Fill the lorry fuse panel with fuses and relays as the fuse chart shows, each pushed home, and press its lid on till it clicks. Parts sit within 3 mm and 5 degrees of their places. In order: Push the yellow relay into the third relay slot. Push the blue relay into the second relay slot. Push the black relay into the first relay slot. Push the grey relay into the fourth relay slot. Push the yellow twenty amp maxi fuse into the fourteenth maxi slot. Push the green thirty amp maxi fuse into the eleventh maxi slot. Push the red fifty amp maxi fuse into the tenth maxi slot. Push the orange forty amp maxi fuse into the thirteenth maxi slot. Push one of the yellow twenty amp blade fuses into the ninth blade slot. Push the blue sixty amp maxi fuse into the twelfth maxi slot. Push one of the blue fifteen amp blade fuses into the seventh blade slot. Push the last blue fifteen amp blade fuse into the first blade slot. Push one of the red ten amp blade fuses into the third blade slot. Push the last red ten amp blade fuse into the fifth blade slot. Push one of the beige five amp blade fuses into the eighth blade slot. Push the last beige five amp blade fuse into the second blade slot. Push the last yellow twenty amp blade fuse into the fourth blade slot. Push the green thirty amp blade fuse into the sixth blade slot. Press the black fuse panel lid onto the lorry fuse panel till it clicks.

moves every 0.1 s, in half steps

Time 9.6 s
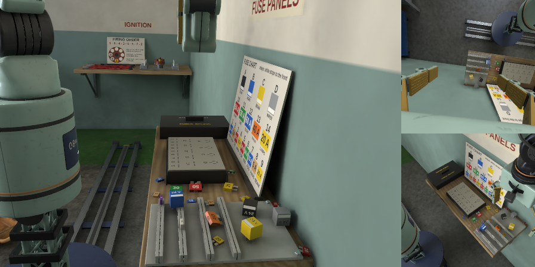C518 R496503353500600500491500600176e425357424

hold
B500502500
B500509500
B500517500
B500526500
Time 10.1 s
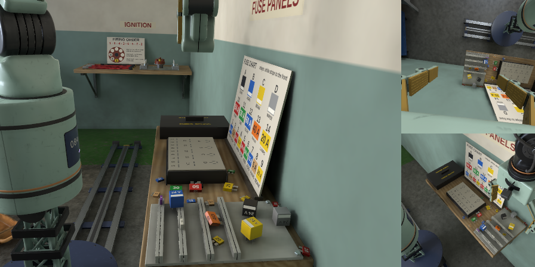C518 R496503358500600500491500600176e425357427

B500534501
B500541501
B500548500
B500553500
B500557501
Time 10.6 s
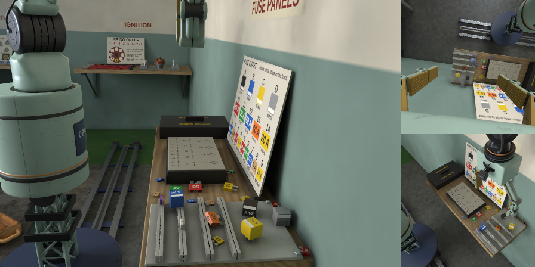C518 R494503384500600500491500600176e423357451

B500561501
B500564500
B501565500
B501564501
B500563501
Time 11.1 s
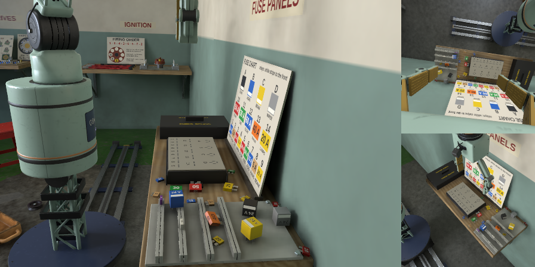C518 R491503419500600500490500600176e420357486

B500561501
B500558500
B500554500
B500549500
B501542501
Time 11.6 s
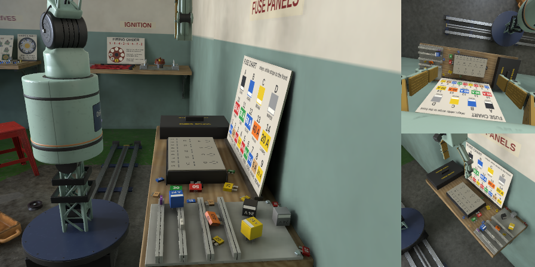C518 R488503449500600500490500600176e416357518

B501535501
B500527500
B500520500
B500511500
hold
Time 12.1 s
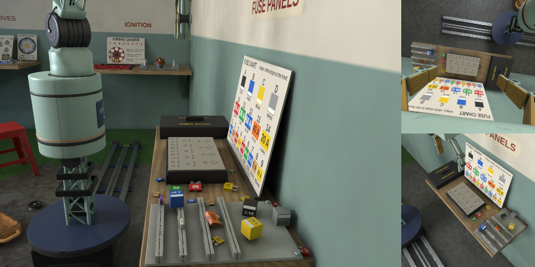C518 R488503461500600499490501600176e415357532

hold
hold
hold
R504508487500498500500
R510520474
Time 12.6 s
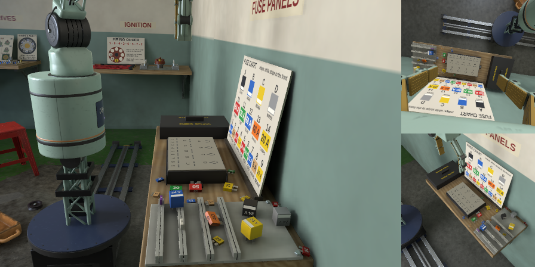C518 R488505459500600500489500599176e416358530

R519532456500496500500
R525542441500492500500
R529550430500492500500
R529554427498492498460
R528554425498492498460
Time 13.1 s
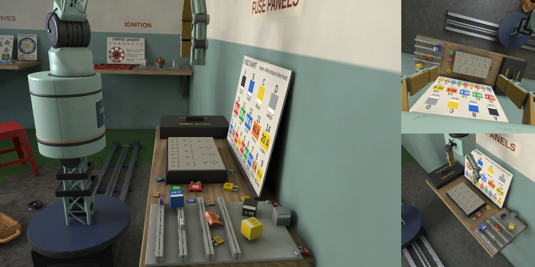C518 R495517442499600501482499598170e427369515

R530554424498492498460
R531554426496492499460
R527550429495492497460
R529550429495490497460
R530554424495490497460
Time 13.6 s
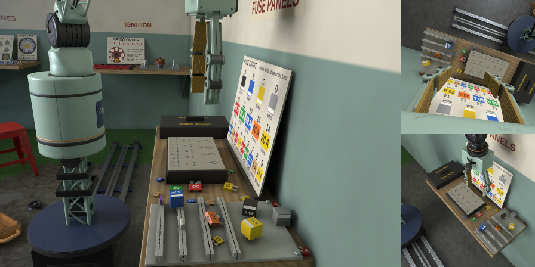C518 R504531421499600502474498596098e437385498

R532556424495492497460
R530554422495492497460
R530554422495492497460
R530556424495492497500
R529554429495492497500
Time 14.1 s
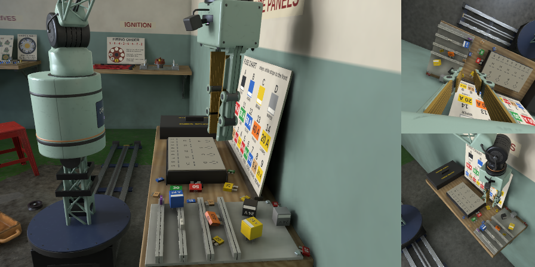C518 R512546400499600502466498594037e446406481

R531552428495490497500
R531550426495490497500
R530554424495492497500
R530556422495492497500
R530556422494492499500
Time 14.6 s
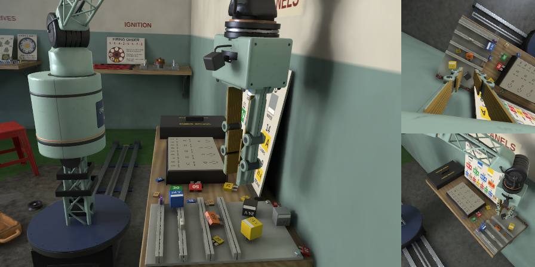C518 R520559382499600502459498591037e453432467

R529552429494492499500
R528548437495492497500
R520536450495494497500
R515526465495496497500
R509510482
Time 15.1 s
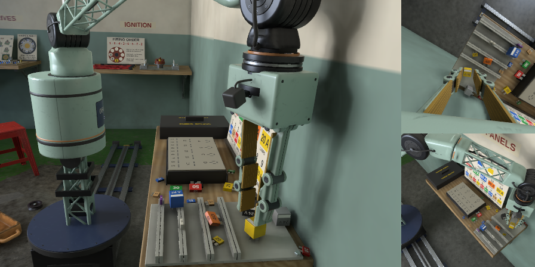C518 R526571367499600501453499588037e457458458

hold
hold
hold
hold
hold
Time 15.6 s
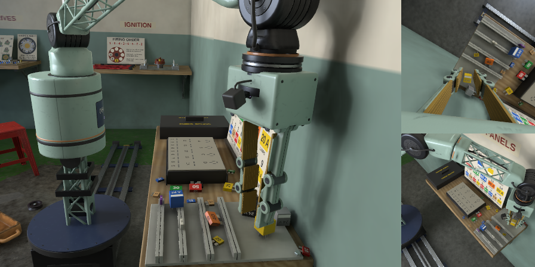C518 R526571366500600500453500588037e457457458

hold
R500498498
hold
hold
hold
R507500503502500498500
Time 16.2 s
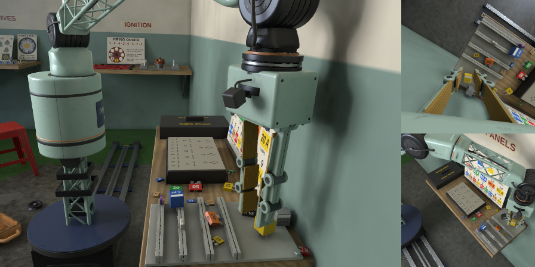C518 R526570366500600500453500588037e457457458

R511500506501502496500
R518502511503502495500
R523500515505502493500
R520502513505502493500
R513498508503502493500
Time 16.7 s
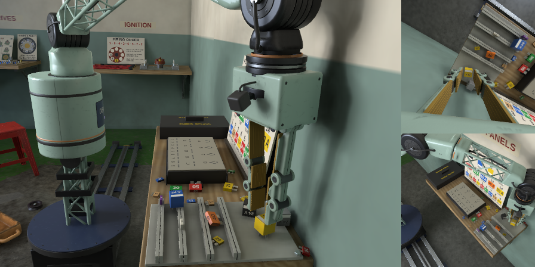C518 R531571369505600503454500589037e458458458

hold
R502500502
hold
hold
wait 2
R498502500
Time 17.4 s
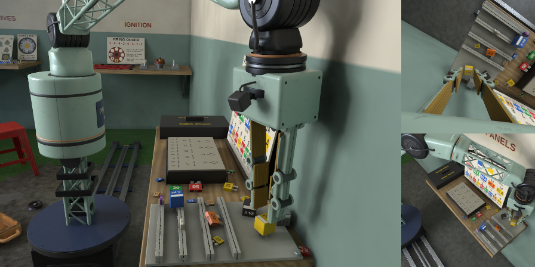C518 R532571370507600503455500589037e457457458

hold
hold
hold
R500512500
R500522500
R500530500
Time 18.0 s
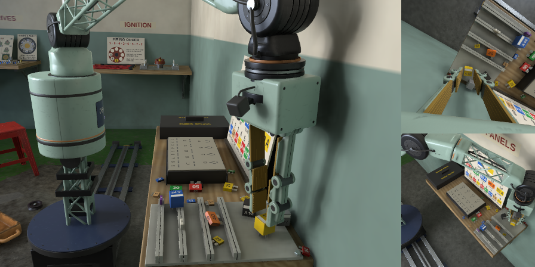C518 R532573370506600504455500589037e457458458

R500526500
R500524500
R500518500
R500508500
hold
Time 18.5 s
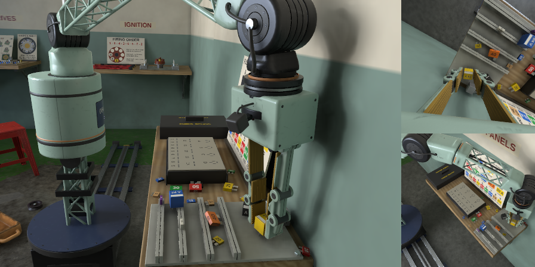C518 R532579370506600504455500589037e458461457

R500500500498500500479
hold
R500500500
hold
hold
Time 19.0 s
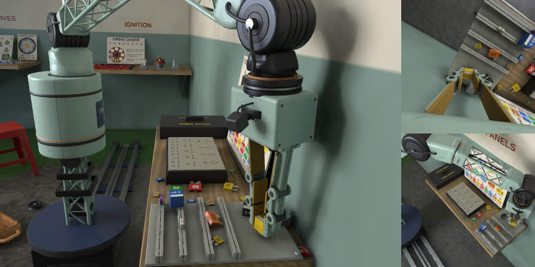C518 R532579370506600503455500589027e458460457

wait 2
R500496500
R500490500
R500480500
R500472500
R500474500
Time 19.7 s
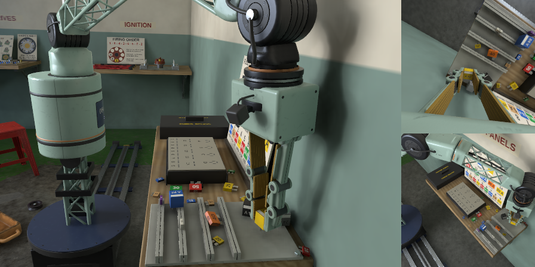C518 R532575370506600503455501589027e458458458

R500480500
hold
R500496500
hold
hold
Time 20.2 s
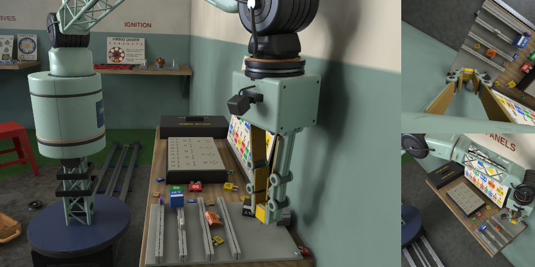C518 R532572370506600503455500589027e457457458

R496496515500502500500
R489490534500506500500
R483482557500508500500
R479478572500510500500
R477478583502510502500
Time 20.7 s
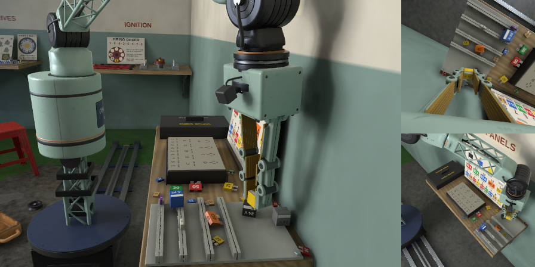C518 R528570381508600501460502592027e455438465

R476480589503512504500
R474484591505512503500
R473484596505512503500
R473486596505512503500
R475490595505512503500
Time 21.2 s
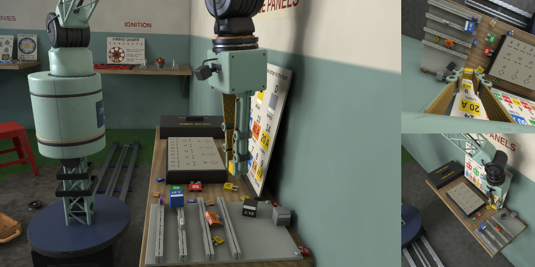C518 R521565406508600500472503596027e451413480

R474494591505512503500
R476496589505512503500
R477498587505512503500
R477498585505512503500
R475502587505512503500
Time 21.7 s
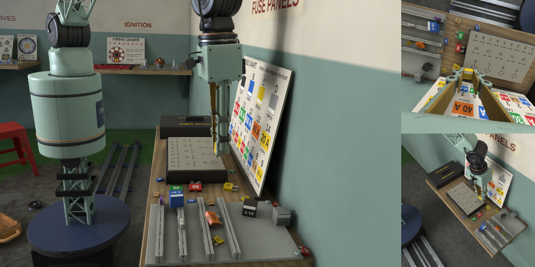C518 R514564431508600499484502599027e449397493

R477508585504512501500
R482514566504508501500
R489518542504506501500
R495518519
R499512504
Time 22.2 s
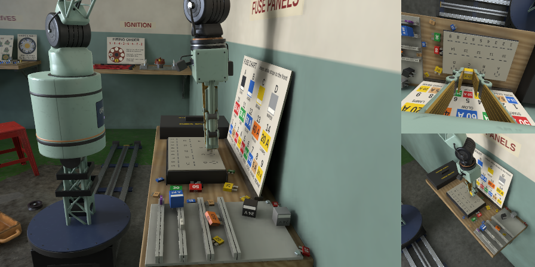C518 R509568447507600500491501600027e449393499

R500506498
R502502498
hold
hold
R500502500
R500504500
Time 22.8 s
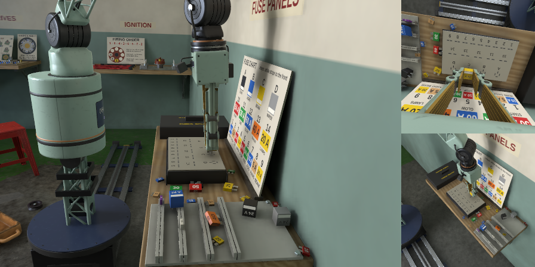C518 R509569447507600501491500600027e450393498

R500508500
R502510500
R502512500
R500514500
R500516500
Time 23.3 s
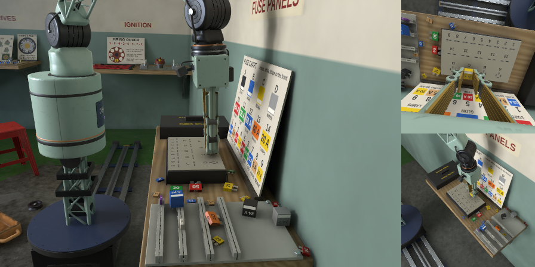C518 R510571446507600501491500600027e451395497

R500516500
R500518500
R500518500
hold
hold
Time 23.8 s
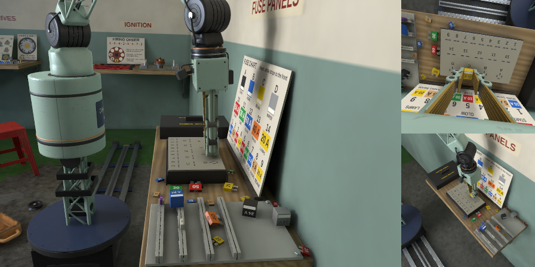C518 R510573446507600500491500600027e451396497

R500506500
R500502500500500500510
R500502500500500500508
hold
R500500500
hold
R500492500
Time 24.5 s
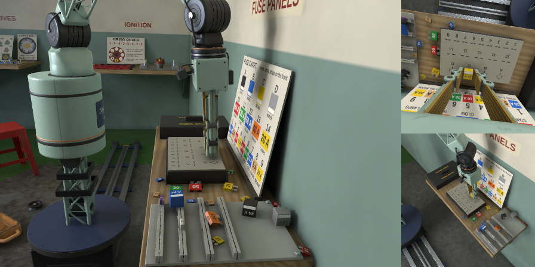C518 R510573447507600500491500600035e451396497

R500484500
R498470498
R496460490
R492468475500498502500
R485482456500498502503
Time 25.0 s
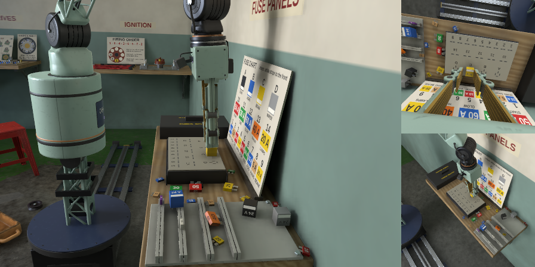C518 R509565444507600500490501600035e448392498

R477498433501496504503
R470506416501496504503
R470514412500496502500
R468512414498496502500
R470510414496496503500
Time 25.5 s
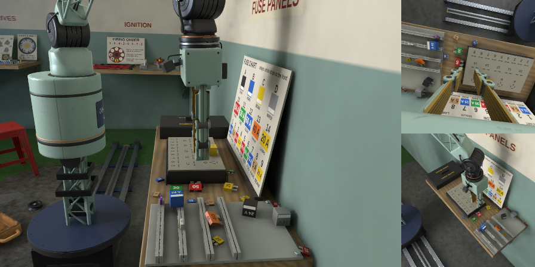C518 R501566422504600502487499599038e444399486

R469512410496496503500
R468510412497496505500
R470510416496496503500
R473510417496496503500
R473510421496496503500
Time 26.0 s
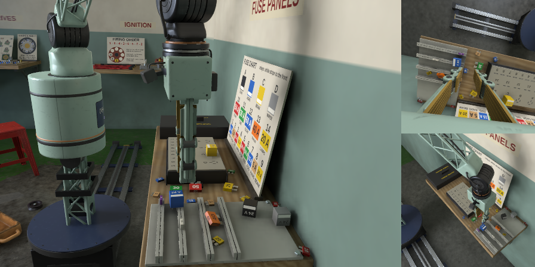C518 R493569398501600502483498598038e439410472

R480508440
R486504464494498501500
R494502485
R499502496496500501500
hold
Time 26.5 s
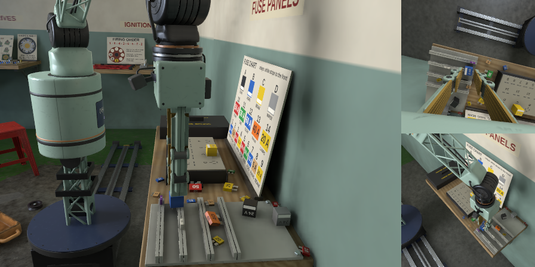C518 R490570389500600501481500598038e438415468

hold
R500510502
R500522500
R502530500
R502528500500502500500
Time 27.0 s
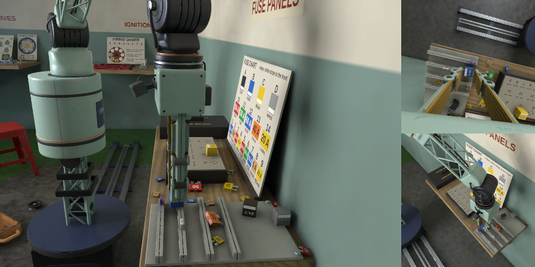C518 R490574389500600500481500598038e439417467

R500522500
R498518500
hold
hold
hold
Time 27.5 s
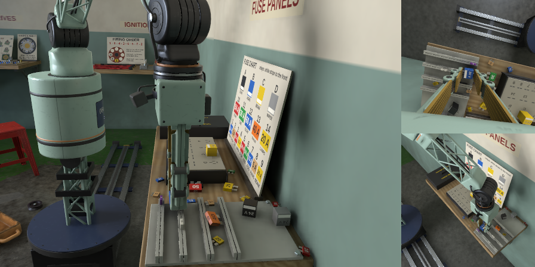C518 R490578389500600500482500598038e439419466

R500500500500500500462
hold
hold
hold
hold
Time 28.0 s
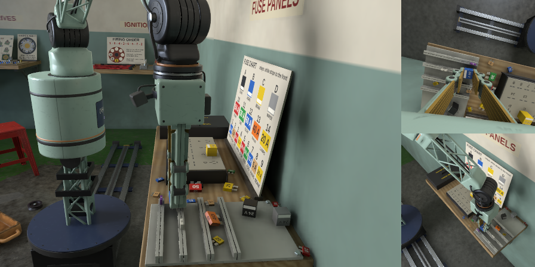C518 R490578389500600500482500598027e439419466

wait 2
R502496500
R502492500
R500480500
R500470500
R500472500
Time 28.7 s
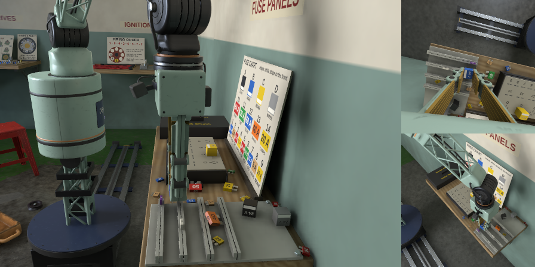C518 R490573389500600500482501598027e439417467

R500482500
R500492500
hold
hold
R504492510500506500500
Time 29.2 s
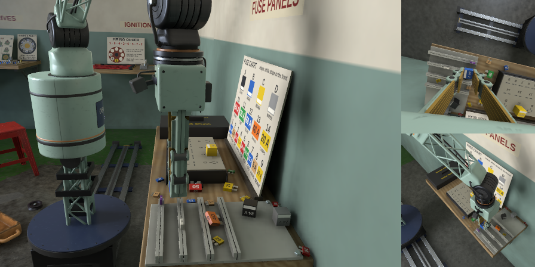C518 R490572389500600500482500598027e438415467

R508480525500516500500
R513464546500530500500
R517456566500544502500
R521454578500550502500
R523460579502552502500
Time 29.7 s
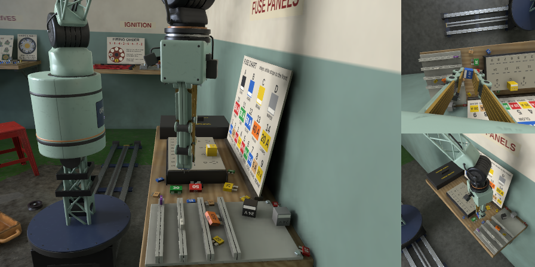C518 R494561405501600498520502598027e439403478

R523470583504556501500
R524476587504560501500
R525482591504560501500
R524490589504558499500
R526498587504558499500
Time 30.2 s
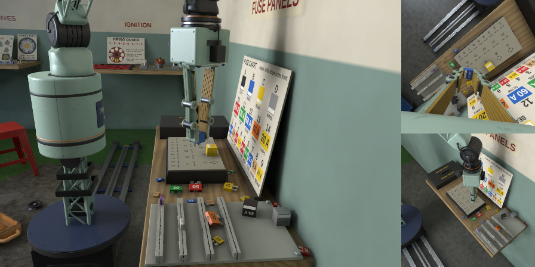C518 R501556430500600498570501572027e442392493

R524506589504560499500
R524514589504560501500
R524522589504558501500
R523530581504554499500
R519534570502548500500
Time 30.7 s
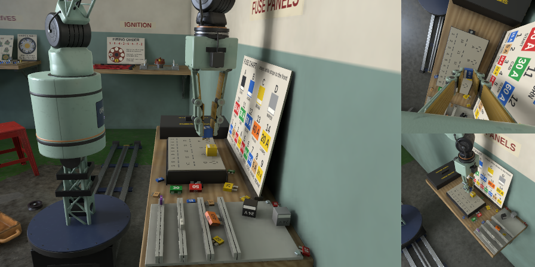C518 R507562453499600499597501524027e449388505

R514538550502536500500
R509536533502522500500
R504526515504510497500
R501514506
R500506500
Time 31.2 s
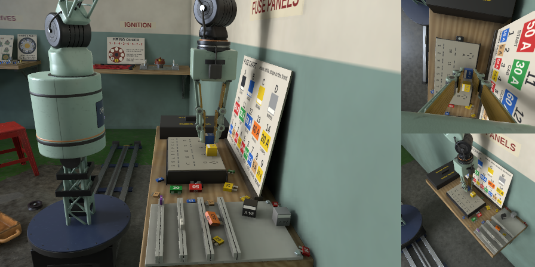C518 R509569460500600500600500510027e454391506

R500500500500500500500
hold
hold
R500502500
R500504500
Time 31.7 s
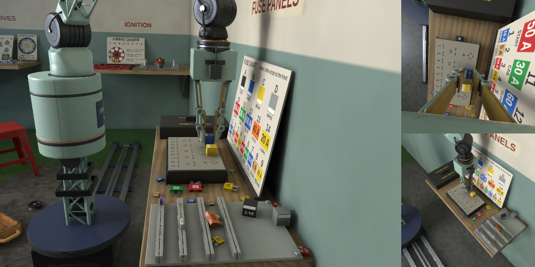C518 R509569460500600500600500509027e454391506

R500506500
R500508500
R500510500
R500514500
R500516500
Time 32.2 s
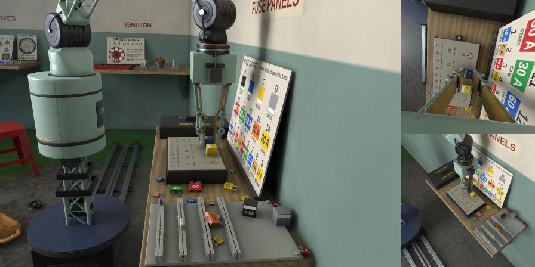C518 R509572460500600500600500509027e455392505

R500518500
R498518500
R498518500
hold
R500512500
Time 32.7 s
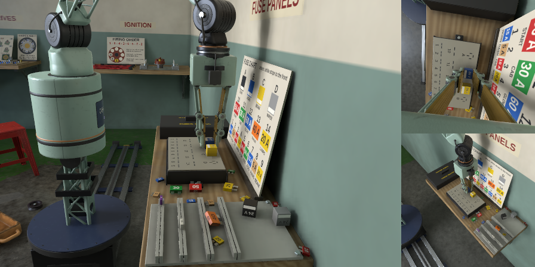C518 R509573460500600500600500509027e455393505

hold
hold
R498506500
R500502500500500500510
R500500500500500500508
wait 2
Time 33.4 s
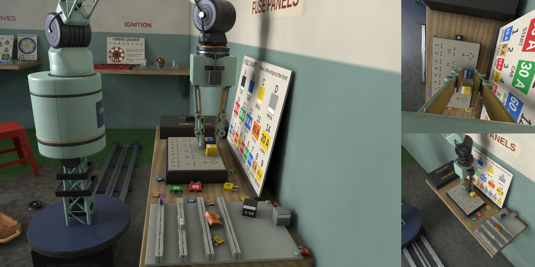C518 R509573460500600500600500509035e455393505

hold
R500492500
R500480498
R501466494500496500500
R502460488500486500500
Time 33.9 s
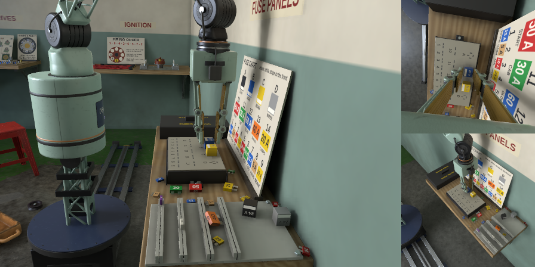C518 R509569459500600500599500511035e453391506

R507466470500468500500
R512480451502450500503
R515494439502438500503
R516500433502432500503
R517502430502430498500
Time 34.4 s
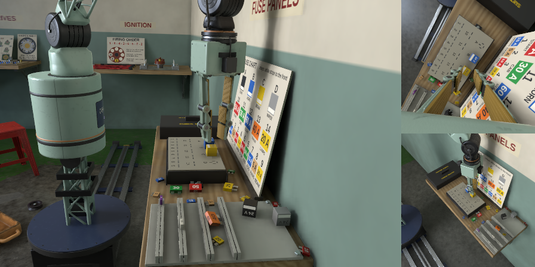C518 R512563446500600502583499556038e452394500

R517506430500430498500
R516506433499428496500
R518508432499428496500
R517508428499428496500
R517510430499428496500
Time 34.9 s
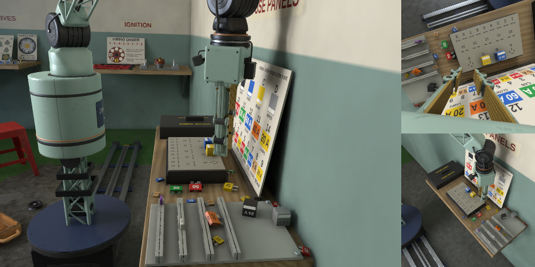C518 R517565427500600504527496596038e454405489

R517512428497428494500
R517514430497428494500
R517514430499428494500
R517514428499428492500
R517518428497426492500
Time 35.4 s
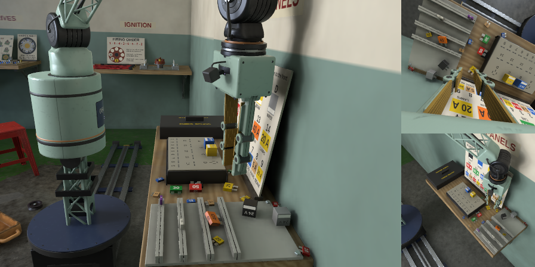C518 R522568407501600506458495591038e455420477

R519518428497424492500
R519522428497426494500
R517524426497428492500
R517522439499436492500
R513516453497454494500
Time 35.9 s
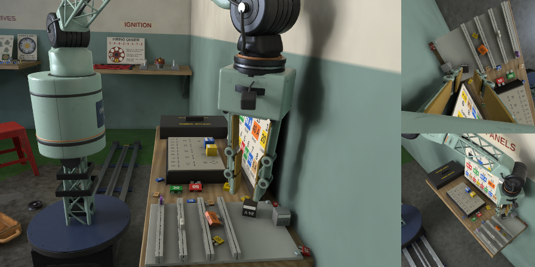C518 R526573388501600508409497542038e458441465

R510510472495472495500
R502504489
R500500498498500498500
hold
hold
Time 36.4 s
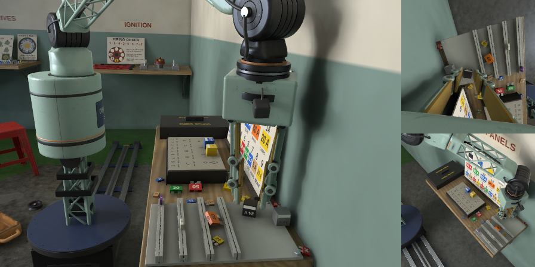C518 R527574384502600507405500530038e458444464

R500506500
R500516500
R500524500
R502528502500502500500
R502526502
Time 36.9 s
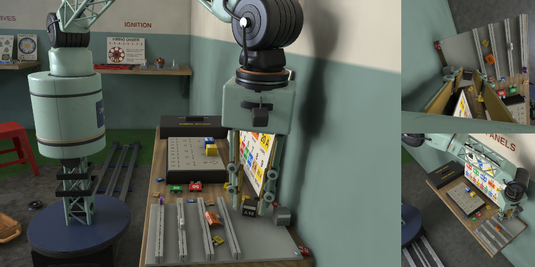C518 R527579385502600507405500531038e458447463

R500520500
R498512498
R500510500
hold
hold
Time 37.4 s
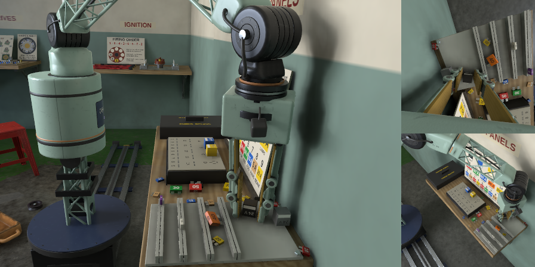C518 R527582385502600507405500531038e459448463

hold
R500502500
R500502500500500500490
R500502500500500500490
R500502500500500500490
R500502500500500500484
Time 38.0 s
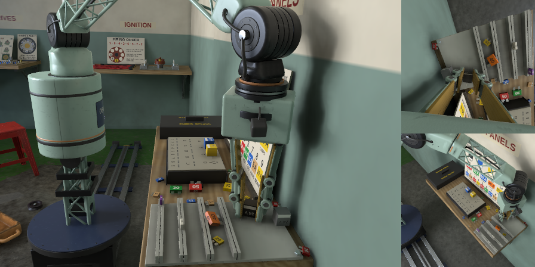C518 R527582385502600506405500531028e459448463

hold
hold
hold
hold
R500500500
R500494500
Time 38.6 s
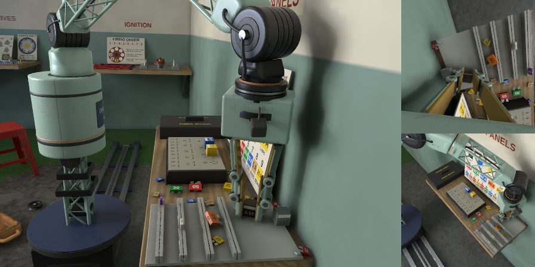C518 R527583385502600506405500532027e459448463

R500486500
R500476500
R500474500
R500476500
R500486500
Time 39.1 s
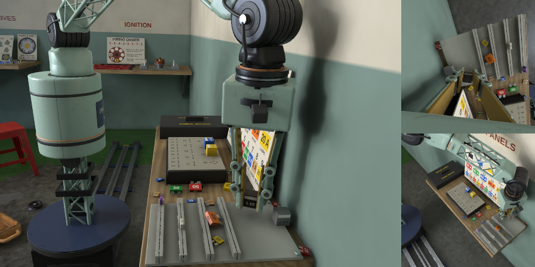C518 R527576385502600506405500532027e458445464

R500494500
hold
hold
R499494506501510494500
R497488517504522487500
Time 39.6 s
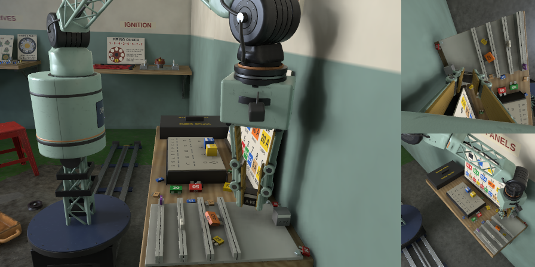C518 R527576386505600507407502537027e457443464

R492478528507538479500
R492474538512552472500
R489468542517558467500
R489468542521558468500
R489474542526558470500
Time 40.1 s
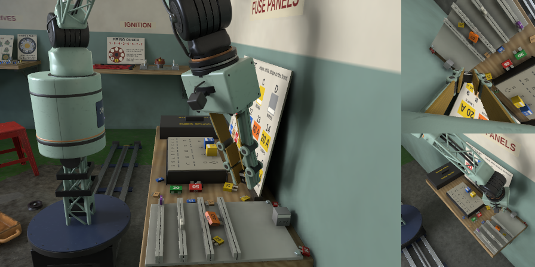C518 R525569396534594508440515578027e444421467

R489478544530556471500
R487478545534554470500
R489478544536552470500
R489482546542552471500
R488482549548554472500
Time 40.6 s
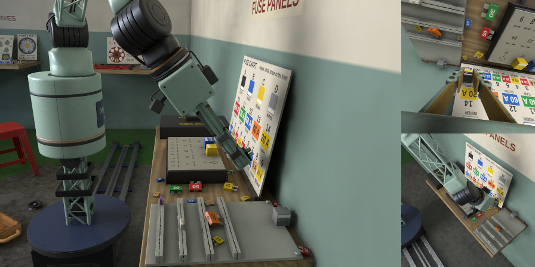C518 R522564409562578509491495599027e431409468

R486484551554554471500
R486484553556552473500
R486486553561548474500
R488488555563544474500
R488490553565540475500
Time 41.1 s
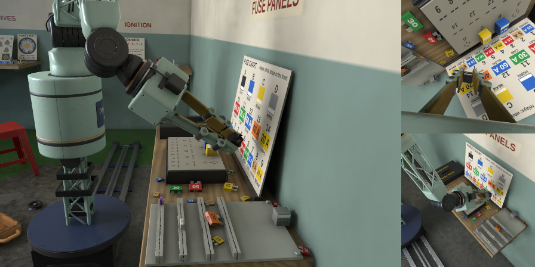C518 R518560424583556509530443576027e424408465

R488492551565536477500
R486494555570532479500
R485496557573532478500
R485498559578530479500
R485500561580526481500
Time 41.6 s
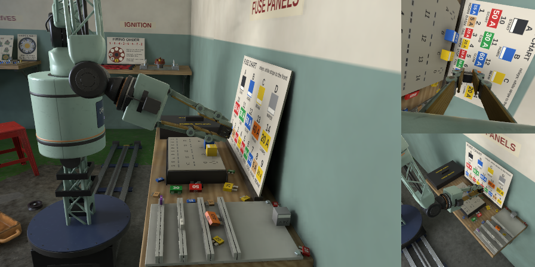C518 R514558439594534509533406510027e422414459

R485502561582522483500
R484504563585520484500
R484508563587518486500
R486510563587516488500
R484514565588514490500
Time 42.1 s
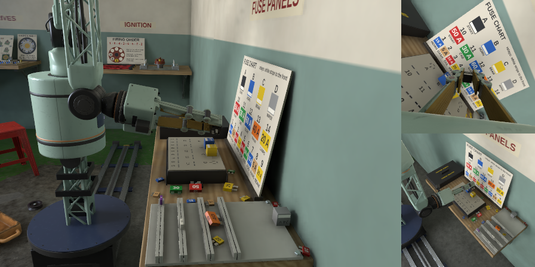C518 R509560456598517509518428433027e424426452

R484518565588510492500
R486522563584508493500
R487526559580506495500
R488528551568504497500
R490530538550502498500
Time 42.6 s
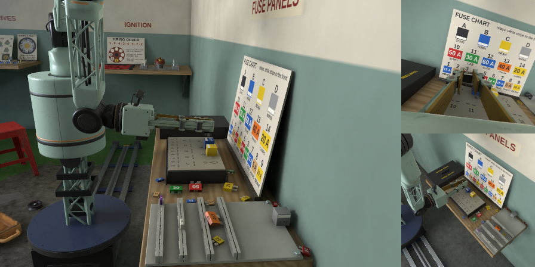C518 R505567471599508508509491401027e429442447

R493528521528500500500
R497520507510500500500
R500510502
hold
hold
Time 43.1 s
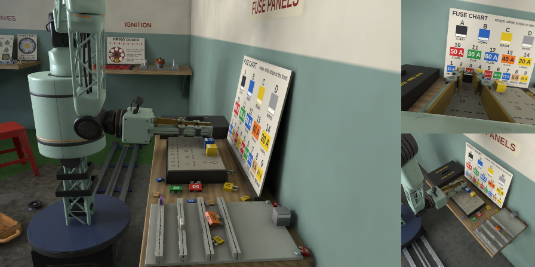C518 R505570473599507509509500400027e431448445

R500500500
R500504500
R500506500
R500510500
R500512500
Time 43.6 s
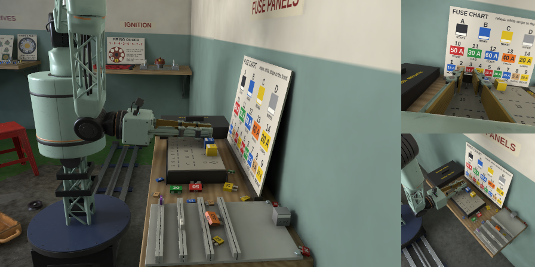C518 R505572473599507509509500400027e431450445

R500514500
R500516500500500500500
R500516500
R500516500
R502516500
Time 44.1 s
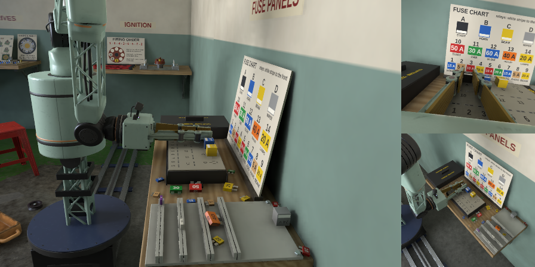C518 R505574473599506509509500400027e432454443

hold
hold
R500504500
R500500500500500502510
R500500500500500502508
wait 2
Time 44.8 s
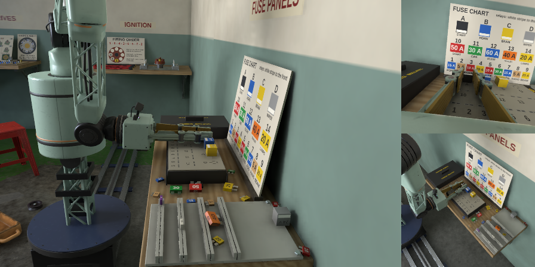C518 R505575473599506509509500400034e432454443

hold
hold
R502498500
R502490500
R500480498
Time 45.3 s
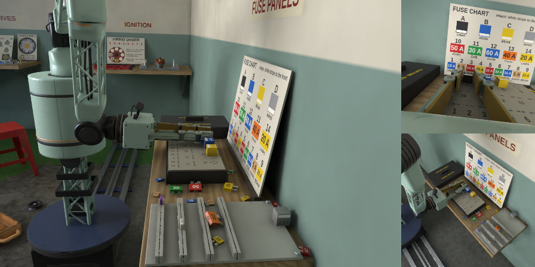C518 R505574473599507509509500400035e432452444

R497470496496500501500
R494464491490498504500
R485468472473496508500
R474476451456494513511
R470484438444490519500
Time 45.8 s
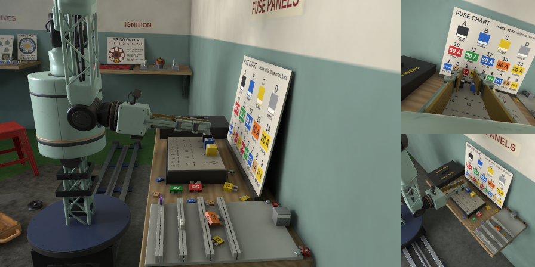C518 R502566467599514509512480403035e424437447

R473492431437486522500
R482496426433482523500
R490498423431480525500
R496498426433478527500
R501498431435476527500
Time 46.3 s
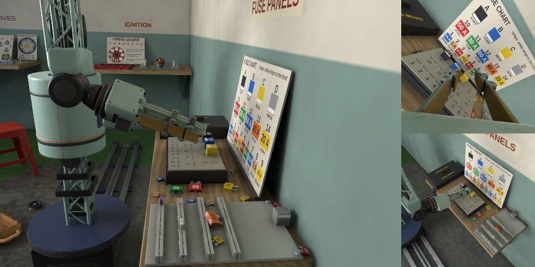C518 R497565447592538510535431436046e413416454

R507500430435472527500
R513500427435470527500
R519502428437466526500
R523502431441464526500
R527502431443462525500
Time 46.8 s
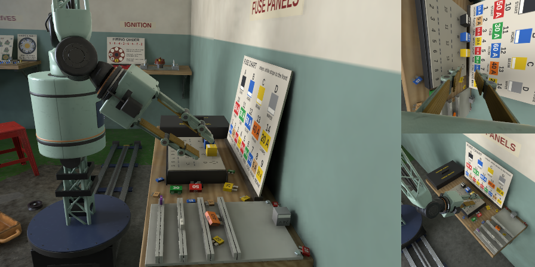C518 R501565427579561510561421500046e415406463

R534504432443458525500
R540506433447456525500
R544506434451456524500
R548508434451452524500
R554510435453448526500
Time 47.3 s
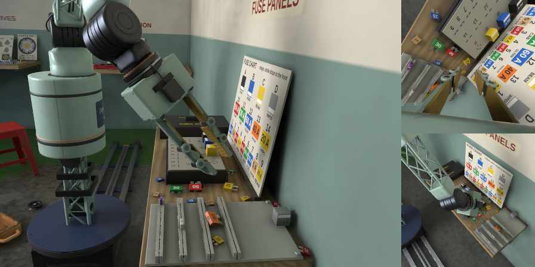C518 R511567408560580508560449562046e425407466

R559510438459450525500
R562510442463450522500
R567514441465448522500
R576516441467444521500
R581516447471446521500
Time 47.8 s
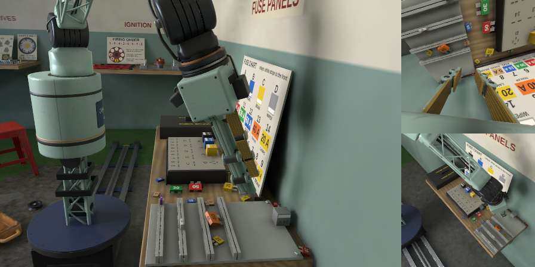C518 R528569390537593506522485596046e442423465

R576516453475454518500
R561514466482466513500
R543512479487476508500
R523508490490488504500
hold
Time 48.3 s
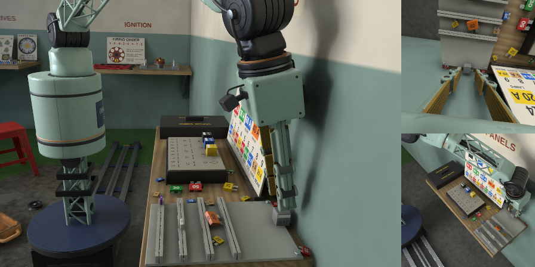C518 R541571381523597503491499600046e455441464

R503504504498500498500
hold
hold
hold
hold
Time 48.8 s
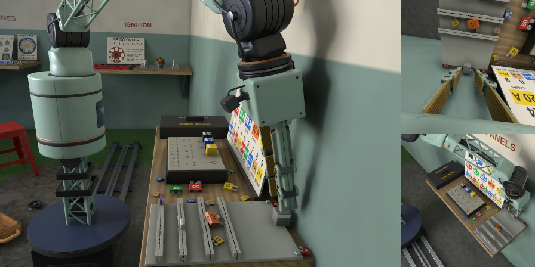C518 R542572382524597502491500600046e455440464

R500512500
R500522500500498500500
R502530500500496500500
R502530500
R500524500
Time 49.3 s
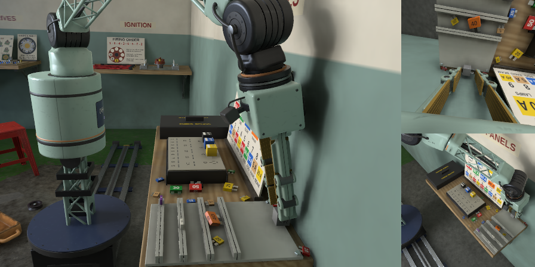C518 R542577381524597503490500599046e456444463

R500516500
R498506500
hold
R500500500
hold
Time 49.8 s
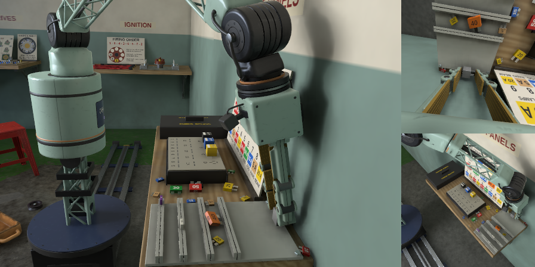C518 R542579381524597502490500599046e456445463

R500500500500500500472
hold
R500500500
hold
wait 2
R500500500
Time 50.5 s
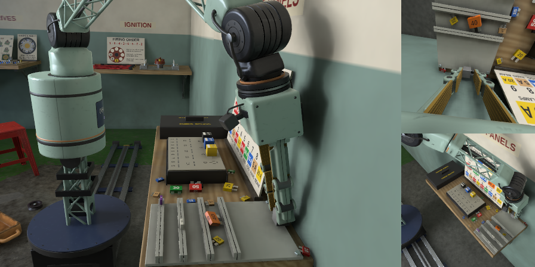C518 R542579381524597502490500599036e456445463

R500496500
R500486500
R500474500
R500470500
R500476500
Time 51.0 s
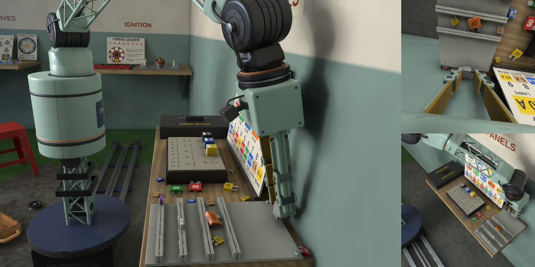C518 R542575381524597502490501599036e456442464

R500488500
R500496500
hold
hold
R496502499500508500500
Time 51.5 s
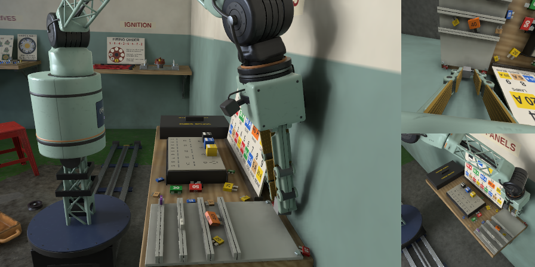C518 R542573381524597502490500600036e456441464

R487502496500516500500
R479504493500530500500
R470504491500542500500
R466506487500548500500
R464506488500548500500
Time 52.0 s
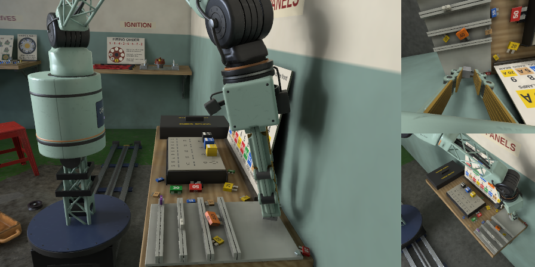C518 R536574379525597495521499598036e452435465

R470512491498540502500
R479514493498528502500
R489512498500514502500
R496510499
R500508500
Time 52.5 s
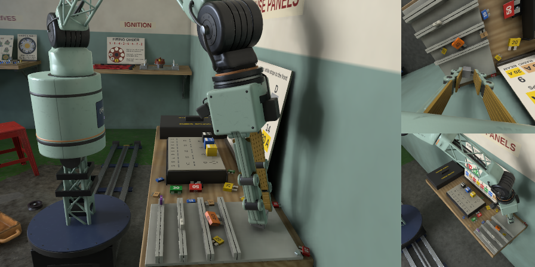C518 R531578378523597490543499590036e451432465

R500512500498500500500
R500510500
hold
hold
R500502500502500500510
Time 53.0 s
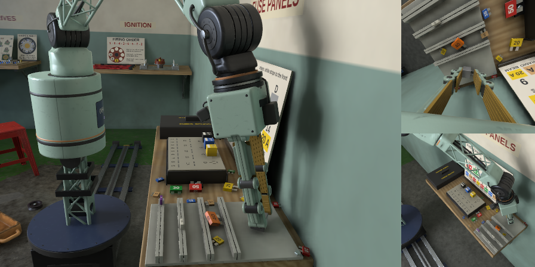C518 R531579378523597489543500590036e452433465

hold
hold
hold
R500498500
R500492500
R500482500
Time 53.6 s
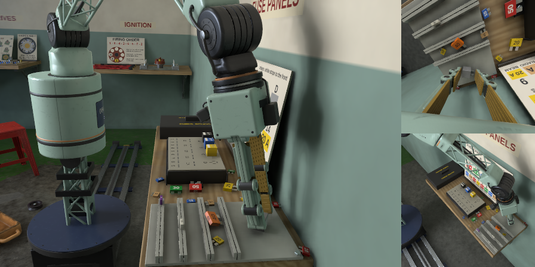C518 R531579378523597490543499590046e452433465

R500470500498496502500
R500466498498488502491
R500472498497470507500
R499486494496452511500
R501500494494434515500
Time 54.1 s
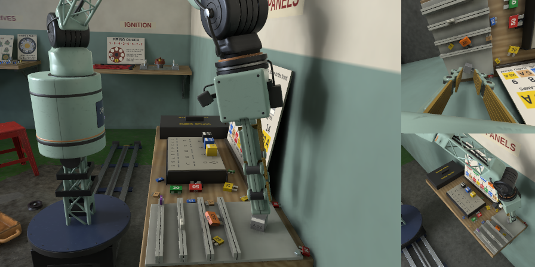C518 R531572377520598492521504598037e451431466

R499506492494422515500
R499508492496420515500
R499506492498422512500
R499508494500424510500
R497508494502426510500
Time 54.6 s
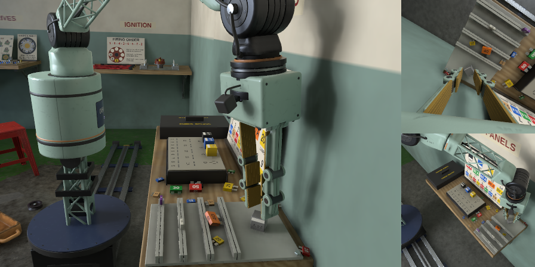C518 R530573375511599500448505585037e455444462

R499508492501426508500
R499510494503428506500
R499506494503446504500
R499504496503468504500
R500502500500486502500
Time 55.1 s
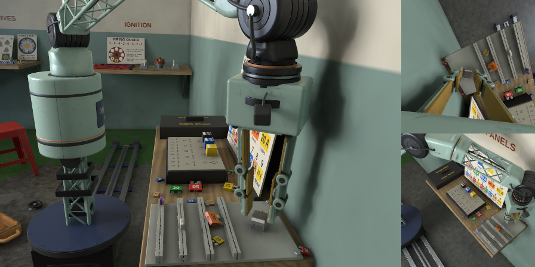C518 R530574373503600506410500544037e458458458

R500502500500496500500
hold
hold
R502512500
R502522500
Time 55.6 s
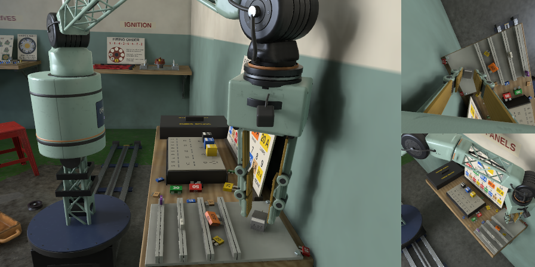C518 R530575373503600506409500542037e458459458

R500532500
R500530502
R500526500
R500516500
R500506500
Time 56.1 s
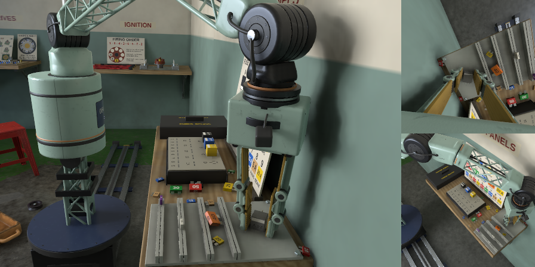C518 R530582373503600507409500543037e459462457

hold
hold
hold
R500502500500498500490
R500502500500498500490
R500502500500500500490
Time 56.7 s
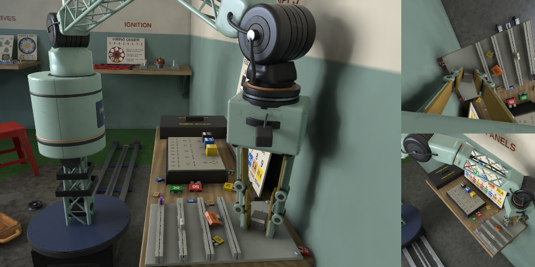C518 R530582373503600506409500542035e459462457

R500502500500500500490
R500502500500500500490
R500502500500500500490
R500502500500500500490
hold
R500498500
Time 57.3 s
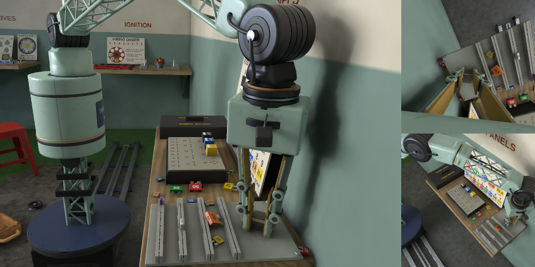C518 R530582373503600506409500542027e459462457

R500494500
R500486500
R500478500
R500474500
R500476500
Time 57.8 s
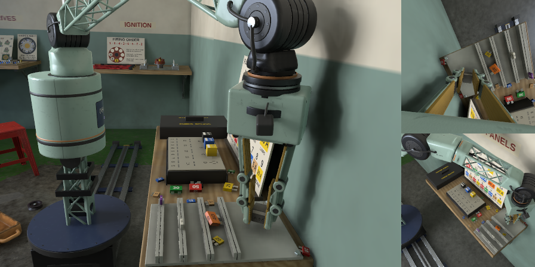C518 R530578373503600506409500542027e458459458

R500484500
hold
hold
R500500500
hold
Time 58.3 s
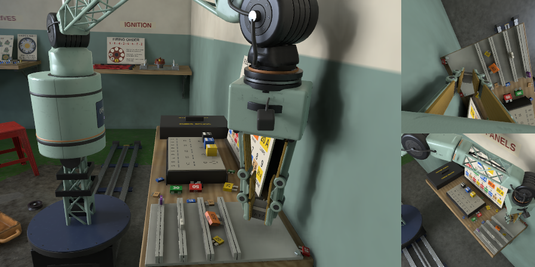C518 R530576373503600506409500542027e458459458

R499498504502508498500
R498498511503520495500
R493496517504536489500
R490494528507558483500
R485492535513572480500
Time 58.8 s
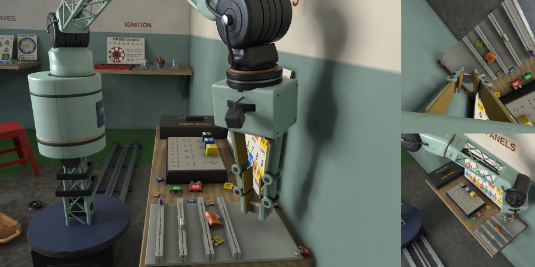C518 R528576378515599507430505571027e454447459

R484490539517576477500
R486492541523576476500
R484490541527576477500
R484492539533574479500
R486492539537572478500
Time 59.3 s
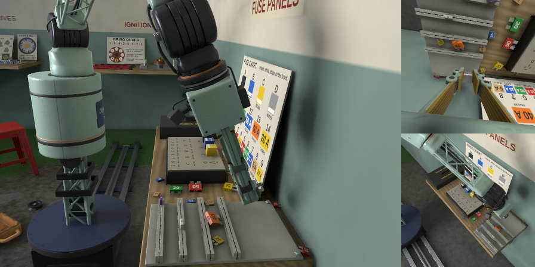C518 R524574390540591508496493600027e441426462

R486492539541570479500
R486492541543568479500
R484492539547566478500
R486494539551564478500
R486494539553562479500
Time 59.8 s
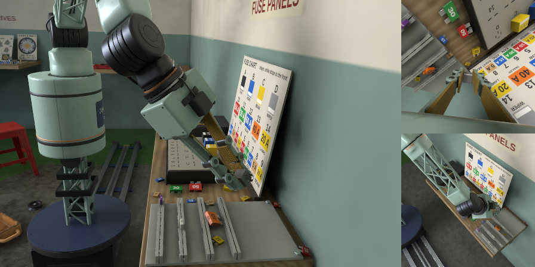C518 R520572400563577509551450570027e431418461

R486494539557558479500
R486492539559554478500
R487494534557548479500
R488494536559544478500
R488494536565544477500
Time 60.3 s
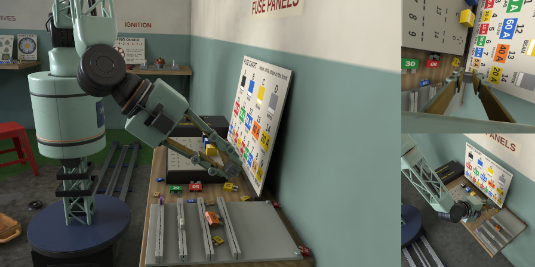C518 R517570411580559510559419503027e424418457

R486494539569542477500
R486494539571538478500
R488494538573536478500
R486494539575532476500
R486494539577528476500
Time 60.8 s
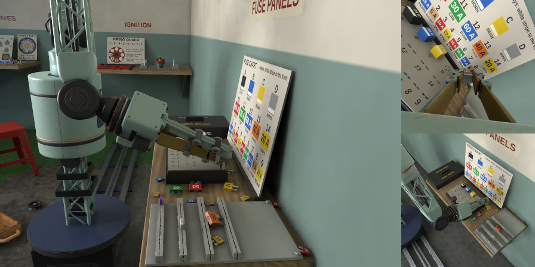C518 R513568422593536509532435431027e419426451

R486492539577524476500
R486494541577518476500
R486496539577516476500
R487502532567510477500
R492508524550506482500
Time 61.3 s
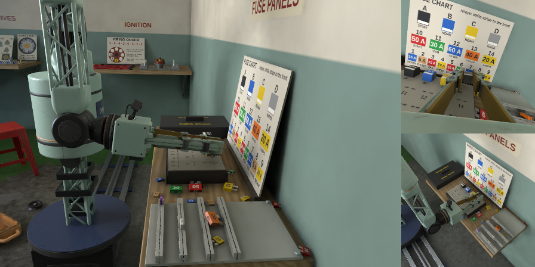C518 R509567432599512509510490401027e418439443

R496514515532502487500
R499514508
R500512502
hold
hold
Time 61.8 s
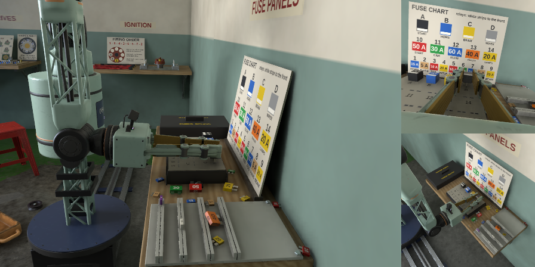C518 R509570433599507509509500400027e419448440

hold
R500500500
R500502500
R498506498
R498510498
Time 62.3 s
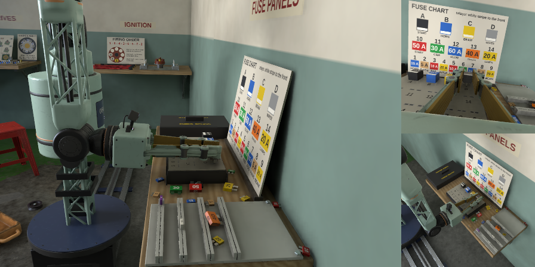C518 R508571433599507509509500400027e419448440

R500512500
R500514500
R500516500
R500516500
R502516500
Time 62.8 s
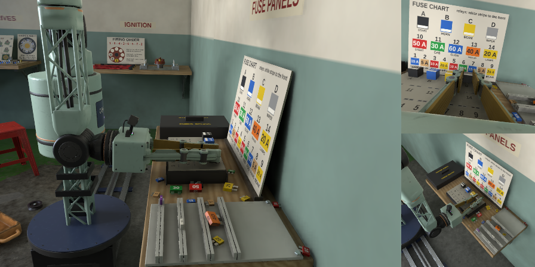C518 R508573433599506509510499400027e419451439

R502516500
hold
hold
hold
R502504500
R502500500500500502510
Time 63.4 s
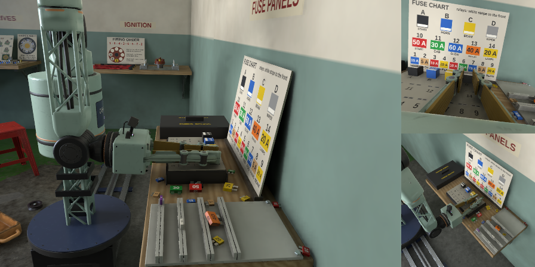C518 R508574433599507510510500400027e419452439

R502498500500500502508
hold
hold
R500500500
R498494500
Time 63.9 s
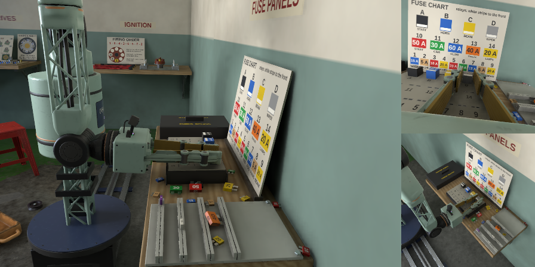C518 R509574433599507510510500400035e419451439

R500482500
R500468500496500501500
R502458498488500504500
R505456493473496510500
R509460492456492519503
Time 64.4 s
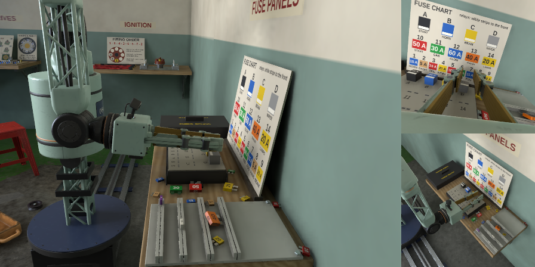C518 R509564432599514509511485402035e418439443

R510468488443490525500
R512474488438486528500
R512482486436482530500
R512486484436478530500
R512490486438474532500
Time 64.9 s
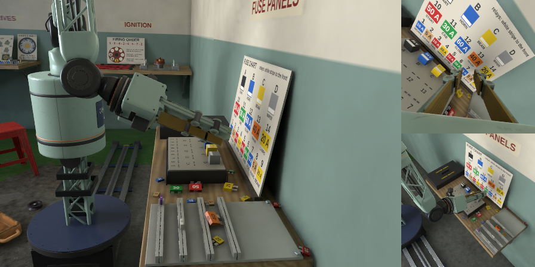C518 R512559428590542509535438430038e419415457

R512494486440472532500
R510496486443470533500
R512500486443466533500
R512502488447462533500
R512506486448460533500
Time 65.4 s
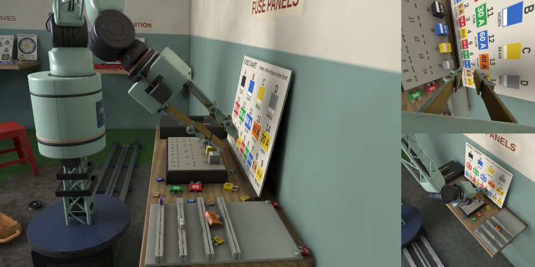C518 R515559424573569507569429487038e424401471

R512510486451456534500
R512512488455454534500
R512514488461454533500
R510518486465454532500
R510522488468454529500
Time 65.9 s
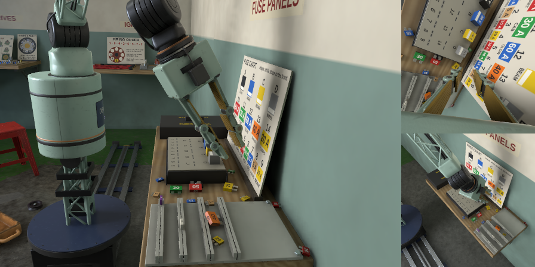C518 R519562420548587504577455546038e433398479

R509522491472454529500
R509524491474454528500
R511528490476452530500
R509534491479450532500
R509542491481446531500
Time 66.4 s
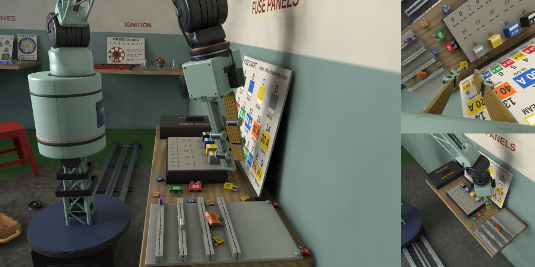C518 R521569417523597501551487585038e445405482

R508542489485446531500
R507536493488458526500
R504526497493474519500
R498514500495488509500
hold
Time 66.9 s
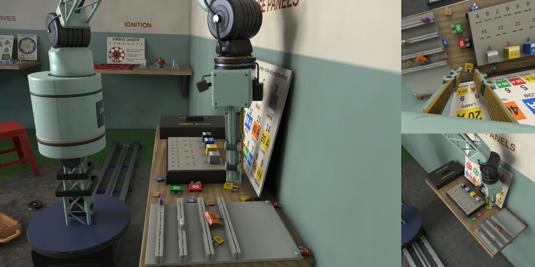C518 R523576415507600499525500597038e456414482

hold
hold
hold
R500500500
R500506500
R500518500
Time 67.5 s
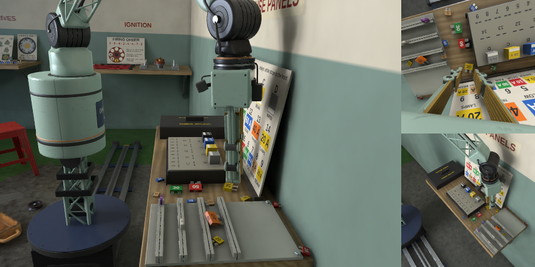C518 R523576415507600498526500597038e456415482

R500528500
R500530500
R500526500
R500520500
R500512502
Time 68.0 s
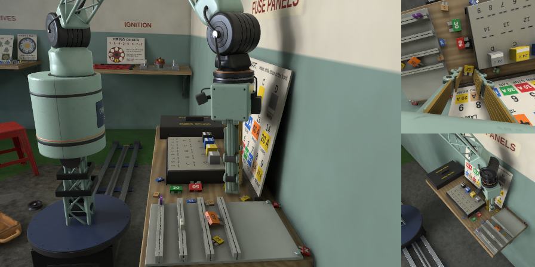C518 R523584415507600498526500597038e458419480

R500504502
R500502500
hold
R500502500500500500490
R500502500500500500490
R500502500500500500490
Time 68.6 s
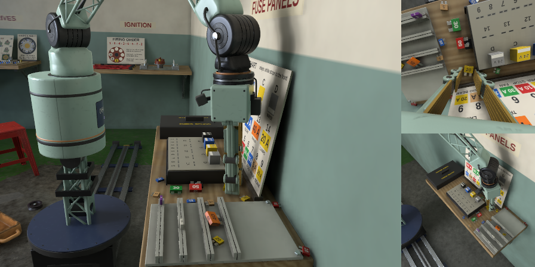C518 R523584415507600498526500597033e458419480

hold
R500502500500500500488
hold
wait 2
R500500500
R500496500
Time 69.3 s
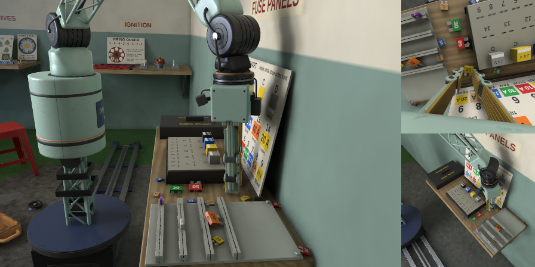C518 R523584415507600498526500597028e458419480

R500490500
R500482500
R500476500
R500476500
R502478500
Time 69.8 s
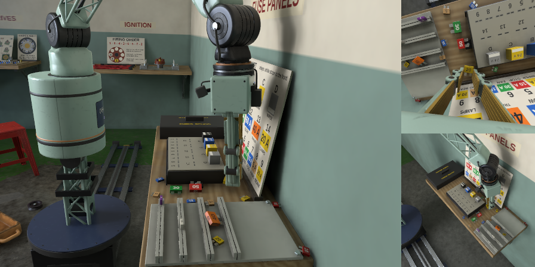C518 R523579415507600498526500597028e457416482

R502488500
R500496500
hold
hold
R500500498500512500500
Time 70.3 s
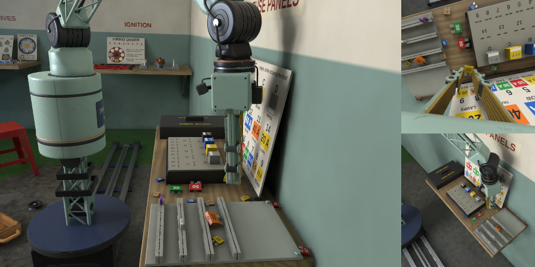C518 R523578415507600498527500596028e457415482

R499502496500526502500
R497504492500542502500
R496506488500558502500
R496506486500568500500
R496508486498568500500
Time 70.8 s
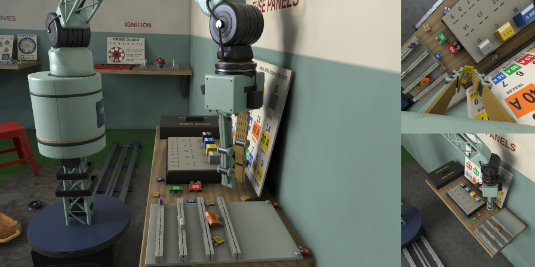C518 R522579413504600496571500570028e457417481

R496512488498554500500
R499516492498538500500
R499514496498520500500
R500510500498508500500
R500508500
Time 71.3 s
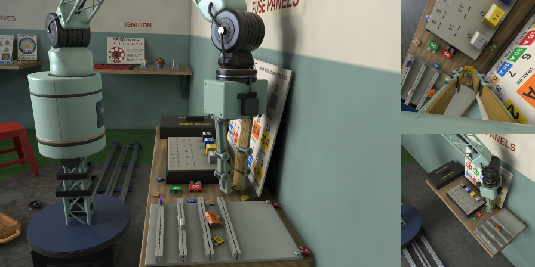C518 R521582411503600494587501550028e459419480

R500510500
R500508500
R500504500
hold
hold
hold
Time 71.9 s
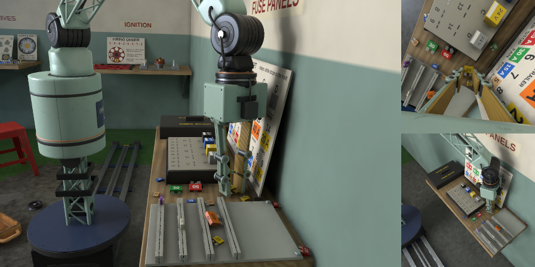C518 R521584411503600494587501550028e459420480

R500500500502500500510
hold
hold
hold
R500498500
R500492500
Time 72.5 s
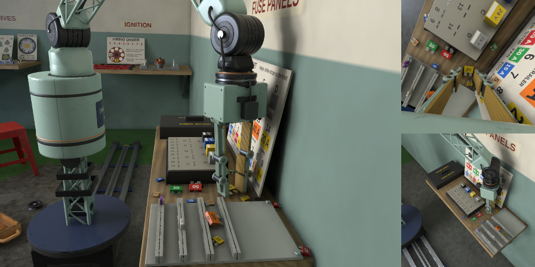C518 R521584411503600495587500550038e459420480

R498482502
R495474509
R492472515504502501500
R489476520507502505500
R489484518507500505500
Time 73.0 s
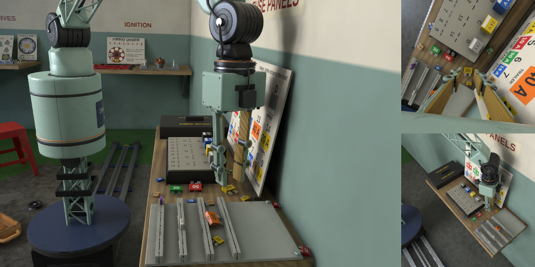C518 R520577414502600497587500549038e457416482

R489490518507500503500
R492496513505500503500
hold
hold
hold
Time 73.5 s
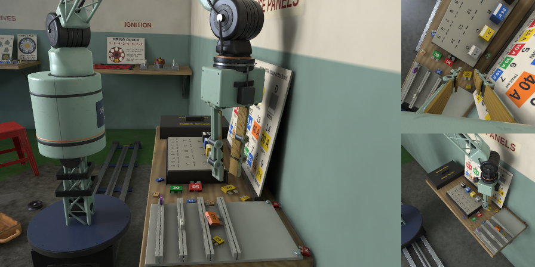C518 R518576417500600499587500550038e457415483

hold
R500508500
R500514500500498500500
R500524500
R498526500
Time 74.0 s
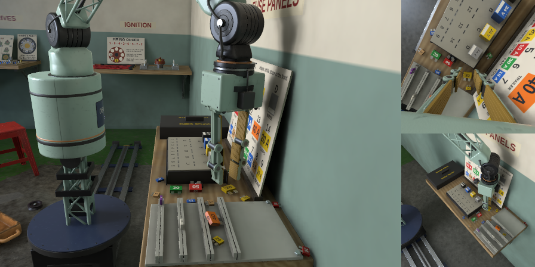C518 R518578417500600500586500550038e458417482

R498524500
R500520500
R500516500
R500512500
hold
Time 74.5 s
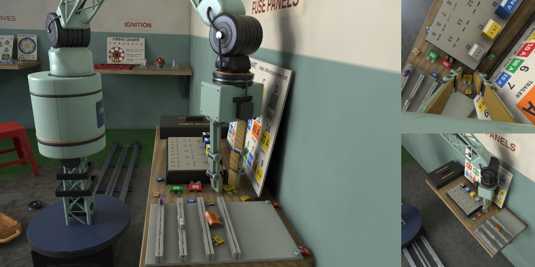C518 R518584417500600500586500550038e459420480

hold
hold
R500502500500498500479
hold
R500502500500500500500
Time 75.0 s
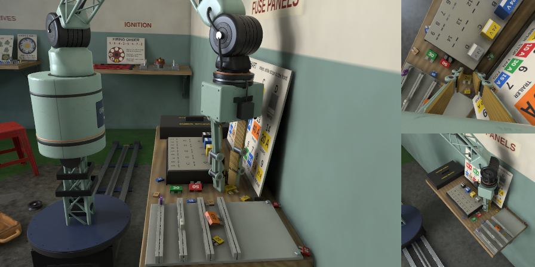C518 R519584417500600500586500551028e459420480

hold
hold
hold
R493500497
R493494497
R493486497
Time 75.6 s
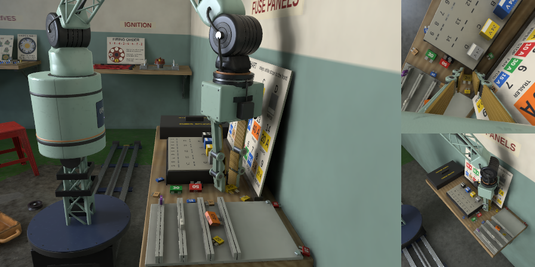C518 R519584417501600500586499550028e459419481

R493474497
R493470497
R494472499
R494478499
hold
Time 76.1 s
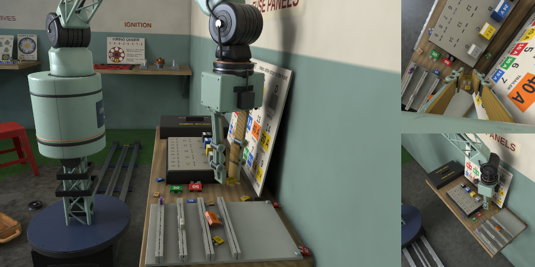C518 R519578417501600499586499550028e457416482

hold
hold
R492484501501508496500
R488470502504518487500
R486452502507528479500
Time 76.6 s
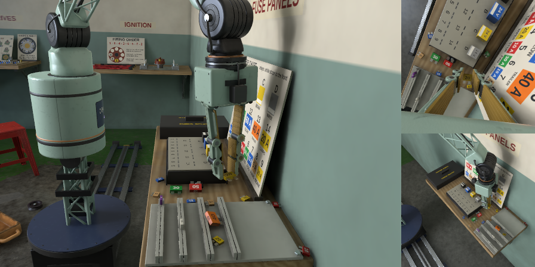C518 R517574417508600500591493542028e454412482

R490448504510538472500
R491442508515542467500
R491442506516542463500
R488448504519542465500
R488454504521540466500
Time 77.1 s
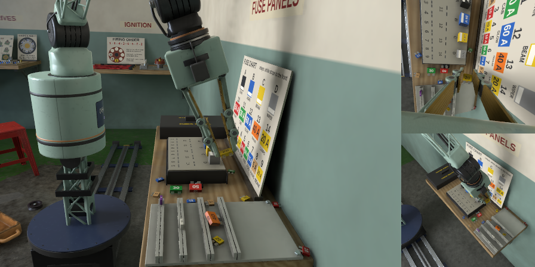C518 R515560419537593503593463501028e437397483

R488458504525538466500
R488460504527536465500
R488460504529536465500
R486462504532536462500
R485464504536536462500
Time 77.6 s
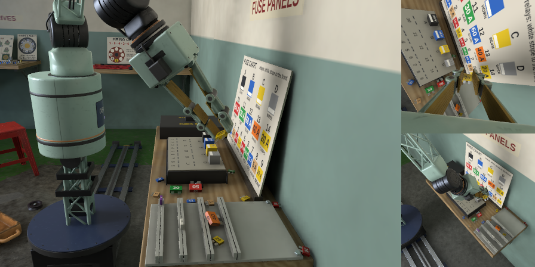C518 R511549421565576506570443458028e423392479

R485466504538534461500
R485468506540530461500
R481474507544528461500
R479478509548526460500
R477486510552524457500
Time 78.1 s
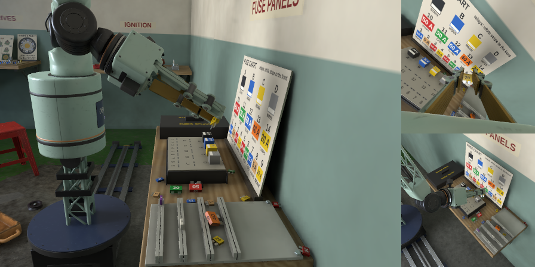C518 R506542423588547508534451420028e412396469

R475492510554520457500
R471506511552516459500
R470522513551510462500
R468540513545508464500
R466558514540504469500
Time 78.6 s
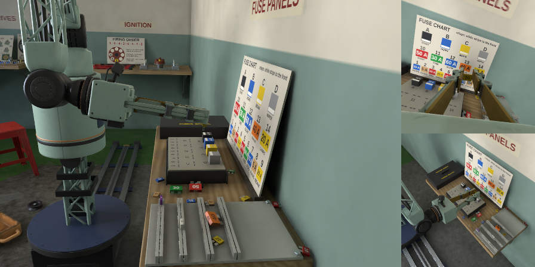C518 R498548427599514509511486402028e406418450

R468574513530502475500
R471586511521500482500
R481578509514500488500
R487564508
R495540505502502500500
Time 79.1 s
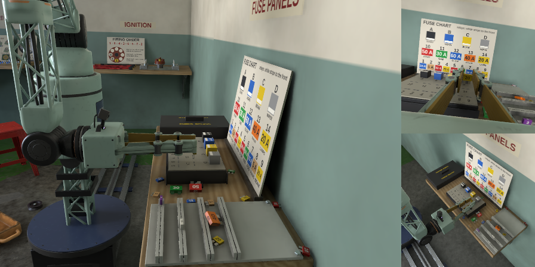C518 R493567430600500510510500400028e405448435

R498518500
R500506500
hold
hold
hold
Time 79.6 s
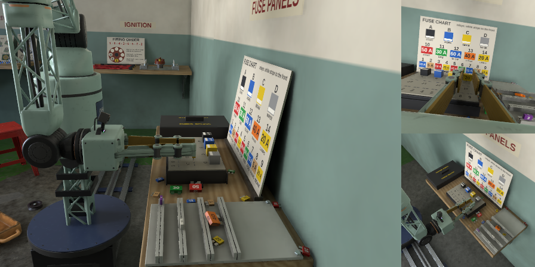C518 R493568429600501509509500400028e405450434

R500504500
R502508502
R504512501
R504514501500498498500
R502516500
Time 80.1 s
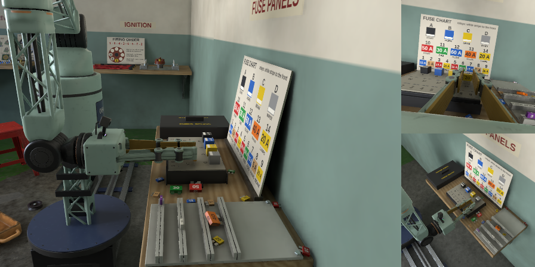C518 R493571430599500510510500401028e406453434

R500514500500500500500
R500516502
R500520502
R500518500
R500516500
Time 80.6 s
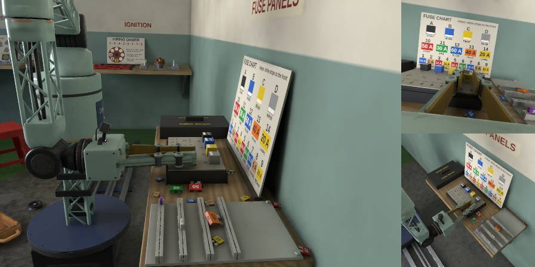C518 R493574430600499510510500400028e406457432

R500512500
hold
hold
R500504500
R500502500501500504510
R500500500500500502508
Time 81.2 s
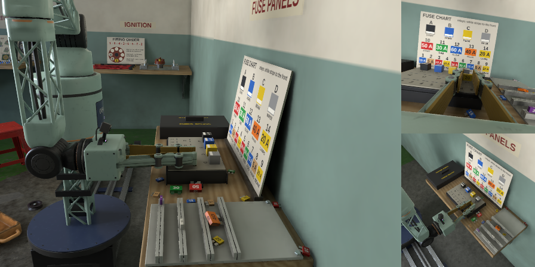C518 R493574430600500509509500400033e406457432

hold
R500500500
hold
R500492500
R500482500
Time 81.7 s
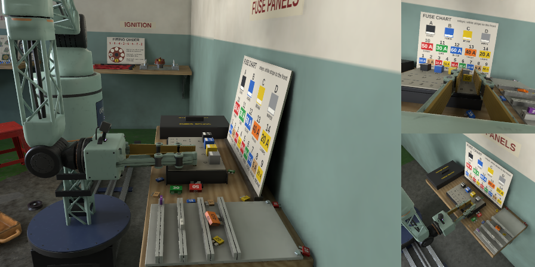C518 R493573430600500510510500400036e406456433

R500470500495500505500
R500460498489500510500
R499456494479498518500
R498464490468498527500
R496470488463496534500
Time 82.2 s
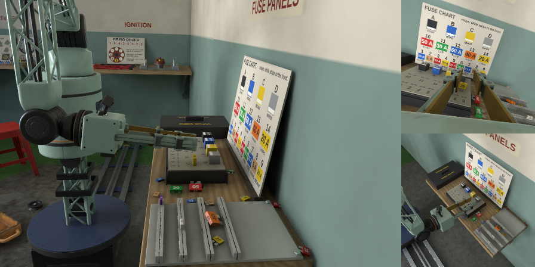C518 R493563428598517508511482402036e404436440

R496474488459492537500
R496480485458488541500
R496486486458486543500
R494490487460486543500
R494496487462484541500
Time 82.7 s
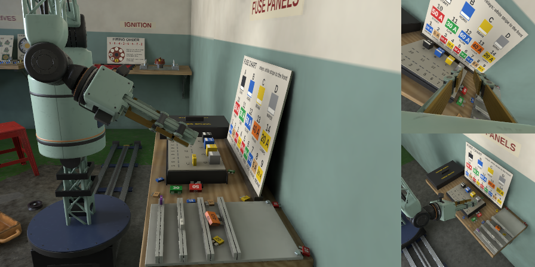C518 R491559424585552506534453418036e405407457

R496500488464482540500
R496502488466480542500
R496504488466476544500
R496508486468476544500
R496512486472476541500
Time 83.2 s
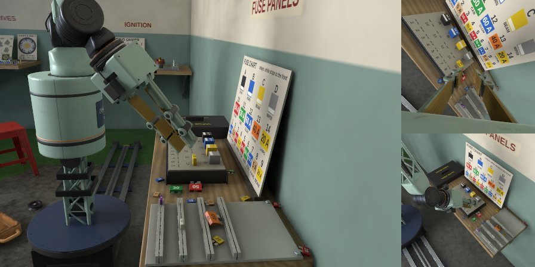C518 R490561421561579502567449446036e412393473

R496516488476474540500
R496516488478474538500
R498516490481476533500
R499518492485478531500
R497522492487480530500
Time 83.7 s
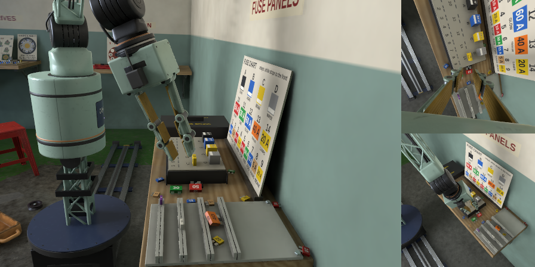C518 R489565418536593498590465473036e422391480

R497524492489480530500
R497524492489478530500
R495530493491476532500
R495534493491474534500
R494536491491476532500
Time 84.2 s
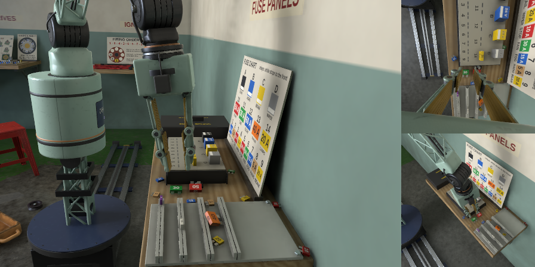C518 R488572415511599495599489498036e433396481

R497530492494482525500
R495522495495488519500
hold
R498504502499498504500
hold
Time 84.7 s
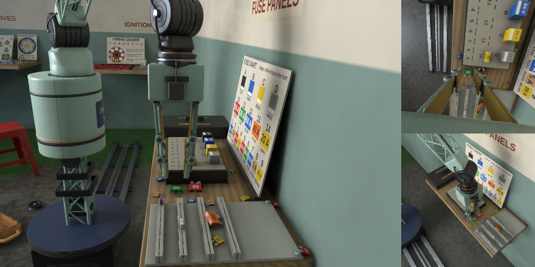C518 R487575414501600493600500506036e440401481

hold
hold
hold
R500508500500502502500
R500516502
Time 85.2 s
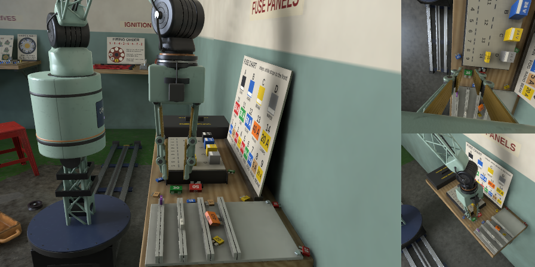C518 R487577414500600493600501505036e441402481

R500524502
R500522500498502500500
R500520500
R500518500
R500514500
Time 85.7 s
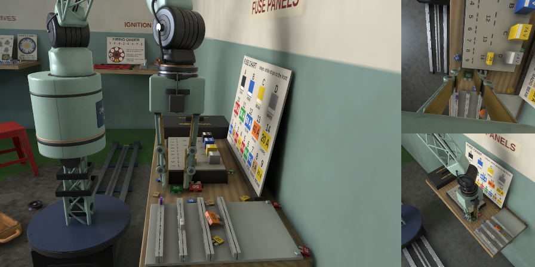C518 R487582414499600493600501504036e443405479

R500510500
R500506502
R500502500
hold
R500498500500500500481
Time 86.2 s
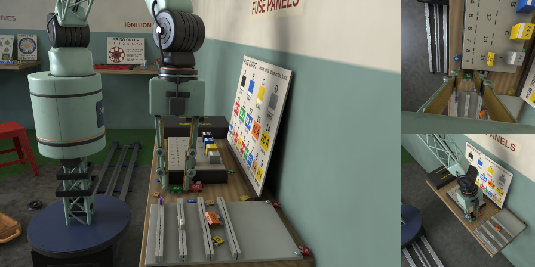C518 R487583414499600493600501504036e443406479

R500500500
hold
hold
hold
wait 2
R500496500
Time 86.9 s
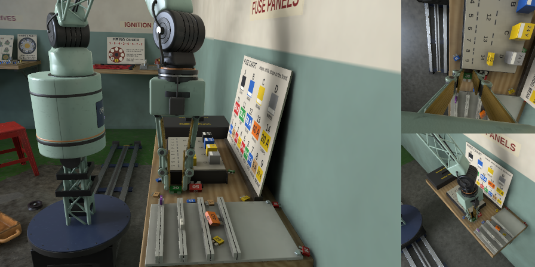C518 R487583414499600493600501504028e443406479

R500490500
R500480500
R500474500
R500476502
R500482500
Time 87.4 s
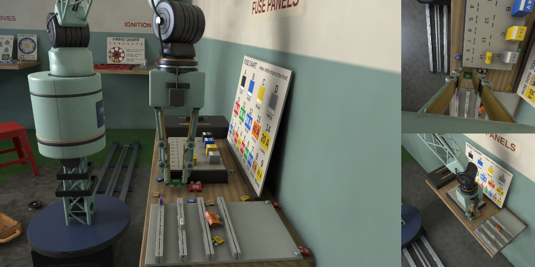C518 R487578415499600492600501504028e442403481

R500490500
hold
hold
R501486504506500499500
R502466510512502500500
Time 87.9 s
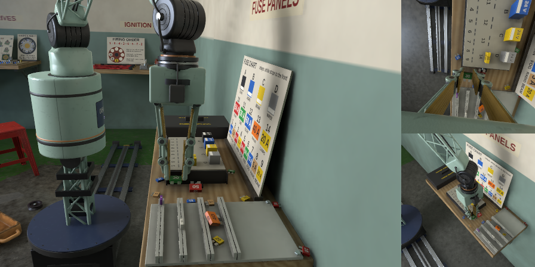C518 R487576415499600494600501504028e441402481

R501438516520502501500
R501418522531504501500
R498406527539506502500
R501408530542506499500
R501414534548508496500
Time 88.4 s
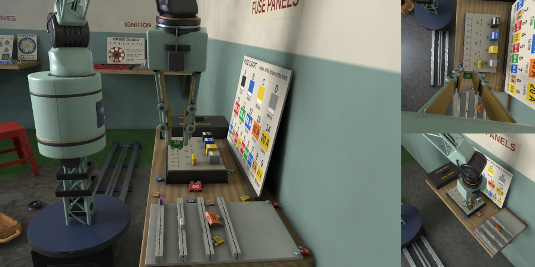C518 R488554421499598519600501500028e435397481

R502420536551512492500
R502430538555516487500
R502438540554518485500
R502448540552522482500
R500458540551526478500
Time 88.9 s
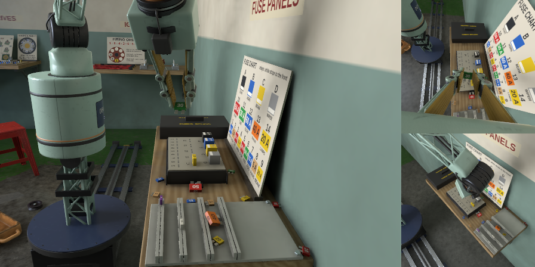C518 R488535432514582556599494484028e427403471

R500468538549528476500
R502478536545532475500
R502490536541534475500
R499498535537536476500
R499508535533538477500
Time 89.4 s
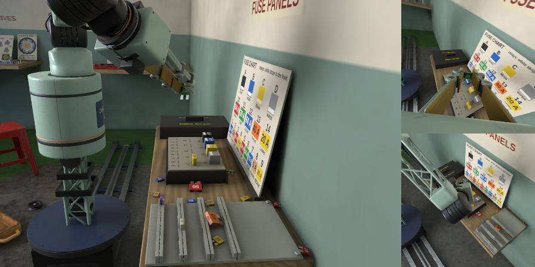C518 R489530443547551572587486453028e415407461

R499516535529542479500
R501528534527544481500
R501536534523544482500
R499548533522546484500
R497558533520546487500
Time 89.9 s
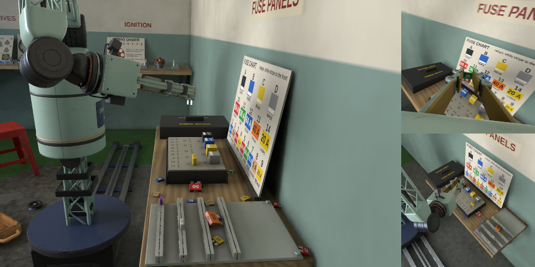C518 R489539453581523554557488419028e405412454

R499568531517546489500
R501578530515544492500
R498588529515540494500
R498592525514536496500
R499580520510526496500
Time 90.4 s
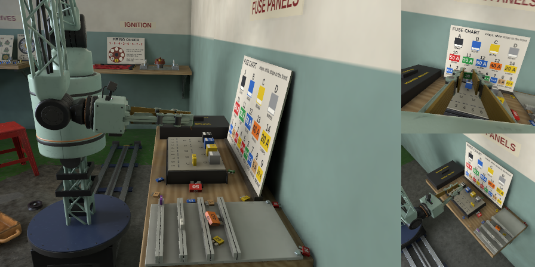C518 R489561461598509518518497402028e408435441

R500562514506518497500
R501540508502510500500
R500522502
hold
R500500500
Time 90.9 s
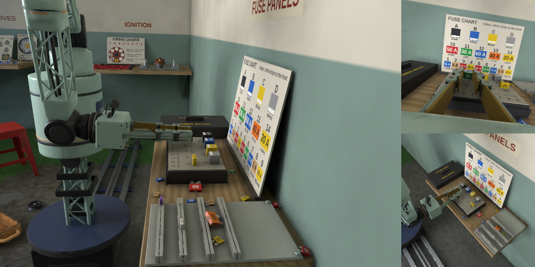C518 R489571462599507509509500400028e411448437

hold
hold
R500502500
R500506500
R500508502
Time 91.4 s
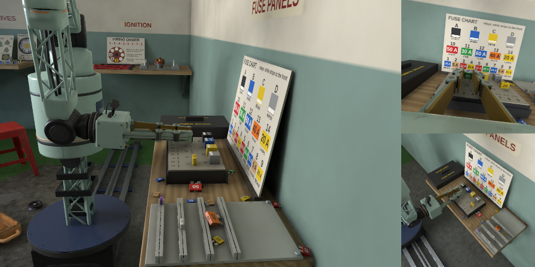C518 R489571463599507509509499400028e411448437

R500510502
R500512500
R500514500
R502518500
R502518500
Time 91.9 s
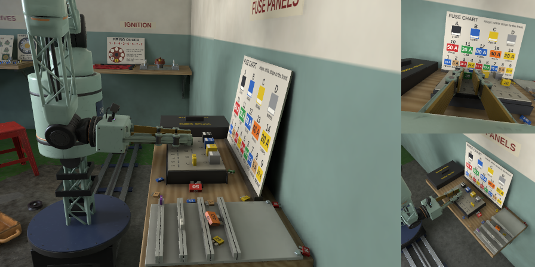C518 R489574463599506509509499400028e411452436

R502516500
R502516500
hold
hold
R502504500
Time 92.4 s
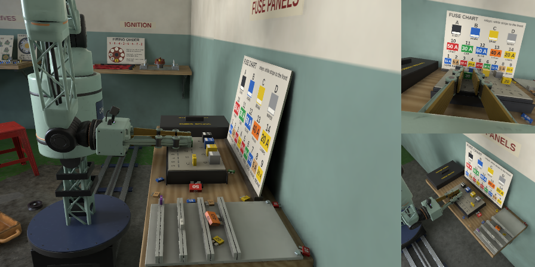C518 R489575463599506510510499400028e411454435

R502502500501500504510
R502500502500500502508
hold
hold
R500498498
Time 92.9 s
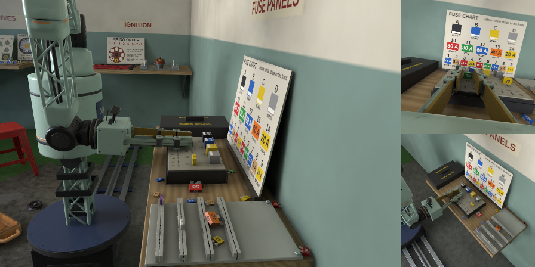C518 R489575463599507510510500400036e412453436

R500492498
R500482500
R500468498496500501500
R501460496488498504500
R502462489471494507500
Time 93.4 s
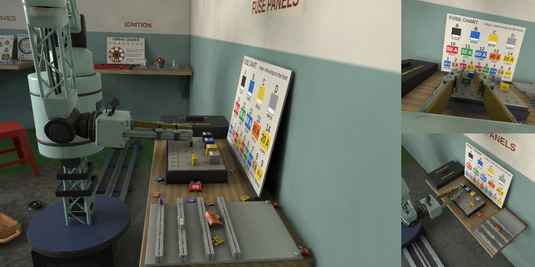C518 R489569462599509510510496401036e411445438

R505468481453488510500
R506472473439482512500
R505476469430476515503
R505480467425474514500
R507482468425470514500
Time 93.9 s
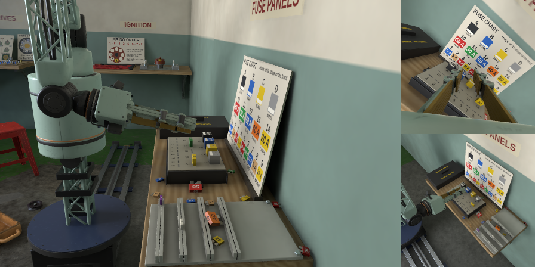C518 R491561455595526517529443423038e408422448

R507488468429470513500
R505490471433468513500
R505492469435466510500
R507492470436464508500
R507496470436458508500
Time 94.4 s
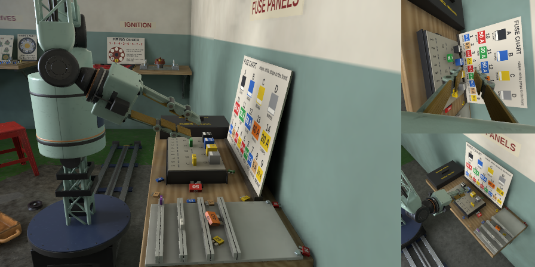C518 R493559446585546524550415486039e408407459

R507496468436454508500
R505498467436450508500
R505500467438448506500
R507502470444448505500
R507504470448448504500
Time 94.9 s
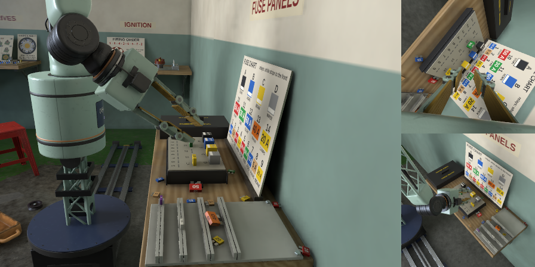C518 R494559438570565530541430558039e413401466

R507506470452446504500
R505508471454444501500
R505510471456440501500
R505512471458436501500
R507514470460432500500
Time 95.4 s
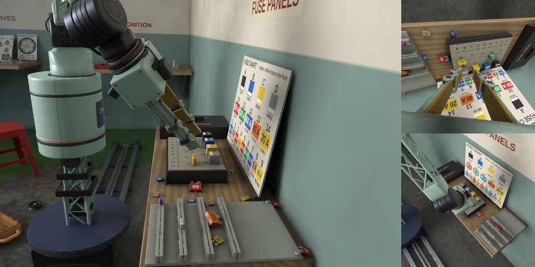C518 R496561429551579534493465593039e420402467

R507516468462430500500
R507516468465430499500
R506520473469432499500
R506522473473432498500
R506520473478430500500
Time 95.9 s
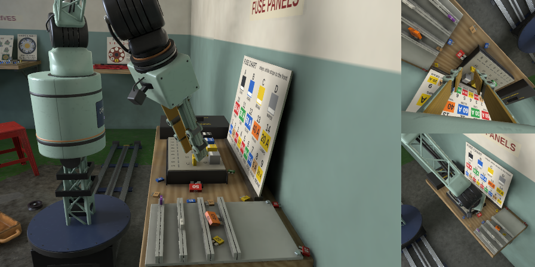C518 R497565420529589535433493574039e429410466

R505528471482428499500
R505532471484424499500
R506534473486424498500
R506534475490430500500
R503526481494450499500
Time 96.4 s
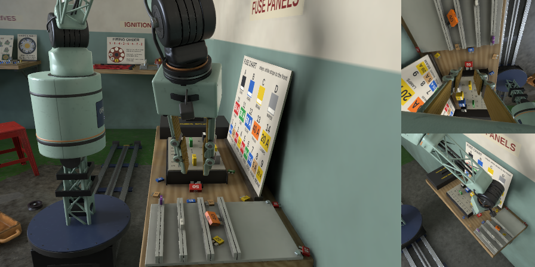C518 R499572412506593535401502511039e441425463

R502518489496470501500
R498508498498486500500
hold
hold
hold
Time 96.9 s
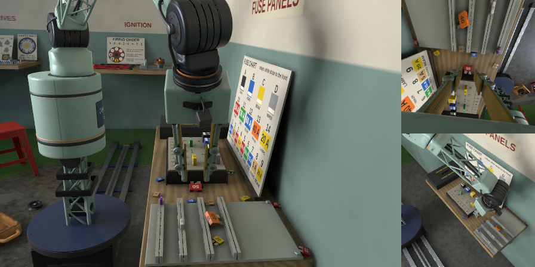C518 R499575410501594535400502497039e444429462

R502500500
hold
R500506500
R500516500500500502500
R502526498
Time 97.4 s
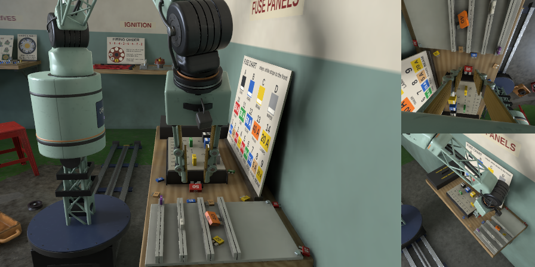C518 R499576410500594535400502497039e444430462

R502530498
R500526498
R500520500
R500512500
hold
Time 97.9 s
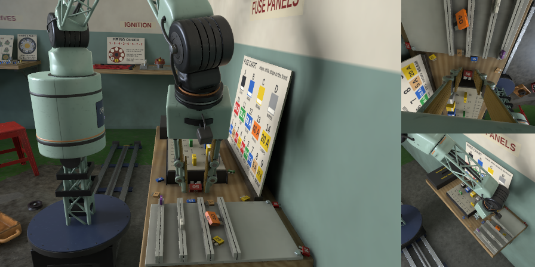C518 R499583410500594535400501497039e446435460

hold
R500498500500500500478
hold
hold
hold
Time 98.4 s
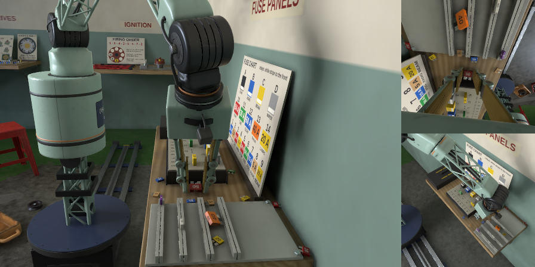C518 R499583410500594535400501497028e446434460

hold
hold
hold
R500496500
R500492500
R500480500
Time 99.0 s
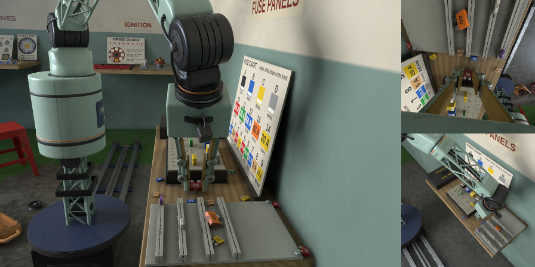C518 R499581410500594535400501497028e445434460

R500472500
R500474500
R500484500
R500492500
hold
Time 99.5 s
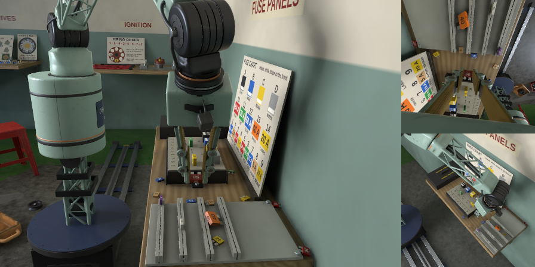C518 R499576410500594535400501497028e445430462

hold
hold
R499492506500514502500
R498480514502530502500
R496464525504550501500
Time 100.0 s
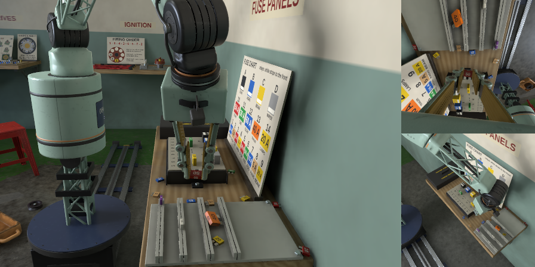C518 R499573412504594535401500513028e443428462

R493454533506566501500
R492452536510572500500
R494456535516574501500
R494462537523576502500
R492466540525576502500
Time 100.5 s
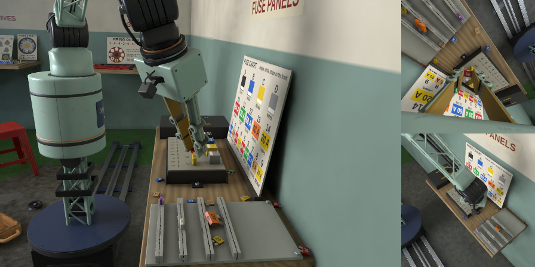C518 R497562422527590535434491574028e431409468

R492468540528576500500
R494472539533576501500
R492476540536574500500
R492478542538572500500
R492482540542570499500
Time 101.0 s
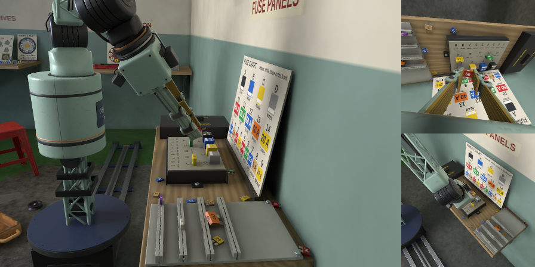C518 R496555434551580532498464593028e420397473

R492486540546568499500
R494490537550566498500
R492490538552564498500
R492494538554558497500
R494498537554554495500
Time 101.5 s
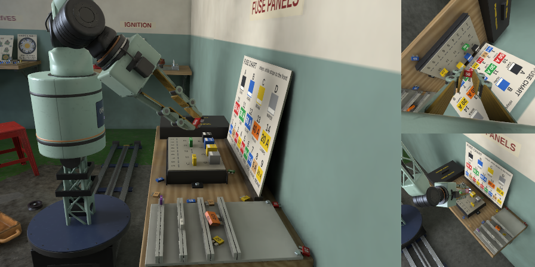C518 R493553444571565528546428552028e412394472

R494502537558552495500
R492504540562552494500
R492506540564550494500
R492508540565546492500
R494512539569542489500
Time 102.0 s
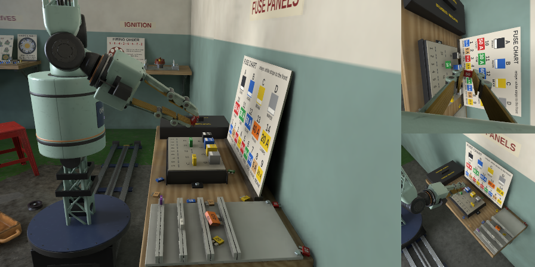C518 R492554454585548523552416485028e409399465

R494516537571540489500
R492520540573536488500
R492524540573534486500
R494528539574530484500
R494532539576526484500
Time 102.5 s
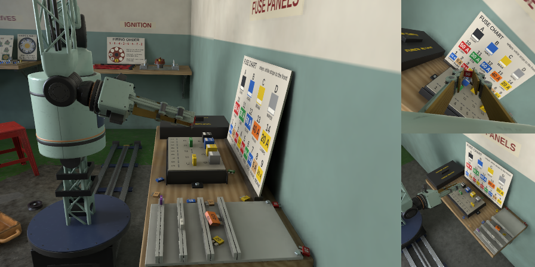C518 R490560466596524515525453415028e410419451

R492538538572522482500
R494542535566516483500
R496540527552512486500
R497538521539508488500
R498528511519504493500
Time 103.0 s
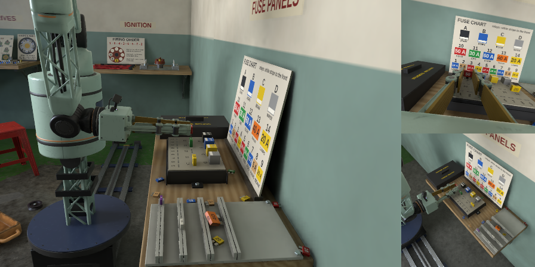C518 R488570473599507509509499400028e414449438

R499518504506500497500
R500508502
hold
hold
R500500500500500502500
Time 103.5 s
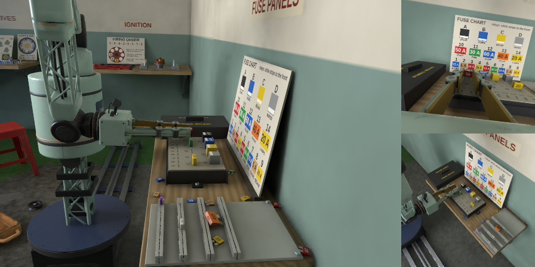C518 R488572474599506509509500400028e414453436

R500500500
hold
R500502500
R498504500
R498508498
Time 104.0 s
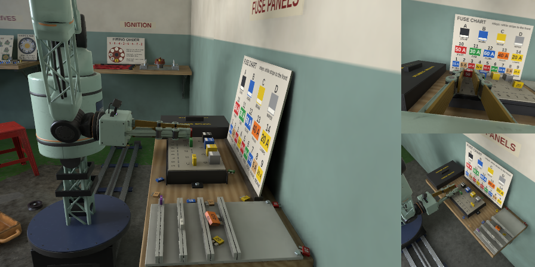C518 R488573474599507509509500400028e414453436

R500512498
R500516500
R500518500
R500522500
R502522500
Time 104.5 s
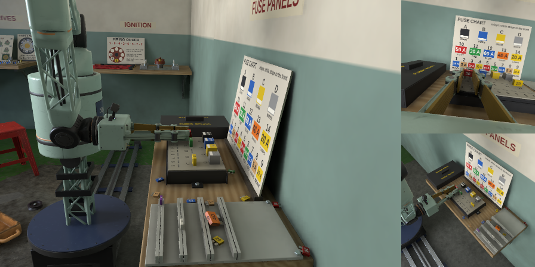C518 R487574473599503510510500400028e414458434

R504520501
hold
R508518501
hold
hold
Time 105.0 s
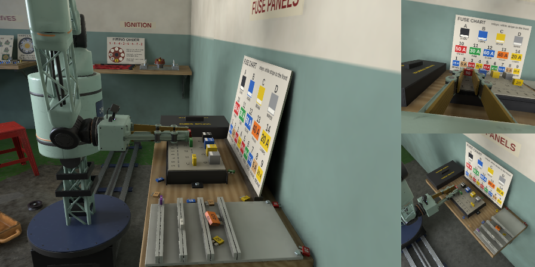C518 R487575473599503509509500400028e414459434

R506512501
R506508501
R504502501499500506500
R504496501
R504494501
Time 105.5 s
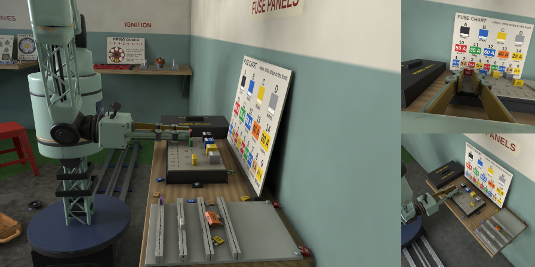C518 R488574474599507509509500400028e414455436

R502494500
hold
hold
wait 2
R498502500
R498506500
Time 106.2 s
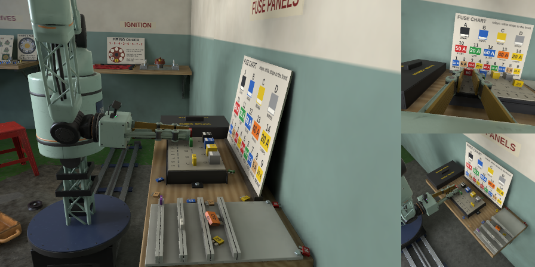C518 R488574473599507509509500400028e414454436

R498508500
R498512500
R498514500
R500516500
R502516500
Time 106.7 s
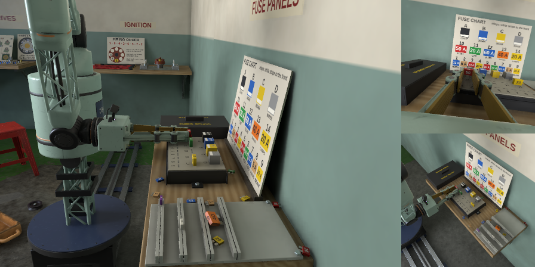C518 R487575473599503510510500400028e413459434

R504516499
hold
hold
hold
R506512501
R508508501
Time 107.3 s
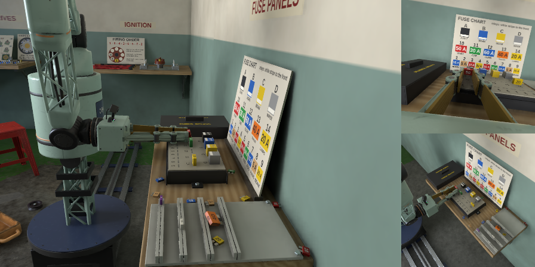C518 R486575473599504509510500400028e413459434

R508504501
R506498501
R504496499
R502494500
hold
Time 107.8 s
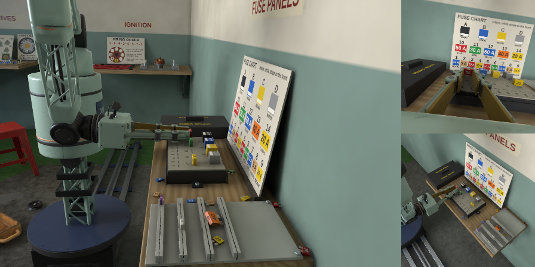C518 R487574473599507509509500400028e414455435

hold
hold
R502500500499500506500
R502498500498500514500
R500496502498500525500
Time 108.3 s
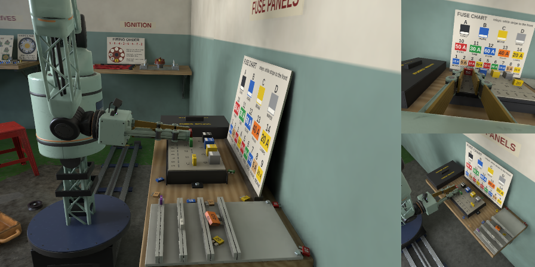C518 R488574473599513509509500400028e414451437

R500494500497500533500
R500494500497500531500
R500496500498498523500
R500498500500498512500
hold
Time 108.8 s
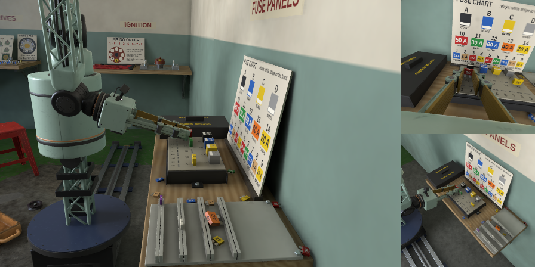C518 R487573473595531509510500400028e415431446

hold
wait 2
R500502500
R500504500
R500504500
R500504500
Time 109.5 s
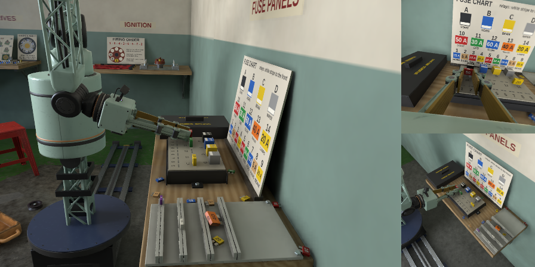C518 R488573473595531509510500400028e415431446

R500504500
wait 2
R500504500
hold
R500504502
hold
R502504500
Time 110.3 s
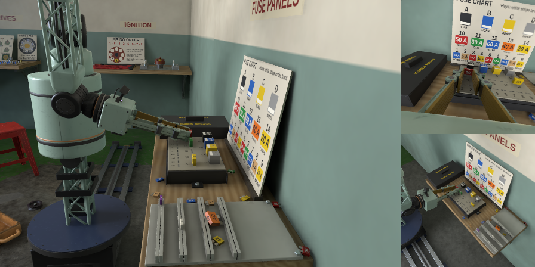C518 R488574473595530509510500400028e415432445

hold
R502504500500500502500
R502504500498498502500
R500504500498496502500
R500504500500496502500
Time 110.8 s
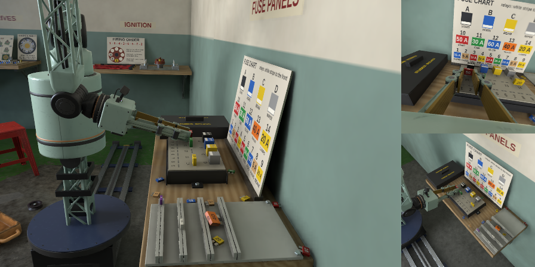C518 R488574473594531512512500401028e414431446

hold
R500504500
R498504500
hold
R496504503
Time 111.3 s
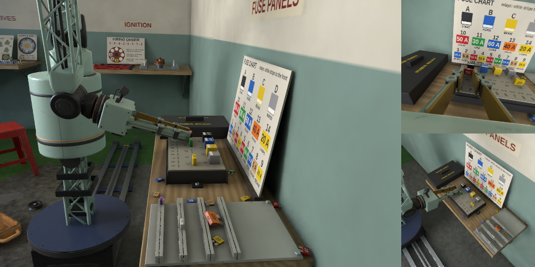C518 R487574473594531512513500401028e414431445

hold
R499504504
R503504506
hold
R505504507
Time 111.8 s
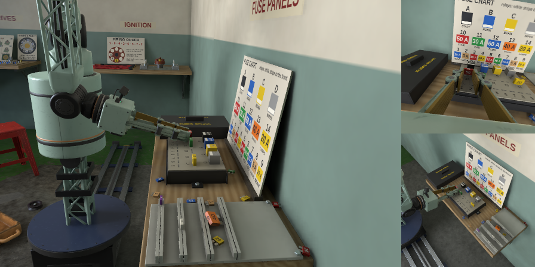C518 R487574473594531512512499401028e414431445

R507504507
R507506507
R505506507
R505504505
R501504504
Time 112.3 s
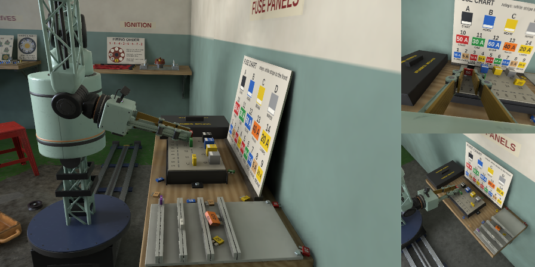C518 R488574473594531511512499401028e415432446

R500506502500502502500
R498506502500506502500
R500506502500506502500
R500506500502504502500
R502506498502504502500
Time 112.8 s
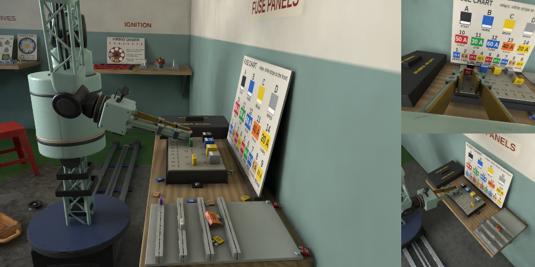C518 R488574474595530509509500400028e416433445

R503504495
hold
R503504491
R500504490
R499504492
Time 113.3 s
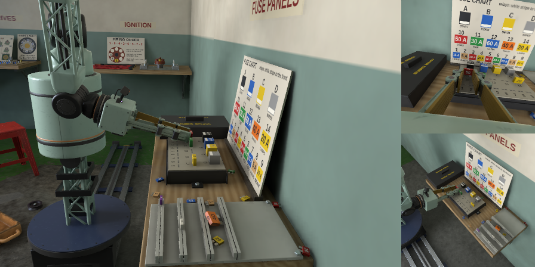C518 R488574473595530509509501400028e415433445

R500504498496500503500
R502504500498494502500
R502504500498492502500
R500504500498492502500
R500504502
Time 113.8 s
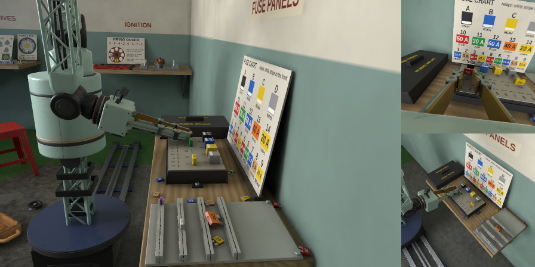C518 R487575473594531514514500401027e414432445

R500504502500498502500
R501506504500496502500
R501506504
R500500500500502500500
hold
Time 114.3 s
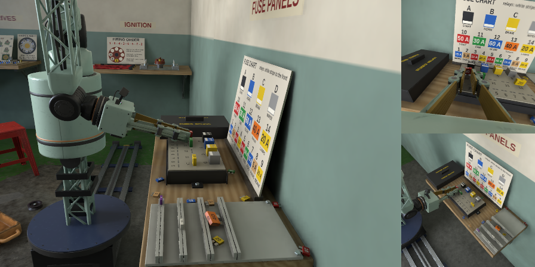C518 R487575473594531515516500401018e414432445

hold
hold
hold
R498496500500500500494
R494490501
R496478501500502500500
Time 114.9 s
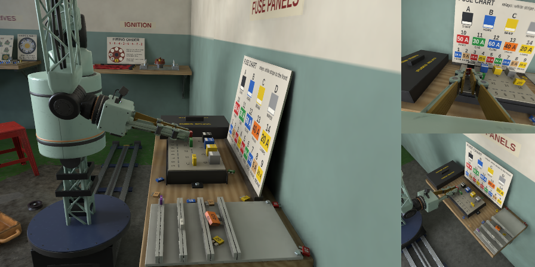C518 R487574473594531514515500401012e413431445

R500470500500506500500
R502466500500506500500
R502470500500504500500
R508480501
R515490504500502500500
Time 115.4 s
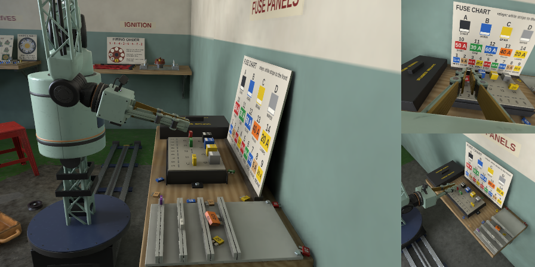C518 R487566473594532510511500401011e413422450

R517498505
R515500506
R510500500
hold
hold
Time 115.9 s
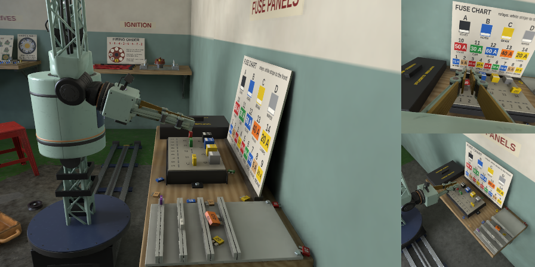C518 R491566474594532509510500400011e417422452

hold
hold
R500504500
R500508500
R500510500
R498510500
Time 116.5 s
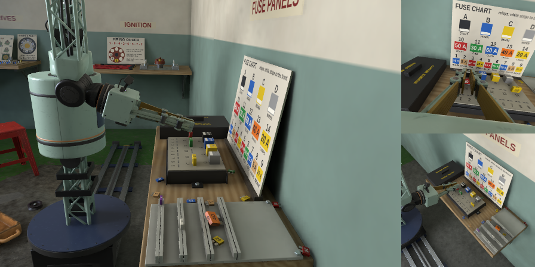C518 R491567474594531509510500400011e417423451

R498510500
R500512500
R502514502
R501514504
R501518504
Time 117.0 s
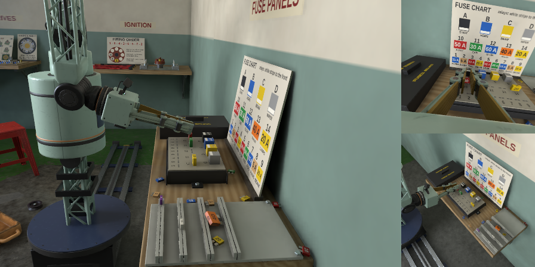C518 R490568473595530509509499400012e417426449

R501518504
hold
R503510506
hold
hold
R501506504
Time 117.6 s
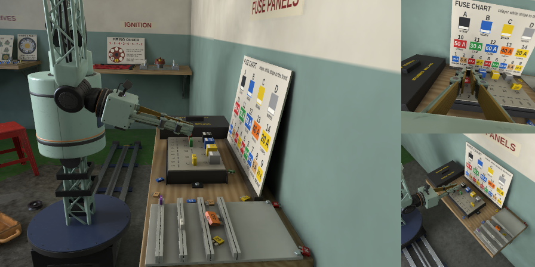C518 R490569473595530509509499400012e417427449

R500500500
R500492498500498502500
R501484494494496503500
R504476475478488503500
R507472454462480506527
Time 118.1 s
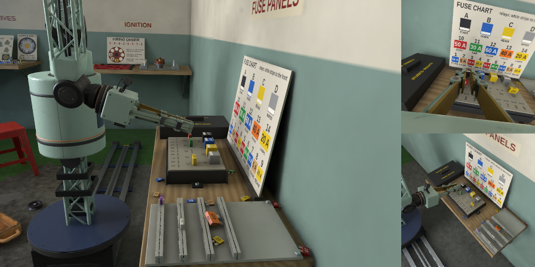C518 R490566471594532510514492401011e415422451

R509476432447470509500
R513480417435460508500
R515486406428456507500
R513490407428454505500
R514492411432454505500
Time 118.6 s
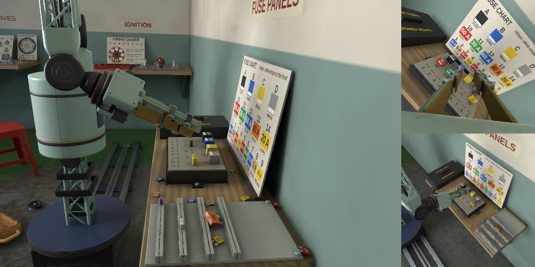C518 R494562448586546522548441435038e410409458

R514496413436456502500
R514498413437452500500
R514500409437448498500
R515502406439446496500
R516506408441444495500
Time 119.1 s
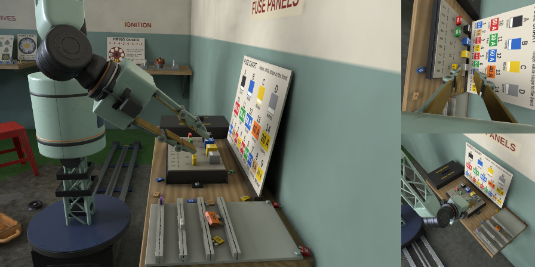C518 R498561423573561532561422509038e412412457

R516510412444444493500
R517510416448442492500
R517514414450440490500
R516518412451436488500
R516522410455434485500
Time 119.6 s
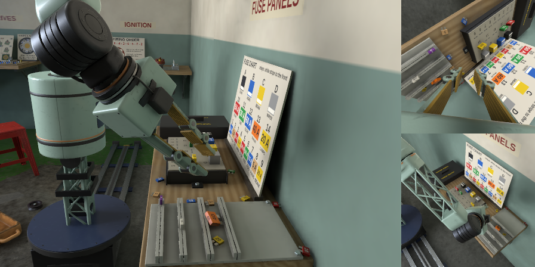C518 R501564398556573540528438574038e419428449

R517524414457434485500
R516528423463440484500
R515528431469444485500
R513526443476454488500
R512520460482468491500
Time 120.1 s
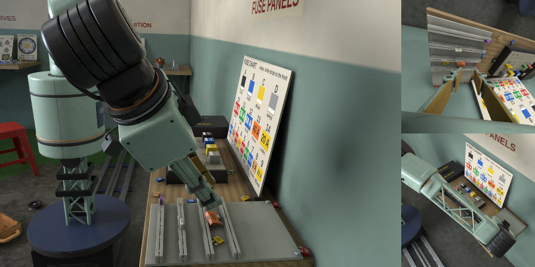C518 R505570376540580544472465589038e426458439

R507512479491482491500
R503508495
hold
hold
hold
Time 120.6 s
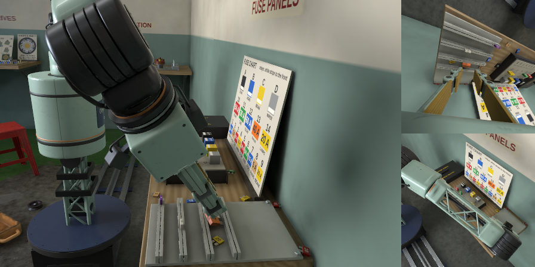C518 R506571374540581544463470588038e427464438

R500500500
R500502500
R502508502501502496500
R502514502504504489500
R502520502508506485500
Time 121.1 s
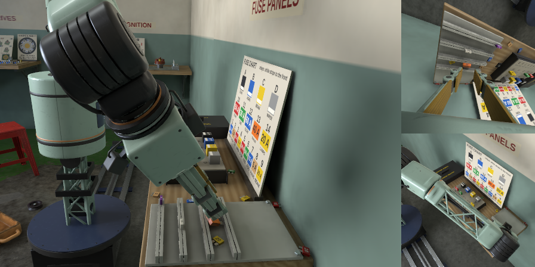C518 R506573374543579544464470588038e426464437

R502524502508506485500
R502524502504504489500
R500520500
R500514500
R500510500500500498500
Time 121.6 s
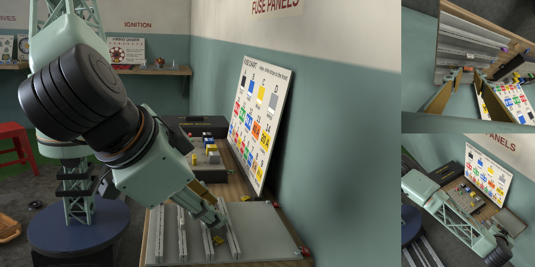C518 R506578374550573546464469588038e423469435

hold
hold
hold
R500500500500500500479
hold
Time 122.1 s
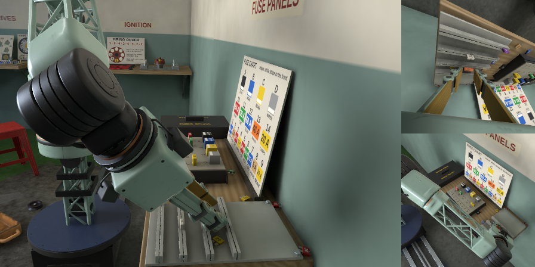C518 R506579374551573546463470588038e423469435

hold
hold
hold
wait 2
R500496500
R500490500
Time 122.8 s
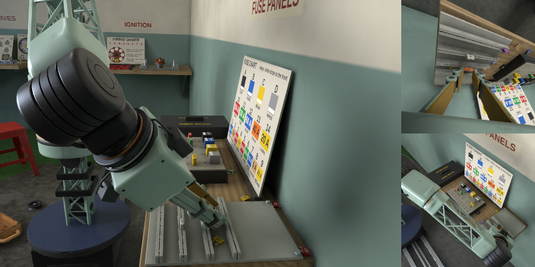C518 R506579374551573546463470588028e423469435

R500478500
R500472500
R500474500
R500484500
R500494500
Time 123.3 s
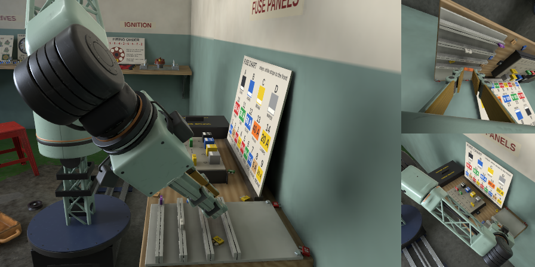C518 R506573374551573546464470588028e422464436

R500498500
hold
hold
R498492511505510507500
R496482523513524516500
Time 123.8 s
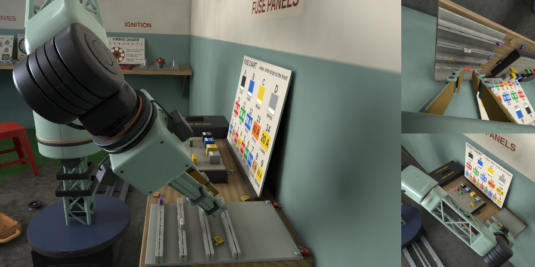C518 R506572375551573546467467588028e422463436

R494466535518540525500
R489460546523552533500
R487458557529560540500
R487460561531566542500
R487466561533568541500
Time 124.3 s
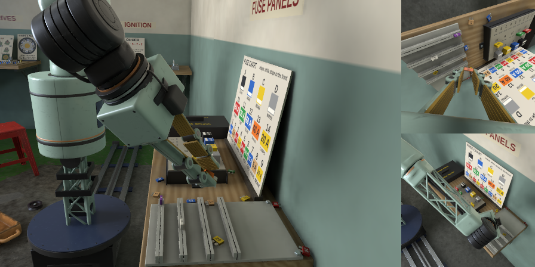C518 R503563388552577537527445579028e421432448

R487472561532566537500
R487478561532566535500
R487482561532568533500
R487484559531570531500
R489490558531570529500
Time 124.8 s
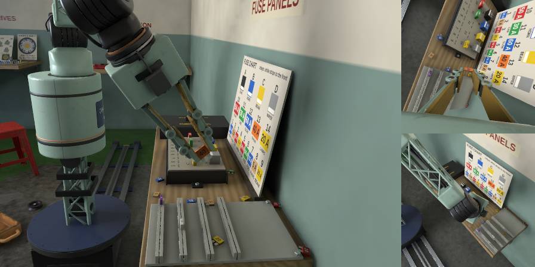C518 R500557405549583526581445521028e420408463

R489494558531570527500
R489498556528570524500
R489500556528570522500
R487504561530574522500
R488510563530578522500
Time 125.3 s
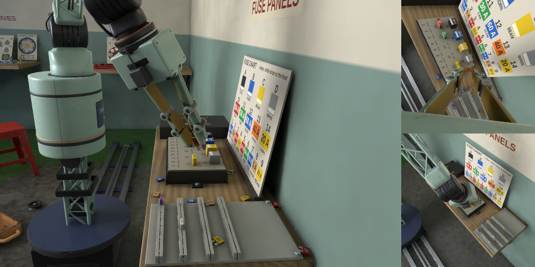C518 R496557421546587516579467448028e420394476

R488514563529580518500
R487520561529580516500
R485528561527578514500
R488532555524566512500
R492534540518548509500
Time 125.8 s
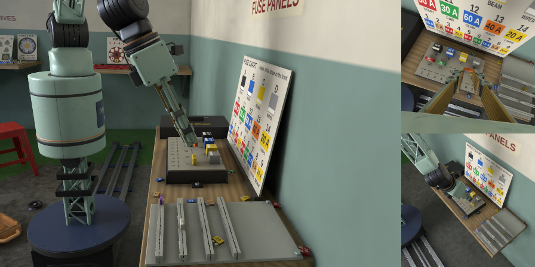C518 R493563438543590505523494403028e424386486

R495530521511530506500
R499522508
R498512502
R500504500500500500500
R500500500
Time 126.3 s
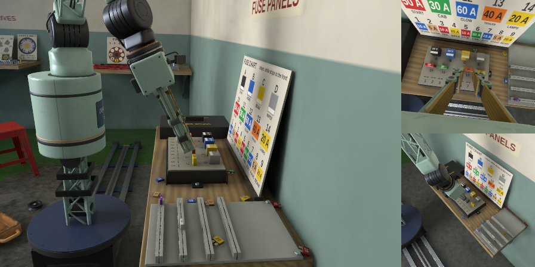C518 R492568441541591504509500400028e426388486

hold
hold
hold
R500504500
R500508500
R500510500
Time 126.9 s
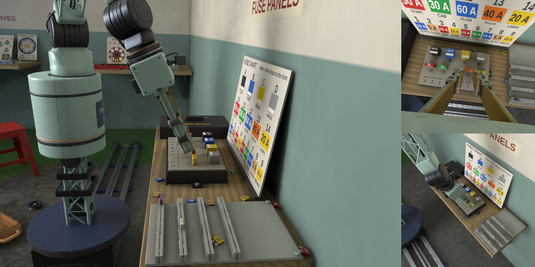C518 R492569441541591503509500400028e426389485

R500510500
R500514500
R500516500
R500518500
R500518500
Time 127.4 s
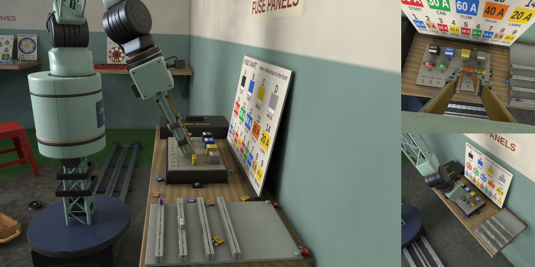C518 R492571441542591503509499400028e427390484

R500518500
hold
R500512502
hold
hold
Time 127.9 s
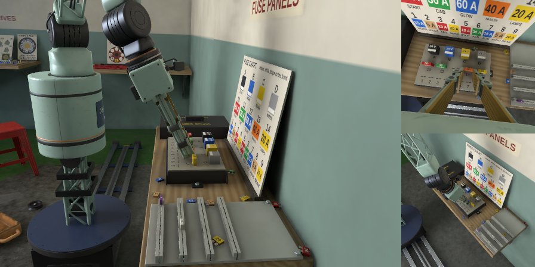C518 R492572441542591503509499400028e427391483

R500506500
R500502500500500502510
R500500500500500502505
hold
hold
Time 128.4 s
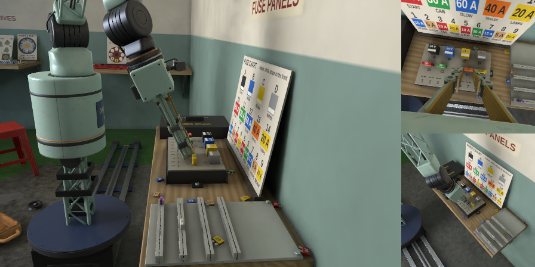C518 R492572441541591504509500400033e427391483

R500498500
R500490500
R502480500
R505466495500500498500
R512458488499500496497
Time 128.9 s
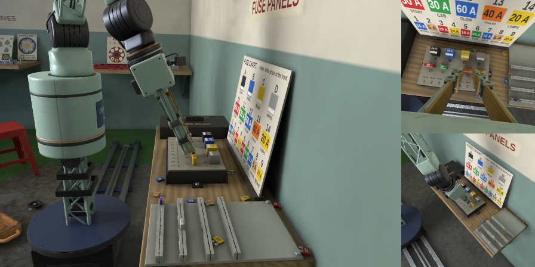C518 R493568440541591503509500400033e426388485

R528460471501500494500
R543472455502500489500
R557490440502500488500
R564498433501500484500
R570510432501500482500
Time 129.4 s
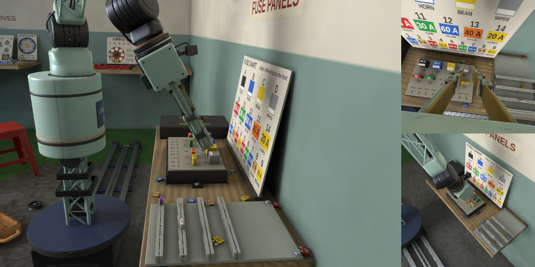C518 R505562427549587505509501400030e427392481

R568520430501500480500
R564528433499500480500
R561534436499502480500
R558540442499502482500
R552546447497502482500
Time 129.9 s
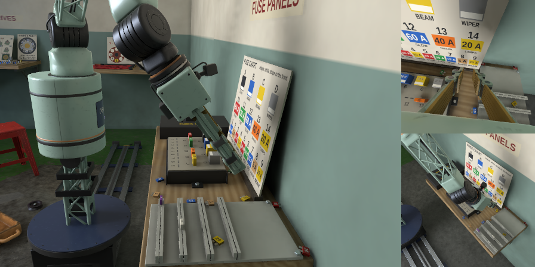C518 R522570410560580508510502401030e433411468

R538538459498502486500
R524526474498504488500
R512512486497504492500
hold
hold
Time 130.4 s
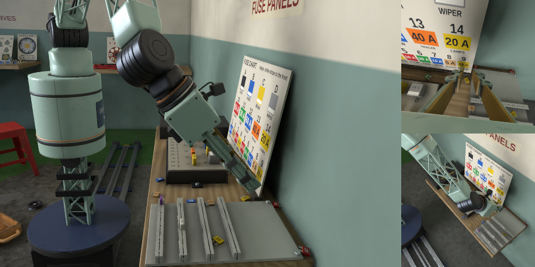C518 R528576404565576507510501400030e435420462

hold
hold
R500502500500500500470
R500504500
R500508500
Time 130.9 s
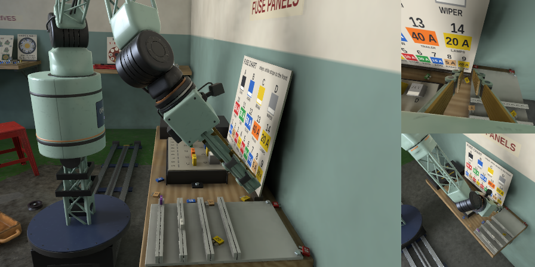C518 R528576404565576506509500400030e435420462

R500510500
R500512500
R500512500
R500518500
R500524500
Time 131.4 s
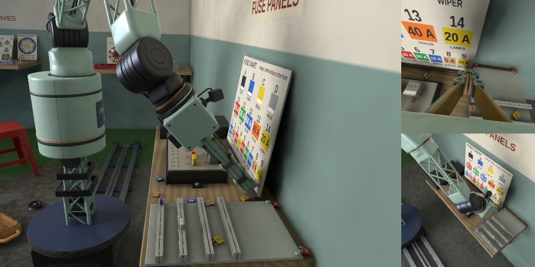C518 R528580404565576506509500400000e436423461

R500524500
R500514500
R500506500
hold
R497506505
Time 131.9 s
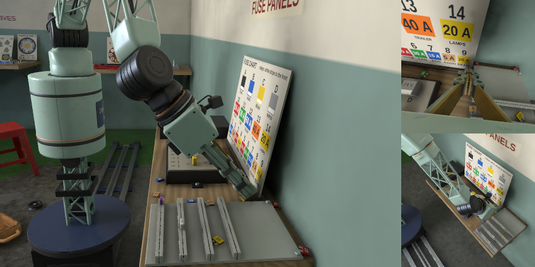C518 R528583404565575506509500400000e436425460

R491506508
R484506515
R479506520
R475506522
R476506524
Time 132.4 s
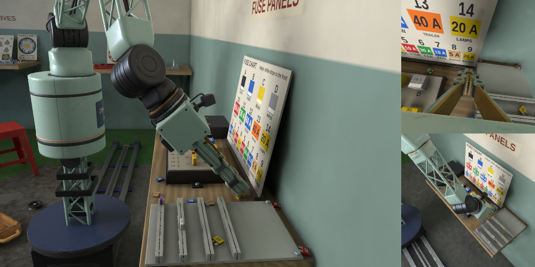C518 R524582407565576505509499400000e434422461

R475506522
R477506520
R482506515
R486506512
hold
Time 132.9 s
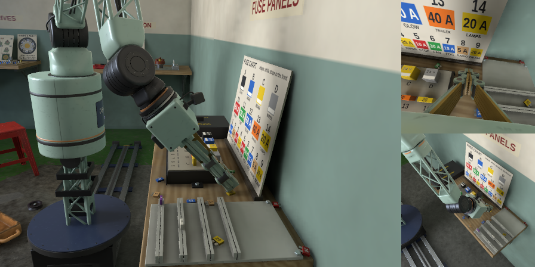C518 R518583412566575505509499400000e432419461

R498504502
R498500500
R500496500
R500492500
R500490500
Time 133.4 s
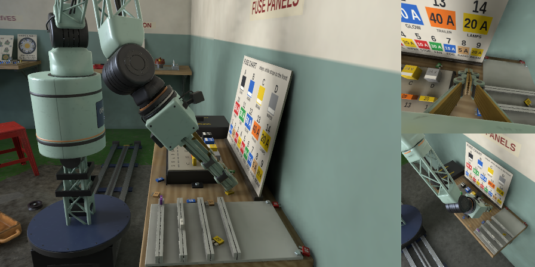C518 R518582412565576506509500400000e432418462

hold
hold
hold
hold
R500492500
R500484500
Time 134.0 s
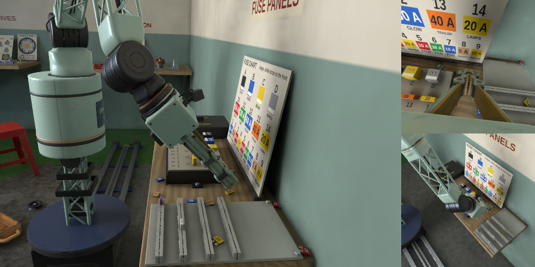C518 R518581412565576506509500400000e431417462

R500478500497496505500
R500478500492492513540
R500484498489486522540
R502492498486482529540
R501500496485482533540
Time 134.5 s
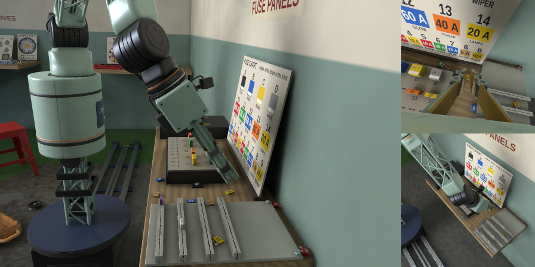C518 R518576412554584506519494402019e434412468

R502500498485482533535
R501500496487480530500
R501502496489480530500
R499502496489480532500
R501502496489478534500
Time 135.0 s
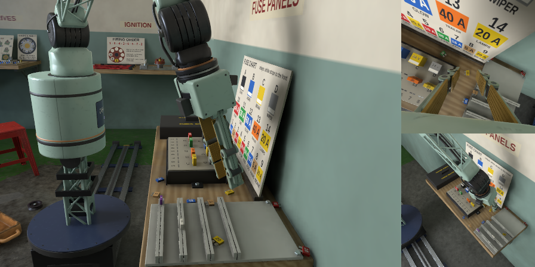C518 R518576411528596504540492409054e444412474

R502502498490476538500
R499502496490476538500
R499504496493482530500
R500502498495488519500
hold
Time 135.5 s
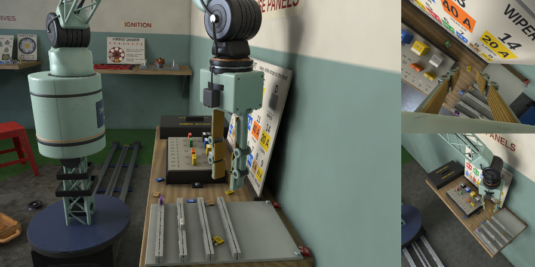C518 R518576409502600501558499418054e455418478

R500502502499498504500
R500502500498500502500
hold
hold
R500500498500500500474
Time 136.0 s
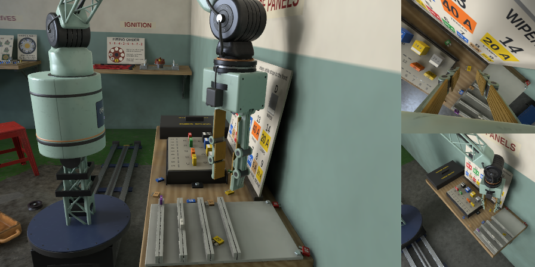C518 R518577410500600500558500419054e456419479

hold
R500500500
hold
hold
hold
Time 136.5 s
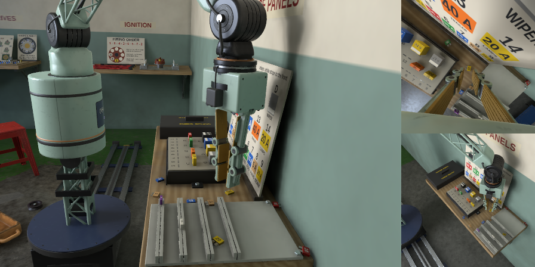C518 R518577410500600500558500419028e456419479

R500502500500502500500
R500512500500506500500
R498522502500508500500
R498530502500508500500
R498528500500506500500
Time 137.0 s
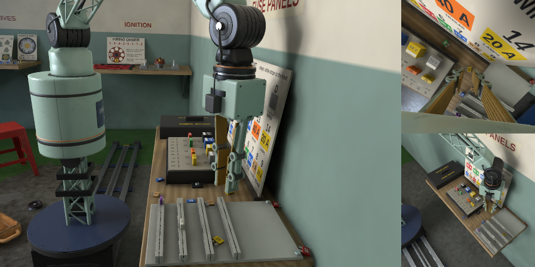C518 R518581410500600500554500416028e457421478

R500522500
R500516500
hold
hold
hold
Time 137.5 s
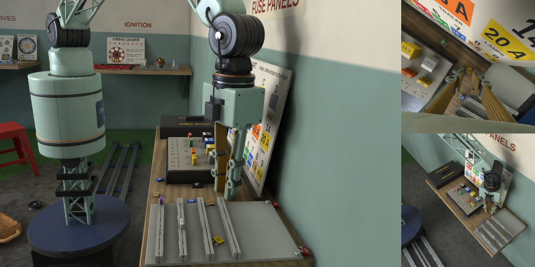C518 R518584410500600500553500415028e458423477

R500502500500502500480
hold
R500502500500500500500
hold
hold
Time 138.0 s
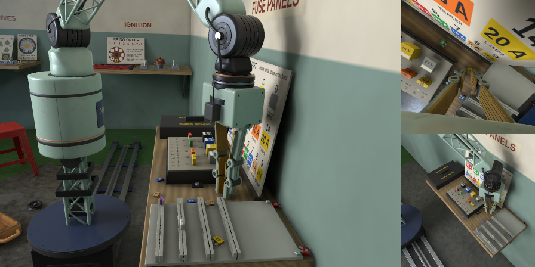C518 R518584410500600500552500415018e458423477

hold
R500500500
R500496500
R500490500
R500480500
R500474500
R500474500
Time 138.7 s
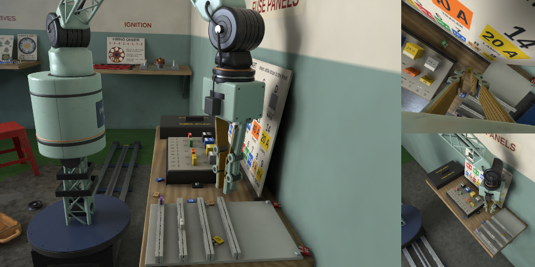C518 R518581410500600500552500415018e457421478

R500480500
R500490500
hold
hold
R496500499500488500500
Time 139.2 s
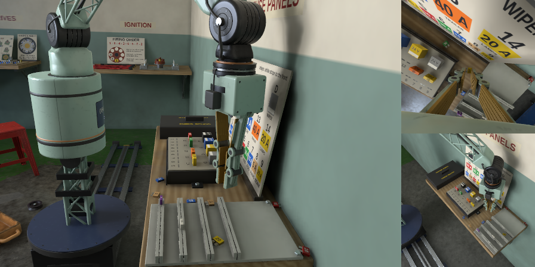C518 R518578410500600500552500415018e456419478

R491502497500474500500
R485504496500454498500
R479506495500436498500
R477506494500428500500
R478508491498430500500
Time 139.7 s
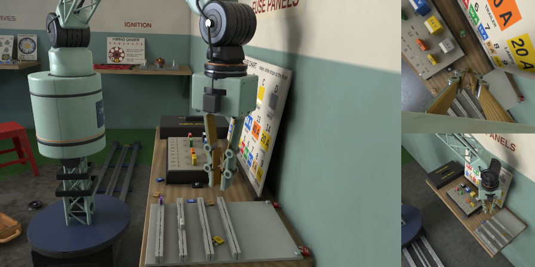C518 R514579409501600500582499443018e454418477

R481514493498442500500
R485516496500456500500
R491514497500476500500
R498508498500492500500
R500506500
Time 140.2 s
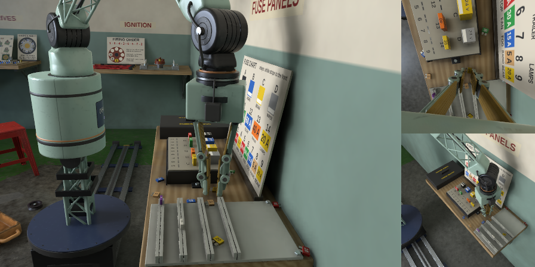C518 R510582407501600500598499482018e452419475

R500510500
R500510500498498500500
hold
R500500500500500500500
R500500500
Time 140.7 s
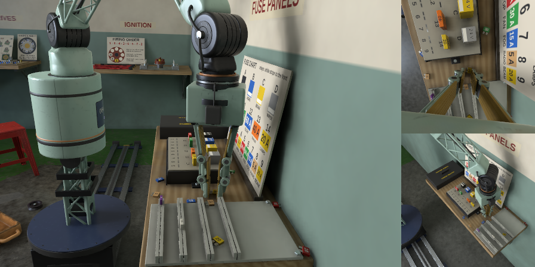C518 R510584407501600499598499483018e453420475

hold
hold
R500500500500500500510
hold
hold
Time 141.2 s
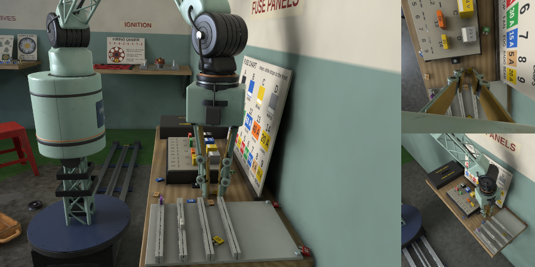C518 R510584407501600499598499483021e453420475

hold
R500500500
R500492500
R500484500500504500500
R502478502500518500500
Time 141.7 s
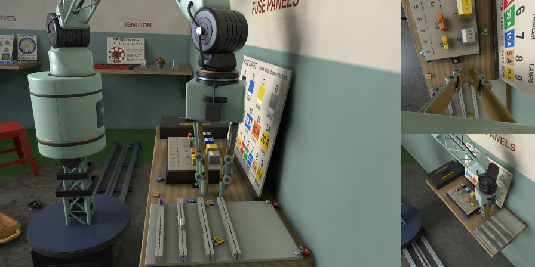C518 R510582407501600499598499479028e453419475

R504476501500534500500
R506482501500554500500
R509490503502570500500
R509496503502576502500
R507496503502578502500
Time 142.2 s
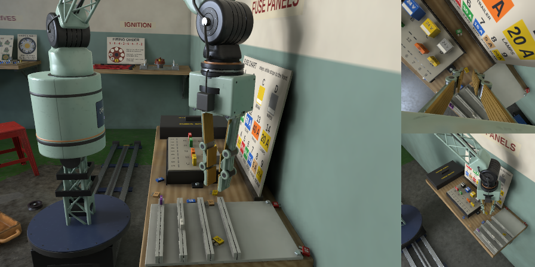C518 R512578408500600500569499428028e453417477

R509496503500576500500
R509496503500576500500
R509494503500576500500
R509496503500576500500
R507496503500568500500
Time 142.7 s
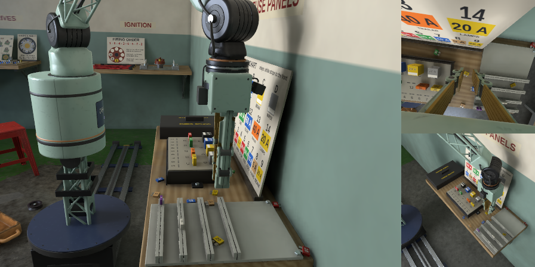C518 R514577409500600499502499400028e454417478

R506496501500550500500
R504498499500528500500
R502500500500510500500
R500500500500502500500
hold
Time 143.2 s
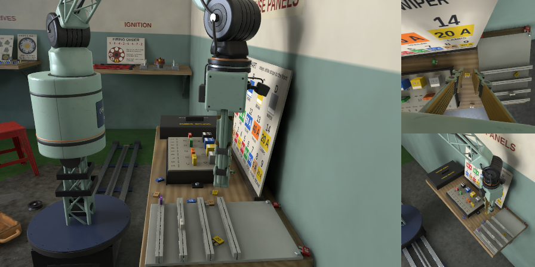C518 R515576409500600499483499401028e454417478

hold
R500508500
R500516502
R500524500
R498526500500502500500
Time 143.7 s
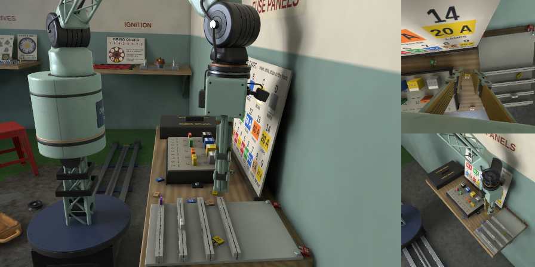C518 R515580409500600500483500401028e455419477

R498524500
R500520500
R500514500
R500510500
R500504500
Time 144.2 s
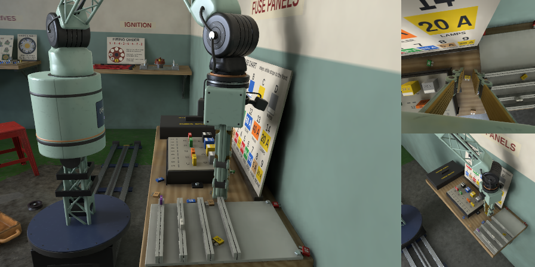C518 R514584409500600500482500402028e456422476

hold
R500502500500500500480
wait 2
R500502500
hold
R500498500
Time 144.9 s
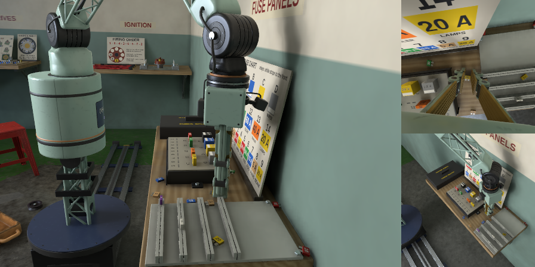C518 R515584409500600500482500402018e456422476

R500492500
R500482500
R500474500
R500474500
R502478500
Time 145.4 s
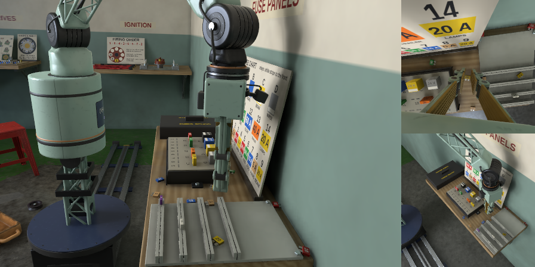C518 R514580409500600499482499402018e455419477

R502488500
hold
hold
R496498503501498492500
R493496505501498484500
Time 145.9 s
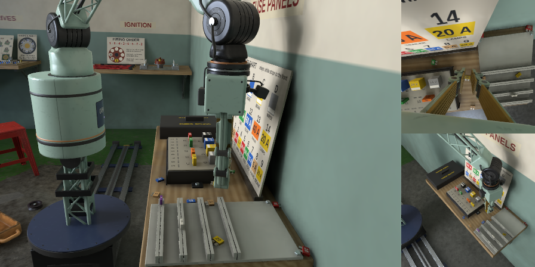C518 R515578409501600500483500401018e454417478

R489492506503498471500
R489490506505496465500
R485486506504496463500
R485488506505498465500
R485490504505498467500
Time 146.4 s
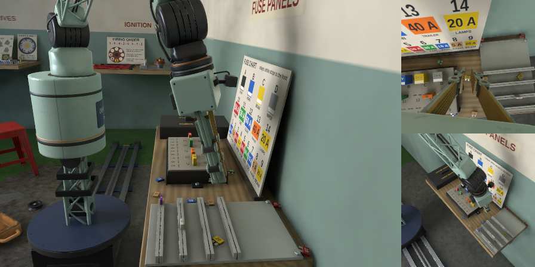C518 R512576411529596502486506401018e440408475

R486492504505496469500
R486492504503496469500
R487492506503496467500
R487492506503496467500
R483492505503496465500
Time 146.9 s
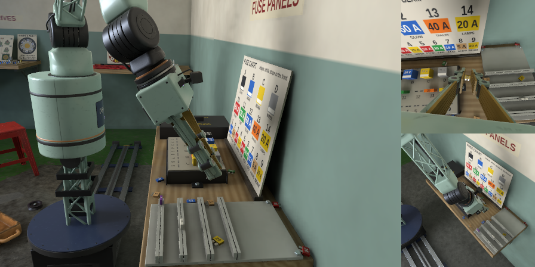C518 R508574413554584504492510401018e428406469

R481490509502496459500
R479488509503496455500
R477488510503496453500
R472490513502494449500
R468490513499494445500
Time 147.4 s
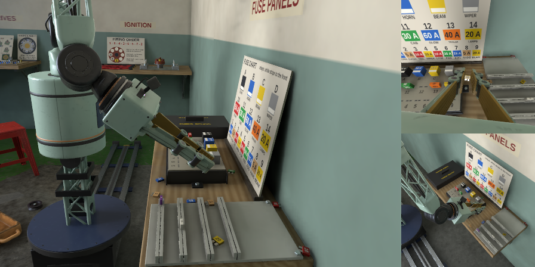C518 R502571417581558507500512401018e415414456

R464490516499494443500
R458490519497494442500
R451492522495496442500
R444498527493496446500
R444506527493496455500
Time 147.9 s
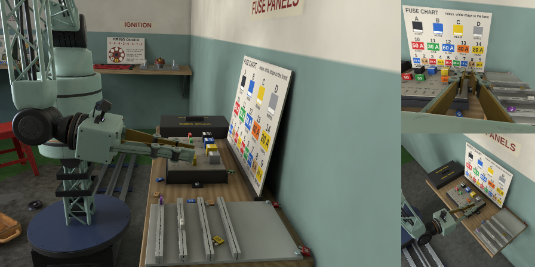C518 R490568422598516508507505400018e401439438

R453514522493496467500
R468518515495496479500
R485516508
R496514503
hold
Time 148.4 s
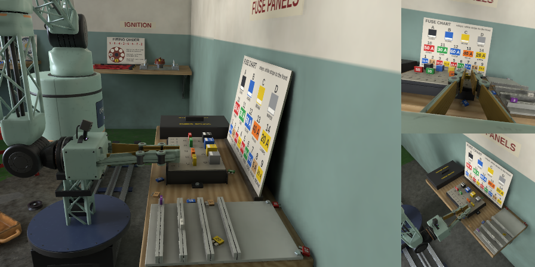C518 R483572426600500510510500400018e396455431

hold
hold
R500502502
R500504500
R500508500
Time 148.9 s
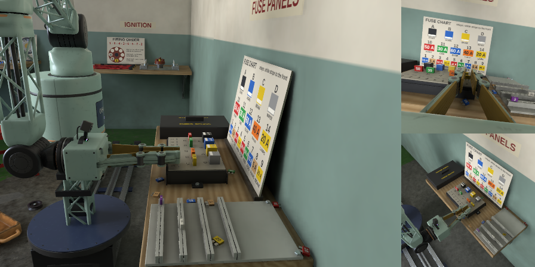C518 R483573426600500509509500400018e396455430

R498510500
R498512500
R500516500
R500516500
R500514500
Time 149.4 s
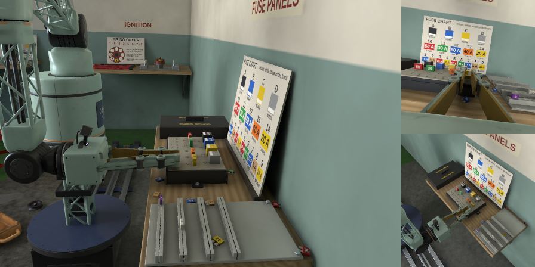C518 R483575426600499509509500400018e396459429

R500510500
hold
hold
R500504500
R500500500500500502510
R500500500500500502508
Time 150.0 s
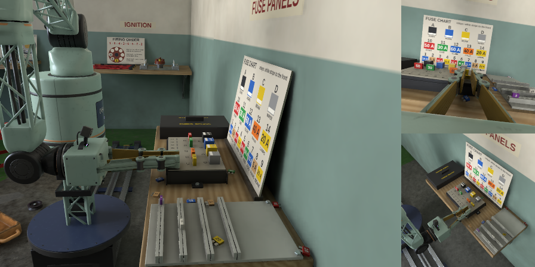C518 R483576426600499509509500400018e396459429

hold
hold
R500498500
R500492500
R500486500
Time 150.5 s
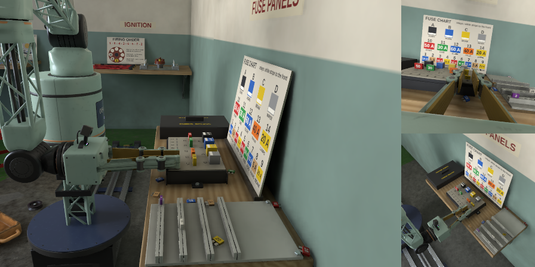C518 R483575426600500509509500400026e396458430

R503474506501496506500
R506468513504490514504
R512470526510482523500
R518476536515478532500
R521478543517474540500
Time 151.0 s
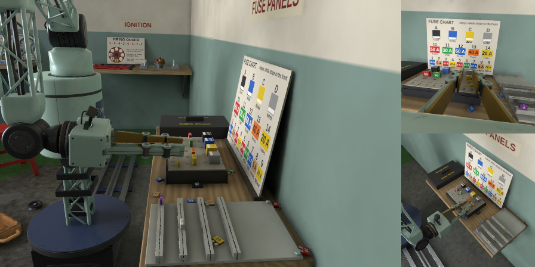C518 R485568431597514520519510402030e398440436

R521480545515472546500
R521482545515472546500
R521482545513474546500
R521482543514476548500
R521480545512476553500
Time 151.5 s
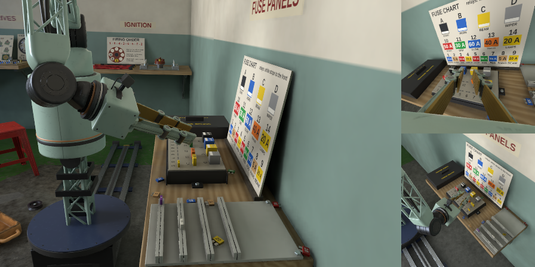C518 R491562444577545546532535412030e409417452

R521482545510476551500
R523482545508478549500
R521482545506480552500
R522480547507482554500
R523480545504482552500
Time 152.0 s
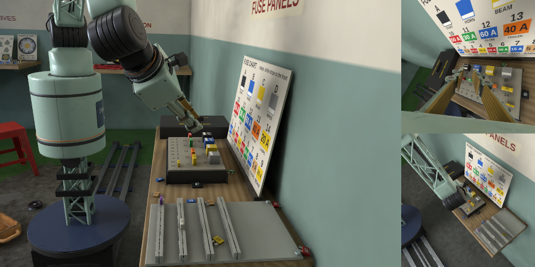C518 R497557456539569561525556421030e428406468

R521482543502482550500
R519482546502484550500
R519484542500484549500
R515490530500488536500
R509494521500492522500
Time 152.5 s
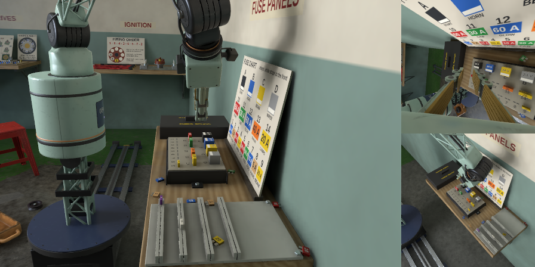C518 R502552467499577563508563423030e447408480

R501496508502496510500
R501500504503498504500
hold
hold
hold
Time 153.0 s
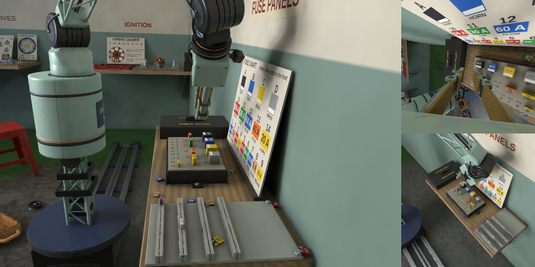C518 R502552468494577564507564423030e450409481

R500500500
B500498500
B500491500
B499480500
B499470500
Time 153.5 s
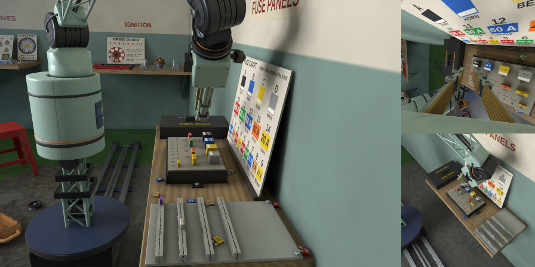C518 R502552462494577564507564423030e450409477

B500461500
B500454500
B500447500
B500442500
B499439501
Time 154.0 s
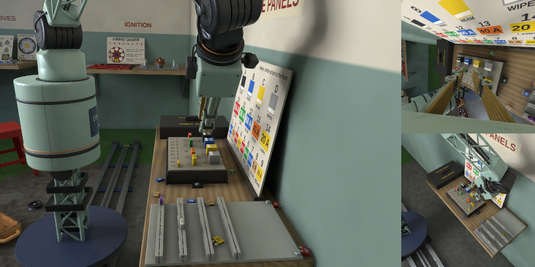C518 R505552434494577564507564423030e452409451

B499438501
B500439500
B500441500
B499444500
B499449500
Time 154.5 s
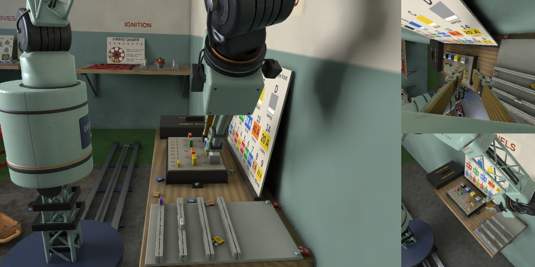C518 R508552402494577564507564424030e455409418

B500456500
B500464500
B500473500
B500483500
B499493501
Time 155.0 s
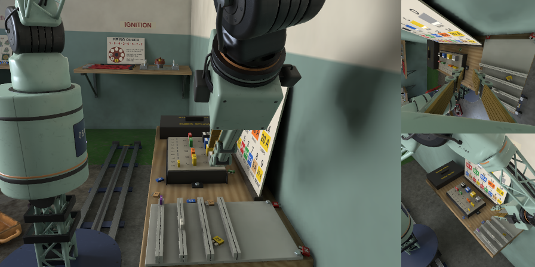C518 R510552386494576564507564424030e457409399

hold
hold
hold
hold
hold
hold
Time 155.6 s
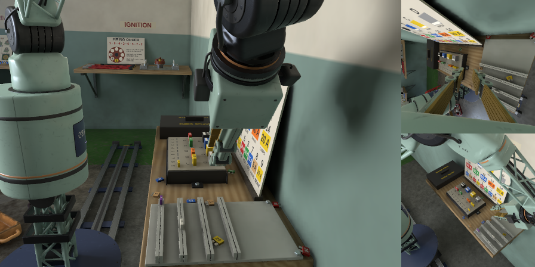C518 R510552387494577564507564424030e457409400

R508512501
R519526503
R533544505
R543556505
R547562505
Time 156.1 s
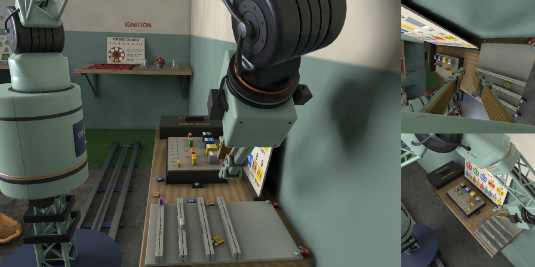C518 R516561387493576564507564424030e463417398

R545560505
R535546505
R523532504
R512514500
hold
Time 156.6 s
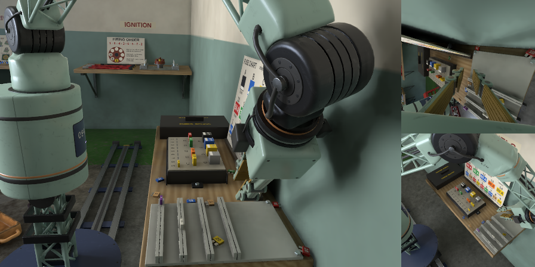C518 R525572388493576564507565424030e470427397

hold
hold
hold
hold
R500500502
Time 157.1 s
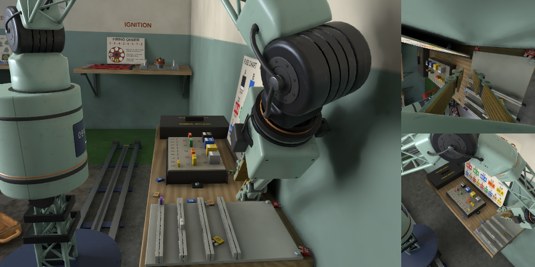C518 R524572388494577564507564424030e470427397

hold
hold
hold
R503500491503496491500
R507500479507492483500
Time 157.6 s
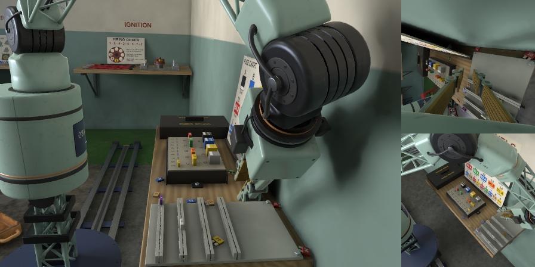C518 R525572387495576565512565425030e469427396

R514502461511486468500
R520504448515480455518
R520502438515478445500
R522504438513480441500
R523502440511482440500
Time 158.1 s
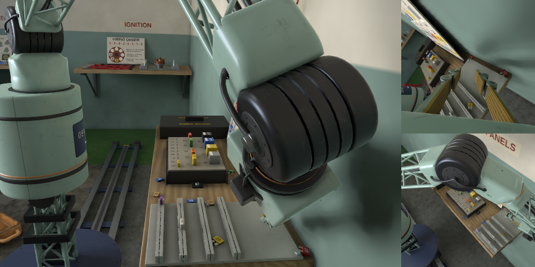C518 R531572372513566574554557439048e464440383

R523502440509484442500
R522504438509486440500
R522502436506488436500
R522504438502490437500
R521502444501492441500
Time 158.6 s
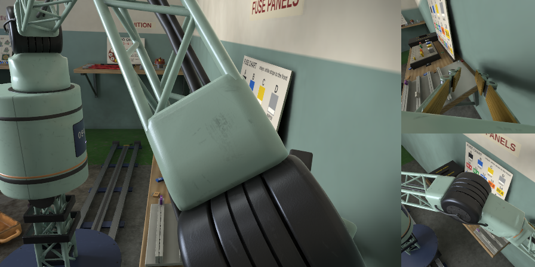C518 R537573355533550580586520452048e457460369

R515502457501496455500
R510500472501500469500
R506500489501502484500
R501500496
hold
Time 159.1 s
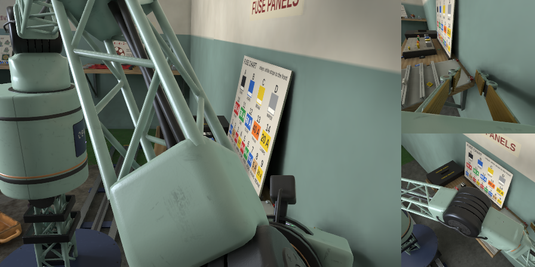C518 R539573350540543581589503454048e454470365

hold
R499506508
R499512518
R498520529
R497524533
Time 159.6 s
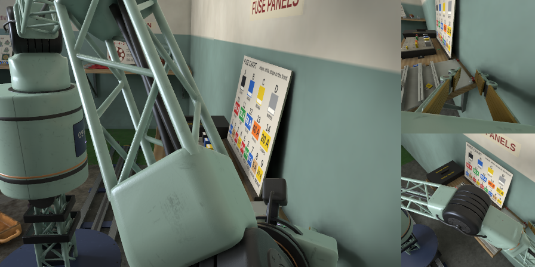C518 R538576355541542581588503453048e454469365

R499524531
R500524524
R502524514
R505524505
R504518499
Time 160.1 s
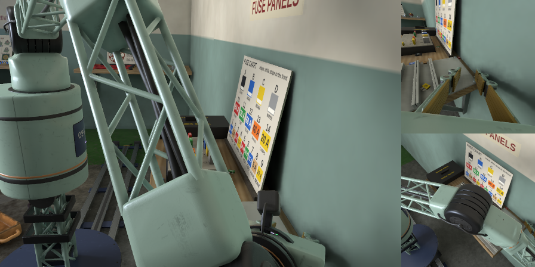C518 R539582359541542581589503454048e456470366

R502512500
R502512502
R501512504
R498510512
R498510523
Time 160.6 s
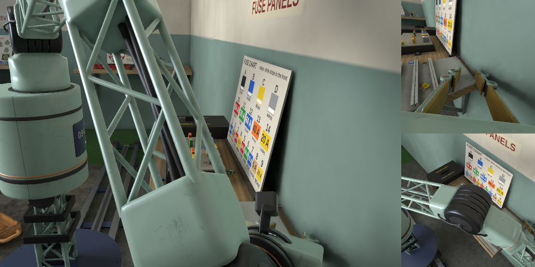C518 R539582360542542581588502453048e456470366

R499510533
R498508537
R498510541
R500510536
R500508526
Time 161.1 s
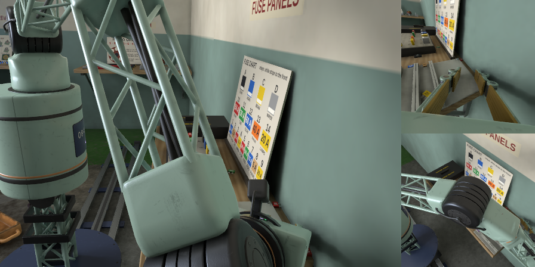C518 R538583366542543580588502453048e456463368

hold
R500504510
R499500508
R499496506
R500492502
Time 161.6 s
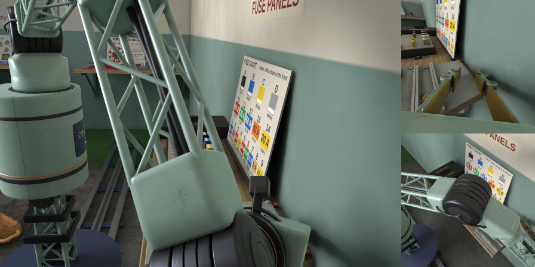C518 R538582368541543581588503453048e457462369

R500492500
hold
hold
hold
R500492500
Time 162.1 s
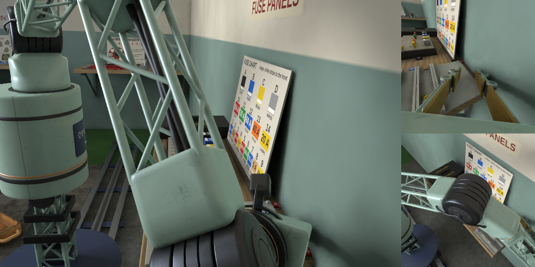C518 R538581368541543581589503454048e457462369

R498484500
R490476504
R481474509
R466478526502498500500
R454484542502494500500
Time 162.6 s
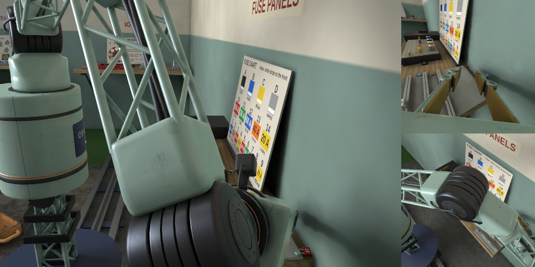C518 R532575372541542581589503454048e455454370

R462492557502492500500
R482494566504492501500
R511496567505490503500
R532496558502490502500
R535498543
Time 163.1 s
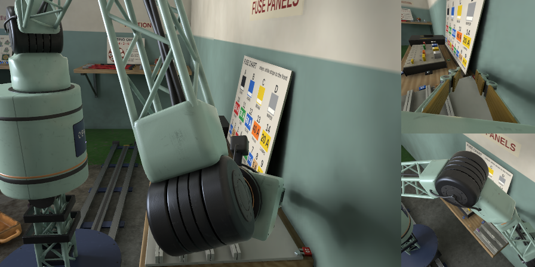C518 R533574389536540584591504459048e458447376

R526500524502496502500
R514500510502498500500
hold
hold
hold
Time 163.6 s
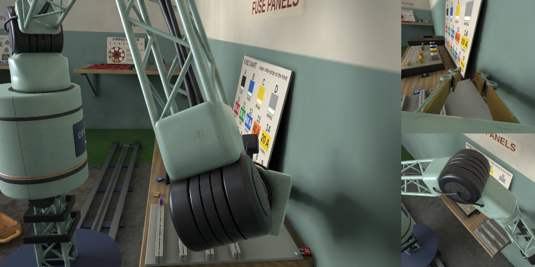C518 R535574391535540585592504460048e462448378

R499504506
R501508516
R500514526
R499520533
R499524531
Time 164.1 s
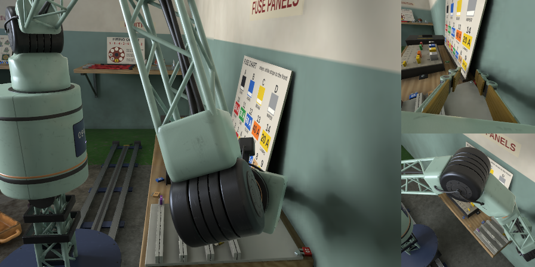C518 R535578397535539585591504460048e463448379

R502526524
R504524514
R505520505
R504514501
R502510502
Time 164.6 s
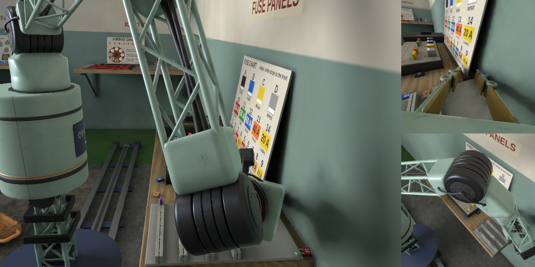C518 R536583399535539585592504460048e466451379

hold
R500504498
R501504492
R503504481
R503504471
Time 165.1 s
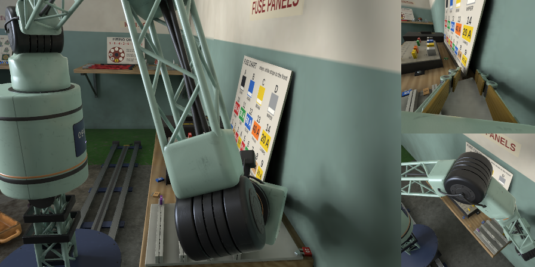C518 R536583397535539585592504460048e465453378

R503504465
R502506463
R502506463
R502504461
R502504459
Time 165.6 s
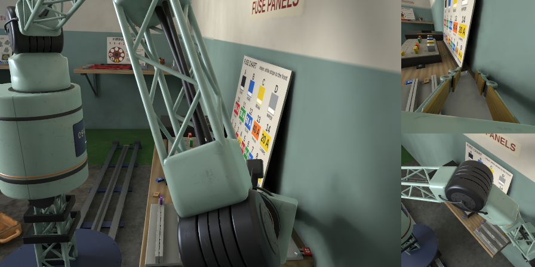C518 R537583387535540585592504461048e464457375

R504504459
R504506461
R501506469
R500506478
hold
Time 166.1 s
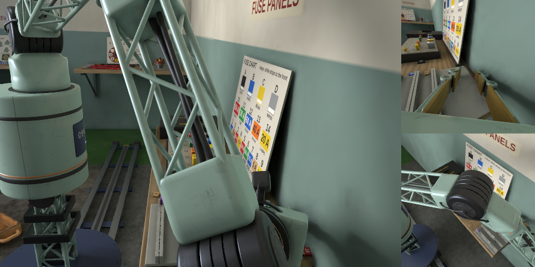C518 R538583379535539585592504461048e462463372

hold
R498500498
R498496498
R498492498
R498490498
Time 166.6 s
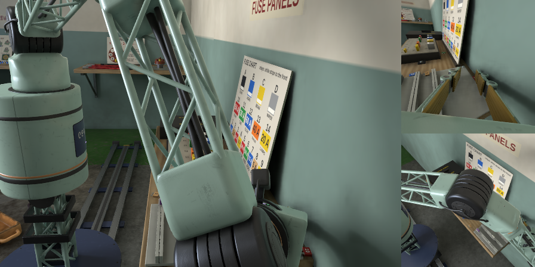C518 R538582379535539585591504460048e461462372

hold
hold
hold
R496494503504494497492
R493488507507488495500
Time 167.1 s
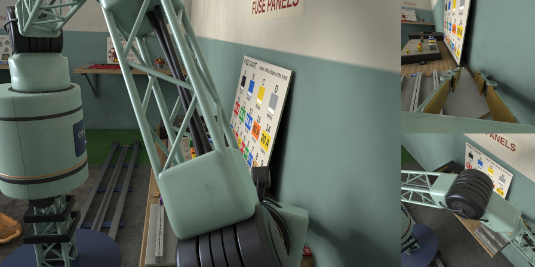C518 R537580379533538586593504463046e461462372

R492490513509480494500
R496494523511472494500
R499500531511468494500
R500502536513468494500
R496502541513470494500
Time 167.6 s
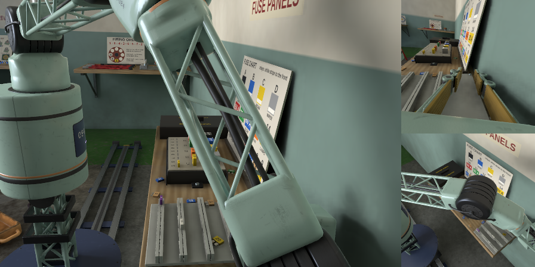C518 R536579386511529595599501488040e469475375

R498504549512474496500
R499502559510480496500
R498502565508486499500
R496502565
R494500566
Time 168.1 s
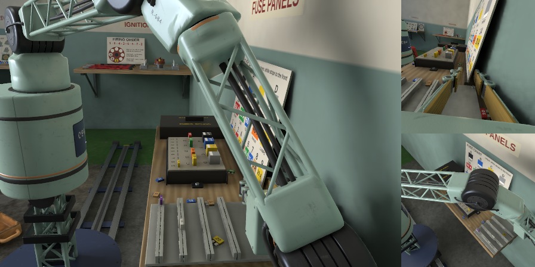C518 R535580401499524597600500501040e478478382

R494500564
R495500559500498500500
R496500561
R496498565
R493498560
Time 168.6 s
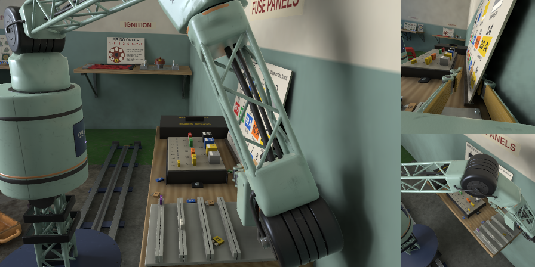C518 R533580421499523597600499501040e483468388

R496500551
R496500541
R497500531
R498500525
R500498526
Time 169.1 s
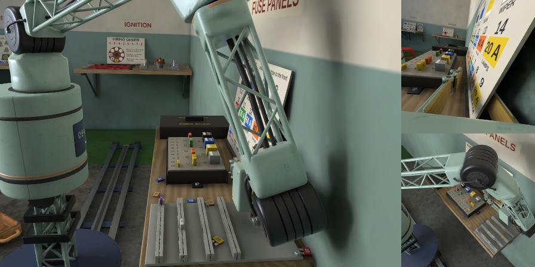C518 R532580430499523597600499501040e485463393

R498498527
R498500525
R497502521
R499500516
hold
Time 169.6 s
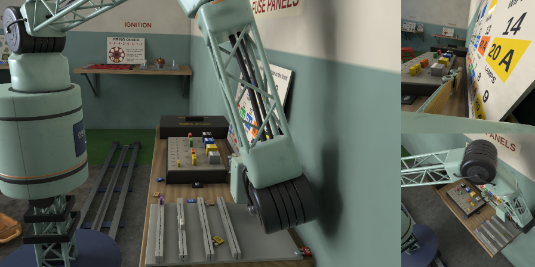C518 R532580436499523597600499501040e487460395

R500500502
hold
hold
R498504500
R500508498
R500508488
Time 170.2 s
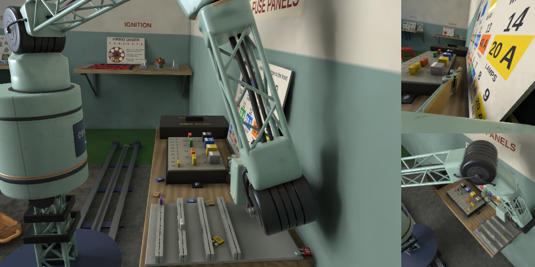C518 R532581436498523597600500502040e487461395

R500508478
R502508471498500500500
R503508467
R504510461496502501500
R504514459
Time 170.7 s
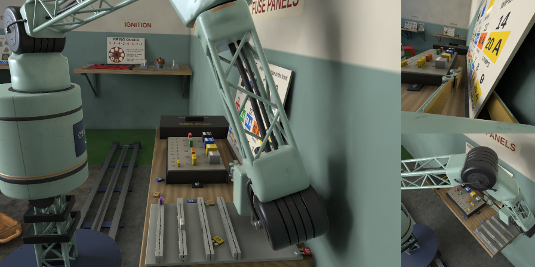C518 R532582428498523597600499502040e486465393

R503510465496502501500
R503504467
R504502461
R505502455
R504500451498500500500
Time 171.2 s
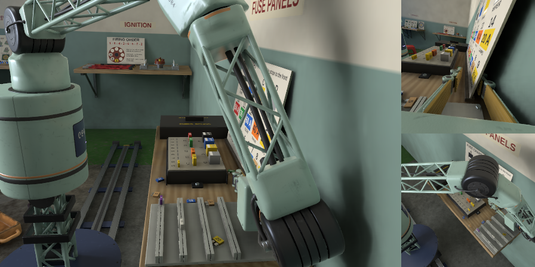C518 R533583418498525597600499502040e483470388

R504500451
R504500451
R504502451
R505500455
R504500461
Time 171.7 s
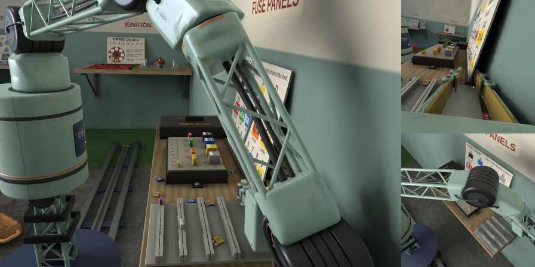C518 R535583403498526596600500503040e480477383

R502492477500502500500
R501482492498502500500
R502474486494500499500
R503474469489498498500
R503474457486498498500
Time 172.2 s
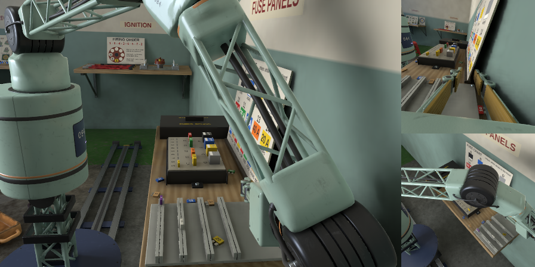C518 R535578397498532595600499503040e478473382

R505474455484498501500
R504476459486498500500
R503484467490498500500
R501492482494500499500
R501496494
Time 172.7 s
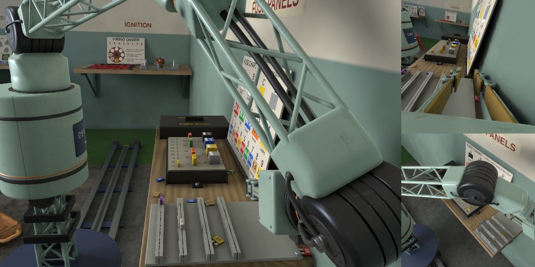C518 R536573388497541591600499504040e476468382

hold
hold
R501506508508500501496
R503512516516502499500
R502522524522504500500
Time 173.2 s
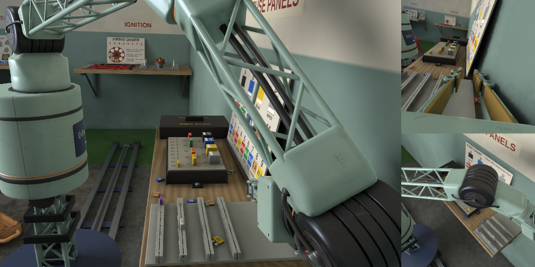C518 R536574390498535594600498502036e476471381

R497522533527502502500
R499520547522502500500
R495512558514502502500
R494504564
R494502566502500500500
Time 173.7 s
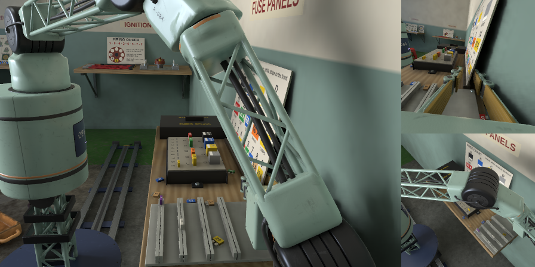C518 R535578405500521598600499501036e479477382

R495500568502500500500
R495502568
R495502568
R495498568
R494500566
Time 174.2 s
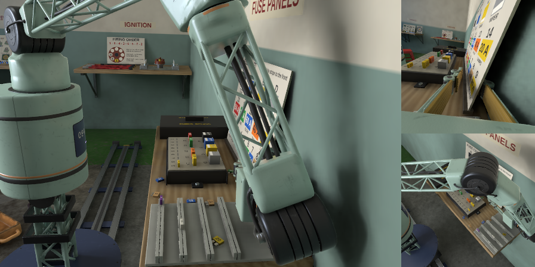C518 R534578424500520598600499500036e483467389

R494500564500498502500
R494502554
R496504541498498500500
R497502529
R499504516
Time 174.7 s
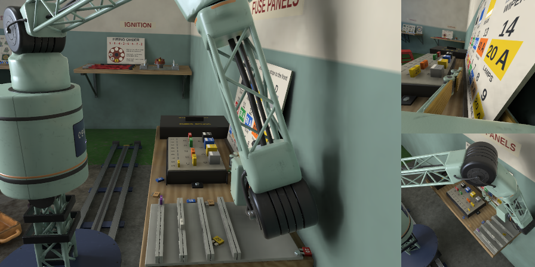C518 R532579436499520598600500501036e487462395

R499508506498498498500
R498514500499498494500
R499514494499498494500
R500510486
R500506478498500498500
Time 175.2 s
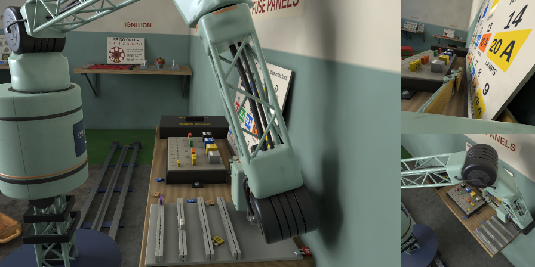C518 R532581435499520598600496502036e487464394

R501504469
R503504465
R502506463
R503504465
R503498471
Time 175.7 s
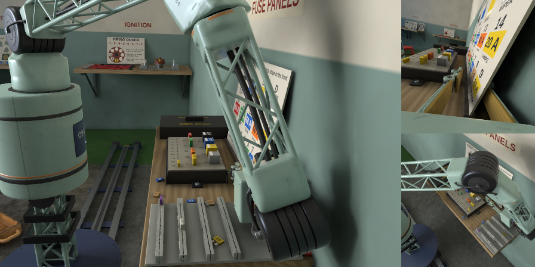C518 R533582426499521598600496502036e485468391

R503500469498502500500
R501502467
R502504463496500501500
R506508459494500501500
R505506457494500499500
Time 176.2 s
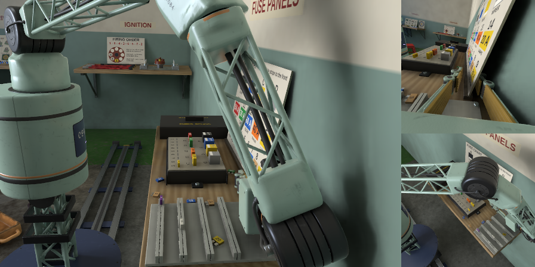C518 R534583415499525597600496502036e483471387

R505506457494502499500
R504502459
R504500459496500501500
R504500461496500501500
R503498465496500499500
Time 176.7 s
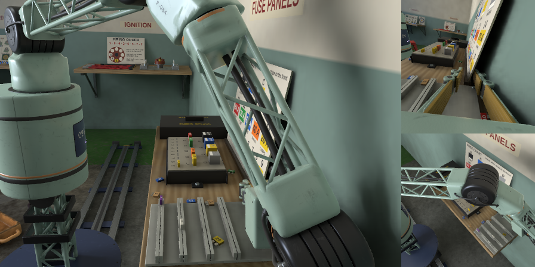C518 R535583404499529596600496503036e480475384

R503490479496502501500
R501478494494502503500
R500472490492500501500
R502472475492500501500
R502476459490500502500
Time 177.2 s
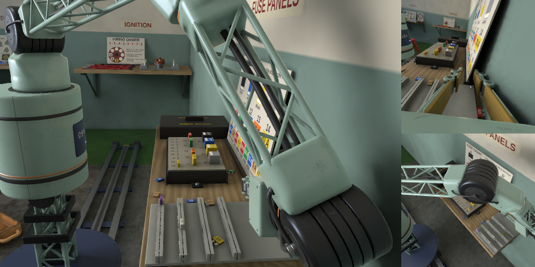C518 R536577398499535594600498502036e478469384

R502478451490498502500
R502478451492498501500
R502486459494500501500
R500492478496500501500
hold
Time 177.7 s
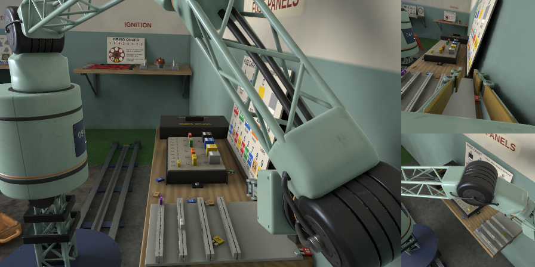C518 R536573388498541591600499503036e475467382

R502500502
hold
R500500500
R496500501501502504500
R492500501502504512500
R486498504503508522500
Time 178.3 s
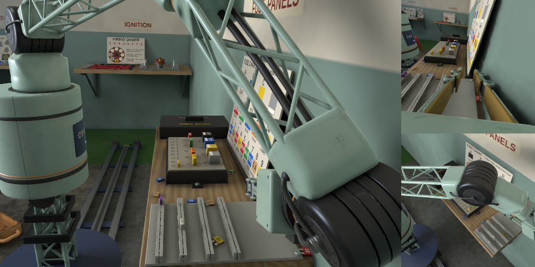C518 R535573388498540592600503501036e475468381

R483498507504510528500
R483498507505510530500
R485502508503510532500
R487504510503510532500
R490504512503510532500
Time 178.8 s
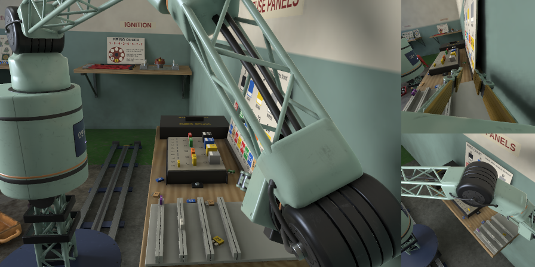C518 R531573391496536593594532491036e474467381

R490506512501510532500
R490506512501510532500
R490504512501510532500
R490504512501510534500
R490502516501510532500
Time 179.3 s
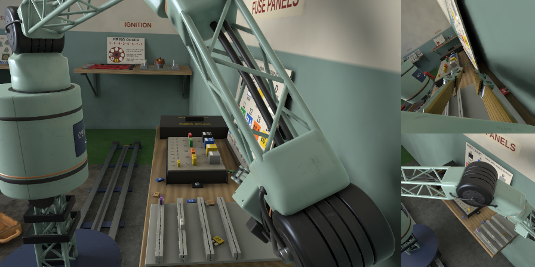C518 R528574394495534594578560483036e475467381

R491504518503510532500
R491502522503508532500
R492502526503508534500
R493498530503508534500
R492500528501508532500
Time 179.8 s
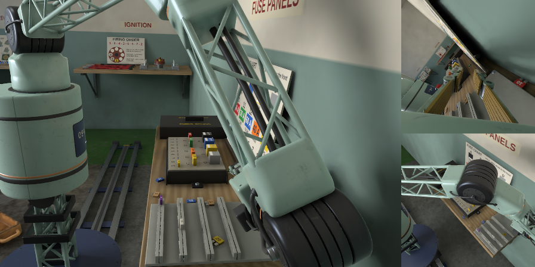C518 R526575401494529595553582478036e476467382

R492500528501508532500
R490500528503508534500
R490500528503506534500
R492500528503506532500
R492500528501506532500
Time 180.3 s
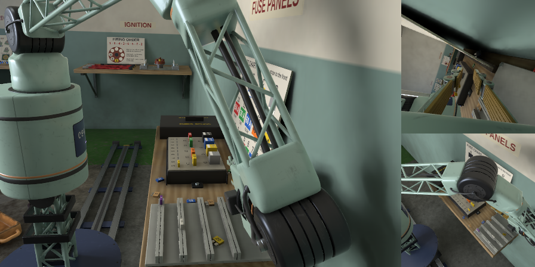C518 R523575409492525596523595477036e477465384

R492500526501506532500
R493500519502504526500
R496500513501502516500
R499500506501500508500
R500498502500500502500
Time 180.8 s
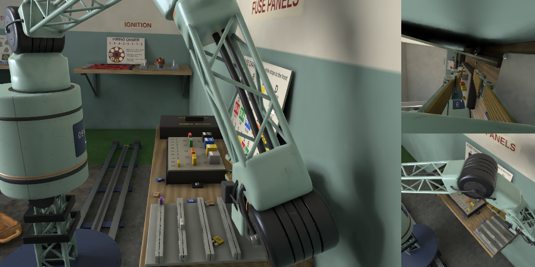C518 R522575413491523597502597478036e478464385

hold
hold
R503502491500498490500
R505500483499496480500
R507500479498496474500
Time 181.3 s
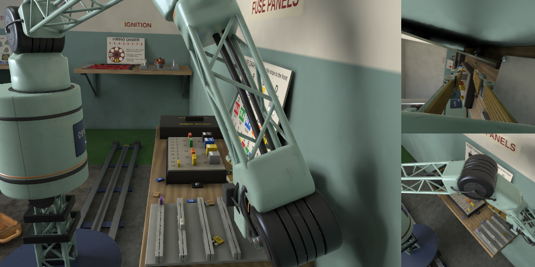C518 R522575411491523597510597477036e478465385

R506500477497494470500
R508500472499492466500
R509500470499492466500
R507500470499494466500
R508500474499494468500
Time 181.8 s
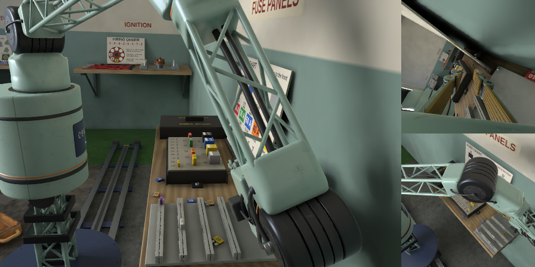C518 R525575404492528596541588478036e476466383

R508500472497492466500
R510502472497492466500
R508500472497492468500
R508500474497492468500
R509498480497492466500
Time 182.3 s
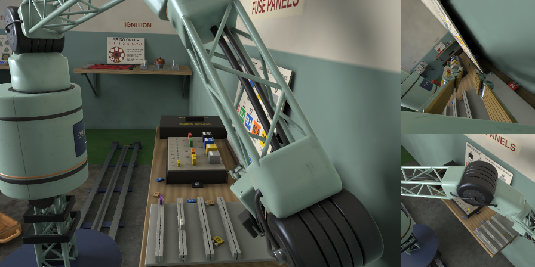C518 R527575396494532595569570481036e475468381

R510498484499490466500
R510498486499490468500
R510496486499490468500
R510496488499490468500
R511498490497490468500
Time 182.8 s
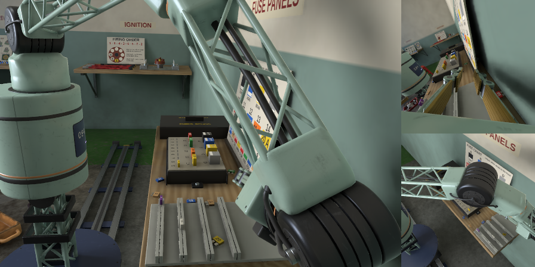C518 R530574392495535594589544488036e475468381

R509496491497490468500
R510496488499490468500
R515500490501490467500
R515504494503492469500
R516508501506494473500
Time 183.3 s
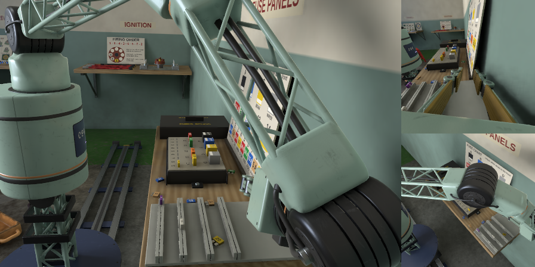C518 R533574390497536593599514498036e475470381

R516516512510496476500
R512524526512498484500
R504528540511502492500
R498526553510504498500
R496522561
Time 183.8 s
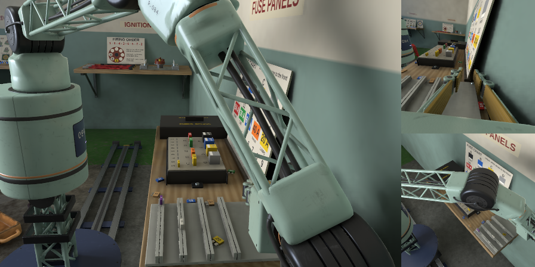C518 R536580398500528596600502500036e478476381

R494514564
R494510564500500500500
R495508558
R494506554498498502500
R494502552
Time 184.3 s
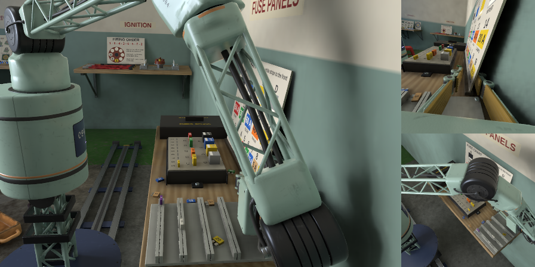C518 R534583415500526597600502499036e481470387

R493504548498496500500
R494502535500492498500
R496502525499492496500
R497502519499494496500
R494500515500494498500
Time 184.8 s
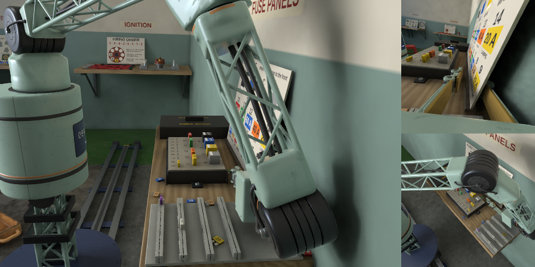C518 R532584425497526596600499504036e485466391

R496500511
R500500510
R499500508
R499500506
hold
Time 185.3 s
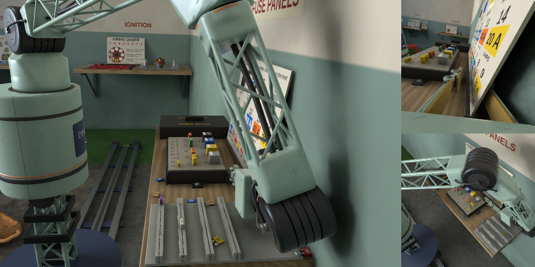C518 R532584427495526596600499505036e486466392

R500500502
hold
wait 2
R500500502500502500500
R503500504500504500500
R505500503500504502500
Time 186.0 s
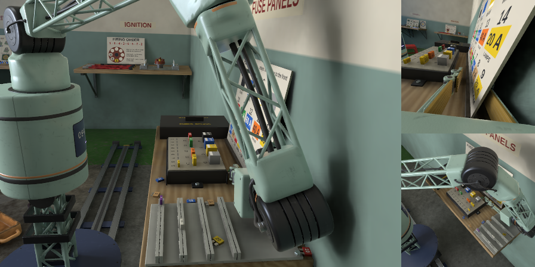C518 R532584427496526596600499504036e486465392

R505500503500504502500
R505500503500506500500
R505500503500506498500
R505500503499506496500
R505500503499506496500
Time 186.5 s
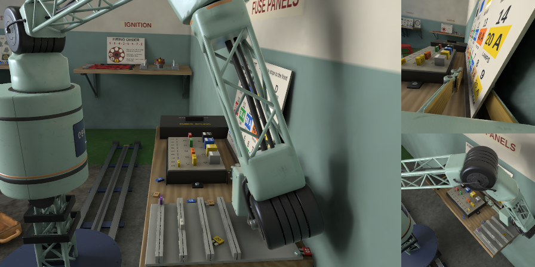C518 R533584428501527596600499499035e484463392

R504500501499508496500
R504502499499506496500
hold
hold
hold
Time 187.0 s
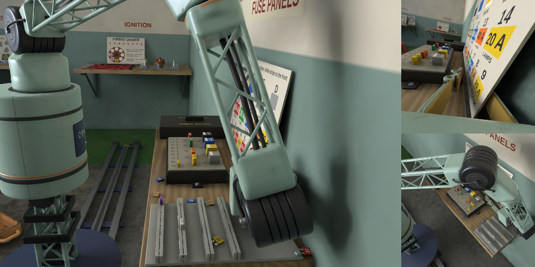C518 R534584428506527596600496495036e483462391

R499498492500498502500
R499498482501496504500
R500498474501494504500
R501498465501494504500
R501496453501498504500
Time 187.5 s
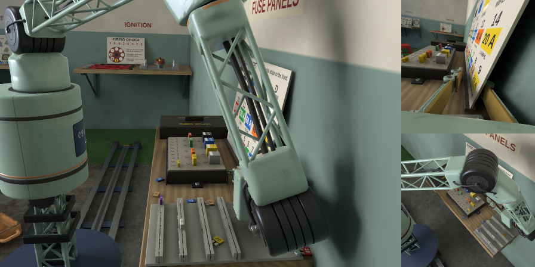C518 R534583423501527596600499499036e483465390

R503494441
R504492437500500502500
R506494436
R506492434500500502500
R504492435
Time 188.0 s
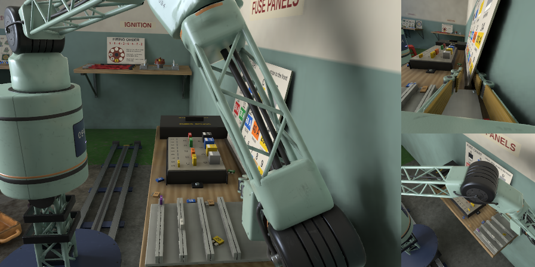C518 R535581405500528596600502500036e479473384

R503488441501502504500
R500486451501504508500
R496486464501506518500
R494488475500508526500
R493488481501508530500
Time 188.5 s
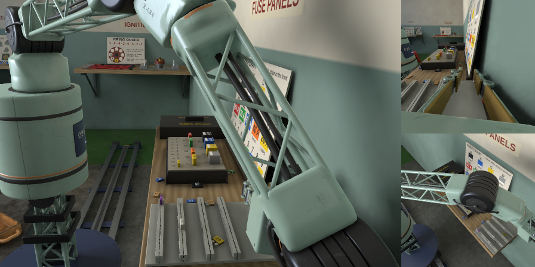C518 R535578392499528596599516496036e476478379

R494490485499508531500
R494494489499508531500
R495494493501508530500
R495496495501508530500
R495496495499508531500
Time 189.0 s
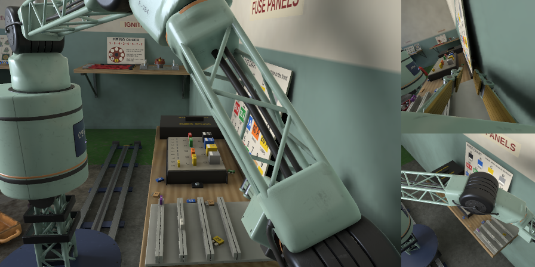C518 R533576390498529596590541489036e475477378

R497496494498508527500
R497498496499506520500
R498498498500502512500
R500500500
hold
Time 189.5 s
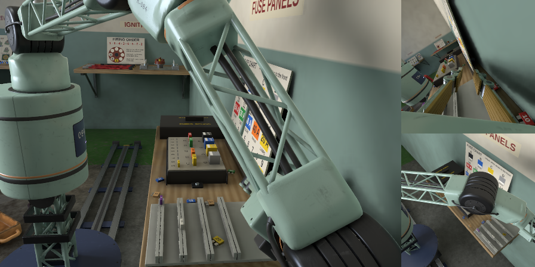C518 R532575389498530596580558484036e474477378

hold
R502500502500498490500
R503502504501494480500
R503502506502492473500
R505502505501492469500
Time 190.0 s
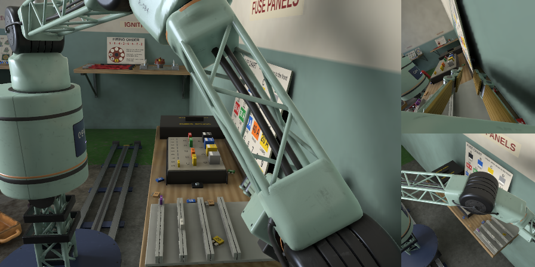C518 R533576389498529596587547488036e475477379

R505504505501492467500
R505504505501492467500
R506508511503492467500
R507508517505492467500
R507510521505492469500
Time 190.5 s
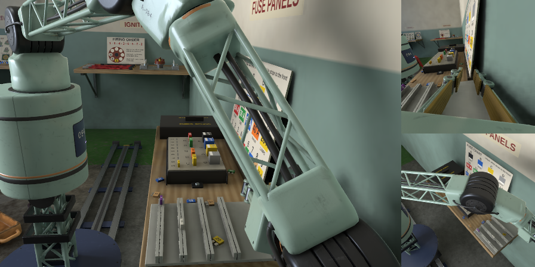C518 R535577392499527596599517496036e476479379

R506510527504494473500
R503510546505496481500
R500508565504498489500
R498504573501498496500
R495500570
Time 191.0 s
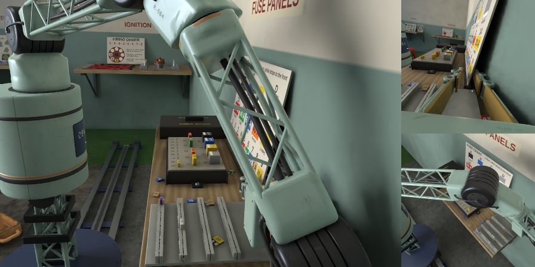C518 R535579406500523597600500500036e480475384

R493500572
R494500576
R492500578
R492500576500498500500
R494500564
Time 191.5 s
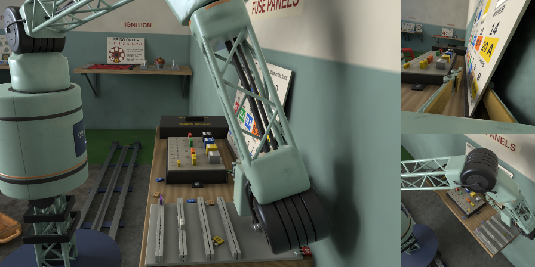C518 R533580428500522597600500500036e484464391

R496502549498498502500
R495500533
R498502523498500502500
R500508510
R498510502
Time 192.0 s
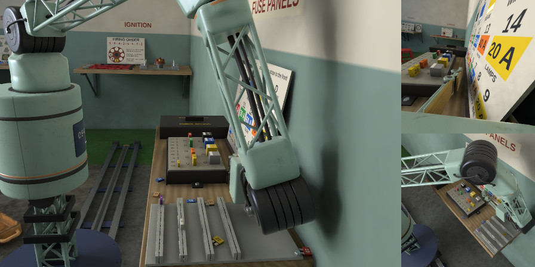C518 R532581436500523597600501500036e487461395

R501510496500500498500
R502508489499500496500
R504508485497502496500
R503506481497502496500
R504508477496502499500
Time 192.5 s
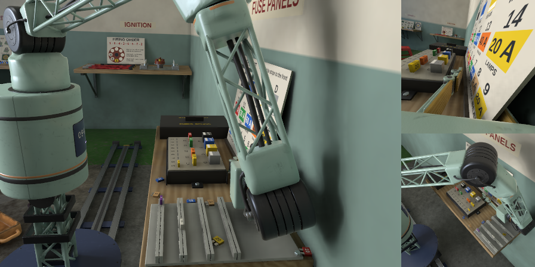C518 R533582434501523597600497500036e486462394

R504508477498502500500
R504508477498504500500
R503508479
R500504488
R500498498501500504500
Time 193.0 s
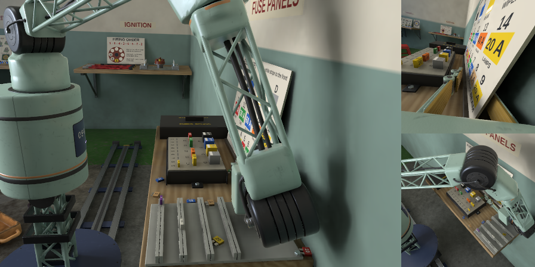C518 R533582430502523597600496498036e485463392

R498494511
R498494523498498502500
R496496527
R498502523
R498506514
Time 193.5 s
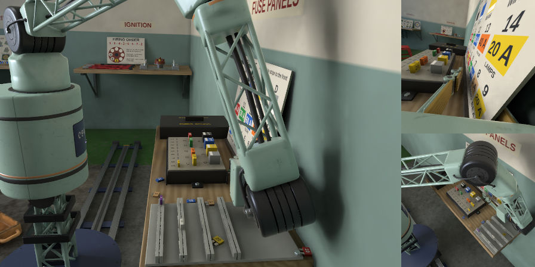C518 R533581435501524597600498499036e486460395

R502510510
hold
R500502502498502500500
hold
R498500498500500500500
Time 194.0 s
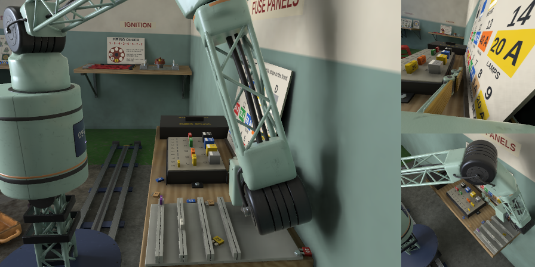C518 R533582437502525597600498499036e486460395

R500500498
hold
hold
hold
R500504498498500500500
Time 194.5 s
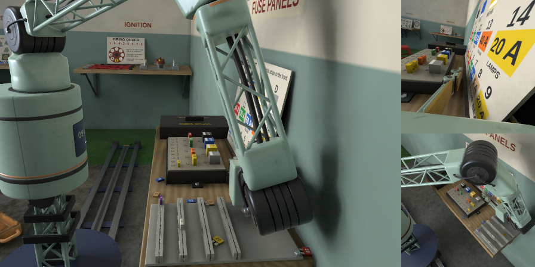C518 R533583436501525597600498499036e487460395

R501506494496502501500
R502504488492502499500
R501500480488500500500
R503500479486498500500
R503500479486498500500
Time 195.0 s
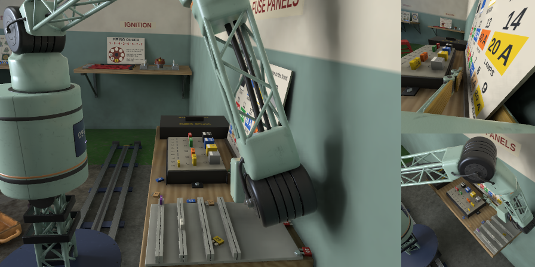C518 R533583432502533594600498499036e485456395

R503500481488500500500
R501500480490500500500
R500500478490500500500
R502500475490500500500
R503500471490500500500
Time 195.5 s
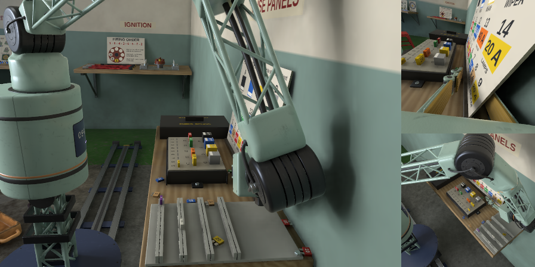C518 R534583426502543590600497499036e483451395

R503500467488498500500
R503500467488498500500
R503498469488500500500
R503498469488500500500
R503496469488500498500
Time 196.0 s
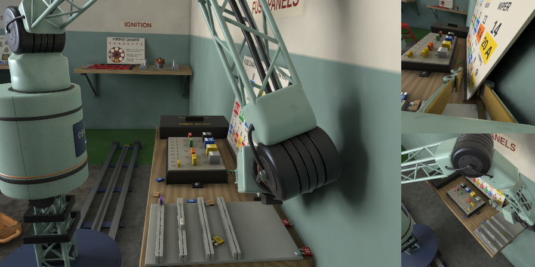C518 R534583417502552585600497500036e481447395

R503500469490500500500
R502500471490500500500
R502502473490500500500
R502504473490500502500
R502502477492500501500
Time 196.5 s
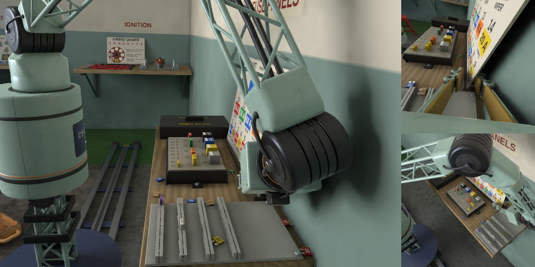C518 R535582409502558581600496501036e479444394

R501502484492500501500
hold
R502504500498500500500
hold
R500502500
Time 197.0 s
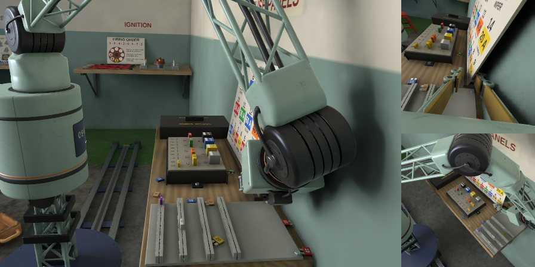C518 R535582407502560580600495501036e478443394

R500502502498500502503
R499498504488500502500
R497494509480498501506
R496494511476498502500
R495498507474498502503
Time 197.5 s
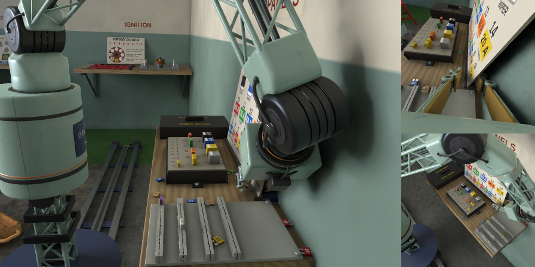C518 R535582409501570571600496502044e478434400

R495498509474498500500
R495502507474498500503
R495504505472498500500
R496502503474498502500
R500502498484498503500
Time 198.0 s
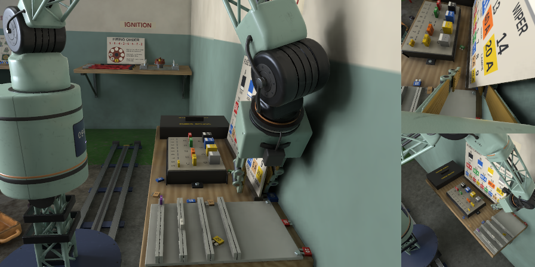C518 R534582410501584554600496504048e477419411

R500502490494498501500
R500502488498498500500
R501500492
R502500489
R502498488
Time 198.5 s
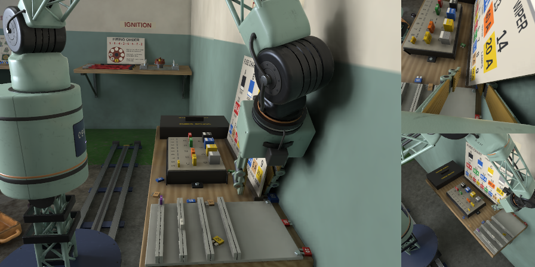C518 R534582409500585553600497506048e477419411

R502494488
R502492488
R502490488
R502490486
R502492486
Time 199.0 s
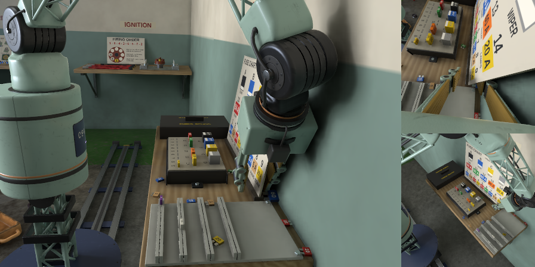C518 R534580408500585553600497506048e476418411

R502494486498506500500
R502496486
R501496484
R501494484496504503500
R501494482
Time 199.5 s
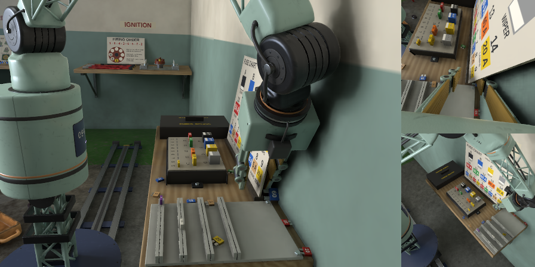C518 R534577406500584554600497505048e475417411

R501498484
R501500484
R502502486
R502504486
R502502489
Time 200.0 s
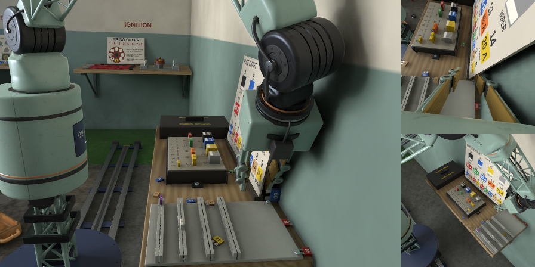C518 R534577402500585553600497504047e474417409

R503498491
R502498489
R502500489
R502500489
R502498489
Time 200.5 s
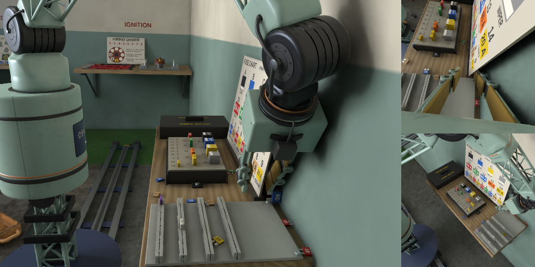C518 R534576399500585552600498503047e474418408

R501498484
R501496480
R502498486
hold
R502500500
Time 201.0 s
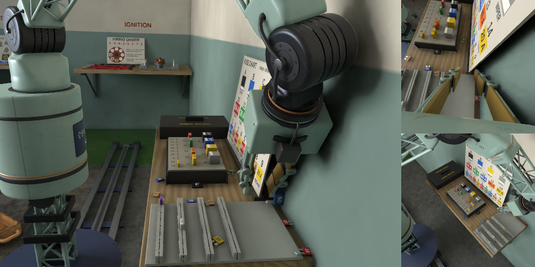C518 R535576396500585553600498504047e474419407

hold
hold
hold
R499500496
R501502494
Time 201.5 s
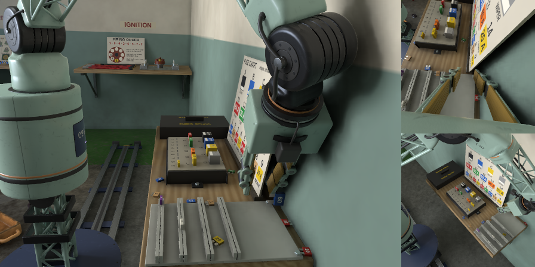C518 R535575396500585552600498503047e474419407

R501502494
R503502493
R501500492
R501500494
R502500498
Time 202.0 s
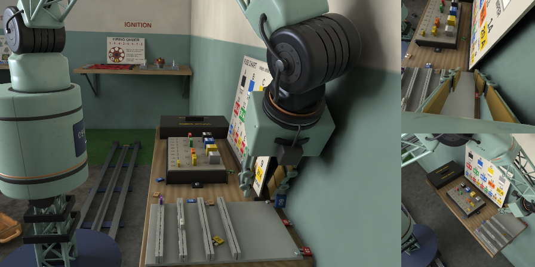C518 R535576394500585552600498503047e474420406

hold
hold
R500500500
hold
R502500498
R501502496
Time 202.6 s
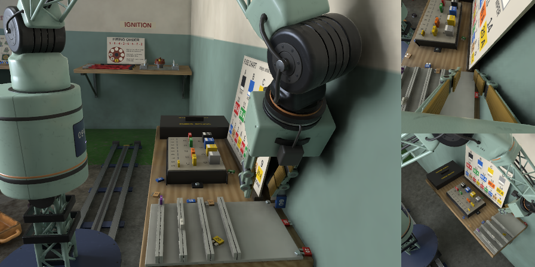C518 R535576394500585552600498503047e474420406

R501502494
R501502494
R501502494
R501502494
R501502494
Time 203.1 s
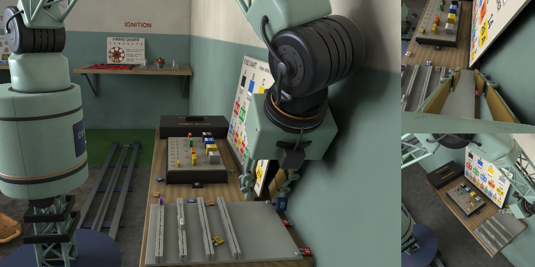C518 R535576392500585553600498503047e474421405

R501502494
hold
hold
hold
R500502500
R498502500
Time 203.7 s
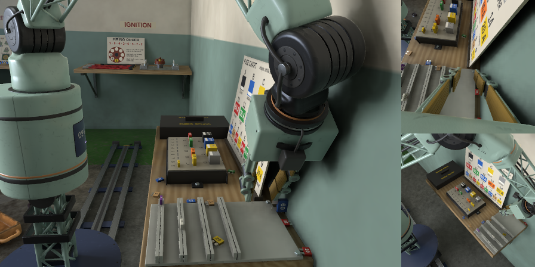C518 R535577391500585552600498503047e473422404

R494500501
R494498499
R492498499
R488498500
R480490501
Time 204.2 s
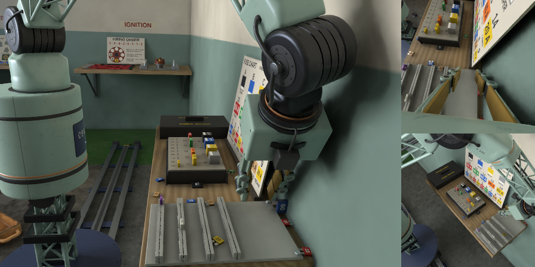C518 R532576391500585552600498503048e472420404

R476484500
R471476497
R473476494
R483484495
R496494499
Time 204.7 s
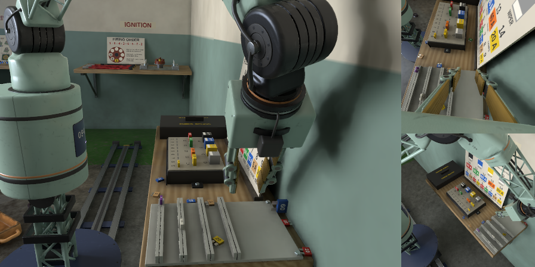C518 R526571390501585552600497503048e467414404

hold
hold
R502502500496508501500
R506502499490520502500
R510500500482536503500
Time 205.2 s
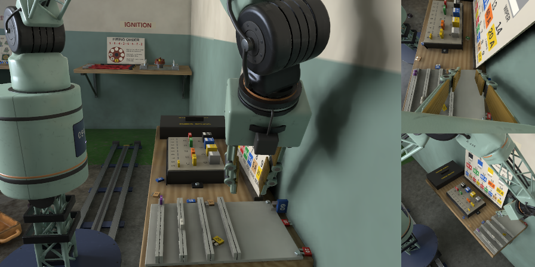C518 R527572390505588548600498492048e466412405

R516502499476550504470
R518500499474560504500
R520502497476564502500
R520502499482564501500
R520502499488566500500
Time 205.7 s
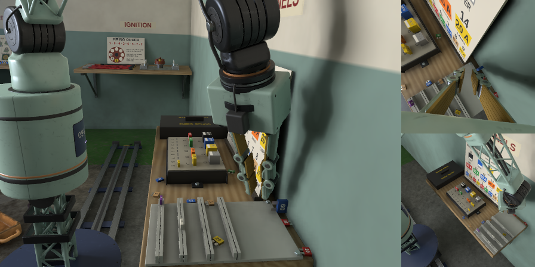C518 R533573390523595523579496439018e462398416

R522502499492572499500
R522504499496576499500
R524504500502576498500
R524504500508572497500
R520502499508556499500
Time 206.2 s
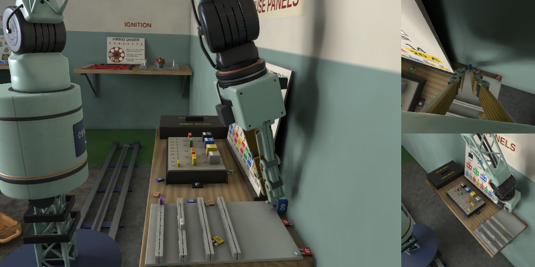C518 R539574390533594505521498402018e463393424

R512502500506538499500
R508500501504518499500
R502500500
hold
hold
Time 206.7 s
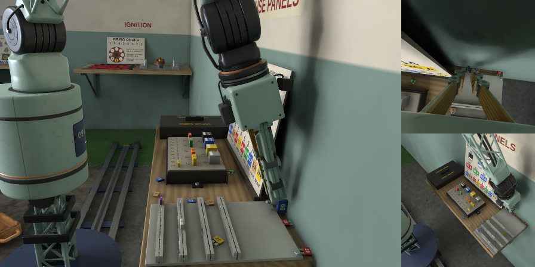C518 R540574390534594503509500400018e464393425

R500510498500498500500
R500522498500496500500
R502530498500494500500
R502528500
R502522500
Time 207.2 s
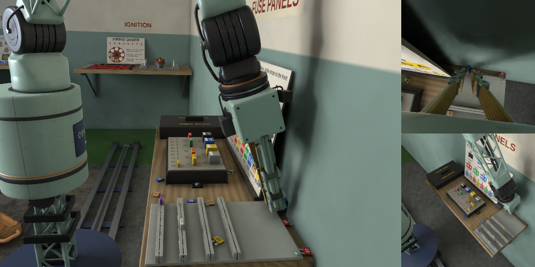C518 R540580390533594504512500401018e467397423

R500516500
R500508500
hold
hold
R500500500500500500482
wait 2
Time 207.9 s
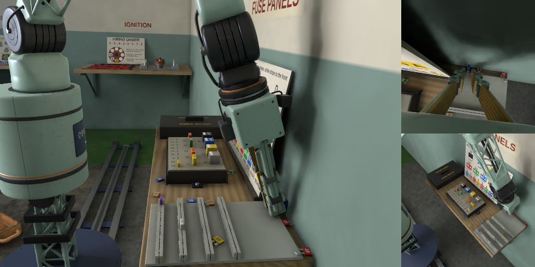C518 R541582390533594504512500401018e468399422

hold
hold
hold
hold
R500496500
R498490500
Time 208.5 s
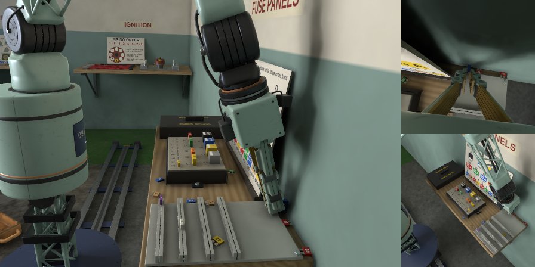C518 R541582390534594504512500401007e468399422

R498480500
R496474499
R496476501
R498482500
R500490500
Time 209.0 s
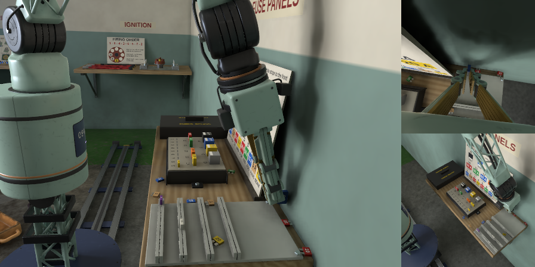C518 R540576390534594504512500401007e465395424

hold
hold
R494496501
R486488498498498500500
R475478496496490501500
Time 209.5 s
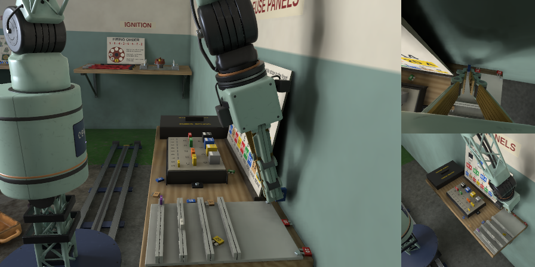C518 R538574389534594504513499401007e463393424

R467476493492476503500
R460478490485456508500
R457484487478438514500
R455488485475426518500
R455488483475420518500
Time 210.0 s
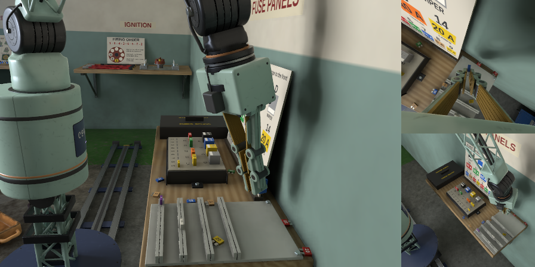C518 R528569386526597502557487419007e458387426

R453488483479418520500
R455488483481418521500
R455488483483418521500
R455488483483418521500
R457488483487420520500
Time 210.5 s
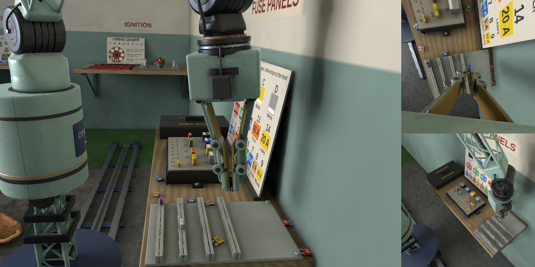C518 R515565382510600499599490486007e455384427

R459488484491424522500
R459488482494422523500
R457488483496418525500
R457488483498416525500
R456488481500418524500
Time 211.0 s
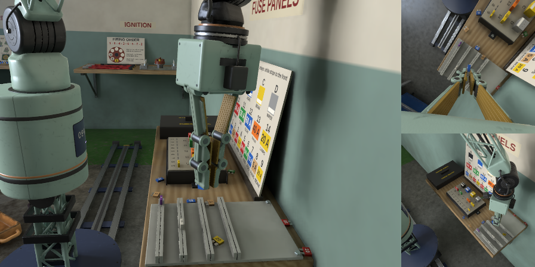C518 R503561377493600495580508560007e454383428

R454488481502418526500
R455486483506418527500
R457486483510418527500
R457488483512418526500
R457490483515422528500
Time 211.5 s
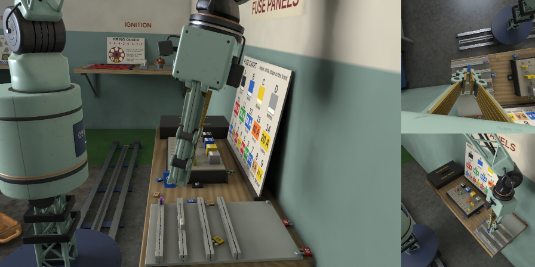C518 R492558373479597492518512598007e454383428

R459488484514428526500
R470490487512444522500
R481494493506464515500
R491498495504482510500
hold
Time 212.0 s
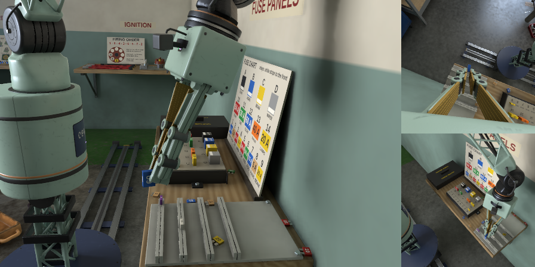C518 R484556370467594488465500594007e455384428

hold
hold
B501503500
B501510500
B500520500
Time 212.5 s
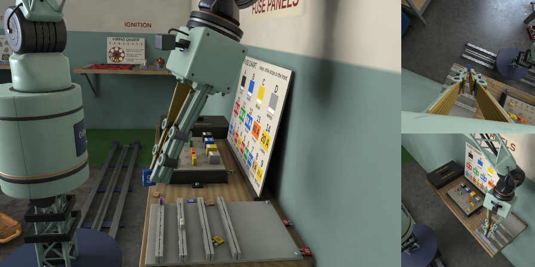C518 R484556371466593489465499594007e456385429

R500498502498500498500 B500530500
R500500502 B500539500
B500547500
B501554500
B501558501
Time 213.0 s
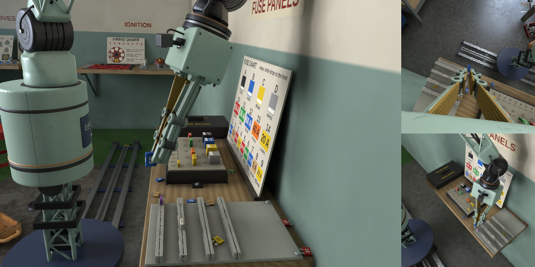C518 R481556394467594488465500594007e453384452

B500561501
B501562500
B501561500
B500558500
B501554500
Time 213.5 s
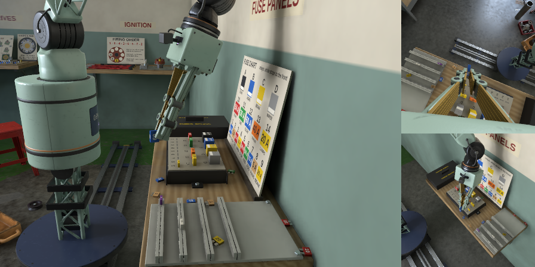C518 R478556428467593487465500594007e450384486

B501549500
B500541500
B500532500
B501523500
B501514501
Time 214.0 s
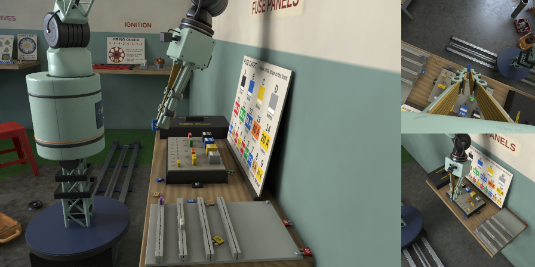C518 R477555449467594487465500594007e449384507

hold
hold
hold
hold
hold
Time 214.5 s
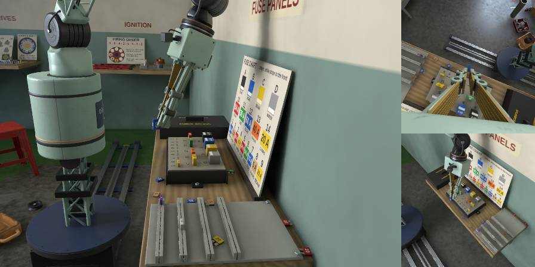C518 R477556450467594488465500594007e449384508

R511512502
R523524506
R540542510
R547552513
R544554509
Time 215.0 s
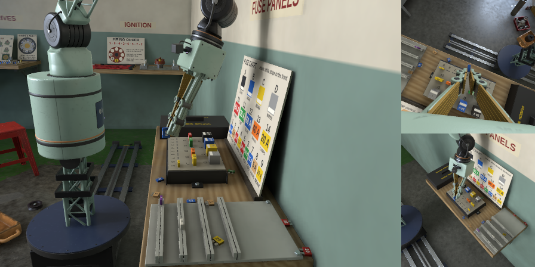C518 R485564452466593488465499594007e457392507

R530546507
R517530503
R506514501
R500510502
R500512500
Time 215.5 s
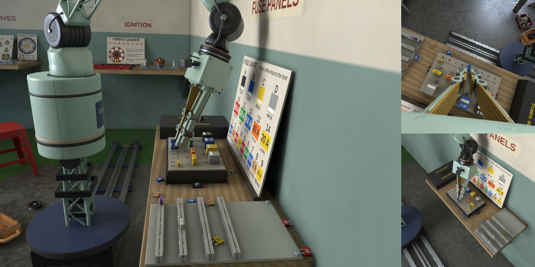C518 R489572453467594488465500594007e462397505

R500510500
R500506500
hold
hold
R500502500500500498510
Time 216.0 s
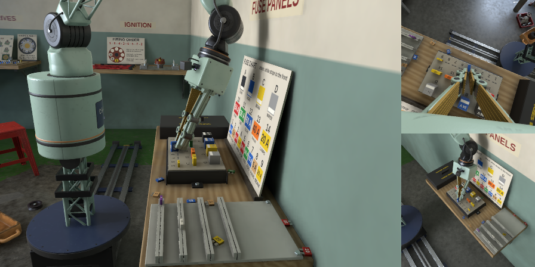C518 R489573453467594488465500594007e462398505

hold
hold
hold
R500494500
R500486500
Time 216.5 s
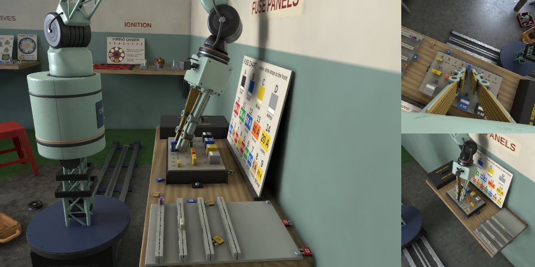C518 R489572453468594487465500594018e462397505

R500474500
R500460500
R498454500499510494500
R496458499498524486500
R493470497498538476500
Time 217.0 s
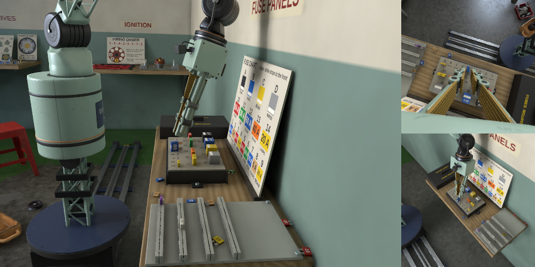C518 R489562453473596489477504597018e455390508

R493480497501552467500
R493484497504560463500
R493488497508564460500
R491490497510562464500
R491492495515558467500
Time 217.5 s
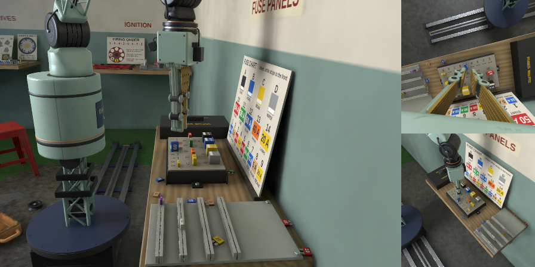C518 R487558452503600500534499594018e438380504

R495494495517556469500
R493496495520554471500
R493498497522550472500
R493498495524550474500
R493498497528552475500
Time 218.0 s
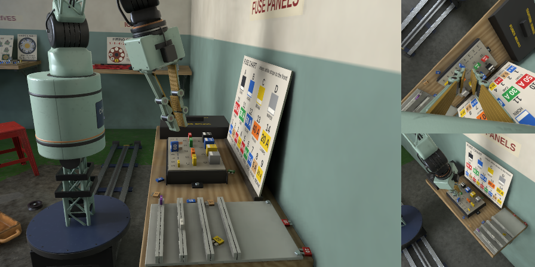C518 R485558452530595510572471563018e425378496

R493500497532552475500
R493502497536550474500
R493502495538550474500
R493504495545552475500
R493504497549550476500
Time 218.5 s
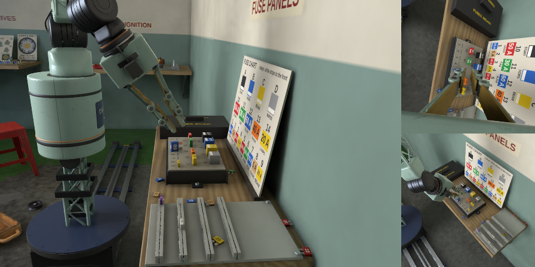C518 R483558451556580521581442507018e414383482

R493508495553548475500
R493508495557546477500
R491510495559544478500
R491512497562540480500
R491512495564534480500
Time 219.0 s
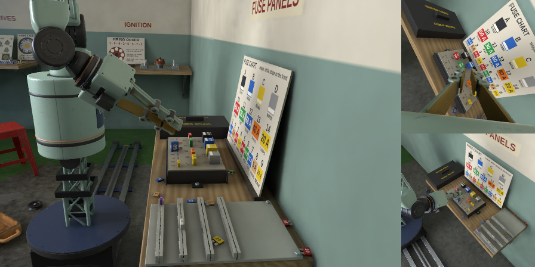C518 R481560450578555529561444444018e404399462

R493516495566532479500
R491518497568528481500
R491520497570524481500
R491522495568520483500
R491520497560514484500
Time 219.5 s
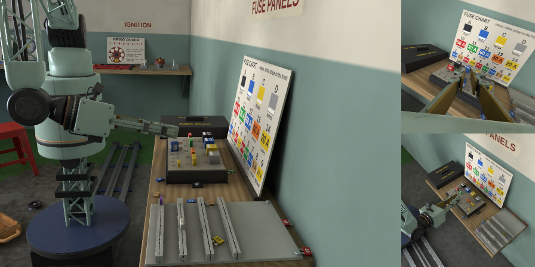C518 R479565449591524534538486409018e398425442

R494516499544508487500
R496510499527506492500
hold
R500502502
hold
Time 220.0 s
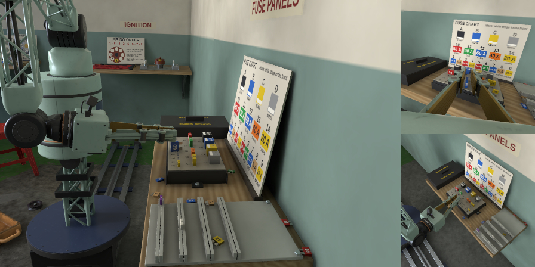C518 R478567449593514534535500406018e396438435

hold
hold
hold
R500500498
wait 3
R500510500
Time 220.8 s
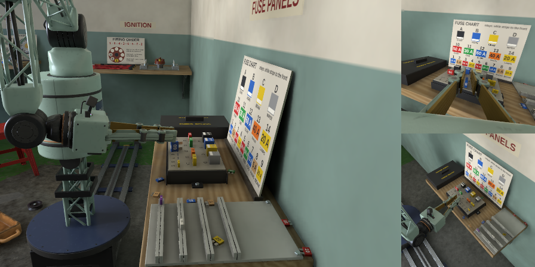C518 R478567449593514534535500406018e396438435

R498522500500498500500
R498530500
R498532500500498500500
R498526500
R500516500
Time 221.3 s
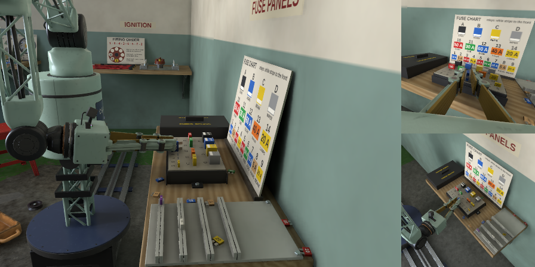C518 R478574449592514536536500407018e397445432

R500508500
hold
hold
R500500500500500500482
hold
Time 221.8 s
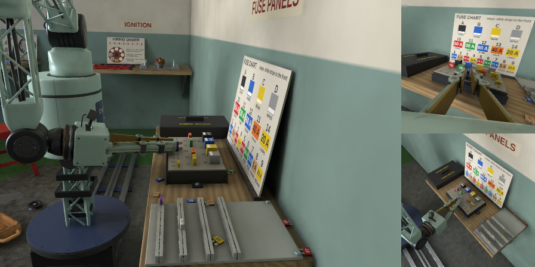C518 R478575449592514536536500407016e397446432

hold
hold
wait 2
R500498500
R500494500
R500486500
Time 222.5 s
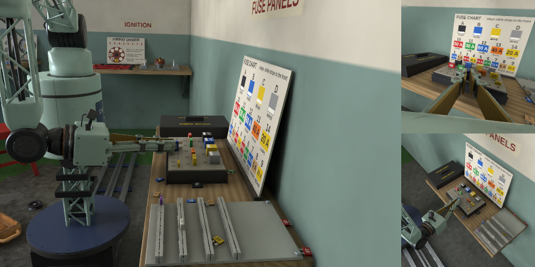C518 R478574449592514536536500407007e397446432

R500476502
R500472502
R500476500
R500486498
hold
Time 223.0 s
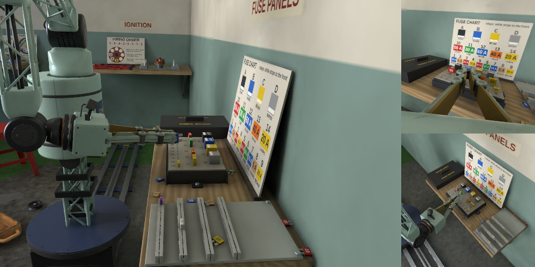C518 R478569449592514536536500407007e396439434

hold
hold
R502500502501496504500
R505498503499488508500
R509498505499476516500
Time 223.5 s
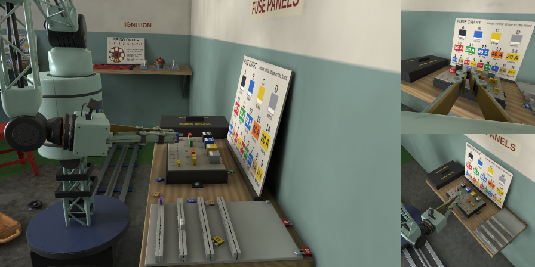C518 R478569449591515538538501408007e397438435

R511498504498466523500
R511498504494462527500
R511498504490464528500
R513496504487464530500
R515496506485462531500
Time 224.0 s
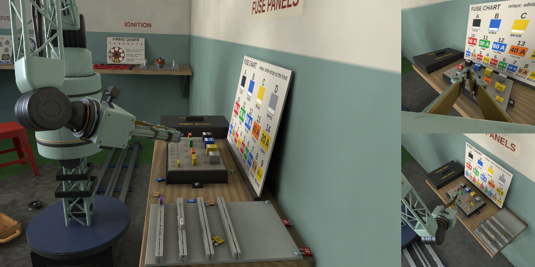C518 R481568450570535562564508424007e409429443

R515496506483462531500
R513498506478464530500
R513498504474466528500
R515496504472464527500
R515496504470466525500
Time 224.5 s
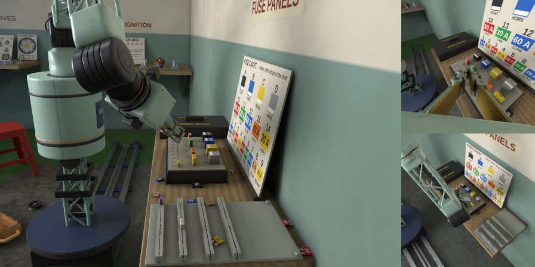C518 R485567451530565570585516449007e427419456

R515496506467468523500
R513496506465468520500
R515496504462468516500
R515496504457468513500
R515496504455468511500
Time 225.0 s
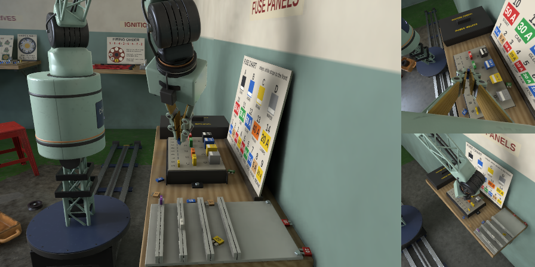C518 R489566452500587550594517470007e441406475

R515494506455470507500
R517494503456470501500
R517494503455468497500
R517494503452468493500
R517494505456470489500
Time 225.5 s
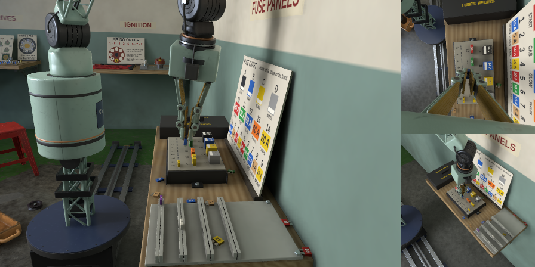C518 R493565453492599511599509492007e447390497

R515494506461472486500
R511504504470478489500
R507512505481486493500
R505514503491492495500
R502510502
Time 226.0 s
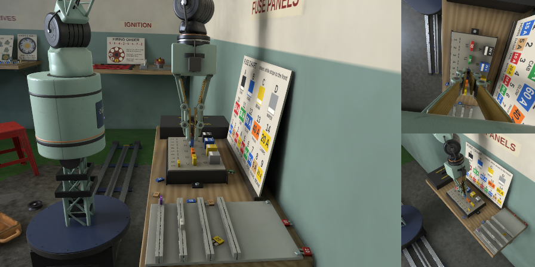C518 R496567454501599486600500509007e447384507

R500506500500500500500
hold
hold
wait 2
R500502502
R500506502
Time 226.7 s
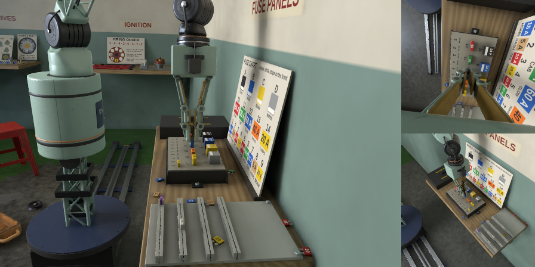C518 R496568454501599486600500509007e447384507

R498508502
R498512500
R498514500
R500516500
R500518500
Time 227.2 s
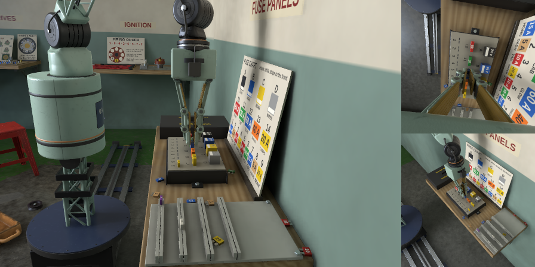C518 R496570454501599487600500509008e449386506

R498518500
R498516500
R500516500
hold
hold
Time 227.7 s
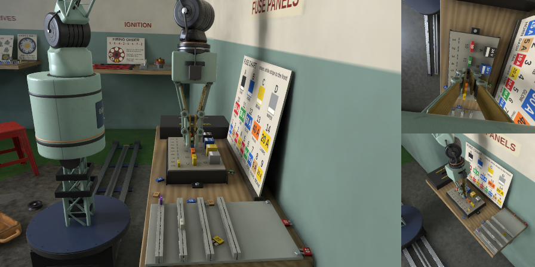C518 R496571454501599487600500509007e449387505

hold
R500504500
R500500500502500502510
R498500500498500500508
hold
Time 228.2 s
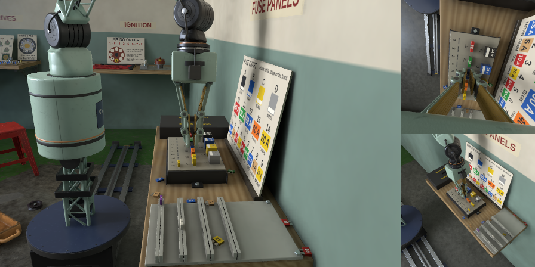C518 R496571454501599487600500509014e449387505

R500500500
hold
R500492500
R500484498
R501472496500492500500
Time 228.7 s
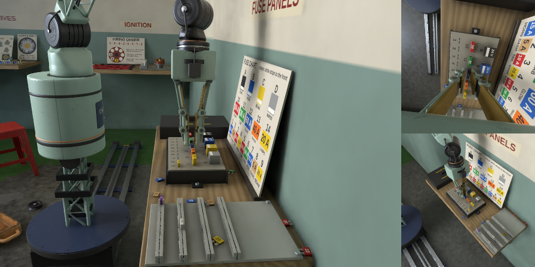C518 R496570454501599486600500509016e448385506

R500466490500480502500
R499468478501462506500
R501478467503446508512
R500488464504438510500
R498492464502436510500
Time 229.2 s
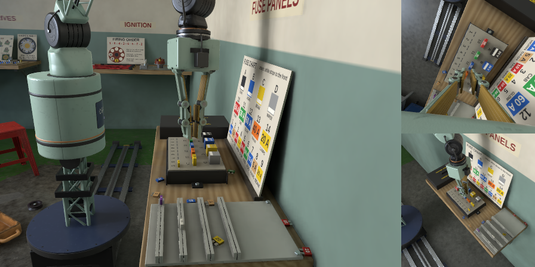C518 R496563447501599488588505548017e444383505

R502496463501434508500
R500498464501434506500
R500498462501436506500
R500500464501434506500
R500504464501432506500
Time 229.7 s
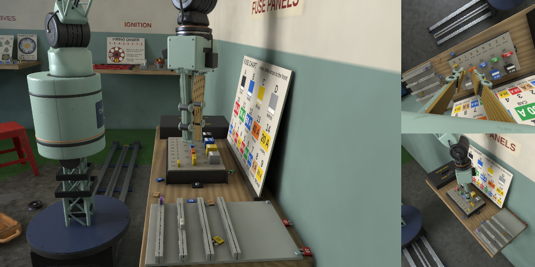C518 R496562437501600491541508591028e443387499

R498504462501432506500
R500506464501434506500
R502508461501434506500
R500510462503432504500
R498510460503430504500
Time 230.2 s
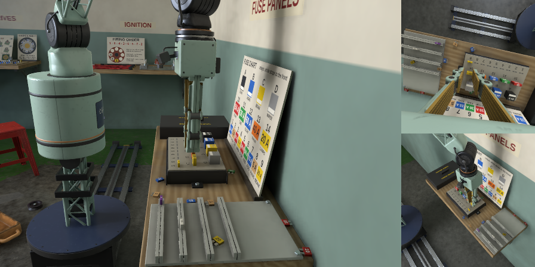C518 R496564427500600494476506597028e443392491

R500510462501430504500
R500514464500430502500
R500516462500432502500
R500516460500430502500
R500520462502430502500
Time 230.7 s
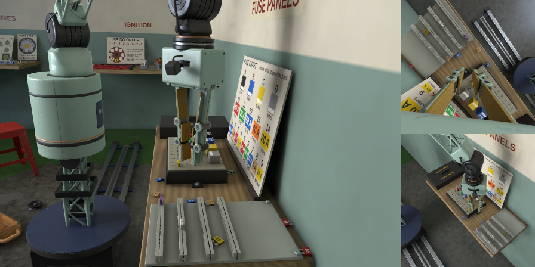C518 R496567416500600497420502560028e443399483

R500522460502430502500
R500524460502430500500
R502528459500428500500
R498528462500432500500
R500524474500448500500
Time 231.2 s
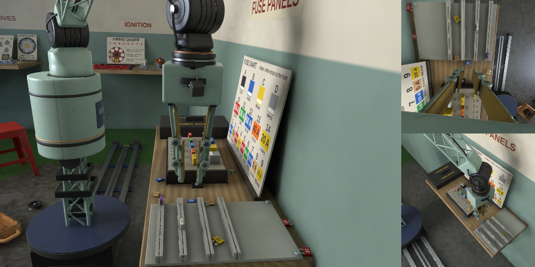C518 R496574405499600500400499497028e444410474

R499514482500470498500
R501506492498486498500
hold
hold
R500498500500502500500
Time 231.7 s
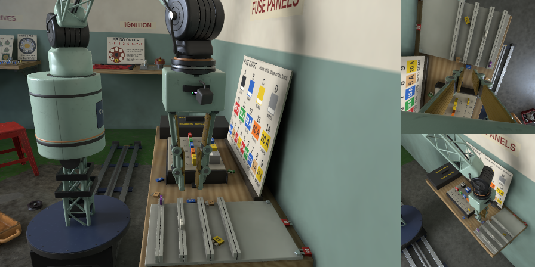C518 R496576403500600500402500482028e444412472

hold
hold
R500508500
R500516500
R502524500
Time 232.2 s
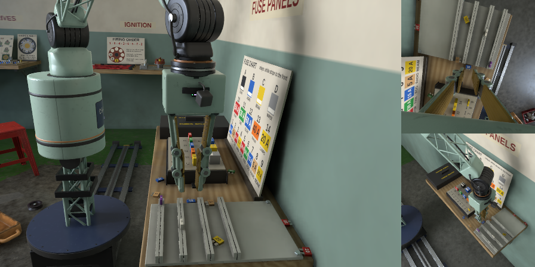C518 R496578403500600500402500482028e445413472

R502526500
R500526500
R498522500
R500514500
R500508500
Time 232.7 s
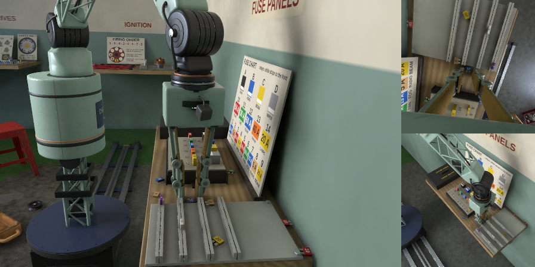C518 R496584403500600500402500482028e446417470

R500504500
hold
hold
R500502500500502500490
R500502500500502500490
R500502500500500500490
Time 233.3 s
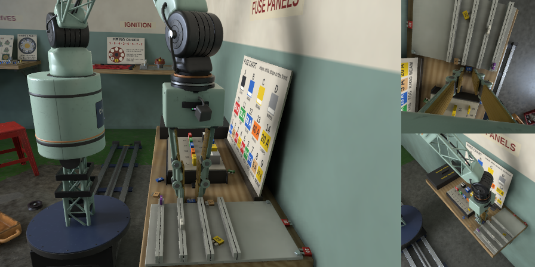C518 R496584403500600500401500483026e446417470

R500502500500500500490
R500502500500500500490
hold
R500500500
R500496500
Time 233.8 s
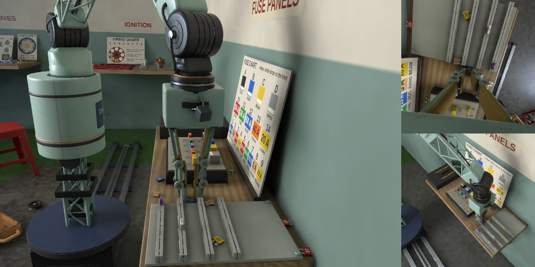C518 R496584403500600500401500483018e446417470

R500492500
R500482500
R500474500
R500474500
R500480500
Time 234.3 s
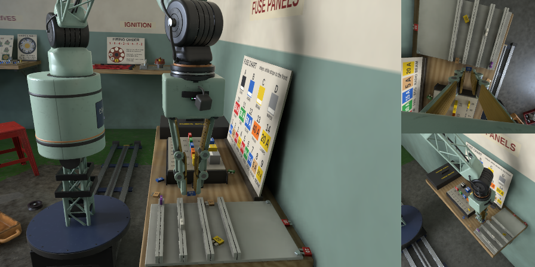C518 R496579403500600500401500483018e445413471

R500490500
hold
hold
R497502507500504500500
R492504513500512500500
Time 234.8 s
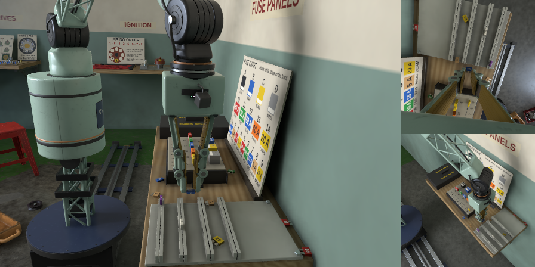C518 R496578404500600500401500485018e444413472

R484506525500522500500
R479508532500528500500
R480512529500526500500
R483518523500520502500
R490518514502512502500
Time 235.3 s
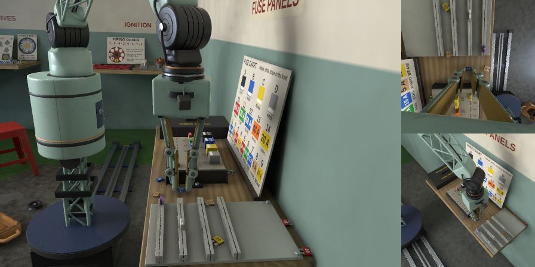C518 R491582411500600499400500507018e443409474

R497510505
R500508500
R500510500
R500510500
hold
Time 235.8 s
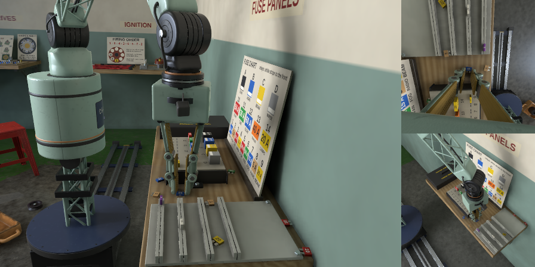C518 R491584411500600500400500508018e444411473

hold
R500500500
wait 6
R500500500500500500510
hold
hold
hold
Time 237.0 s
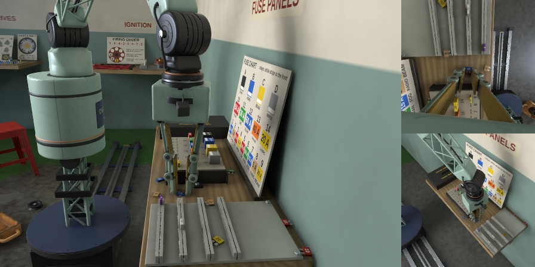C518 R491584411500600500400500508027e444411473

hold
R500494500
R500486498
R498474486
R498466472
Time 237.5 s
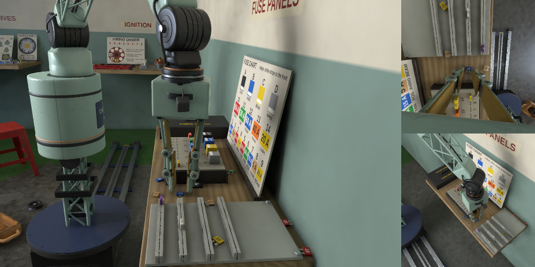C518 R491581410500600500400500508028e443409474

R497470468
R500482472
R499494482
hold
hold
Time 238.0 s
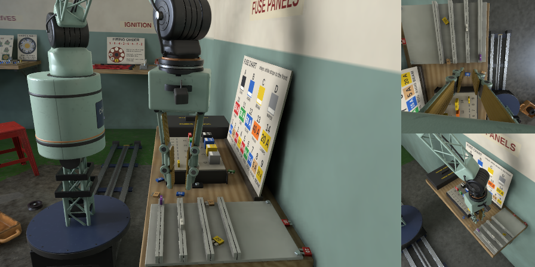C518 R490576404500600500400500508028e441410472

R500500500
R500500500
R500508500
R500520500
R500530500
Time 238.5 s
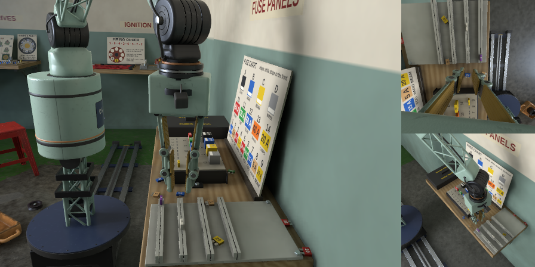C518 R490579404500600500400500508028e442411471

R500530500
R500524500
R500518500
R500510500
hold
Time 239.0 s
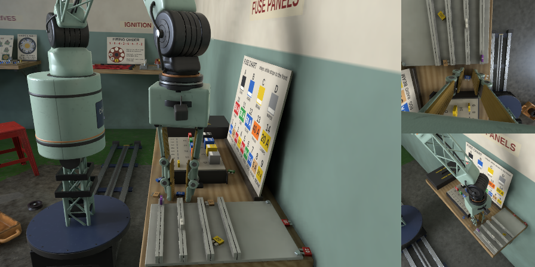C518 R490584404500600500400500508028e443414470

R500502500500500500480
hold
hold
hold
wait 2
R500500500
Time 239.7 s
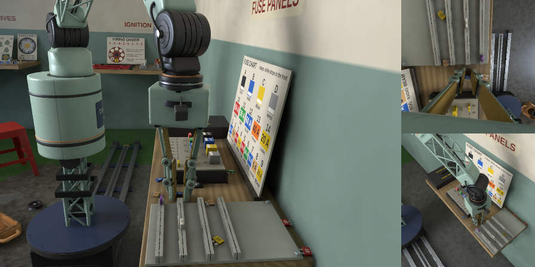C518 R490584404500600500400500508018e443414469

R500496500
R500488500
R500478500
R500474500
R500476500
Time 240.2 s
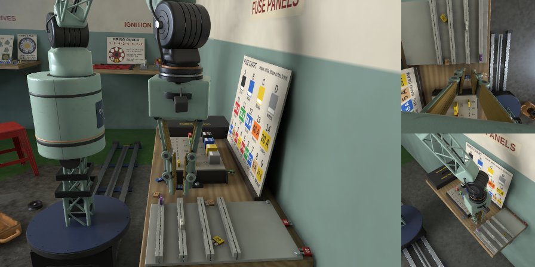C518 R490580404500600500400500508018e442412471

R500482500
R500490500
hold
hold
hold
hold
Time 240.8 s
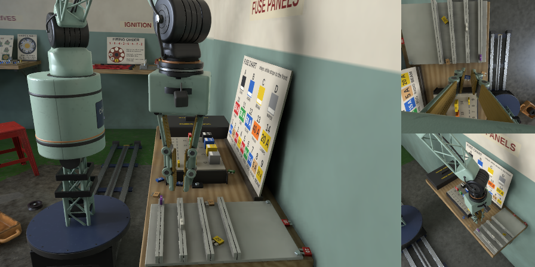C518 R490578404500600500400500508018e441410472

R500496502501512496500
R499492506503526491500
R496486513504542485500
R497484517507558479500
R495480519510568474500
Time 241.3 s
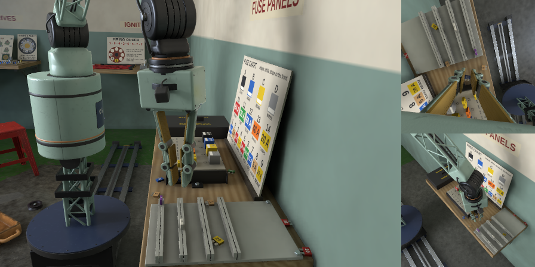C518 R490575406510600501408509539018e436405472

R495478519516572473500
R495480519522574472500
R495482519526574474500
R495486519528572473500
R495486521532570473500
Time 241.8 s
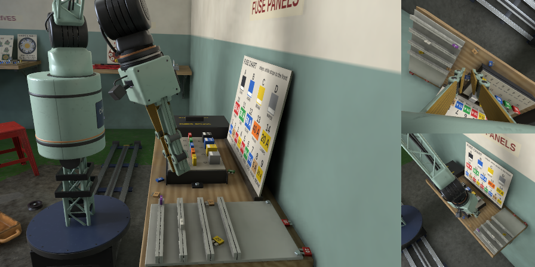C518 R488571412534594503460512591018e424398472

R497488519534568474500
R497488517537564476500
R495490519541562475500
R495490519545562475500
R497490519549562474500
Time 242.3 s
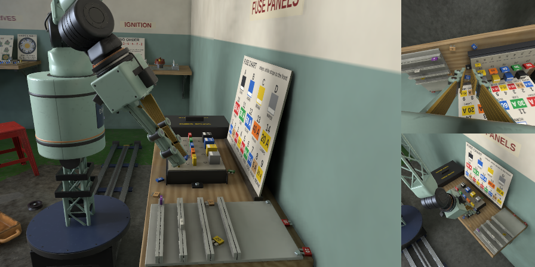C518 R487568417556583505522480596018e414396468

R495492521551560476500
R495494521555556475500
R495494519557554475500
R497496519557548475500
R497496519557544477500
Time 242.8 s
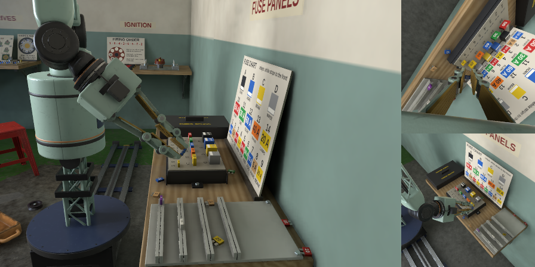C518 R486566423575566507555433550018e407401461

R497498519561542476500
R495498521567542475500
R495498519569540475500
R495500519569536477500
R493502519569530477500
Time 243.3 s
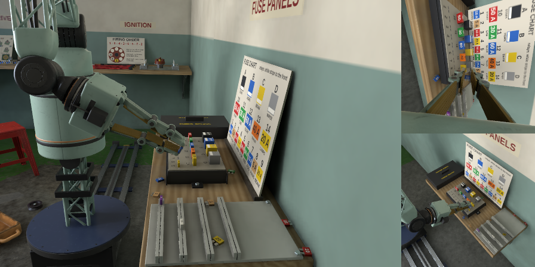C518 R484565428589546508546414478018e401412450

R495502521569526477500
R495504519571524476500
R495506521575522476500
R495508521577518476500
R495510521577514476500
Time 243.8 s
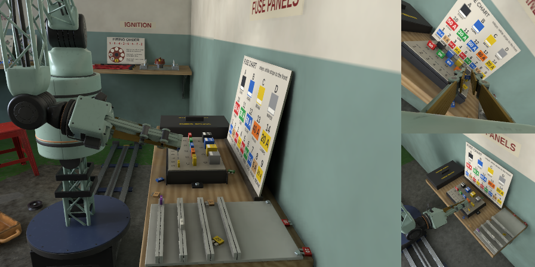C518 R483566434597522509520446418018e398430439

R495512519575510476500
R495514519571508478500
R496516515554504481500
R498520511534502486500
R499520506519500493500
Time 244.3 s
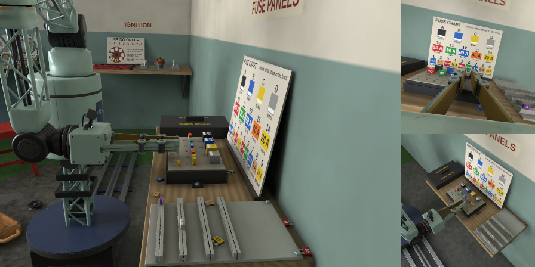C518 R482570438600501509509497400018e398451430

R501514504
hold
R500502500
hold
hold
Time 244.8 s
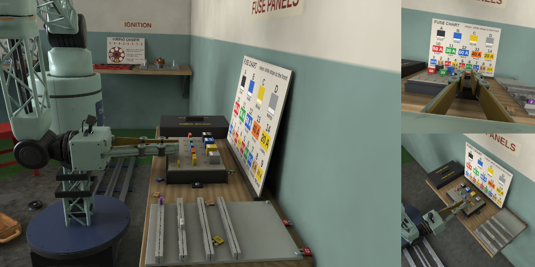C518 R482572438600500509509500400018e398454429

R500502500
R500504500
R500508500
R500512500
R500514500
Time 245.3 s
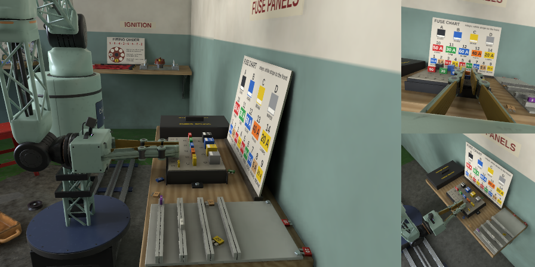C518 R482574438600500509509500400018e398456429

R500516500
R500516500
R500514500
hold
hold
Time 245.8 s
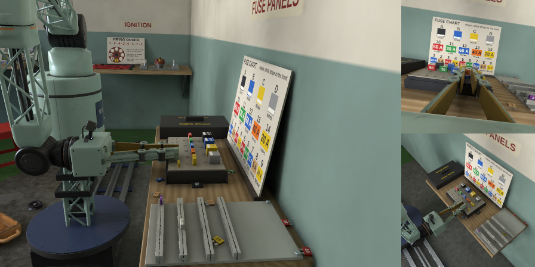C518 R482575438600499509509500400018e398459428

R500504500
R500500500498500502510
R500500500498500502508
hold
hold
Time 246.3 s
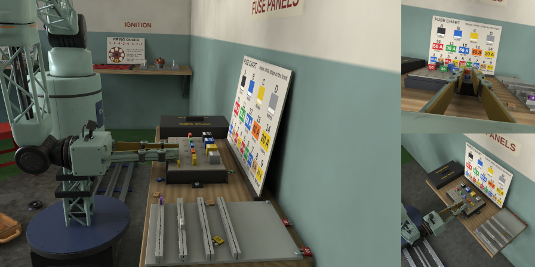C518 R482576438600500509509499400026e398458428

R500498498
R500490500
R500482500500500502500
R500472498499500508500
R497468494499500516500
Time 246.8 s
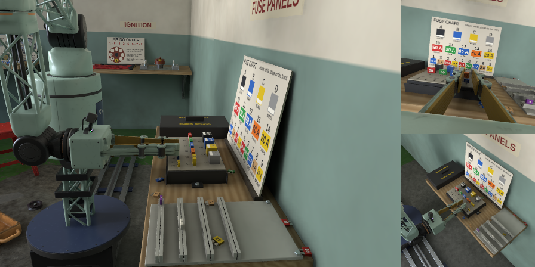C518 R482571438600504509509499400026e398452430

R494470491496498527500
R494478489492498538500
R494484487491498544500
R492488485489496546500
R492492485488496549500
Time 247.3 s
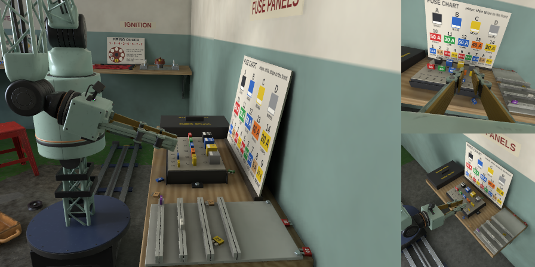C518 R480566434592538509512495401026e397421444

R492494485486494551500
R492498485484492551500
R489504483482492553500
R489506483482490553500
R491508483482486553500
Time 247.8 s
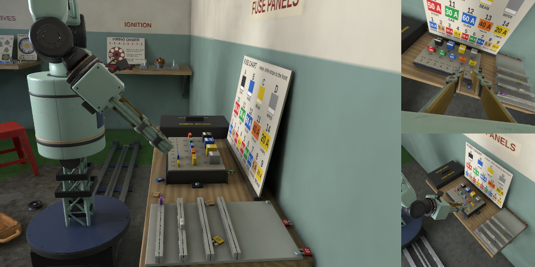C518 R477567430566575507524488404026e404396464

R492510485484486549500
R496510486485488543500
R496512488486488537500
R496512490489486534500
R494514491491486532500
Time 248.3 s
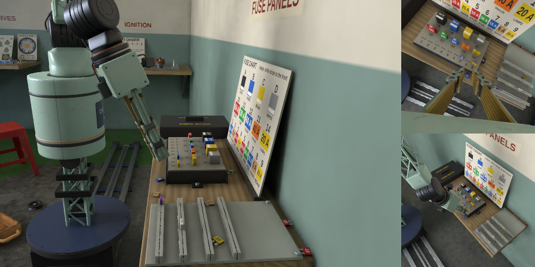C518 R475569426537593504541488410026e415389476

R494516491491486530500
R497518492491486530500
R495520493493484532500
R495522493495484531500
R492522491495484529500
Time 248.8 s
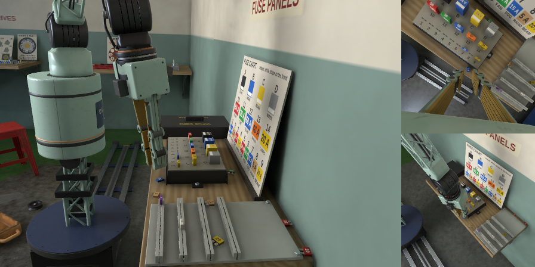C518 R474574424515599502555494417026e426392479

R493520495494486525500
R495516497495488521500
R498510498
hold
R498502502498500502500
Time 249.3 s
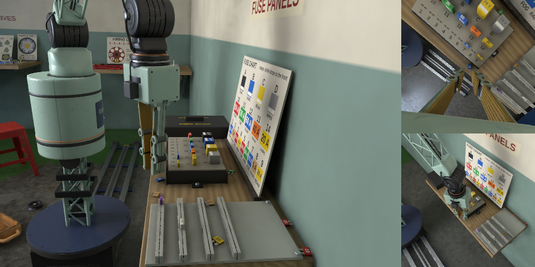C518 R473576423501600500562500422026e433396479

hold
hold
hold
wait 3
R500512502
R500522500500498500500
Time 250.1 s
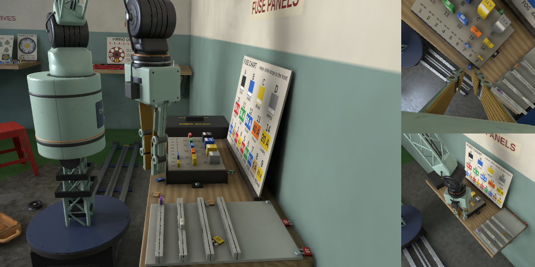C518 R473577423500600500562500422026e434397479

R500530500
R500530500500498500500
R500524500
R500516500
hold
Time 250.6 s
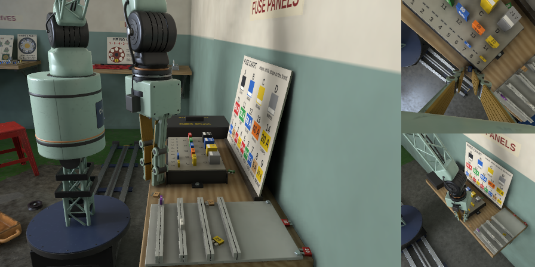C518 R473584423500600500563500423026e436401476

hold
R500502500
R500502500500500500482
hold
hold
hold
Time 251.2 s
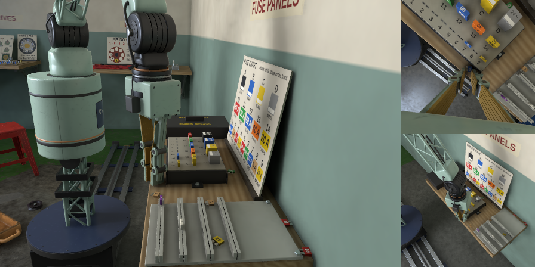C518 R473584423500600500563500423018e436401476

hold
hold
R500500500
R500494500
R500486500
R500478500
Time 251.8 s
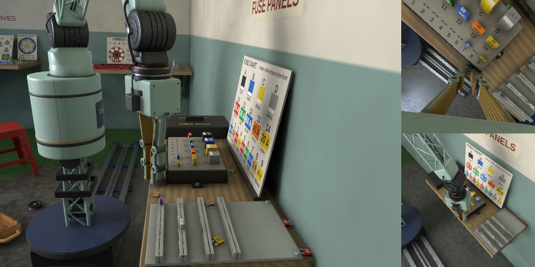C518 R473583423500600500563500423017e435400477

R502474500
R502476500
R500484500
hold
hold
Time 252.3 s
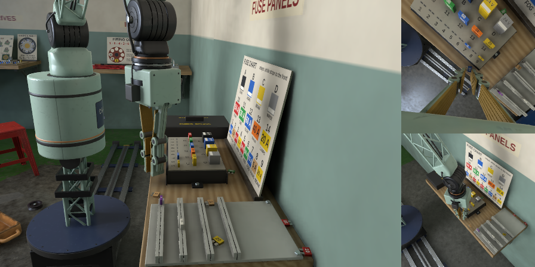C518 R473578423500600500563500423017e434397479

R500500500
hold
R496498503500494500500
R489496510500484500500
R483492521500468500500
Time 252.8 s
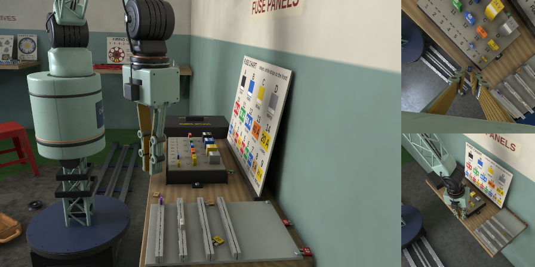C518 R471578425500600500570500429017e433396479

R479488532500448500500
R482486541502436502500
R495484547502430502500
R514484550502426502500
R529482552502426502500
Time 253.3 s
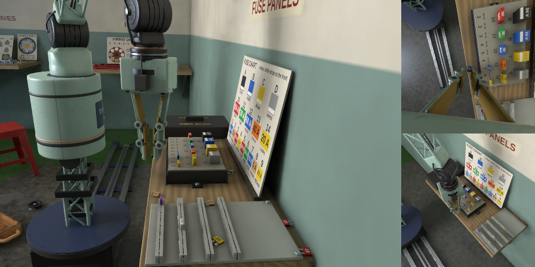C518 R471573437500600499599499487017e432389486

R543484552504428499500
R555488550504432499500
R555492542502446500500
R545502529502462500500
R527508516502478498500
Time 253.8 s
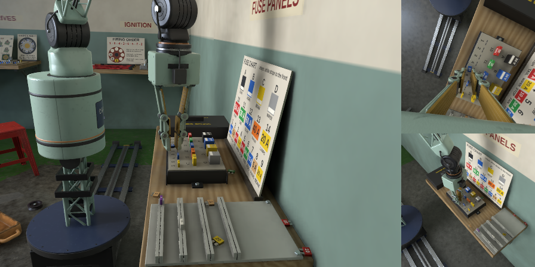C518 R483572448499600500593501538017e440388495

R513510506502490498500
R502506502502498498500
R500508500
R500510500
R500508500
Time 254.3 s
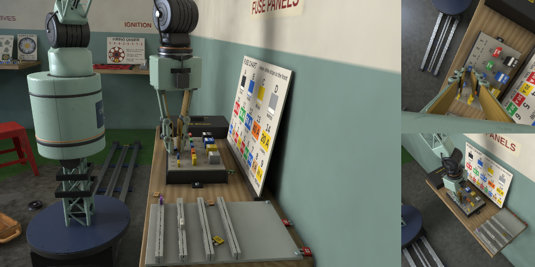C518 R484574449500600501592499540017e442389494

hold
hold
R500500500500498500510
hold
hold
hold
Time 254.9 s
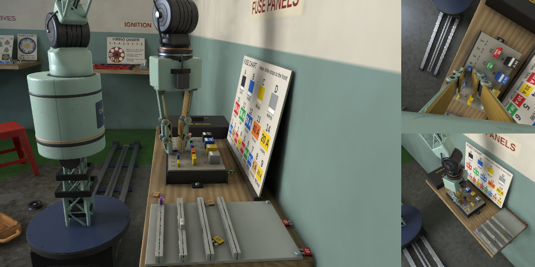C518 R484574449500600501591499540028e442390494

hold
R500492500500502500500
R500482500500506500500
R500470502500520500500
R503466504500536500500
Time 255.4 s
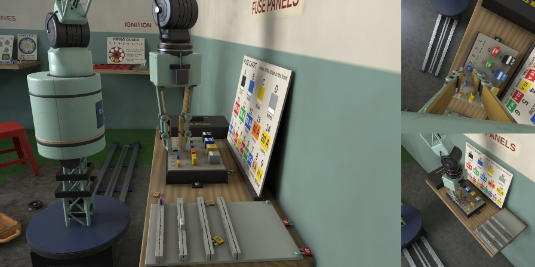C518 R484570449500600501594499533028e440387496

R503470506500554500500
R503478508500568502500
R506484509500576502500
R506488509500576500500
R503494508500576500500
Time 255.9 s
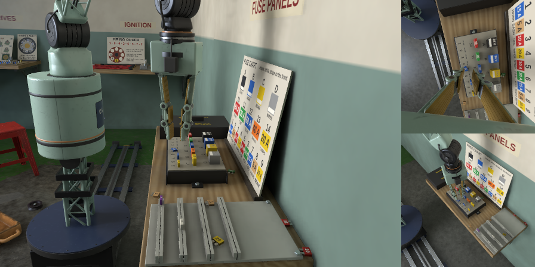C518 R485564451500600500595500470028e439383500

R503500508500576502500
R506504509500576502500
R506508509500576500500
R503508508500568500500
R503508506500550500500
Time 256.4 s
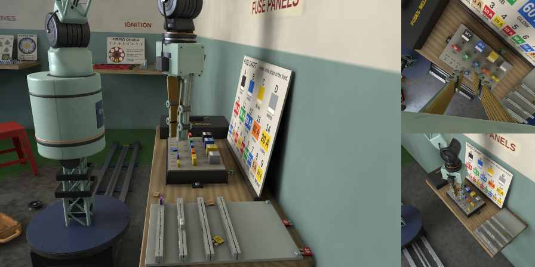C518 R487565453500600500552500415028e440383501

R503508504500530500500
R500504502500512500500
hold
hold
hold
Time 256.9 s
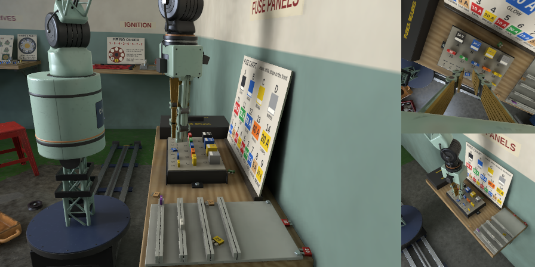C518 R487566454500600500540500408028e441384501

R500506500
R498514500
R498522500500498500500
R498526502
R500526502
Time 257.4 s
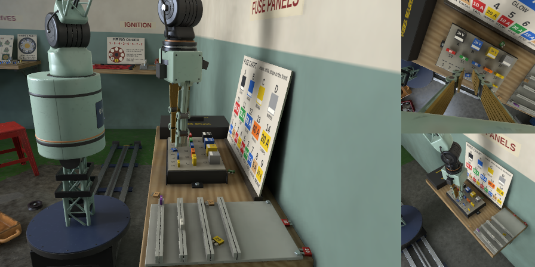C518 R486571454500600500541500409028e443386499

R500522500
R500514500
R500508500
R500504500
hold
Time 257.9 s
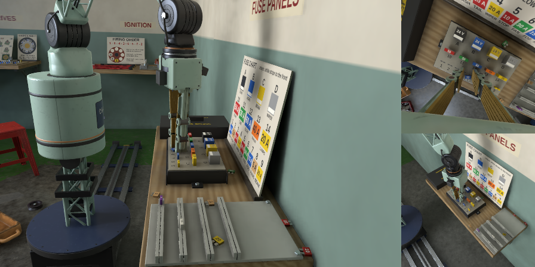C518 R486574454500600500541500409028e444389497

hold
hold
R500502500500500500490
R500502500500500500490
R500502500500500500490
R500502500500500500489
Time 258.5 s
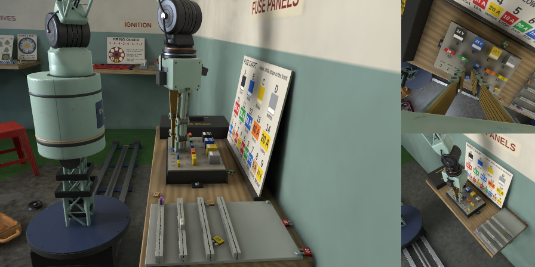C518 R486574454500600500541500409018e444389497

hold
hold
R500498500
R500494500
R500486500
R500478500
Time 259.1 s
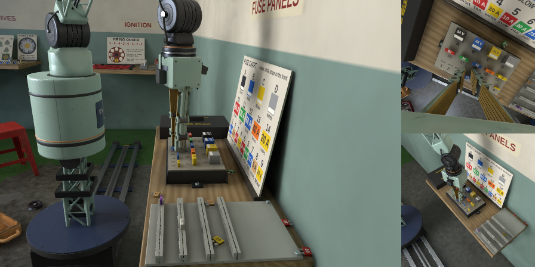C518 R486573454500600500541500409018e444388498

R500474500
R500476500
R500484500
hold
hold
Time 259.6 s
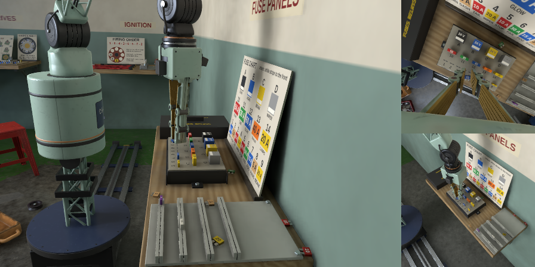C518 R486568454500600500541500409018e441384500

hold
R498500502509498503500
R497500507517498505500
R496502511531496505500
R494504515543494505500
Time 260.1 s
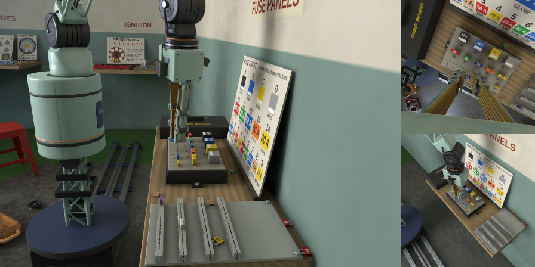C518 R486568455497600508542508410018e442388496

R493504517551494502500
R493504519554496497500
R493502517551498490500
R495502517550500484500
R493502517549504480500
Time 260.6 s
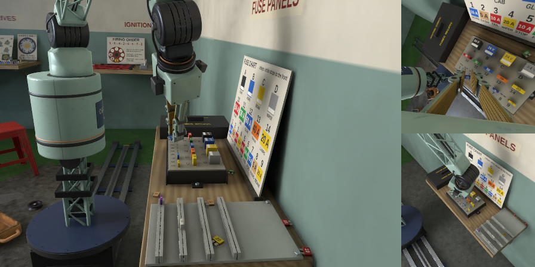C518 R484568460498585552548547426018e441405476

R493502517549508474500
R493502517546510468500
R493500517541514465500
R495500517536518462500
R494502515532522458500
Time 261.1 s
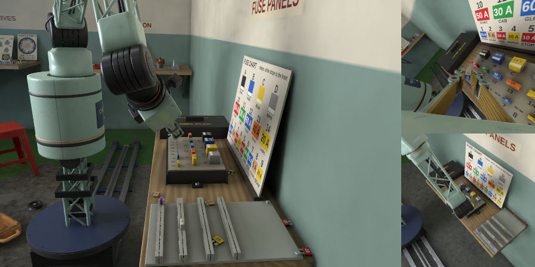C518 R482568465524557578557557441018e431422457

R494502515528524457500
R492502515521528456500
R492500515515532457500
R492500513510534460500
R494500513504536461500
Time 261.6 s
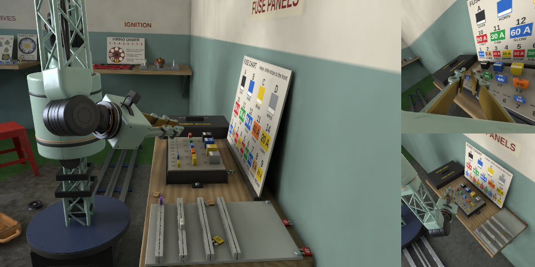C518 R481568469561527574561543434018e416434443

R494500513500538462500
R492502513495540466500
R492502513491542469500
R494500513486542474500
R494502513484540478500
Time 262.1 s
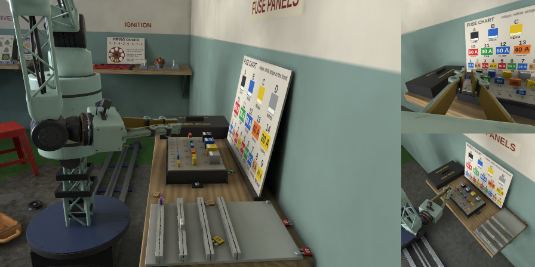C518 R480569473590508543541520411018e404444435

R494502513481540483500
R494504511479540485500
R495510509482532489500
R497516505489522492500
R498516502495510495500
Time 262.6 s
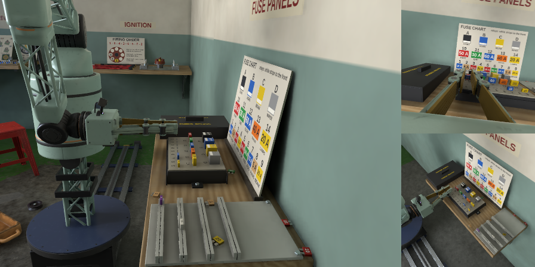C518 R478570475599501511510501401018e404457430

R500514502
hold
R500504500500500500500
hold
R500500500
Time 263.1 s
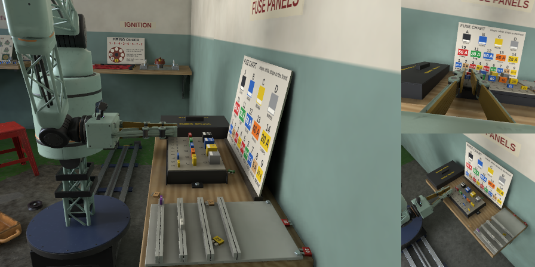C518 R478572475600500509509500400018e404461429

hold
R500502500
R500504500
R500508502
R500512502
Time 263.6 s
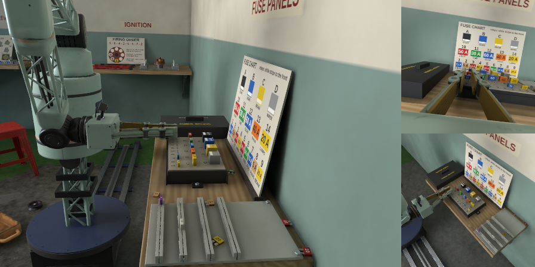C518 R478573476600500509509500400018e405462429

R500514500
R500514500
R500514500
R500514500
hold
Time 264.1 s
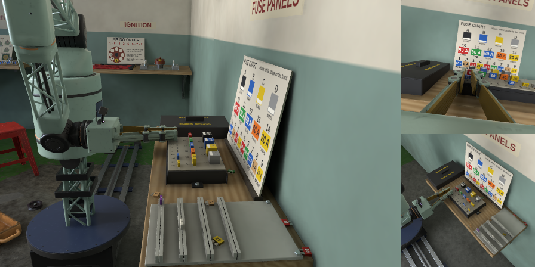C518 R478576476600499509509500400018e405466428

hold
R500504500
R500500500500500502510
R500500500500500502508
hold
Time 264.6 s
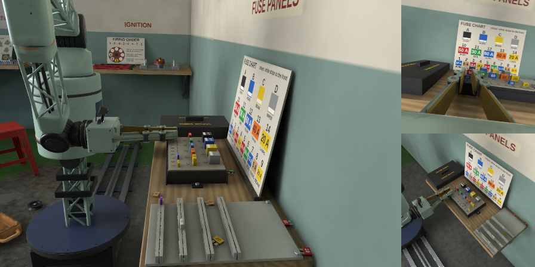C518 R478576476600500509509500400025e405466428

hold
R500498500
R500490500
R502482498
R504472485500500502500
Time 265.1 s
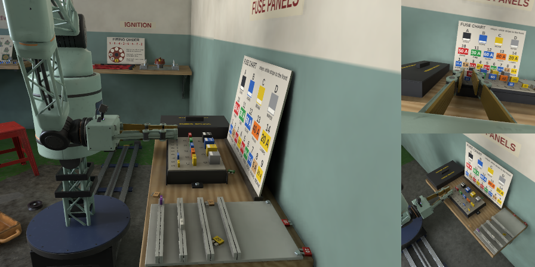C518 R478574475600500509509500400026e405463428

R507466468499500504528
R514468445499500506500
R520476424500500510500
R525484417498500511500
R529488416498500511500
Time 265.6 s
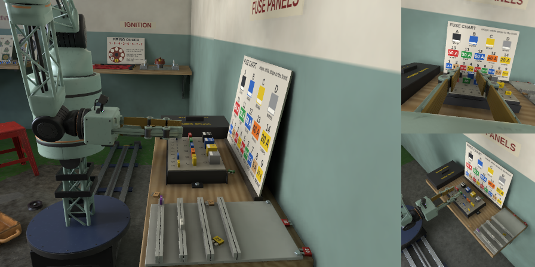C518 R483566459599506510510500401054e403444434

R537494413498502512500
R542494410498504512500
R546498410498506512500
R550500409498506514500
R553502411498506514500
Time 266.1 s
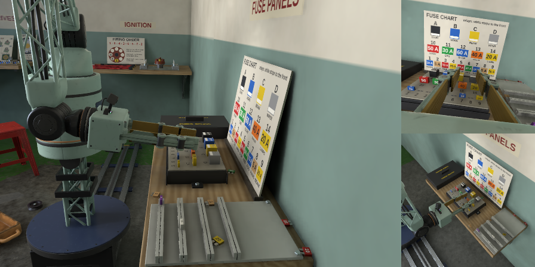C518 R495565435598517512512500401054e407434440

R555504412498506512500
R555508416498506512500
R560510418496506513500
R562510417496508513500
R562514419498508512500
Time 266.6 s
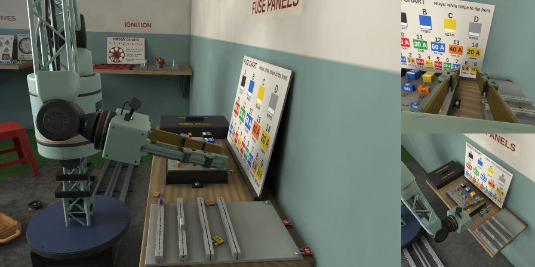C518 R511567411595527512512501401054e415435442

R563516425498506511500
R561516427495508509500
R564518429495508509500
R568520432496506511500
R570526434498506511500
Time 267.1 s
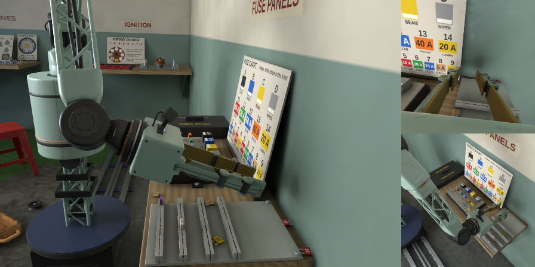C518 R526571393593535512512501401054e424443442

R565524441497508509500
R550520456497508505500
R532514471496506503500
R516508485
hold
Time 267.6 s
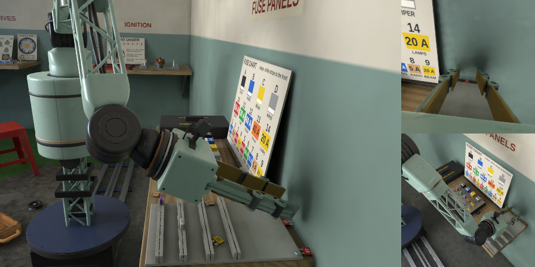C518 R540576380591541511511501401054e430452441

hold
hold
R500502502500502500474
hold
hold
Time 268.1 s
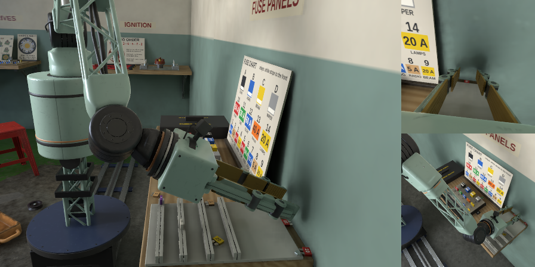C518 R540576381591541509509500400051e430451442

R500500500
hold
hold
hold
R502504500
R502510500
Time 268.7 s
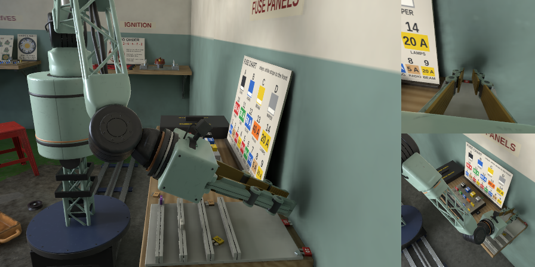C518 R540576381591541509509500400028e430451442

R504518501
R506520501
R506520501
R504518499
R504516499
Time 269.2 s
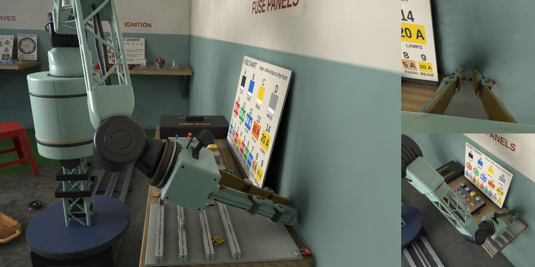C518 R542581381591541509510500400028e432456441

R504514499
R502510500
R502506500
hold
R500502500
R500502500500500500480
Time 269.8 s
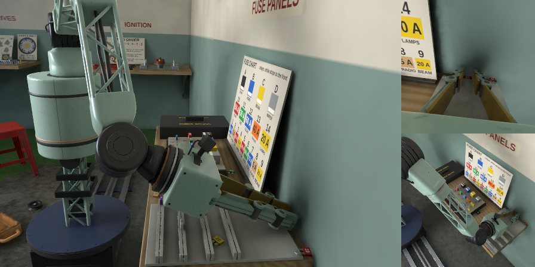C518 R542584381591541509509500400028e432458440

hold
hold
hold
hold
hold
hold
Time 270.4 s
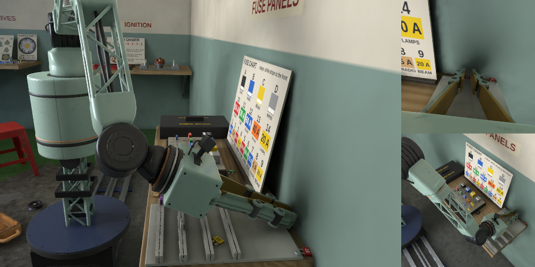C518 R542584381591540509509500400018e432458440

R498498500
R496494501
R494482499
R489472498
R489472498
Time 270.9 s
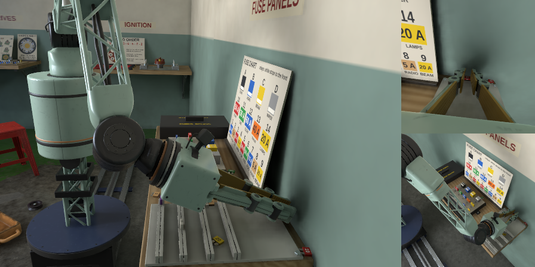C518 R541579381591540508509500400018e432455441

R494480499
R500492502
hold
R500500500
hold
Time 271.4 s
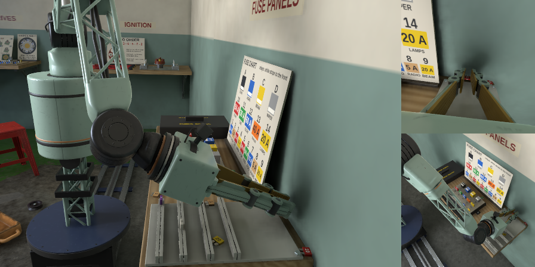C518 R541578381591541509509500400018e431453441

R498498500
R495494507
R489486518
R477478532500500498500
R467474546
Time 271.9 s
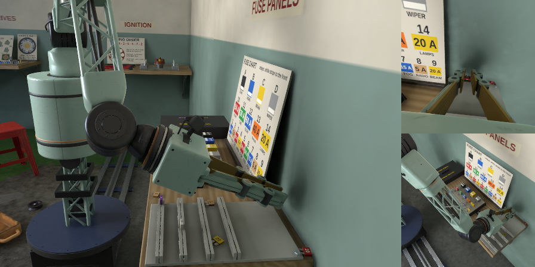C518 R538575384591540507508499400018e429447443

R459478557502498498500
R456486564502496498500
R457498560503496495500
R459510557503494495500
R458524555
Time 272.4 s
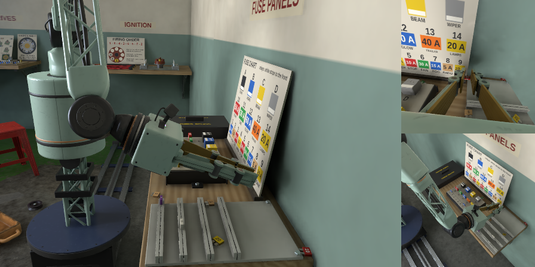C518 R525573402593537506507499400018e425437445

R460534553501496496500
R468540544
R480538529
R490526514502496500500
R497516505
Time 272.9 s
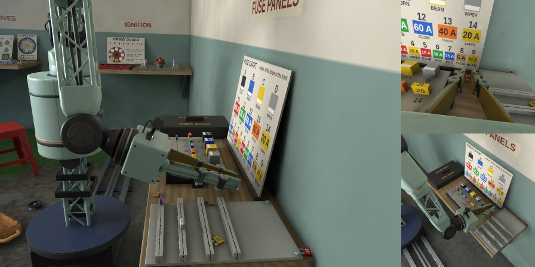C518 R518582410593535508509499400018e423441442

R498512500
R500510500
R500508500
R500506500
hold
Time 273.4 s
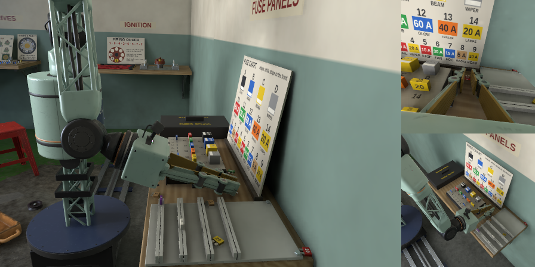C518 R518584410593535508509500400018e423444441

hold
hold
R500500500500500500510
hold
hold
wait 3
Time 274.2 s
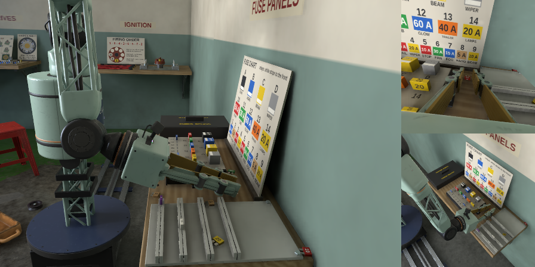C518 R518584410593535508509500400028e423444441

R500496500
R500488500498500500500
R500480500490496504500
R500476500479490507500
R500478502463484512500
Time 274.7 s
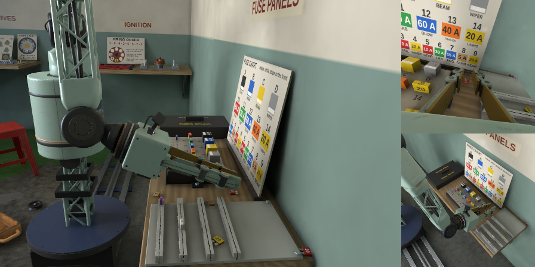C518 R518580410592539508514488402028e423439443

R500484502450478518500
R502486502443470521500
R502488500439464524500
R500490500439462526500
R500492502439458526500
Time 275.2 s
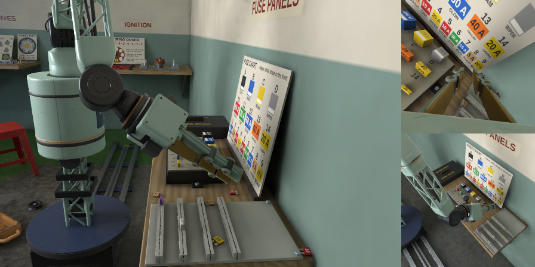C518 R518576411580559508548444432028e425423453

R500492500443456525500
R500494500447456525500
R500494500451456524500
R502496502453454526500
R500496500455450525500
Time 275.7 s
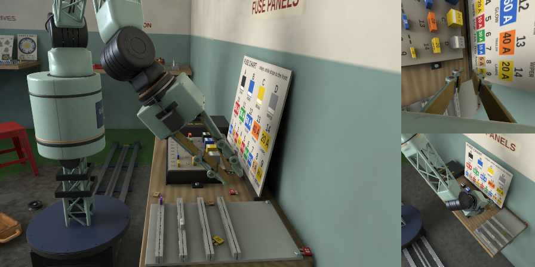C518 R518575411563578506578438492028e431413463

R500498502458446527500
R500500500460442527500
R502498502460438529500
R500500500464438528500
R502502502470440527500
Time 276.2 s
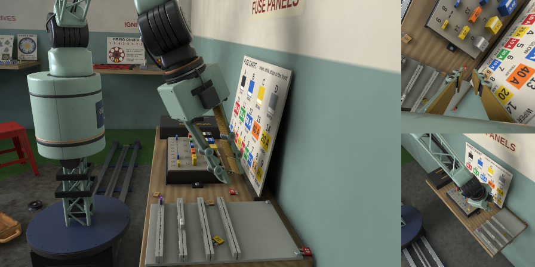C518 R518574410540591505574465558028e438409471

R500504502474442526500
R500504502476440526500
R498506502478438528500
R498508502482434529500
R500510502486432529500
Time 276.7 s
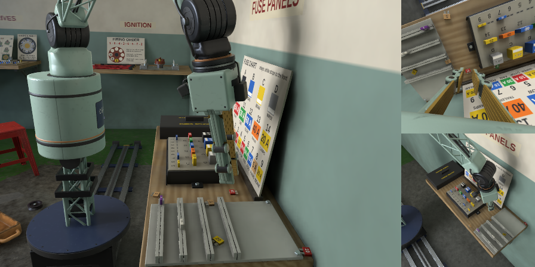C518 R518575411518598503535491593028e448412476

R498510500488434528500
R498510502492446524500
R498506502495466517500
R498504500498482511500
hold
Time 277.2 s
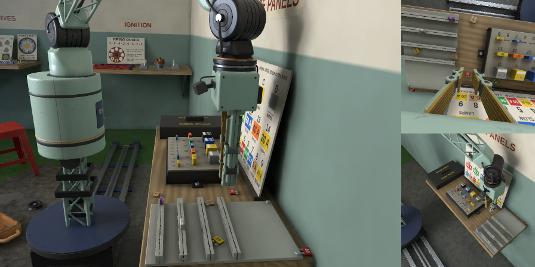C518 R518576410500600500492500600028e456417478

hold
hold
R500512500498500500500
R500524500498498500500
R500530500500498500500
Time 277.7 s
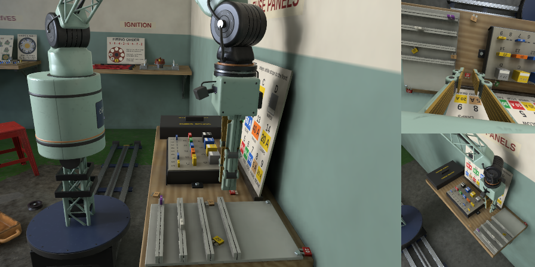C518 R518580411500600500492500600028e457419478

R498530500
R500524500
R500516500
hold
R500502500
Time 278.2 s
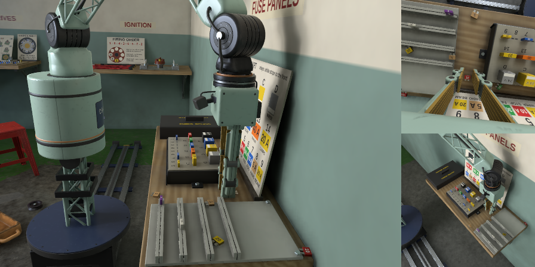C518 R518584411500600500492500600028e458422476

hold
R500502500500500500490
R500502500500500500490
R500502500500500500490
R500502500500500500490
R500502500500500500490
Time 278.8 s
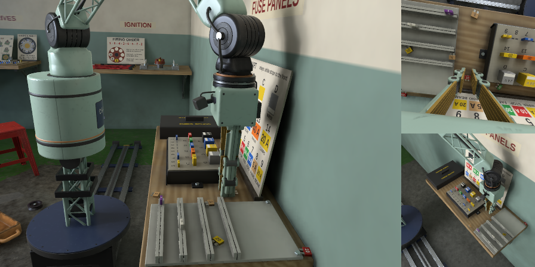C518 R518584411500600500492500600019e458422476

hold
hold
hold
R500500500
R500496500
R500490500
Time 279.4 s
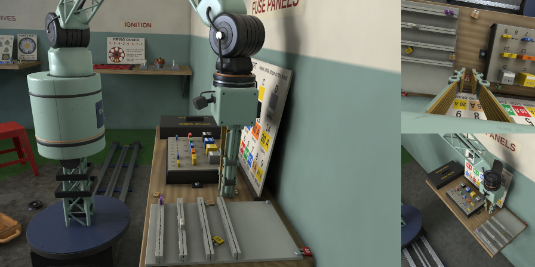C518 R518584411500600500492500600018e458422476

R500482500
R500476500
R500474500
R500478500
R500488500
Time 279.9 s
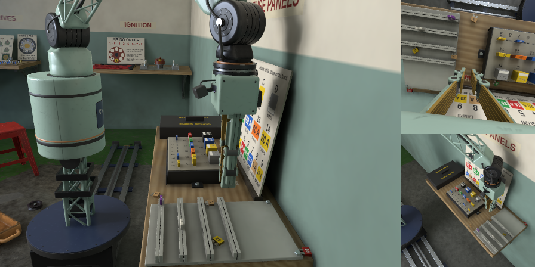C518 R518578411500600500492500600018e457418478

hold
hold
R495494507501510496500
R490486514502524489500
R483474523505538481500
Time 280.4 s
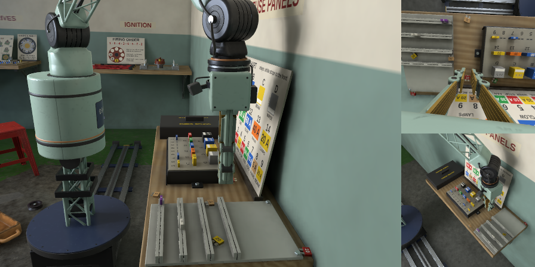C518 R517576413505600500504500600018e455415478

R480466529508550474500
R475464534513556470500
R473466537517558469500
R475474532522554470500
R476478530522548474500
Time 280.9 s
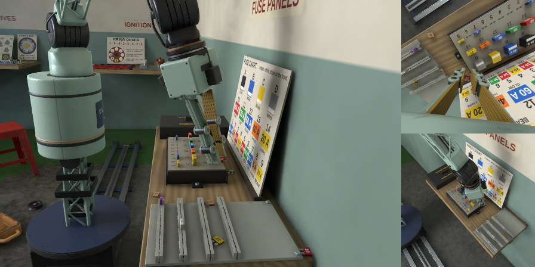C518 R510568422532595502552481583018e439398481

R478482528524546476500
R480484527526544476500
R478484528526542476500
R477486532530544473500
R475486534536548472500
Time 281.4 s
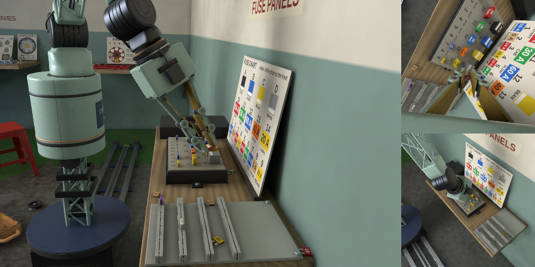C518 R504563430554584504574451546018e427392480

R475486534540548469500
R473488537546548468500
R473492537550546468500
R475494534550542468500
R473496537554538469500
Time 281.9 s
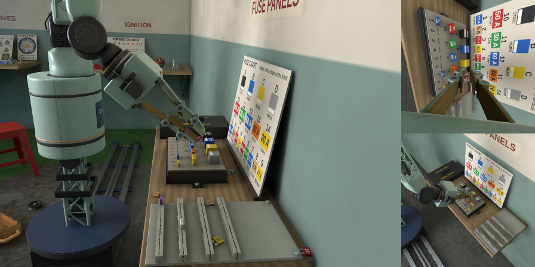C518 R496561441576564506564425485018e416394472

R472500539558536468500
R473502537560534468500
R473504537560528468500
R473508537562524468500
R471510537564524468500
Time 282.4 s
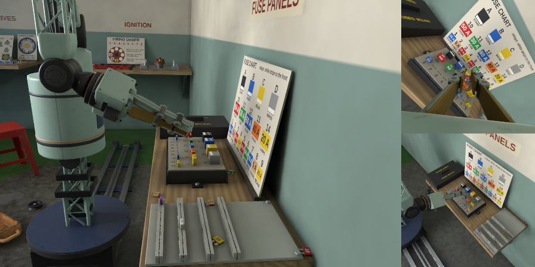C518 R489562451592539508532438429018e408409455

R471514537566520467500
R473516535564516468500
R475522534564510468500
R473526535564506470500
R476528530554504473500
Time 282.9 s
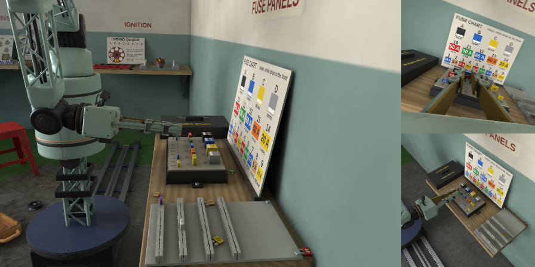C518 R481567461599509509510486402018e403439436

R483528523539502480500
R492526513522500486500
R495520507509500494500
R498512500
hold
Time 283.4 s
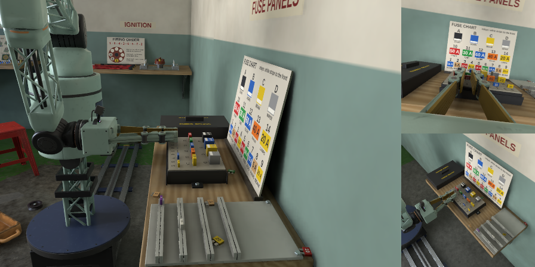C518 R479572463600500509509500400018e402458429

R502502500
hold
R500500500
hold
R500502500
R502506500
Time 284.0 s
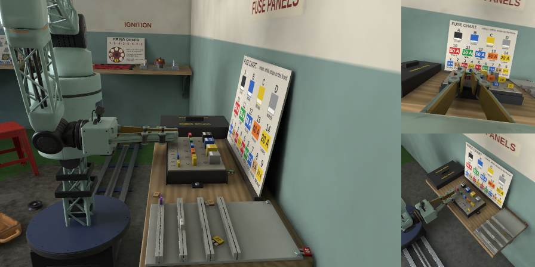C518 R479573463600501509509500400018e402457429

R502508500
R500510502
R500514502500500500500
R500516500
R502516500
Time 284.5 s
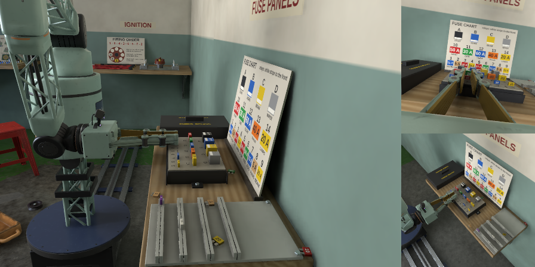C518 R480575463600499509509500400018e402461428

hold
hold
R502504500
R502500500500500502510
R500500500500500502508
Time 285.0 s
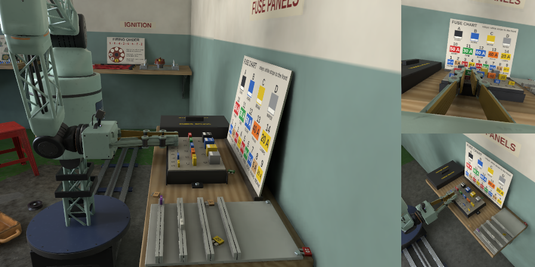C518 R480575463600500509509500400021e402461428

hold
R500500502
R500498502
R500490500
R501482496
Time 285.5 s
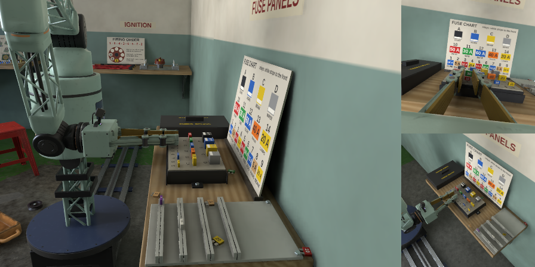C518 R480574463600500509509500400026e402459429

R510474484
R521468468498500502500
R534470446499500506500
R543478426499500508504
R549484415499500508500
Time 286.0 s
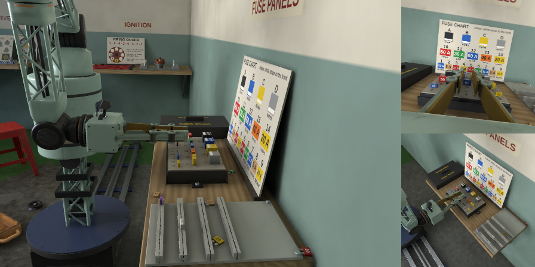C518 R488567449599505511511500401026e405446434

R551488411500502510500
R553492411498504511500
R554494408498506511500
R552498409498506511500
R552498409498506511500
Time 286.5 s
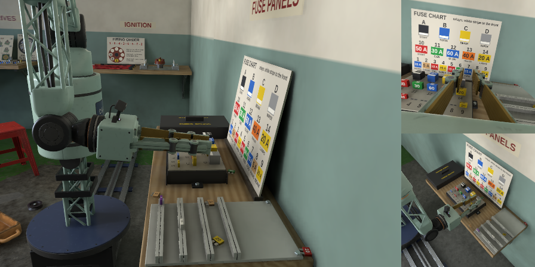C518 R502565427599512512512500401030e411439439

R552502409498508512500
R554504408498508512500
R552504409498508511500
R553508411498508511500
R553510411498508511500
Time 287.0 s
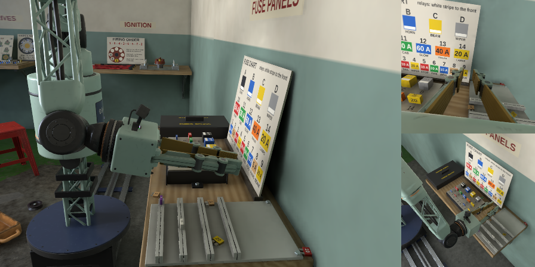C518 R518566400597522512512500401030e417441440

R552514409498506511500
R553516411497506509500
R551516411497508509500
R551518413497508509500
R549522415495508509500
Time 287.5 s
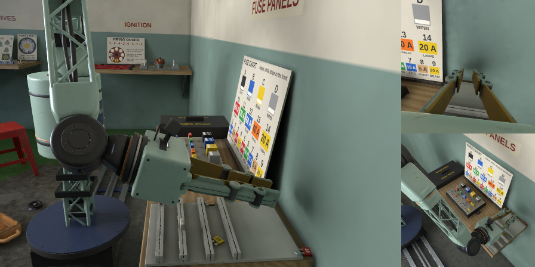C518 R532570376594531513513501401030e422454437

R550526419495508509500
R545526424497508507500
R533522440497510505500
R522516460
R511506482496508501500
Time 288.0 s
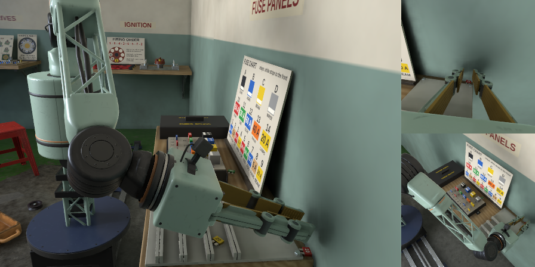C518 R542575360593536511511500401030e427470434

R503506493498506500500
hold
hold
R501508508
R504514514
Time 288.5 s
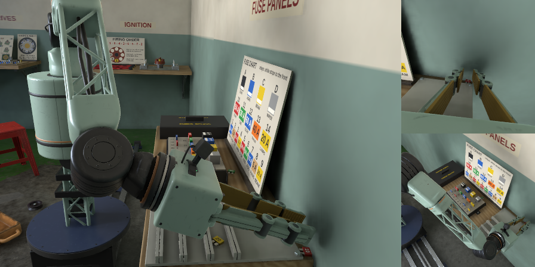C518 R542577361593536509509500400030e427469435

R507522519
R507526519
R506526515
R505522507
R502516502
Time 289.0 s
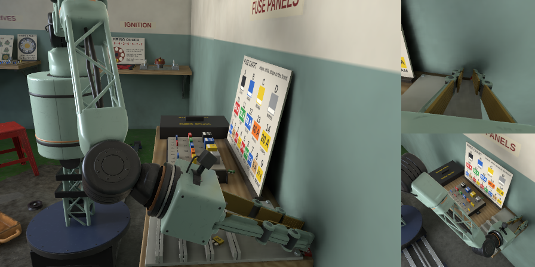C518 R544583365593536508509500400030e430471435

R500510500
R498506498500500500500
R498506500
R498504502
R499504508
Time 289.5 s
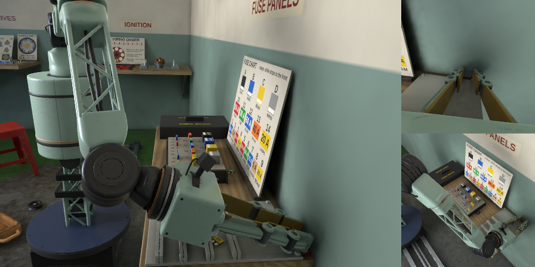C518 R544583365593535508509499400030e429472435

R498504514
R498506523
R497506531
R495506533
R497504529
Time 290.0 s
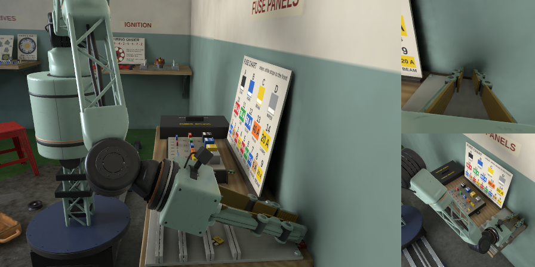C518 R543583371593535507508499400030e430467437

R500506522
R500506512
R499504504
R498498502
R498490498
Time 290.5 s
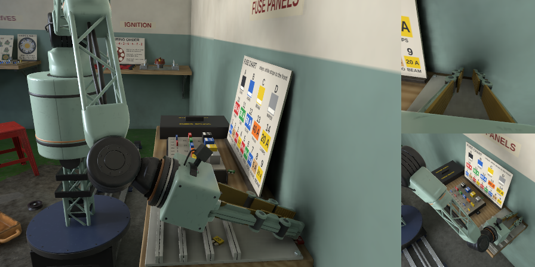C518 R543583374593536508509499400030e431465437

R496478488
R495470479
R494472477
R494482477
R497492484
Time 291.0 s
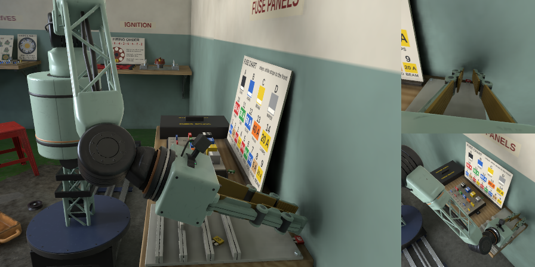C518 R541577368593536509509500400030e428463437

R499498496
hold
hold
R502506498500500502497
R504514497501500506500
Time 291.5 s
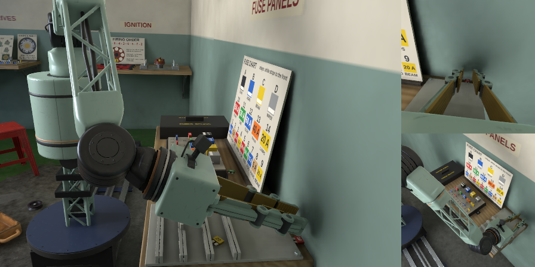C518 R541578368592537509509500400030e428463437

R508520497499500506500
R508522499499500506500
R506522499499502506500
R504518499
R504512501
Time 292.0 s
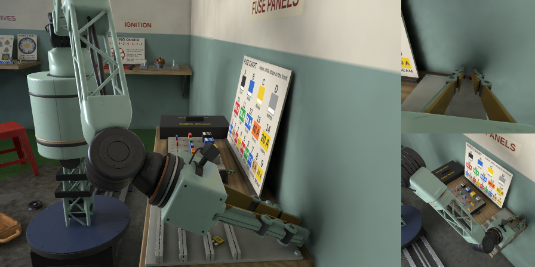C518 R543583367591541508509500400027e430466437

R504510501500500500500
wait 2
R500502500
hold
R500502500500500500490
R500502500500500500490
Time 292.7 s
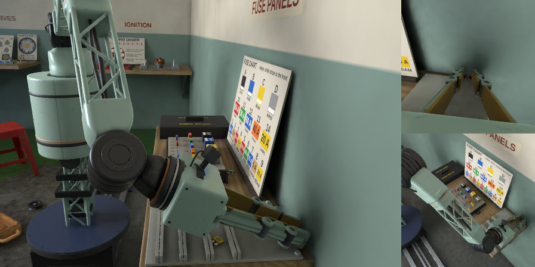C518 R544584368591541508509500400027e431467437

R500502500500500500490
R500502500500500500490
hold
hold
hold
R498498498
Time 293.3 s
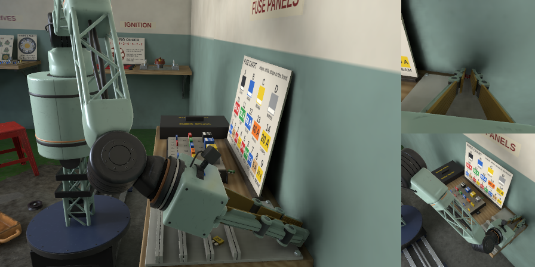C518 R544584368591541508509500400018e431467437

R496492499
R494480499
R490472500
R490474500
R496482499
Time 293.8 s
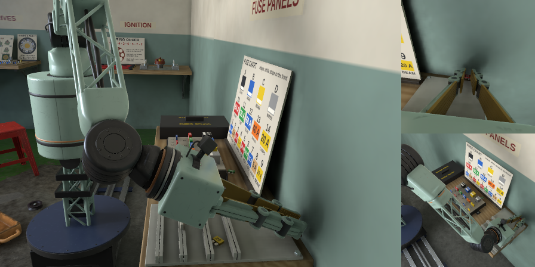C518 R542579367591541508509500400018e429462438

hold
hold
R500500500
hold
hold
hold
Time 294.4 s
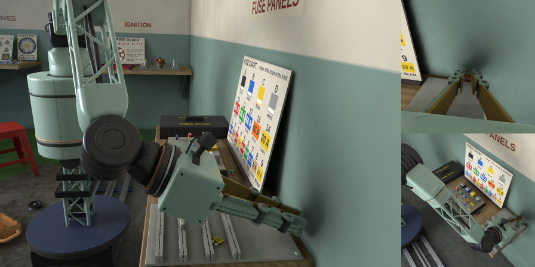C518 R542578367591541508509500400018e429462438

R490500512
R478502528
R462502551
R448504569
R440500579
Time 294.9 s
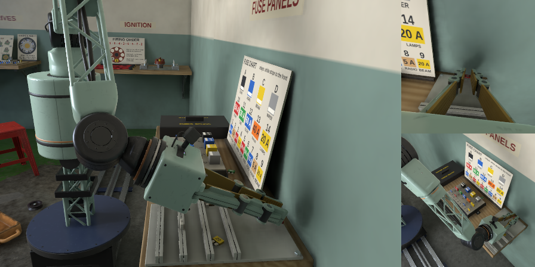C518 R534578377591540506507499400018e426452439

R440502580
R444502578
R445502576502490502500
R443502576
R443506576
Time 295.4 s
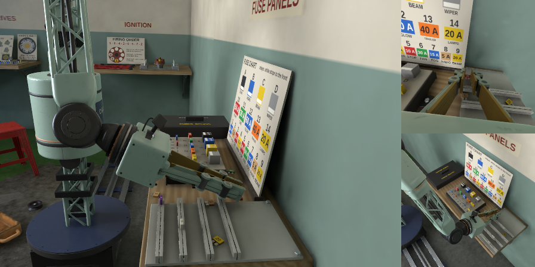C518 R517579398591541506508498400018e420439442

R452508564502494502500
R463514550
R480514527
R493510509
R500510502
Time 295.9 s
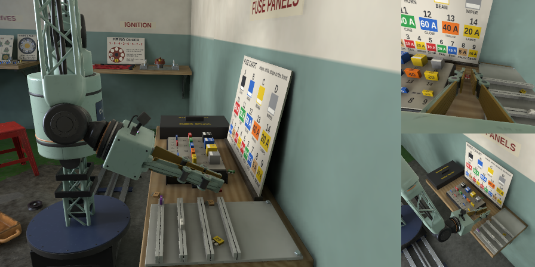C518 R508581409591541509510499400018e416437442

R500512500
R500510500
R500506500
hold
hold
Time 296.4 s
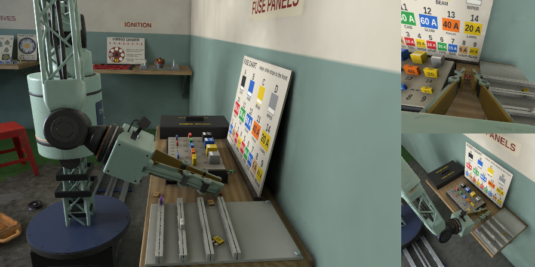C518 R508584409591541509510499401018e417439441

hold
R500500500500500500510
hold
hold
hold
R500498500
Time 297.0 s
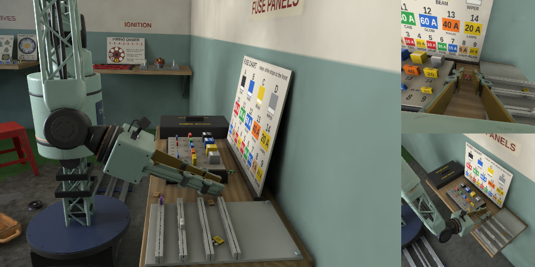C518 R508584409591541509510499401028e417438441

R500492500
R500486500500500502500
R502482500500500510500
R506482501497500521500
R509486503497500533500
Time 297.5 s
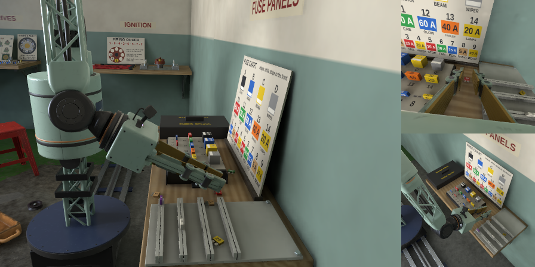C518 R509580410586550509510499401028e418431445

R511492504498500541500
R512496502497500547500
R512496500496500549500
R510494500493500546500
R510496500495502543500
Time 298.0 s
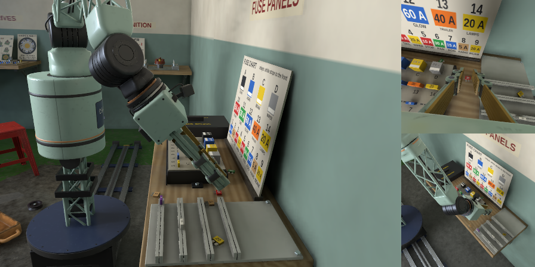C518 R512578410561579507511501401028e428414460

R510498500496502539500
R510498500495500535500
R508496501495500533500
R508496501495502533500
R508498501495502533500
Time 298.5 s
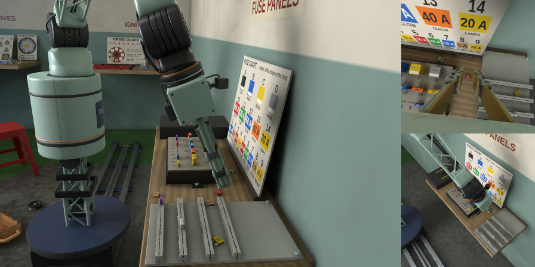C518 R514577410538593505510501401028e439410470

R508500501495502533500
R509500503495500535500
R509498503494500537500
R508498501494502537500
R506500499495502529500
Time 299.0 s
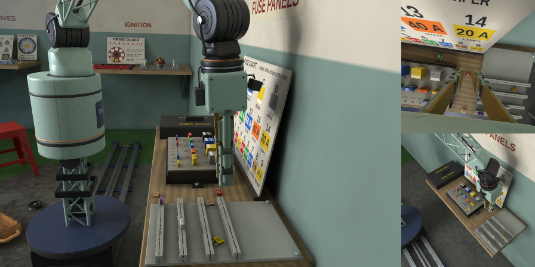C518 R517576410506600501509501400028e452414476

R504502499497500519500
R500500500
hold
hold
hold
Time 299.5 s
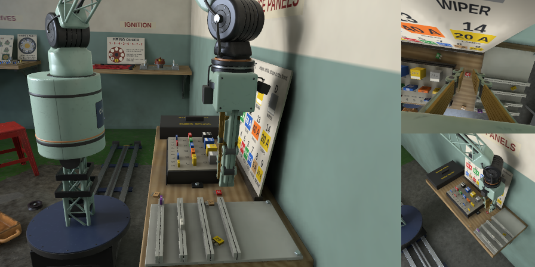C518 R517577410500600500509500400028e456417478

R500512500498502500500
R502522500498504500500
R502530500500504500500
R500530498
R500524498
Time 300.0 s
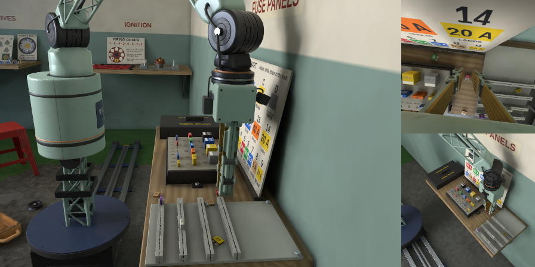C518 R517583410500600500506500400028e457421476

R502516500
hold
hold
R500504500500500500490
R500502500500500500490
R500502500500500500490
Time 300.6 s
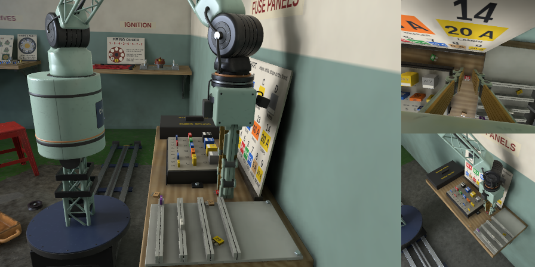C518 R517584410500600500507500400023e458422476

hold
R500502500500500500489
hold
hold
hold
hold
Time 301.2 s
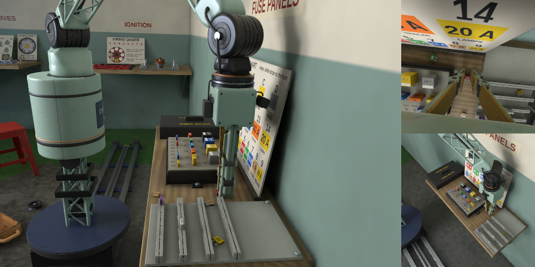C518 R517584410500600500506500400018e458422476

hold
R500500500
R500496500
R500486500
R498476500
R498474500
R500476500
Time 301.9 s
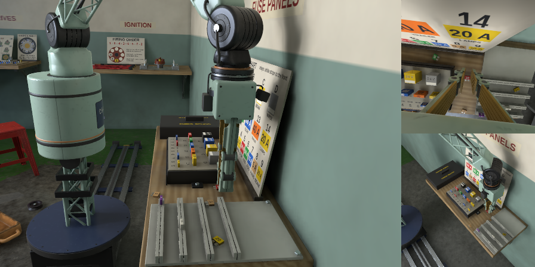C518 R517581410500600500507499400018e457419477

R502484500
hold
hold
hold
hold
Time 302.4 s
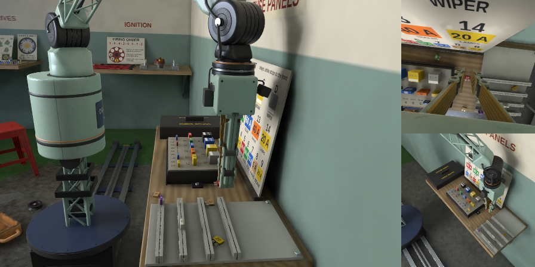C518 R517578410500600500507500400018e456418477

R497496505501500494500
R493490509502500486500
R490480514502500475500
R486472516505500465500
R482472517506500463500
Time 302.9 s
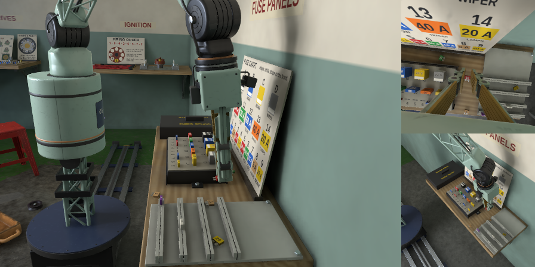C518 R515575413516599500507499400018e448409478

R484476515506500465500
R486480514505500469500
R484480513505498471500
R486482514505498471500
R486486514505500471500
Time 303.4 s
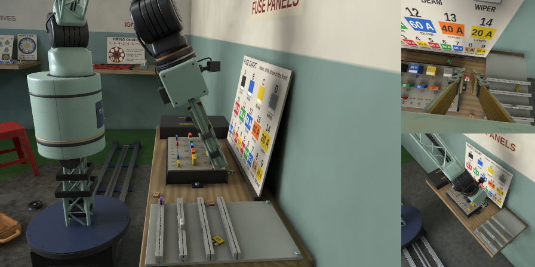C518 R512569417541591503507500400018e434400476

R486486514505500469500
R482482517505498467500
R481482519504498463500
R479482524504498461500
R476482526505498457500
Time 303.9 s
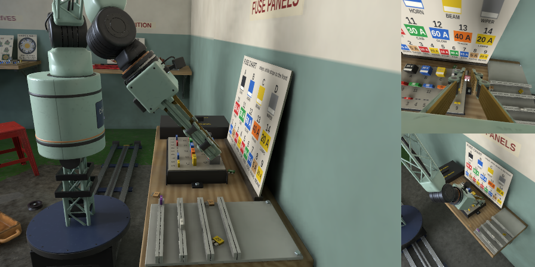C518 R507565423568574505507500400018e422400469

R473482531506498450500
R467484534506498448500
R463486536506496446500
R458490543505496444500
R453496550505496444500
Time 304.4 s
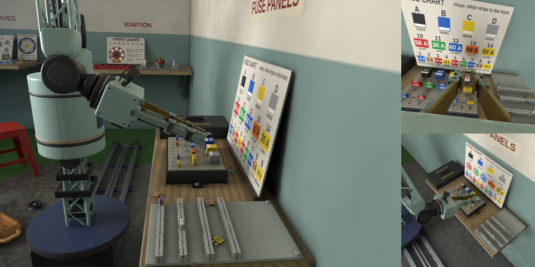C518 R497561433592539507508500400018e410413453

R450506555506496448500
R448516555505496455500
R450526553504496463500
R455534548503496471500
R466540538501496482500
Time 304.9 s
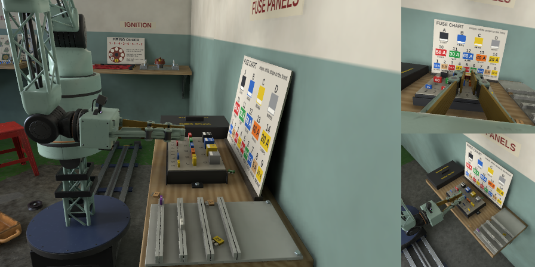C518 R484566448600505508508500400018e401443434

R478540526500496490500
R490528512
R496516503
R500506500500500500500
hold
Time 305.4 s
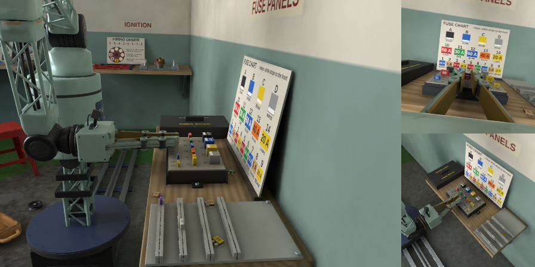C518 R481572451600500509509500400018e400455429

hold
hold
R498502500
R498504500
R500508500
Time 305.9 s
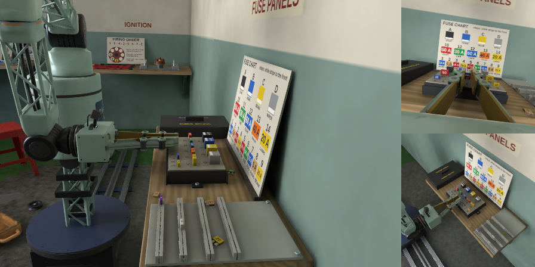C518 R481572451600500509509500400018e400455429

R500510500
R500514500
R500516500
R500514500
R500514500
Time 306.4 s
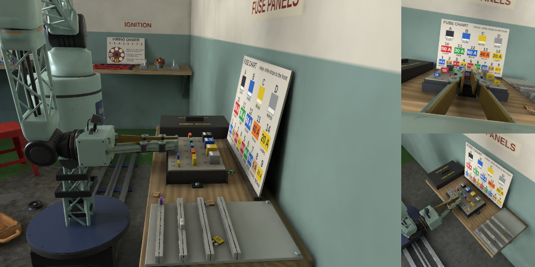C518 R481575451600499509509500400018e400459428

hold
hold
R500504500
R500500500501500504510
R500500500501500504508
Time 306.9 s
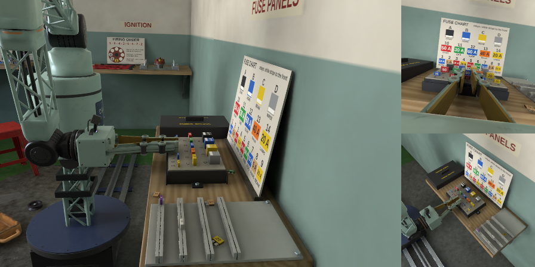C518 R481575451600499509509500400018e400459428

hold
hold
R500498500
R500492500
R500484500
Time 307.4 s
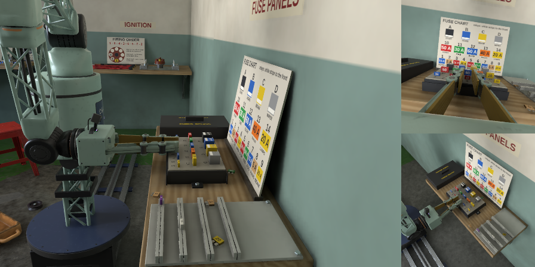C518 R481575451600500509509500400026e400457429

R499470494499500508500
R499458484501500516500
R500458476502498526503
R503468467503500534500
R502474463502500538500
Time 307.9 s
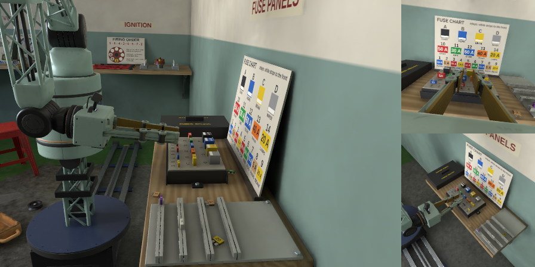C518 R481565446598517509508503400029e398433438

R500478462503502542500
R499482458503502546500
R501486455502504552500
R502492451501506555500
R500496451501506555500
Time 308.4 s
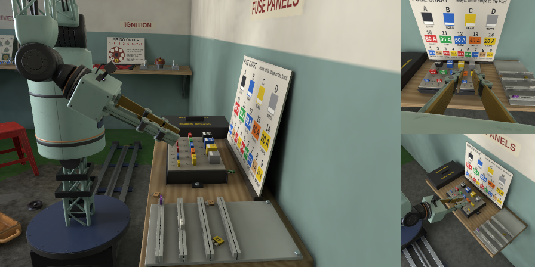C518 R481561434583555509504509401029e401402458

R500502451500506553500
R501504457499506547500
R502508461497508543500
R502512463496508541500
R503514467498506537500
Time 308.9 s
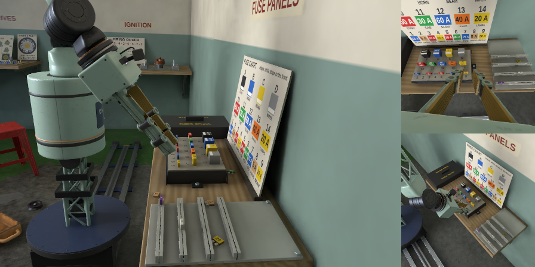C518 R481563422556583506495511401029e410391471

R501514469497506535500
R502518471497506533500
R504520473495506533500
R502524471495504533500
R502526473497504533500
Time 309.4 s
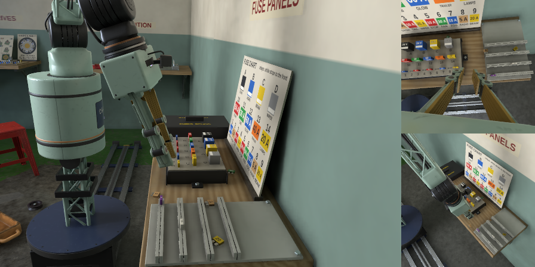C518 R481567413530595503488507401029e421394474

R499534470497506535500
R499538470495506535500
R500536474495506531500
R499530480496504525500
R498522488497502517500
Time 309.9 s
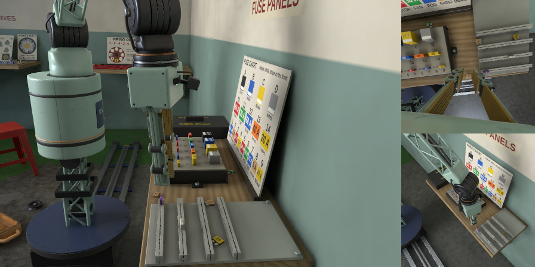C518 R481575405504600502482502402029e434404472

R497510496495500509500
R498504502
hold
hold
hold
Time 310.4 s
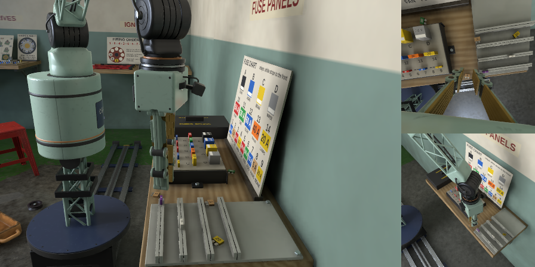C518 R481576405500600500481500402029e436406472

R500512500
R500524500
R500530500
R500528500
R500524500
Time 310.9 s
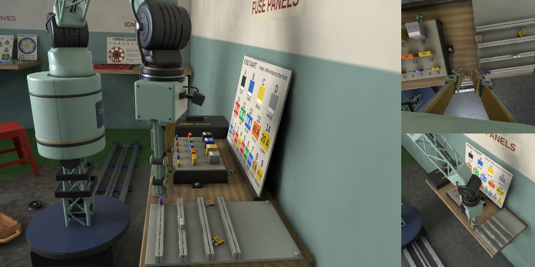C518 R481582405500600500482500402029e438409470

R500518500
R500508500
R500502500500500500497
hold
R500502500500500500490
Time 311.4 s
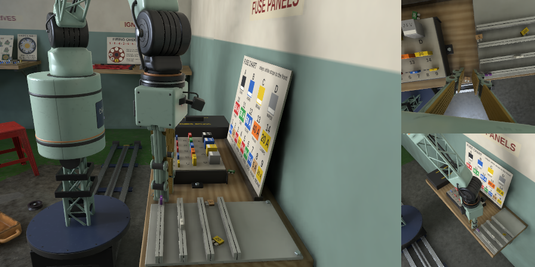C518 R481584405500600500482500402026e438411469

R500502500500500500490
R500502500500500500489
hold
hold
hold
R500498500
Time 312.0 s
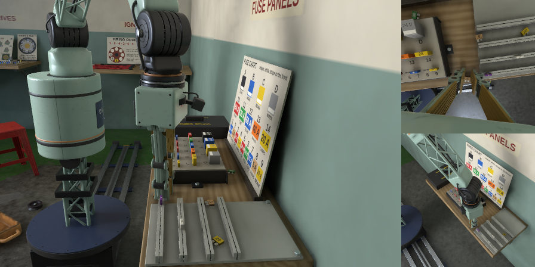C518 R481584405500600500482500402018e438411469

R500494500
R500486500
R500478500
R500476500
R500478500
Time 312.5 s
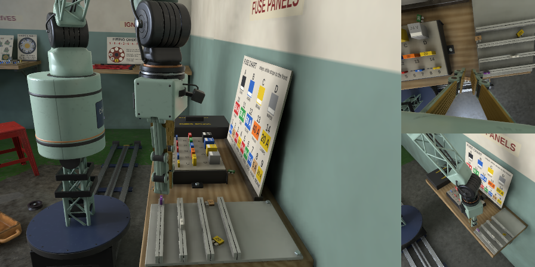C518 R481580405500600500482500402018e437408471

R500484500
R500490500
hold
hold
hold
R501496504501498494500
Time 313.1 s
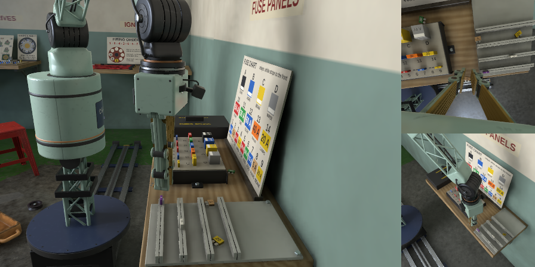C518 R481578405500600500482500402018e436407471

R501488508502496486500
R500480514502496475500
R501476520503496469500
R501474520503494465500
R501478518505494465500
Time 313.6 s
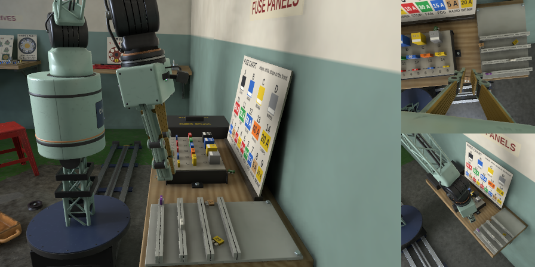C518 R482573409521598500486503401018e427398473

R501482518505494467500
R501484518505494467500
R499484518503494465500
R499484518503494465500
R501486518502494463500
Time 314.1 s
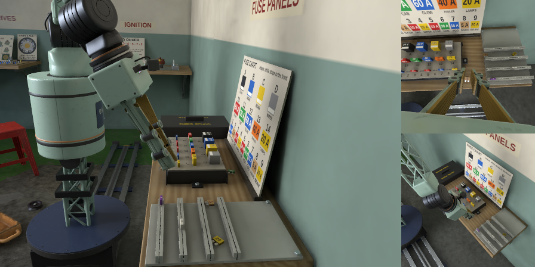C518 R482568414548588504493508401018e414395469

R503488520502494459500
R501486522501494455500
R500488524501494453500
R500492526500494449500
R502494528499494445500
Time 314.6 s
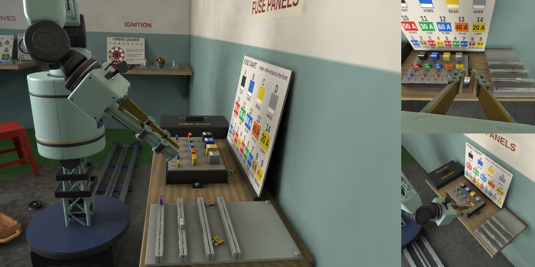C518 R482565421576564506501508400018e403402459

R500496528499494443500
R500502528499494443500
R500506526499494443500
R500510526497496446500
R500514526498498450500
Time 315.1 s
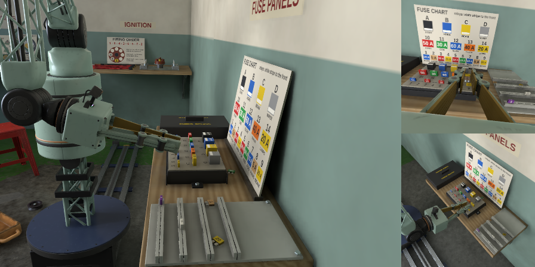C518 R483566429597524508508503400018e397429439

R500520522499498458500
R499524516499498468500
R497522509499500480500
R499518504
R500510502500500498500
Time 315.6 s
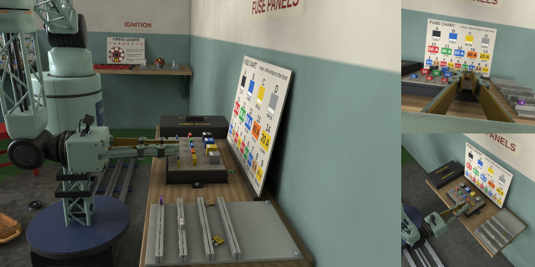C518 R482571432600500509509500400018e397453429

hold
hold
R500502500
R500506500
R500510500
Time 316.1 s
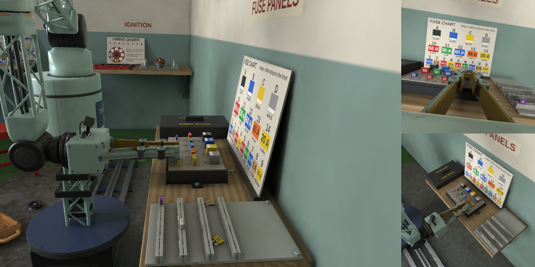C518 R482572432600500509509500400018e397454429

R500512500
R500512500
R500514500
hold
hold
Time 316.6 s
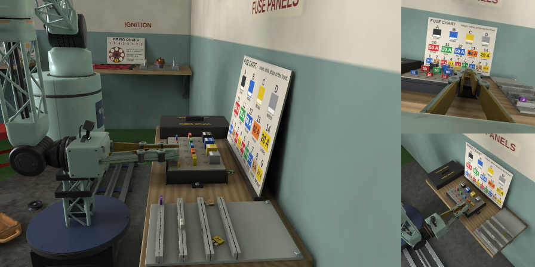C518 R482573432600499509509499400018e397457428

hold
R500504500
R500500500501500504510
R500500500500500502508
hold
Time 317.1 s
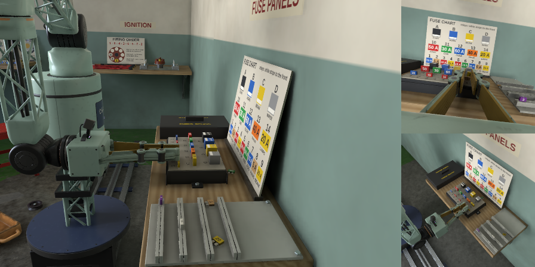C518 R482573432600500509509500400022e397455429

hold
R500500500
R500494500
R502488500
R504490501
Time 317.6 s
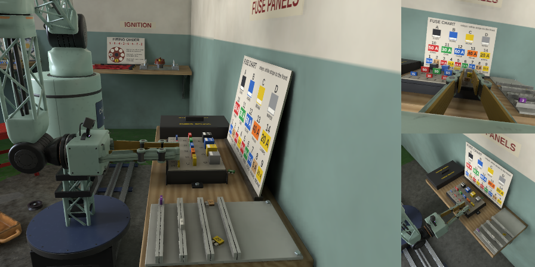C518 R482572432600500509509500400026e397454429

R506498501
hold
hold
R500498500500500500482
hold
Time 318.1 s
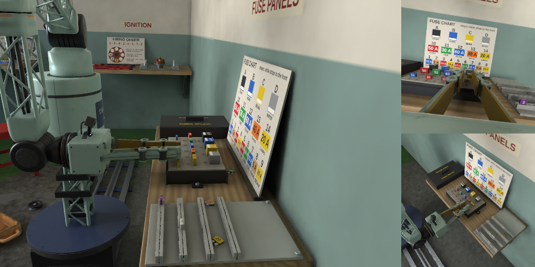C518 R483572432600500509509500400026e398454429

R500500500
hold
hold
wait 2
R500502500
R500506500
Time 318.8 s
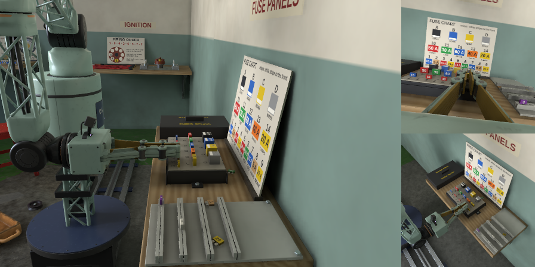C518 R483572432600500509509500400006e398454429

R500510500
R500512500
R500514500
R500514500
hold
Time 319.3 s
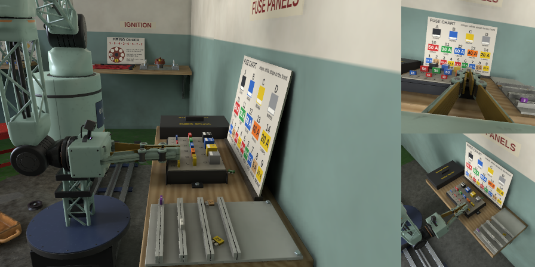C518 R483573432600499509509500400006e398456429

hold
R500504500
R500500500
R500494500
R502486498501500504500
R506482489500500514500
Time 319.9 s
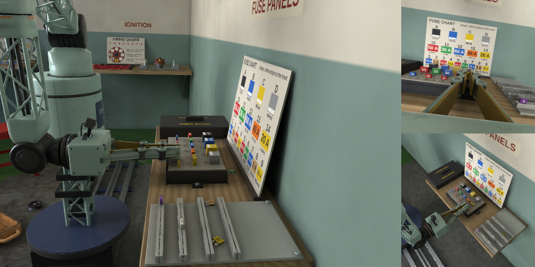C518 R483572432600501509509500400006e398453429

R515478481498500525523
R522482472495498535500
R527492463495498545500
R528496457496500551500
R528496459496502553500
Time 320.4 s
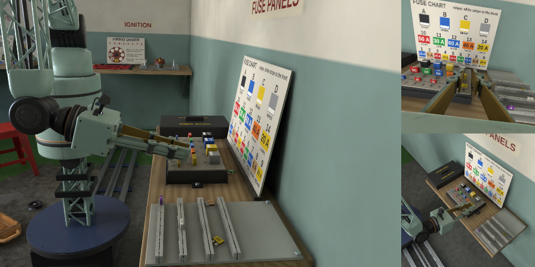C518 R489569423594532510511500401029e402427442

R526500459494502554500
R526502459492502554500
R526504459492502554500
R526504459494502552500
R524506462493504548500
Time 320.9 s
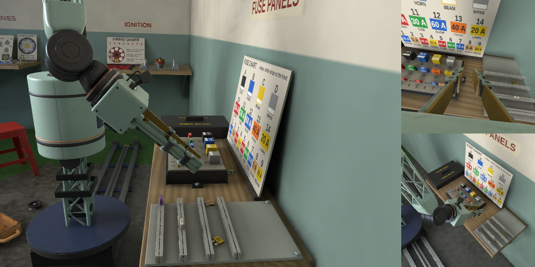C518 R496570412571570509511502401029e414408459

R523506468492504542500
R522506472492502538500
R518508473494502535500
R518510475495502533500
R518512475495502533500
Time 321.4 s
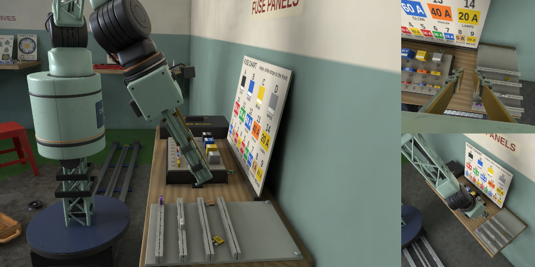C518 R502571404544590505510501401029e427406466

R518514475495502533500
R518516475494500535500
R516514475493500533500
R515516479495502529500
R508512485495502521500
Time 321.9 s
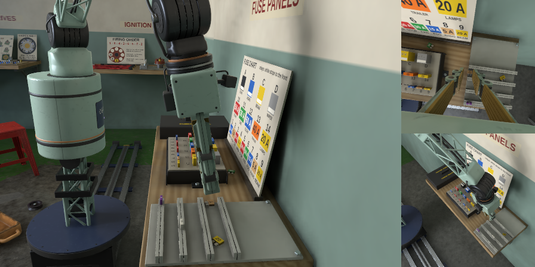C518 R507574397517599503509501400029e441414468

R503508493496500511500
R498504498497500505500
hold
R500502502
hold
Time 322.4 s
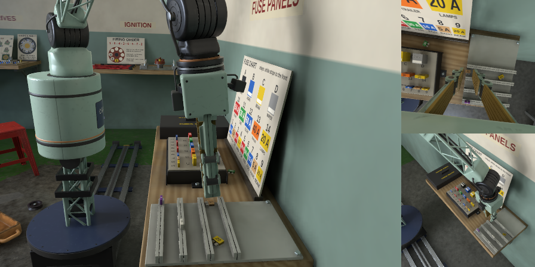C518 R507575396512599501509500400029e444416469

hold
R500510500
R500518500
R500522500
R498518502
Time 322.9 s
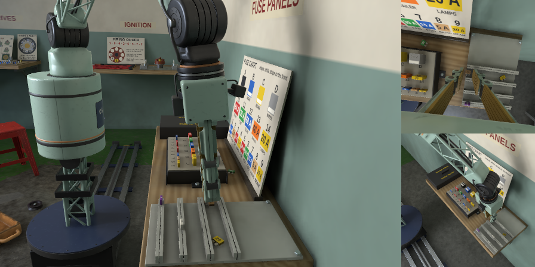C518 R507578396512599501509500400029e445418468

R498512500
R496504501
R496500499
R496500501500500502500
R498504500500500510500
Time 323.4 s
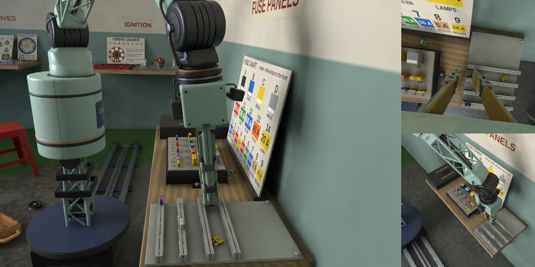C518 R507580396512599501509500400029e445418468

R500508500499500516500
R502512500499500516500
R500514500498500511500
R498516500499500504500
R498514500
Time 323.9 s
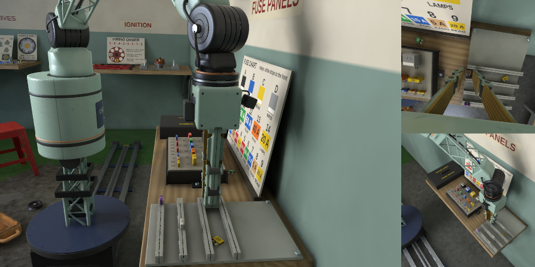C518 R508582396500600500510500400029e451423468

hold
hold
hold
hold
hold
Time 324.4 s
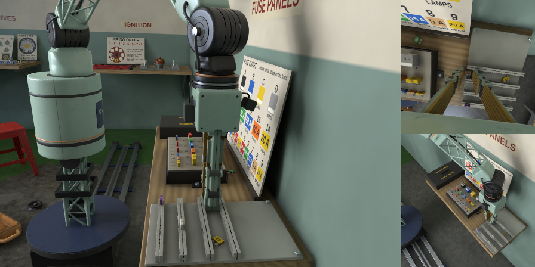C518 R508583396500600500510500400029e451424468

R498502500500500502479
hold
R498502502
hold
hold
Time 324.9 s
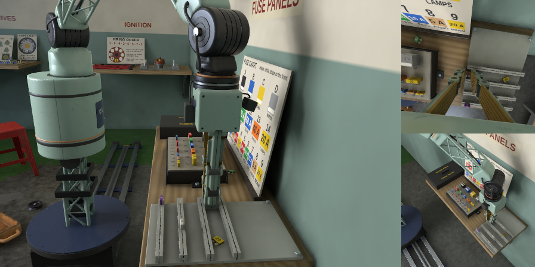C518 R508583396500600500510500400018e451424468

R498498500
R498492500
R498480500
R498472500
R498472500
R498478500
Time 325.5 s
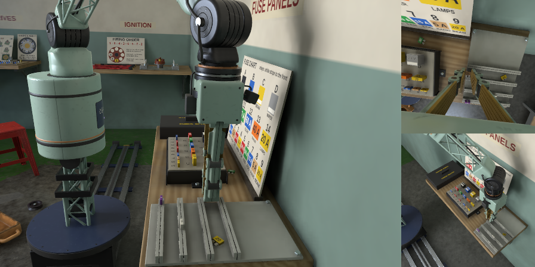C518 R508578396499600500510500400018e450421470

R498488498
R500496500
hold
hold
hold
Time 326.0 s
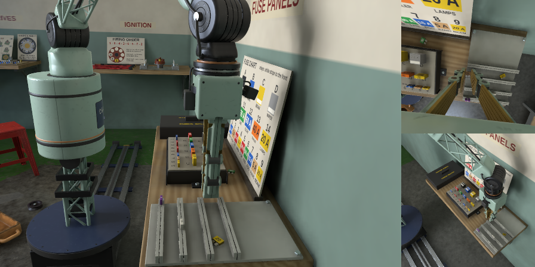C518 R507577396499600500510500400018e450421470

hold
R502494510
R501492522500498498500
R500498536499496496500
R499510545501494496500
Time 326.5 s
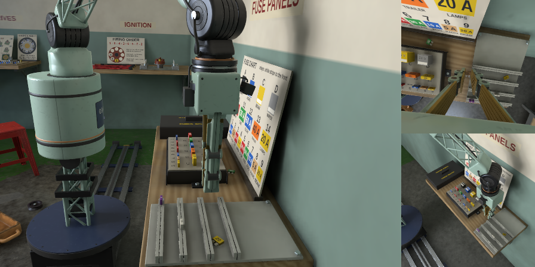C518 R507576402502600499512499401018e449417472

R498524541502494498500
R499530531
R501526516
R501516504
R500510500
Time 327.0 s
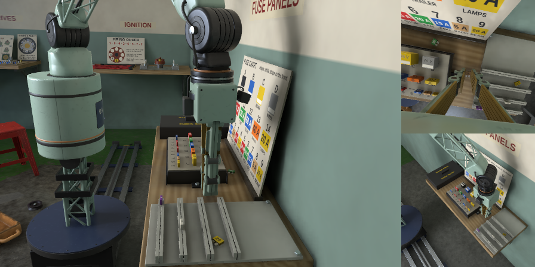C518 R507582407502600500514500401018e451417474

R498512500
R498508500
R500506500
hold
hold
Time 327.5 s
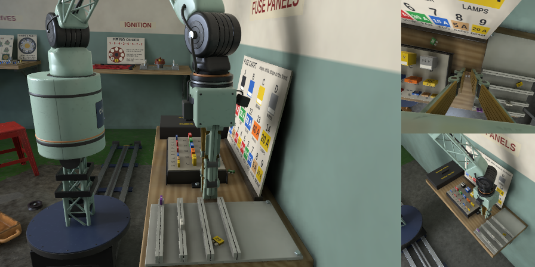C518 R507584408502600500514500401018e451418473

hold
R500500500500500500510
hold
hold
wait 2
R500492500
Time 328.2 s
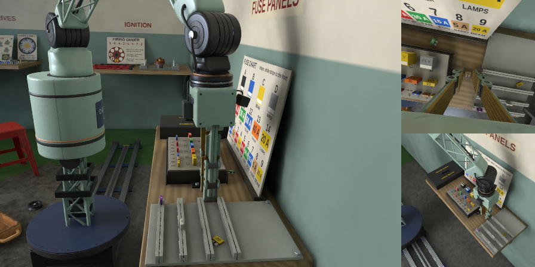C518 R507584408502600500514500401028e451418473

R502482500500498500500
R511472502
R519468503500498502500
R521472505499496504500
R521482503499496504500
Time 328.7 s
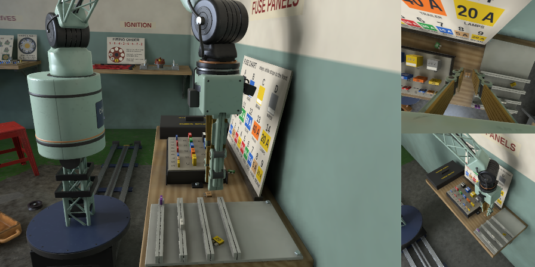C518 R510577408501600500516499401028e452415476

hold
R502500500
hold
hold
R500508498500502500500
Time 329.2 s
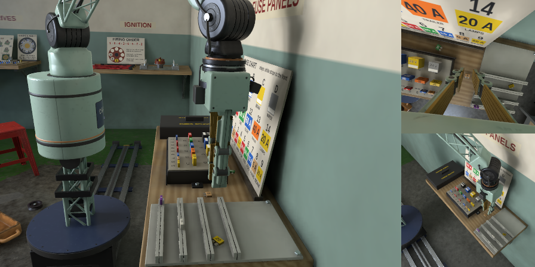C518 R512576408500600500517500401028e453415477

R500514498500506500500
R500524498500506500500
R500526498500506500500
R500526500
R500520500
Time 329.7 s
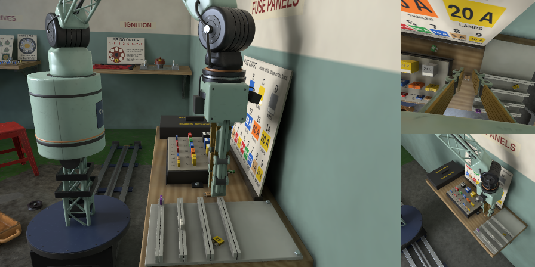C518 R512582408500600500512500401028e455419475

R500514500
R500510500
hold
hold
hold
R500502500500500500490
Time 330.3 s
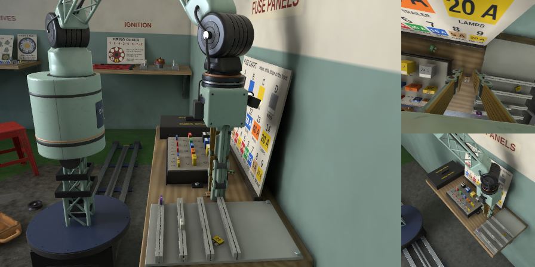C518 R512584408500600500512500401028e455420474

R500502500500500500490
R500502500500500500490
R500502500500500500489
hold
hold
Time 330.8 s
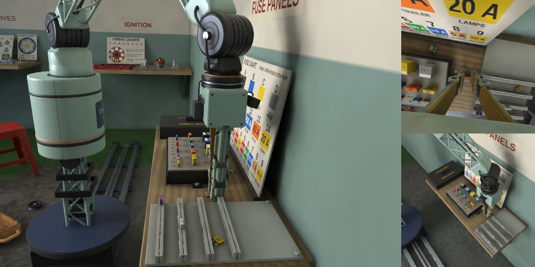C518 R512584408500600500512500401018e455420474

R500500500
R500496500
R500492500
R500482500
R500474500
R500474500
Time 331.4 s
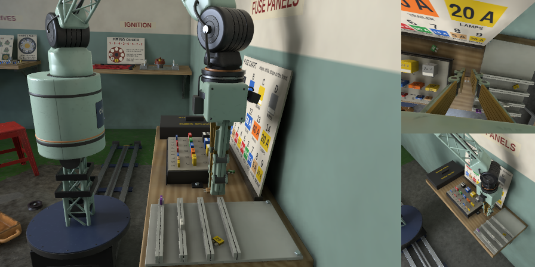C518 R512581408500600499512499401018e454418475

R500480500
R500490500
hold
hold
R499492506501500494500
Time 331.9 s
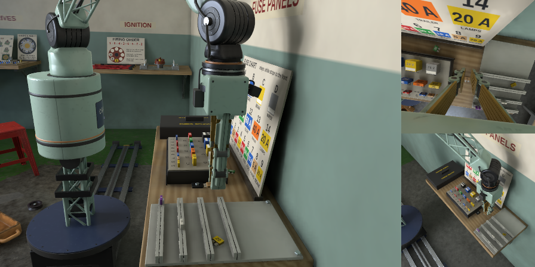C518 R512578408500600500512500401018e453417476

R494480513501500484500
R489468522504500473500
R488464526505500465500
R486462527506500463500
R486464525507500467500
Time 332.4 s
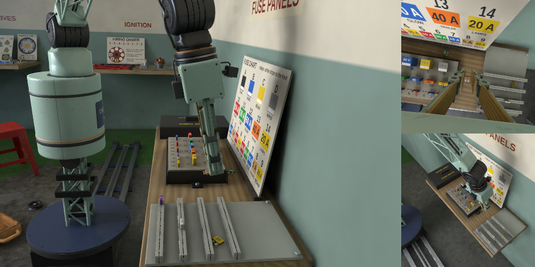C518 R509570414523597501512498401018e441403478

R485470523507500468500
R488474524507500468500
R485474523505500469500
R488478524505498471500
R488478524505498469500
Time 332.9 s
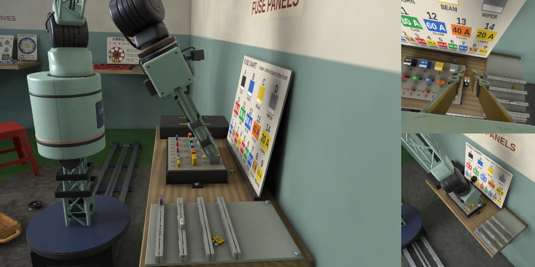C518 R506563420549587503511498401018e428394477

R484478529507500467500
R481476533506500463500
R480476538506498459500
R477476546507498452500
R472476553508498446500
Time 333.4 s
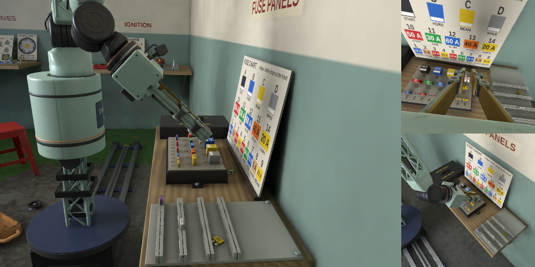C518 R501556430575566505509498400018e416394471

R467480562507496444500
R464486567509496442500
R463496571509496444500
R459506571508496448500
R459518573507496454500
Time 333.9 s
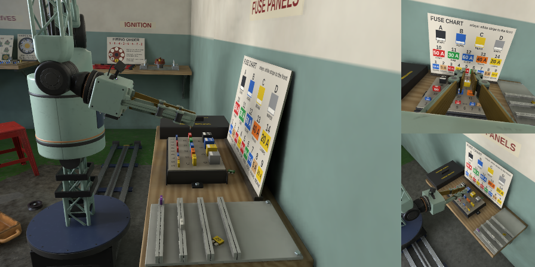C518 R491554449596526507508498400018e406414451

R459528573506496461500
R461544571505496469500
R464556567504496477500
R472558555503496483500
R480554538
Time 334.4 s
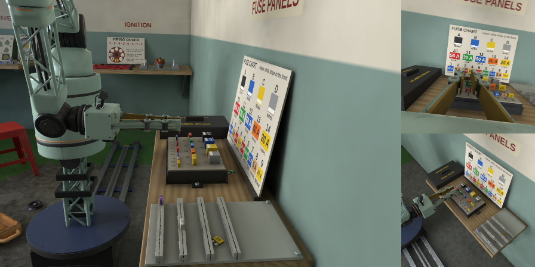C518 R481565467600502507507500400018e404449432

R489540520501496496500
R495522509
R500510502
hold
hold
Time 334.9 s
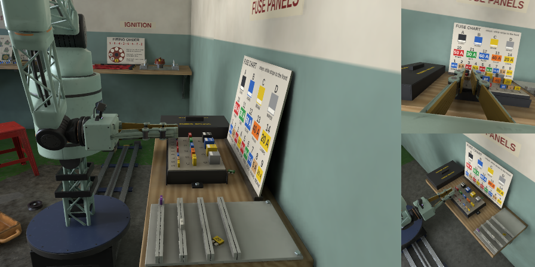C518 R479571469600500509509500400018e403458429

hold
R500502502
R500506502
R500510500
R500514500
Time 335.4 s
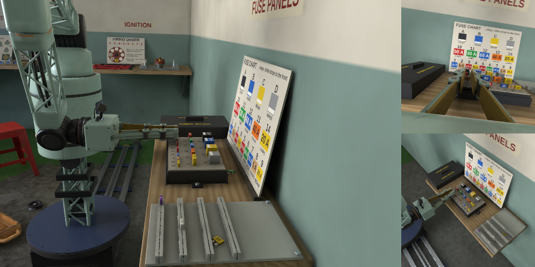C518 R479572469600500509509500400018e404459429

R500512500
R500512500
R500512500
hold
hold
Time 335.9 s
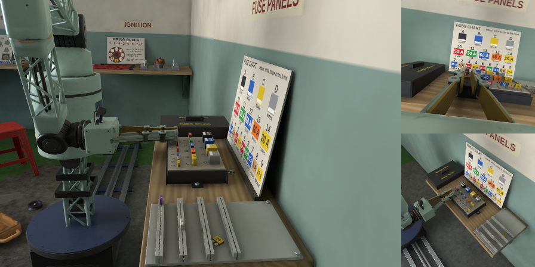C518 R479573469600498509509500400018e404462428

R500504500
R500500500499498504510
R500500500501498504508
R500500500500500502500
hold
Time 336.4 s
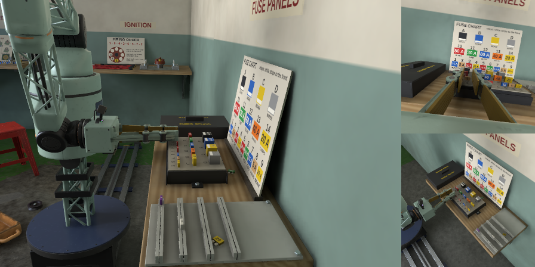C518 R479573470600500509509500400026e404460429

R500500500
R500494500
R500488500
R502490502
R506496501
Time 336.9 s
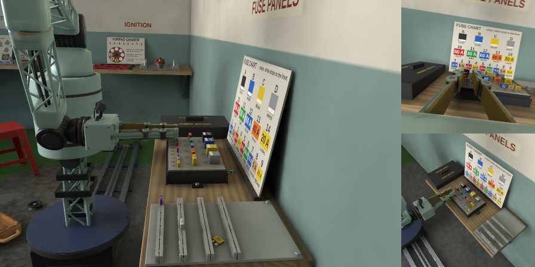C518 R479572470600500509509500400026e404458429

hold
hold
R500500500500500500482
hold
hold
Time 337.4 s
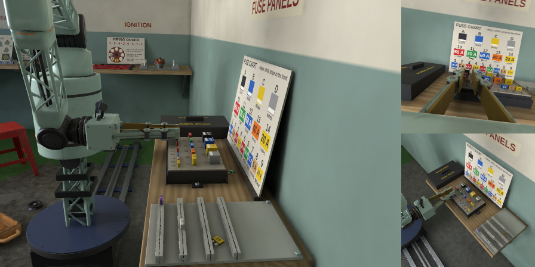C518 R480572470600500509509500400018e405458430

hold
hold
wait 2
R500504500
R500506500
R500508500
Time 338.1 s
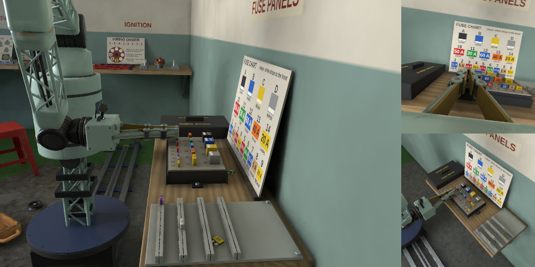C518 R480572470600500509509500400006e405459429

R500510500
R500514500
R500514500
hold
R500508500
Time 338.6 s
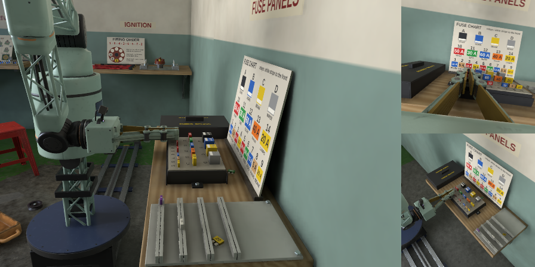C518 R480573470600499509509500400006e405461429

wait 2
R500504500
R500500500
R502492498
R503484491495500505500
R510476472484498513500
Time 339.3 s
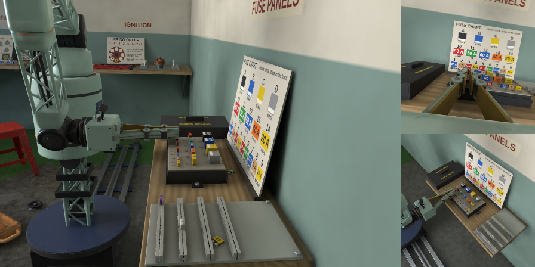C518 R480572469600501509509498400006e405457430

R517470453475498520532
R522474438468496527500
R525482427463494532500
R526484423459492535500
R529486418455490538500
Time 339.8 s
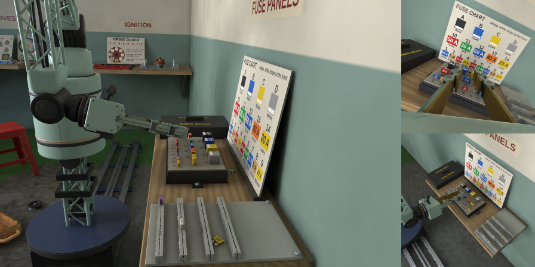C518 R486566451596527511519471406038e405425444

R531490412454488540500
R532492406452484542500
R533492402452480544500
R535494401455478546500
R534496406456476543500
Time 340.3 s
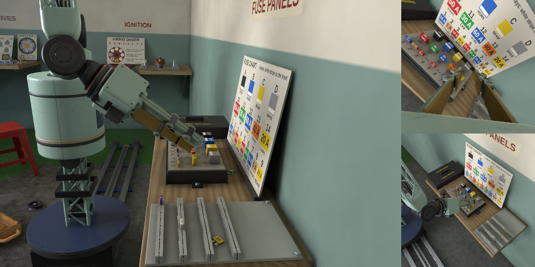C518 R495564426578562510551447432038e412403461

R531500414462476541500
R528502421466478538500
R527504429471478533500
R524504435474478530500
R522508436476476530500
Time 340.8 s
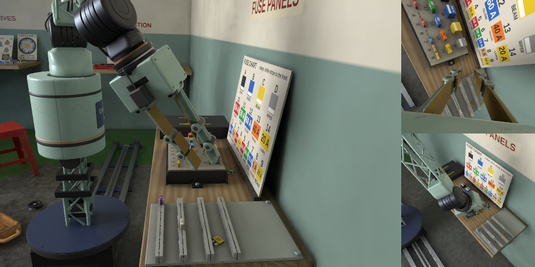C518 R502564404553585507581453464038e422403467

R525508439478474528500
R524510437480476527500
R522514438482474529500
R525518431483468533500
R526522425483464535500
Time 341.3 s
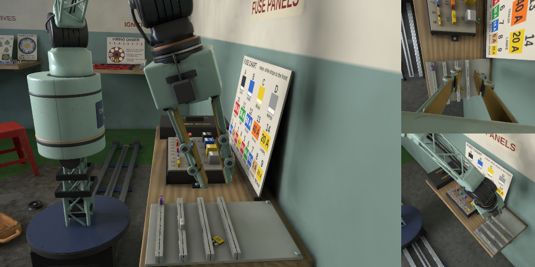C518 R509566386527596504596473496038e436415464

R525522425485466535500
R521524430487468532500
R520526438489470530500
R516524451492476526500
R511518466493484517500
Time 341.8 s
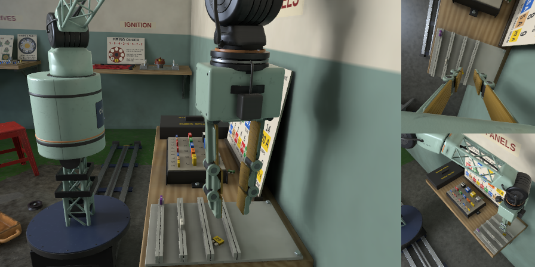C518 R515570369501600501597499525038e452444457

R503512483495492509500
hold
hold
hold
hold
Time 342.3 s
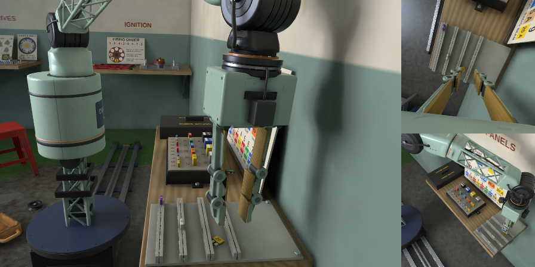C518 R516572366495600499595505530038e454448457

hold
R500506500
R500512500
R500518498
R500522498
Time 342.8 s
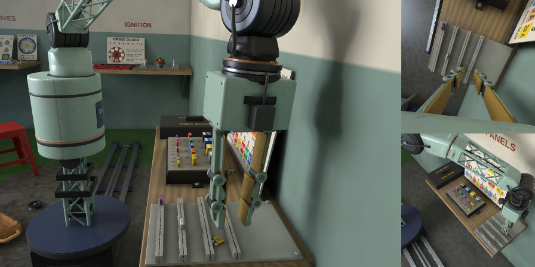C518 R516574366495600499595505530038e454450456

R500528500
R500530500
R500526500
R500522500
R500514500
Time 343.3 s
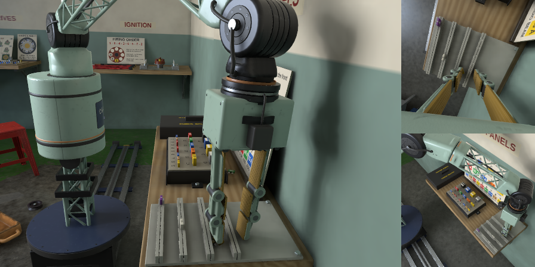C518 R516581366495600499595505530038e455454455

R500510500
hold
R502506500
R504506499500504500500
R506506499500508500500
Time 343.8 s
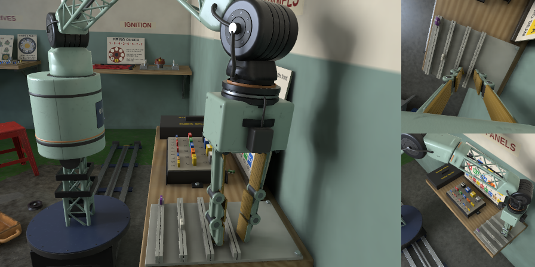C518 R516582365494600498596506528039e455455455

R506506497500516500500
R505506495500526498500
R503506493500532498500
R501506494500532498500
R501506494500530498500
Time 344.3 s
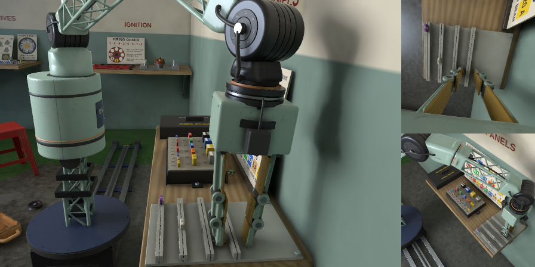C518 R517582364494600499600506505038e456458454

R499506494500530498500
R499506492500530500500
R499506492500532500500
R499506492500532498500
R497506492500530498500
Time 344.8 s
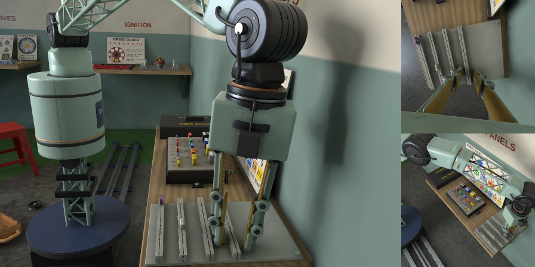C518 R517582362494600501597506476038e455463453

R497506494500524498500
R499506496500518500500
hold
R500504498
R498498498
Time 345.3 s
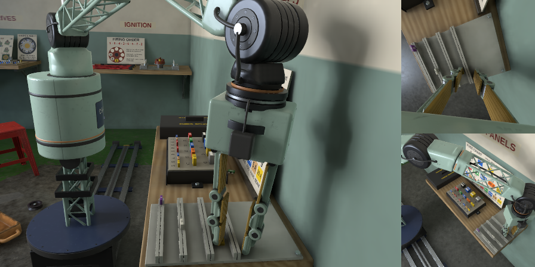C518 R516582362494600502593506463038e455465452

R500494500
R500488500
R500488500
hold
R500498500
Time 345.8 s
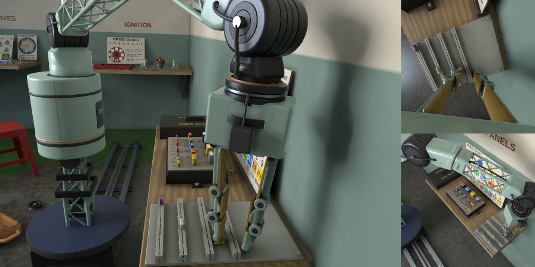C518 R516580361495600502593506463038e455463452

hold
hold
R500492500
R500484500500502500500
R498478500500512498500
R494478501499526496516
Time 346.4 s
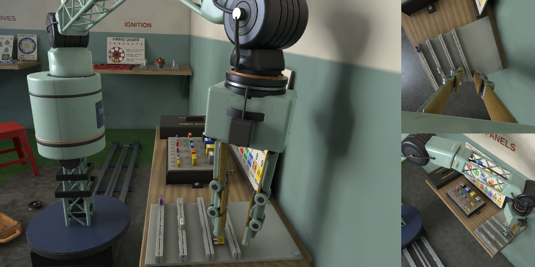C518 R516577361495600502591505460038e454461453

R488484504499548492500
R487492506498570490500
R485496506500580490500
R485500506502578488500
R483500507504574487500
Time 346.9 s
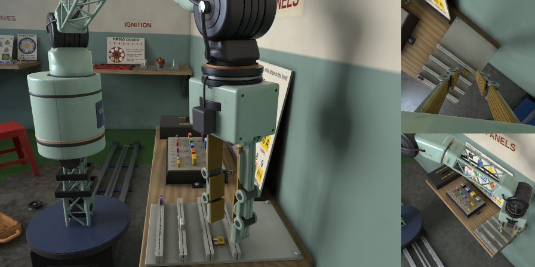C518 R513575363505600501550499413054e448447453

R485498504504568489500
R490500504505552493500
R494500503503532495500
R496500503502514498500
hold
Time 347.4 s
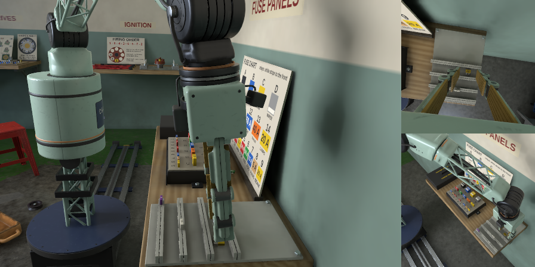C518 R510575364512599501510499400054e443440454

R500500500
hold
R500500500500500500474
R500500500
hold
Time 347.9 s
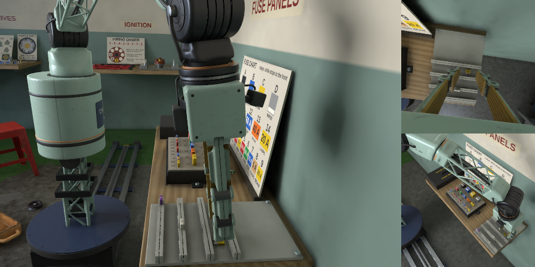C518 R510575364512599501509499400049e443440454

hold
hold
hold
R500502500
R500512500
R500520500
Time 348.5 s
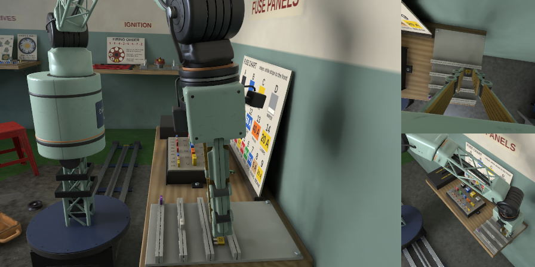C518 R510576364512599501509499400028e443440453

R500522500
R500518500
R498510498
R498504498
R496500499
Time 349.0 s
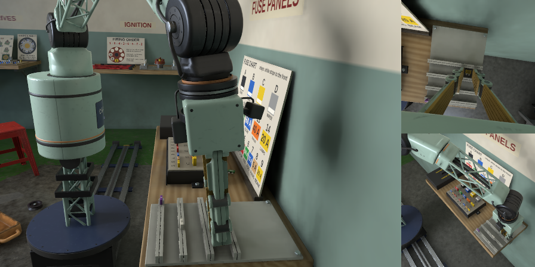C518 R510580364512599501509500400028e444443452

R498502500501500504500
R498504500500500510500
R500508500498500514500
R500512500498500514500
R500516500498500512500
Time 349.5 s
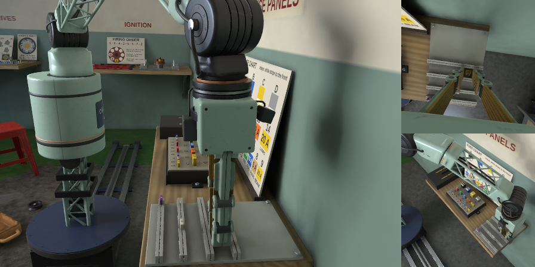C518 R510580364503600500509500400028e448448453

R500518500
R498516500
R498508500
R498504500500500500490
R498504500500500502480
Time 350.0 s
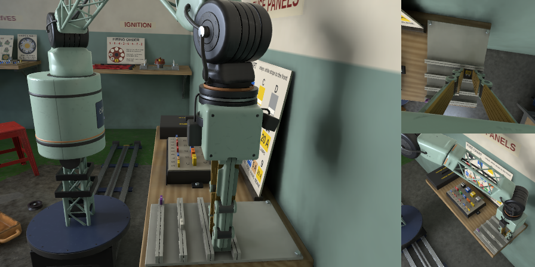C518 R510583364500600500509500400028e450450453

hold
hold
hold
hold
hold
R498498500
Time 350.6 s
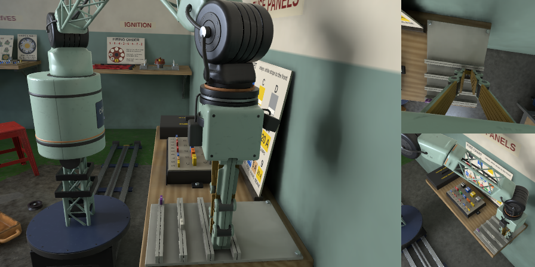C518 R510583364500600500509500400018e450450453

R498492500
R498482500
R498472500
R498472500
R498476498
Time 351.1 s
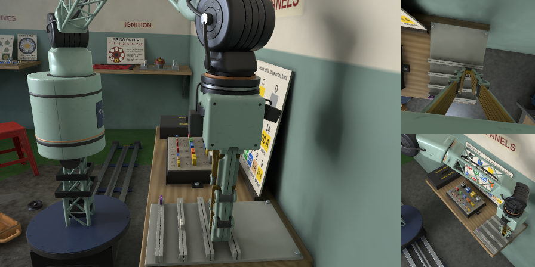C518 R510578364499600499509500400018e449447454

R502490500
hold
hold
hold
R501482504500496498500
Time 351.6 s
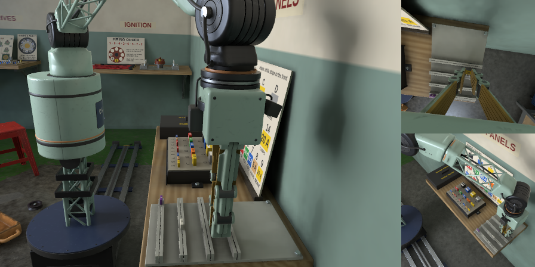C518 R510577364499600500509500400018e449447454

R499464508500490500500
R498434514500484500500
R499418520500478500500
R496402527502472502500
R499402531502466502500
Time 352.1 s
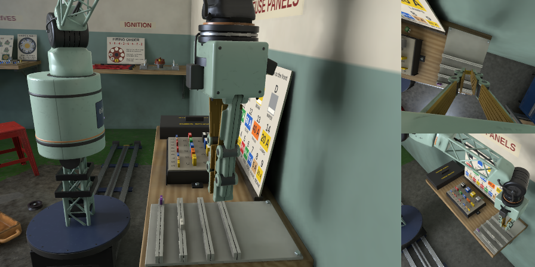C518 R510558368501600498527498404018e446431460

R498408539504458501500
R496414549504450501500
R495434558502438502500
R494458566503428504500
R495496568503426504500
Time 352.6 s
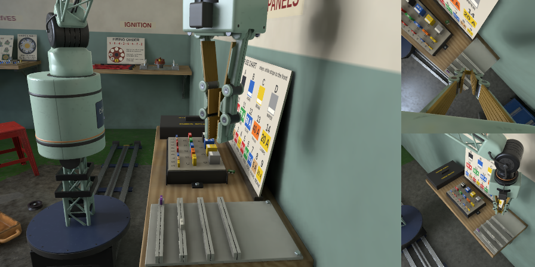C518 R509538383501600498573498431018e443411472

R496534565504428501500
R497566557504438501500
R495578547502448502500
R496588539502456500500
R497592533502464500500
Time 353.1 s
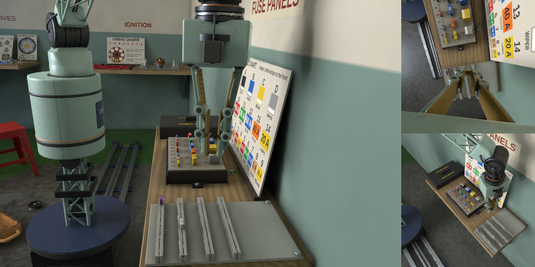C518 R508556397500600500598500482018e445409476

R498594527500470500500
R498596525500474498500
R497586519500480498500
R498570514500486498500
R499540506
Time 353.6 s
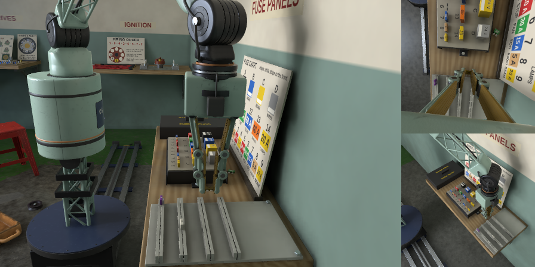C518 R507580403500600501600500504018e451418472

R498518502
R498510500
R500512500500498500500
R500510500
R500506500
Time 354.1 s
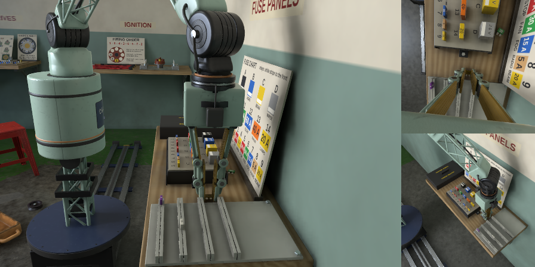C518 R507584404500600501600499506018e451420471

hold
hold
hold
R500500500500500500510
R500500500
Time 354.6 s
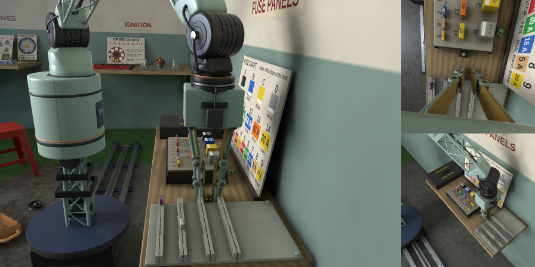C518 R507584404501600501600499506023e451420471

hold
hold
R500498500
R500492500
R500482502
R500472512
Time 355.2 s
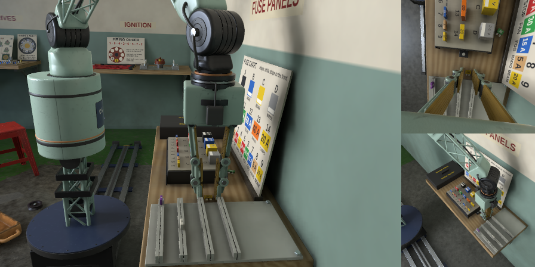C518 R507582404501600500600499506028e451419472

R500466522498498502500
R498474525
R497484521500498502500
R500494512
hold
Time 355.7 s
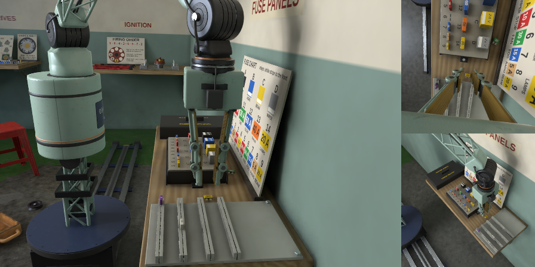C518 R506576409500600499600500507028e450413477

R500500500
hold
R500500500
hold
R500504500
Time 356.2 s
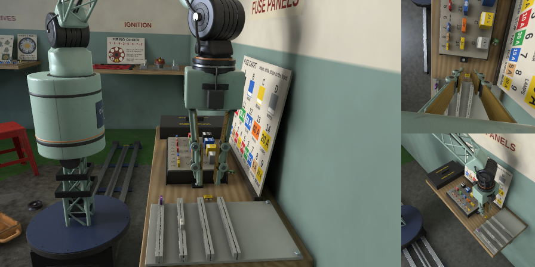C518 R507576409500600500600500507028e450413476

R500510500
R500520500
R498526500500498500500
R498528500
R500522500
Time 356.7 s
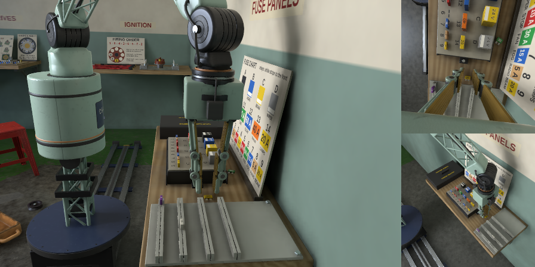C518 R506582409499600500600501508028e452416475

R500516500
R500512502
R500508502
hold
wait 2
R500504500500500500480
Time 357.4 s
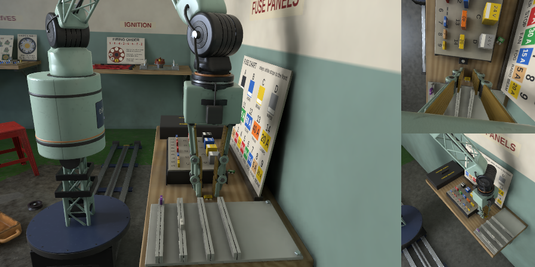C518 R506584409500600500600500508028e452418474

hold
hold
hold
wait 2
R500500500
R500496500
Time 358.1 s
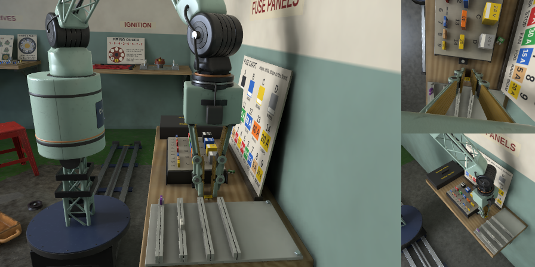C518 R506584409500600500600500508018e452418474

R500486500
R500476500
R500474500
R500476500
R500484500
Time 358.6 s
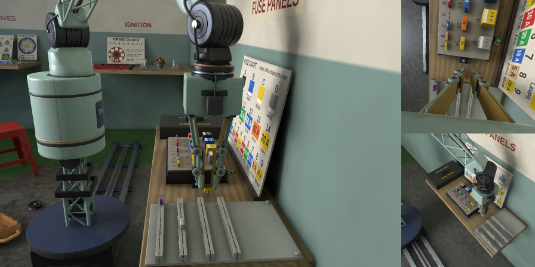C518 R506579409500600499600500508018e451414476

hold
R500500500
hold
hold
R497492507501506494500
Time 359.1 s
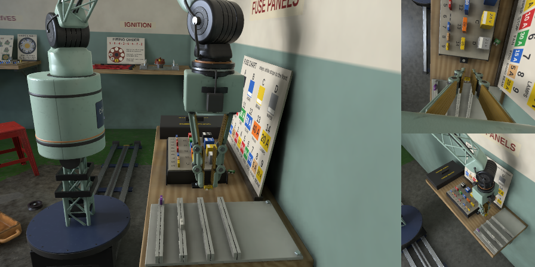C518 R506578409500600500600500508018e451414476

R492480515502514486500
R486466527506524473500
R481460535509532466500
R479462534511532466500
R482468529513528470500
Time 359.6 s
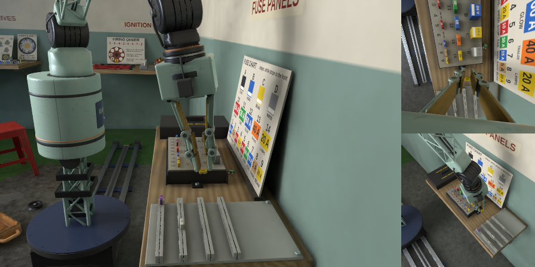C518 R503570417522597500596478485018e438399479

R484476527516524471500
R484478527516522473500
R484480527516524471500
R484482529518524471500
R482484529520524471500
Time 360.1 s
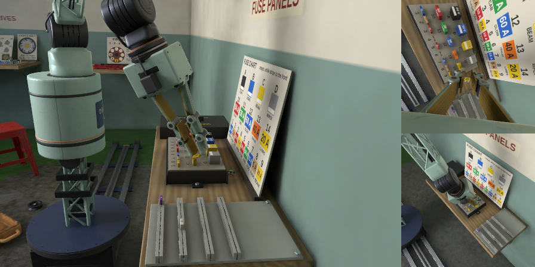C518 R498564425546589504581459459018e425392478

R483484533521524468500
R481484535525526466500
R480486538530528461500
R478488540534526458500
R478492540534524456500
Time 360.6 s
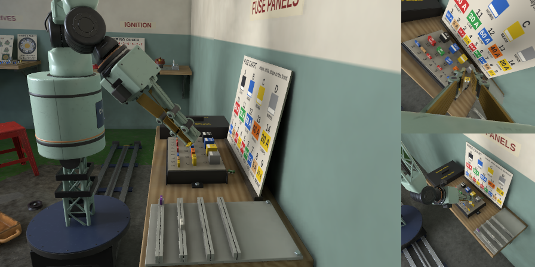C518 R493561435572569506552451430018e413393471

R478496540536522458500
R476502540540520457500
R474506543544516457500
R474510543543514455500
R476514542543512455500
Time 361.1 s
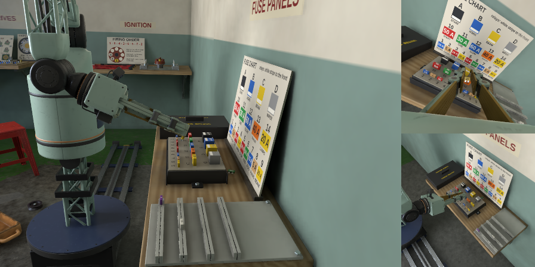C518 R486561447593537508520469407018e404413451

R478518538542508457500
R479524536538504461500
R481528531533502466500
R484532525526500472500
R490530516517500481500
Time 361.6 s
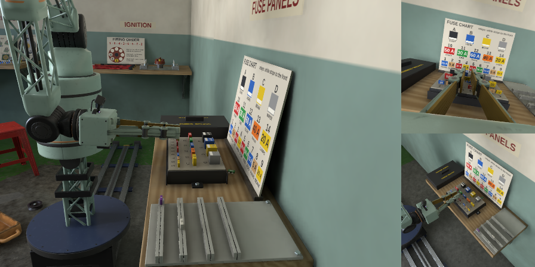C518 R481568456600505509509496400018e401447432

R495522507509500491500
R498512502
hold
hold
hold
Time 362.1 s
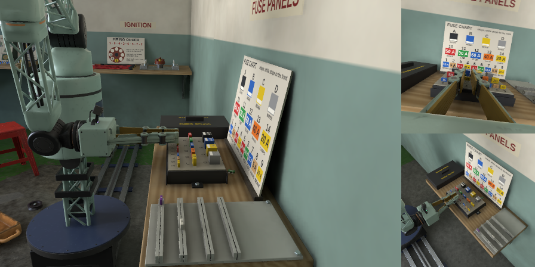C518 R480571457600500509509500400018e401454430

R500504500
R500508500
R500512500
R500514500
R500514500
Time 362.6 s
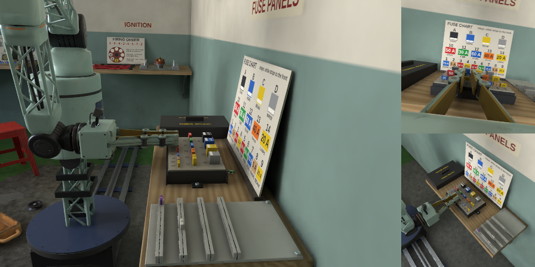C518 R480573457600500509509500400018e401457429

R500512500
hold
hold
R502504500
R502500500500500502510
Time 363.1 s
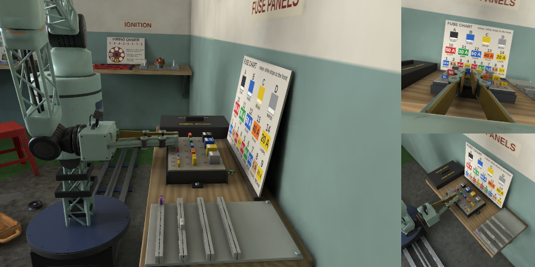C518 R480573457600499509509500400018e401458429

R500500500500500502508
hold
hold
R502500500
R502494500
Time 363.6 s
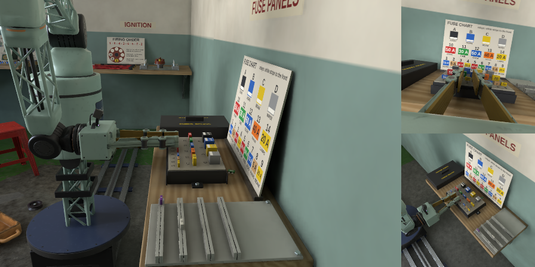C518 R480573457600500509509500400028e401457429

R502490500
R502492500
R504498501
R504500501
hold
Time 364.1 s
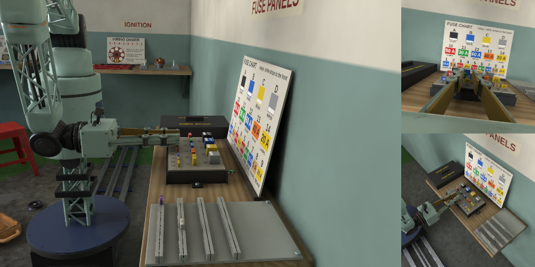C518 R481572457600500509509500400026e402455430

hold
R500500500500500500482
hold
hold
hold
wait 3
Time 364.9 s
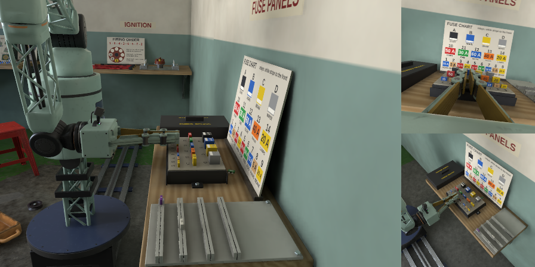C518 R481572457600500509509500400006e402455430

hold
R500502500
R500504500
R500506500
R500510500
R500512500
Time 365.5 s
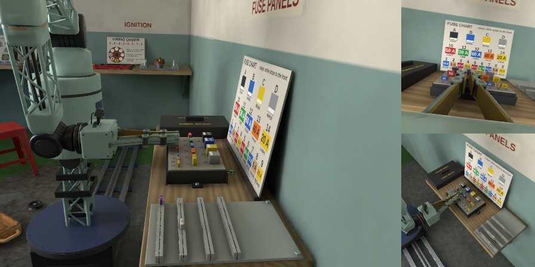C518 R481573457600500509509500400007e402457429

R500512498
R500508498498500502497
hold
hold
R500508500500500502504
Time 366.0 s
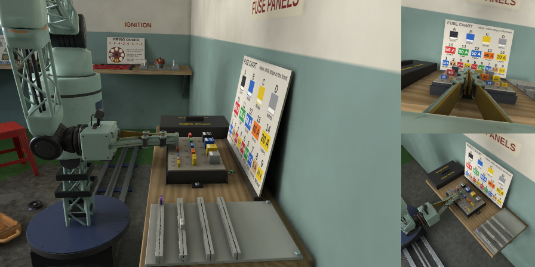C518 R481573457600499509509500400000e402458429

hold
hold
R500504500
R502500498
R502490498498500502500
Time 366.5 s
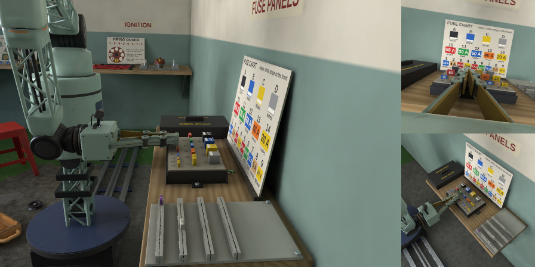C518 R481573457600500509509500400006e402458429

R504478497492500503500
R510456496479498509500
R517440495466496516525
R521436493456494519500
R523442490451494520500
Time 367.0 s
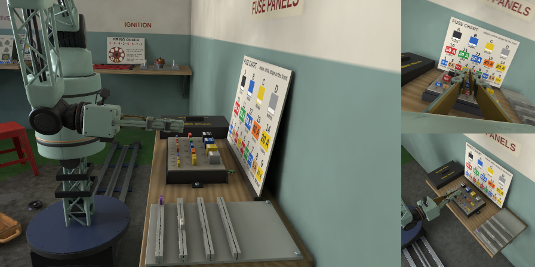C518 R485561456599511510512477403007e403434439

R525446490447492521500
R527452490445488523500
R528456487441484526500
R530460487437480526500
R532468487438478528500
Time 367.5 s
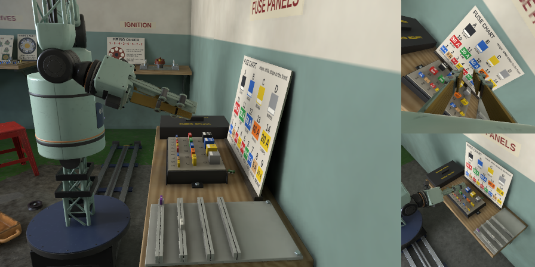C518 R492548453593536510533434432032e407401461

R532474487438474530500
R530478487440470530500
R530486487442466530500
R532494485442464532500
R534500486446460531500
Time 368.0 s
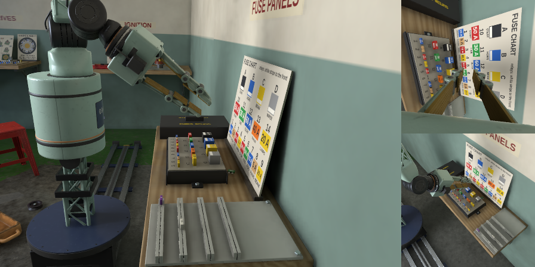C518 R501544449577563508563423491032e414382483

R532506487448456531500
R532514485450454530500
R530518487454452532500
R530524487460454531500
R528528487464454528500
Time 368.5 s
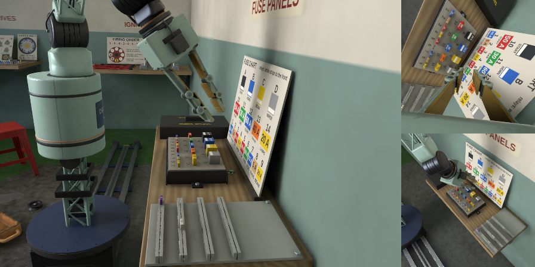C518 R509548445554584506569451553032e425379494

R527534490468454525500
R525536492474456524500
R525540492476456524500
R525548490478452526500
R525556490480450526500
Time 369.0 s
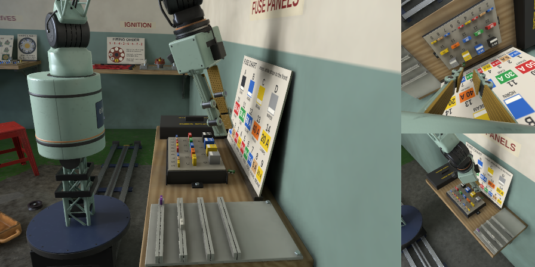C518 R517557442531595504543482589032e440387495

R525570490482448527500
R525580490482444529500
R523574492486452527500
R514554496491468518500
R504530497495484509500
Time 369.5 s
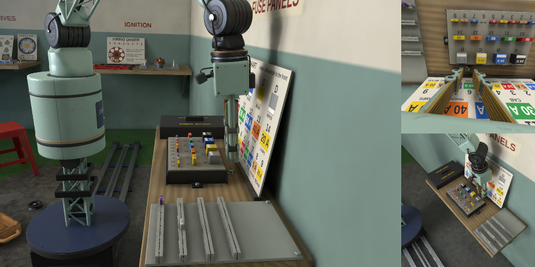C518 R523575439508600501500499600032e458404492

hold
R498504502498500500500
R498500502
hold
R498508502
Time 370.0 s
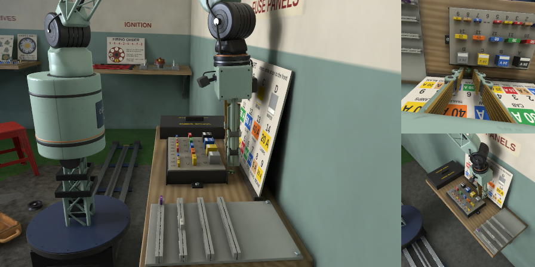C518 R524576439507600500498500600032e459405492

R500520502
R500530500
R500532500
R500526500
R500518500
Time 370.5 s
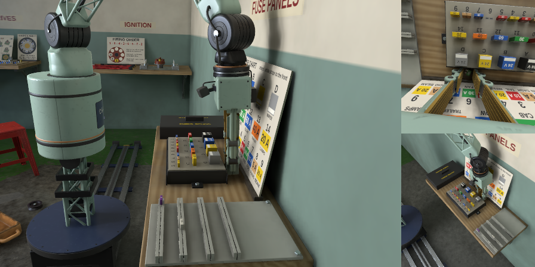C518 R524583439507600500498500600032e461409490

R500510500
hold
R500504500500500500490
R500504500500500500490
R500504500500500500490
R500504502500500500480
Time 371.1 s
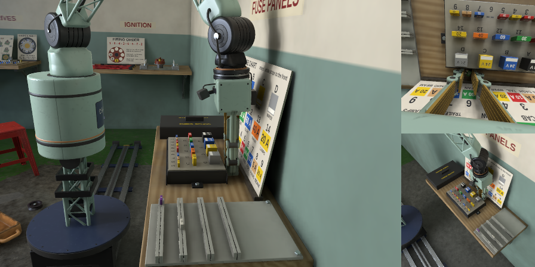C518 R524584439506600500498500600022e462410490

hold
hold
R500502500
R500498500
R500492500
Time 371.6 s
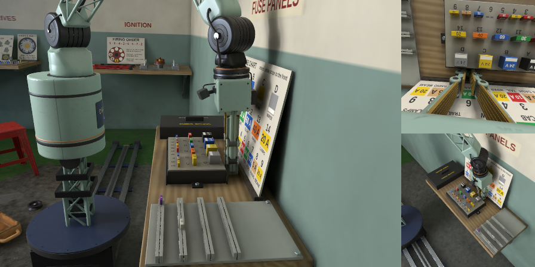C518 R524584439506600500498500600012e462409490

R500482500
R498476500
R500474500
R500478500
hold
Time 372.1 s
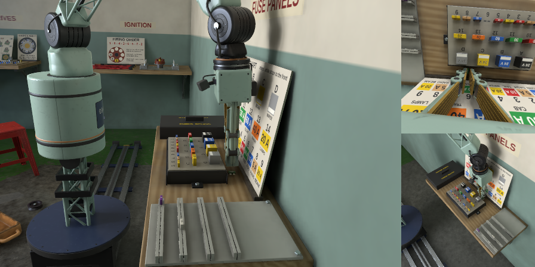C518 R524578439507600500498500600009e460406492

hold
hold
hold
R500500500500500500523
hold
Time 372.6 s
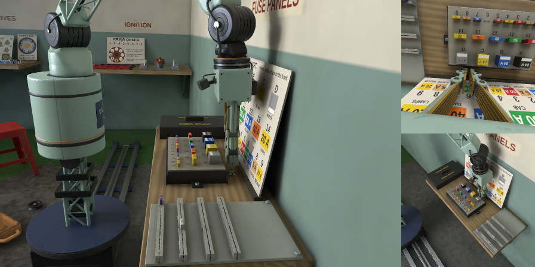C518 R524578439507600500498500600009e460406492

hold
hold
hold
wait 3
R500498498
R501496496500500500496
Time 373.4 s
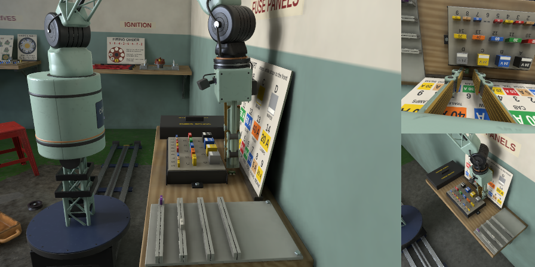C518 R524578439507600500498500600032e460406492

R503494493
R505492493
R505494493
R503496493
R502498498
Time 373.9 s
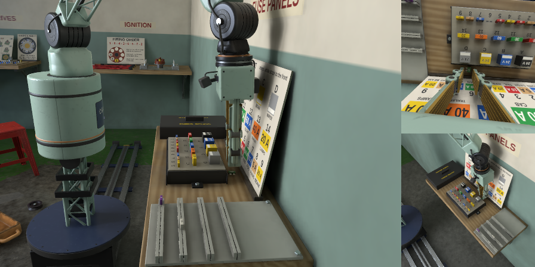C518 R524576437506600500498500600028e460406492

R500498500500500498500
hold
hold
R502506500
R502510500
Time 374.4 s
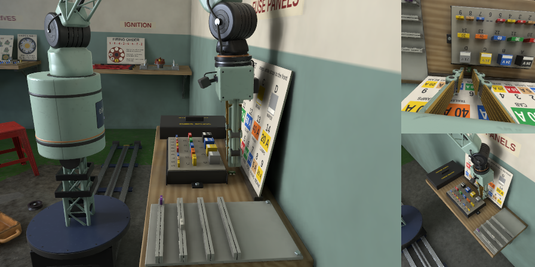C518 R525577437507600500498500600028e459406492

R500518500
R500520500
R500520500
R500518500
R500516500
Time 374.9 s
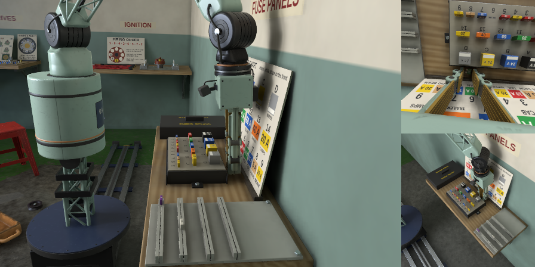C518 R525582437507600500498500600028e461409490

R500516500
R500512500
R500508500
hold
R500502500500500500490
R500502500500500500490
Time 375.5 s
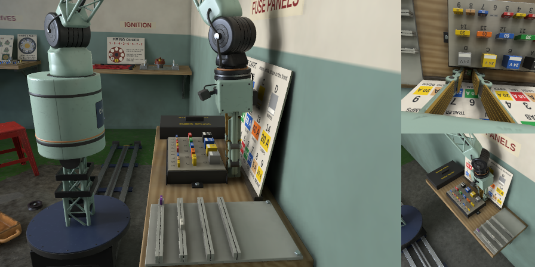C518 R525584437507600500498500600028e462410489

R500502500500500500490
R500502500500500500487
hold
hold
hold
R500496500
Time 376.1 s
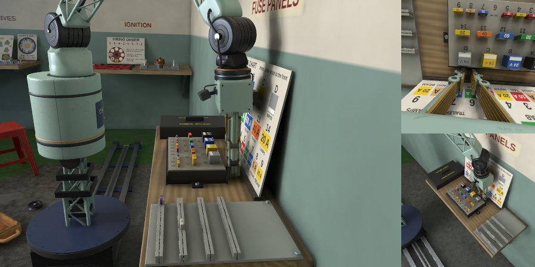C518 R525584437507600500498500600017e462411489

R500492500
R500482500
R500476500
R500474500
R500480500
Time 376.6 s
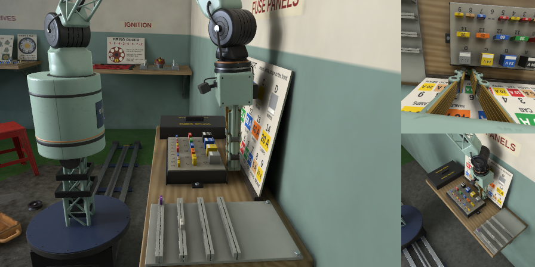C518 R525579437507600500498500600017e460407491

R500488500
hold
hold
hold
R499486492500498500500
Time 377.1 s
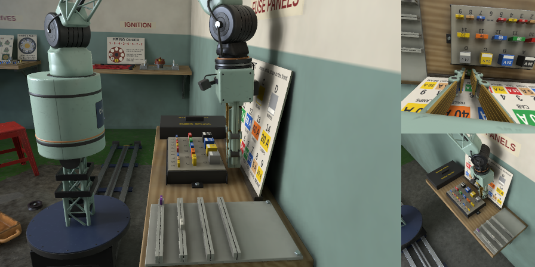C518 R524578437507600500498500600017e460407491

R497470480498494500500
R494456464500490502500
R492456449500486502500
R490474435500482502500
R491496429500478502500
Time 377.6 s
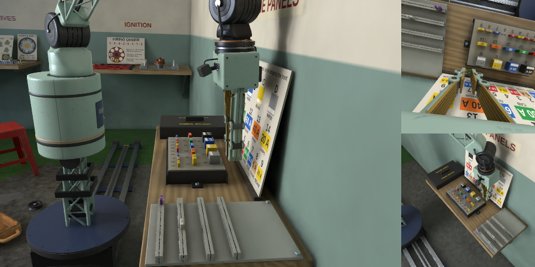C518 R523568424506600501484500599017e455405488

R491530429498480502500
R490552435496482503500
R495562454496486501500
R498556472496492499500
R498536486
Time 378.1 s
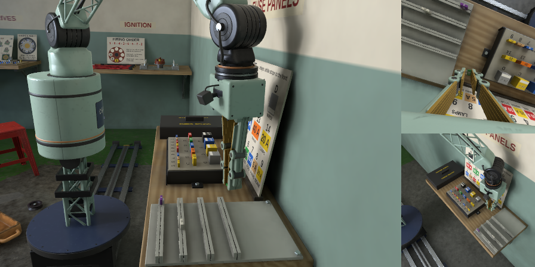C518 R521581411504600502471499596017e457420477

R499518496
R500510500
R500510500
R500510500
R500506500
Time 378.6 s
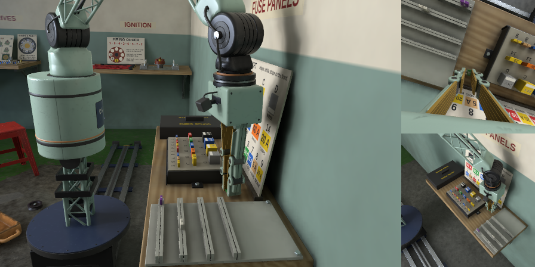C518 R521584411504600500471501596017e458421476

hold
hold
hold
R500500500500500500510
hold
hold
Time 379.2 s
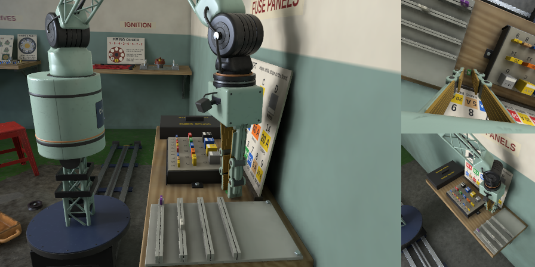C518 R521584411504600500471501596028e458421476

hold
R500496500
R500488500
R498480502500510502500
R499476504502528502500
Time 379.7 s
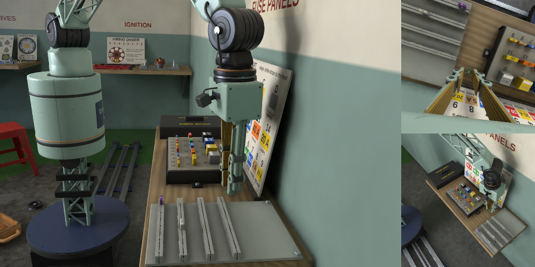C518 R521581411504600500477501597028e457420477

R499480504502548502500
R497488507502564502500
R498494511502572502500
R497496509503576504500
R497496509503576504500
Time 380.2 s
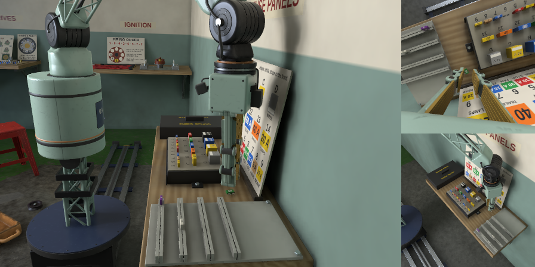C518 R520578413503600500541499591028e457417479

R497496509501576504500
R495494509500576502500
R497494509500576502500
R497494509500574502500
R499496508500560502500
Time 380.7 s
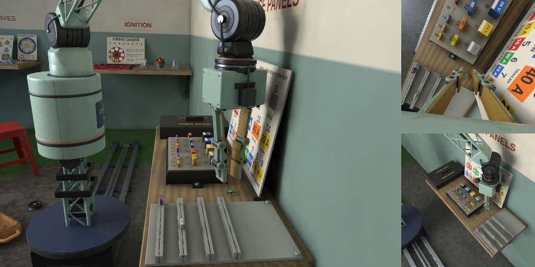C518 R519576415501600499591500541028e457415481

R499498504500540502500
R498500502500520502500
hold
R500500500500500500500
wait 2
R500506500
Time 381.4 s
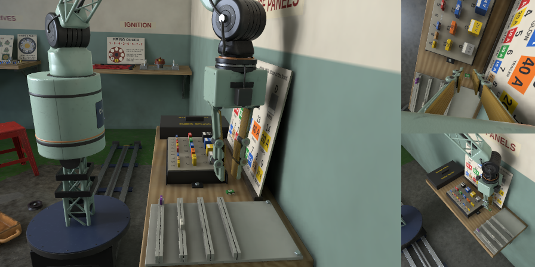C518 R519576416500600499596500528028e458415481

R500512500
R502522500
R502526500
R500526500
R498520500
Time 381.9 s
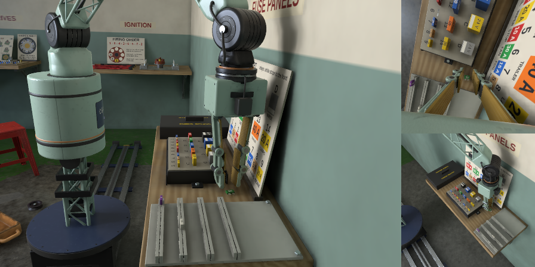C518 R519582416500600499596501528028e459418480

R500516500
R500512500
R500506500
hold
hold
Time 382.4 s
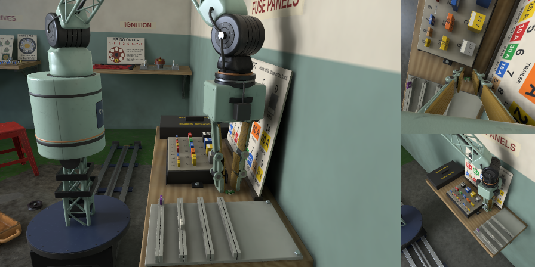C518 R519584416500600499596500528028e460420479

R500502500500500500490
R500502500500500500490
R500502500500500500490
hold
R500502500500500500490
hold
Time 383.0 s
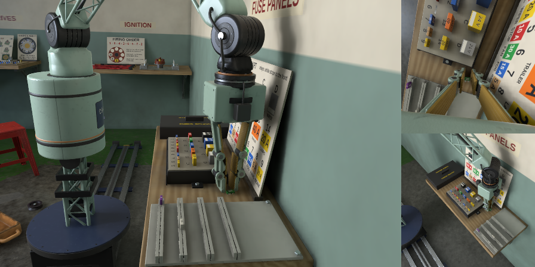C518 R519584416500600499596500528018e460420479

hold
R500498500
R500492500
R500482500
R500476500
R500476500
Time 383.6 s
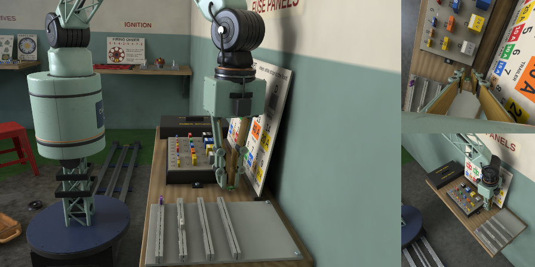C518 R519581416500600499596500528018e459417480

R500480500
R500486500
hold
hold
R493488505502510498500
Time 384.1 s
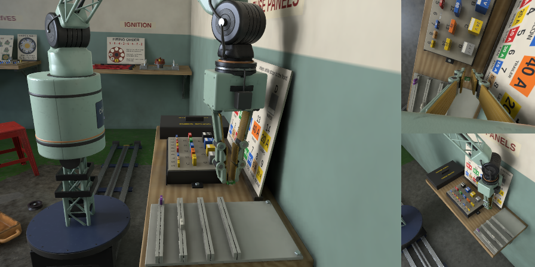C518 R519578416500600500596500528018e458416481

R484474513501522496500
R471458523502536489500
R462452528506550485500
R453448534511560478500
R453456536514560473500
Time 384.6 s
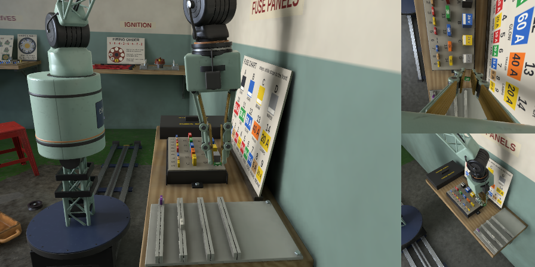C518 R511567422512599500599488489018e446400485

R458470531516552473500
R468480525518542473500
R473486521518534475500
R476488516516528475500
R480492515516526475500
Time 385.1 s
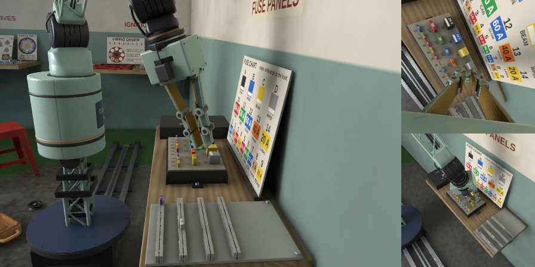C518 R502561429536593502581470449018e430388486

R480496515516524475500
R480496515518524473500
R480496515520524471500
R478500516521524466500
R477500518526524461500
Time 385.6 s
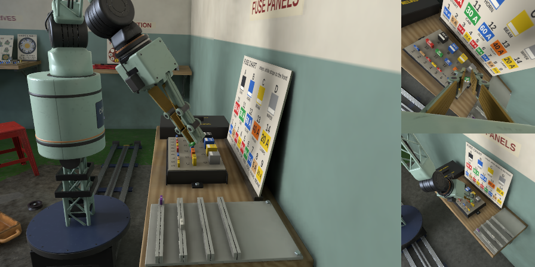C518 R496561434559581505557463426018e419388479

R475502518530524457500
R477506518531522455500
R478508516531520453500
R476510516533516452500
R476510516535514450500
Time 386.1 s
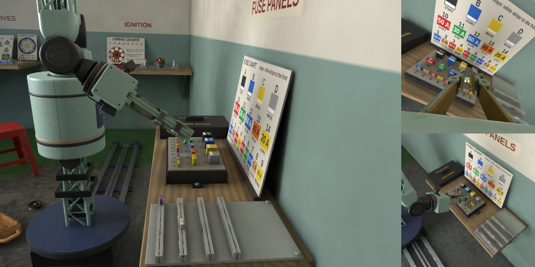C518 R489562440585551507525471408018e407404459

R478514514535510450500
R480518511531508453500
R480520513529504455500
R482520513528504457500
R483524509523502464500
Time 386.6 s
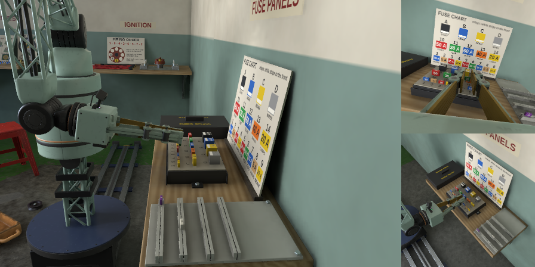C518 R483566444599514509510493401018e400437436

R489526506516500473500
R494524503508500485500
R498518500
hold
R500502500
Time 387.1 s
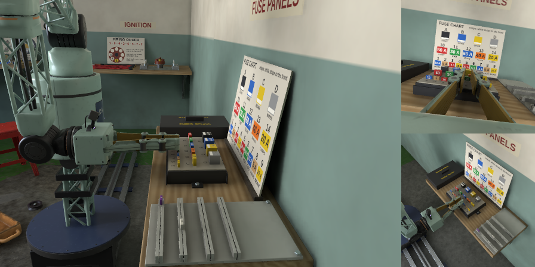C518 R481571444600500509509499400018e399453430

R500500500500500500500
hold
hold
R500502500
R500504500
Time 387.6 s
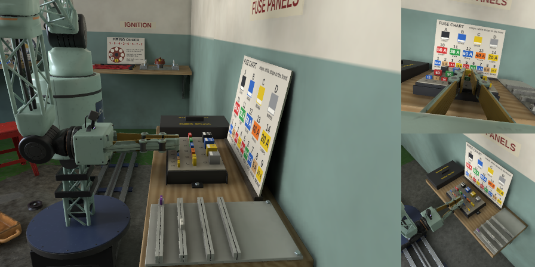C518 R481571444600500509509499400018e399453430

R500510500
R500512500
R500512500
R500512500
R500512500
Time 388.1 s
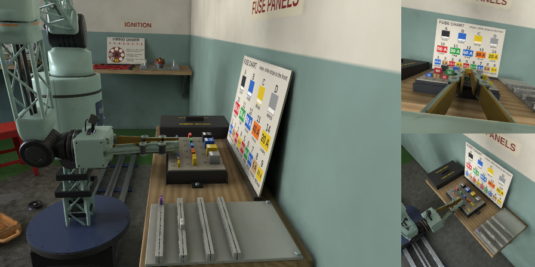C518 R481573444600499509509499400018e399456429

hold
hold
R500504500
R500500500501500504510
R500500500500500502508
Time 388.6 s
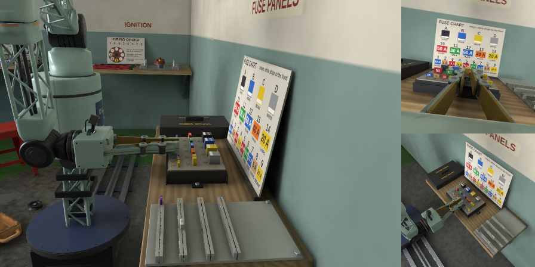C518 R481573444600500509509500400018e399456429

hold
hold
hold
R500494500
R500488500
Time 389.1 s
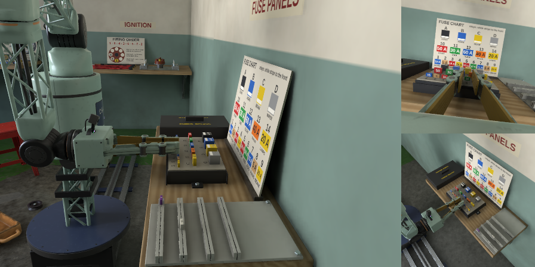C518 R481573444600500509509500400026e399455429

R504492501
R506498501
hold
hold
R500500500500500500482
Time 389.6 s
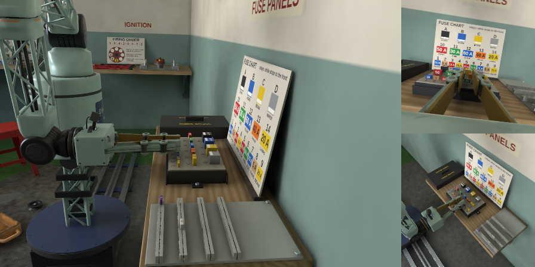C518 R482572445600500509509500400026e400454430

hold
hold
hold
hold
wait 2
R500502500
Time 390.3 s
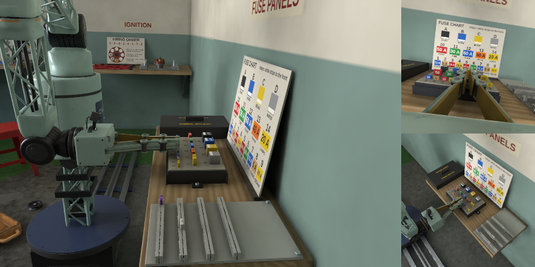C518 R482572445600500509509500400006e400454430

R500504500
R500508500
R500512500
R500512500
R500512500
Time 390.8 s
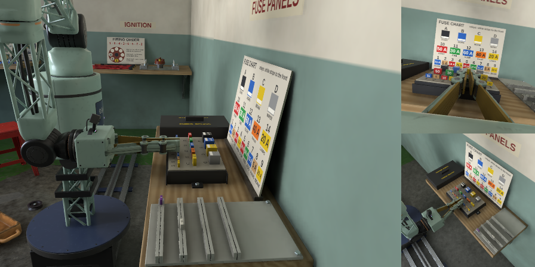C518 R482573445600499509509500400006e400456429

R500508500
hold
hold
R502502500
R502498500
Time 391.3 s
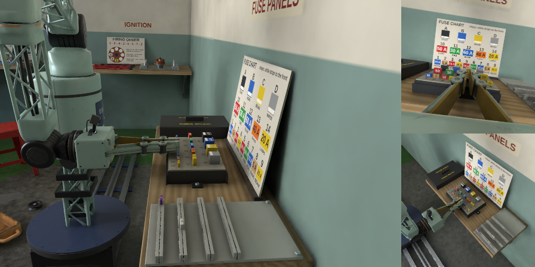C518 R482573445600499509509500400006e400456429

R502492502
R501486506498496502500
R503482516495484505500
R506480527489472510500
R508486537486462512500
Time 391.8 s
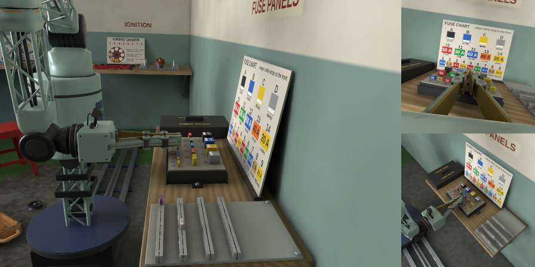C518 R483570447599502517517497401006e400449432

R510494547482454513530
R510498549480450513500
R510496549478450514500
R508496547476450512500
R508496549474450512500
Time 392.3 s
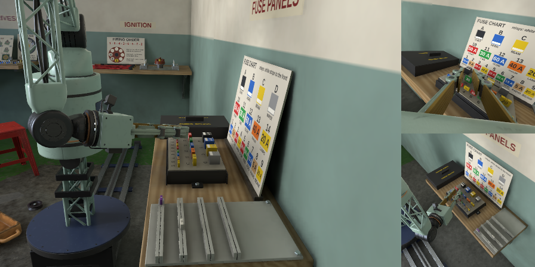C518 R485568461579521557560483422035e409436439

R510496551473450510500
R510496551471450509500
R510496553471448507500
R510494553470448505500
R510496551468448503500
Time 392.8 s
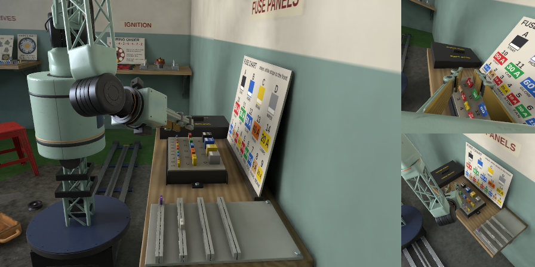C518 R488567475545543578589472464036e427423454

R510496551466448501500
R508496551468450501500
R508496549469452499500
R510496549467450497500
R510494553465446495500
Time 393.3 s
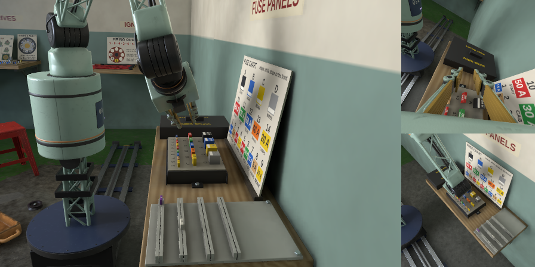C518 R490566489511566574593466517036e444409475

R511494555465444494500
R511494555464444490500
R511494555464444488500
R511492555463444486500
R511494557463444484500
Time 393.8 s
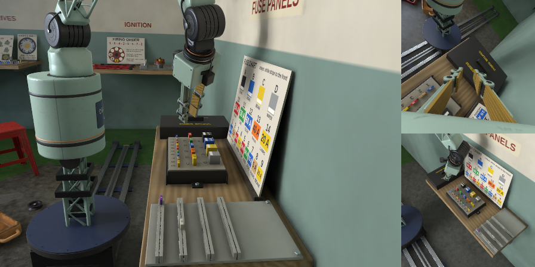C518 R493565504487587547565472570036e455391504

R511494557465444481500
R511492555466442479500
R513492555468442477500
R513492555472444476500
R510494551474450478500
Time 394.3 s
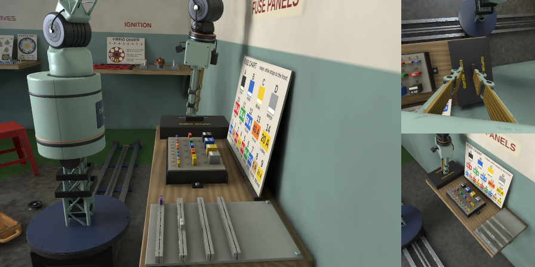C518 R496563519492599512512490599036e454375534

R508496537481462483500
R504496526488474488500
R502498510495488495500
hold
hold
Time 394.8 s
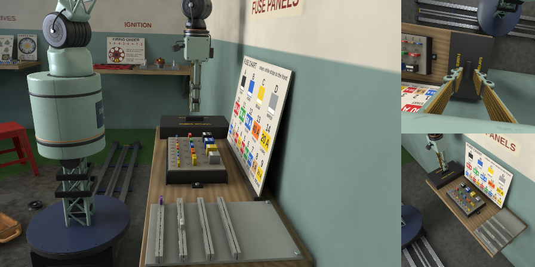C518 R497563525500600500490500600036e452371544

hold
hold
hold
R500508500
R500516500
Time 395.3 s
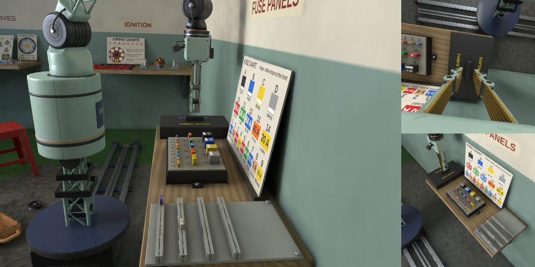C518 R497563525500600500491500600036e452371544

R500526500
R500532500
R500534500
R500528500
R500518500
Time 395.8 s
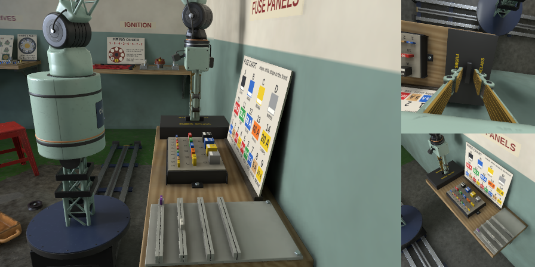C518 R497571525500600500491500600036e458377541

R500512500
R500506500
hold
hold
hold
R500502500500500500490
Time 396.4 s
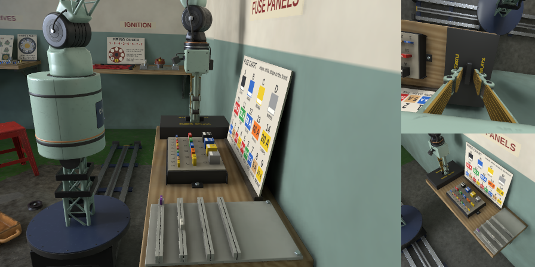C518 R497573525500600500491500600036e460377541

R500502500500500500490
R500502500500500500490
R500502500500500500473
hold
hold
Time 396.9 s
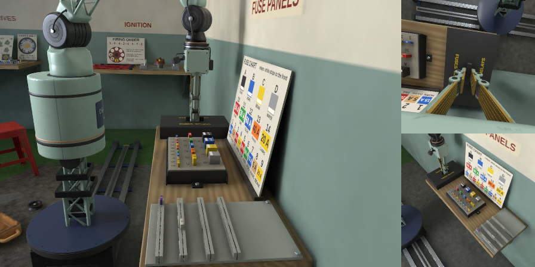C518 R497573525500600500491500600015e460378541

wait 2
R500500500
R500496500
R500490500
R500478500
R500468500
R500466500
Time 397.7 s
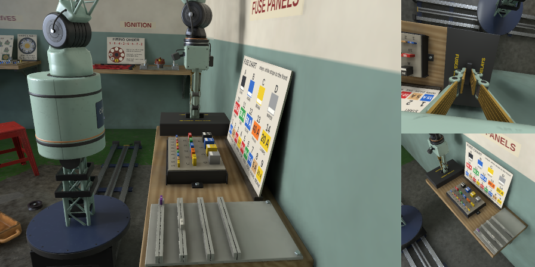C518 R497569525500600500491500600015e456375542

R500476500
R500488500
hold
hold
R494486491500506500500
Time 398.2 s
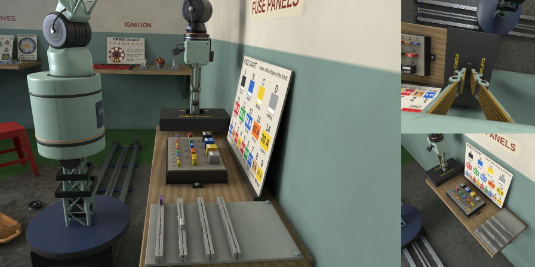C518 R497566525500600500491500600015e454373543

R489472480500514500500
R482454464500522500500
R478444451500528500500
R474440441500532502500
R475442435498538502500
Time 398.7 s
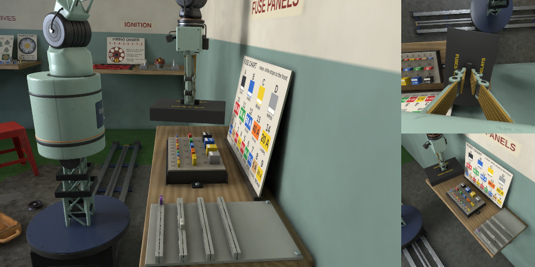C518 R492553514501600501513499599015e441365540

R478446427498544502500
R481450418498548502500
R488458411498552502500
R491466408496556503500
R498478409496556503500
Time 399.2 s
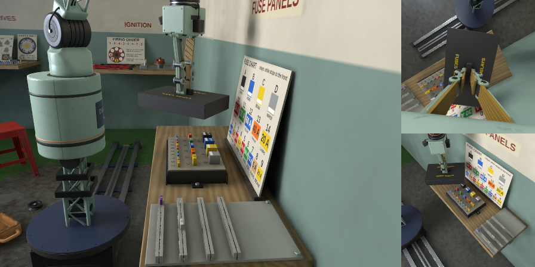C518 R488540491500600502558499581015e430362532

R504490410496554501500
R510504409496554501500
R514514411496554501500
R520528412496554501500
R527538415494554501500
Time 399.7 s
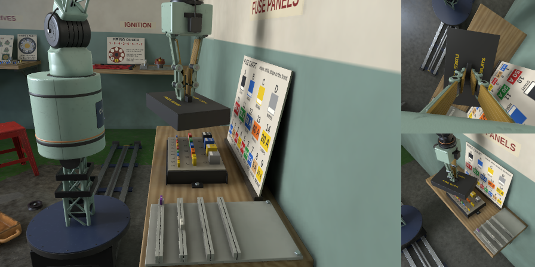C518 R490541469500600502589499545015e433369518

R530550424494546499500
R531556438496538499500
R524552458495526497500
R515546477495514497500
R505540493
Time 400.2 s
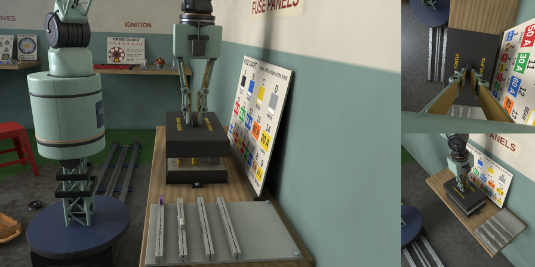C518 R497555452500600501600500510015e442382505

R502534498
R500526502498500500500
R500516502
R500508500
hold
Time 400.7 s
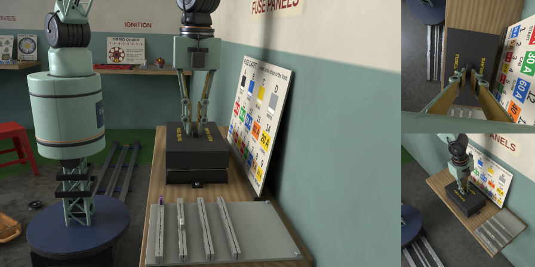C518 R497562452500600500600500509015e444385503

hold
hold
R500500500
R500502500
R500508500
R500512500
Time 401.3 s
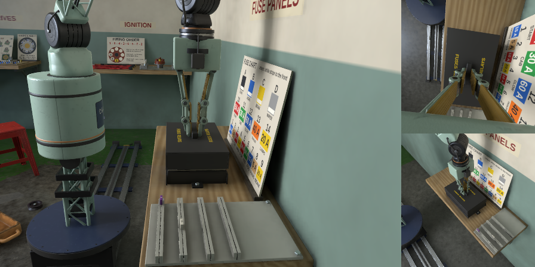C518 R497562452500600500600500509015e445385503

R500514500
R500516502
R500516502
R500514500
R498516500
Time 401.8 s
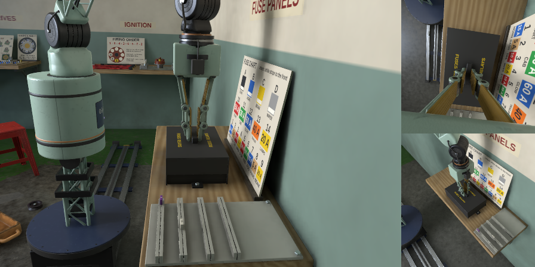C518 R497566452500600500600500509015e446387501

R498518500
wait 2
R500510502
R502502502500500500521
R500500502
hold
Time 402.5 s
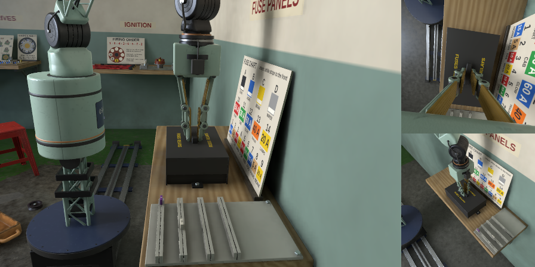C518 R498566452500600500600500509022e446387502

R500500500
hold
hold
R500500500
R500496500
R500488500
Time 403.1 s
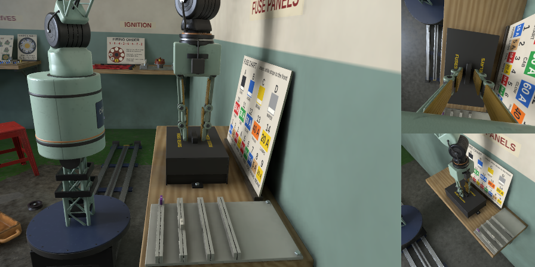C518 R498565452500600500600500509036e446387502

R498472498
R494458499500500500540
R482448499500500500540
R471444497500500502540
R459442496500500502532
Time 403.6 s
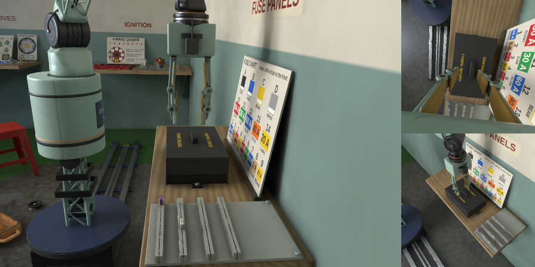C518 R493552452500600499600500509069e439379506

R451444498
R449446498
R455452495
R467462497
R479474497
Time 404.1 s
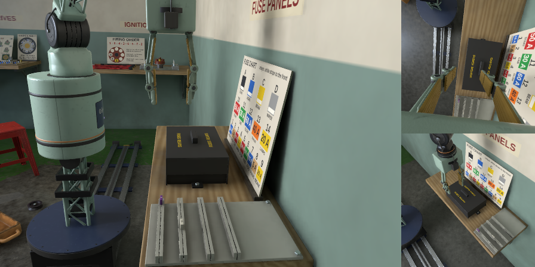C518 R481539451501600499600499509080e426369512

R490490500
hold
R500500500
hold
hold
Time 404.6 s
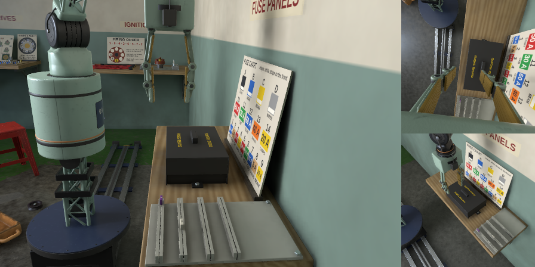C518 R480538451500600499600500509080e425368512

hold
hold
hold
hold
hold
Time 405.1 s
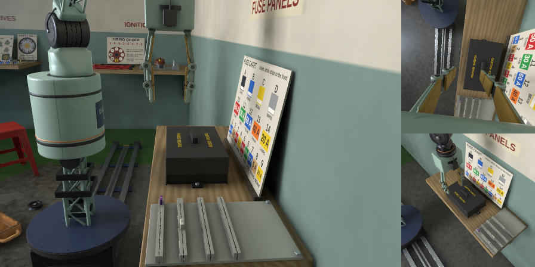C518 R480538451500600499600500509080e425369512

done
